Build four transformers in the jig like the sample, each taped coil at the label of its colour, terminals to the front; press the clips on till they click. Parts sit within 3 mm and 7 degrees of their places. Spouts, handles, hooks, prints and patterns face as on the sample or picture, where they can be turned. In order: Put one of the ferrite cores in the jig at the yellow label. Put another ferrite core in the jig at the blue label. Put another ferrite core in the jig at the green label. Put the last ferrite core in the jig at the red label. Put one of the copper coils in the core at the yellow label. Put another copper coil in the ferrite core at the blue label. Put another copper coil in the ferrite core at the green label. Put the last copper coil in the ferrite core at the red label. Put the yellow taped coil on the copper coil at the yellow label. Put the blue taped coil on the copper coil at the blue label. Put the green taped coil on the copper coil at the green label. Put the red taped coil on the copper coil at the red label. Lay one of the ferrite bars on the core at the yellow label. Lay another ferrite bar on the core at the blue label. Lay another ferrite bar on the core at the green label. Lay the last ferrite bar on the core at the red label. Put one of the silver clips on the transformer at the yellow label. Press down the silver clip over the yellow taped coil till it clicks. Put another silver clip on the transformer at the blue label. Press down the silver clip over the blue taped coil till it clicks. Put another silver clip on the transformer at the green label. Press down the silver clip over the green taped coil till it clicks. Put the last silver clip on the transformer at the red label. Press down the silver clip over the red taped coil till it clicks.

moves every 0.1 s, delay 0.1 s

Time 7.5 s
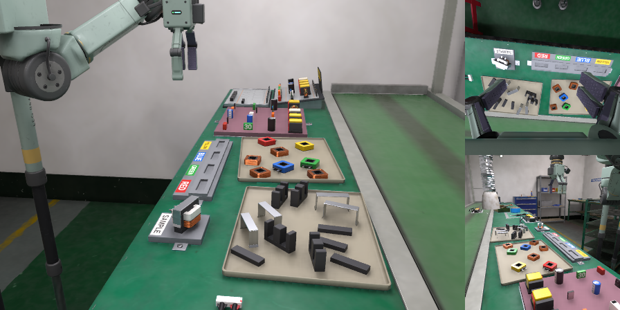C520 R477535468500600500503500600120e448498550

hold
B502497500
B507490500
B512480500
B517472500
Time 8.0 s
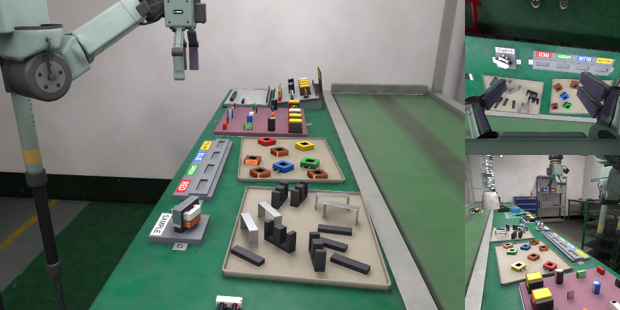C520 R478535465500600500503500600120e449498549

B519469500
B519469499
B517473499
B513480500
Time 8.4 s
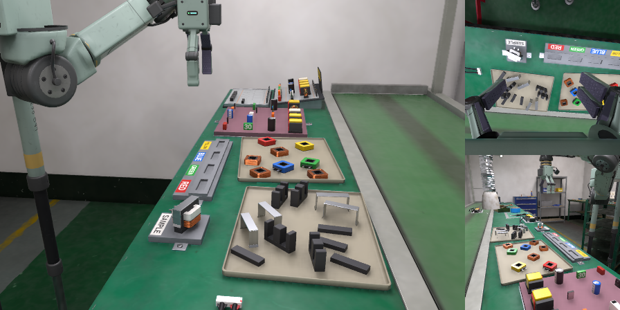C520 R486535451500600500503500600120e457498535

B506490500
hold
hold
hold
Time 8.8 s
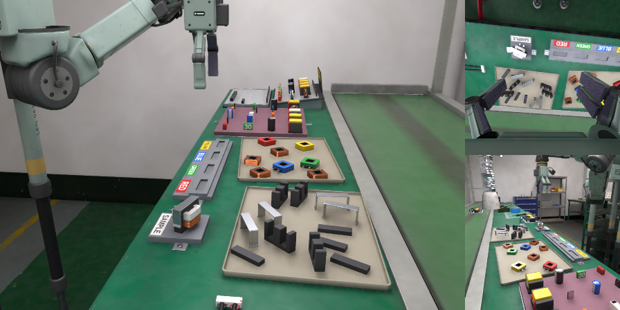C520 R488535447500600500503500600120e460498529

hold
hold
R506503493500497500460
R514508485500492500460
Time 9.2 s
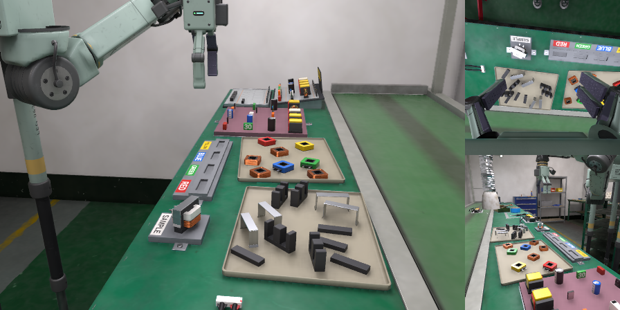C520 R489535447500600500502500600120e460498530

R524513477500485500460
R530516470500480500460e527505472
R533518466500476500460e530508468
R535519464500472499460e529510466
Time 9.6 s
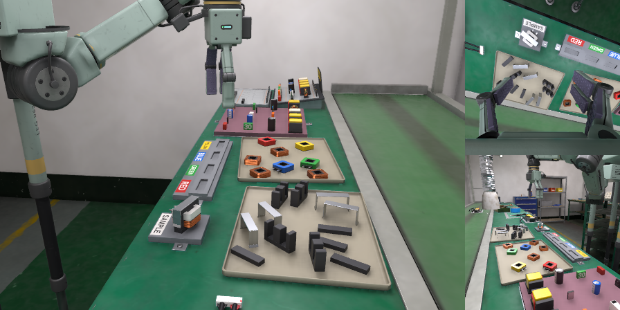C520 R499541436499600500478500598098e468498521

R535518464500469499460e528512465
R534519464500468499460e524509464
R534520466500468499460
R535521465499467498461
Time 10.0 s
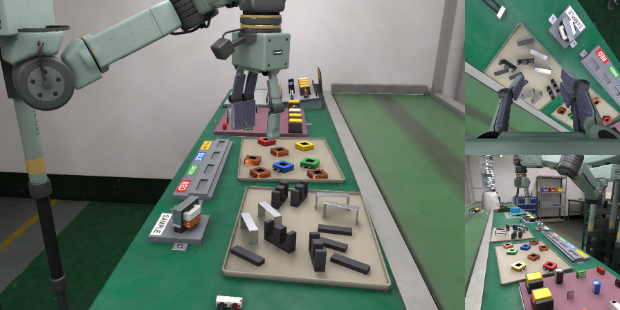C520 R514550420499600501437499577061e480502504

R533523467499468498500
R530527469500469499500
R528533471500470499500
R524538475499472499500
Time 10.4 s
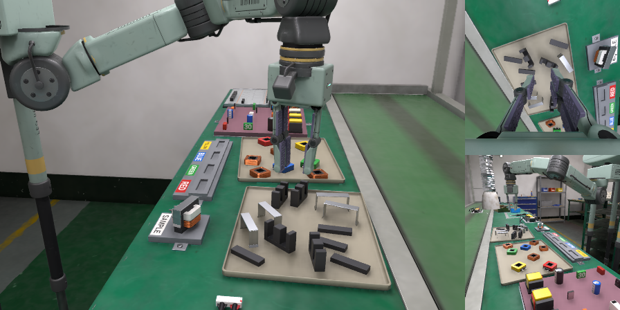C520 R528561405499600501408499539027e486505487

R518541482499476499500
R512540489499480499500
R506533494500486499500
R502521498500492499500
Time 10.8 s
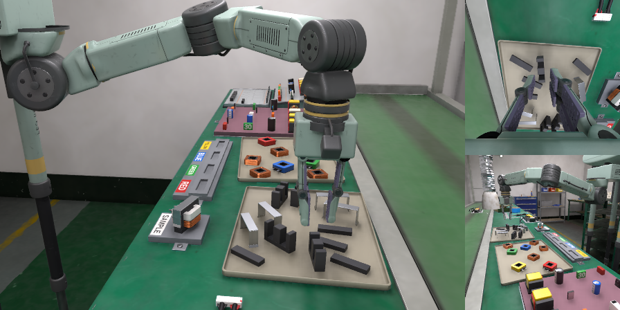C520 R535578399499600500400499506027e490513477

R501510500499496499500
R500503500
hold
hold
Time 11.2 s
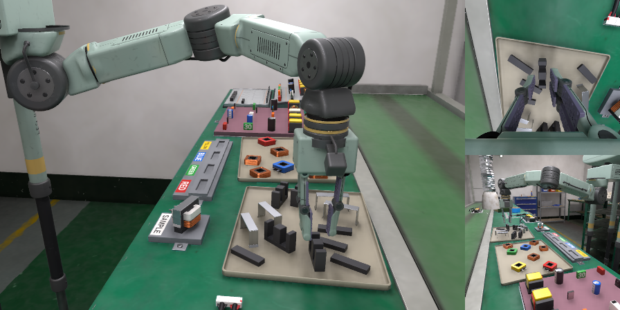C520 R535582398500600500400500501027e491516477

R500506500
R500513500
R500518500
R500518500500500500493
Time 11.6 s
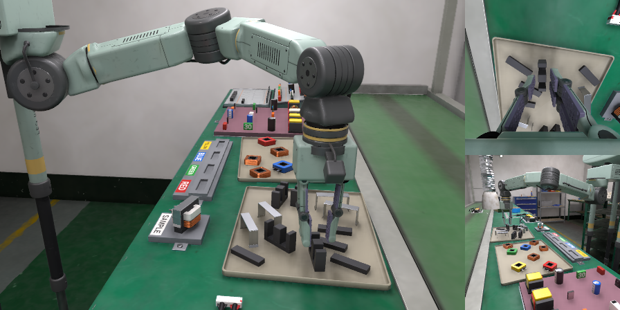C520 R535586398500600500400500501027e491517477

R500514500
R500509500
R500505500
hold
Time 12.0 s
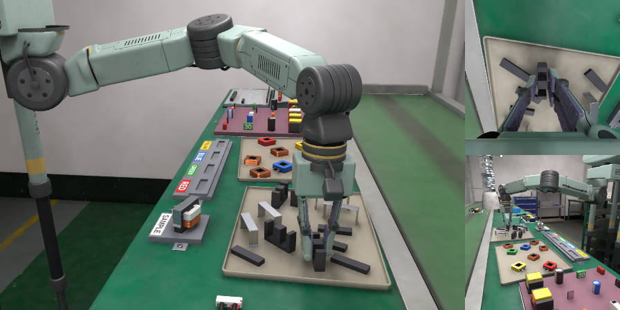C520 R535591398500600500400500501020e492520477

hold
R500500500500500500492
hold
hold
hold
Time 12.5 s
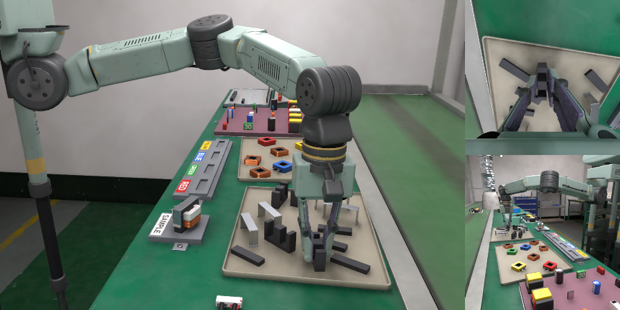C520 R535591398500600500400500501016e492520477

hold
R500500500500500500495
hold
hold
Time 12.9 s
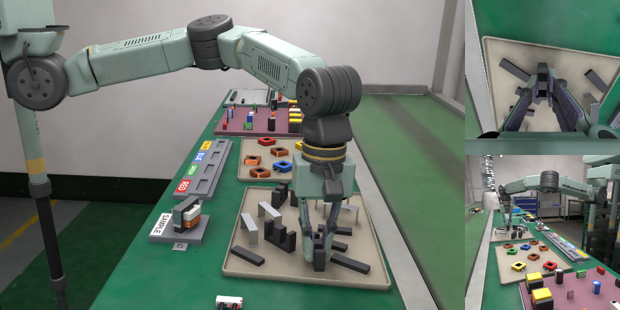C520 R535591398500600500400500501016e492520477

R500489500
R500479501
R498472507
R495473515
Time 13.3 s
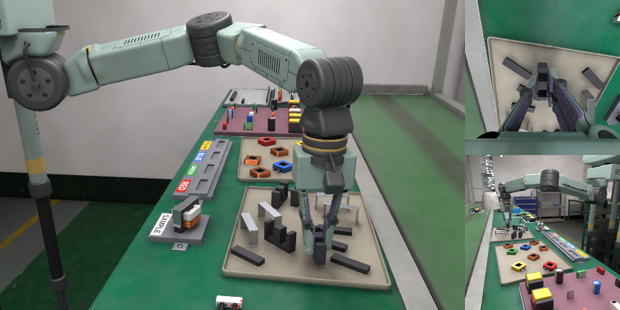C520 R535587398500600500400500501016e492518477

R490480531
R486491544501501501500
R485497550
R484499551500501501500
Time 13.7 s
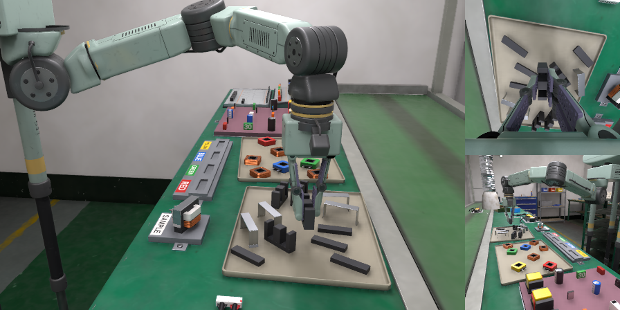C520 R531579411501600500400501502016e488512490

R484499551
R484499552500502500500
R484500552
R483501552501501501500e474508544
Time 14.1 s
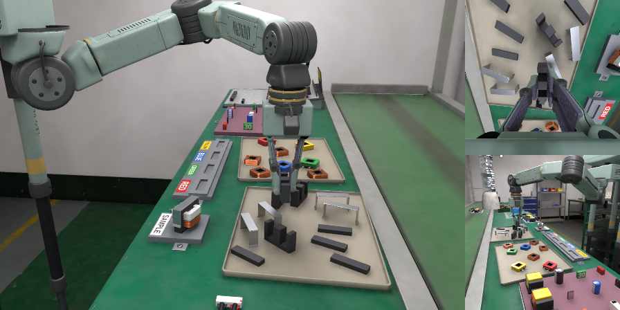C520 R525578433501600499400501503016e479509512

R484500551501501501500e473513542
R484500551500502501500
R484500551
R484500552
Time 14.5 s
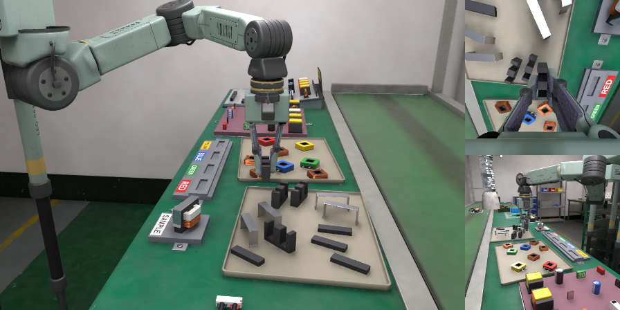C520 R518578456501600500400501506016e466512531

R484500551501501500500
R484500550501502500500
R484500551500502501500
R484500550
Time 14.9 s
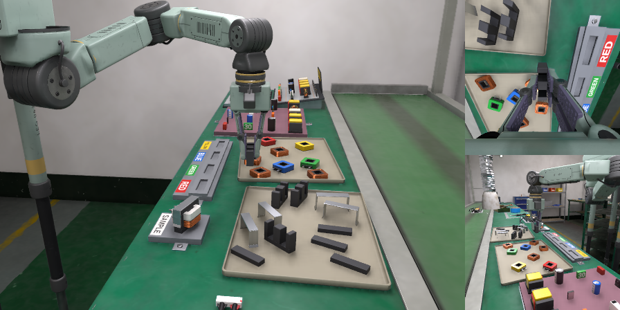C520 R511578479501600500400501508016e449513545

R484500551501501501500
R484499550501501500500
R484500550500501500500
R484500552500501500500
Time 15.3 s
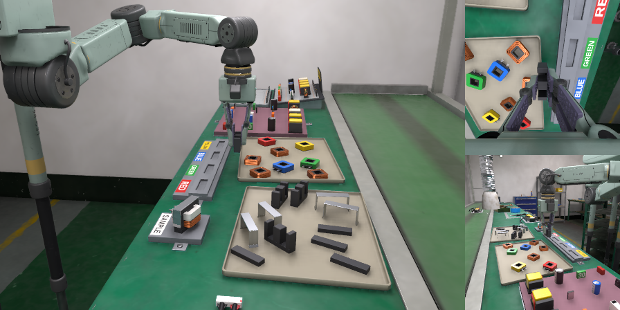C520 R504578501500600500400500509016e431515554

R484501552
R485503549501501500500
R486508546
R487512542500501501500
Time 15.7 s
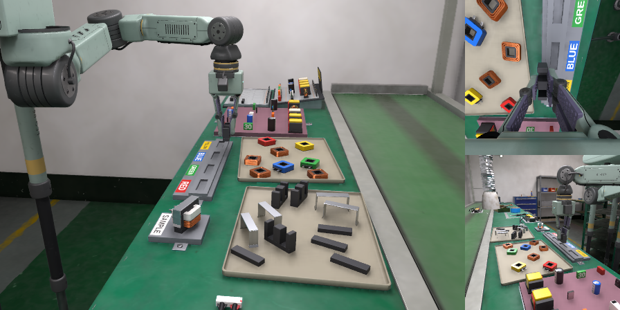C520 R497579524501600500401501511016e414519559

R491513529
R495513513501501500500
R498508505
hold
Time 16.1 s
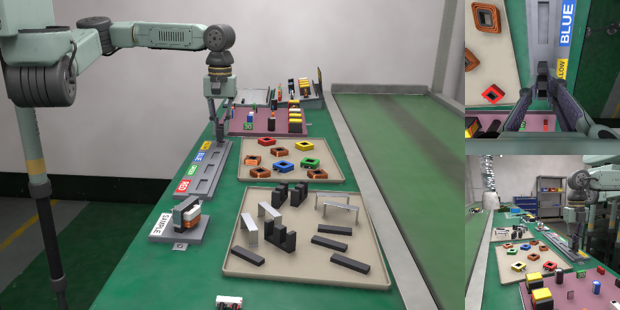C520 R493585537500600500401500512016e406523560

hold
hold
R501504499
R501508499
R500508499
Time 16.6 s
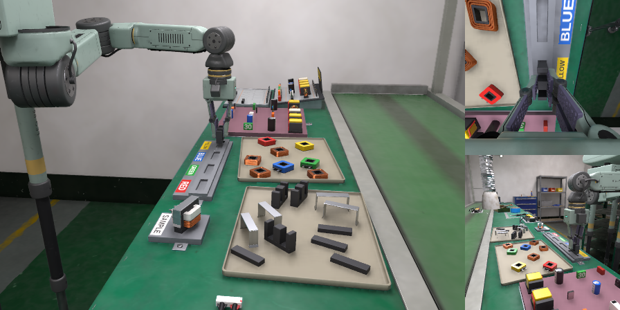C520 R493586537500600500401500513016e406523560

R500505500
R500504500
R500504500
hold
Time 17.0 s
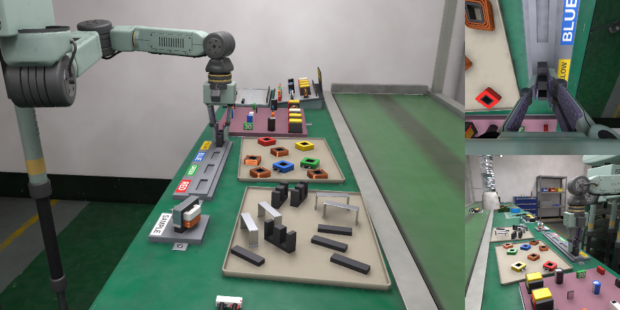C520 R493589537500600500401500512016e406525561

hold
R500500500
hold
R500500500500500500510
R500500500500500500509
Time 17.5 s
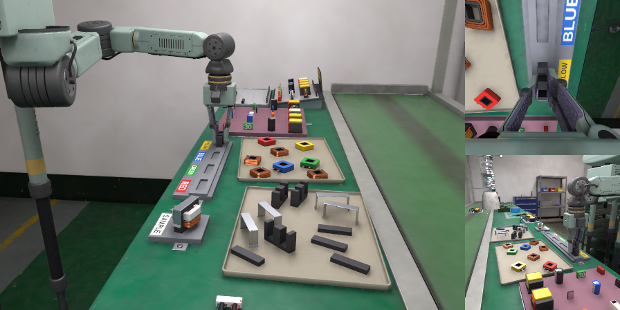C520 R493589537500600500401500513016e406525561

hold
hold
R500499500
R500490500
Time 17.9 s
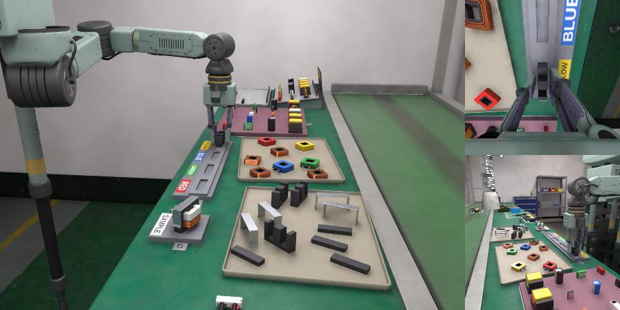C520 R493589537500600500401500513025e406525561

R501480497500499500540
R505478486500495500540
R511481473500491500540
R516489462500487500540
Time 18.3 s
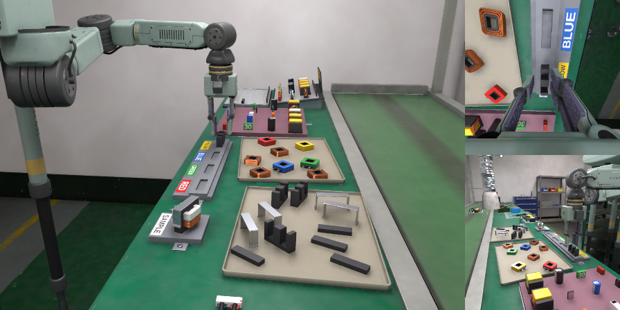C520 R495582533500600500400500507034e407521560

R519495453500483500500
R519499451500480500500
R519499450499478500500
R519499451499478500500
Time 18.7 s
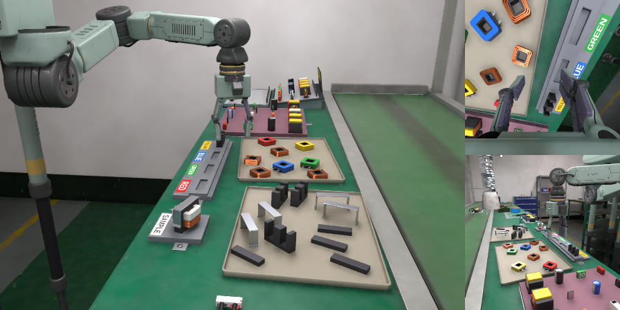C520 R503579512500600501402500480069e422516557

R520500450500476500500
R520500450500475500500
R520500451499476499500
R519500451500476499500
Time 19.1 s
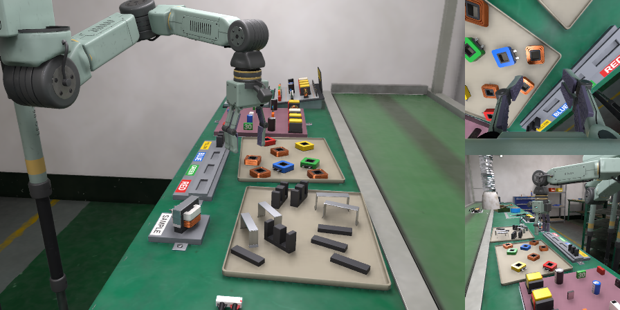C520 R511579490500600500416500446070e440511549

R519500451500476500500e541501475
R520500451499478500500e541510475
R520501450499479499500e539507471
R518503453500482499500
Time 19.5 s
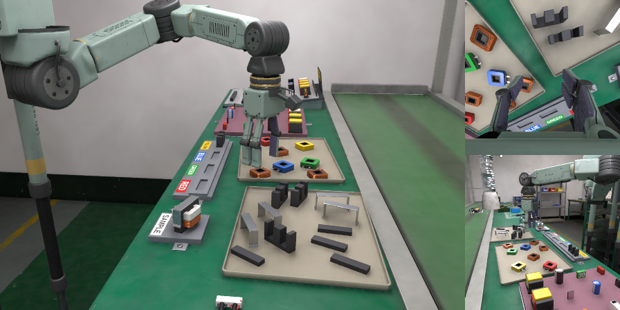C520 R520580468499600500439499421070e459511538

R516504458500485499500
R512506470500489500500
R507507482500494500500
R503504492
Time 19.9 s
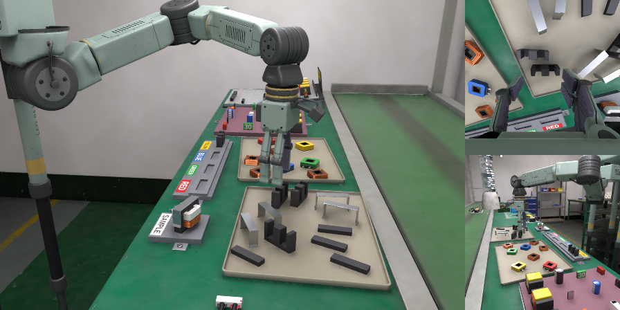C520 R526582452499600501456500410070e472511524

R501501498499499499500
hold
hold
R501506500
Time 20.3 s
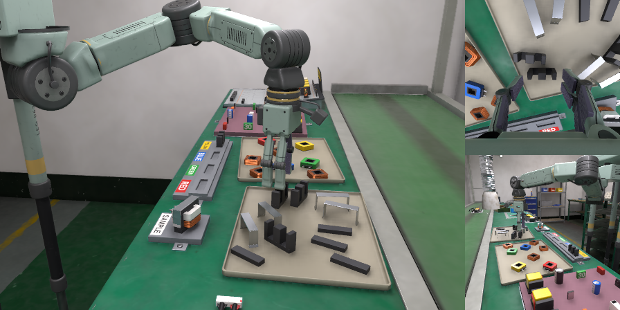C520 R526582450500600500458500409070e473512523

R501513500
R500517501
R500517500500501500494
R500514500
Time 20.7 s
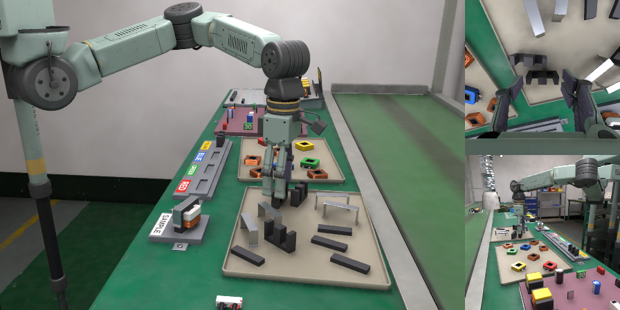C520 R526588451500600500458500409070e474514523

R500510500
R500504500
hold
R500500500500500500492
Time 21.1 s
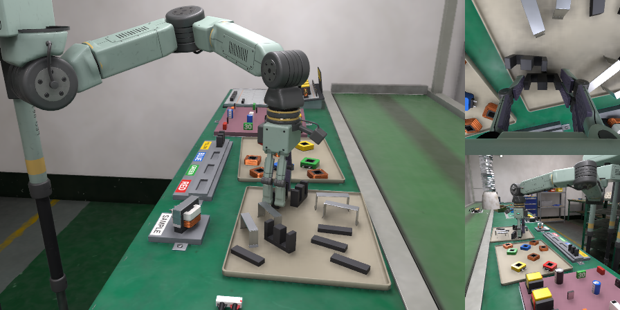C520 R526592451500600500457500410064e474516523

hold
hold
hold
hold
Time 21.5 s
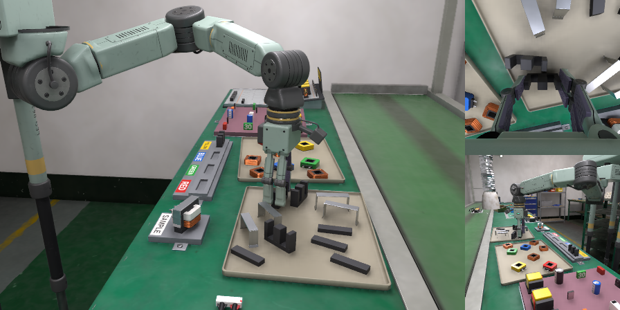C520 R526592451500600500457500410060e474516523

R500500500500500500496
hold
hold
R500491500
R500481500
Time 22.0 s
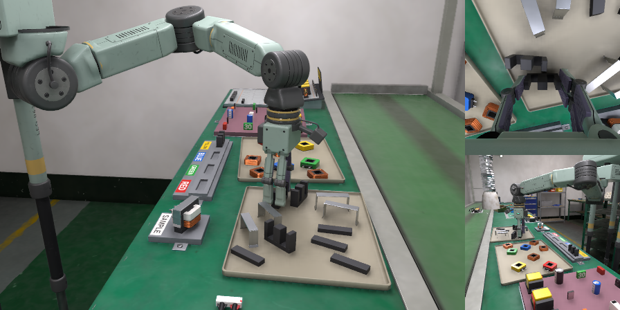C520 R526592451500600500457500410059e474516523

R498472503500499500500
R495469508
R487476522500497500500
R479486536500495500500
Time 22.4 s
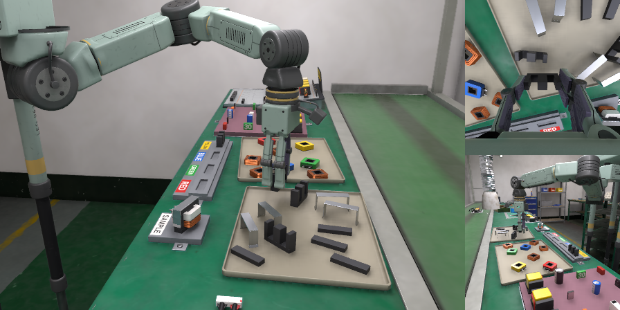C520 R525581452500600500458500409059e471511524

R476493542500494500500e466498533
R475497542500494501500e467513535
R475499543500494501500e465514532
R475500543500493501500e461506528
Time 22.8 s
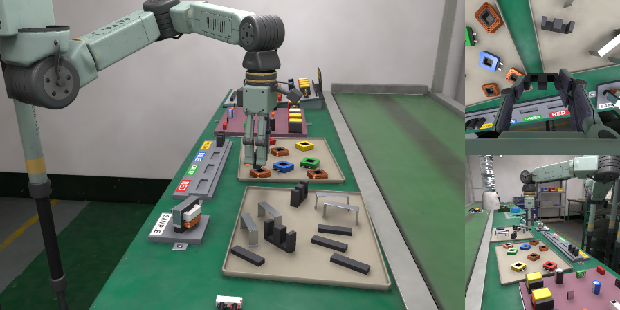C520 R515577469501600500466500406059e457511539

R475500543500492501500e459502524
R475500543501493500500
R475500543501493500500
R475500542500493501500
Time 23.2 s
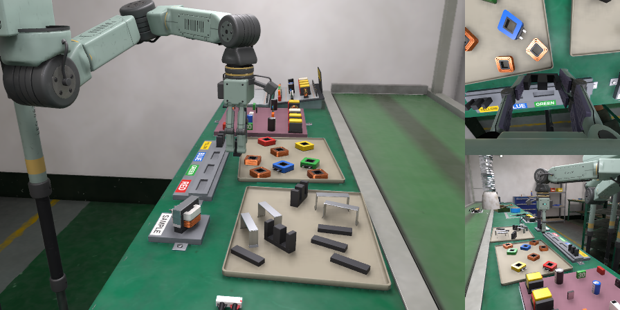C520 R504577489501600500476500403059e438512551

R475502543500494501500
R476505542500495501500
R481510533500496500500
R488516521501497500500
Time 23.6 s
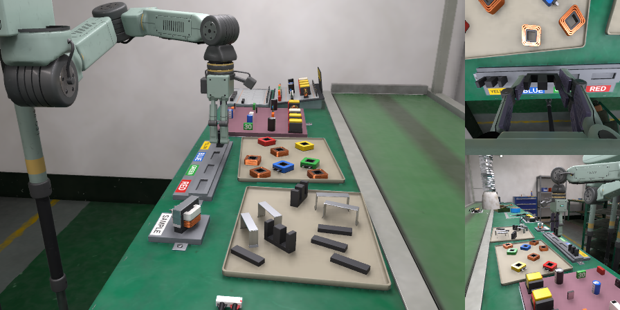C520 R494578508500600500485500401059e418514557

R494519511
R499516503
R500509500
hold
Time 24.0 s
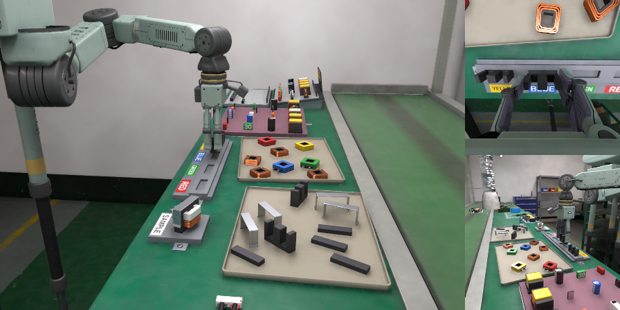C520 R490585514500600500488500401059e412518559

hold
hold
R500504499
R500507499
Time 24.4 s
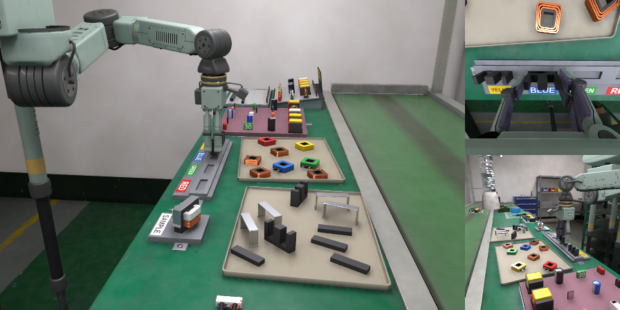C520 R491586514500600500488500401059e412518559

R500507500
R500505500
R500504500
R500504500
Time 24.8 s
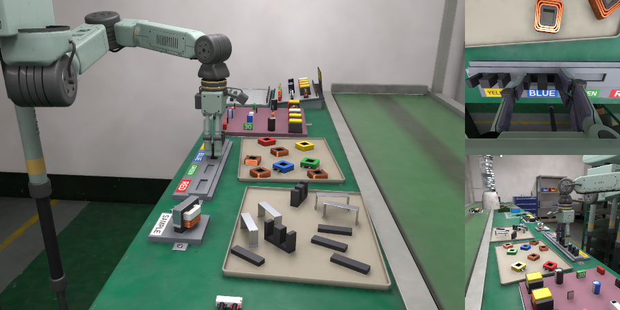C520 R490589514500600500488500401059e413519559

hold
hold
R500500500500501500510
hold
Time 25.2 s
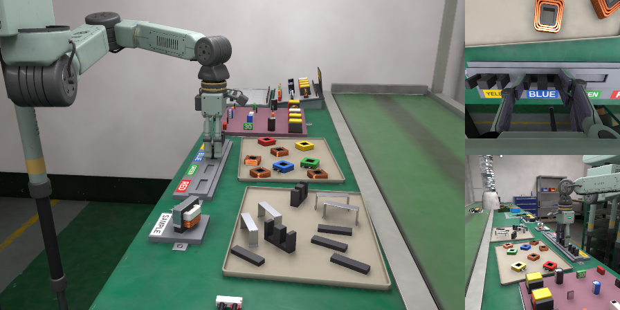C520 R490590514500600500488500401059e413520559

R500500500500500500500
hold
R500499500
R500491500
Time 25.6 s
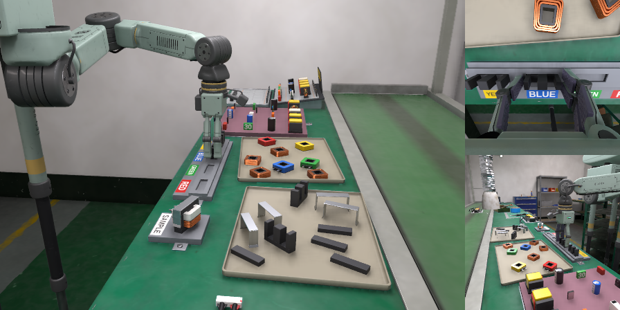C520 R490590514500600500487500401070e413520559

R501482498500500500460
R503478489500501500460
R507479478500503500460
R512485465500506500460
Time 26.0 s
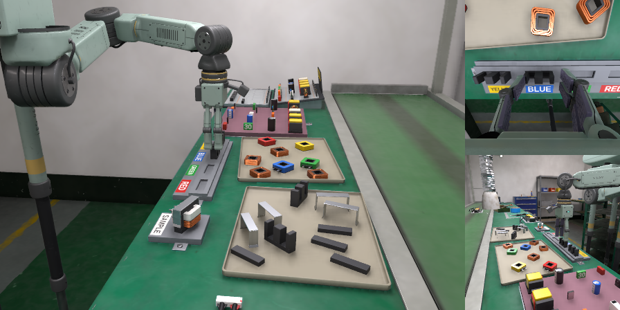C520 R491582510500600500486500401060e414516559

R514493456500508500500
R515498453500509500500
R515499453500510500500
R515500452499511500500
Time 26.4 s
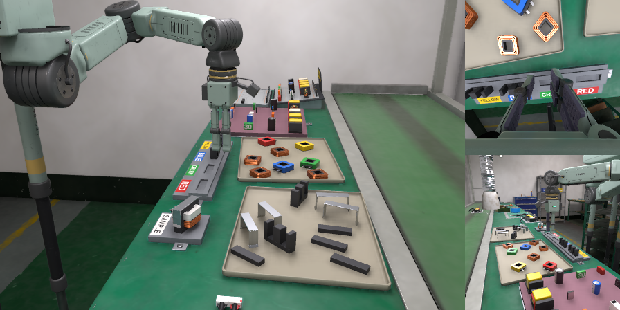C520 R497579491500600501474501403025e430513554

R515500451499511500500
R516500451500511500500
R515500451500512500500e544503474
R515500452499512500500
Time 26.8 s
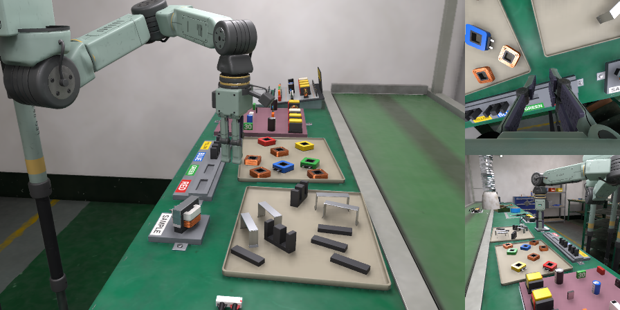C520 R504579469500600501458501409024e450512544

R515500453499512499500
R515500452500512499500
R515500453500511500500
R516500452499511500500
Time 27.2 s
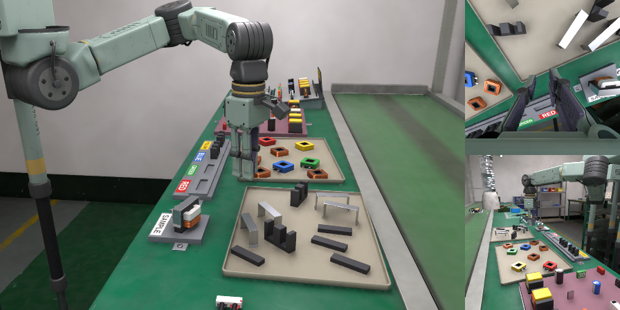C520 R510579448500600501442500419024e467513530

R515500453499511499500
R515501452500510499500
R515502452500509500500
R514503455499508500500
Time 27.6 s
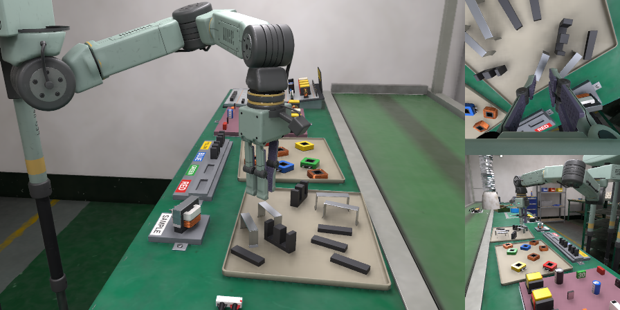C520 R517579426500600501430500429024e481514512

R513504459499507499500
R509505471500505499500
R506506483499503499500
R503504493
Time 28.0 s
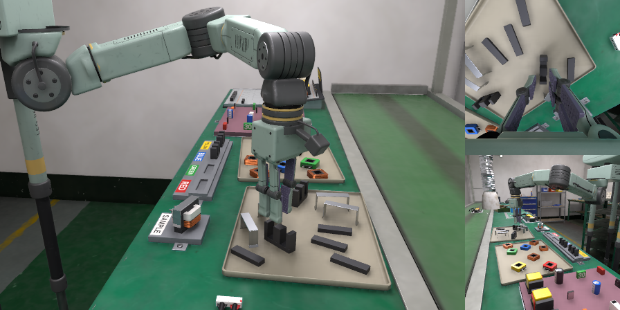C520 R521581411500600501423500436024e488516495

hold
R500500500500500500500
hold
R500501500
R500507501
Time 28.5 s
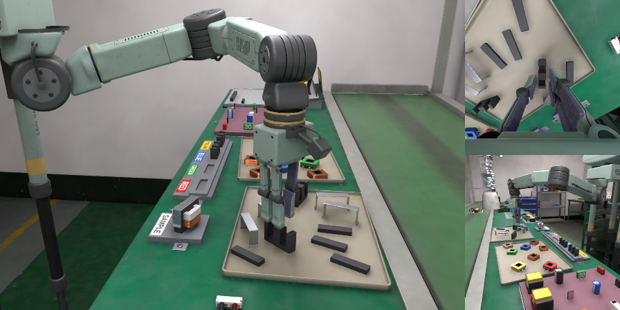C520 R522582410500600500423500436024e489517494

R500513501
R500517500500501500500
R500517500
R500515500
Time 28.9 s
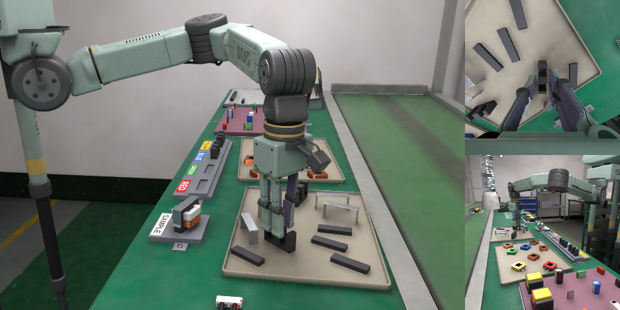C520 R522588410500600500422500437024e489520494

R500510500
R500504500
R500501500
R500500500500500500488
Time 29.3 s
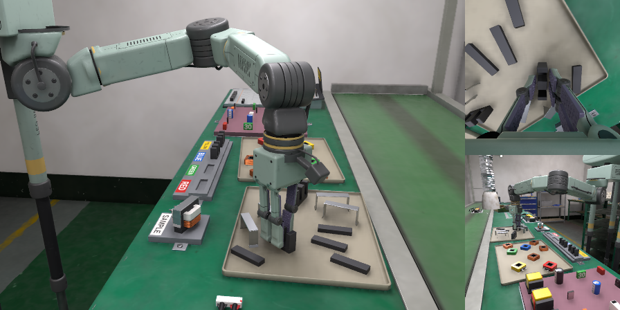C520 R522591410500600500422500437024e490522494

hold
hold
hold
hold
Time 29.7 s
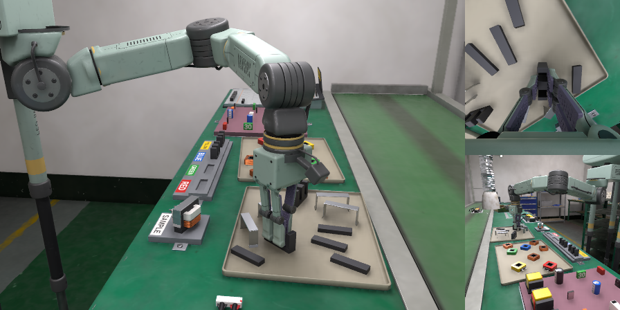C520 R522592410500600500422500437016e490522494

hold
R500490500500500500496
R500480501
R498472505500501500500
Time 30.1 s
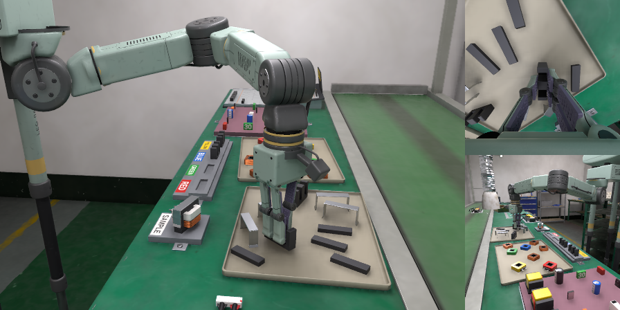C520 R522589410500600500422500437016e489521494

R494470512500503500500
R488475527500507500500
R482485540500510500500
R480493546500512500500
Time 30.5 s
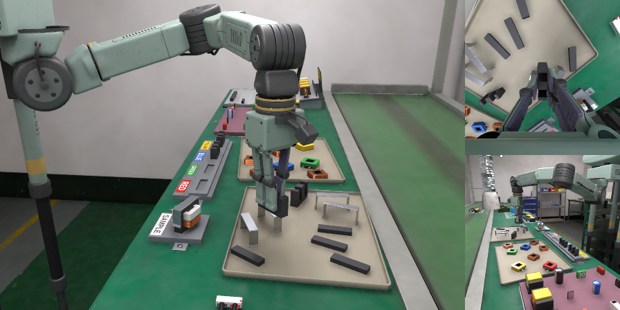C520 R518578419501600500418500443016e486515501

R480497546501513501500
R479499547501515501500e475506544
R479500546500515501500
R479501548500515501500
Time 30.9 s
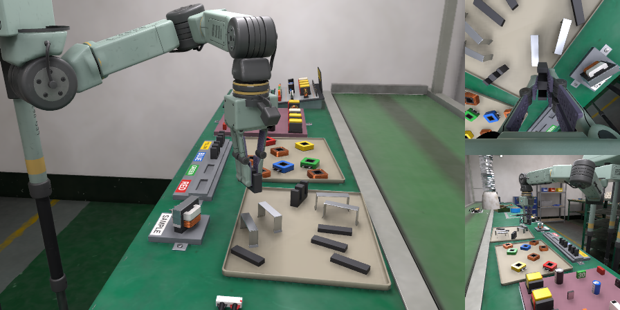C520 R509576439501600500408501462016e476515520

R480500547501516501500
R479500547501516501500
R479500547500515501500
R480501547500515501500
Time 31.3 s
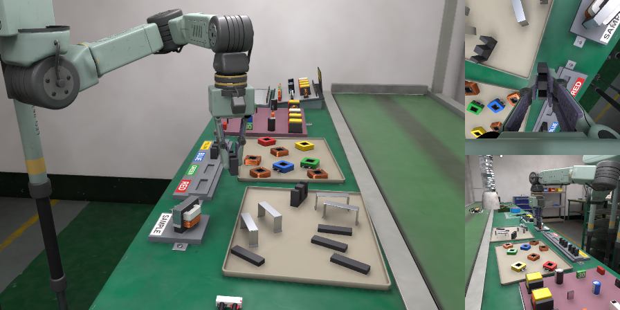C520 R500576460501600500401501484016e461518539

R479501548501515500500
R479502547501513500500
R481504544500511501500
R485510535500508501500
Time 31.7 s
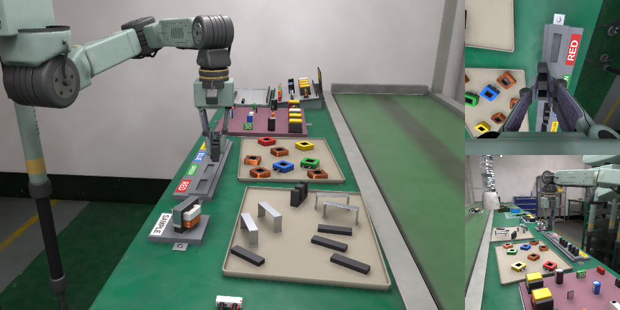C520 R491577481501600500400501505016e440523553

R489516525501505500500
R494519512501503500500
R499516503
R500510500
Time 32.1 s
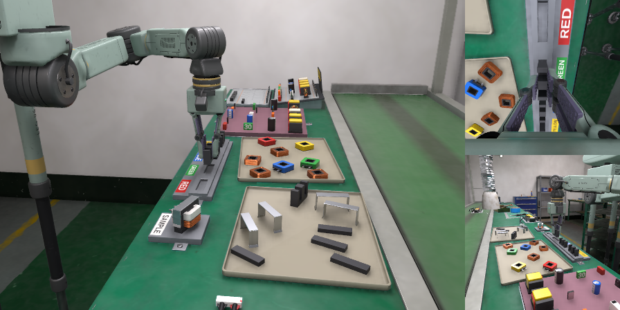C520 R488584490500600500401500512016e428528558

hold
hold
hold
R500504500
R500507501
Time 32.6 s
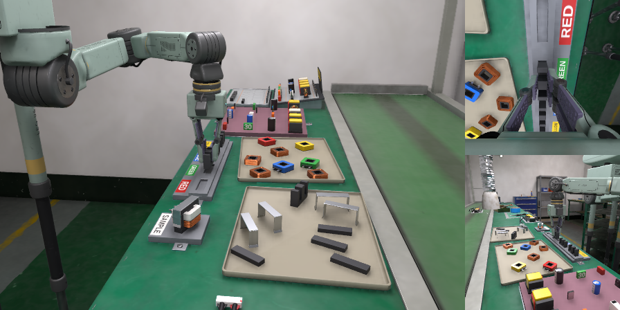C520 R488585490500600500401500512016e428530558

R500507501
R500505500
R500504500
R500504500
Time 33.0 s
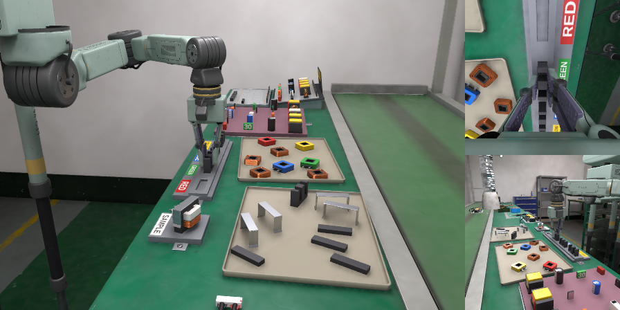C520 R488588490500600500401500512016e428531558

hold
hold
hold
R500500500500500501511
hold
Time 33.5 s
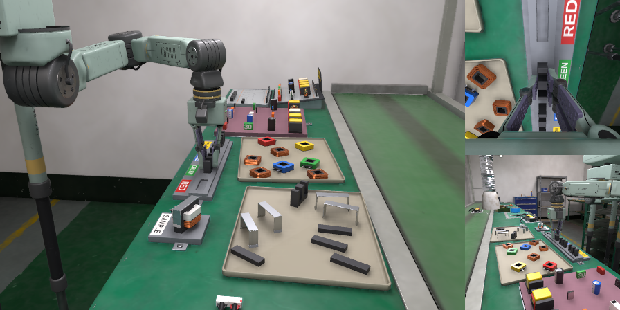C520 R488590490500600500401500512016e428532558

R500500500500500500500
hold
hold
hold
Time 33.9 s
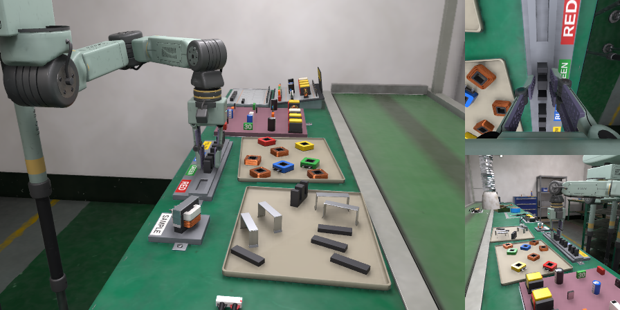C520 R488590490500600500401500512027e428531558

R500495500
R500486500
R505480496500501500500
R513478490500502500500
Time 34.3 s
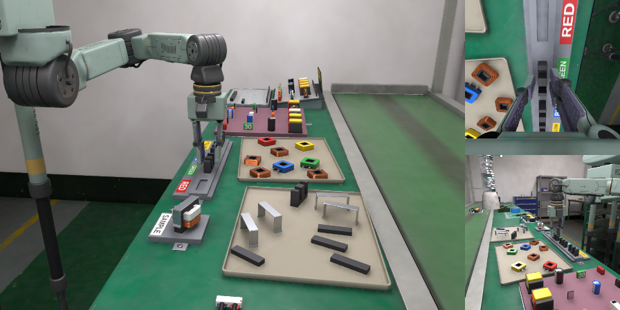C520 R488585490500600500401500512027e428530558

R523483483500504500500
R533490475500507500500
R538496471500509500500
R540499470500509500500
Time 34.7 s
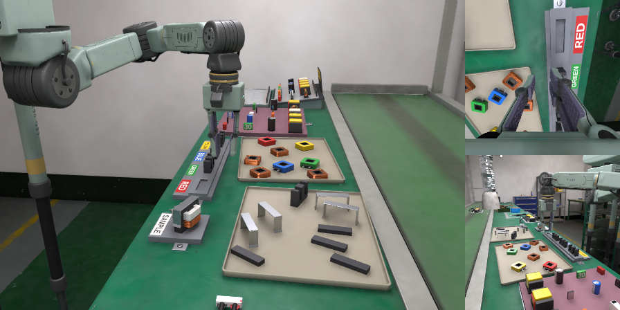C520 R499579481500600500402500521027e441526553

R539499470500510499500
R540500470500511499500
R540501471500510499500
R540501470500510499500
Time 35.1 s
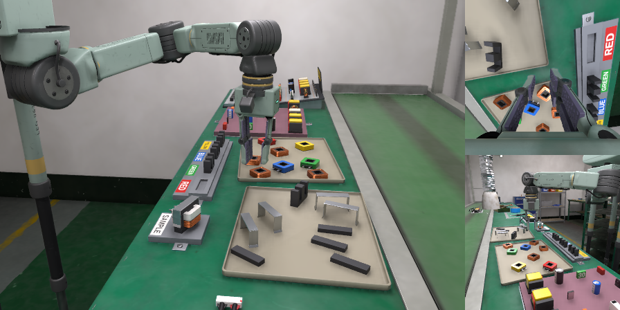C520 R517579468499600501407499536027e460525541

R538502471499509499500
R535504474499507499500
R528506479500505499500
R518507487500504499500
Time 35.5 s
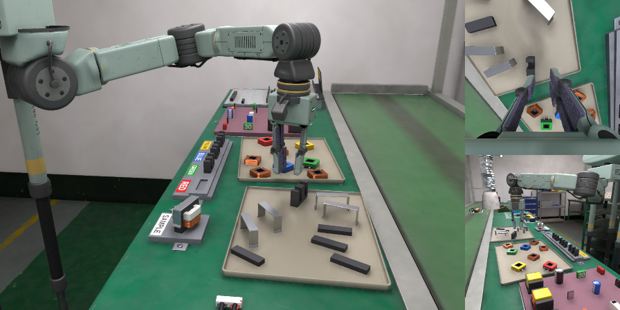C520 R533580455499600500412499547027e475526526

R510506493
R504503498
hold
hold
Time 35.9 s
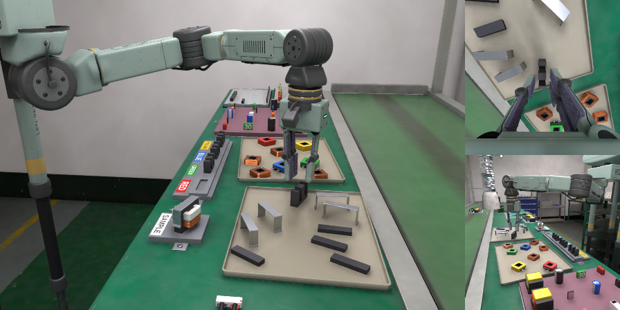C520 R536582452500600500413500549027e478527521

R500500500
R500503500
R500509500
R500515500
R501518500
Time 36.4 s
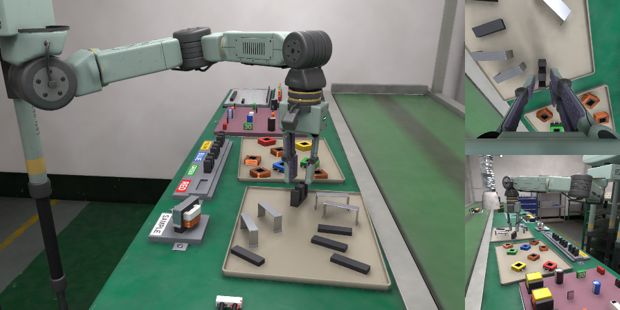C520 R536584452500600500413500549027e478528521

R500517500500500500494
R500512500
R500507500
hold
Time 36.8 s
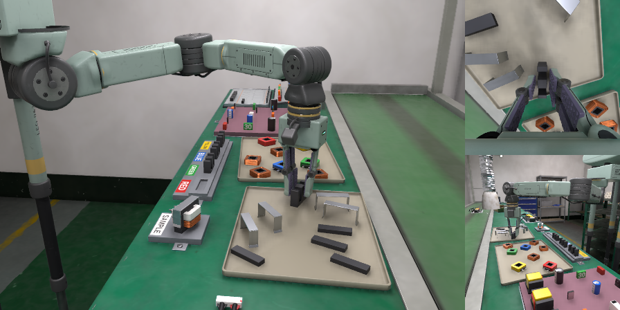C520 R536591452500600500413500549022e479531522

hold
R500500500500500500492
hold
hold
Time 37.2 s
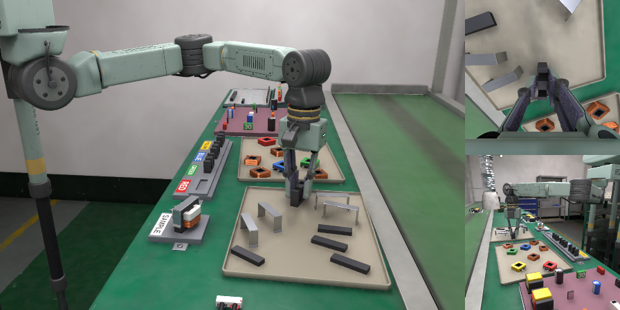C520 R536591452500600500413500549018e479531522

hold
hold
R500500500500500500496
hold
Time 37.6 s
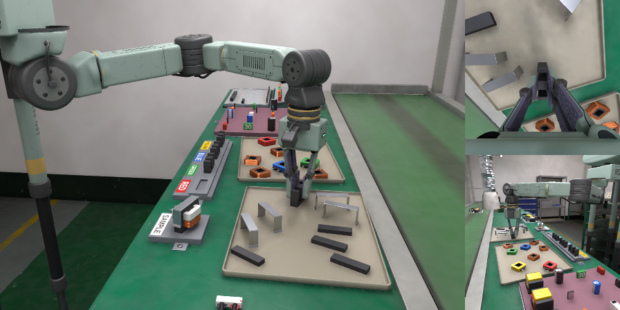C520 R536591452500600500413500549016e479531522

hold
R500490500e500500500
R499480500e500494499
R494472502500499500500
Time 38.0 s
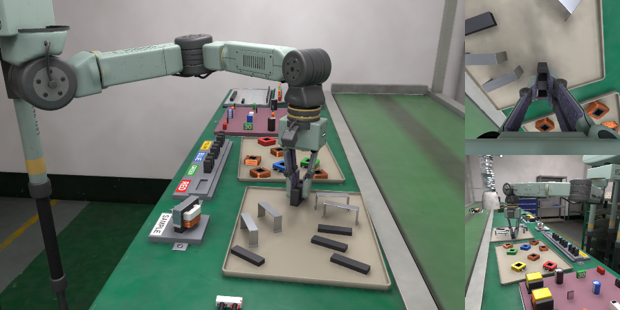C520 R536590452500600500413500549016e479531522

R487469504500497500500
R472476507500494500500
R458486511500491500500
R452493513500489500500
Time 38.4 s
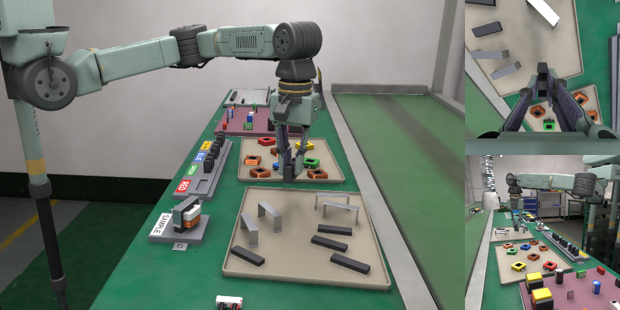C520 R530578454500600500411500545016e475525526

R449497513500488501500
R449499513500488501500
R450500513500488501500
R450502513500489502500
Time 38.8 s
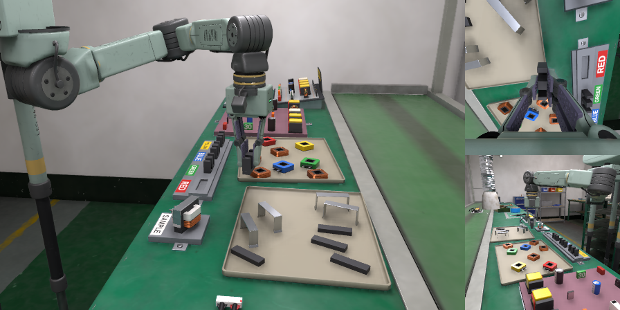C520 R508576460502600500404501529016e462523538

R453505513500490502500
R462510510500493501500
R474516506500495501500
R487519503
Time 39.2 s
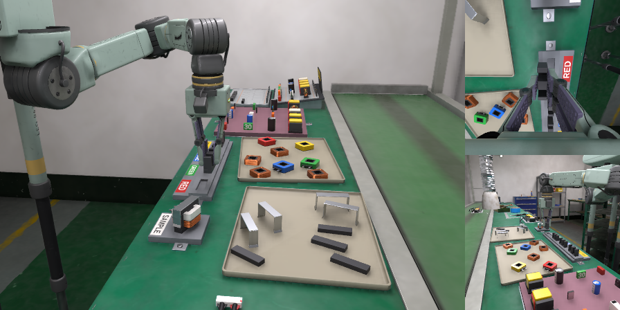C520 R488579466501600500401501514016e450523548

R496517501
R499509500
R500502500
R500500500
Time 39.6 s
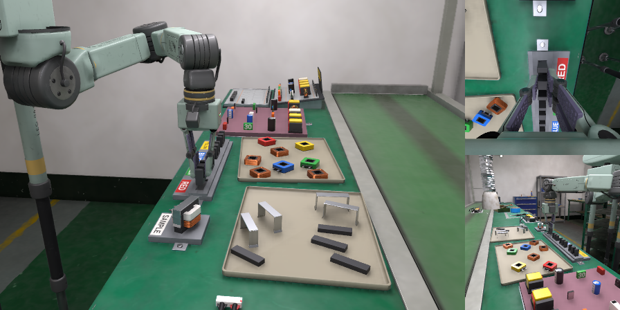C520 R485585467500600500401500512016e448525549

hold
R500500500
R500504500
R500507500
R500507500
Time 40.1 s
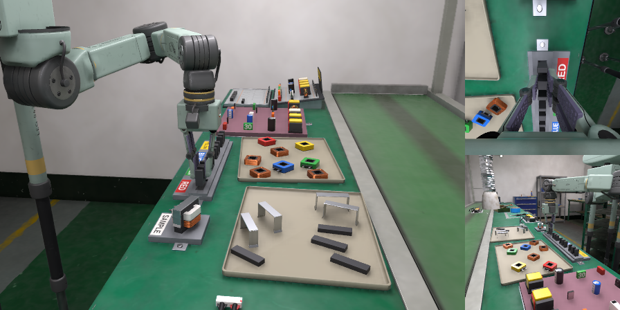C520 R485586467500600500401500512016e448526549

R500505500
R500504500
R500504500e500507502
Re501506500
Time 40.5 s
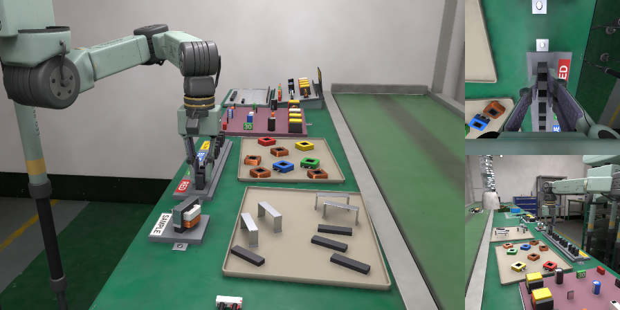C520 R485589467500600500401500512016e448527549

hold
hold
hold
R500501500500500500510
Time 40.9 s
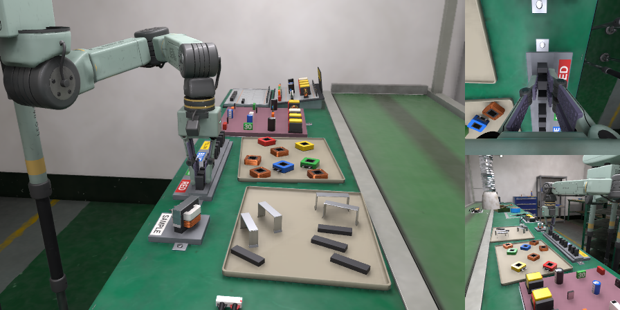C520 R485589467500600500401500512016e448529549

R500501500500500500509
hold
hold
hold
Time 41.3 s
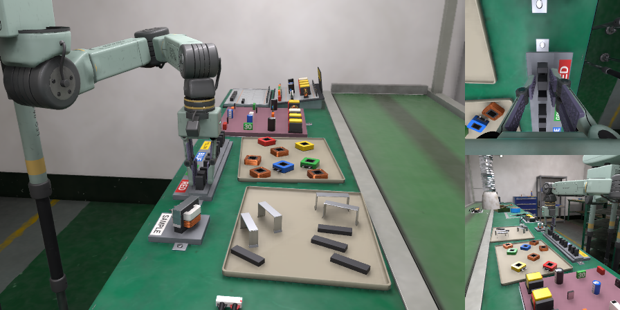C520 R485590467500600500401500512025e448529549

hold
R500494500
R500484500
R508478503500499499527
R523479506500498500500
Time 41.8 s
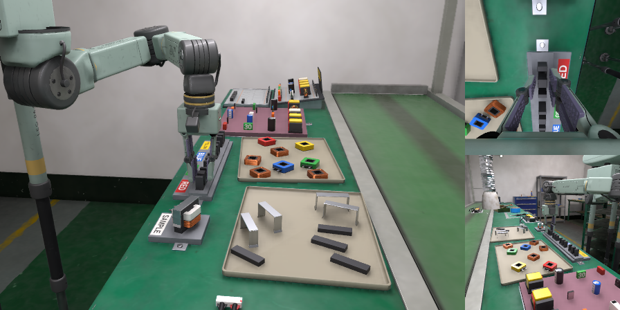C520 R485586467500600500401500512025e448527549

R537485510500496500500
R548492512500493500500
R553497514500492500500
R553500514500492500500
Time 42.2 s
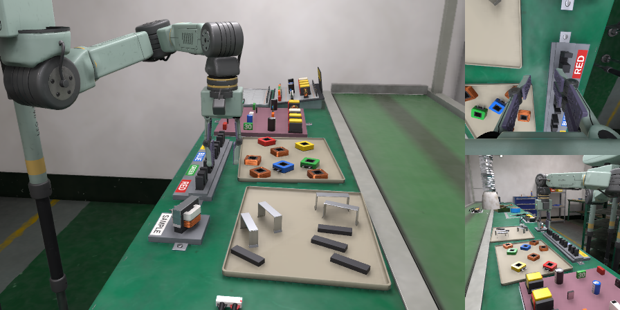C520 R500579470500600500400500506047e452524547

R554501514500491499500
R553501514500491499500
R553501514501491499500
R553503514501491499500
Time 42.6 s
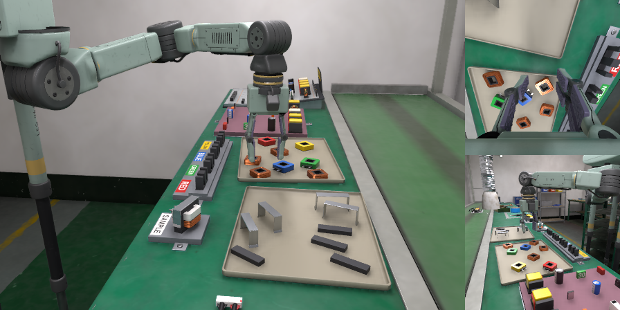C520 R523579476499600499400499493052e460525541

R551507513500492499500
R548512513500492499500
R538516510501494498500
R523518506501497498500
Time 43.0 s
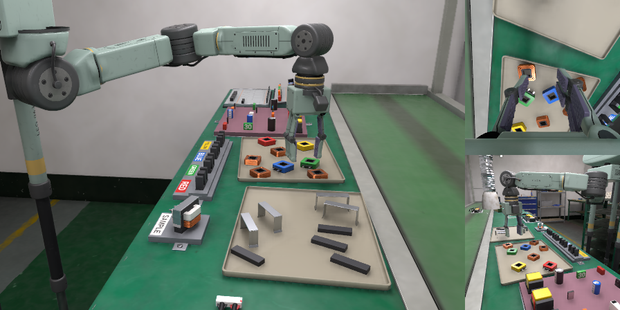C520 R546582482499600499402499480052e471526531

R510514503501498499500
R503507501
R500502500500500499500
hold
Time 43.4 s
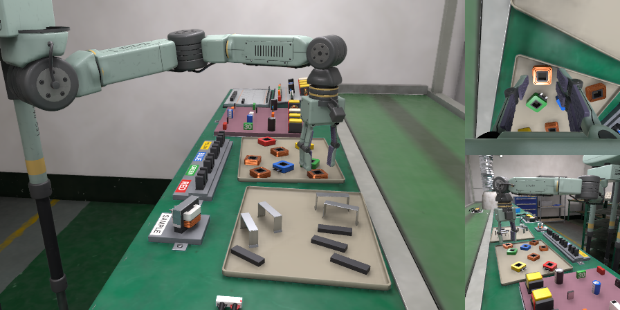C520 R552587483500600500403500476052e474529528

hold
R500505500
R500510501500500500493
R501511501
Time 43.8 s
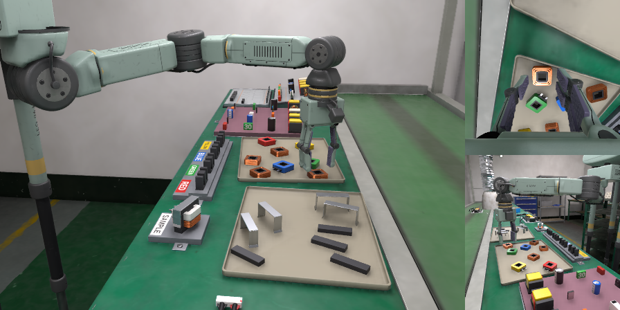C520 R552588483500600500403500477052e473530528

R501508500
R500504500
hold
hold
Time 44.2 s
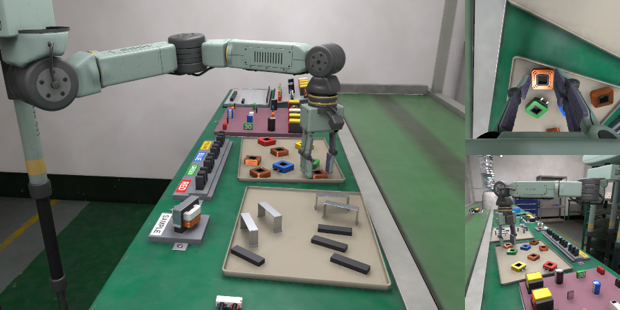C520 R552592483500600500403500477045e473531528

R500500500500500500492
hold
hold
hold
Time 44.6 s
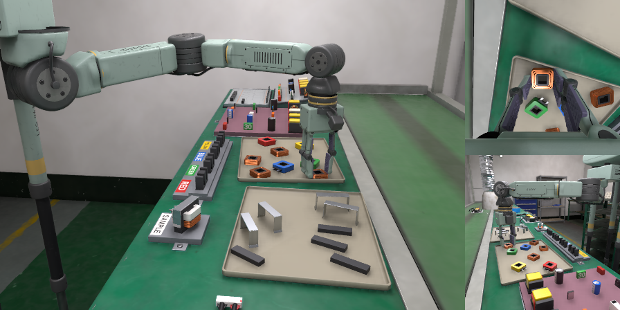C520 R552592483500600500403500477040e473531529

hold
R500500500500500500496
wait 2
R500490500
R498479501500501500500
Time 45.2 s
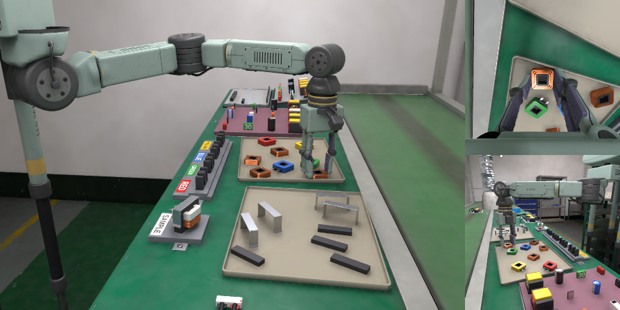C520 R552592483500600500403500477040e473531529

R489470509500503500500
R479468519500504500500
R470474527500505500500
R465485532500506501500
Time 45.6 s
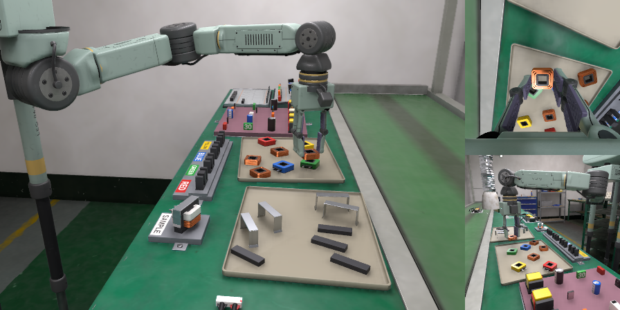C520 R546579489501600500402501481040e469525533

R461493535500507501500
R460497535499507501500
R460499536500507501500e458504527
R460500536500508501500e457506524
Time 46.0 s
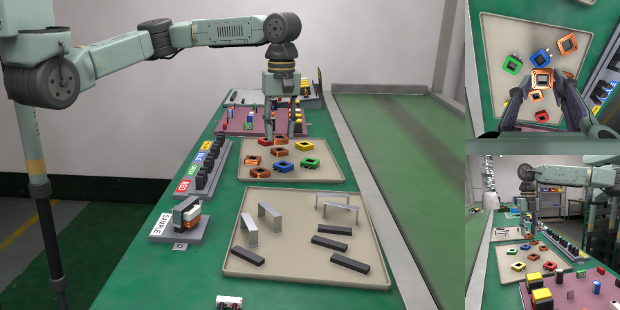C520 R529576505501600500400501491040e452523546

R461501535500508501500
R460500535500507501500
R460500536500507501500
R461501535500506501500
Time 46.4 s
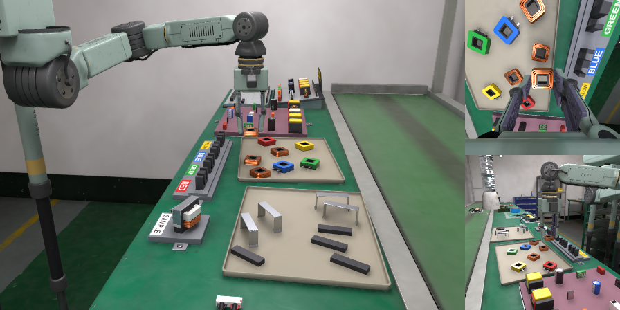C520 R511576521501600500400501503040e432525556

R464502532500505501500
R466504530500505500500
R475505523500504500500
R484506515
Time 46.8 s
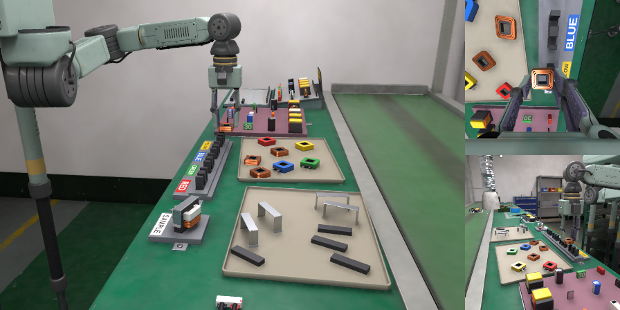C520 R496577535501600500401501511040e412528561

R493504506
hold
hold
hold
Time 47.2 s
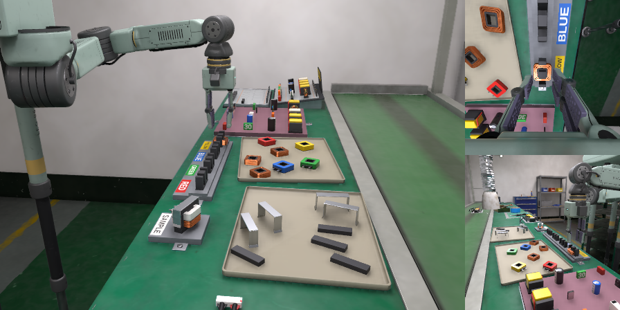C520 R493578537501600500401501512036e406529561

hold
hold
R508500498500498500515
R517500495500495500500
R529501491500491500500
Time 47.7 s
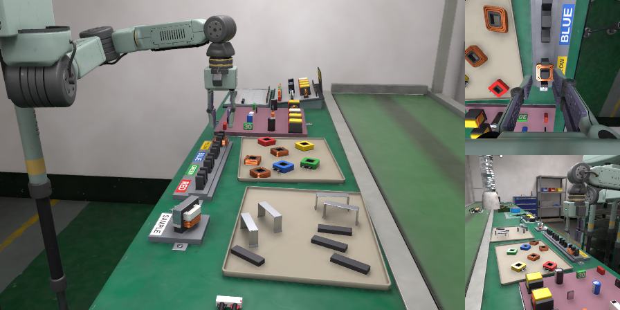C520 R496578537500600500400500510040e408529561

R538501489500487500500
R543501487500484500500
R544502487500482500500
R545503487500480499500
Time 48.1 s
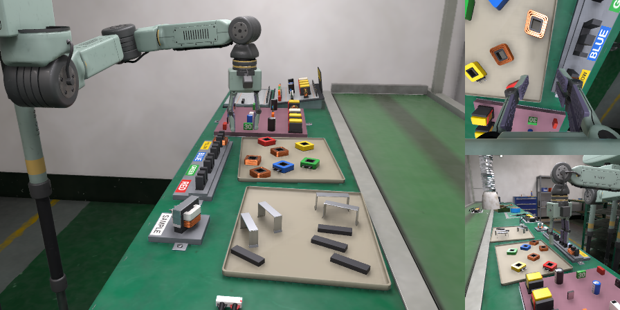C520 R512579531500600500401500489051e424527559

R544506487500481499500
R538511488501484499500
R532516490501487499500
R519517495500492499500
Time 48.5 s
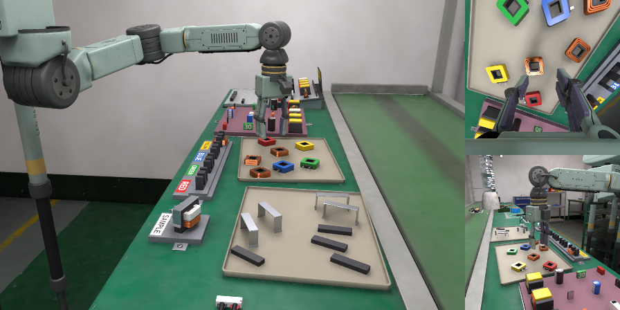C520 R530583526500600500407500463051e442527552

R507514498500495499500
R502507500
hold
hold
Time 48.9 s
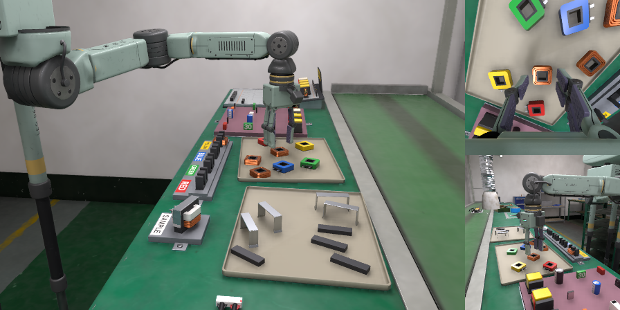C520 R534587525500600500410500457051e447530550

R500500500
R500502500
R500508500
R500514500500501501494
R500514500
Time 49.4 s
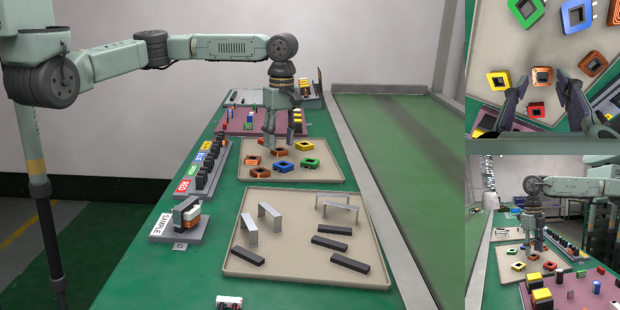C520 R534590525500600500410500457051e447531550

R500511500
R500505500
hold
hold
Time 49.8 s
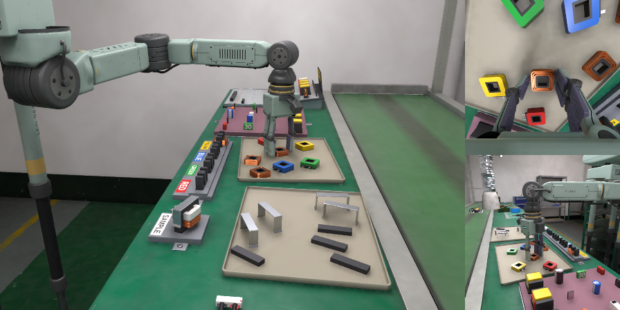C520 R534594525500600500409500458048e447533550

R500500500500500500492
hold
hold
hold
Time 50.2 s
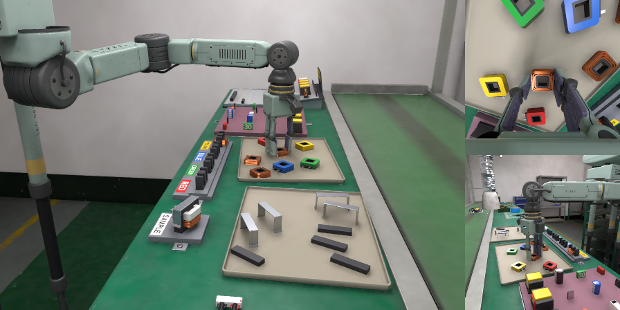C520 R534594525500600500409500458040e447533550

hold
R500500500500500500496
hold
hold
R500490500
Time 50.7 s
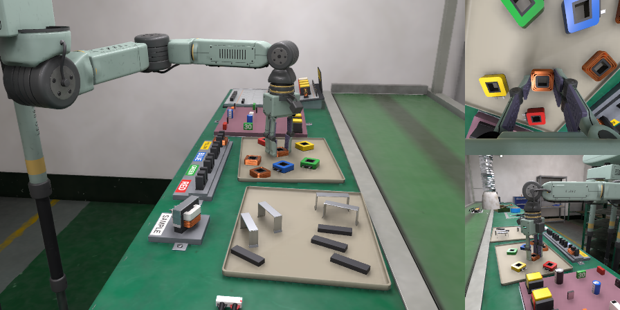C520 R534594525500600500409500458040e447533550

R498478499500502500500
R487469496500507500500
R473466493500512500500
R460473490499516500500
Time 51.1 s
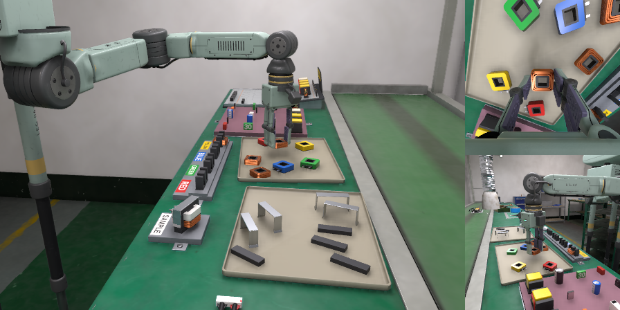C520 R532586524500600500408500462040e445529551

R452485488499519501500
R449495486500520501500e463502513
R449499486500519501500e462506512
R450501487499517501500
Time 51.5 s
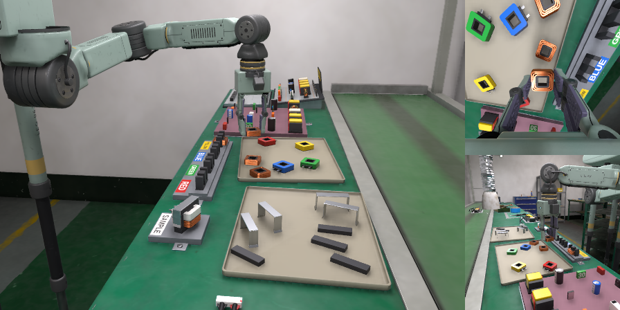C520 R512578519501600501401501488040e430526557

R454503488499515501500
R467506490499511501500
R480507494500506501500
R490505497
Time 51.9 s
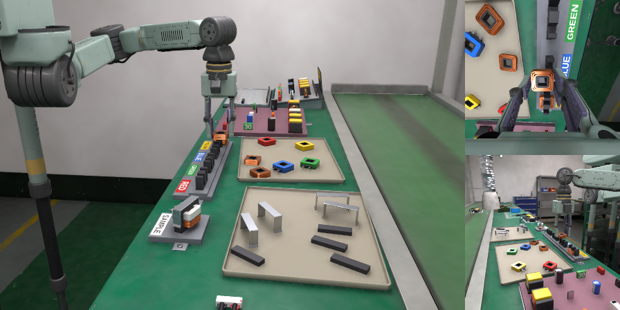C520 R493579514501600500401501510040e415528560

hold
R500500500
hold
R500501500
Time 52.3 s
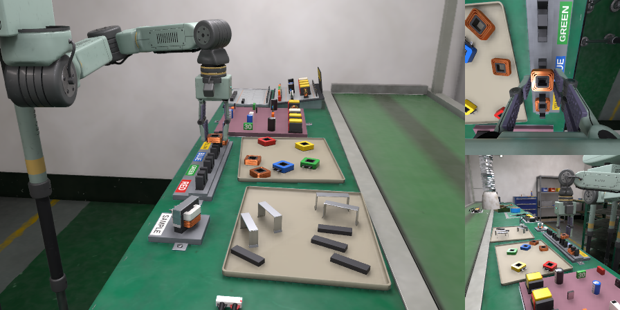C520 R490580514500600500401500512040e414529561

R500504500
R500508500
R500510500
R500509500
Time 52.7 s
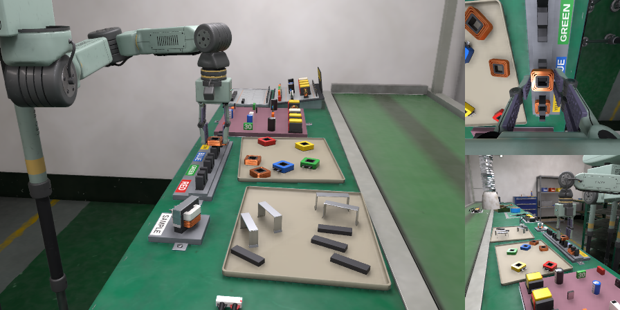C520 R490583514500600500401500512040e414530561

R500511500
R500514500
R500512500
R500509500
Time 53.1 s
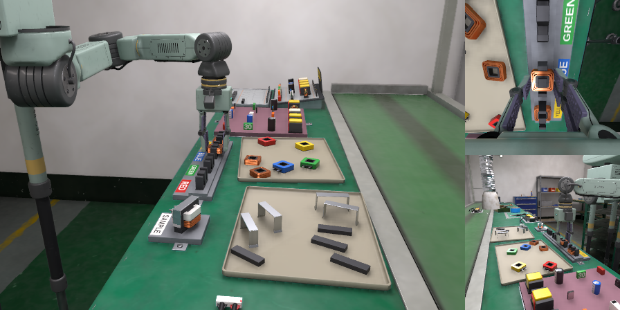C520 R490588514500600500401500512040e414532561

hold
hold
R500501500500500500511
hold
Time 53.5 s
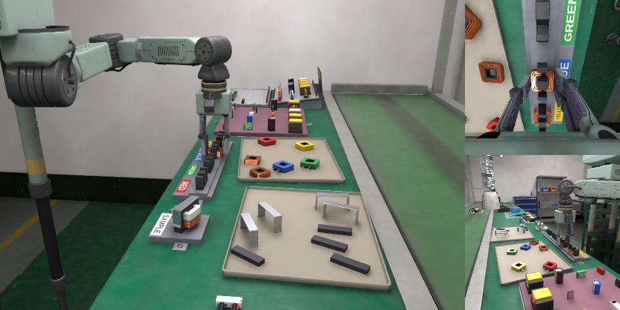C520 R490590514500600500401500512040e413533561

hold
hold
R500498500
R500490500
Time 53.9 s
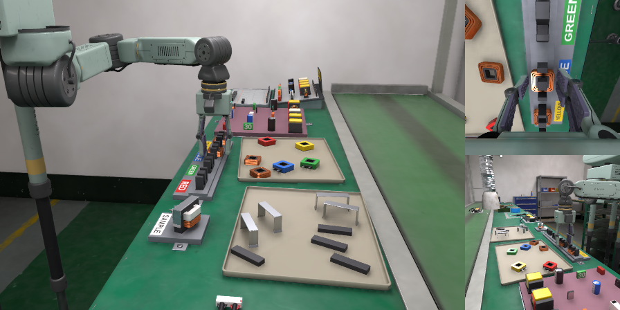C520 R490590514500600500401500512051e413533561

R502481499
R512476497500501500500
R525478496500503500500
R538488493500505500500
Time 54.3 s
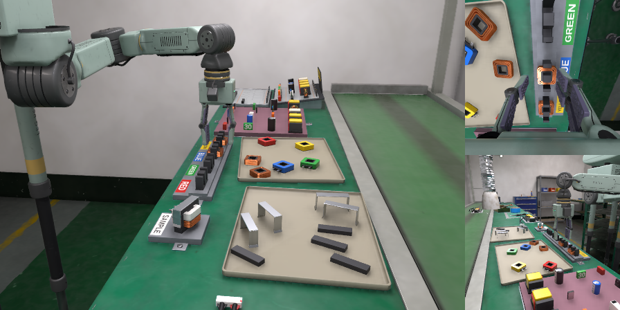C520 R494581513500600500401500513051e416530561

R545498491500506500500
R542508492500505500500
R532516494500503500500
R518519497500502499500
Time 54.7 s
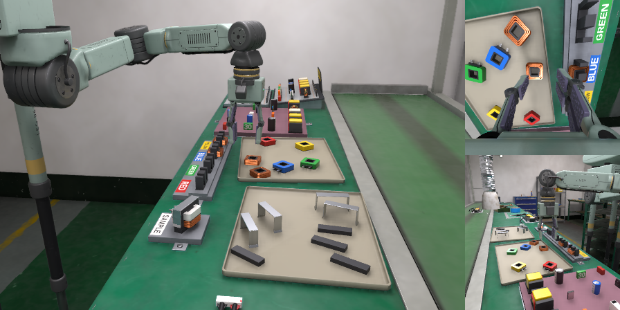C520 R512582509499600500402499521051e433528556

R506518499500501499500
R500511500
hold
hold
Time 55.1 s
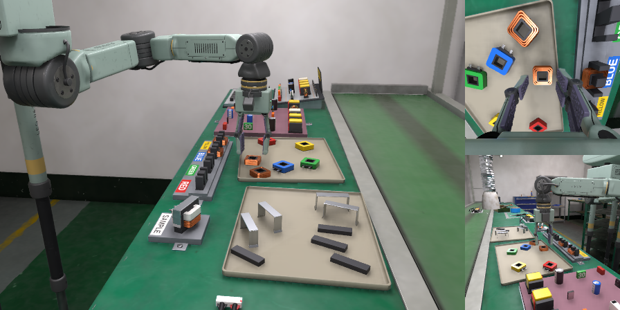C520 R515588508500600500402500522051e437531555

hold
R500505501
R500510501500500500494
R500511500
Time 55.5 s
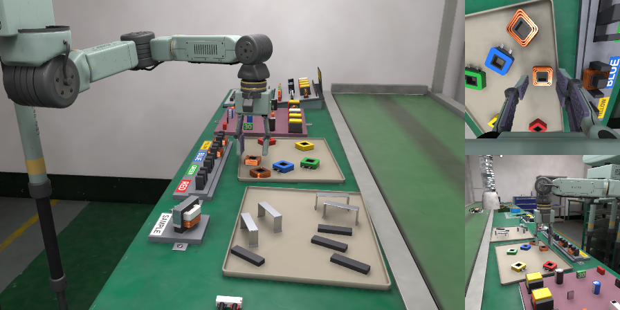C520 R515589509500600500402500522051e437532555

R500508499
R500504500
hold
hold
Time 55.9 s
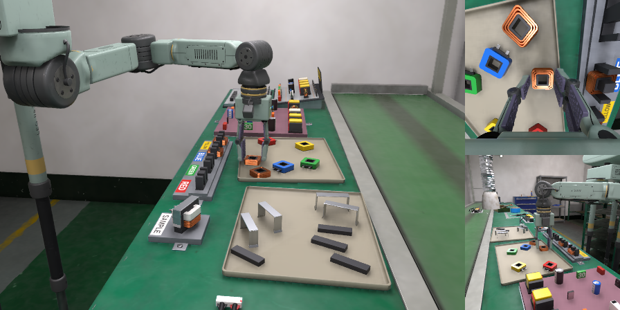C520 R515592509500600500402500522045e437533555

R500500500500500500492
hold
hold
hold
hold
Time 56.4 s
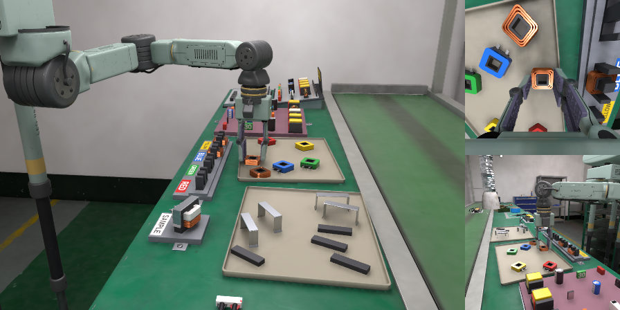C520 R515592509500600500402500522040e437533555

R500500500500500500496
hold
hold
R500489500
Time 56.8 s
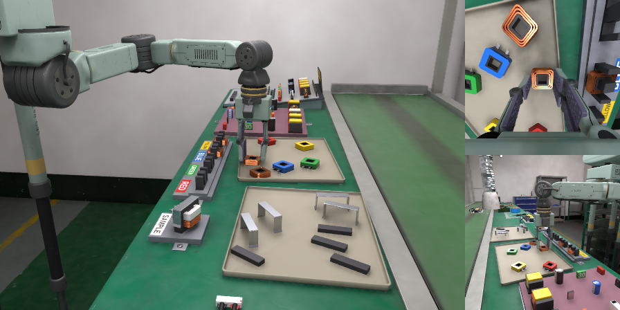C520 R515592509500600500402500522040e437533555

R498478499
R489468493500498500500
R479464485500497500500
R467473477500496500500e486487503
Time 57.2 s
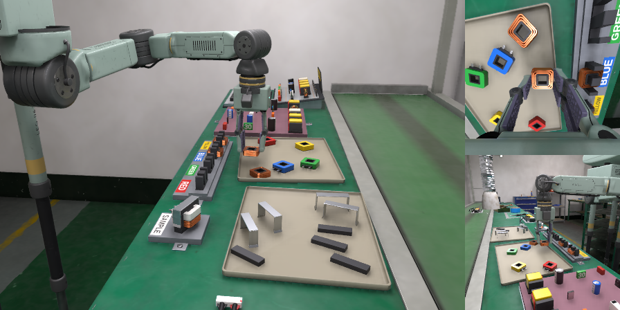C520 R513584507500600500402500521040e436529555

R459487471500495500500e485495504
R457497470500496501500e486497504
R461502473499497501500
R472506480499497501500
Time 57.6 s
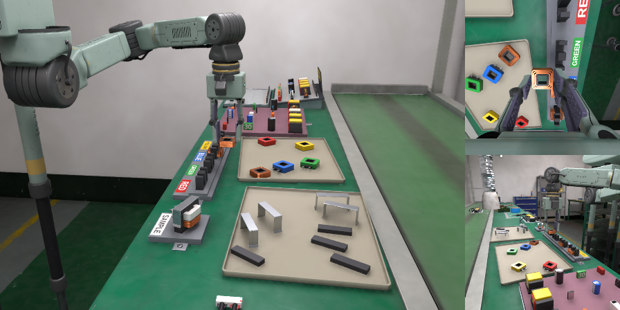C520 R496576496501600501401501515040e430525557

R483507488
R492505494
hold
hold
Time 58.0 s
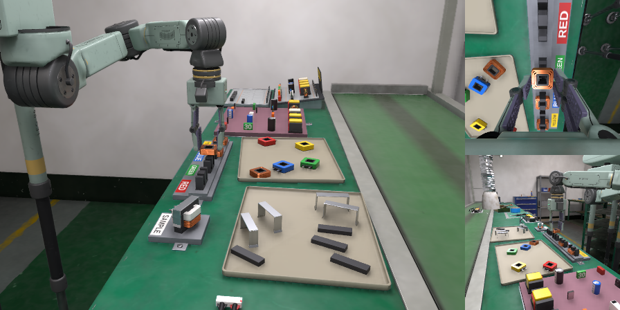C520 R488578490500600500401500512040e427525558

R500505500
R500509500
R500510500
R500509500
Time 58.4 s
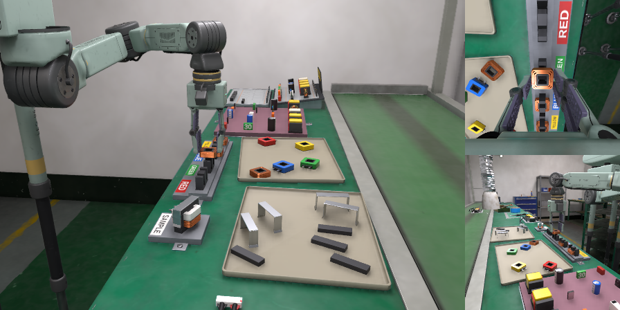C520 R488581490500600500401500512040e427526558

R500512500
R500514500
R500512500
R499509499
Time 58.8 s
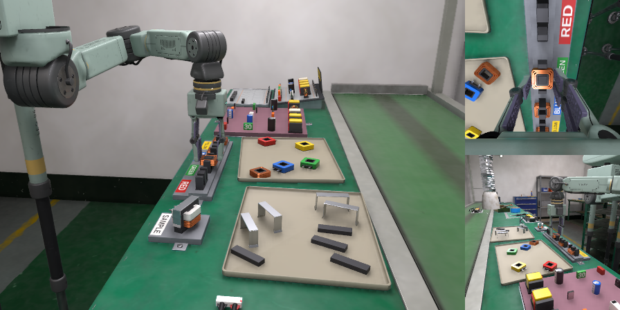C520 R488586490500600500401500512040e428529558

hold
R500501500
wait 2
R500501500500500500511
hold
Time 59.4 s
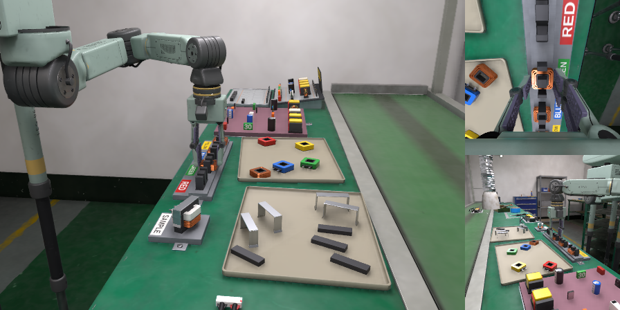C520 R487588490500600500401500512040e428530558

hold
hold
hold
hold
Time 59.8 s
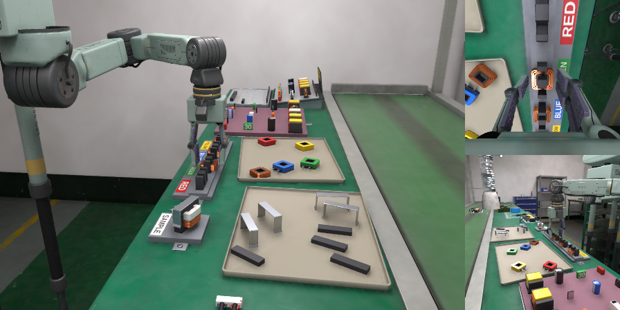C520 R487588490500600500401500512051e428530558

R500494500
R500484500
R510480500500495500500
R526482498500486500500
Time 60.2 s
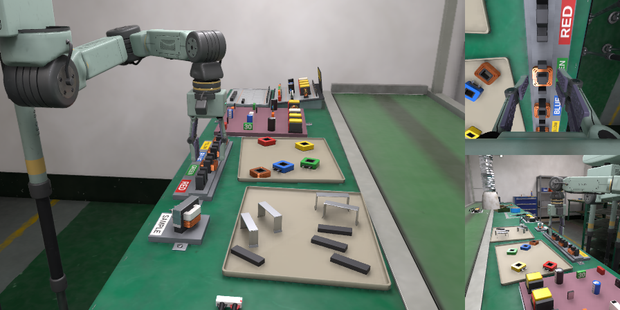C520 R488584490500600500401500511051e427528558

R541488496500477500500
R549495495500469500500
R549504495500468500500
R546513495500470500500
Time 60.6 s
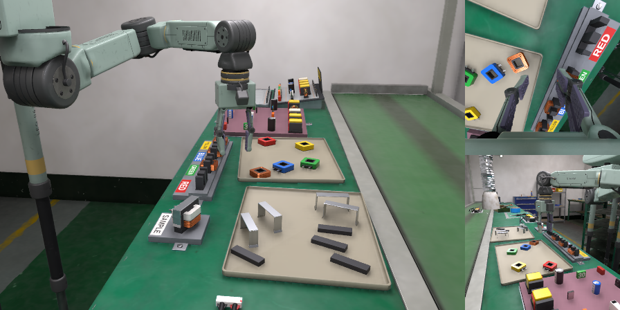C520 R506580488500600500403499474051e440523553

R534518497500476499500
R518518499500485499500
R506513500501493499500
R502507500500497499500
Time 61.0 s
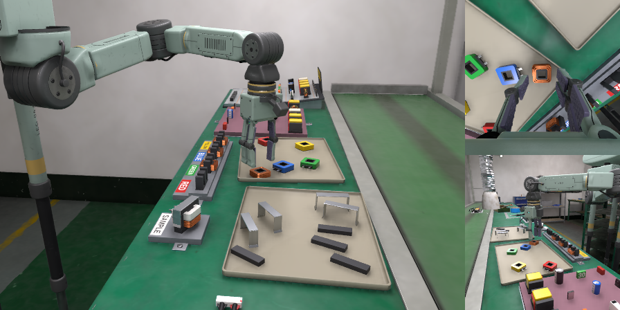C520 R518587487499600500416499446051e451524547

R500502500
hold
hold
R500505500
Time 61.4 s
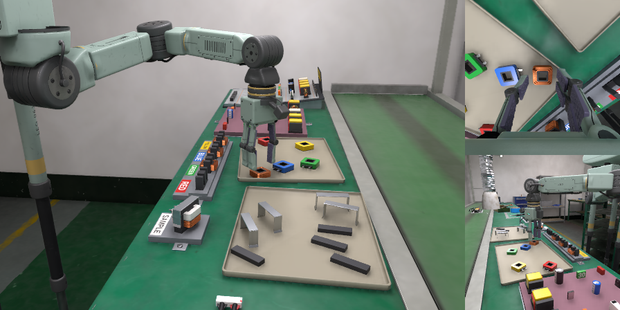C520 R518588487500600499417500445051e451525547

R500510499501500500494
R499511499
R500508500
R500504500
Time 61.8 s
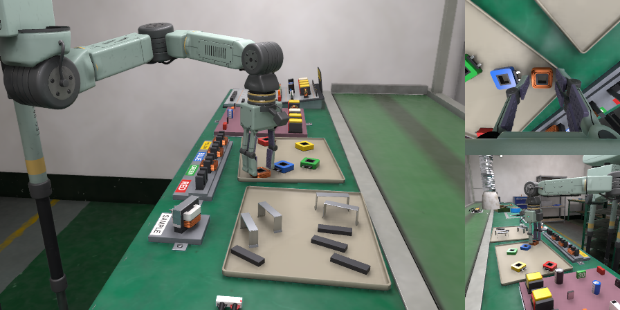C520 R518591487500600500417500445045e451526547

R500501500
hold
R500500500500500500492
hold
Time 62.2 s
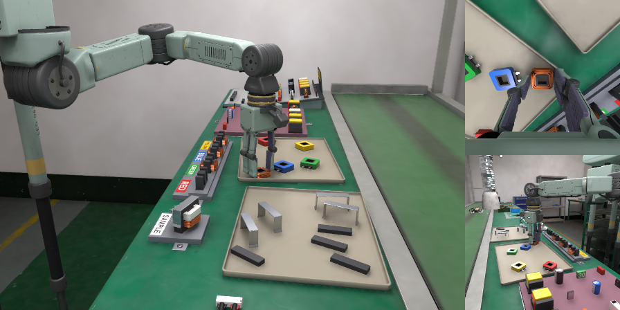C520 R518592487500600500417500445044e451526547

hold
hold
hold
R500500500500500500496
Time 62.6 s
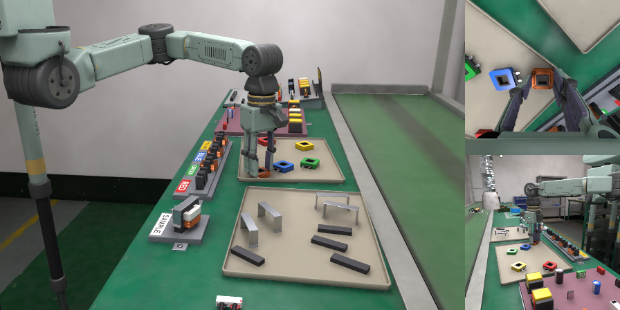C520 R518592487500600500417500445040e451526547

hold
hold
R500491500
R499480499500501500500
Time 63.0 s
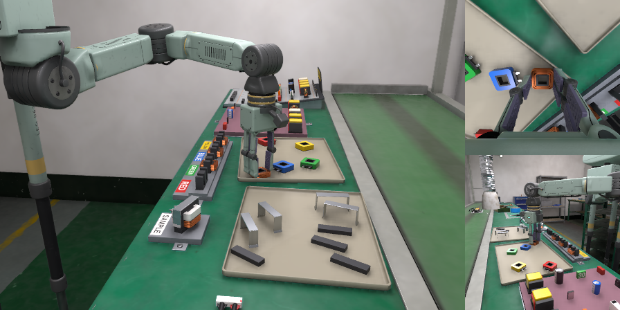C520 R518592487500600500417500445040e451526547

R492470495500507500500
R482466489500515500500
R471473482500521500500
R463485477500524501500
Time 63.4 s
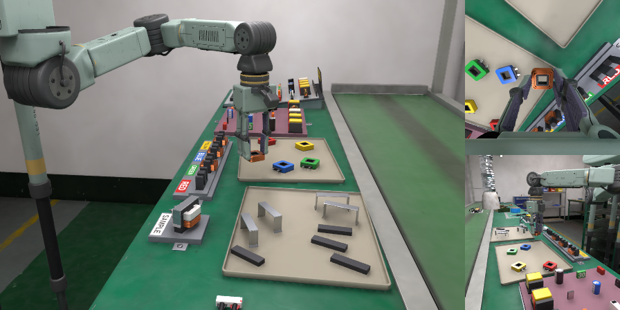C520 R513579483501600500409501459040e449521547

R459493475500525501500e494502504
R458498474499525501500
R460502476499523501500
R464504478500519501500
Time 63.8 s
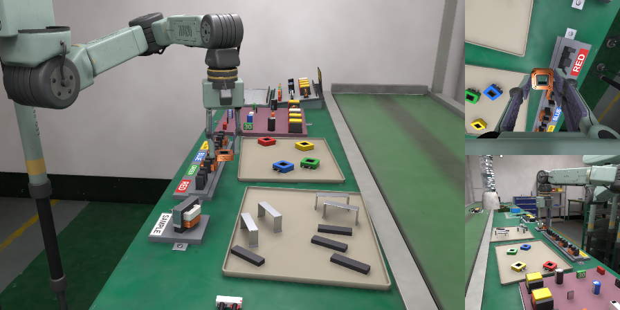C520 R495576473501600500400501495040e446520549

R474505484500512501500
R484506490499507501500
R493504495
R499502499500501500500
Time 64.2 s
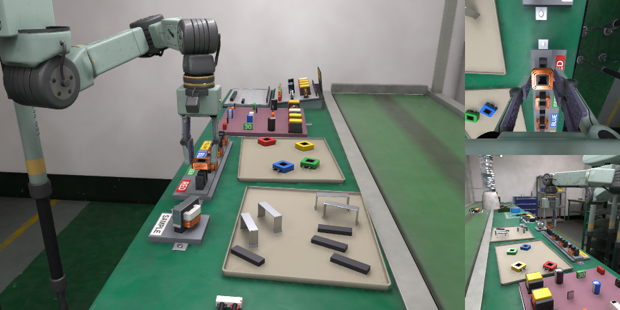C520 R485578467500600500401500512040e447521549

hold
R500500500
hold
R500504500
R500509500
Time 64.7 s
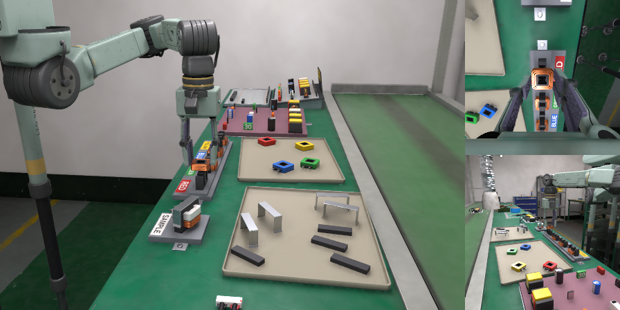C520 R485579466500600500401500512040e447522549

R500510500
R500509500
R500511500
R500514500
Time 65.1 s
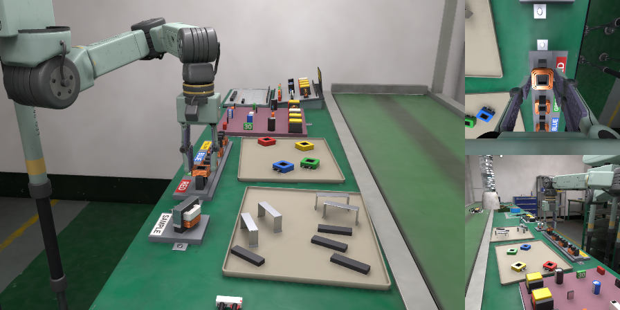C520 R485583467500600500401500512040e447524549

R500512500
R500508500
R500504500
hold
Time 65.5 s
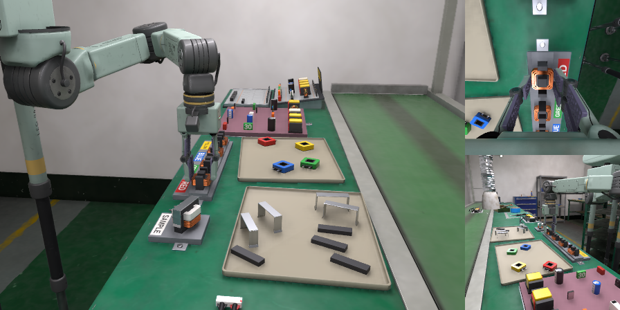C520 R485588467500600500401500512040e448526549

hold
R500501500500500500511
hold
hold
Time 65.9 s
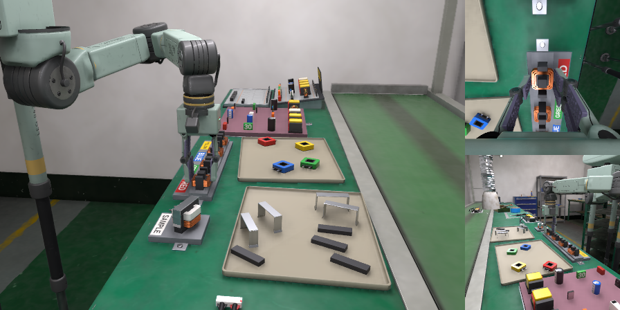C520 R485588467500600500401500512042e448526549

hold
R500494500
R500485500
R506481506500502500500
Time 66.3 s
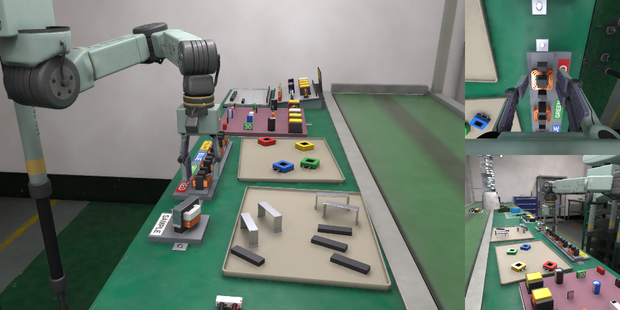C520 R485587467500600500401500512051e448526549

R517483517500505500500
R526488528500508500500
R531494534500510500500
R534498537500512500500
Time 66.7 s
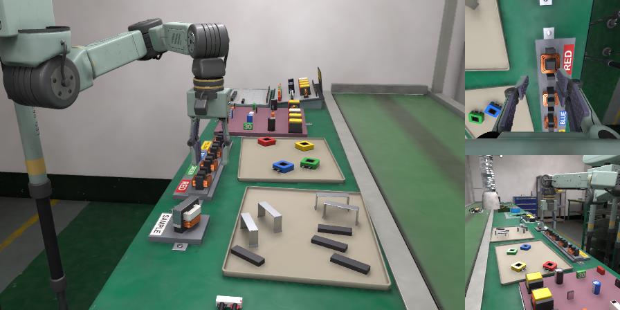C520 R491580473500600500402501519051e444524551

R536500537501514500500
R535500537501514500500
R535500536500515500500
R535500537500516499500
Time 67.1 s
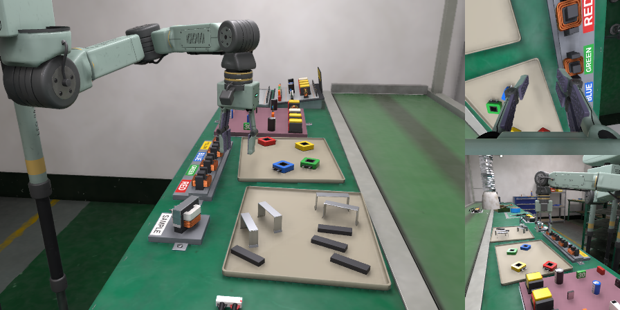C520 R507579489500600500408500538051e442527552

R535500537501516499500
R535500536501516499500
R535501536501516499500
R535501537501516499500
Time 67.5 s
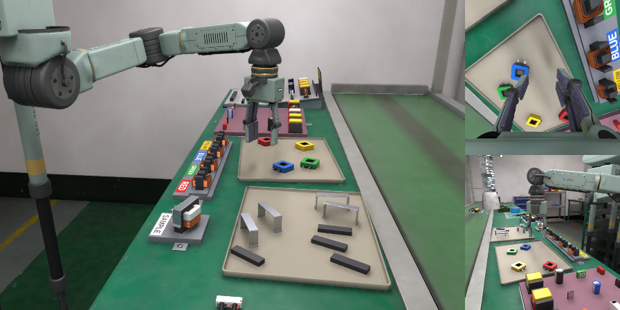C520 R523579506499600499420500560051e445529551

R535500536501516499500
R536501537501515499500
R536504537501514499500
R534508535501512499500
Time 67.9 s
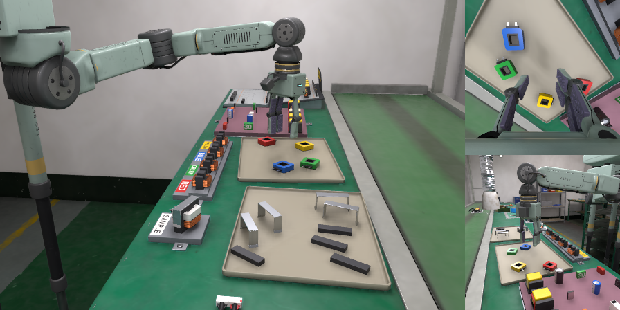C520 R538579522500600499436500577051e452530547

R531512531501511499500
R524515524501508499500
R514516513501505499500
R507512505501503499500
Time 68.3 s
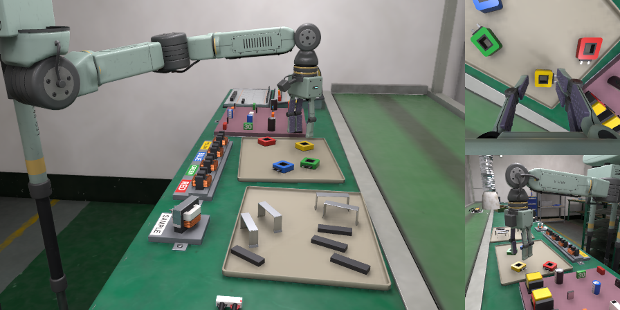C520 R551584536499600499449500586051e462532541

hold
hold
hold
hold
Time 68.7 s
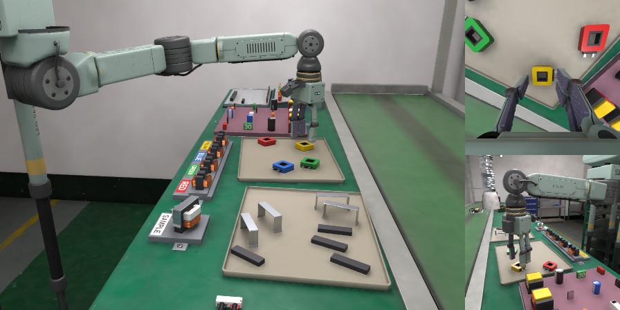C520 R553587537500600500452500588051e463533540

R500506500
R501511500500500500494
R501511500
R500508499
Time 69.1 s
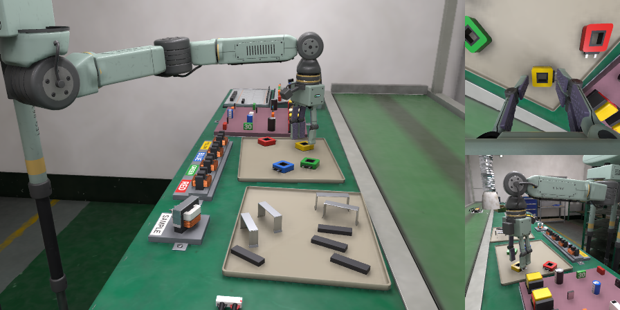C520 R553590537500600500452500587051e463535540

hold
R500502500
hold
R500500500500500500491
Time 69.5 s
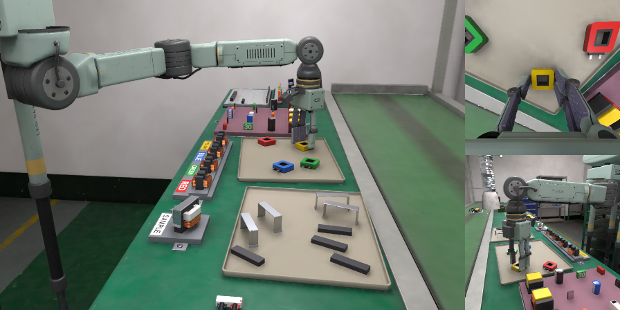C520 R553592537500600500452500587045e463536540

hold
hold
hold
hold
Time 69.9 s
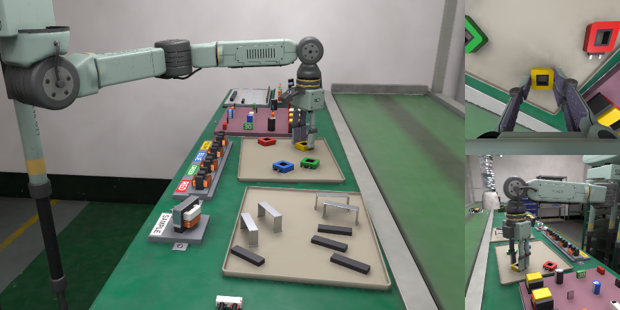C520 R553592537500600500452500587040e463536540

R500500500500500500495
hold
hold
R499489500500499500500
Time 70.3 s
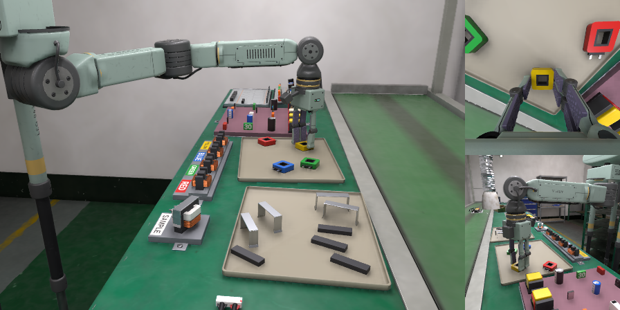C520 R553592537500600500452500587040e463536540

R496477500500496500500
R483468500500490500500
R468467500499484500500
R456476501499479500500
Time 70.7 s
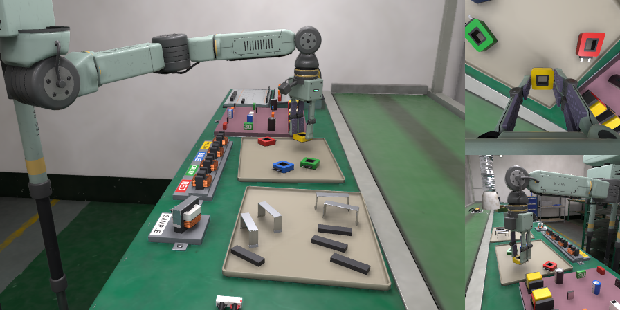C520 R550584537500600501445500583040e460531542

R448485500499475501500e455496526
R445493500499474501500e453502524
R444498500499473501500e450501521
R445500499499474501500e450500517
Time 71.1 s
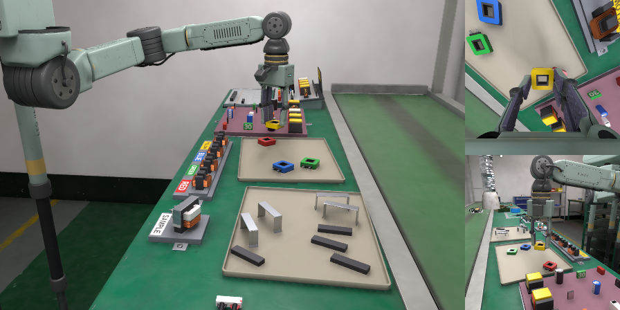C520 R528576537501600500419501559040e440529554

R445501499499475501500
R447502500499478501500
R450504500499481501500
R465506499499487501500
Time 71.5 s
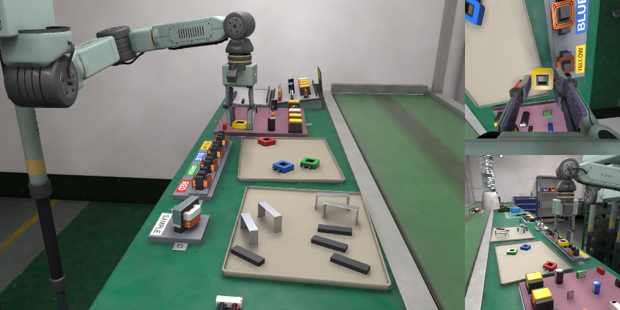C520 R504576537501600500403501526040e417529560

R478506499500492501500
R489504500500496501500
hold
hold
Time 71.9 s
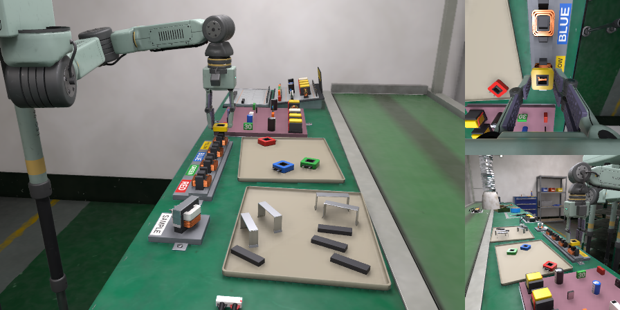C520 R493578537501600500401501512040e407530561

hold
R500505500
R499510500
R499511500
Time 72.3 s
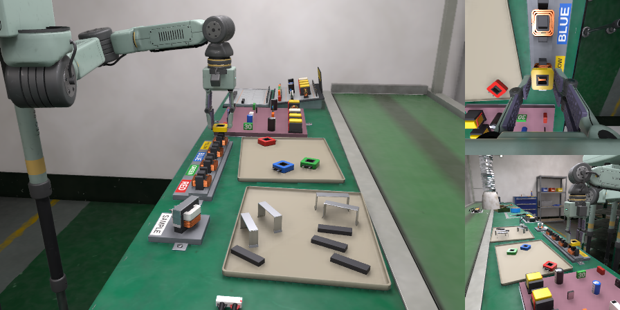C520 R493579537500600500401500512040e407530561

R500508500
R500508500
R500508500
R500505500
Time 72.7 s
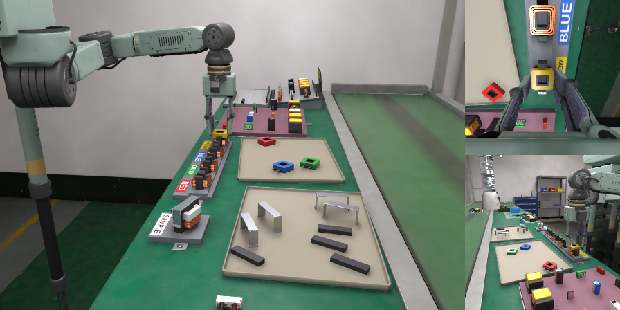C520 R493583537500600500401500512040e406532562

hold
hold
R500500500500500500512
hold
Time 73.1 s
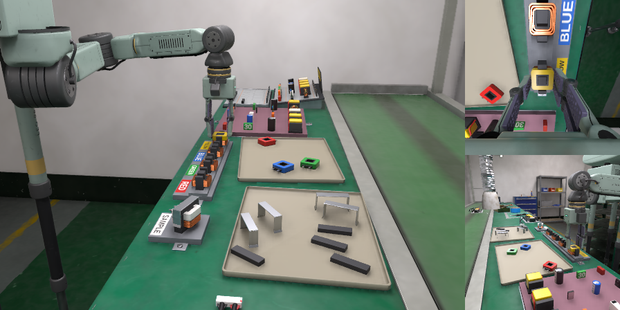C520 R493585537500600500401500512040e406533562

hold
hold
hold
hold
R502496498500499500500
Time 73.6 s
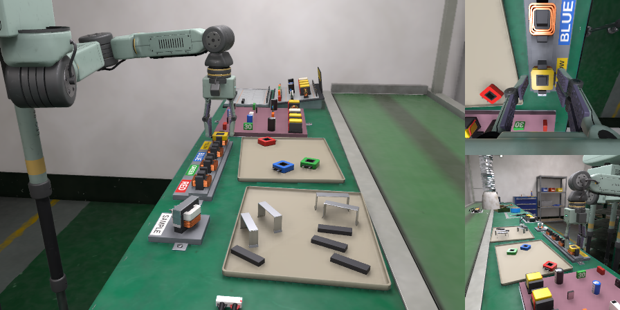C520 R493585537500600500401500512052e406533562

R505489496500498500500
R513487488500494500500
R524491476500488500500
R533495468500483500500
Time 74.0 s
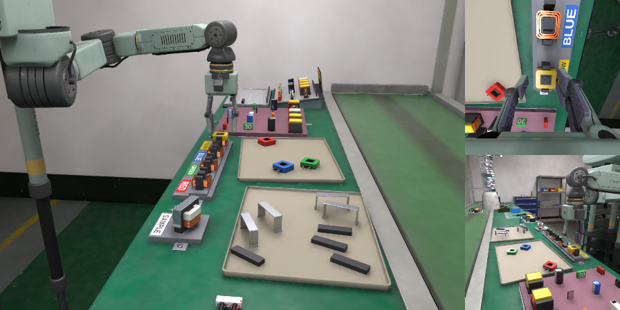C520 R496581535500600500400500507052e410531561

R536498465500479500500
R535499465500477500500
R536500464500476500500
R536501465500476499500
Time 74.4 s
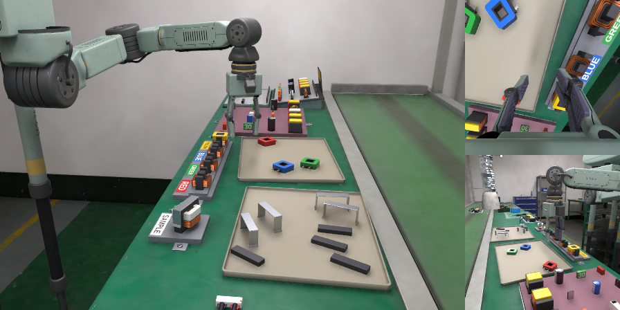C520 R511580519500600500403500477052e429527557

R536503465500476499500
R534507467500478499500
R531512470500482499500
R523515478500487499500
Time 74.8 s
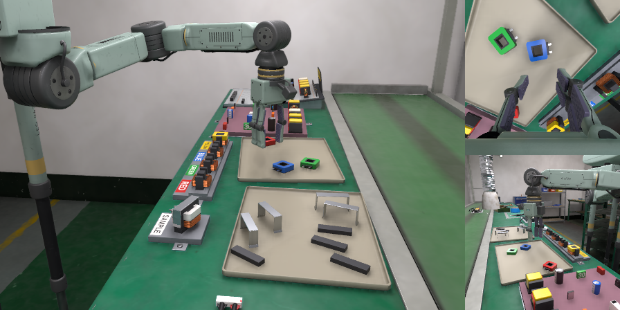C520 R527581504500600500417500444052e449525549

R513516487500491499500
R505512495
R501505499499499500500
hold
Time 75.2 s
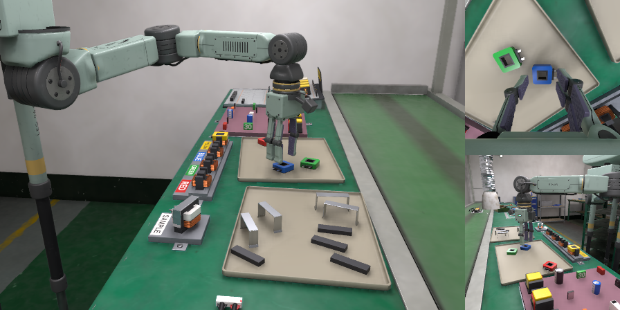C520 R533587497500600500426500433052e456527544

hold
R500500500
R500503500
R500508500
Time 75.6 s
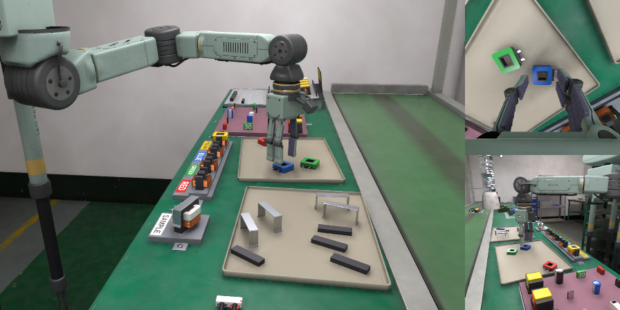C520 R533588497500600500426500433052e456528544

R500511500500500500493e500508501
R500509500e500508501
R500506500
hold
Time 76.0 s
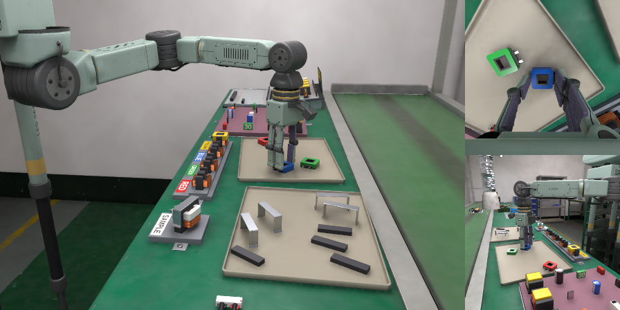C520 R533592497500600499426499433045e456530545

hold
R500500500500500499491
hold
hold
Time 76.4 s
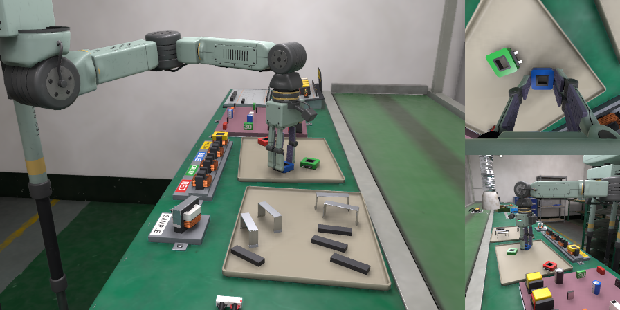C520 R533592497500600500426500433040e456531545

hold
hold
R500500500500500500495
hold
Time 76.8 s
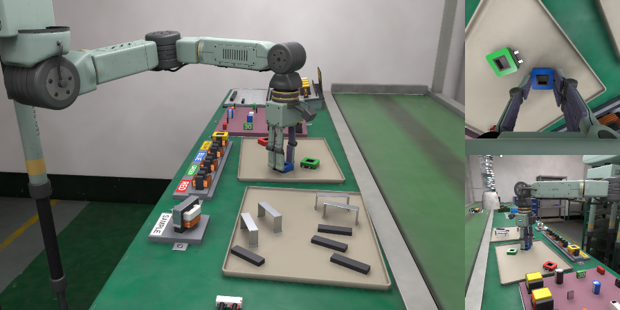C520 R533592497500600499426500433040e456531545

hold
R500489500500501500500
R498477501500503500500
R487468505501510500500
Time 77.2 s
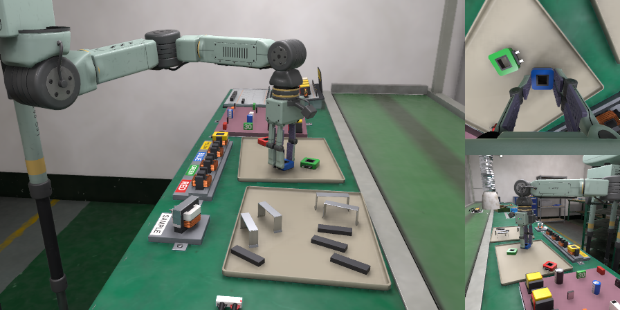C520 R533589497501600499425500434040e456530545

R473467510500518500500
R461474515500525501500
R453485518500529501500
R450495519500529501500
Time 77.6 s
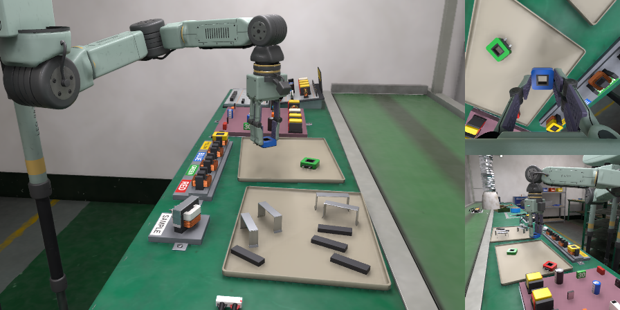C520 R520577502501600500409501459040e446524550

R449500519500529501500
R449502519500527501500
R455504517500523501500
R466506513500516501500
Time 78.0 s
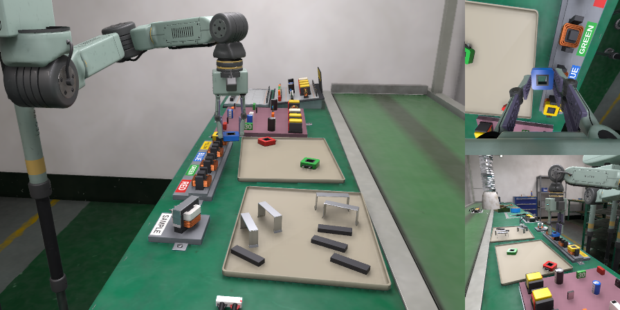C520 R498576511501600500400501499040e425526558

R479507508500509501500
R491505503500504501500
R497502501
hold
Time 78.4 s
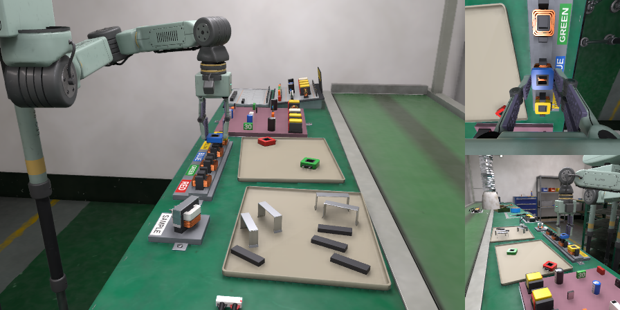C520 R490579514501600500401501512040e414529561

hold
R501504500
R500509500e500509501
R500510500
R500509500
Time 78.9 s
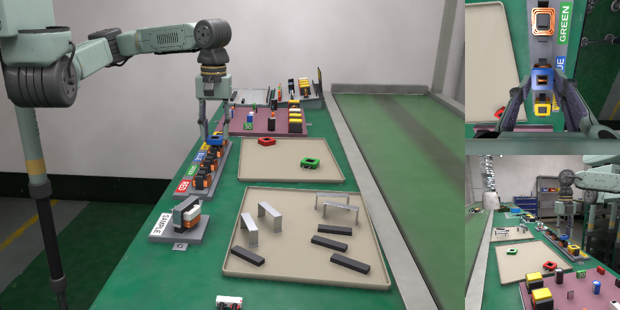C520 R490581514500600500401500512040e414531561

R500508500
R500508500
hold
hold
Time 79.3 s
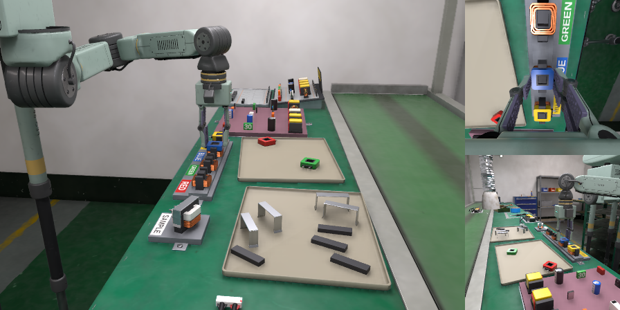C520 R490584514500600500401500512040e414533561

R500500500
hold
R500500500499500500512
hold
R500500500500500500500
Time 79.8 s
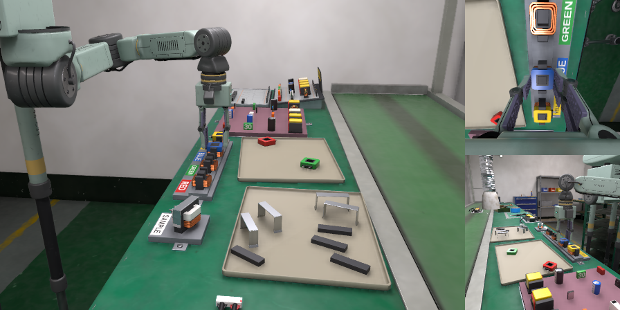C520 R490585514500600500401500512041e414534561

hold
R501499500
R505492499500498500500
R512486498500495500500
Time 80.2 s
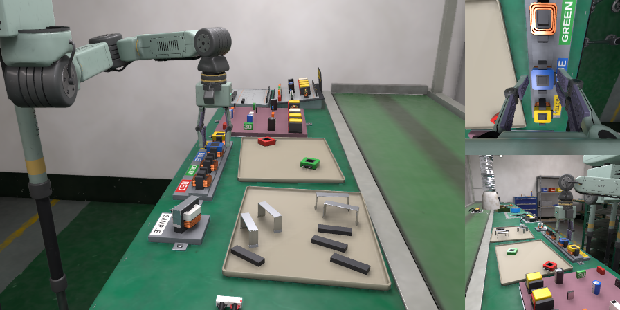C520 R491585514500600500401500512052e414534561

R528488495500487500500
R544494492500479500500
R552497491500473500500
R553498491500469500500
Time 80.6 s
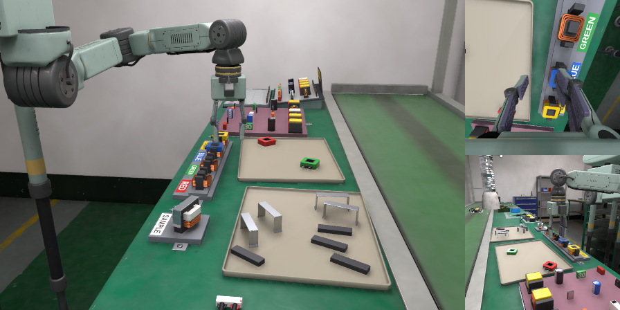C520 R502580511500600499400500493052e426529559

R554499491500466500500
R553501491501467500500
R554503491501467499500
R552505491501468499500
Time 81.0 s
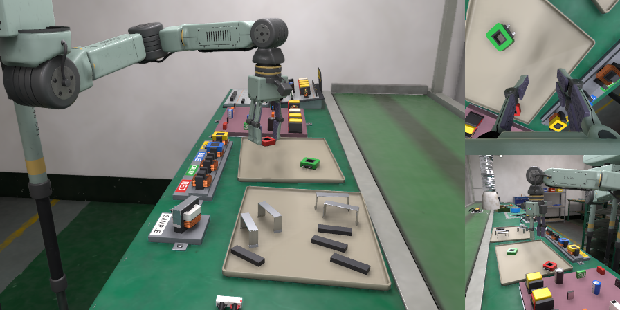C520 R526579507499600499416499446052e447526550

R550509492500471499500
R543514493500477498500
R529517496501484499500
R515516498501490499500
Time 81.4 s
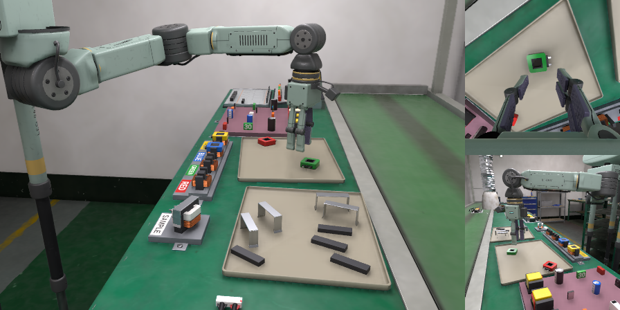C520 R547583503499600499445499416052e464527538

R506510500
hold
hold
hold
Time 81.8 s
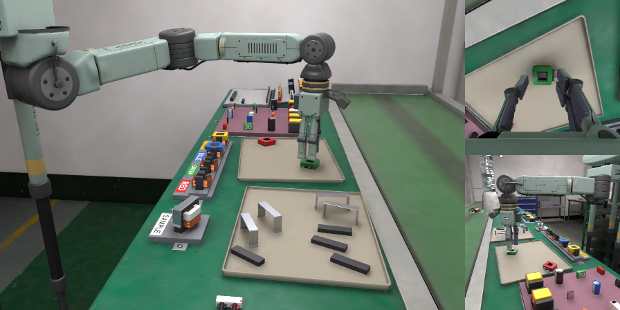C520 R551587503500600500453500412052e467529535

R500506500500499500500
R499511500500499500493
R500511500
R500508500
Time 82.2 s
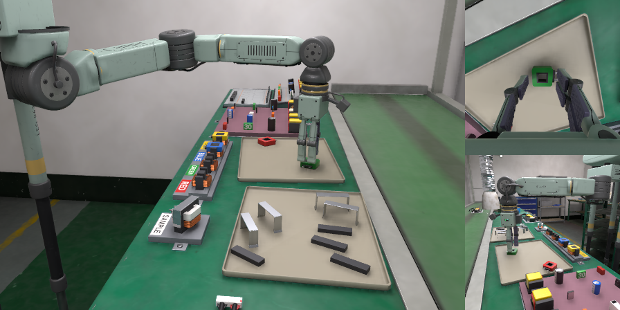C520 R551590503500600500454500411051e467530536

hold
hold
hold
R500500500500500500491
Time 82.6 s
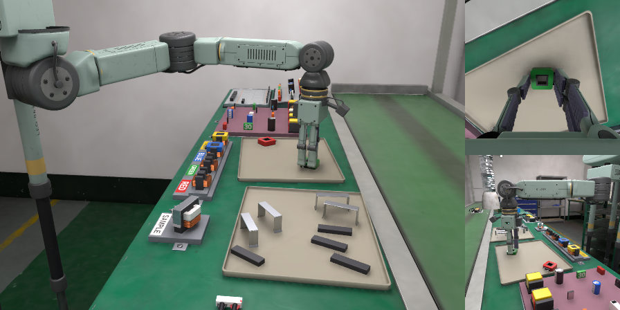C520 R551592503500600500454500411045e467531536

hold
hold
hold
hold
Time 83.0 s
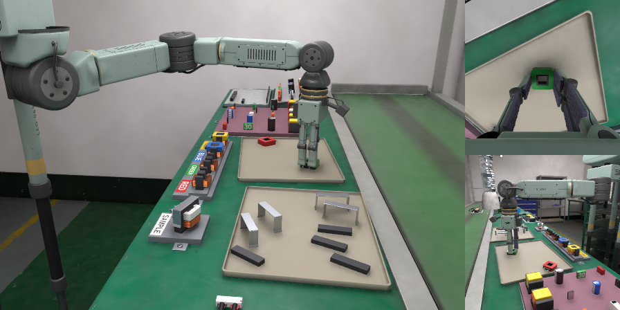C520 R551592503500600500454500411040e467531536

R500500500500500500495
hold
hold
R500490500500501500500
R497480500500503500500
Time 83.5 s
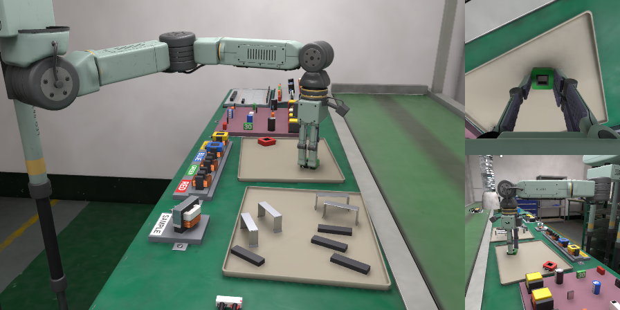C520 R551592503500600500454500411040e467531536

R487471498500510500500
R474468495500517500500
R462474492500522500500e477492518
R455484490500525501500e472498521
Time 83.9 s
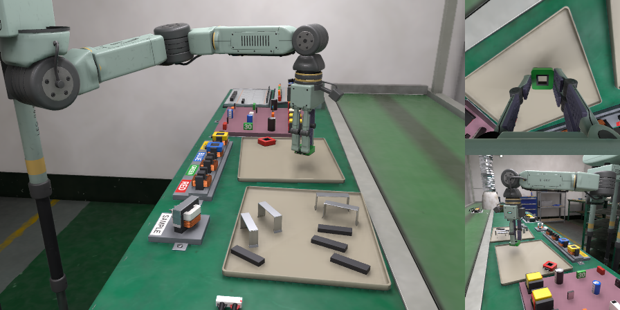C520 R545581502501600500441501419040e462525539

R452493490500527501500e471498520
R451497490499529501500
R449498489499530502500
R449500489500530502500
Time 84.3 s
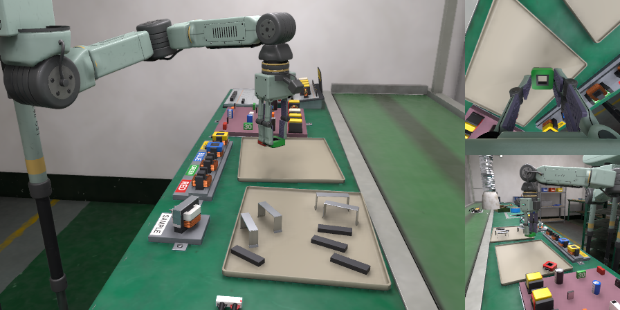C520 R525576497502600500414502449040e449524548

R449501489500529501500
R450502489499526501500
R452503490499523501500
R457504491500520501500
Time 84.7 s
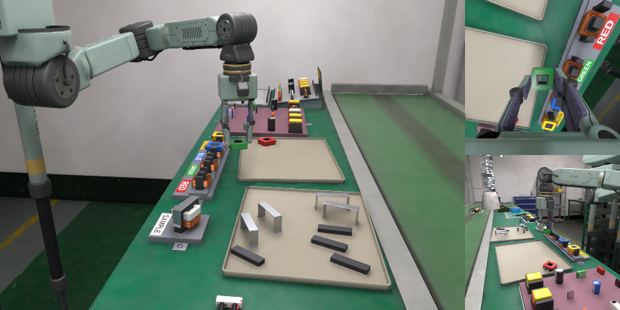C520 R502576493501600500401501490040e436526555

R469505493500514501500
R482505496500507501500
R492504498499503501500
R497502499
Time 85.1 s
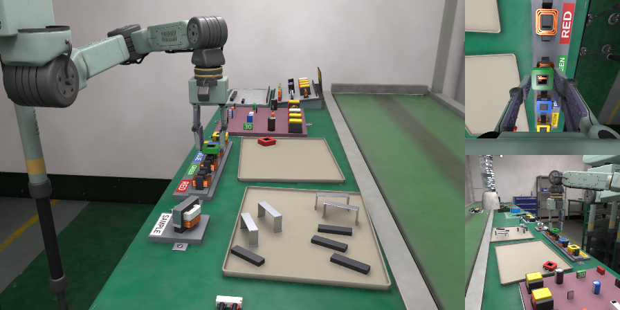C520 R488578490501600500401501511040e429528558

hold
hold
R500504500
R500509500
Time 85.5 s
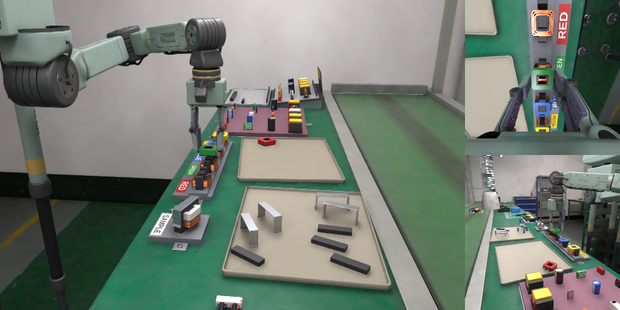C520 R487578490500600499401500512040e428529558

R500510500
R500509500
R500508500
R500508500
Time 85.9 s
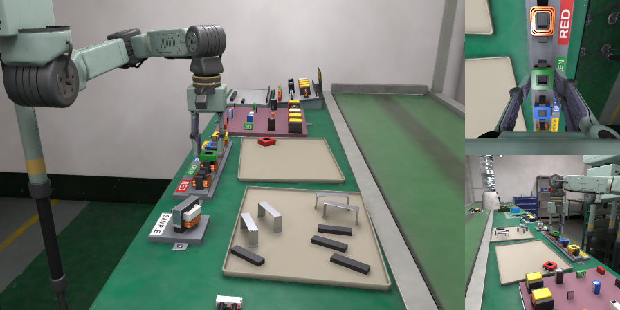C520 R488583490500600499401500512040e428531558

hold
hold
hold
R500500499500500500512
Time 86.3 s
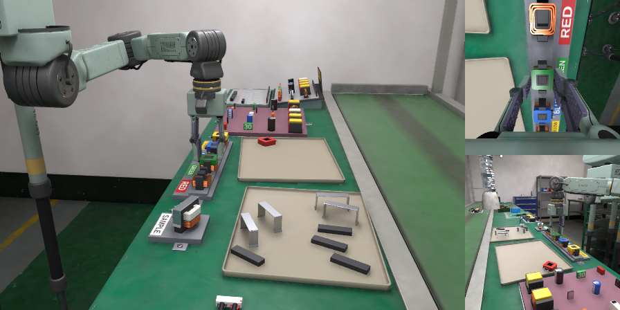C520 R487585490500600499401500512040e428532558

hold
R500500500
hold
hold
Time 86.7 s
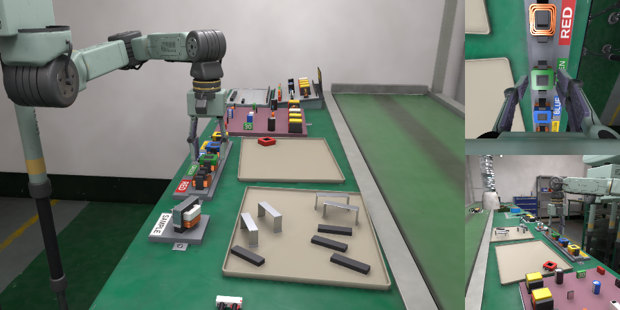C520 R487585490500600499401500512052e428532558

hold
R501496502
R503489505500499500500
R510487515500496500500
R520491530500492500500
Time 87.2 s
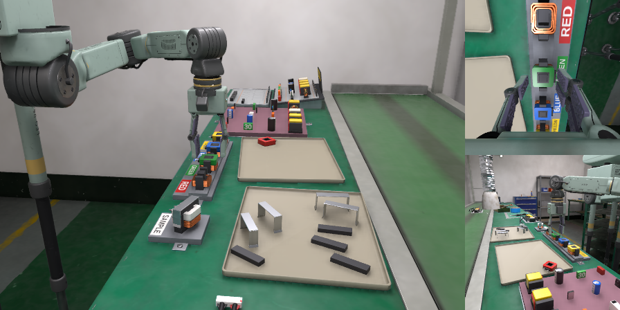C520 R488582491500600499401500512052e428531558

R526495540500489500500
R528498543501486500500e497502501
R528499542501485500500
R529500542500485500500
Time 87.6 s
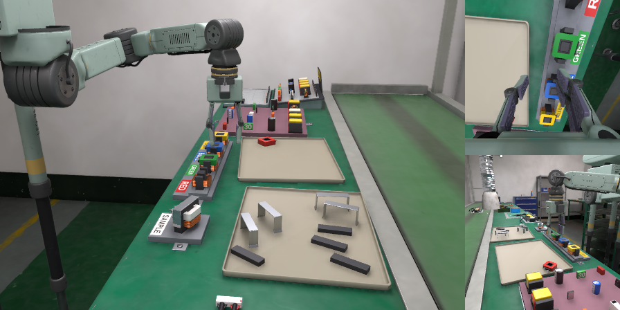C520 R499579507500600500400500495052e426530559

R529500543501485500500
R528501543501484500500
R529502544501484499500
R529503544501485499500
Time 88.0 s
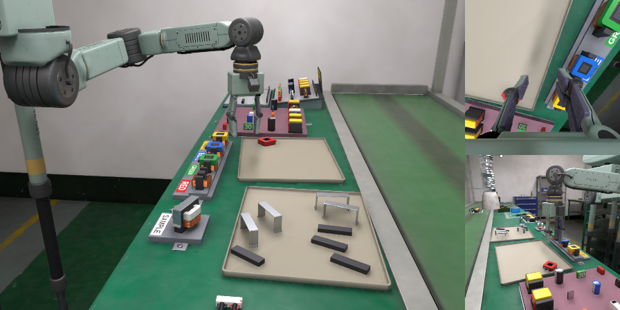C520 R512579525499600499404499472052e428530558

R528507541501486499500
R526512537501488499500
R519516529501491500500
R511516516501495500500
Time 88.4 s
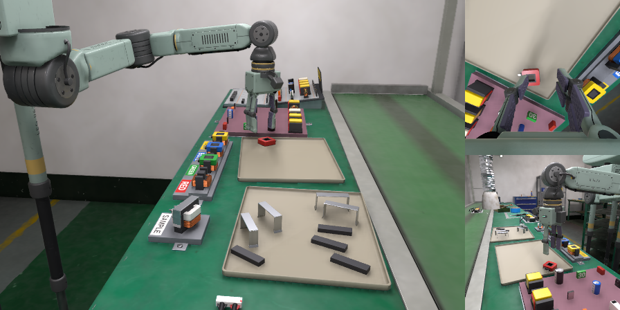C520 R524583543500600499412499453052e435531556

R505513506501497499500
hold
hold
hold
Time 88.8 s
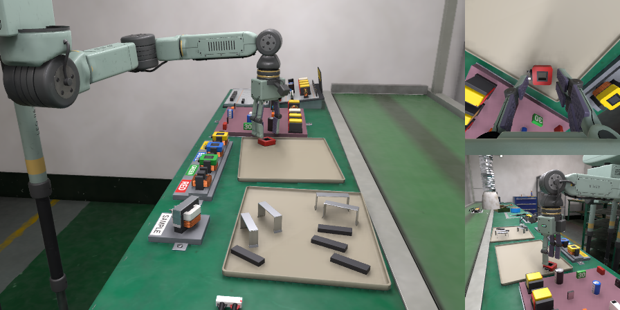C520 R527588548500600500415500448052e437533555

R500505500
R500511500500501500493
R500511500
R500508500
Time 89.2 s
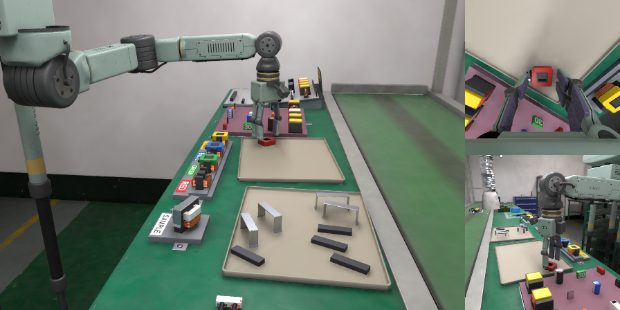C520 R527590548500600500414500448051e437534555

R500504500
hold
hold
R500500500500500500491
hold
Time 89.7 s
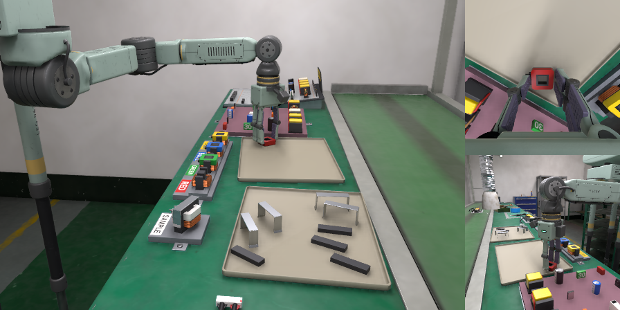C520 R527592548500600500414500449045e437535556

hold
hold
hold
hold
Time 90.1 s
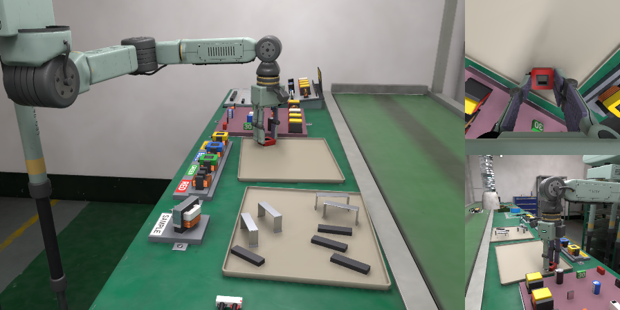C520 R527592548500600500414500449040e437535555

R500500500500500500495
hold
hold
R500490499500498500500
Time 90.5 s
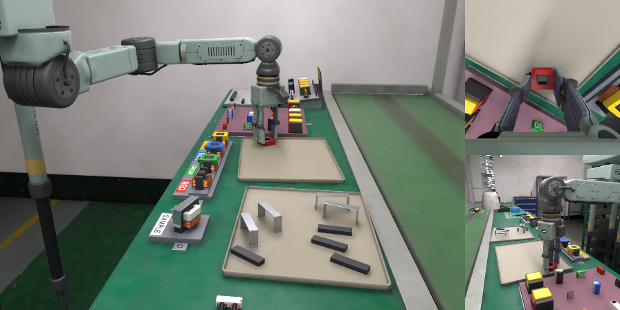C520 R527592548500600500414500449040e437535555

R499478497500494500500
R493469486500484500500
R486467473500474500500
R481475463500468500500
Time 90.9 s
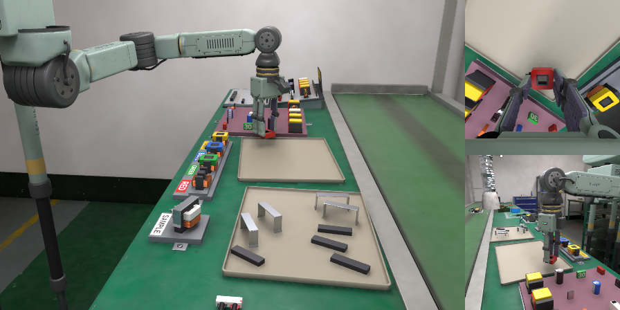C520 R526584545500600500421500438040e436531556

R478485456499463500500
R477493453499460501500e491494502
R476497453499457501500
R476499453499456500500
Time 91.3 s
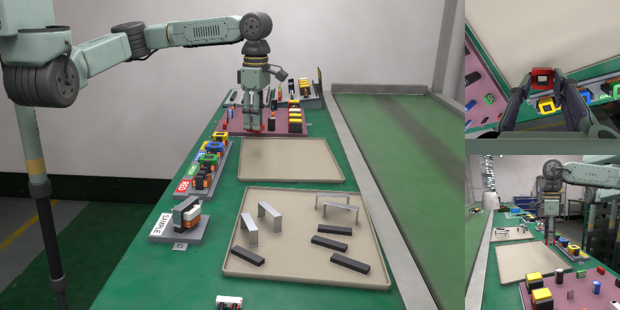C520 R516576527501600501464501407040e431525557

R476499452499455500500
R477500454499456501500
R477501454499456501500
R477501453499455500500
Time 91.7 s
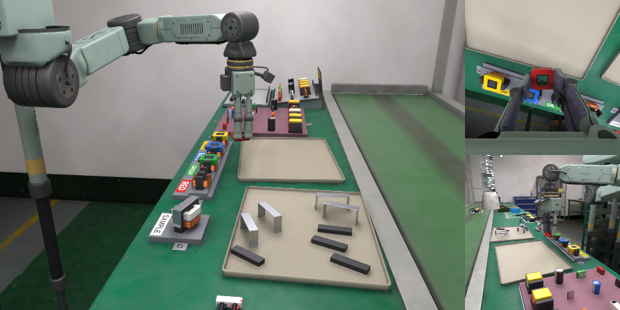C520 R505576507501600501530501405040e430520556

R477500453499456500500
R476500452499459501500
R476501452499461501500
R478502455499466500500e519493490
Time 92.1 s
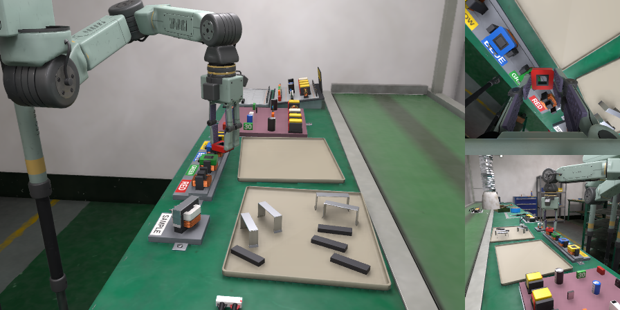C520 R495576486500600501582500443040e433511552

R479503458499471500500e524504491
R485505469499480500500e519503492
R491505481499488500500
R496504491
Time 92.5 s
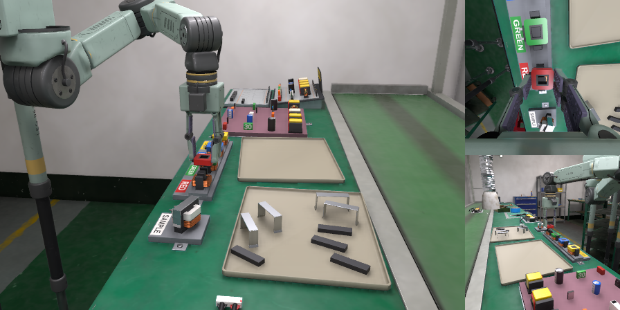C520 R486577469501600501599500483040e442509548

hold
R500500500500499500500
hold
hold
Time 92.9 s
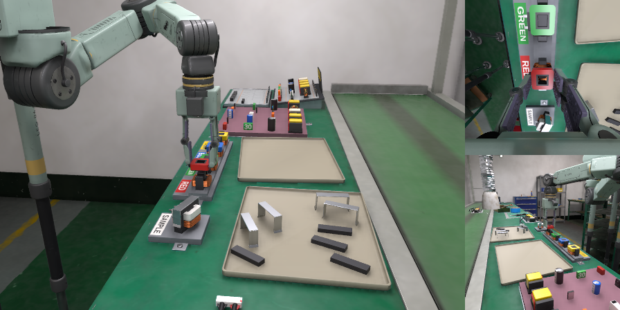C520 R485579467500600500599500488040e443508547

R501504500
R501509500
R500510500
R500509500
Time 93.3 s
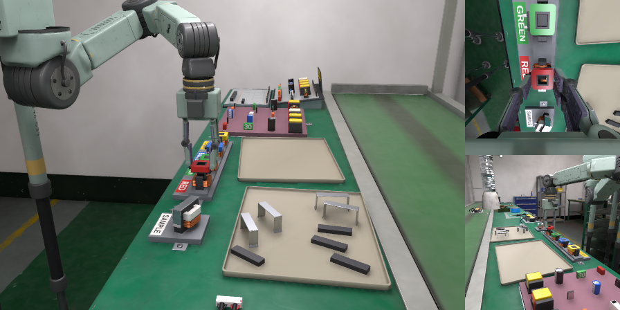C520 R485580467500600500599500488040e444509547

R500509500
R500508500
R500504500
hold
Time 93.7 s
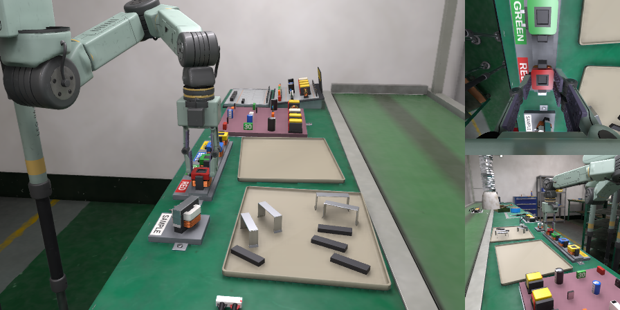C520 R485584467500600500599500488040e445510547

hold
R500500500500500500510
hold
hold
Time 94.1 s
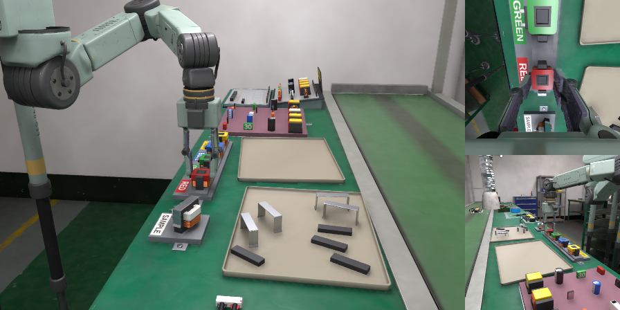C520 R485585467500600500599500488042e445510547

hold
R501496499500501500477
R504489497500503500500
R513487490500508500500
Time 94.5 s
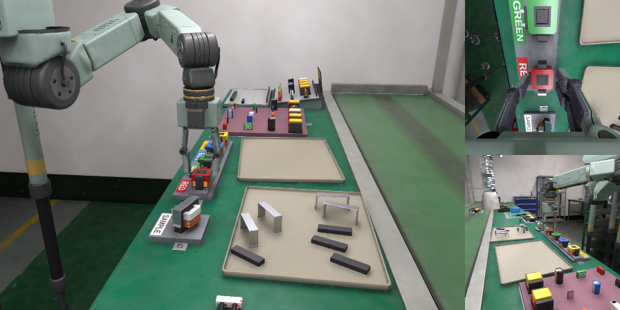C520 R485584466500600500599500488049e445510547

R527491481500516500500
R537495474500523500500
R540498472500528500500
R540499472500531500500e540514472
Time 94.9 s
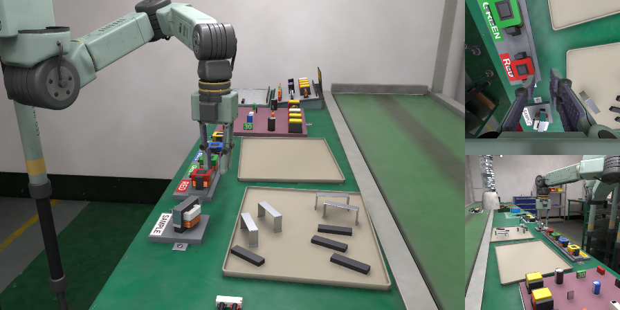C520 R495580459500600500594500466027e455510540

R540500472500533500500e537515471
R540500471500535499500e533512469
R540500471500536499500e530512468
R540500472500535499500
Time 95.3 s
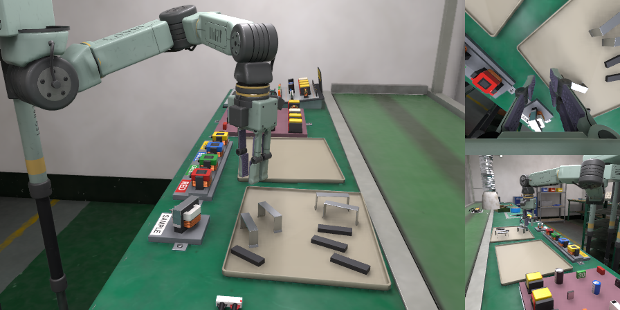C520 R513579446499600500565501424027e472516526

R541500472500535499500
R541501471500535499500
R540502472499532499500
R539504473499529499500
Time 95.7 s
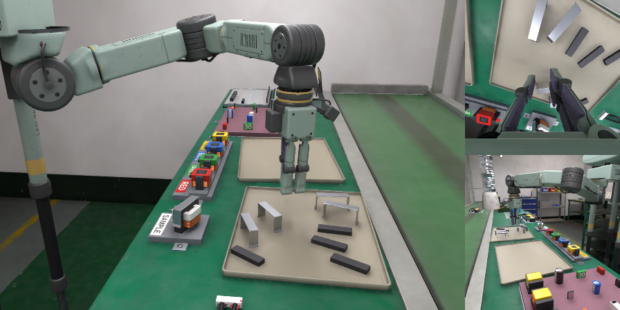C520 R531579433499600500518501402027e484521510

R536507475500525499500
R528509480500518498500
R517510488500511498500
R509508495500506499500
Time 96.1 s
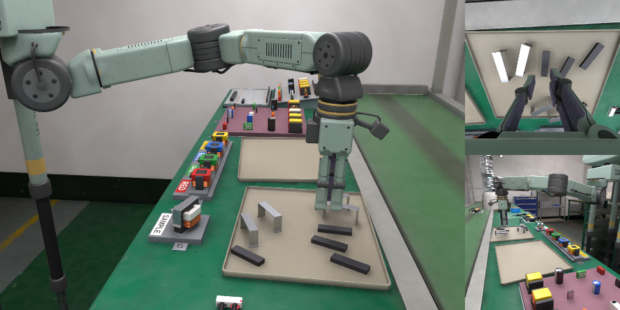C520 R545582422499600500481500402027e490525493

hold
R501501500
hold
R500500501
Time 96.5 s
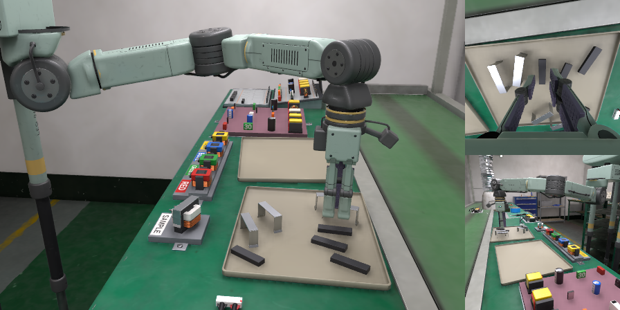C520 R548584420500600500476500403027e491526491

hold
hold
hold
hold
R501506500
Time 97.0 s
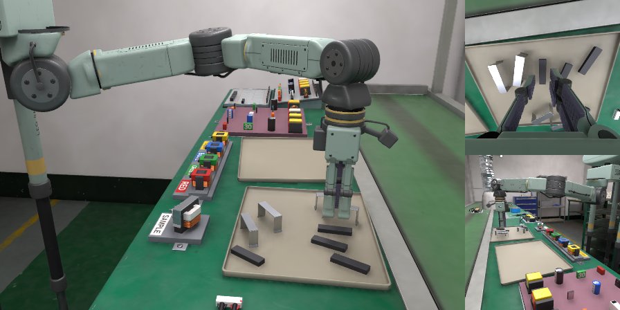C520 R548584421500600500476500403027e491526491

R501513500
R500518500
R500519500500501500494
R500516500
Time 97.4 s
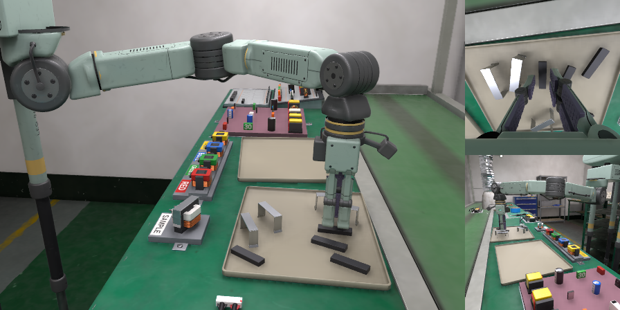C520 R548590420500600500476500403027e491528491

R500510500
R500504500
hold
R500500500499500500491
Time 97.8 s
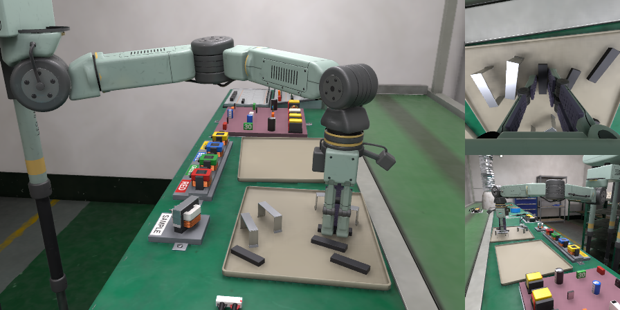C520 R548594421500600500475500403021e492531491

hold
hold
hold
hold
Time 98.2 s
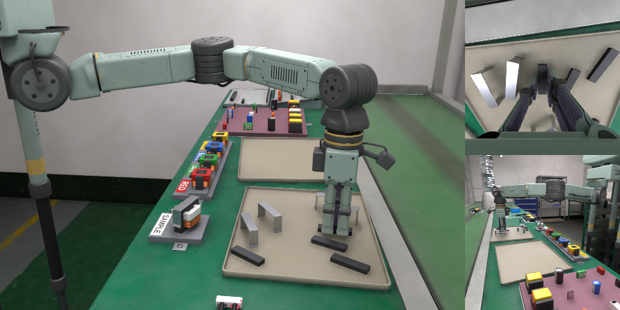C520 R548594421500600500475500403015e492531492

R500500500500500500496
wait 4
R500500499
hold
hold
hold
R500490500
R499478501
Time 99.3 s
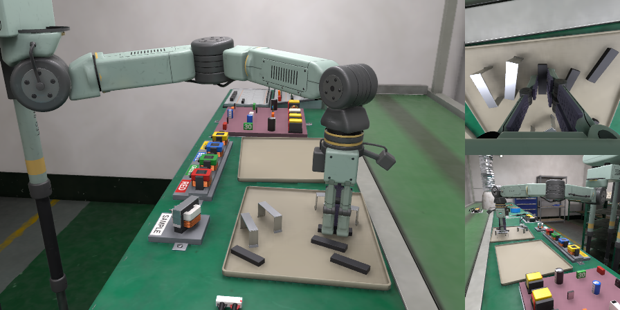C520 R548594420500600500475500403015e492531491

R496469507500502500500
R492467517501505500500
R485475531500510500500
R479485544500513500500
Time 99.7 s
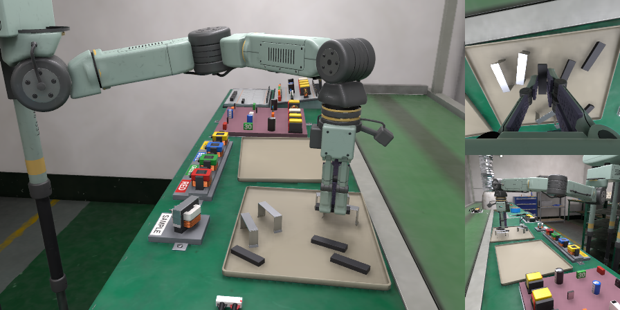C520 R546582424500600500471500404015e490525495

R477493550500515501500
R476497550500516501500
R475500550500518501500e473506547
R476501550501519501500
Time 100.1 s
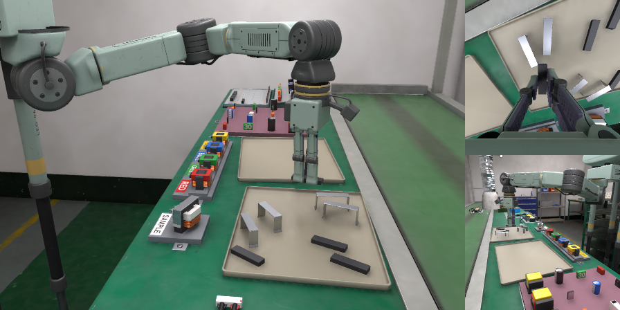C520 R537578444501600500451500413015e481522516

R477501550501519501500
R476501551500520501500
R476500549500521501500
R475500550500521501500
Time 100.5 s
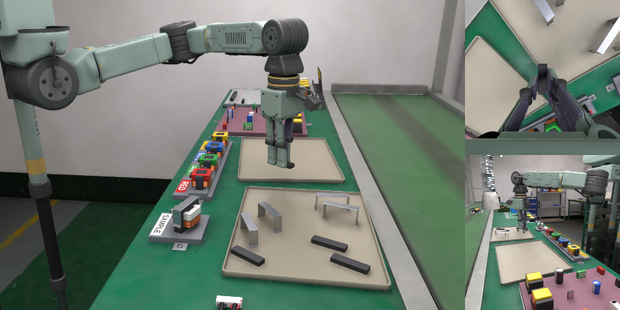C520 R526578466501600500428500431015e467525535

R476500549500520501500
R477501549500520500500
R476501551501521500500
R476500551501520501500
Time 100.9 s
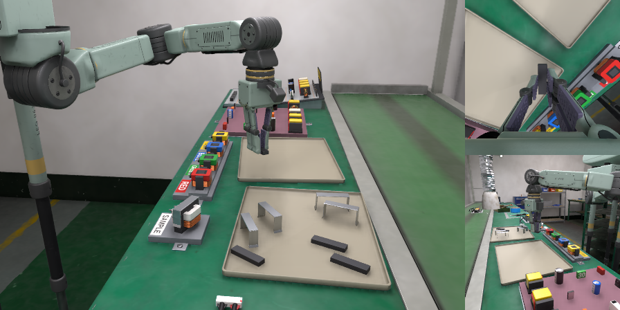C520 R516578489501600499410500457015e449527549

R476500549500519501500
R476500550500519501500
R476500550501518500500
R476501549501516500500e455495509
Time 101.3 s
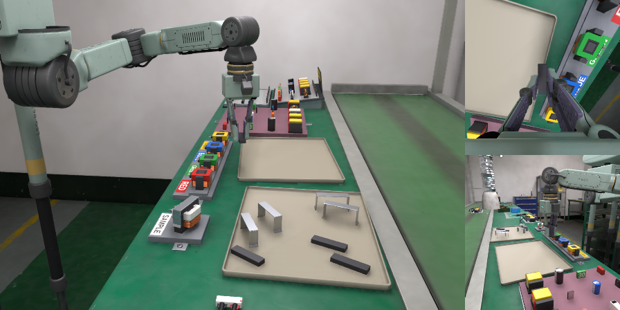C520 R506578511500600499401500485015e429530558

R477502547500514500500e460492505
R480503543500512501500
R485505531500509501500
R490506521501505500500
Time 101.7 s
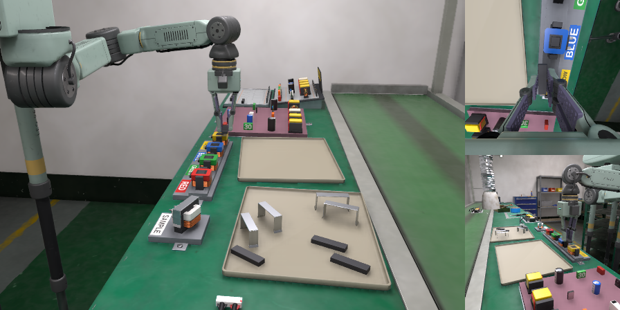C520 R496579532500600499400500507015e411530561

R496504509501502500500
hold
hold
hold
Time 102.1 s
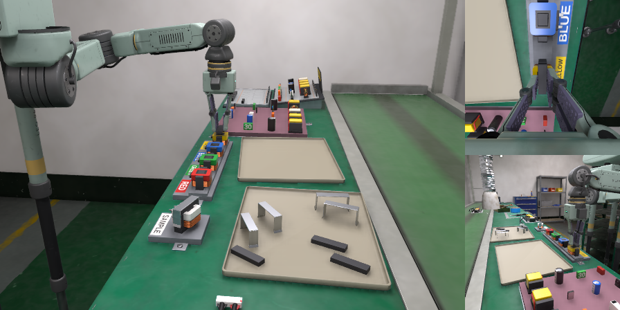C520 R493581537500600500401500512015e407531561

R500503500
R500506500
R500506500
R500504500
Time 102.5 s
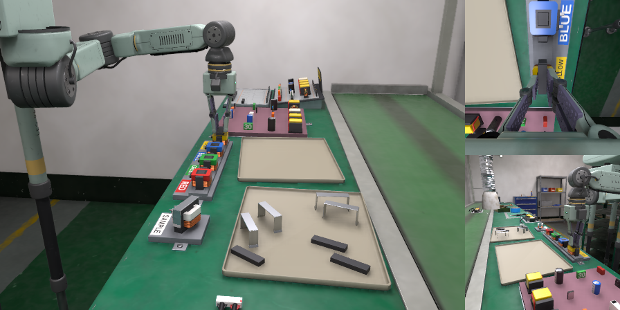C520 R493582537500600500401500512015e407532562

R500502500
R500501500
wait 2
R500501500500500500511
hold
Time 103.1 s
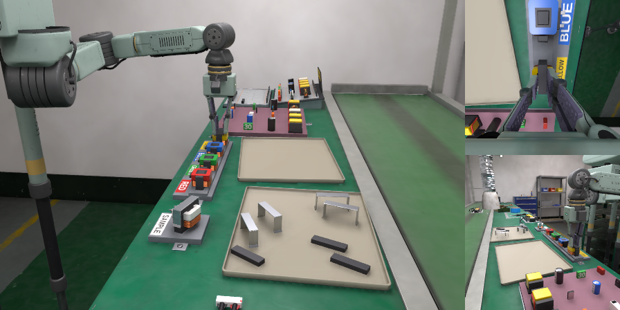C520 R493583537500600500401500512015e407532562

hold
hold
hold
hold
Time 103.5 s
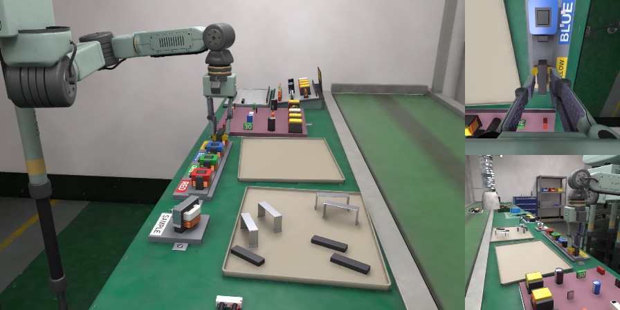C520 R493583537500600500401500512027e407532562

R500496498
R502488495500499500500
R507485484500497500500
R513488467500495500500
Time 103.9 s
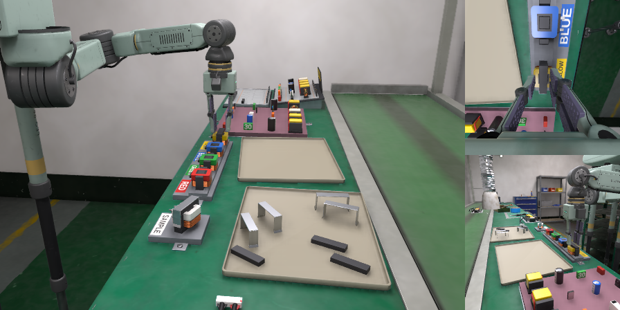C520 R494580535500600500401500510027e407531561

R518494455500494500500
R520498450500492500500
R519499451500491500500
R520499450500491500500
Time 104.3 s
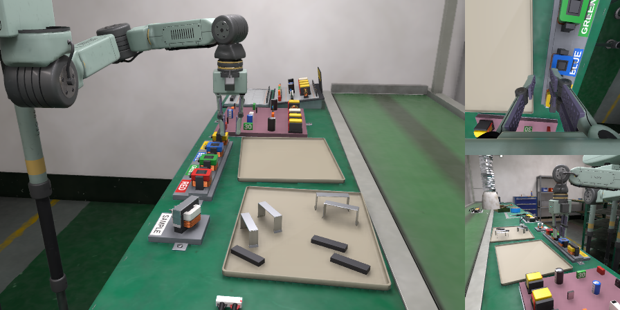C520 R501578516500600500400500500027e421527559

R520500450499490500500
R520500450499489499500
R520500450500489499500
R520500450500489500500
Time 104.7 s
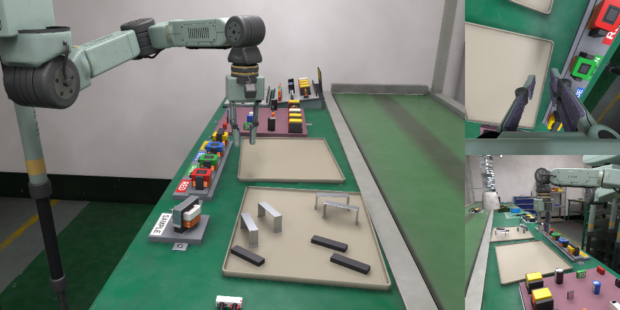C520 R510577493500600500401500484027e439523553

R519500451499489500500
R520500450499488499500
R520500450500488499500
R520500450500488500500
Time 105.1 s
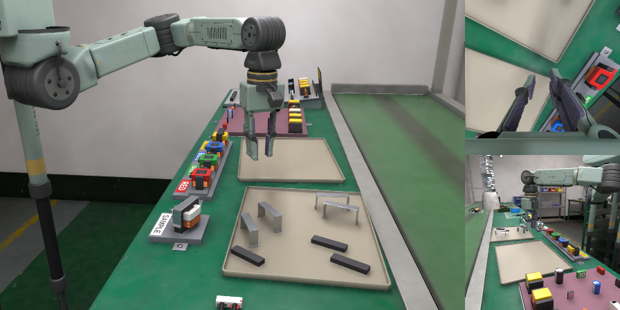C520 R518577471500600500406500467027e458520542

R519500451500488500500
R519500452499488499500
R520499450499488499500
R520500451500489499500
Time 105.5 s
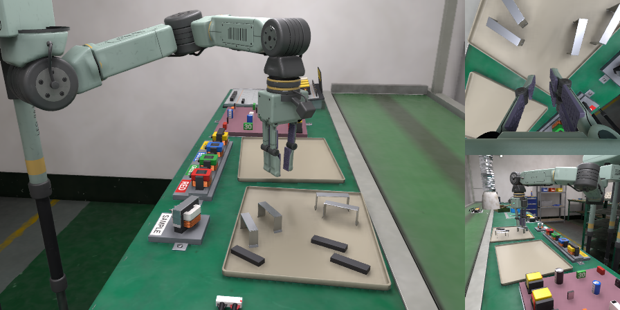C520 R527577449500600500413500450027e473518525

R520500450500489499500
R519500451500489499500
R520500450499489499500
R520500450499490499500
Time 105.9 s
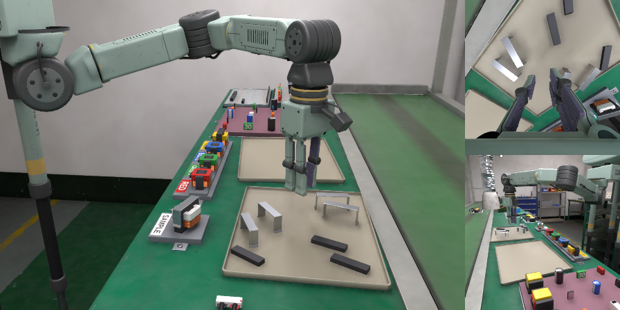C520 R535577427500600501423500436027e485518505

R520503451500490500500
R520505451500491499500
R519512454500492499500
R516520461499493499500
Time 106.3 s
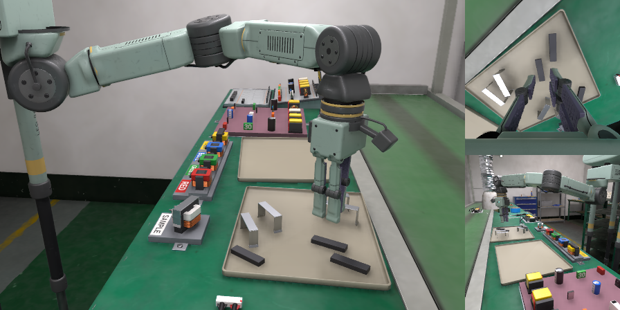C520 R543579405499600501433500425027e492520481

R512523472499495499500
R507521486500496499500
R503514496
R501507499
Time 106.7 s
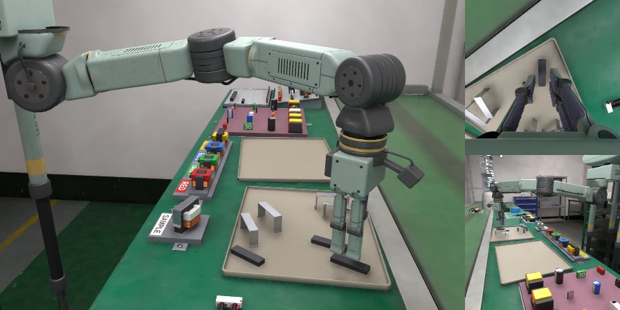C520 R547588394499600501439500420027e493526466

hold
hold
hold
R501506501
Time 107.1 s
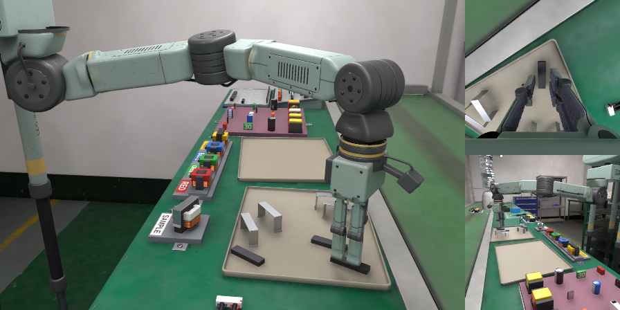C520 R548589394500600500439500420027e493526466

R501512501500500500494
R500513501
R500509500
R500505500
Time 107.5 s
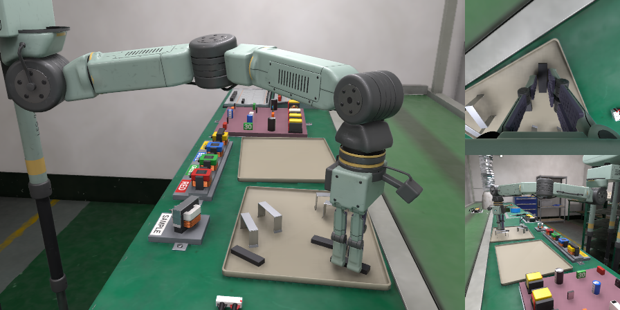C520 R548593395500600500439500420021e493528466

hold
hold
R500500500500500500492
hold
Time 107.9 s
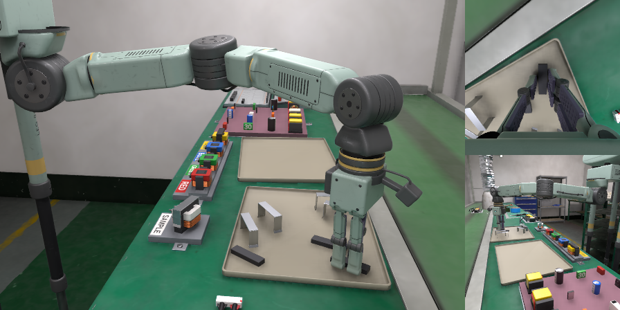C520 R548594395500600500439500420020e493529467

hold
hold
hold
R500500500500500500496
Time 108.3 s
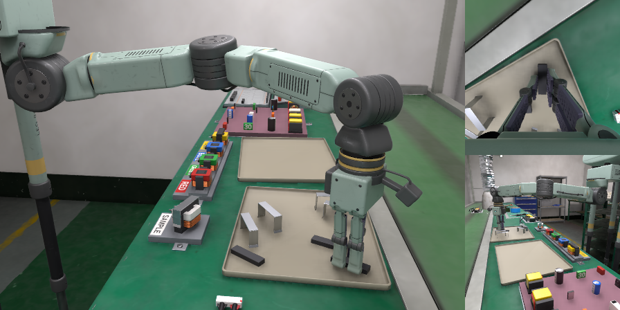C520 R548594395500600500439500420016e493529466

hold
hold
R500490500
R499479502500501500500
R494470512500504500500
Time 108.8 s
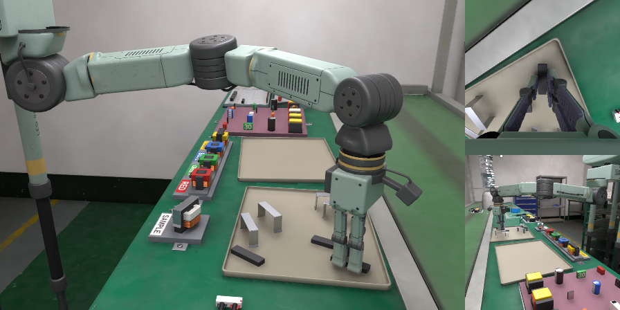C520 R548593394500600500439500420015e493528467

R488466523500507500500
R484473534500508500500
R480483541500509501500e493491549
R478491545500510501500
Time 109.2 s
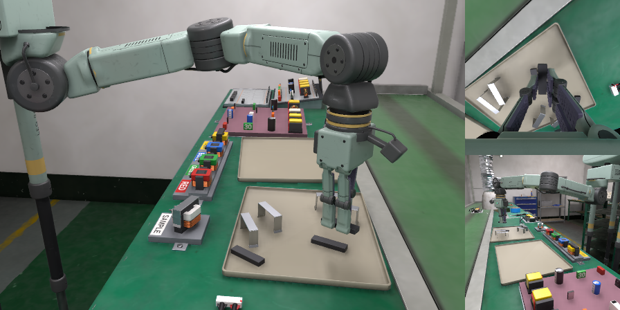C520 R543580404501600500433501426015e492520479

R477496546500511501500
R477498547500512501500
R477500547500512501500
R477501546501512501500
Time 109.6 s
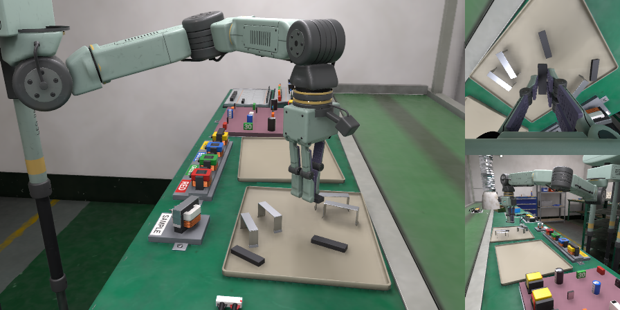C520 R534577424501600499421501439015e486518502

R477501546501513501500
R477500547500514501500
R477500547500513501500
R477500547501513501500
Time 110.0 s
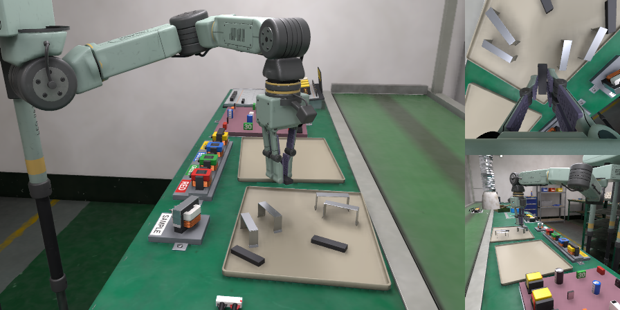C520 R524577444501600499411501455015e476518522

R477500547501514501500
R477501546500513501500
R477501547500513501500
R477500547500513501500
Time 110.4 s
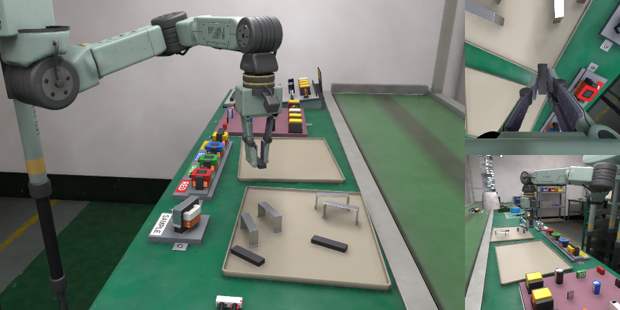C520 R514577465501600500404501474015e461520539

R477500547500512501500
R476500547501512501500
R477500547501511500500e455512523
R478501545500510500500e455512519
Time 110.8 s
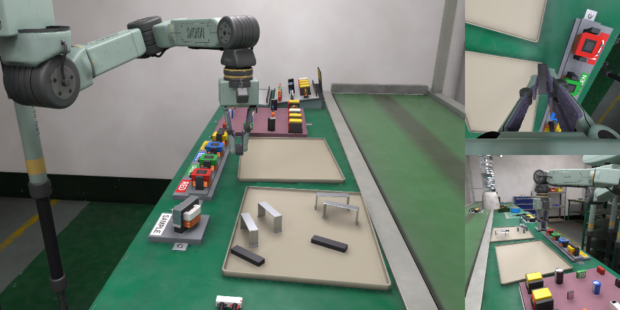C520 R504577486500600500400500493015e442523552

R478502546500510501500e454510516
R478502544501509501500
R481504538501507500500
R487507526500504500500
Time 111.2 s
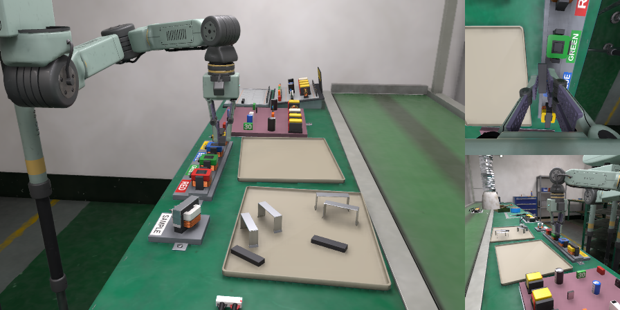C520 R494578506500600500400500507015e422528559

R493508514500502501500
R498506506
hold
R500500500
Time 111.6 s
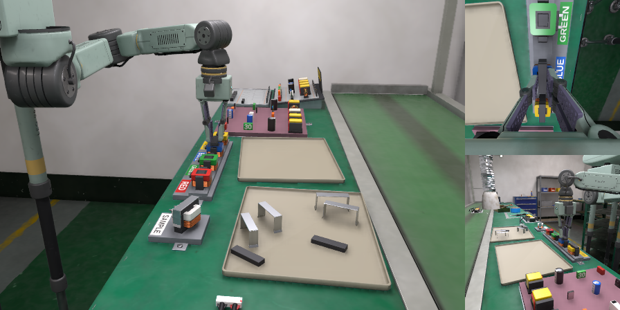C520 R491581514500600500401500512015e414530561

hold
hold
R500497499501500500500
R500496499502500499500
R500497500
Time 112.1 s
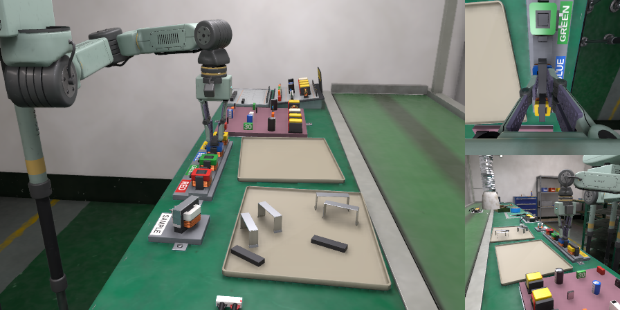C520 R490580514500600501401500512015e414530561

hold
hold
hold
R500503499
R500506499
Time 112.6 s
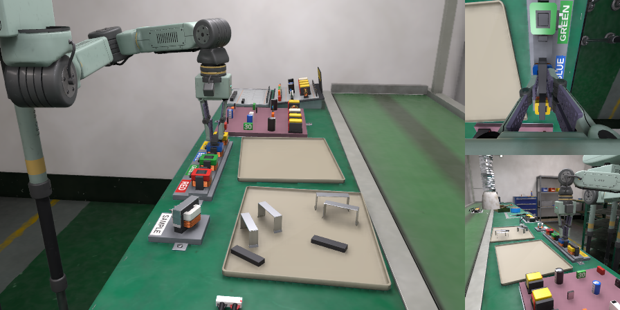C520 R490580514501600502401500512015e414529561

R500507500
R500505500
hold
R500501500
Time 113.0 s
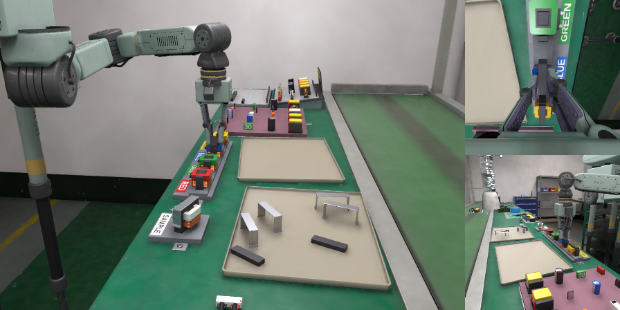C520 R490582514501600502401501512015e414531561

hold
hold
R500501500500500500511
hold
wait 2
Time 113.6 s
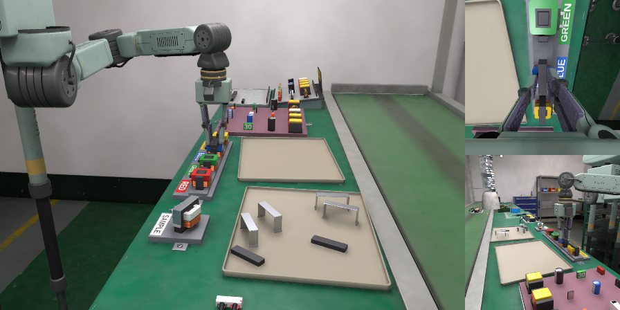C520 R491582514501600501401500512023e414531561

R501496498
R503489493500498500500
R509488482500495500500
R518492467500492500500
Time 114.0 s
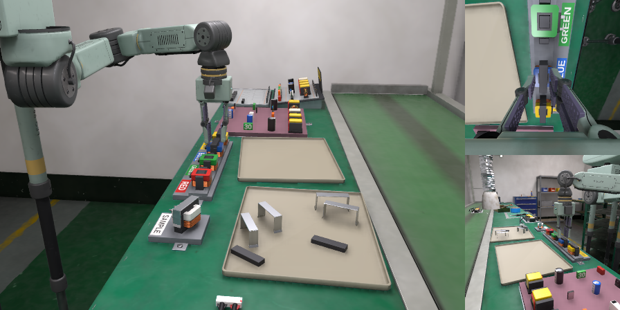C520 R491580512501600501401501511027e416529561

R523495456500490500500
R525497452500488500500
R524499453500486500500
R524500453499485500500
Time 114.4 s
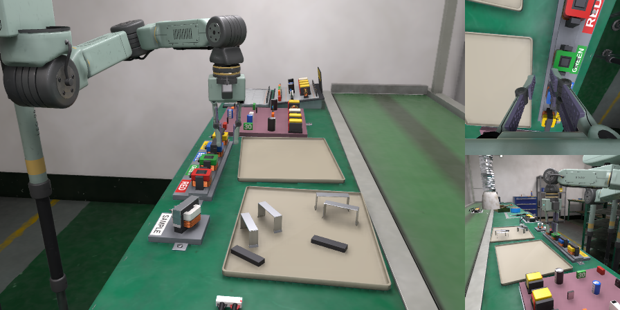C520 R500577494500600502400500496027e434524555

R525500452499485500500
R524500453500484500500
R524500452500483499500
R525500452499483499500
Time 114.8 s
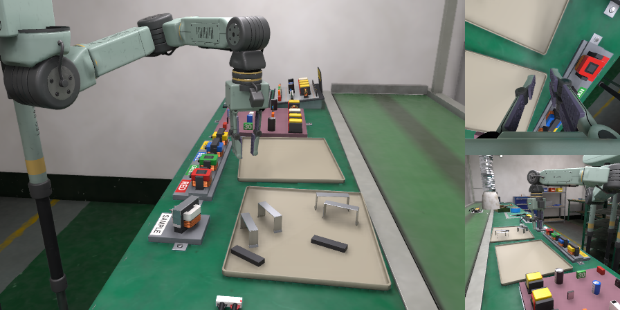C520 R510577473499600502404499472027e455520543

R525500453499483499500
R524500453499483499500
R524500453499483499500
R525500452500483499500
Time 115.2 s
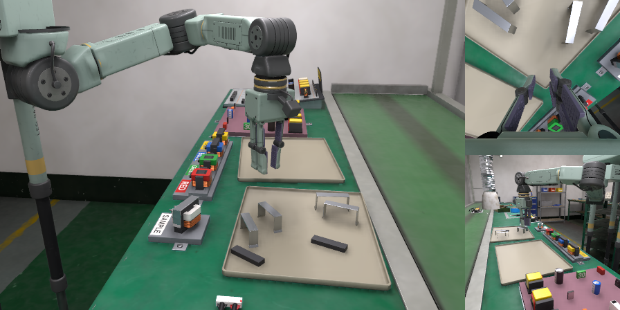C520 R521577452499600501414500449027e472517527

R525500453500484499500
R525500452499485499500
R525503453499485499500
R525505454500486499500
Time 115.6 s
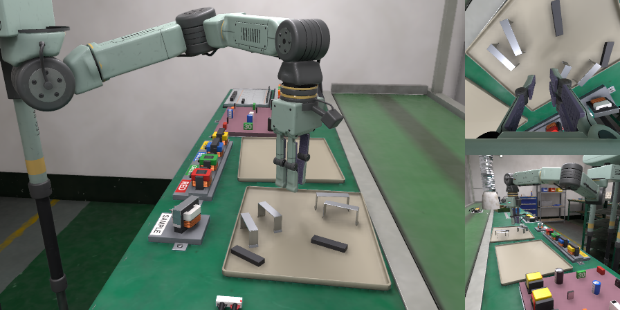C520 R531577431499600500429500429027e484517507

R523511458500488499500
R520519463500490499500
R514523476500493499500
R507523489
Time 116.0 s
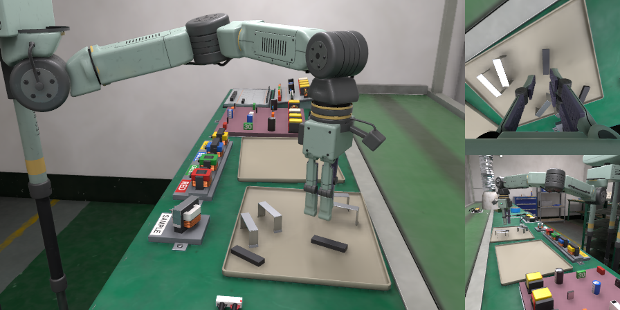C520 R541582412499600501444500417027e491520487

R502515499
R500507502
hold
hold
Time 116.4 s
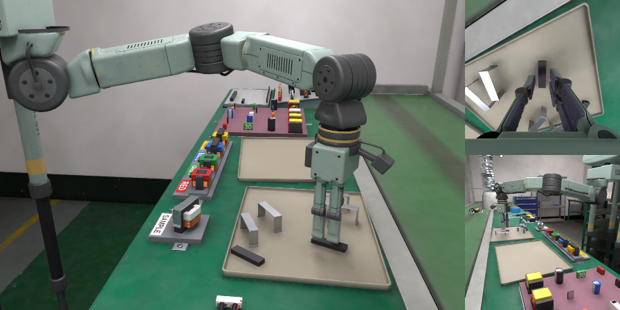C520 R543589409500600500446500416027e492524483

hold
R500506500
R501512500500500500494
R501513500
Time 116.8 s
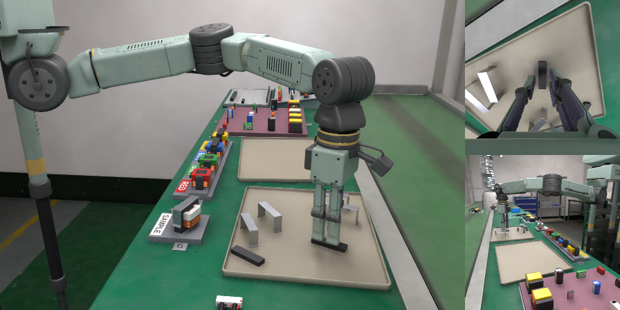C520 R543591409500600500446500416026e492524484

R500510500
hold
hold
R500500500
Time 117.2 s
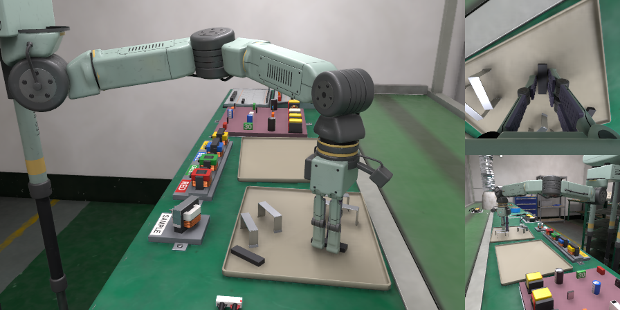C520 R543594409500600500446500416021e492526484

R500500500500500500492
hold
hold
hold
hold
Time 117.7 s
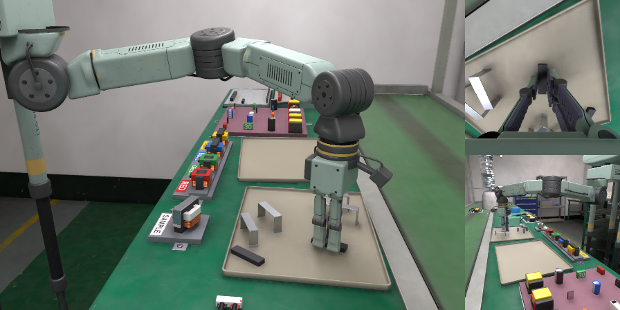C520 R543594409500600500446500416016e492526484

R500500500500500500496
hold
hold
R500490500500501500500
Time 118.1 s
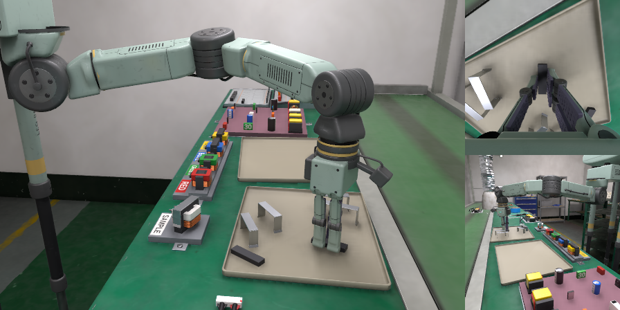C520 R543594409500600500446500416015e492526484

R499479502500502500500
R493470510500506500500e494488516
R485466521500510500500
R479473531500512500500
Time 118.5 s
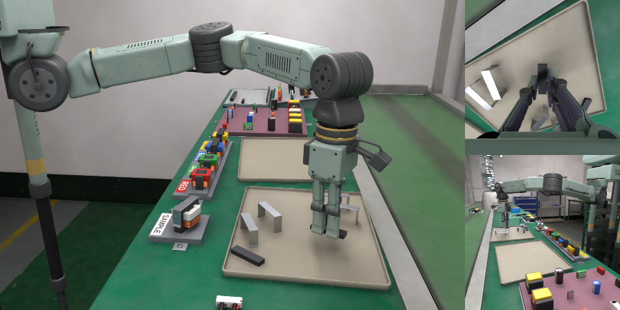C520 R541586411500600500442500418015e491523486

R474482538500514501500
R471491542500516501500
R471496542500517501500
R470499542500518501500
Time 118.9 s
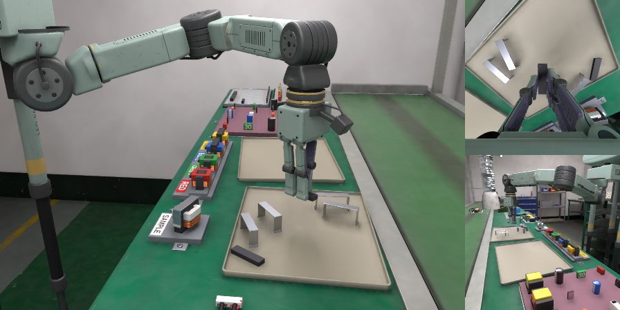C520 R531577427501600500426501432015e485517505

R470500542501519501500
R471500542501519501500
R470501543500519501500
R470500543500519501500
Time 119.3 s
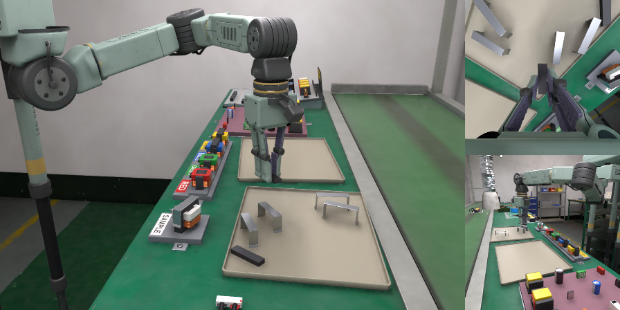C520 R518577445501600500411501455015e474517524

R470500542501518501500
R470501542501517501500
R471501542500517501500
R471501542500516501500e457512530
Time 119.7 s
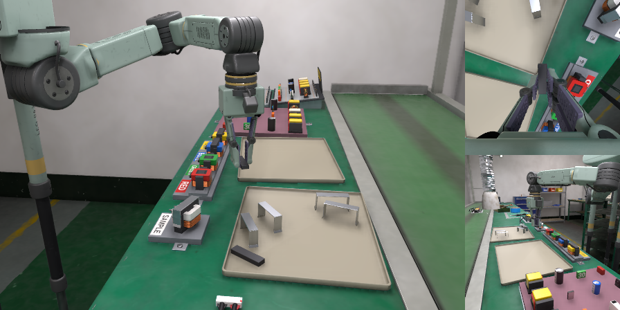C520 R505577464501600500402501482015e457520542

R471501542500515501500e455514527
R472503540500513501500
R475505536500511501500
R483508525501507501500
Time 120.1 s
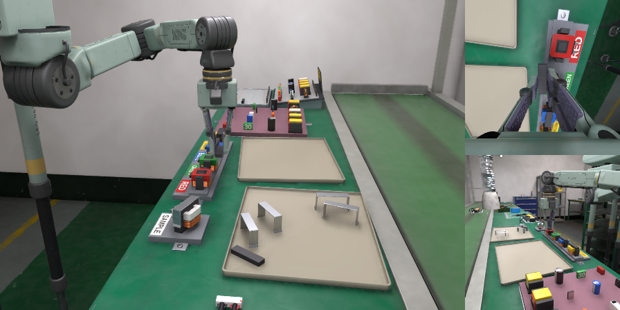C520 R493578483501600499400501504015e437525554

R491509514501504501500
R496506505
hold
R500500500
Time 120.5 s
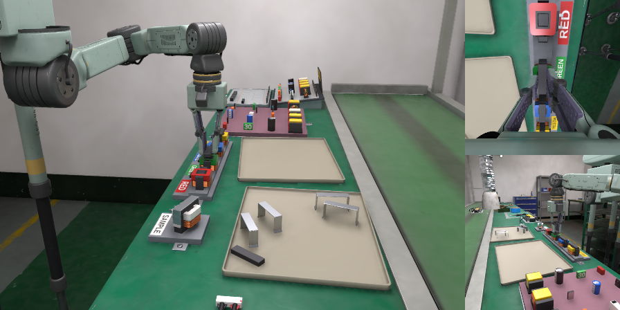C520 R488581490500600500401500512015e428528558

hold
hold
R500503500
R500506500
R500506500
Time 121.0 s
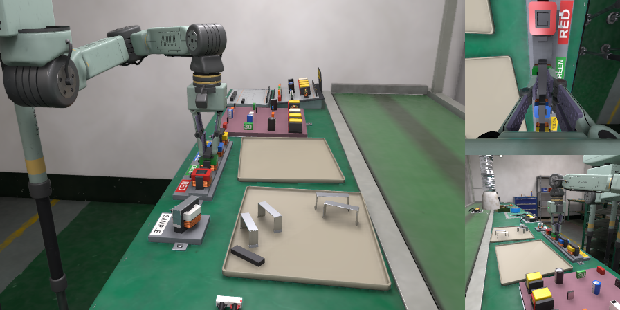C520 R488582490500600500401500512015e428528558

R500504500
R500502500
hold
hold
R500501500500500500511
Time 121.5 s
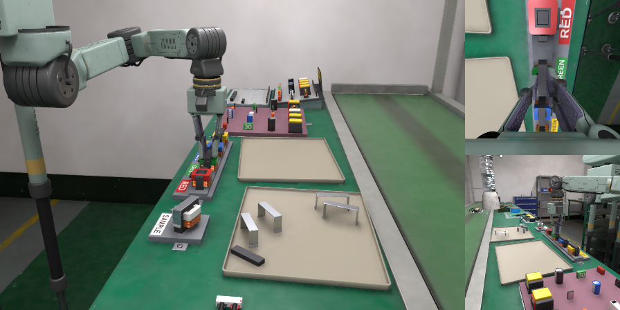C520 R488583490500600500401500512015e428529558

hold
hold
hold
hold
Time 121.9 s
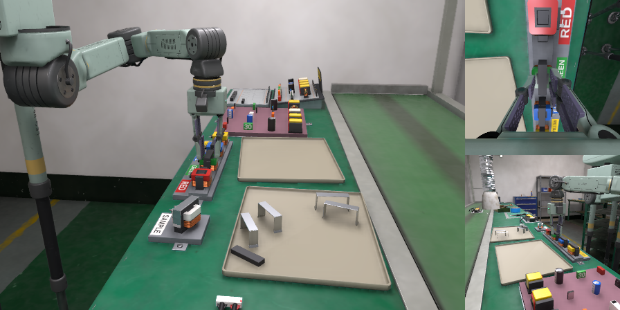C520 R488583490500600500401500512027e428529558

hold
R500495499
R501487496500499500500
R504484484500496500500
R509488466500492500500
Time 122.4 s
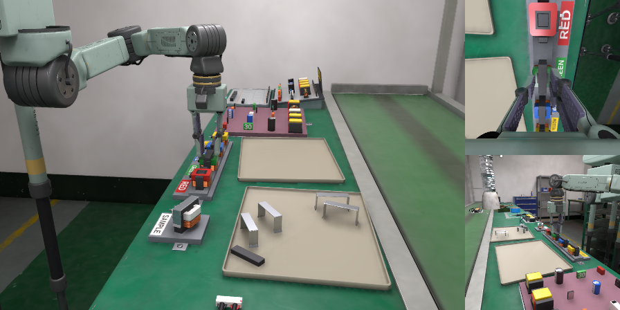C520 R488581489500600500401500511027e429528558

R512494454500489500500
R513497449500487500500
R513499449500485500500
R513500450499484500500
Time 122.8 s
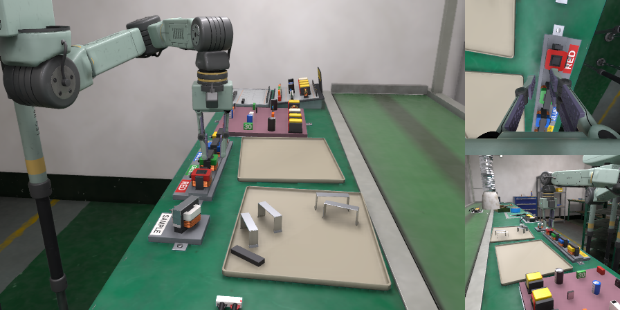C520 R492577471500600501400500496027e447521549

R512500450499484499500
R512500449499483499500
R513500449500482500500
R513500449500482500500
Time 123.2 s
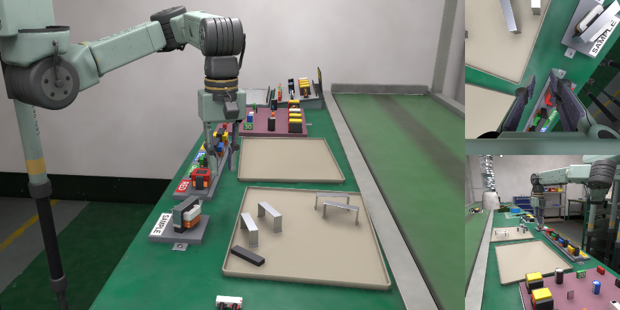C520 R497577449500600500404500471027e466516533

R513500449499483499500
R513499450499483499500
R513501449499484499500
R513503450499485499500
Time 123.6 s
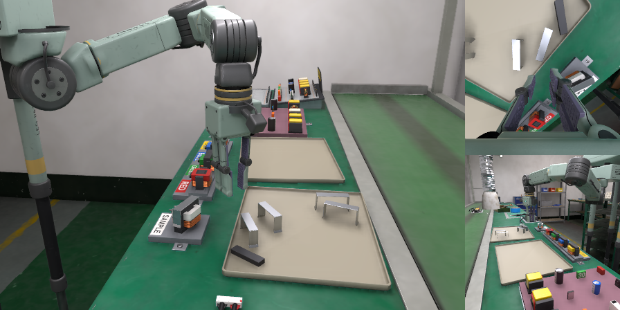C520 R503577426500600500416500446027e480512513

R512506451500486500500
R511510456500488500500
R509514465499491499500
R505515481499495499500
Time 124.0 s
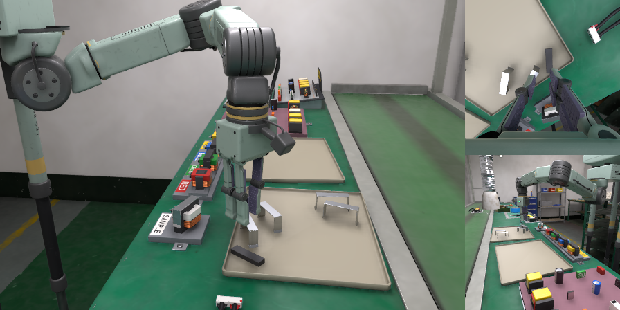C520 R508580404499600501429500430027e488512492

R503512493499497499500
hold
hold
hold
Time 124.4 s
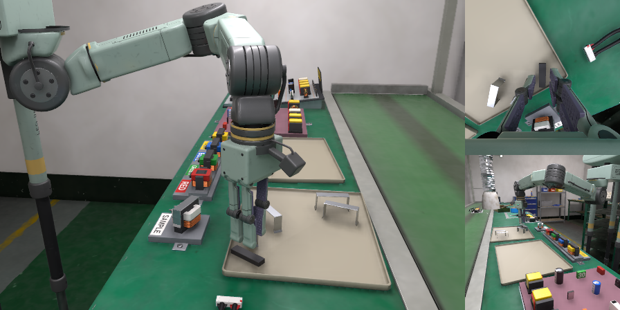C520 R509584399500600500433500426027e489514487

R500500500
R500501500
R500507500
R500513500
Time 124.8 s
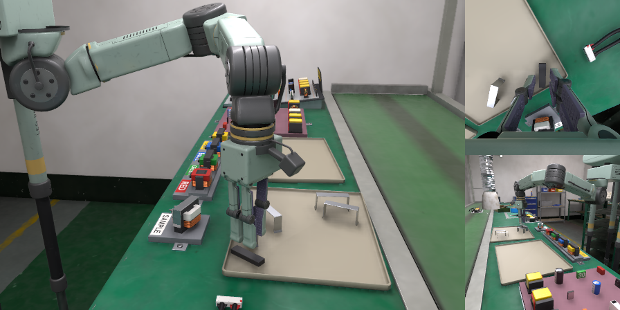C520 R509585399501600500433500426027e489514487

R500517500
R500518500500500500494e503512499
R500516500
R500511500
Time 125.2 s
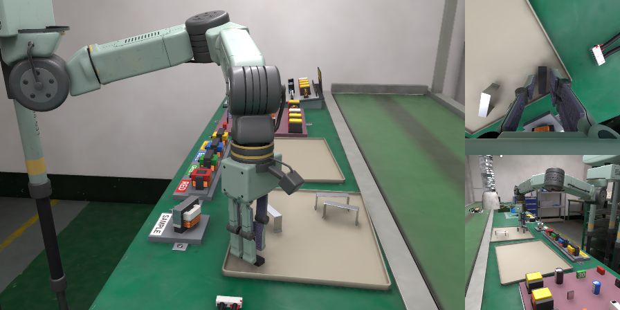C520 R509592399500600500433500426027e490518487

R500504500
hold
hold
R500500500500500500492
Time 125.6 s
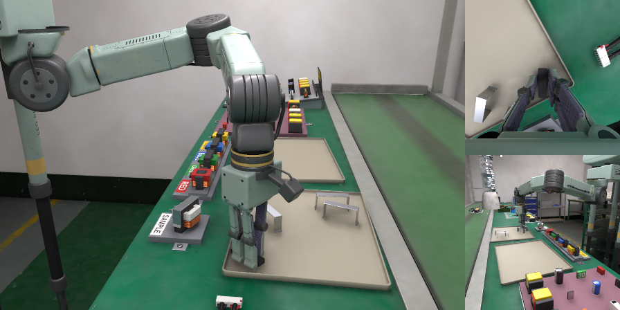C520 R509594399500600500433500426021e491520487

hold
hold
hold
hold
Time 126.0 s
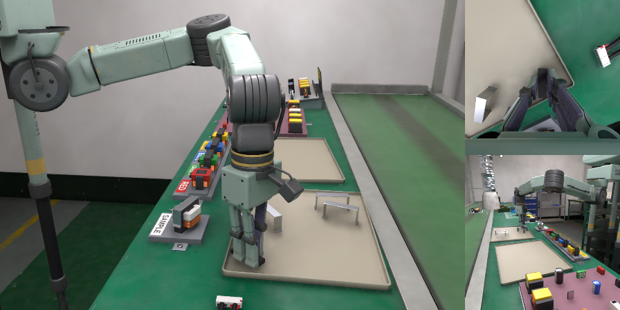C520 R509594399500600500433500426016e491520487

R500500500500500500496
hold
hold
R500490500
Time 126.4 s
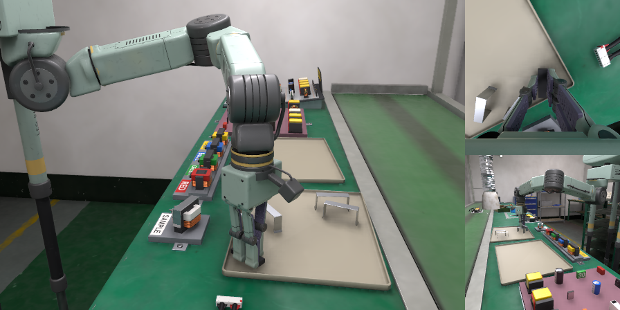C520 R509594399500600500433500426015e491520487

R499480501500501500500
R498471504500503500500
R496467510500505500500
R491472524500510501500
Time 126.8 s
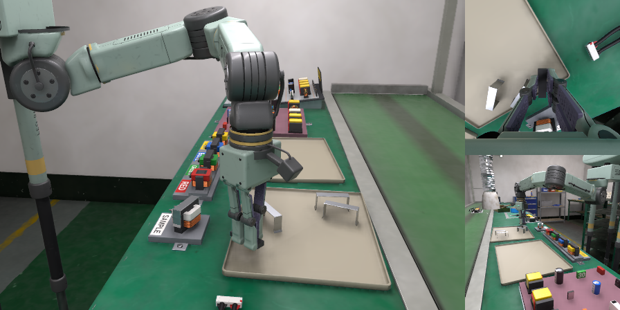C520 R509585400501600500431500428015e490516488

R485481538500515501500
R483490545501518500500
R482495547501520500500
R481498548501521501500
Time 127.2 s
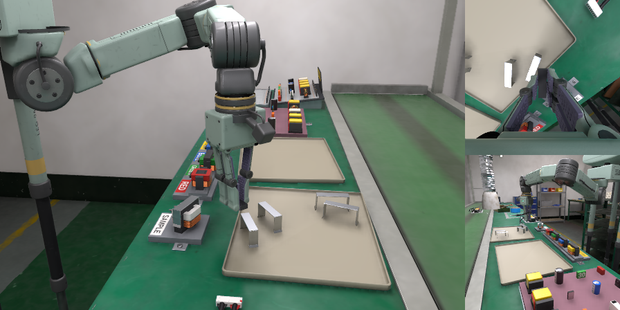C520 R502577417501600500416501446015e484512503

R481500549501522501500
R482500547500522501500
R482500547500522501500
R481501549501522501500
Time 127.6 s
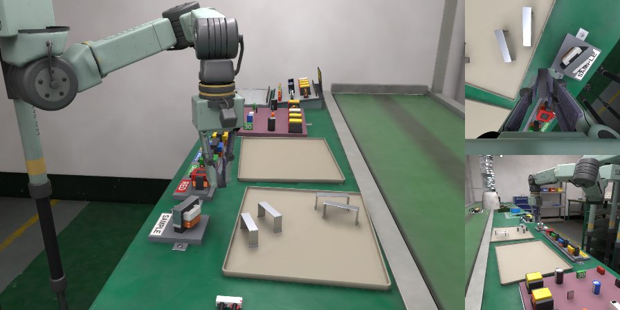C520 R494577438501600499403500477015e473514524

R481502548501520500500e464516540
R483504544500517500500
R485506540501514501500
R489508527501509501500
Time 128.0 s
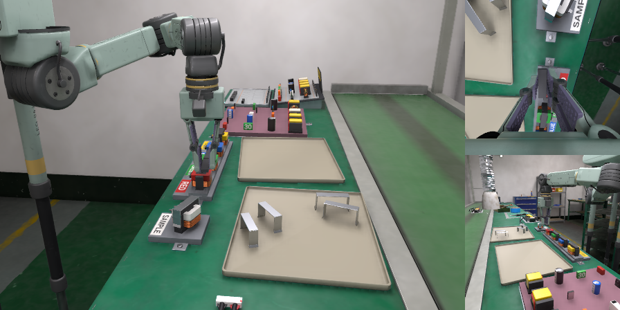C520 R487578459501600499400501505015e457520542

R494509515501505501500
R498506506
R500502502500500500500
R500500500
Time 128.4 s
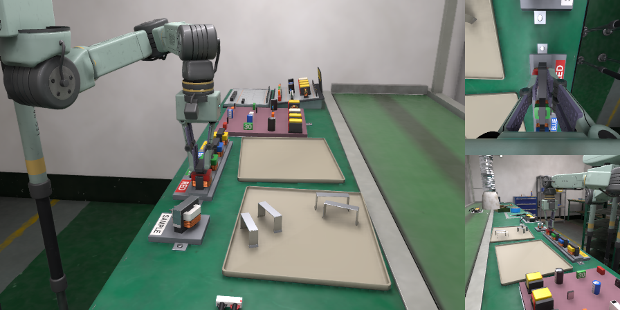C520 R484581465500600500401500512015e450524548

hold
R500501500
R500504500
R500506500
R500506499
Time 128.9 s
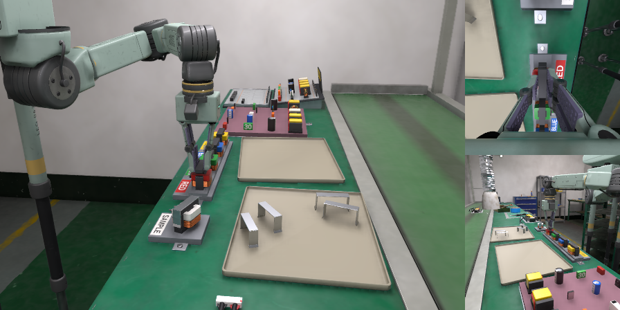C520 R484581465500600500401500512015e449524548

R500504500
R500502500
hold
hold
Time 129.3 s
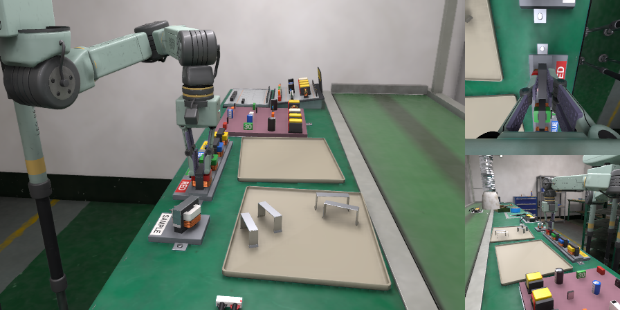C520 R484583465500600500401500512015e450525548

R500501500500500500510
hold
hold
hold
hold
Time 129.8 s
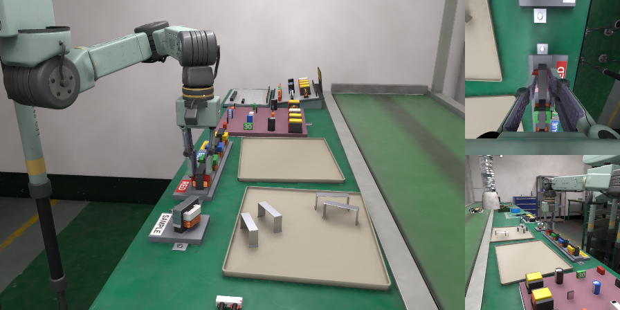C520 R484583465500600500401500512026e450525548

hold
R502495499500500500540
R504487499500500500540
R515485496500500500540
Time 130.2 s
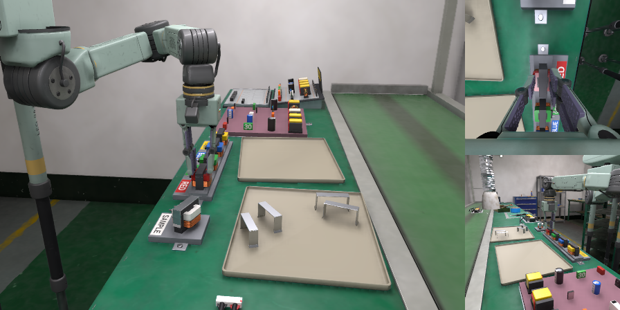C520 R485582464500600500401500512029e450525548

R533490490500500500540
R546495485500500500534
R549497484
R550498485500499499500
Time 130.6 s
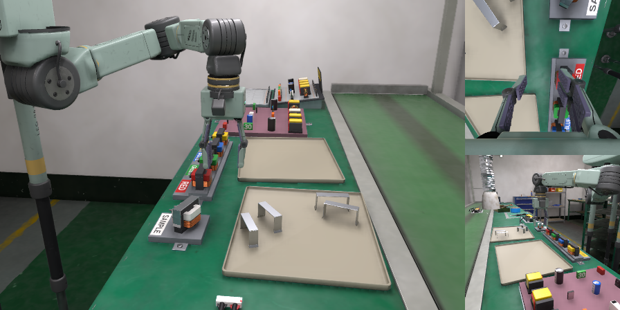C520 R500578459500600500401500512062e458522542

R550500485
R550501485
R550500484500499499500
R549501484
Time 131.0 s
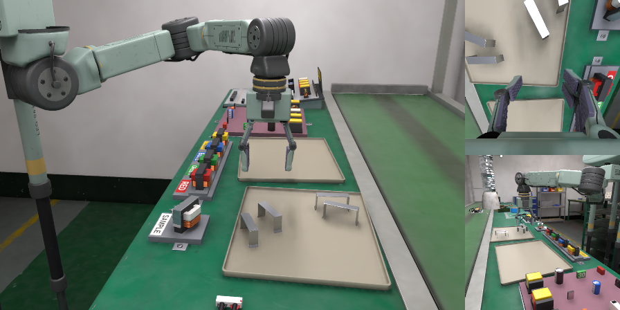C520 R522577452499600500401500510074e471522530

R549502485
R548505486
R545509486500499499500
R536512489
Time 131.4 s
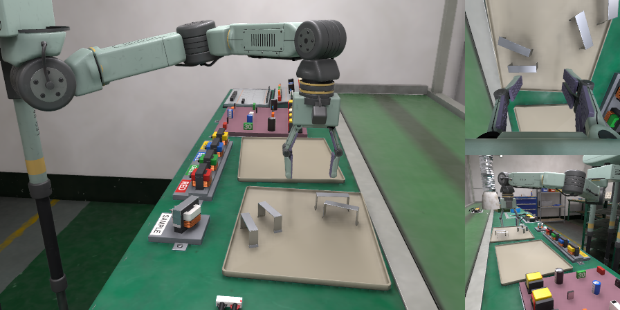C520 R543579445499600500400499510074e482523515

R522514494
R510511498
hold
hold
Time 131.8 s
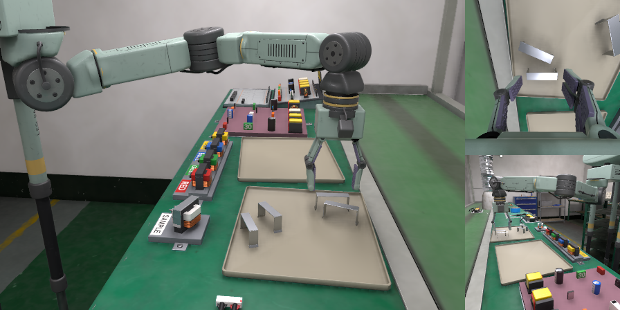C520 R551583443499600500400499509074e486527506

hold
R500508500
R500514500500500500494
R500515500
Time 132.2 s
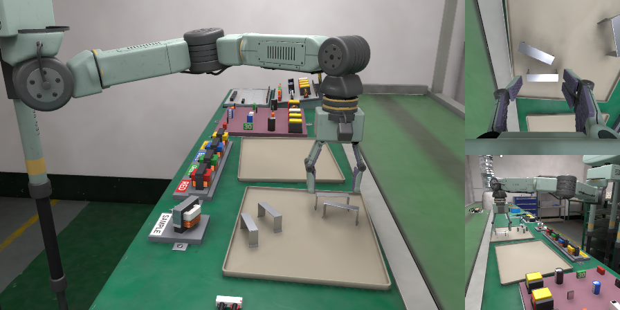C520 R551586443500600500400500509074e486527506

R500511500
R500506500
hold
hold
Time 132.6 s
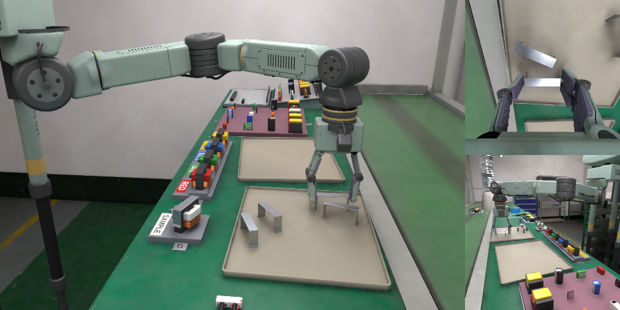C520 R551590443500600500400500509068e487530506

R500500500500500500491
hold
hold
hold
hold
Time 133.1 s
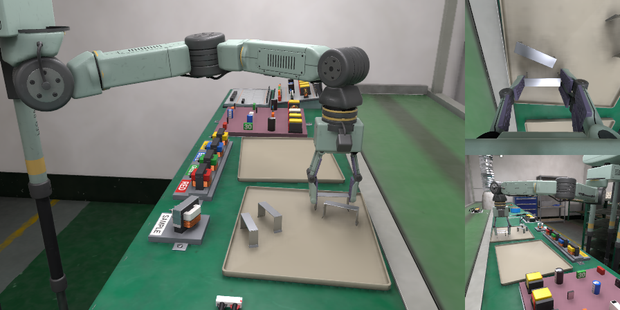C520 R551590443500600500400500509063e487530506

hold
R500500500500500500495
hold
hold
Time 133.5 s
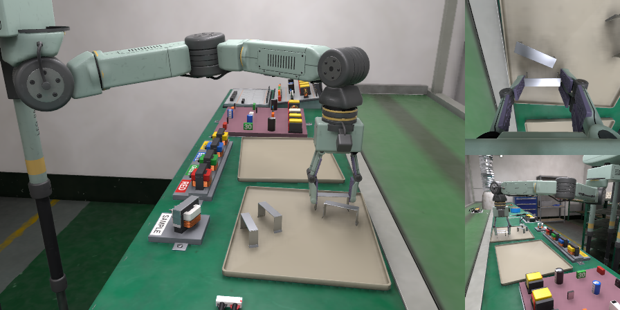C520 R551590443500600500400500509062e487530506

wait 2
R500489500
R500478501
R497469505500497500500
R493466511500494500500
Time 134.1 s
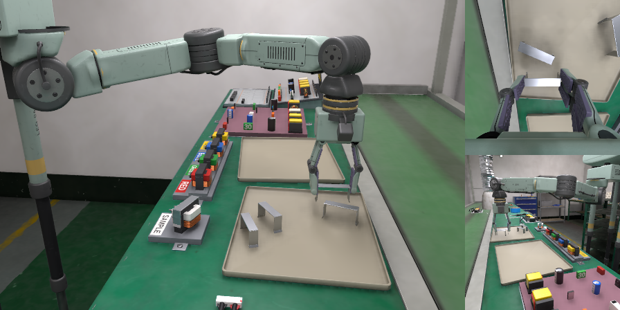C520 R551583443500600500400500509062e486527506

R485471524500489500500
R477482537500485500500
R472489544500482500500
R471495545500480501500
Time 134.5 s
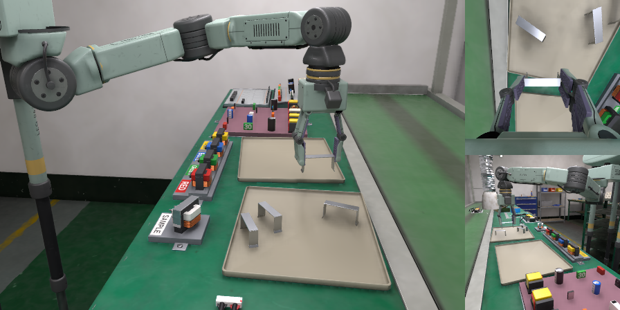C520 R544572455501600500401501490062e480520516

R471498546500478501500e468499539
R471500546500477501500
R471501546500476501500
R471500545500476501500
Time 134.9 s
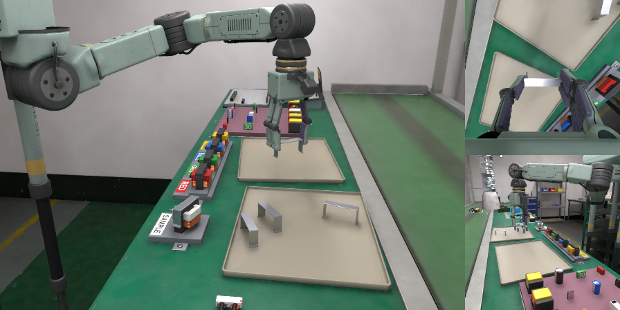C520 R531571476501600500410501457062e465519534

R471501545500476501500
R471501546500475501500
R472500545500475501500
R472500545500476501500
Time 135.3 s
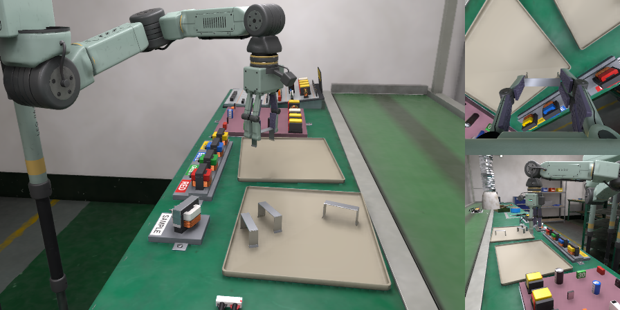C520 R519571496501600500431500427062e447517548

R471500546500477501500
R471500545500478501500
R472501544500479500500
R472501545500480500500
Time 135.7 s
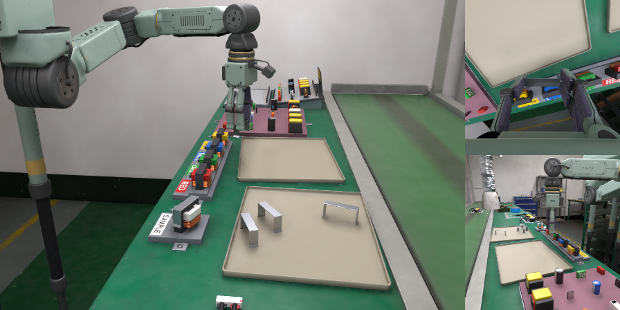C520 R506571516500600500461500408062e428516556

R473502543500483501500
R476504538501486501500
R482505529501490500500
R489505517500494500500
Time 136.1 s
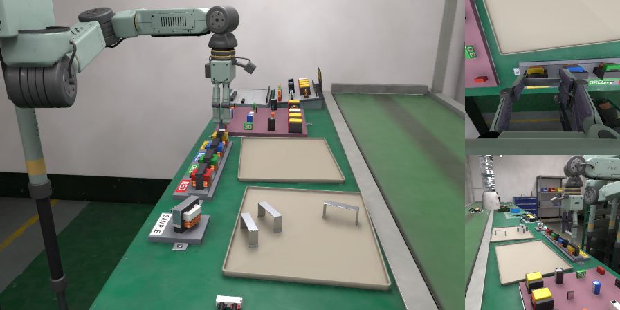C520 R495573534501600500485500401062e409517559

R495504508
hold
hold
hold
R500505500
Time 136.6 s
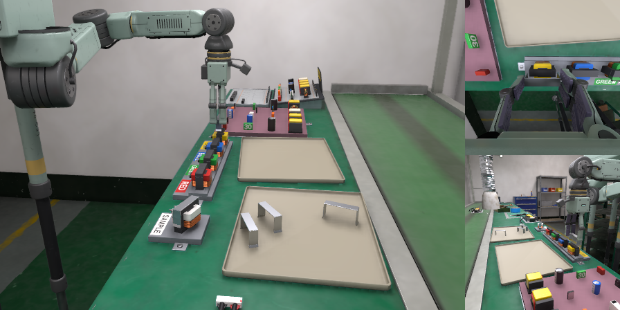C520 R493574537500600500488500401062e405518559

R501509499
R501510499
R500510500
R500512500
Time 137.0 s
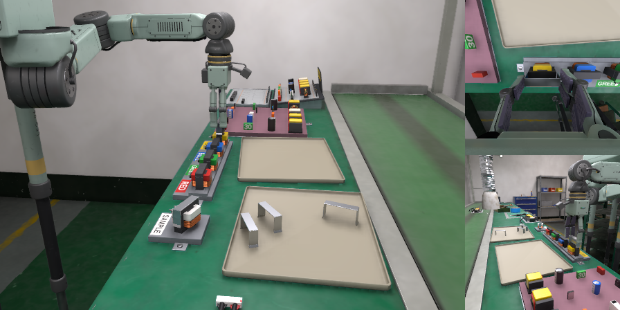C520 R493577537500600500488500401062e406519560

R500514500
R500513500
R500510500
hold
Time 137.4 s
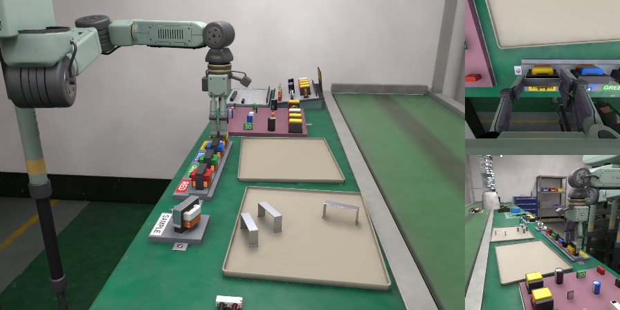C520 R493583537500600500488500401062e406522560

R500501500
hold
hold
R500500500500500500510
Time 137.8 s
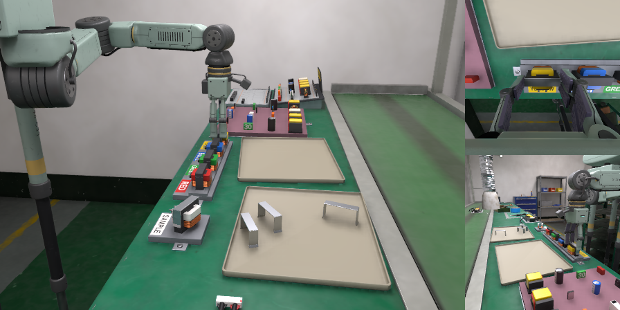C520 R493584537500600500488500401062e406522560

R500500500500500500507
hold
hold
R500497500
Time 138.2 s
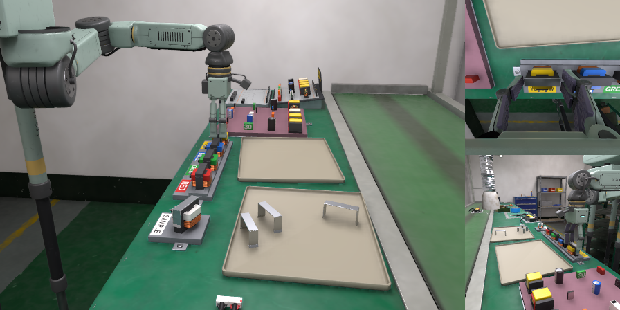C520 R493584537500600500488500401070e406522560

R500491500
R500489500500500500488
R500491500
hold
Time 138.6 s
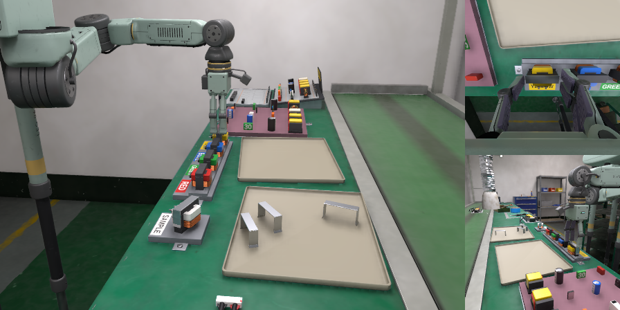C520 R493580537501600500488500401063e406521560

R500499500
R500500500500500500476
hold
hold
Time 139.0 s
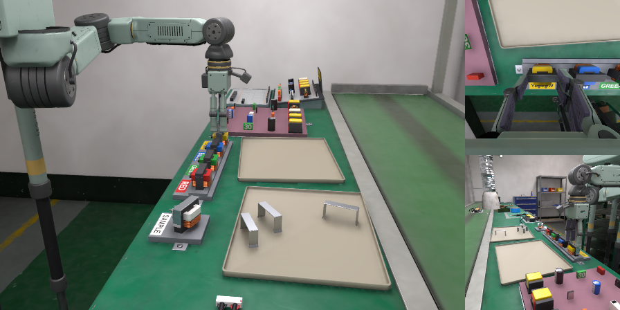C520 R493580537500600500488500401051e406520560

hold
hold
hold
hold
R500503500
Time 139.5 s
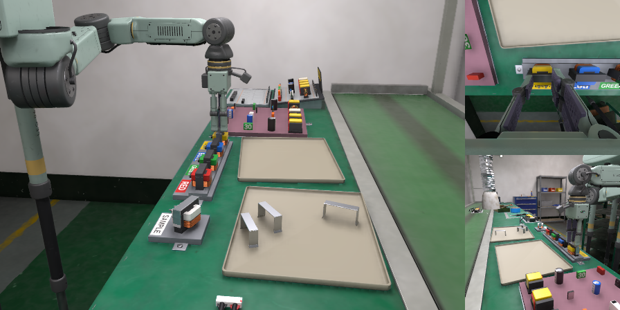C520 R493580537500600500488500401034e405520560

R500506500
R500507500e502506501
R500509500e501506501
R500512500e501507501
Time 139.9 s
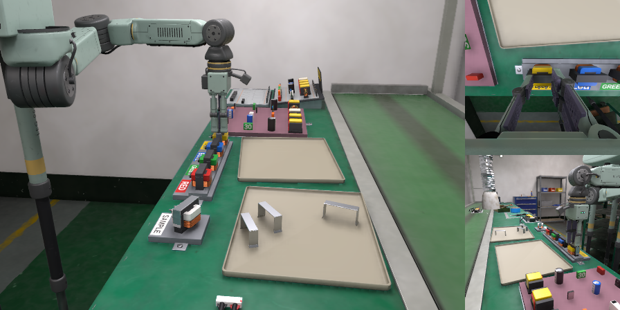C520 R493581537501600500488500401034e406521560

R500514500
R500514500
R500514500500500501500
hold
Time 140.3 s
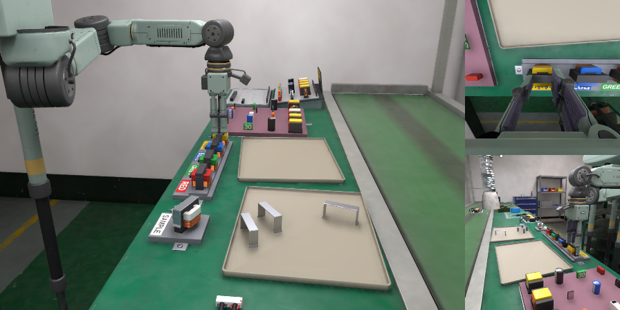C520 R493581537501600500488500401034e406522560

hold
R500504499500500501540
R503495495500499501500
R512490479500495500500
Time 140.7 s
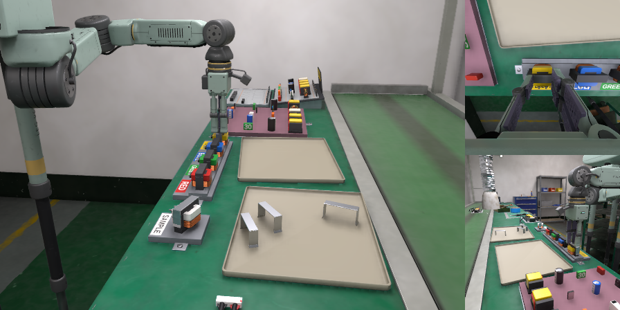C520 R494581537500600500488500401035e406522560

R521489463500491499500
R527493454500488500500
R528497452500487500500
R527499452500485500500
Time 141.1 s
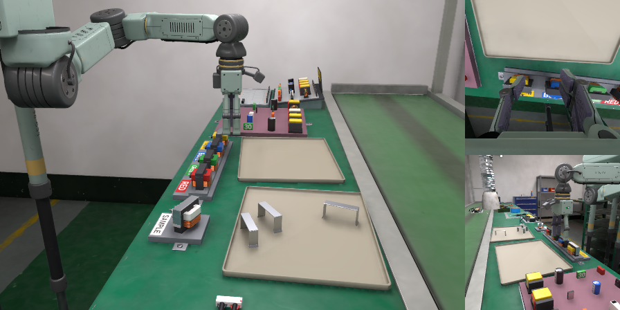C520 R503577520500600500503500400068e418518558

R527500454500484500500
R528500452500483499500
R527500453500483499500
R527500454499483500500
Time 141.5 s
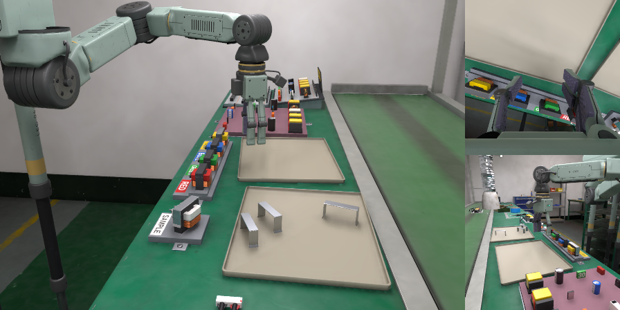C520 R515577499500600501527501404074e438513551

R527500454499482500500
R528500452500482499500e542498472
R528500452500482499500
R527500454500482499500
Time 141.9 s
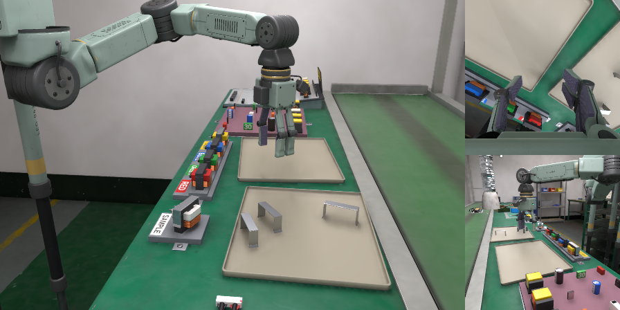C520 R527577478500600500552500415074e457511539

R526500454500482499500
R527500452500483499500
R527501454500484499500
R528501453499485499500
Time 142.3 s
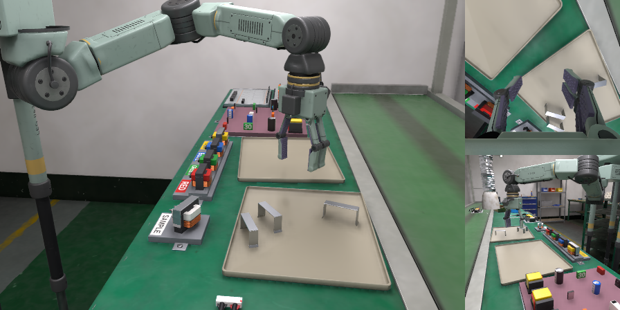C520 R538577457500600501573501431074e472510523

R528503453499486499500
R525507457500488500500
R523511461500489500500
R516514473500492499500
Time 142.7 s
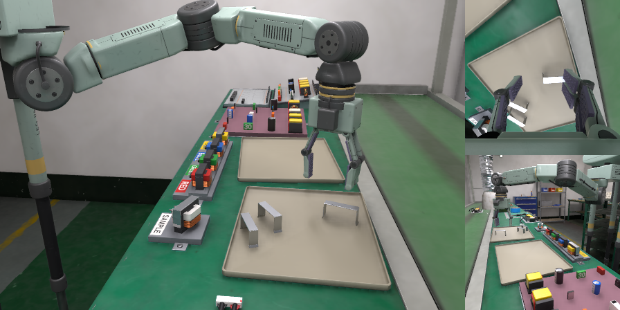C520 R549579437499600500585501448074e485513503

R508513487500496499500
R503509496
hold
R500500500499500499500
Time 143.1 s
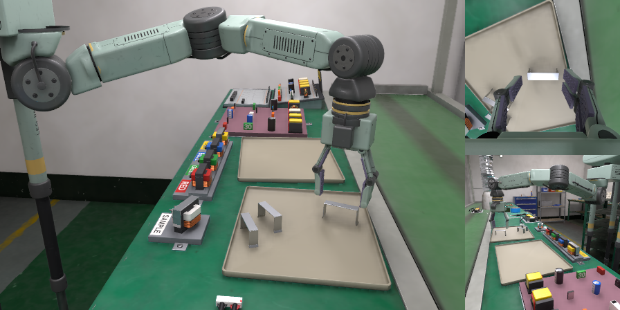C520 R553584431499600501588501453074e488517494

hold
hold
R501507501
R501514501500500500493
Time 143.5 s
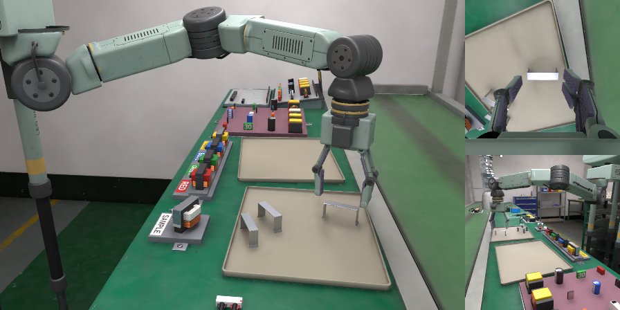C520 R553584431500600500588500453074e488517495

R501514500
R500511500
R500506500
hold
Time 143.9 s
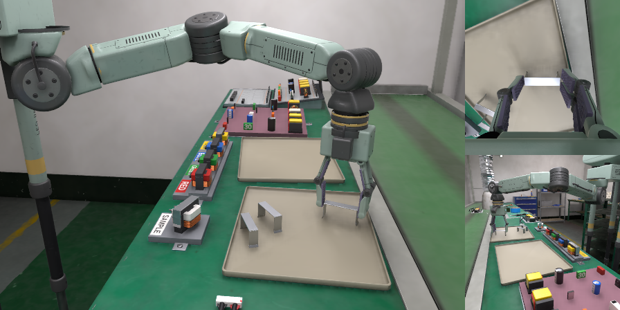C520 R553589431500600500588500453067e489519495

hold
R500500500500500500491
hold
hold
hold
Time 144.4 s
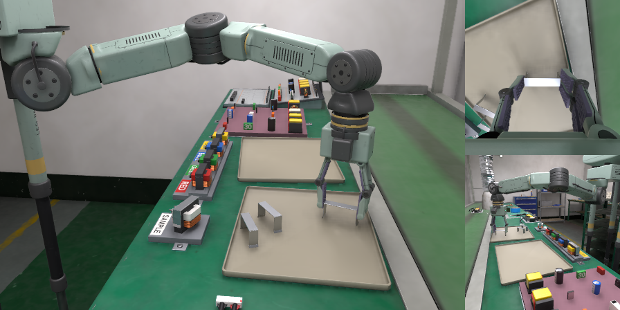C520 R553589431500600500588500453063e489520495

hold
hold
R500500500500500500495
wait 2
R499489501500501500500
R498478502500503500500
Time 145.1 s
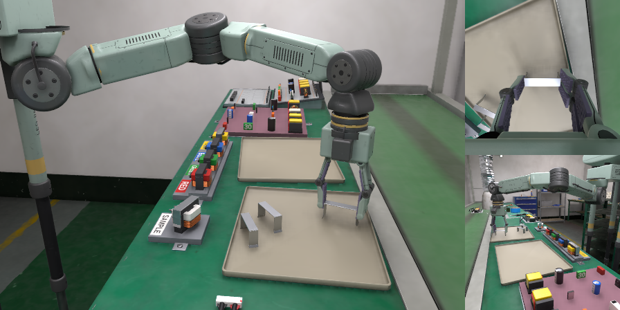C520 R553589431500600500588500453062e489520495

R492468510500507500500
R484464521500510500500
R476470531500513500500
R470481538500515501500
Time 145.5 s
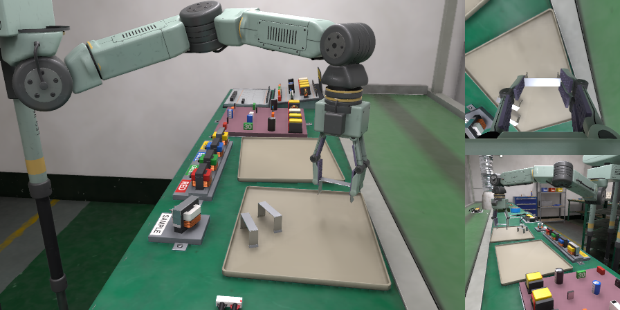C520 R549577436501600500583499445062e485512501

R468491541500517501500
R467497542501518501500
R467499543501519501500e470501542
R467500543500520501500
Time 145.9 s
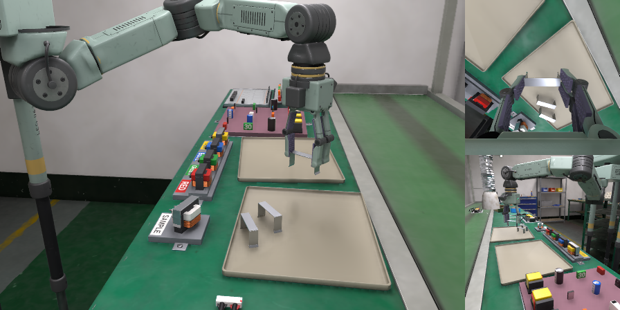C520 R536571453501600500567499426062e474507520

R467501543500520501500
R466501543500520501500
R466501543500520501500
R466501543500520501500
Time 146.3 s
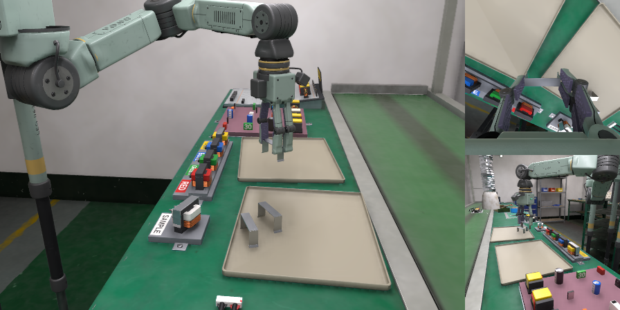C520 R522571472501600500542499409062e458509537

R467500543501519501500
R467500542501518501500
R467501543500517501500
R467502543500516501500
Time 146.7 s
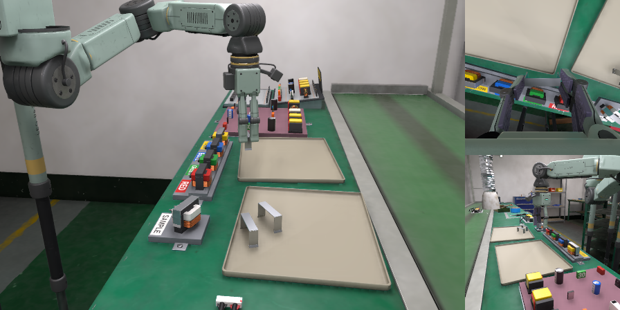C520 R507571491501600500514500401062e438511550

R469503541500514501500
R472504536500512501500e459515512
R479505527500509501500
R487506516501505501500
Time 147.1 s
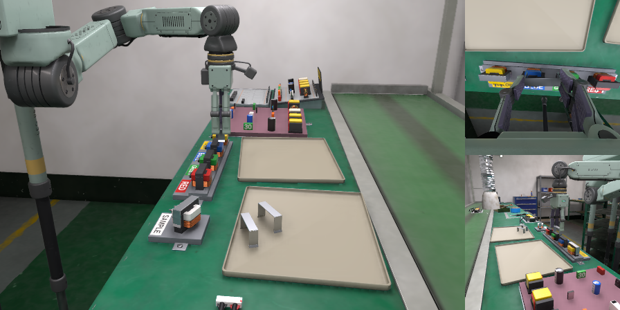C520 R494572509501600500492500400062e417517558

R494504508
hold
hold
hold
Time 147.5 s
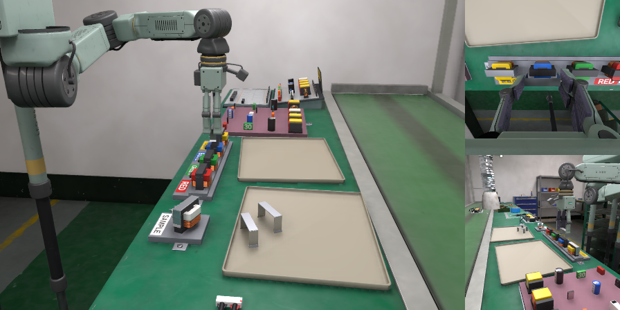C520 R490574514500600500488500401062e413519559

R500505500
R500510500
R500511500
R500510500
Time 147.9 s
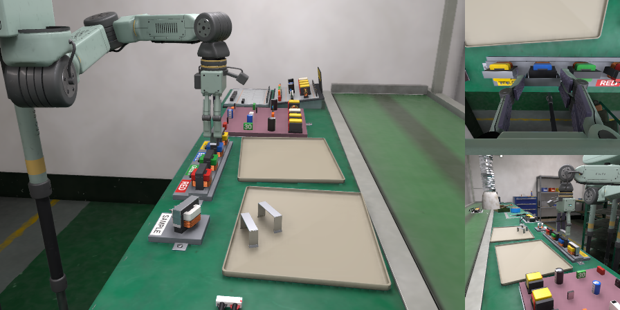C520 R490577514500600500488500401062e413520559

R500512500
R500514500
R500513500
R501509500
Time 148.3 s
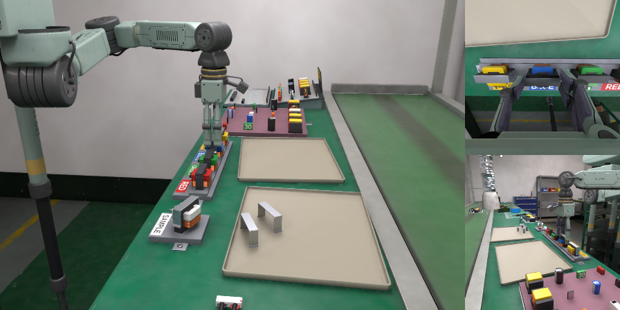C520 R490582514500600500488500401062e413522560

R500505500
hold
hold
R500501500500500500510
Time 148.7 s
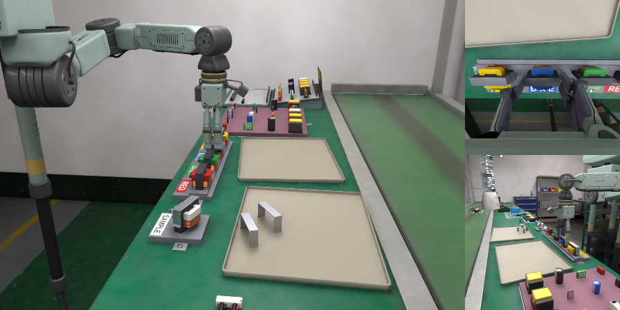C520 R490584514500600500488500401062e413524560

R500501500500500500507
hold
hold
R500498500
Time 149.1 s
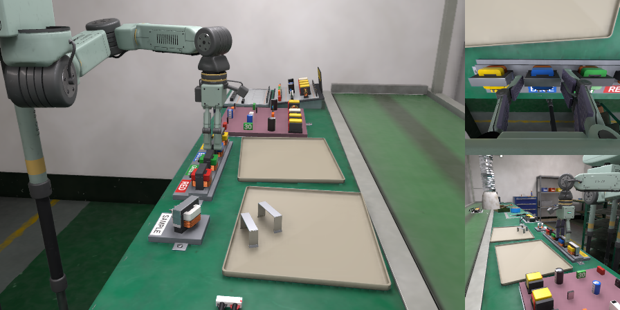C520 R490584514500600500488500401070e413524560

R500493500
R500489500500500500488
R500490500
R500494500
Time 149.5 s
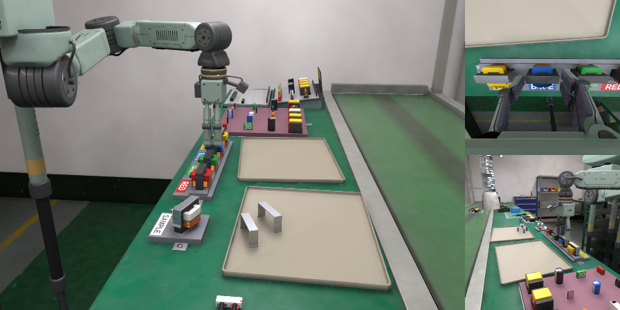C520 R490581514500600500488500401063e413522560

hold
R500499500
R500500500500500500476
hold
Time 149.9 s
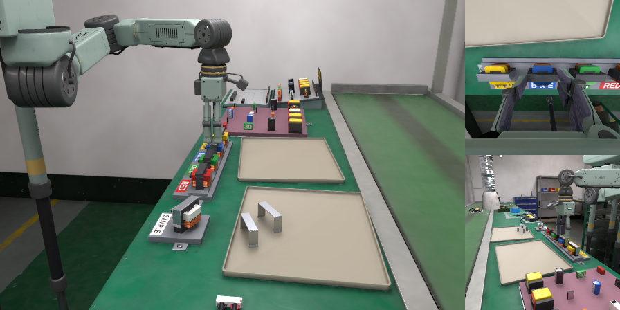C520 R490580514500600500488500401057e413522560

R500500500
hold
hold
hold
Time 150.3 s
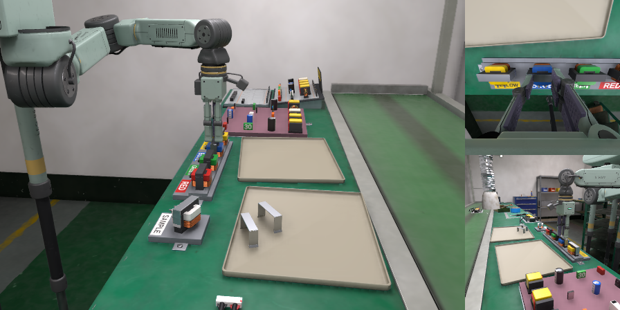C520 R490580514500600500488500401034e413522560

hold
R500503500
R500506500
R500508500
R500509500
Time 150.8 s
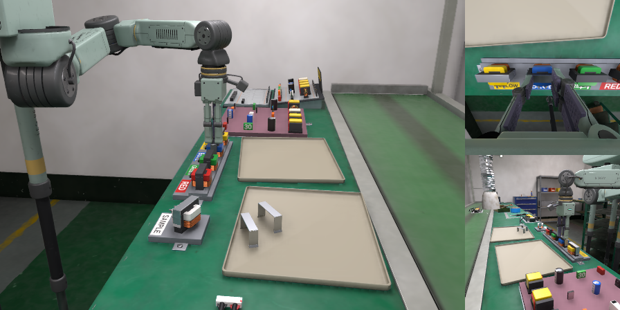C520 R490581514500600500488500401034e413522560

R500512500
R500515500
hold
hold
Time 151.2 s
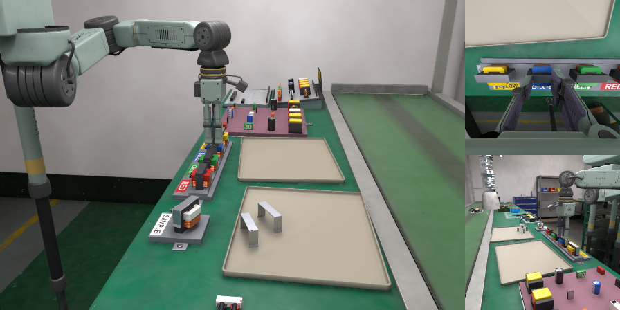C520 R490581514501600500488500401034e413522560

R501505500500500500504
R502496497500500500540
R507491481500497500500
R513489463500495500500
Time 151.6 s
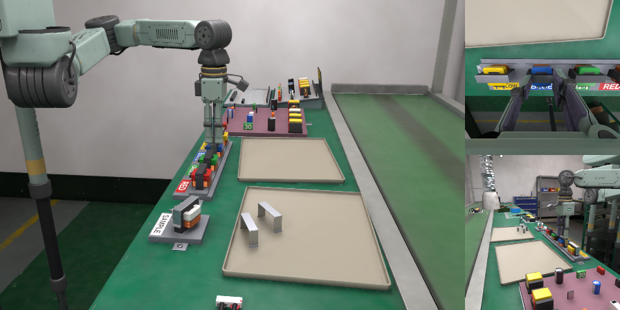C520 R491580512500600500489500401042e413522560

R515493454500494500500
R516497453500492500500
R517499452500491500500
R517500451500490500500
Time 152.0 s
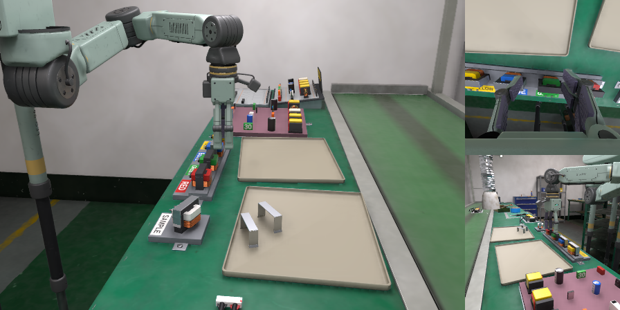C520 R498577492500600500500500400074e429516555

R516500452500490500500e544495479
R517500451499490499500
R517500451499490499500
R517500452499490500500
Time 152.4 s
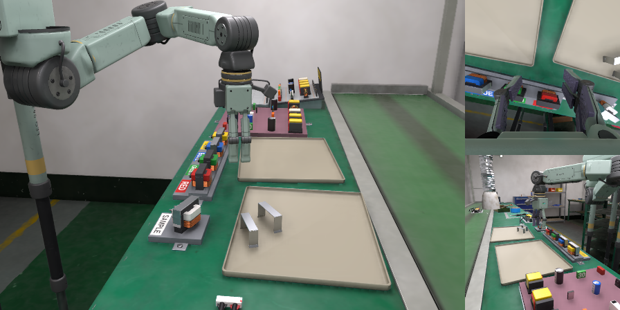C520 R505577470500600500515500401074e450513545

R517500451500490500500
R517501451500490500500
R516502452499491499500
R516503453499492499500
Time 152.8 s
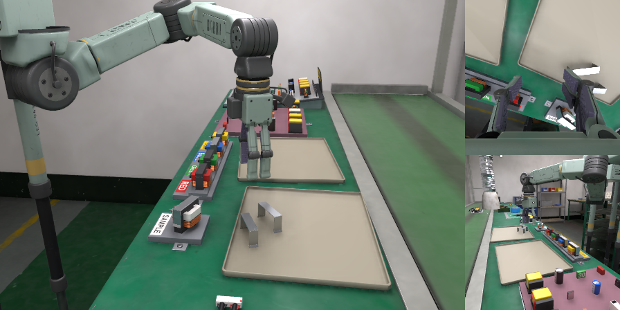C520 R512577449499600501530501405074e467510529

R516507455500493499500
R514511462500494499500
R509513473499496499500
R505512486499498500500
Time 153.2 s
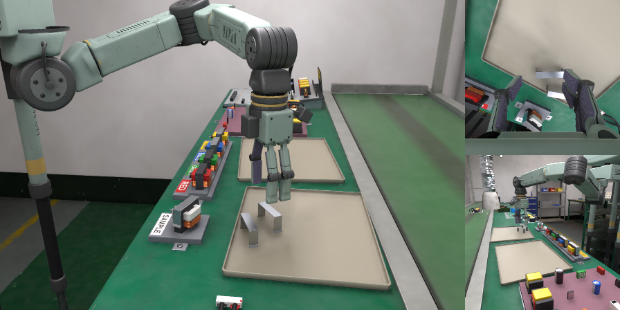C520 R518581430500600501540501408074e479511513

R502507496
hold
R500501501500500499500
hold
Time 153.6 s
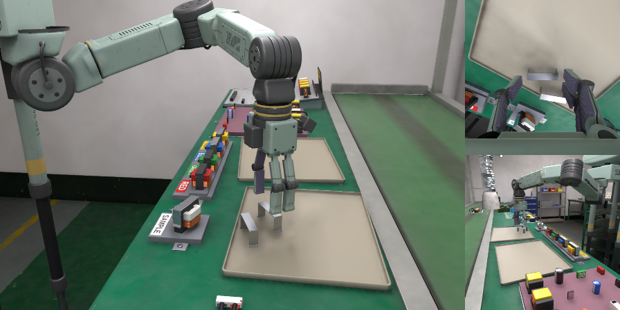C520 R519584428500600500541500409074e481512509

R500501500
R500507500
R500513500500500500493
R500514500
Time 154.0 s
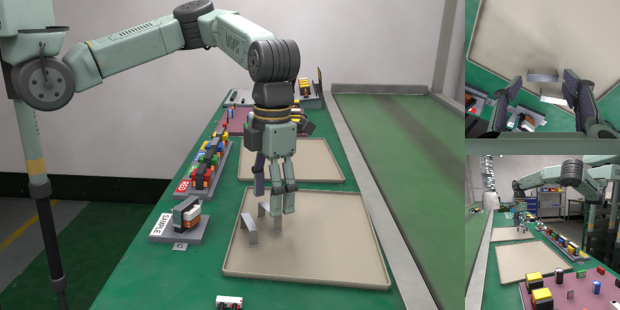C520 R519586428500600500541500409074e481513510

R500510500
R500505500
hold
hold
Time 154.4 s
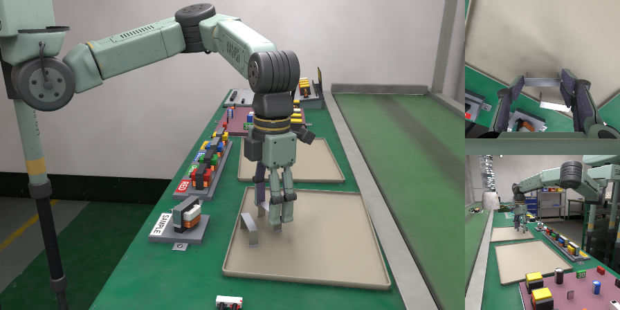C520 R519589428500600500541500409067e482515509

R500500500500500500491
hold
hold
hold
hold
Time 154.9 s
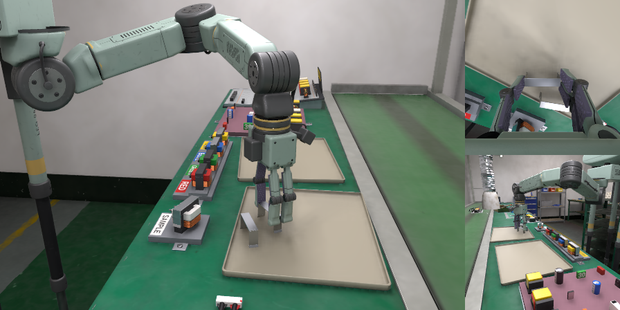C520 R519589428500600500541500409063e482515509

R500500500500500500494
hold
hold
R500491500
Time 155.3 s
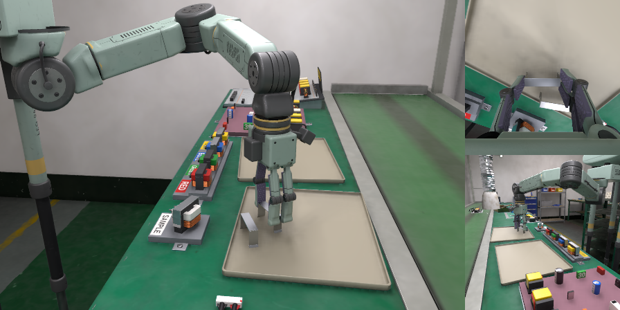C520 R519589428500600500541500409062e482515509

R500480500
R498471503500501500500
R495467508500503500500e491488509
R489471522500506500500
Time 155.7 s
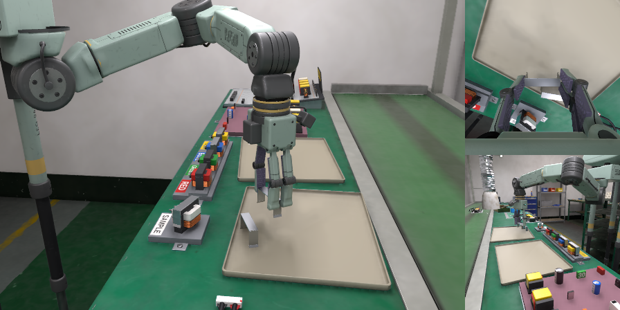C520 R518580429501600500540500408062e481511510

R482480535500508501500
R478488543500510501500
R476494545500512501500
R477498545500512501500
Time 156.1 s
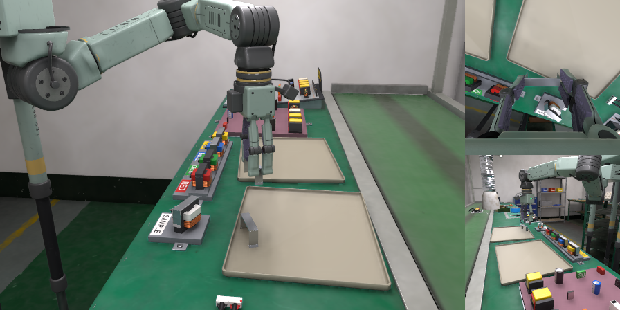C520 R511572444501600500527499404062e471507523

R477500546501512501500
R476501546501513501500
R476500545500513500500
R476501546500512500500e457515532
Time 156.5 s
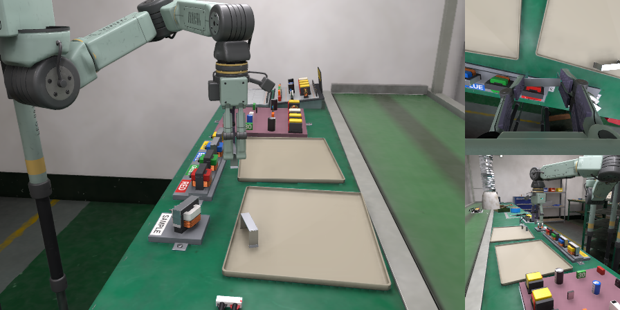C520 R500571464501600500508500400062e455509540

R477502545501511501500
R478503542501510501500
R480504538501508501500
R486505527500506501500
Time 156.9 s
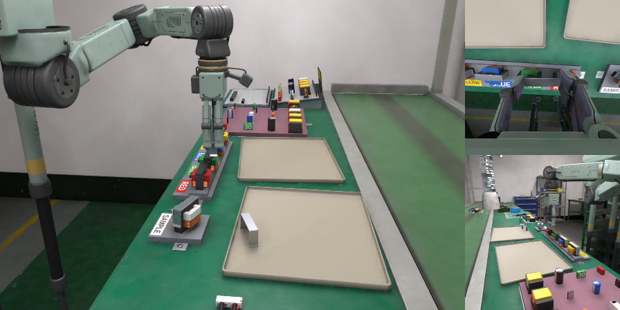C520 R491572484501600500492500400062e436515553

R492506517
R496504508501501500500
hold
R500500500
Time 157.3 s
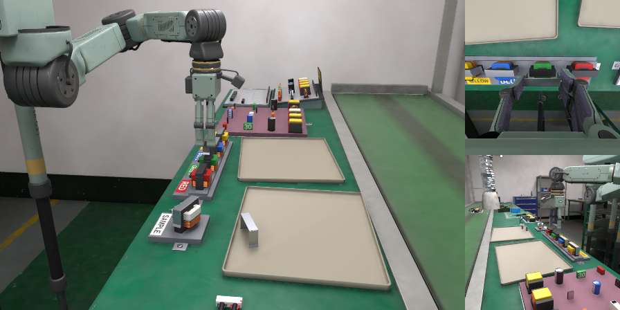C520 R487574490500600500488500401062e426519557

hold
R500501500
R500505500
R500509500
R501510500
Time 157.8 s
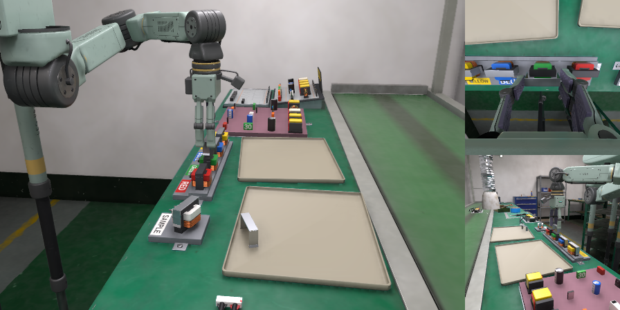C520 R487575490500600501488501401062e426519557

R501510500
R500512500
R500514500
R500513500
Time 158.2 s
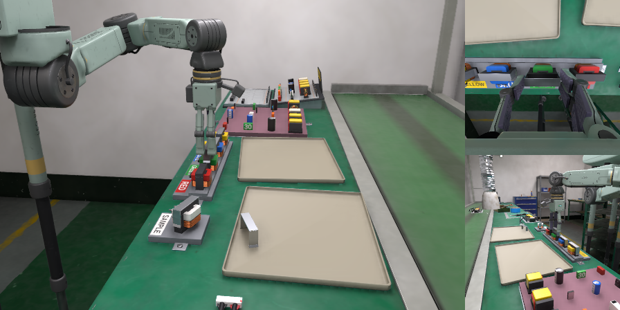C520 R488580490500600500488501401062e427521557

R500509500
R500504500
hold
hold
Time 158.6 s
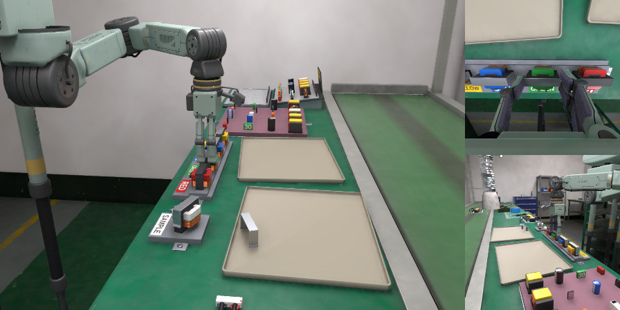C520 R488584490500600500488500401062e427523557

R500501500500500500510
R500501500500500500507
hold
hold
R500496500
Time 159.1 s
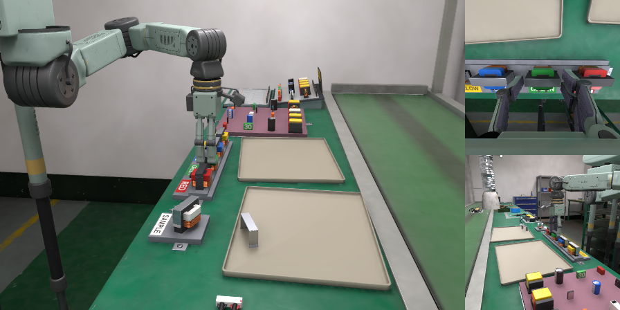C520 R488584490500600500488500401069e427523557

R500490500
R500489500500500500488
R499492500
R500496500
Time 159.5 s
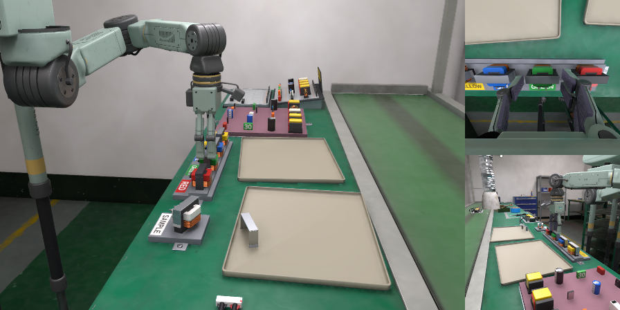C520 R488581490500600500488500401066e427521557

hold
R500500500
R500500500500500500476
hold
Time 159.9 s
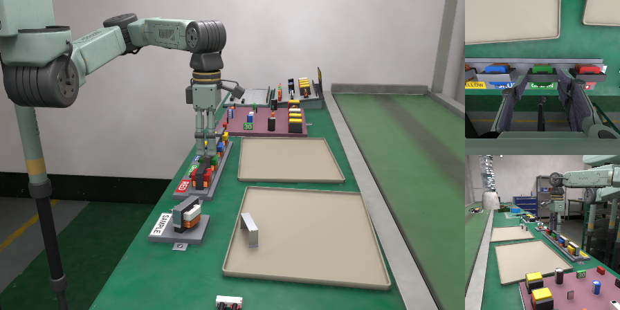C520 R488580490500600500488500401058e427521557

hold
hold
hold
hold
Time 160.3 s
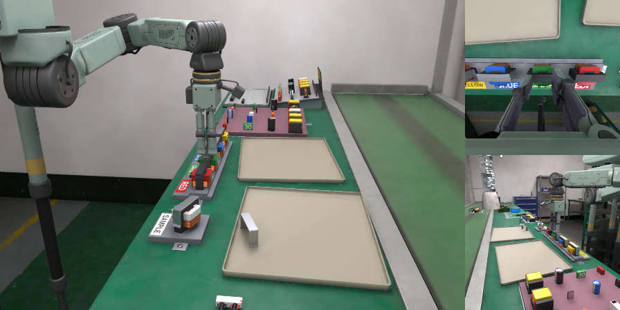C520 R488580490500600500488500401033e427521557

hold
R500503500
R500506500
R500507500
R500509500
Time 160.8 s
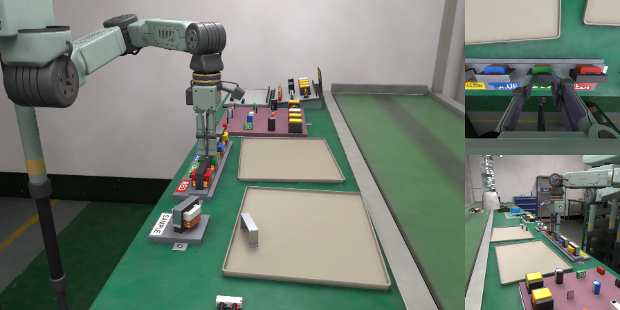C520 R488581490501600500488500401033e427521557

R500512500
R500514500
hold
R500514500
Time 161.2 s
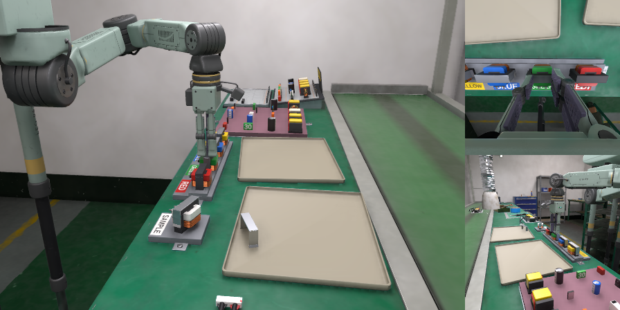C520 R488581490501600500488500401034e427522557

hold
hold
R500505500500500501504
R501496497500500501540
R506491481500498500500
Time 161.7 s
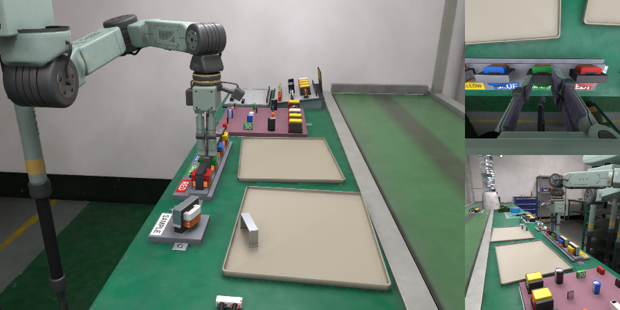C520 R488581490500600500488500401036e427521557

R511489464500496500500
R513493455500495500500
R514497453500495500500
R515499451500494500500e548492472
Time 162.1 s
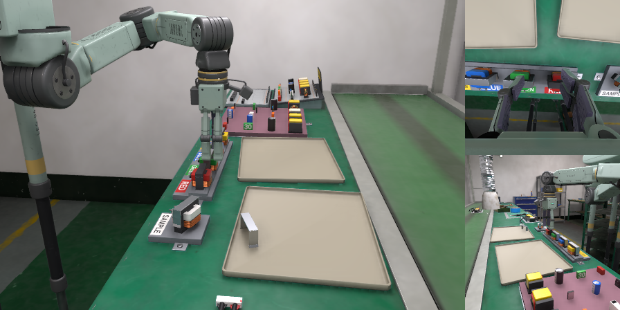C520 R492577474500600500494500400071e440517551

R514500452500493500500e544495471
R514500452500493499500
R515500452499493499500
R515500451499493499500
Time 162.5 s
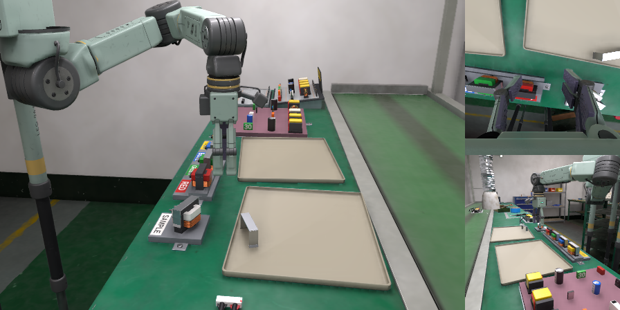C520 R498577453500600501504501400074e460513537

R514501451499493500500
R514502453500493500500
R514504453500493499500
R514507455499494499500
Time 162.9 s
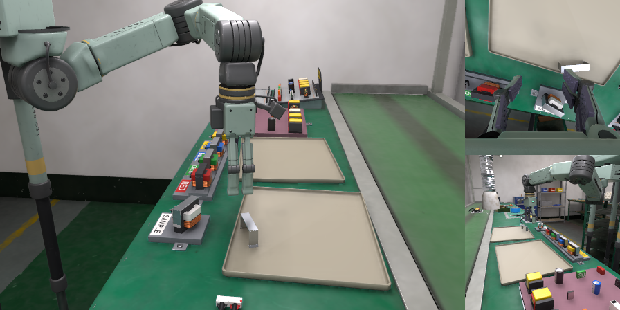C520 R504578431500600501515501401074e475511519

R512510462499496499500
R508513475
R504513487499499500500
R502508496499499500500
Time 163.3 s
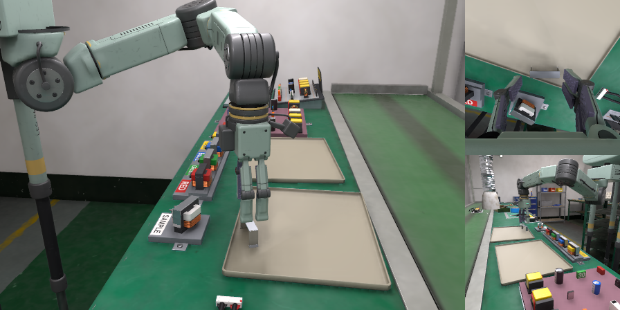C520 R509582417500600501521501402074e484512504

hold
hold
R500500500
R500502500
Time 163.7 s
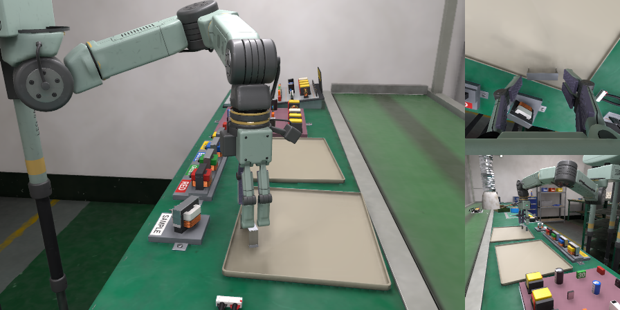C520 R509584416500600500521500402074e485513503

R500507500
R500513501500500500493
R500514500
R500510500
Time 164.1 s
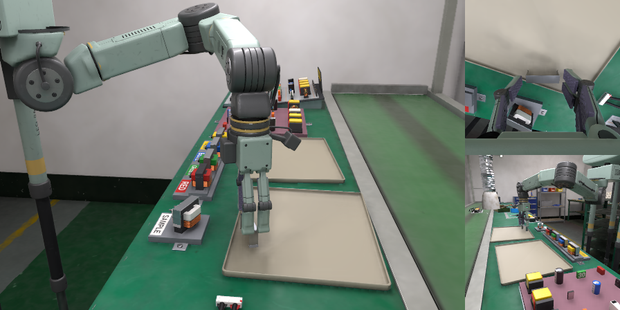C520 R509588416500600500521500402073e485515503

R500505500
hold
R500500500
R500500500500500500491
hold
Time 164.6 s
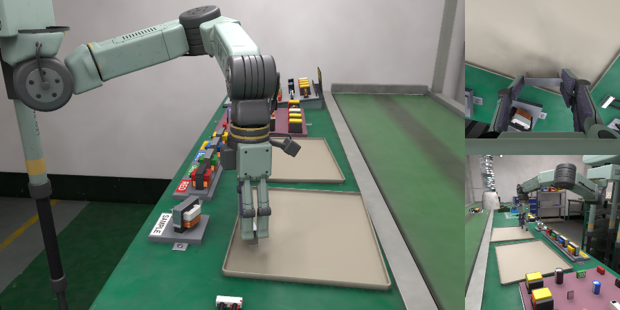C520 R509589416500600500521500402067e485516503

hold
hold
hold
R500500500500500500494
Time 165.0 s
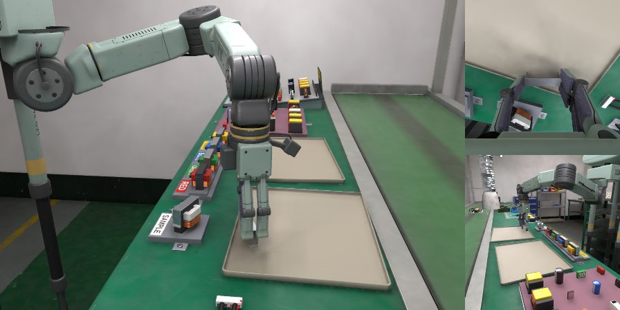C520 R509589416500600500521500402063e485516503

hold
hold
R500490501
R499478503500501500500e497494503
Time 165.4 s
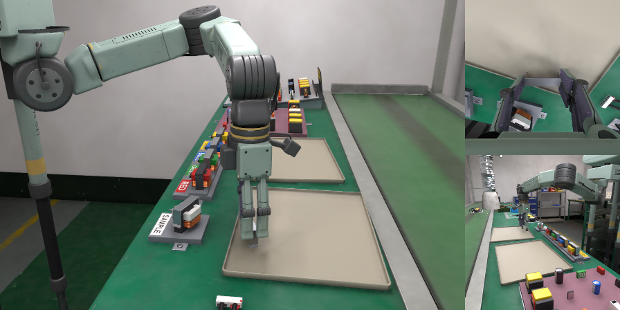C520 R509589416500600500521500402062e485516503

R494469512500504500500
R488465523500506500500
R482471535500508500500
R479481543501509501500
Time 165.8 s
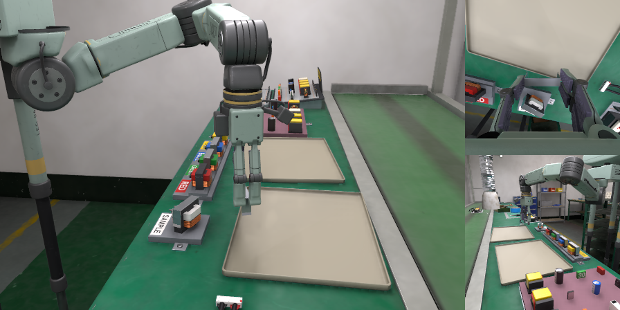C520 R505575424501600499515499401062e481511509

R478491546501509501500
R476497547500509501500
R475499549500509501500
R477501547501509501500
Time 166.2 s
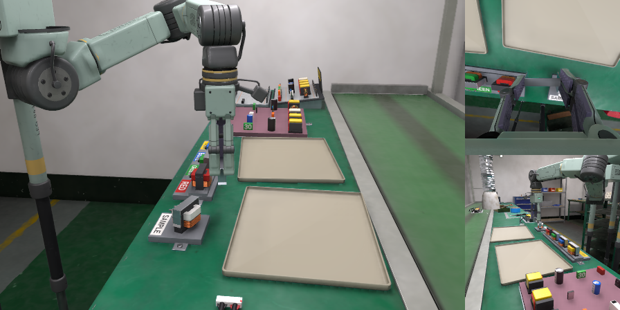C520 R495571444501600499501499400062e468509528

R478503544501508501500e462513537
R479504541501507500500
R485505531500505500500
R491506519
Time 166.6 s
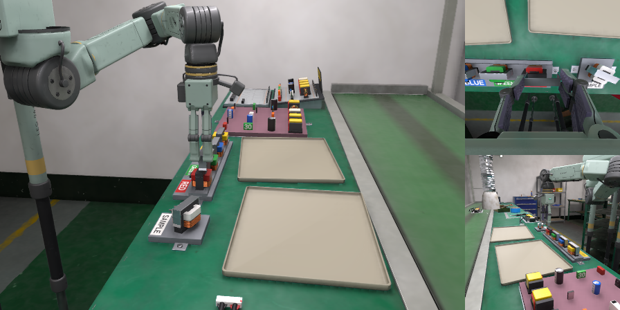C520 R486572463501600500489500401062e451514545

R496505509
hold
hold
hold
R500505500
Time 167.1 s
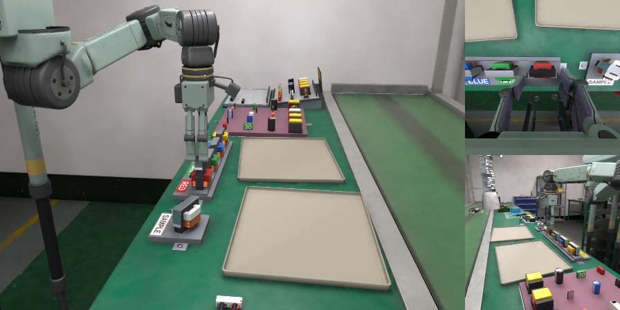C520 R485574466501600500488500401062e445516548

R500509500500500501500
R500510500
R500510500
R500513500
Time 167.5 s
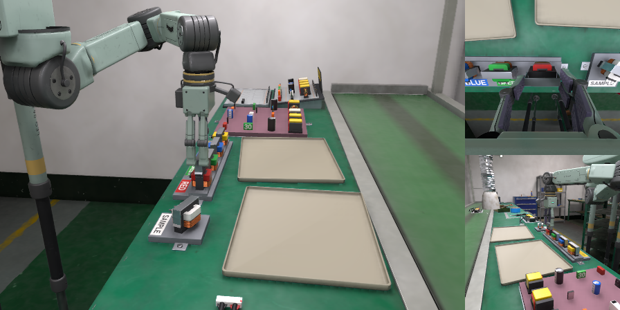C520 R485577467500600500488500401062e446517548

R500514500
R500512500
R500509500
hold
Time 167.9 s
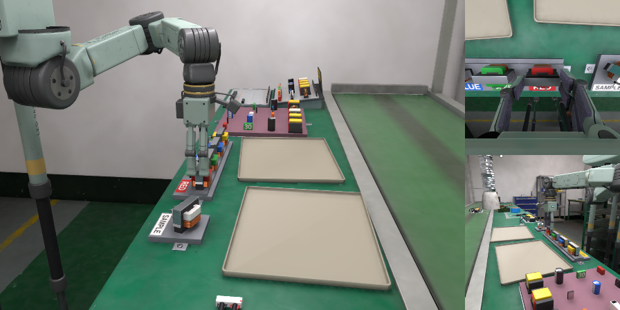C520 R485583467499600500488500401062e447520549

R500501500
hold
hold
R500501500500500500510
R500501500500500500507
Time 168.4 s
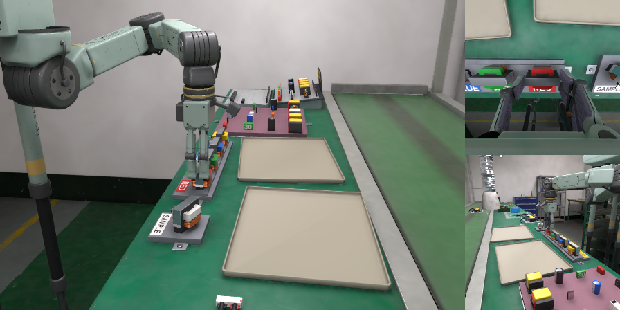C520 R485584467500600500488500401062e447520549

hold
hold
R500496500
R500490500
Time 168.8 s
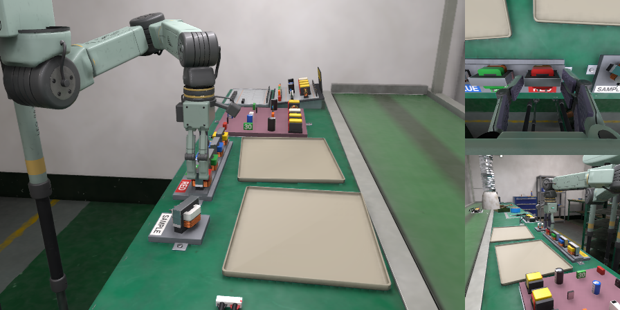C520 R485584467500600500488500401069e447520549

R500489500500500500488
R500492500
R500496500
hold
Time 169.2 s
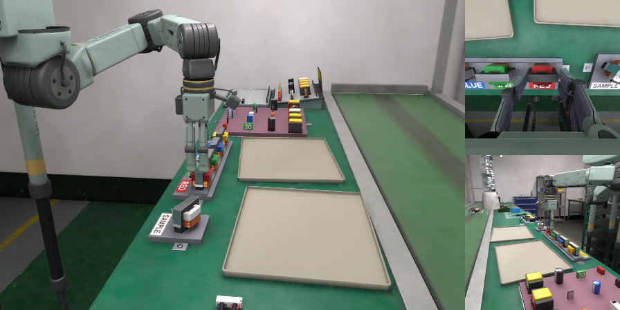C520 R485580466500600500488500401057e446518549

hold
R500500500500500500476
hold
hold
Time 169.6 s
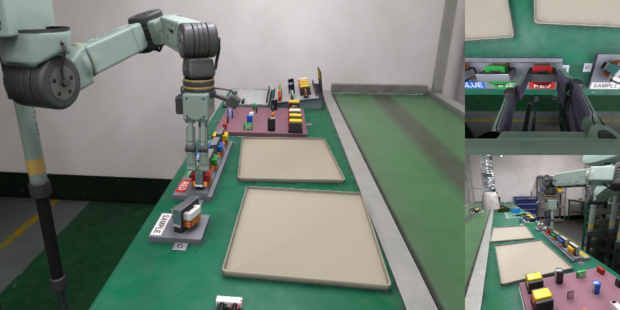C520 R485580466500600500488500401051e446518548

hold
hold
hold
R500502500
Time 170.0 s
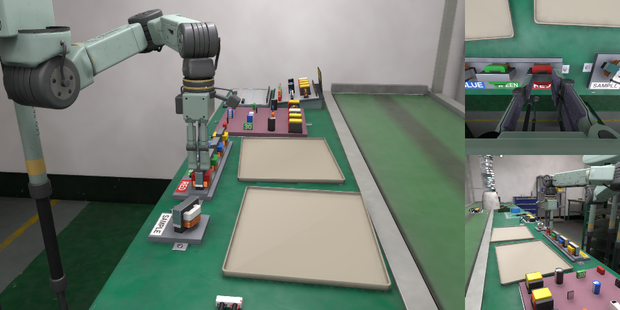C520 R485580466500600500488500401034e446518548

R500504500
R500506500
R500508500
R500511500
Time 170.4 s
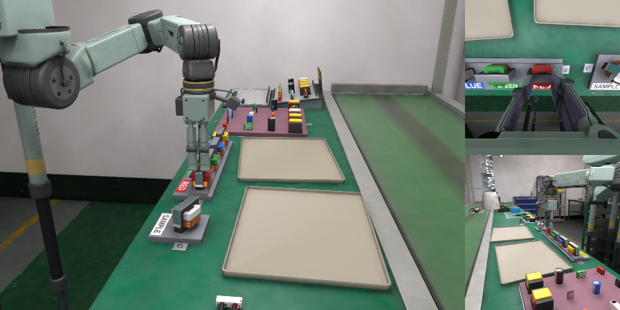C520 R485581466500600500488500401033e446519549

R500513500
R500514500
hold
hold
R500504500501500500504
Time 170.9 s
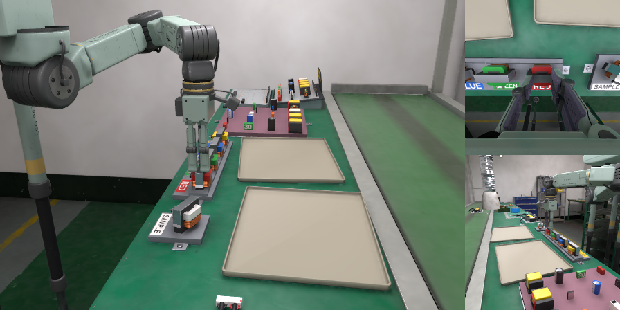C520 R485581466500600500488500401034e446519549

R500491500501500500540
R499472500500500500540
R494457501500500500540
R483461502500500500540e487485502
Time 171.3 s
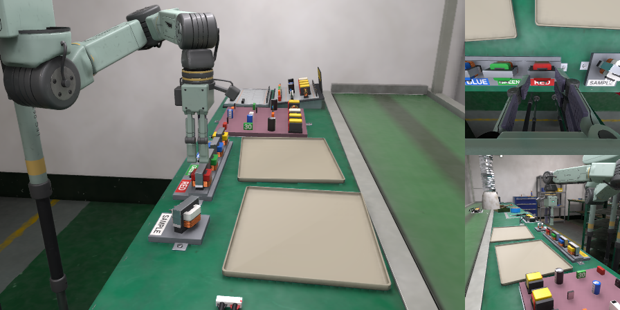C520 R484573467501600500488500401049e445516548

R474472503500500500536e483492506
R474485503
R479495502
R488500501
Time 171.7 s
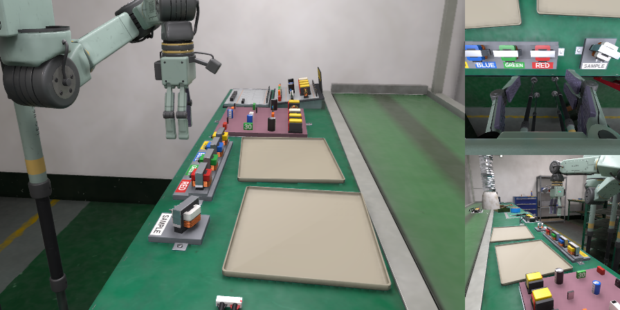C520 R474562468501600500488500401085e439511550

hold
hold
hold
hold
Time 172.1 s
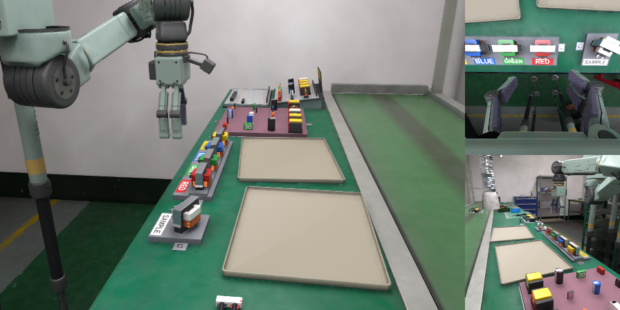C520 R472562468501600500488500401090e437511551

hold
hold
hold
hold
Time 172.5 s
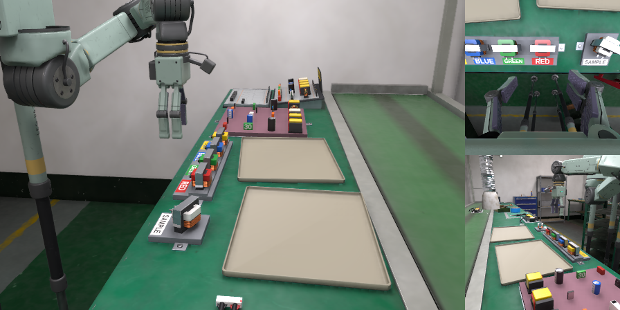C520 R472562468501600500488500401090e437511551

hold
hold
hold
hold
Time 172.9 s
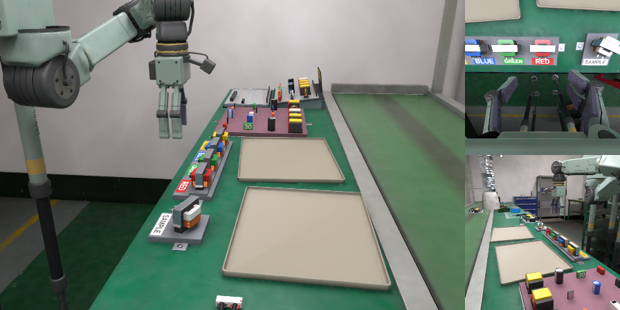C520 R472562468501600500488500401090e437511551

done
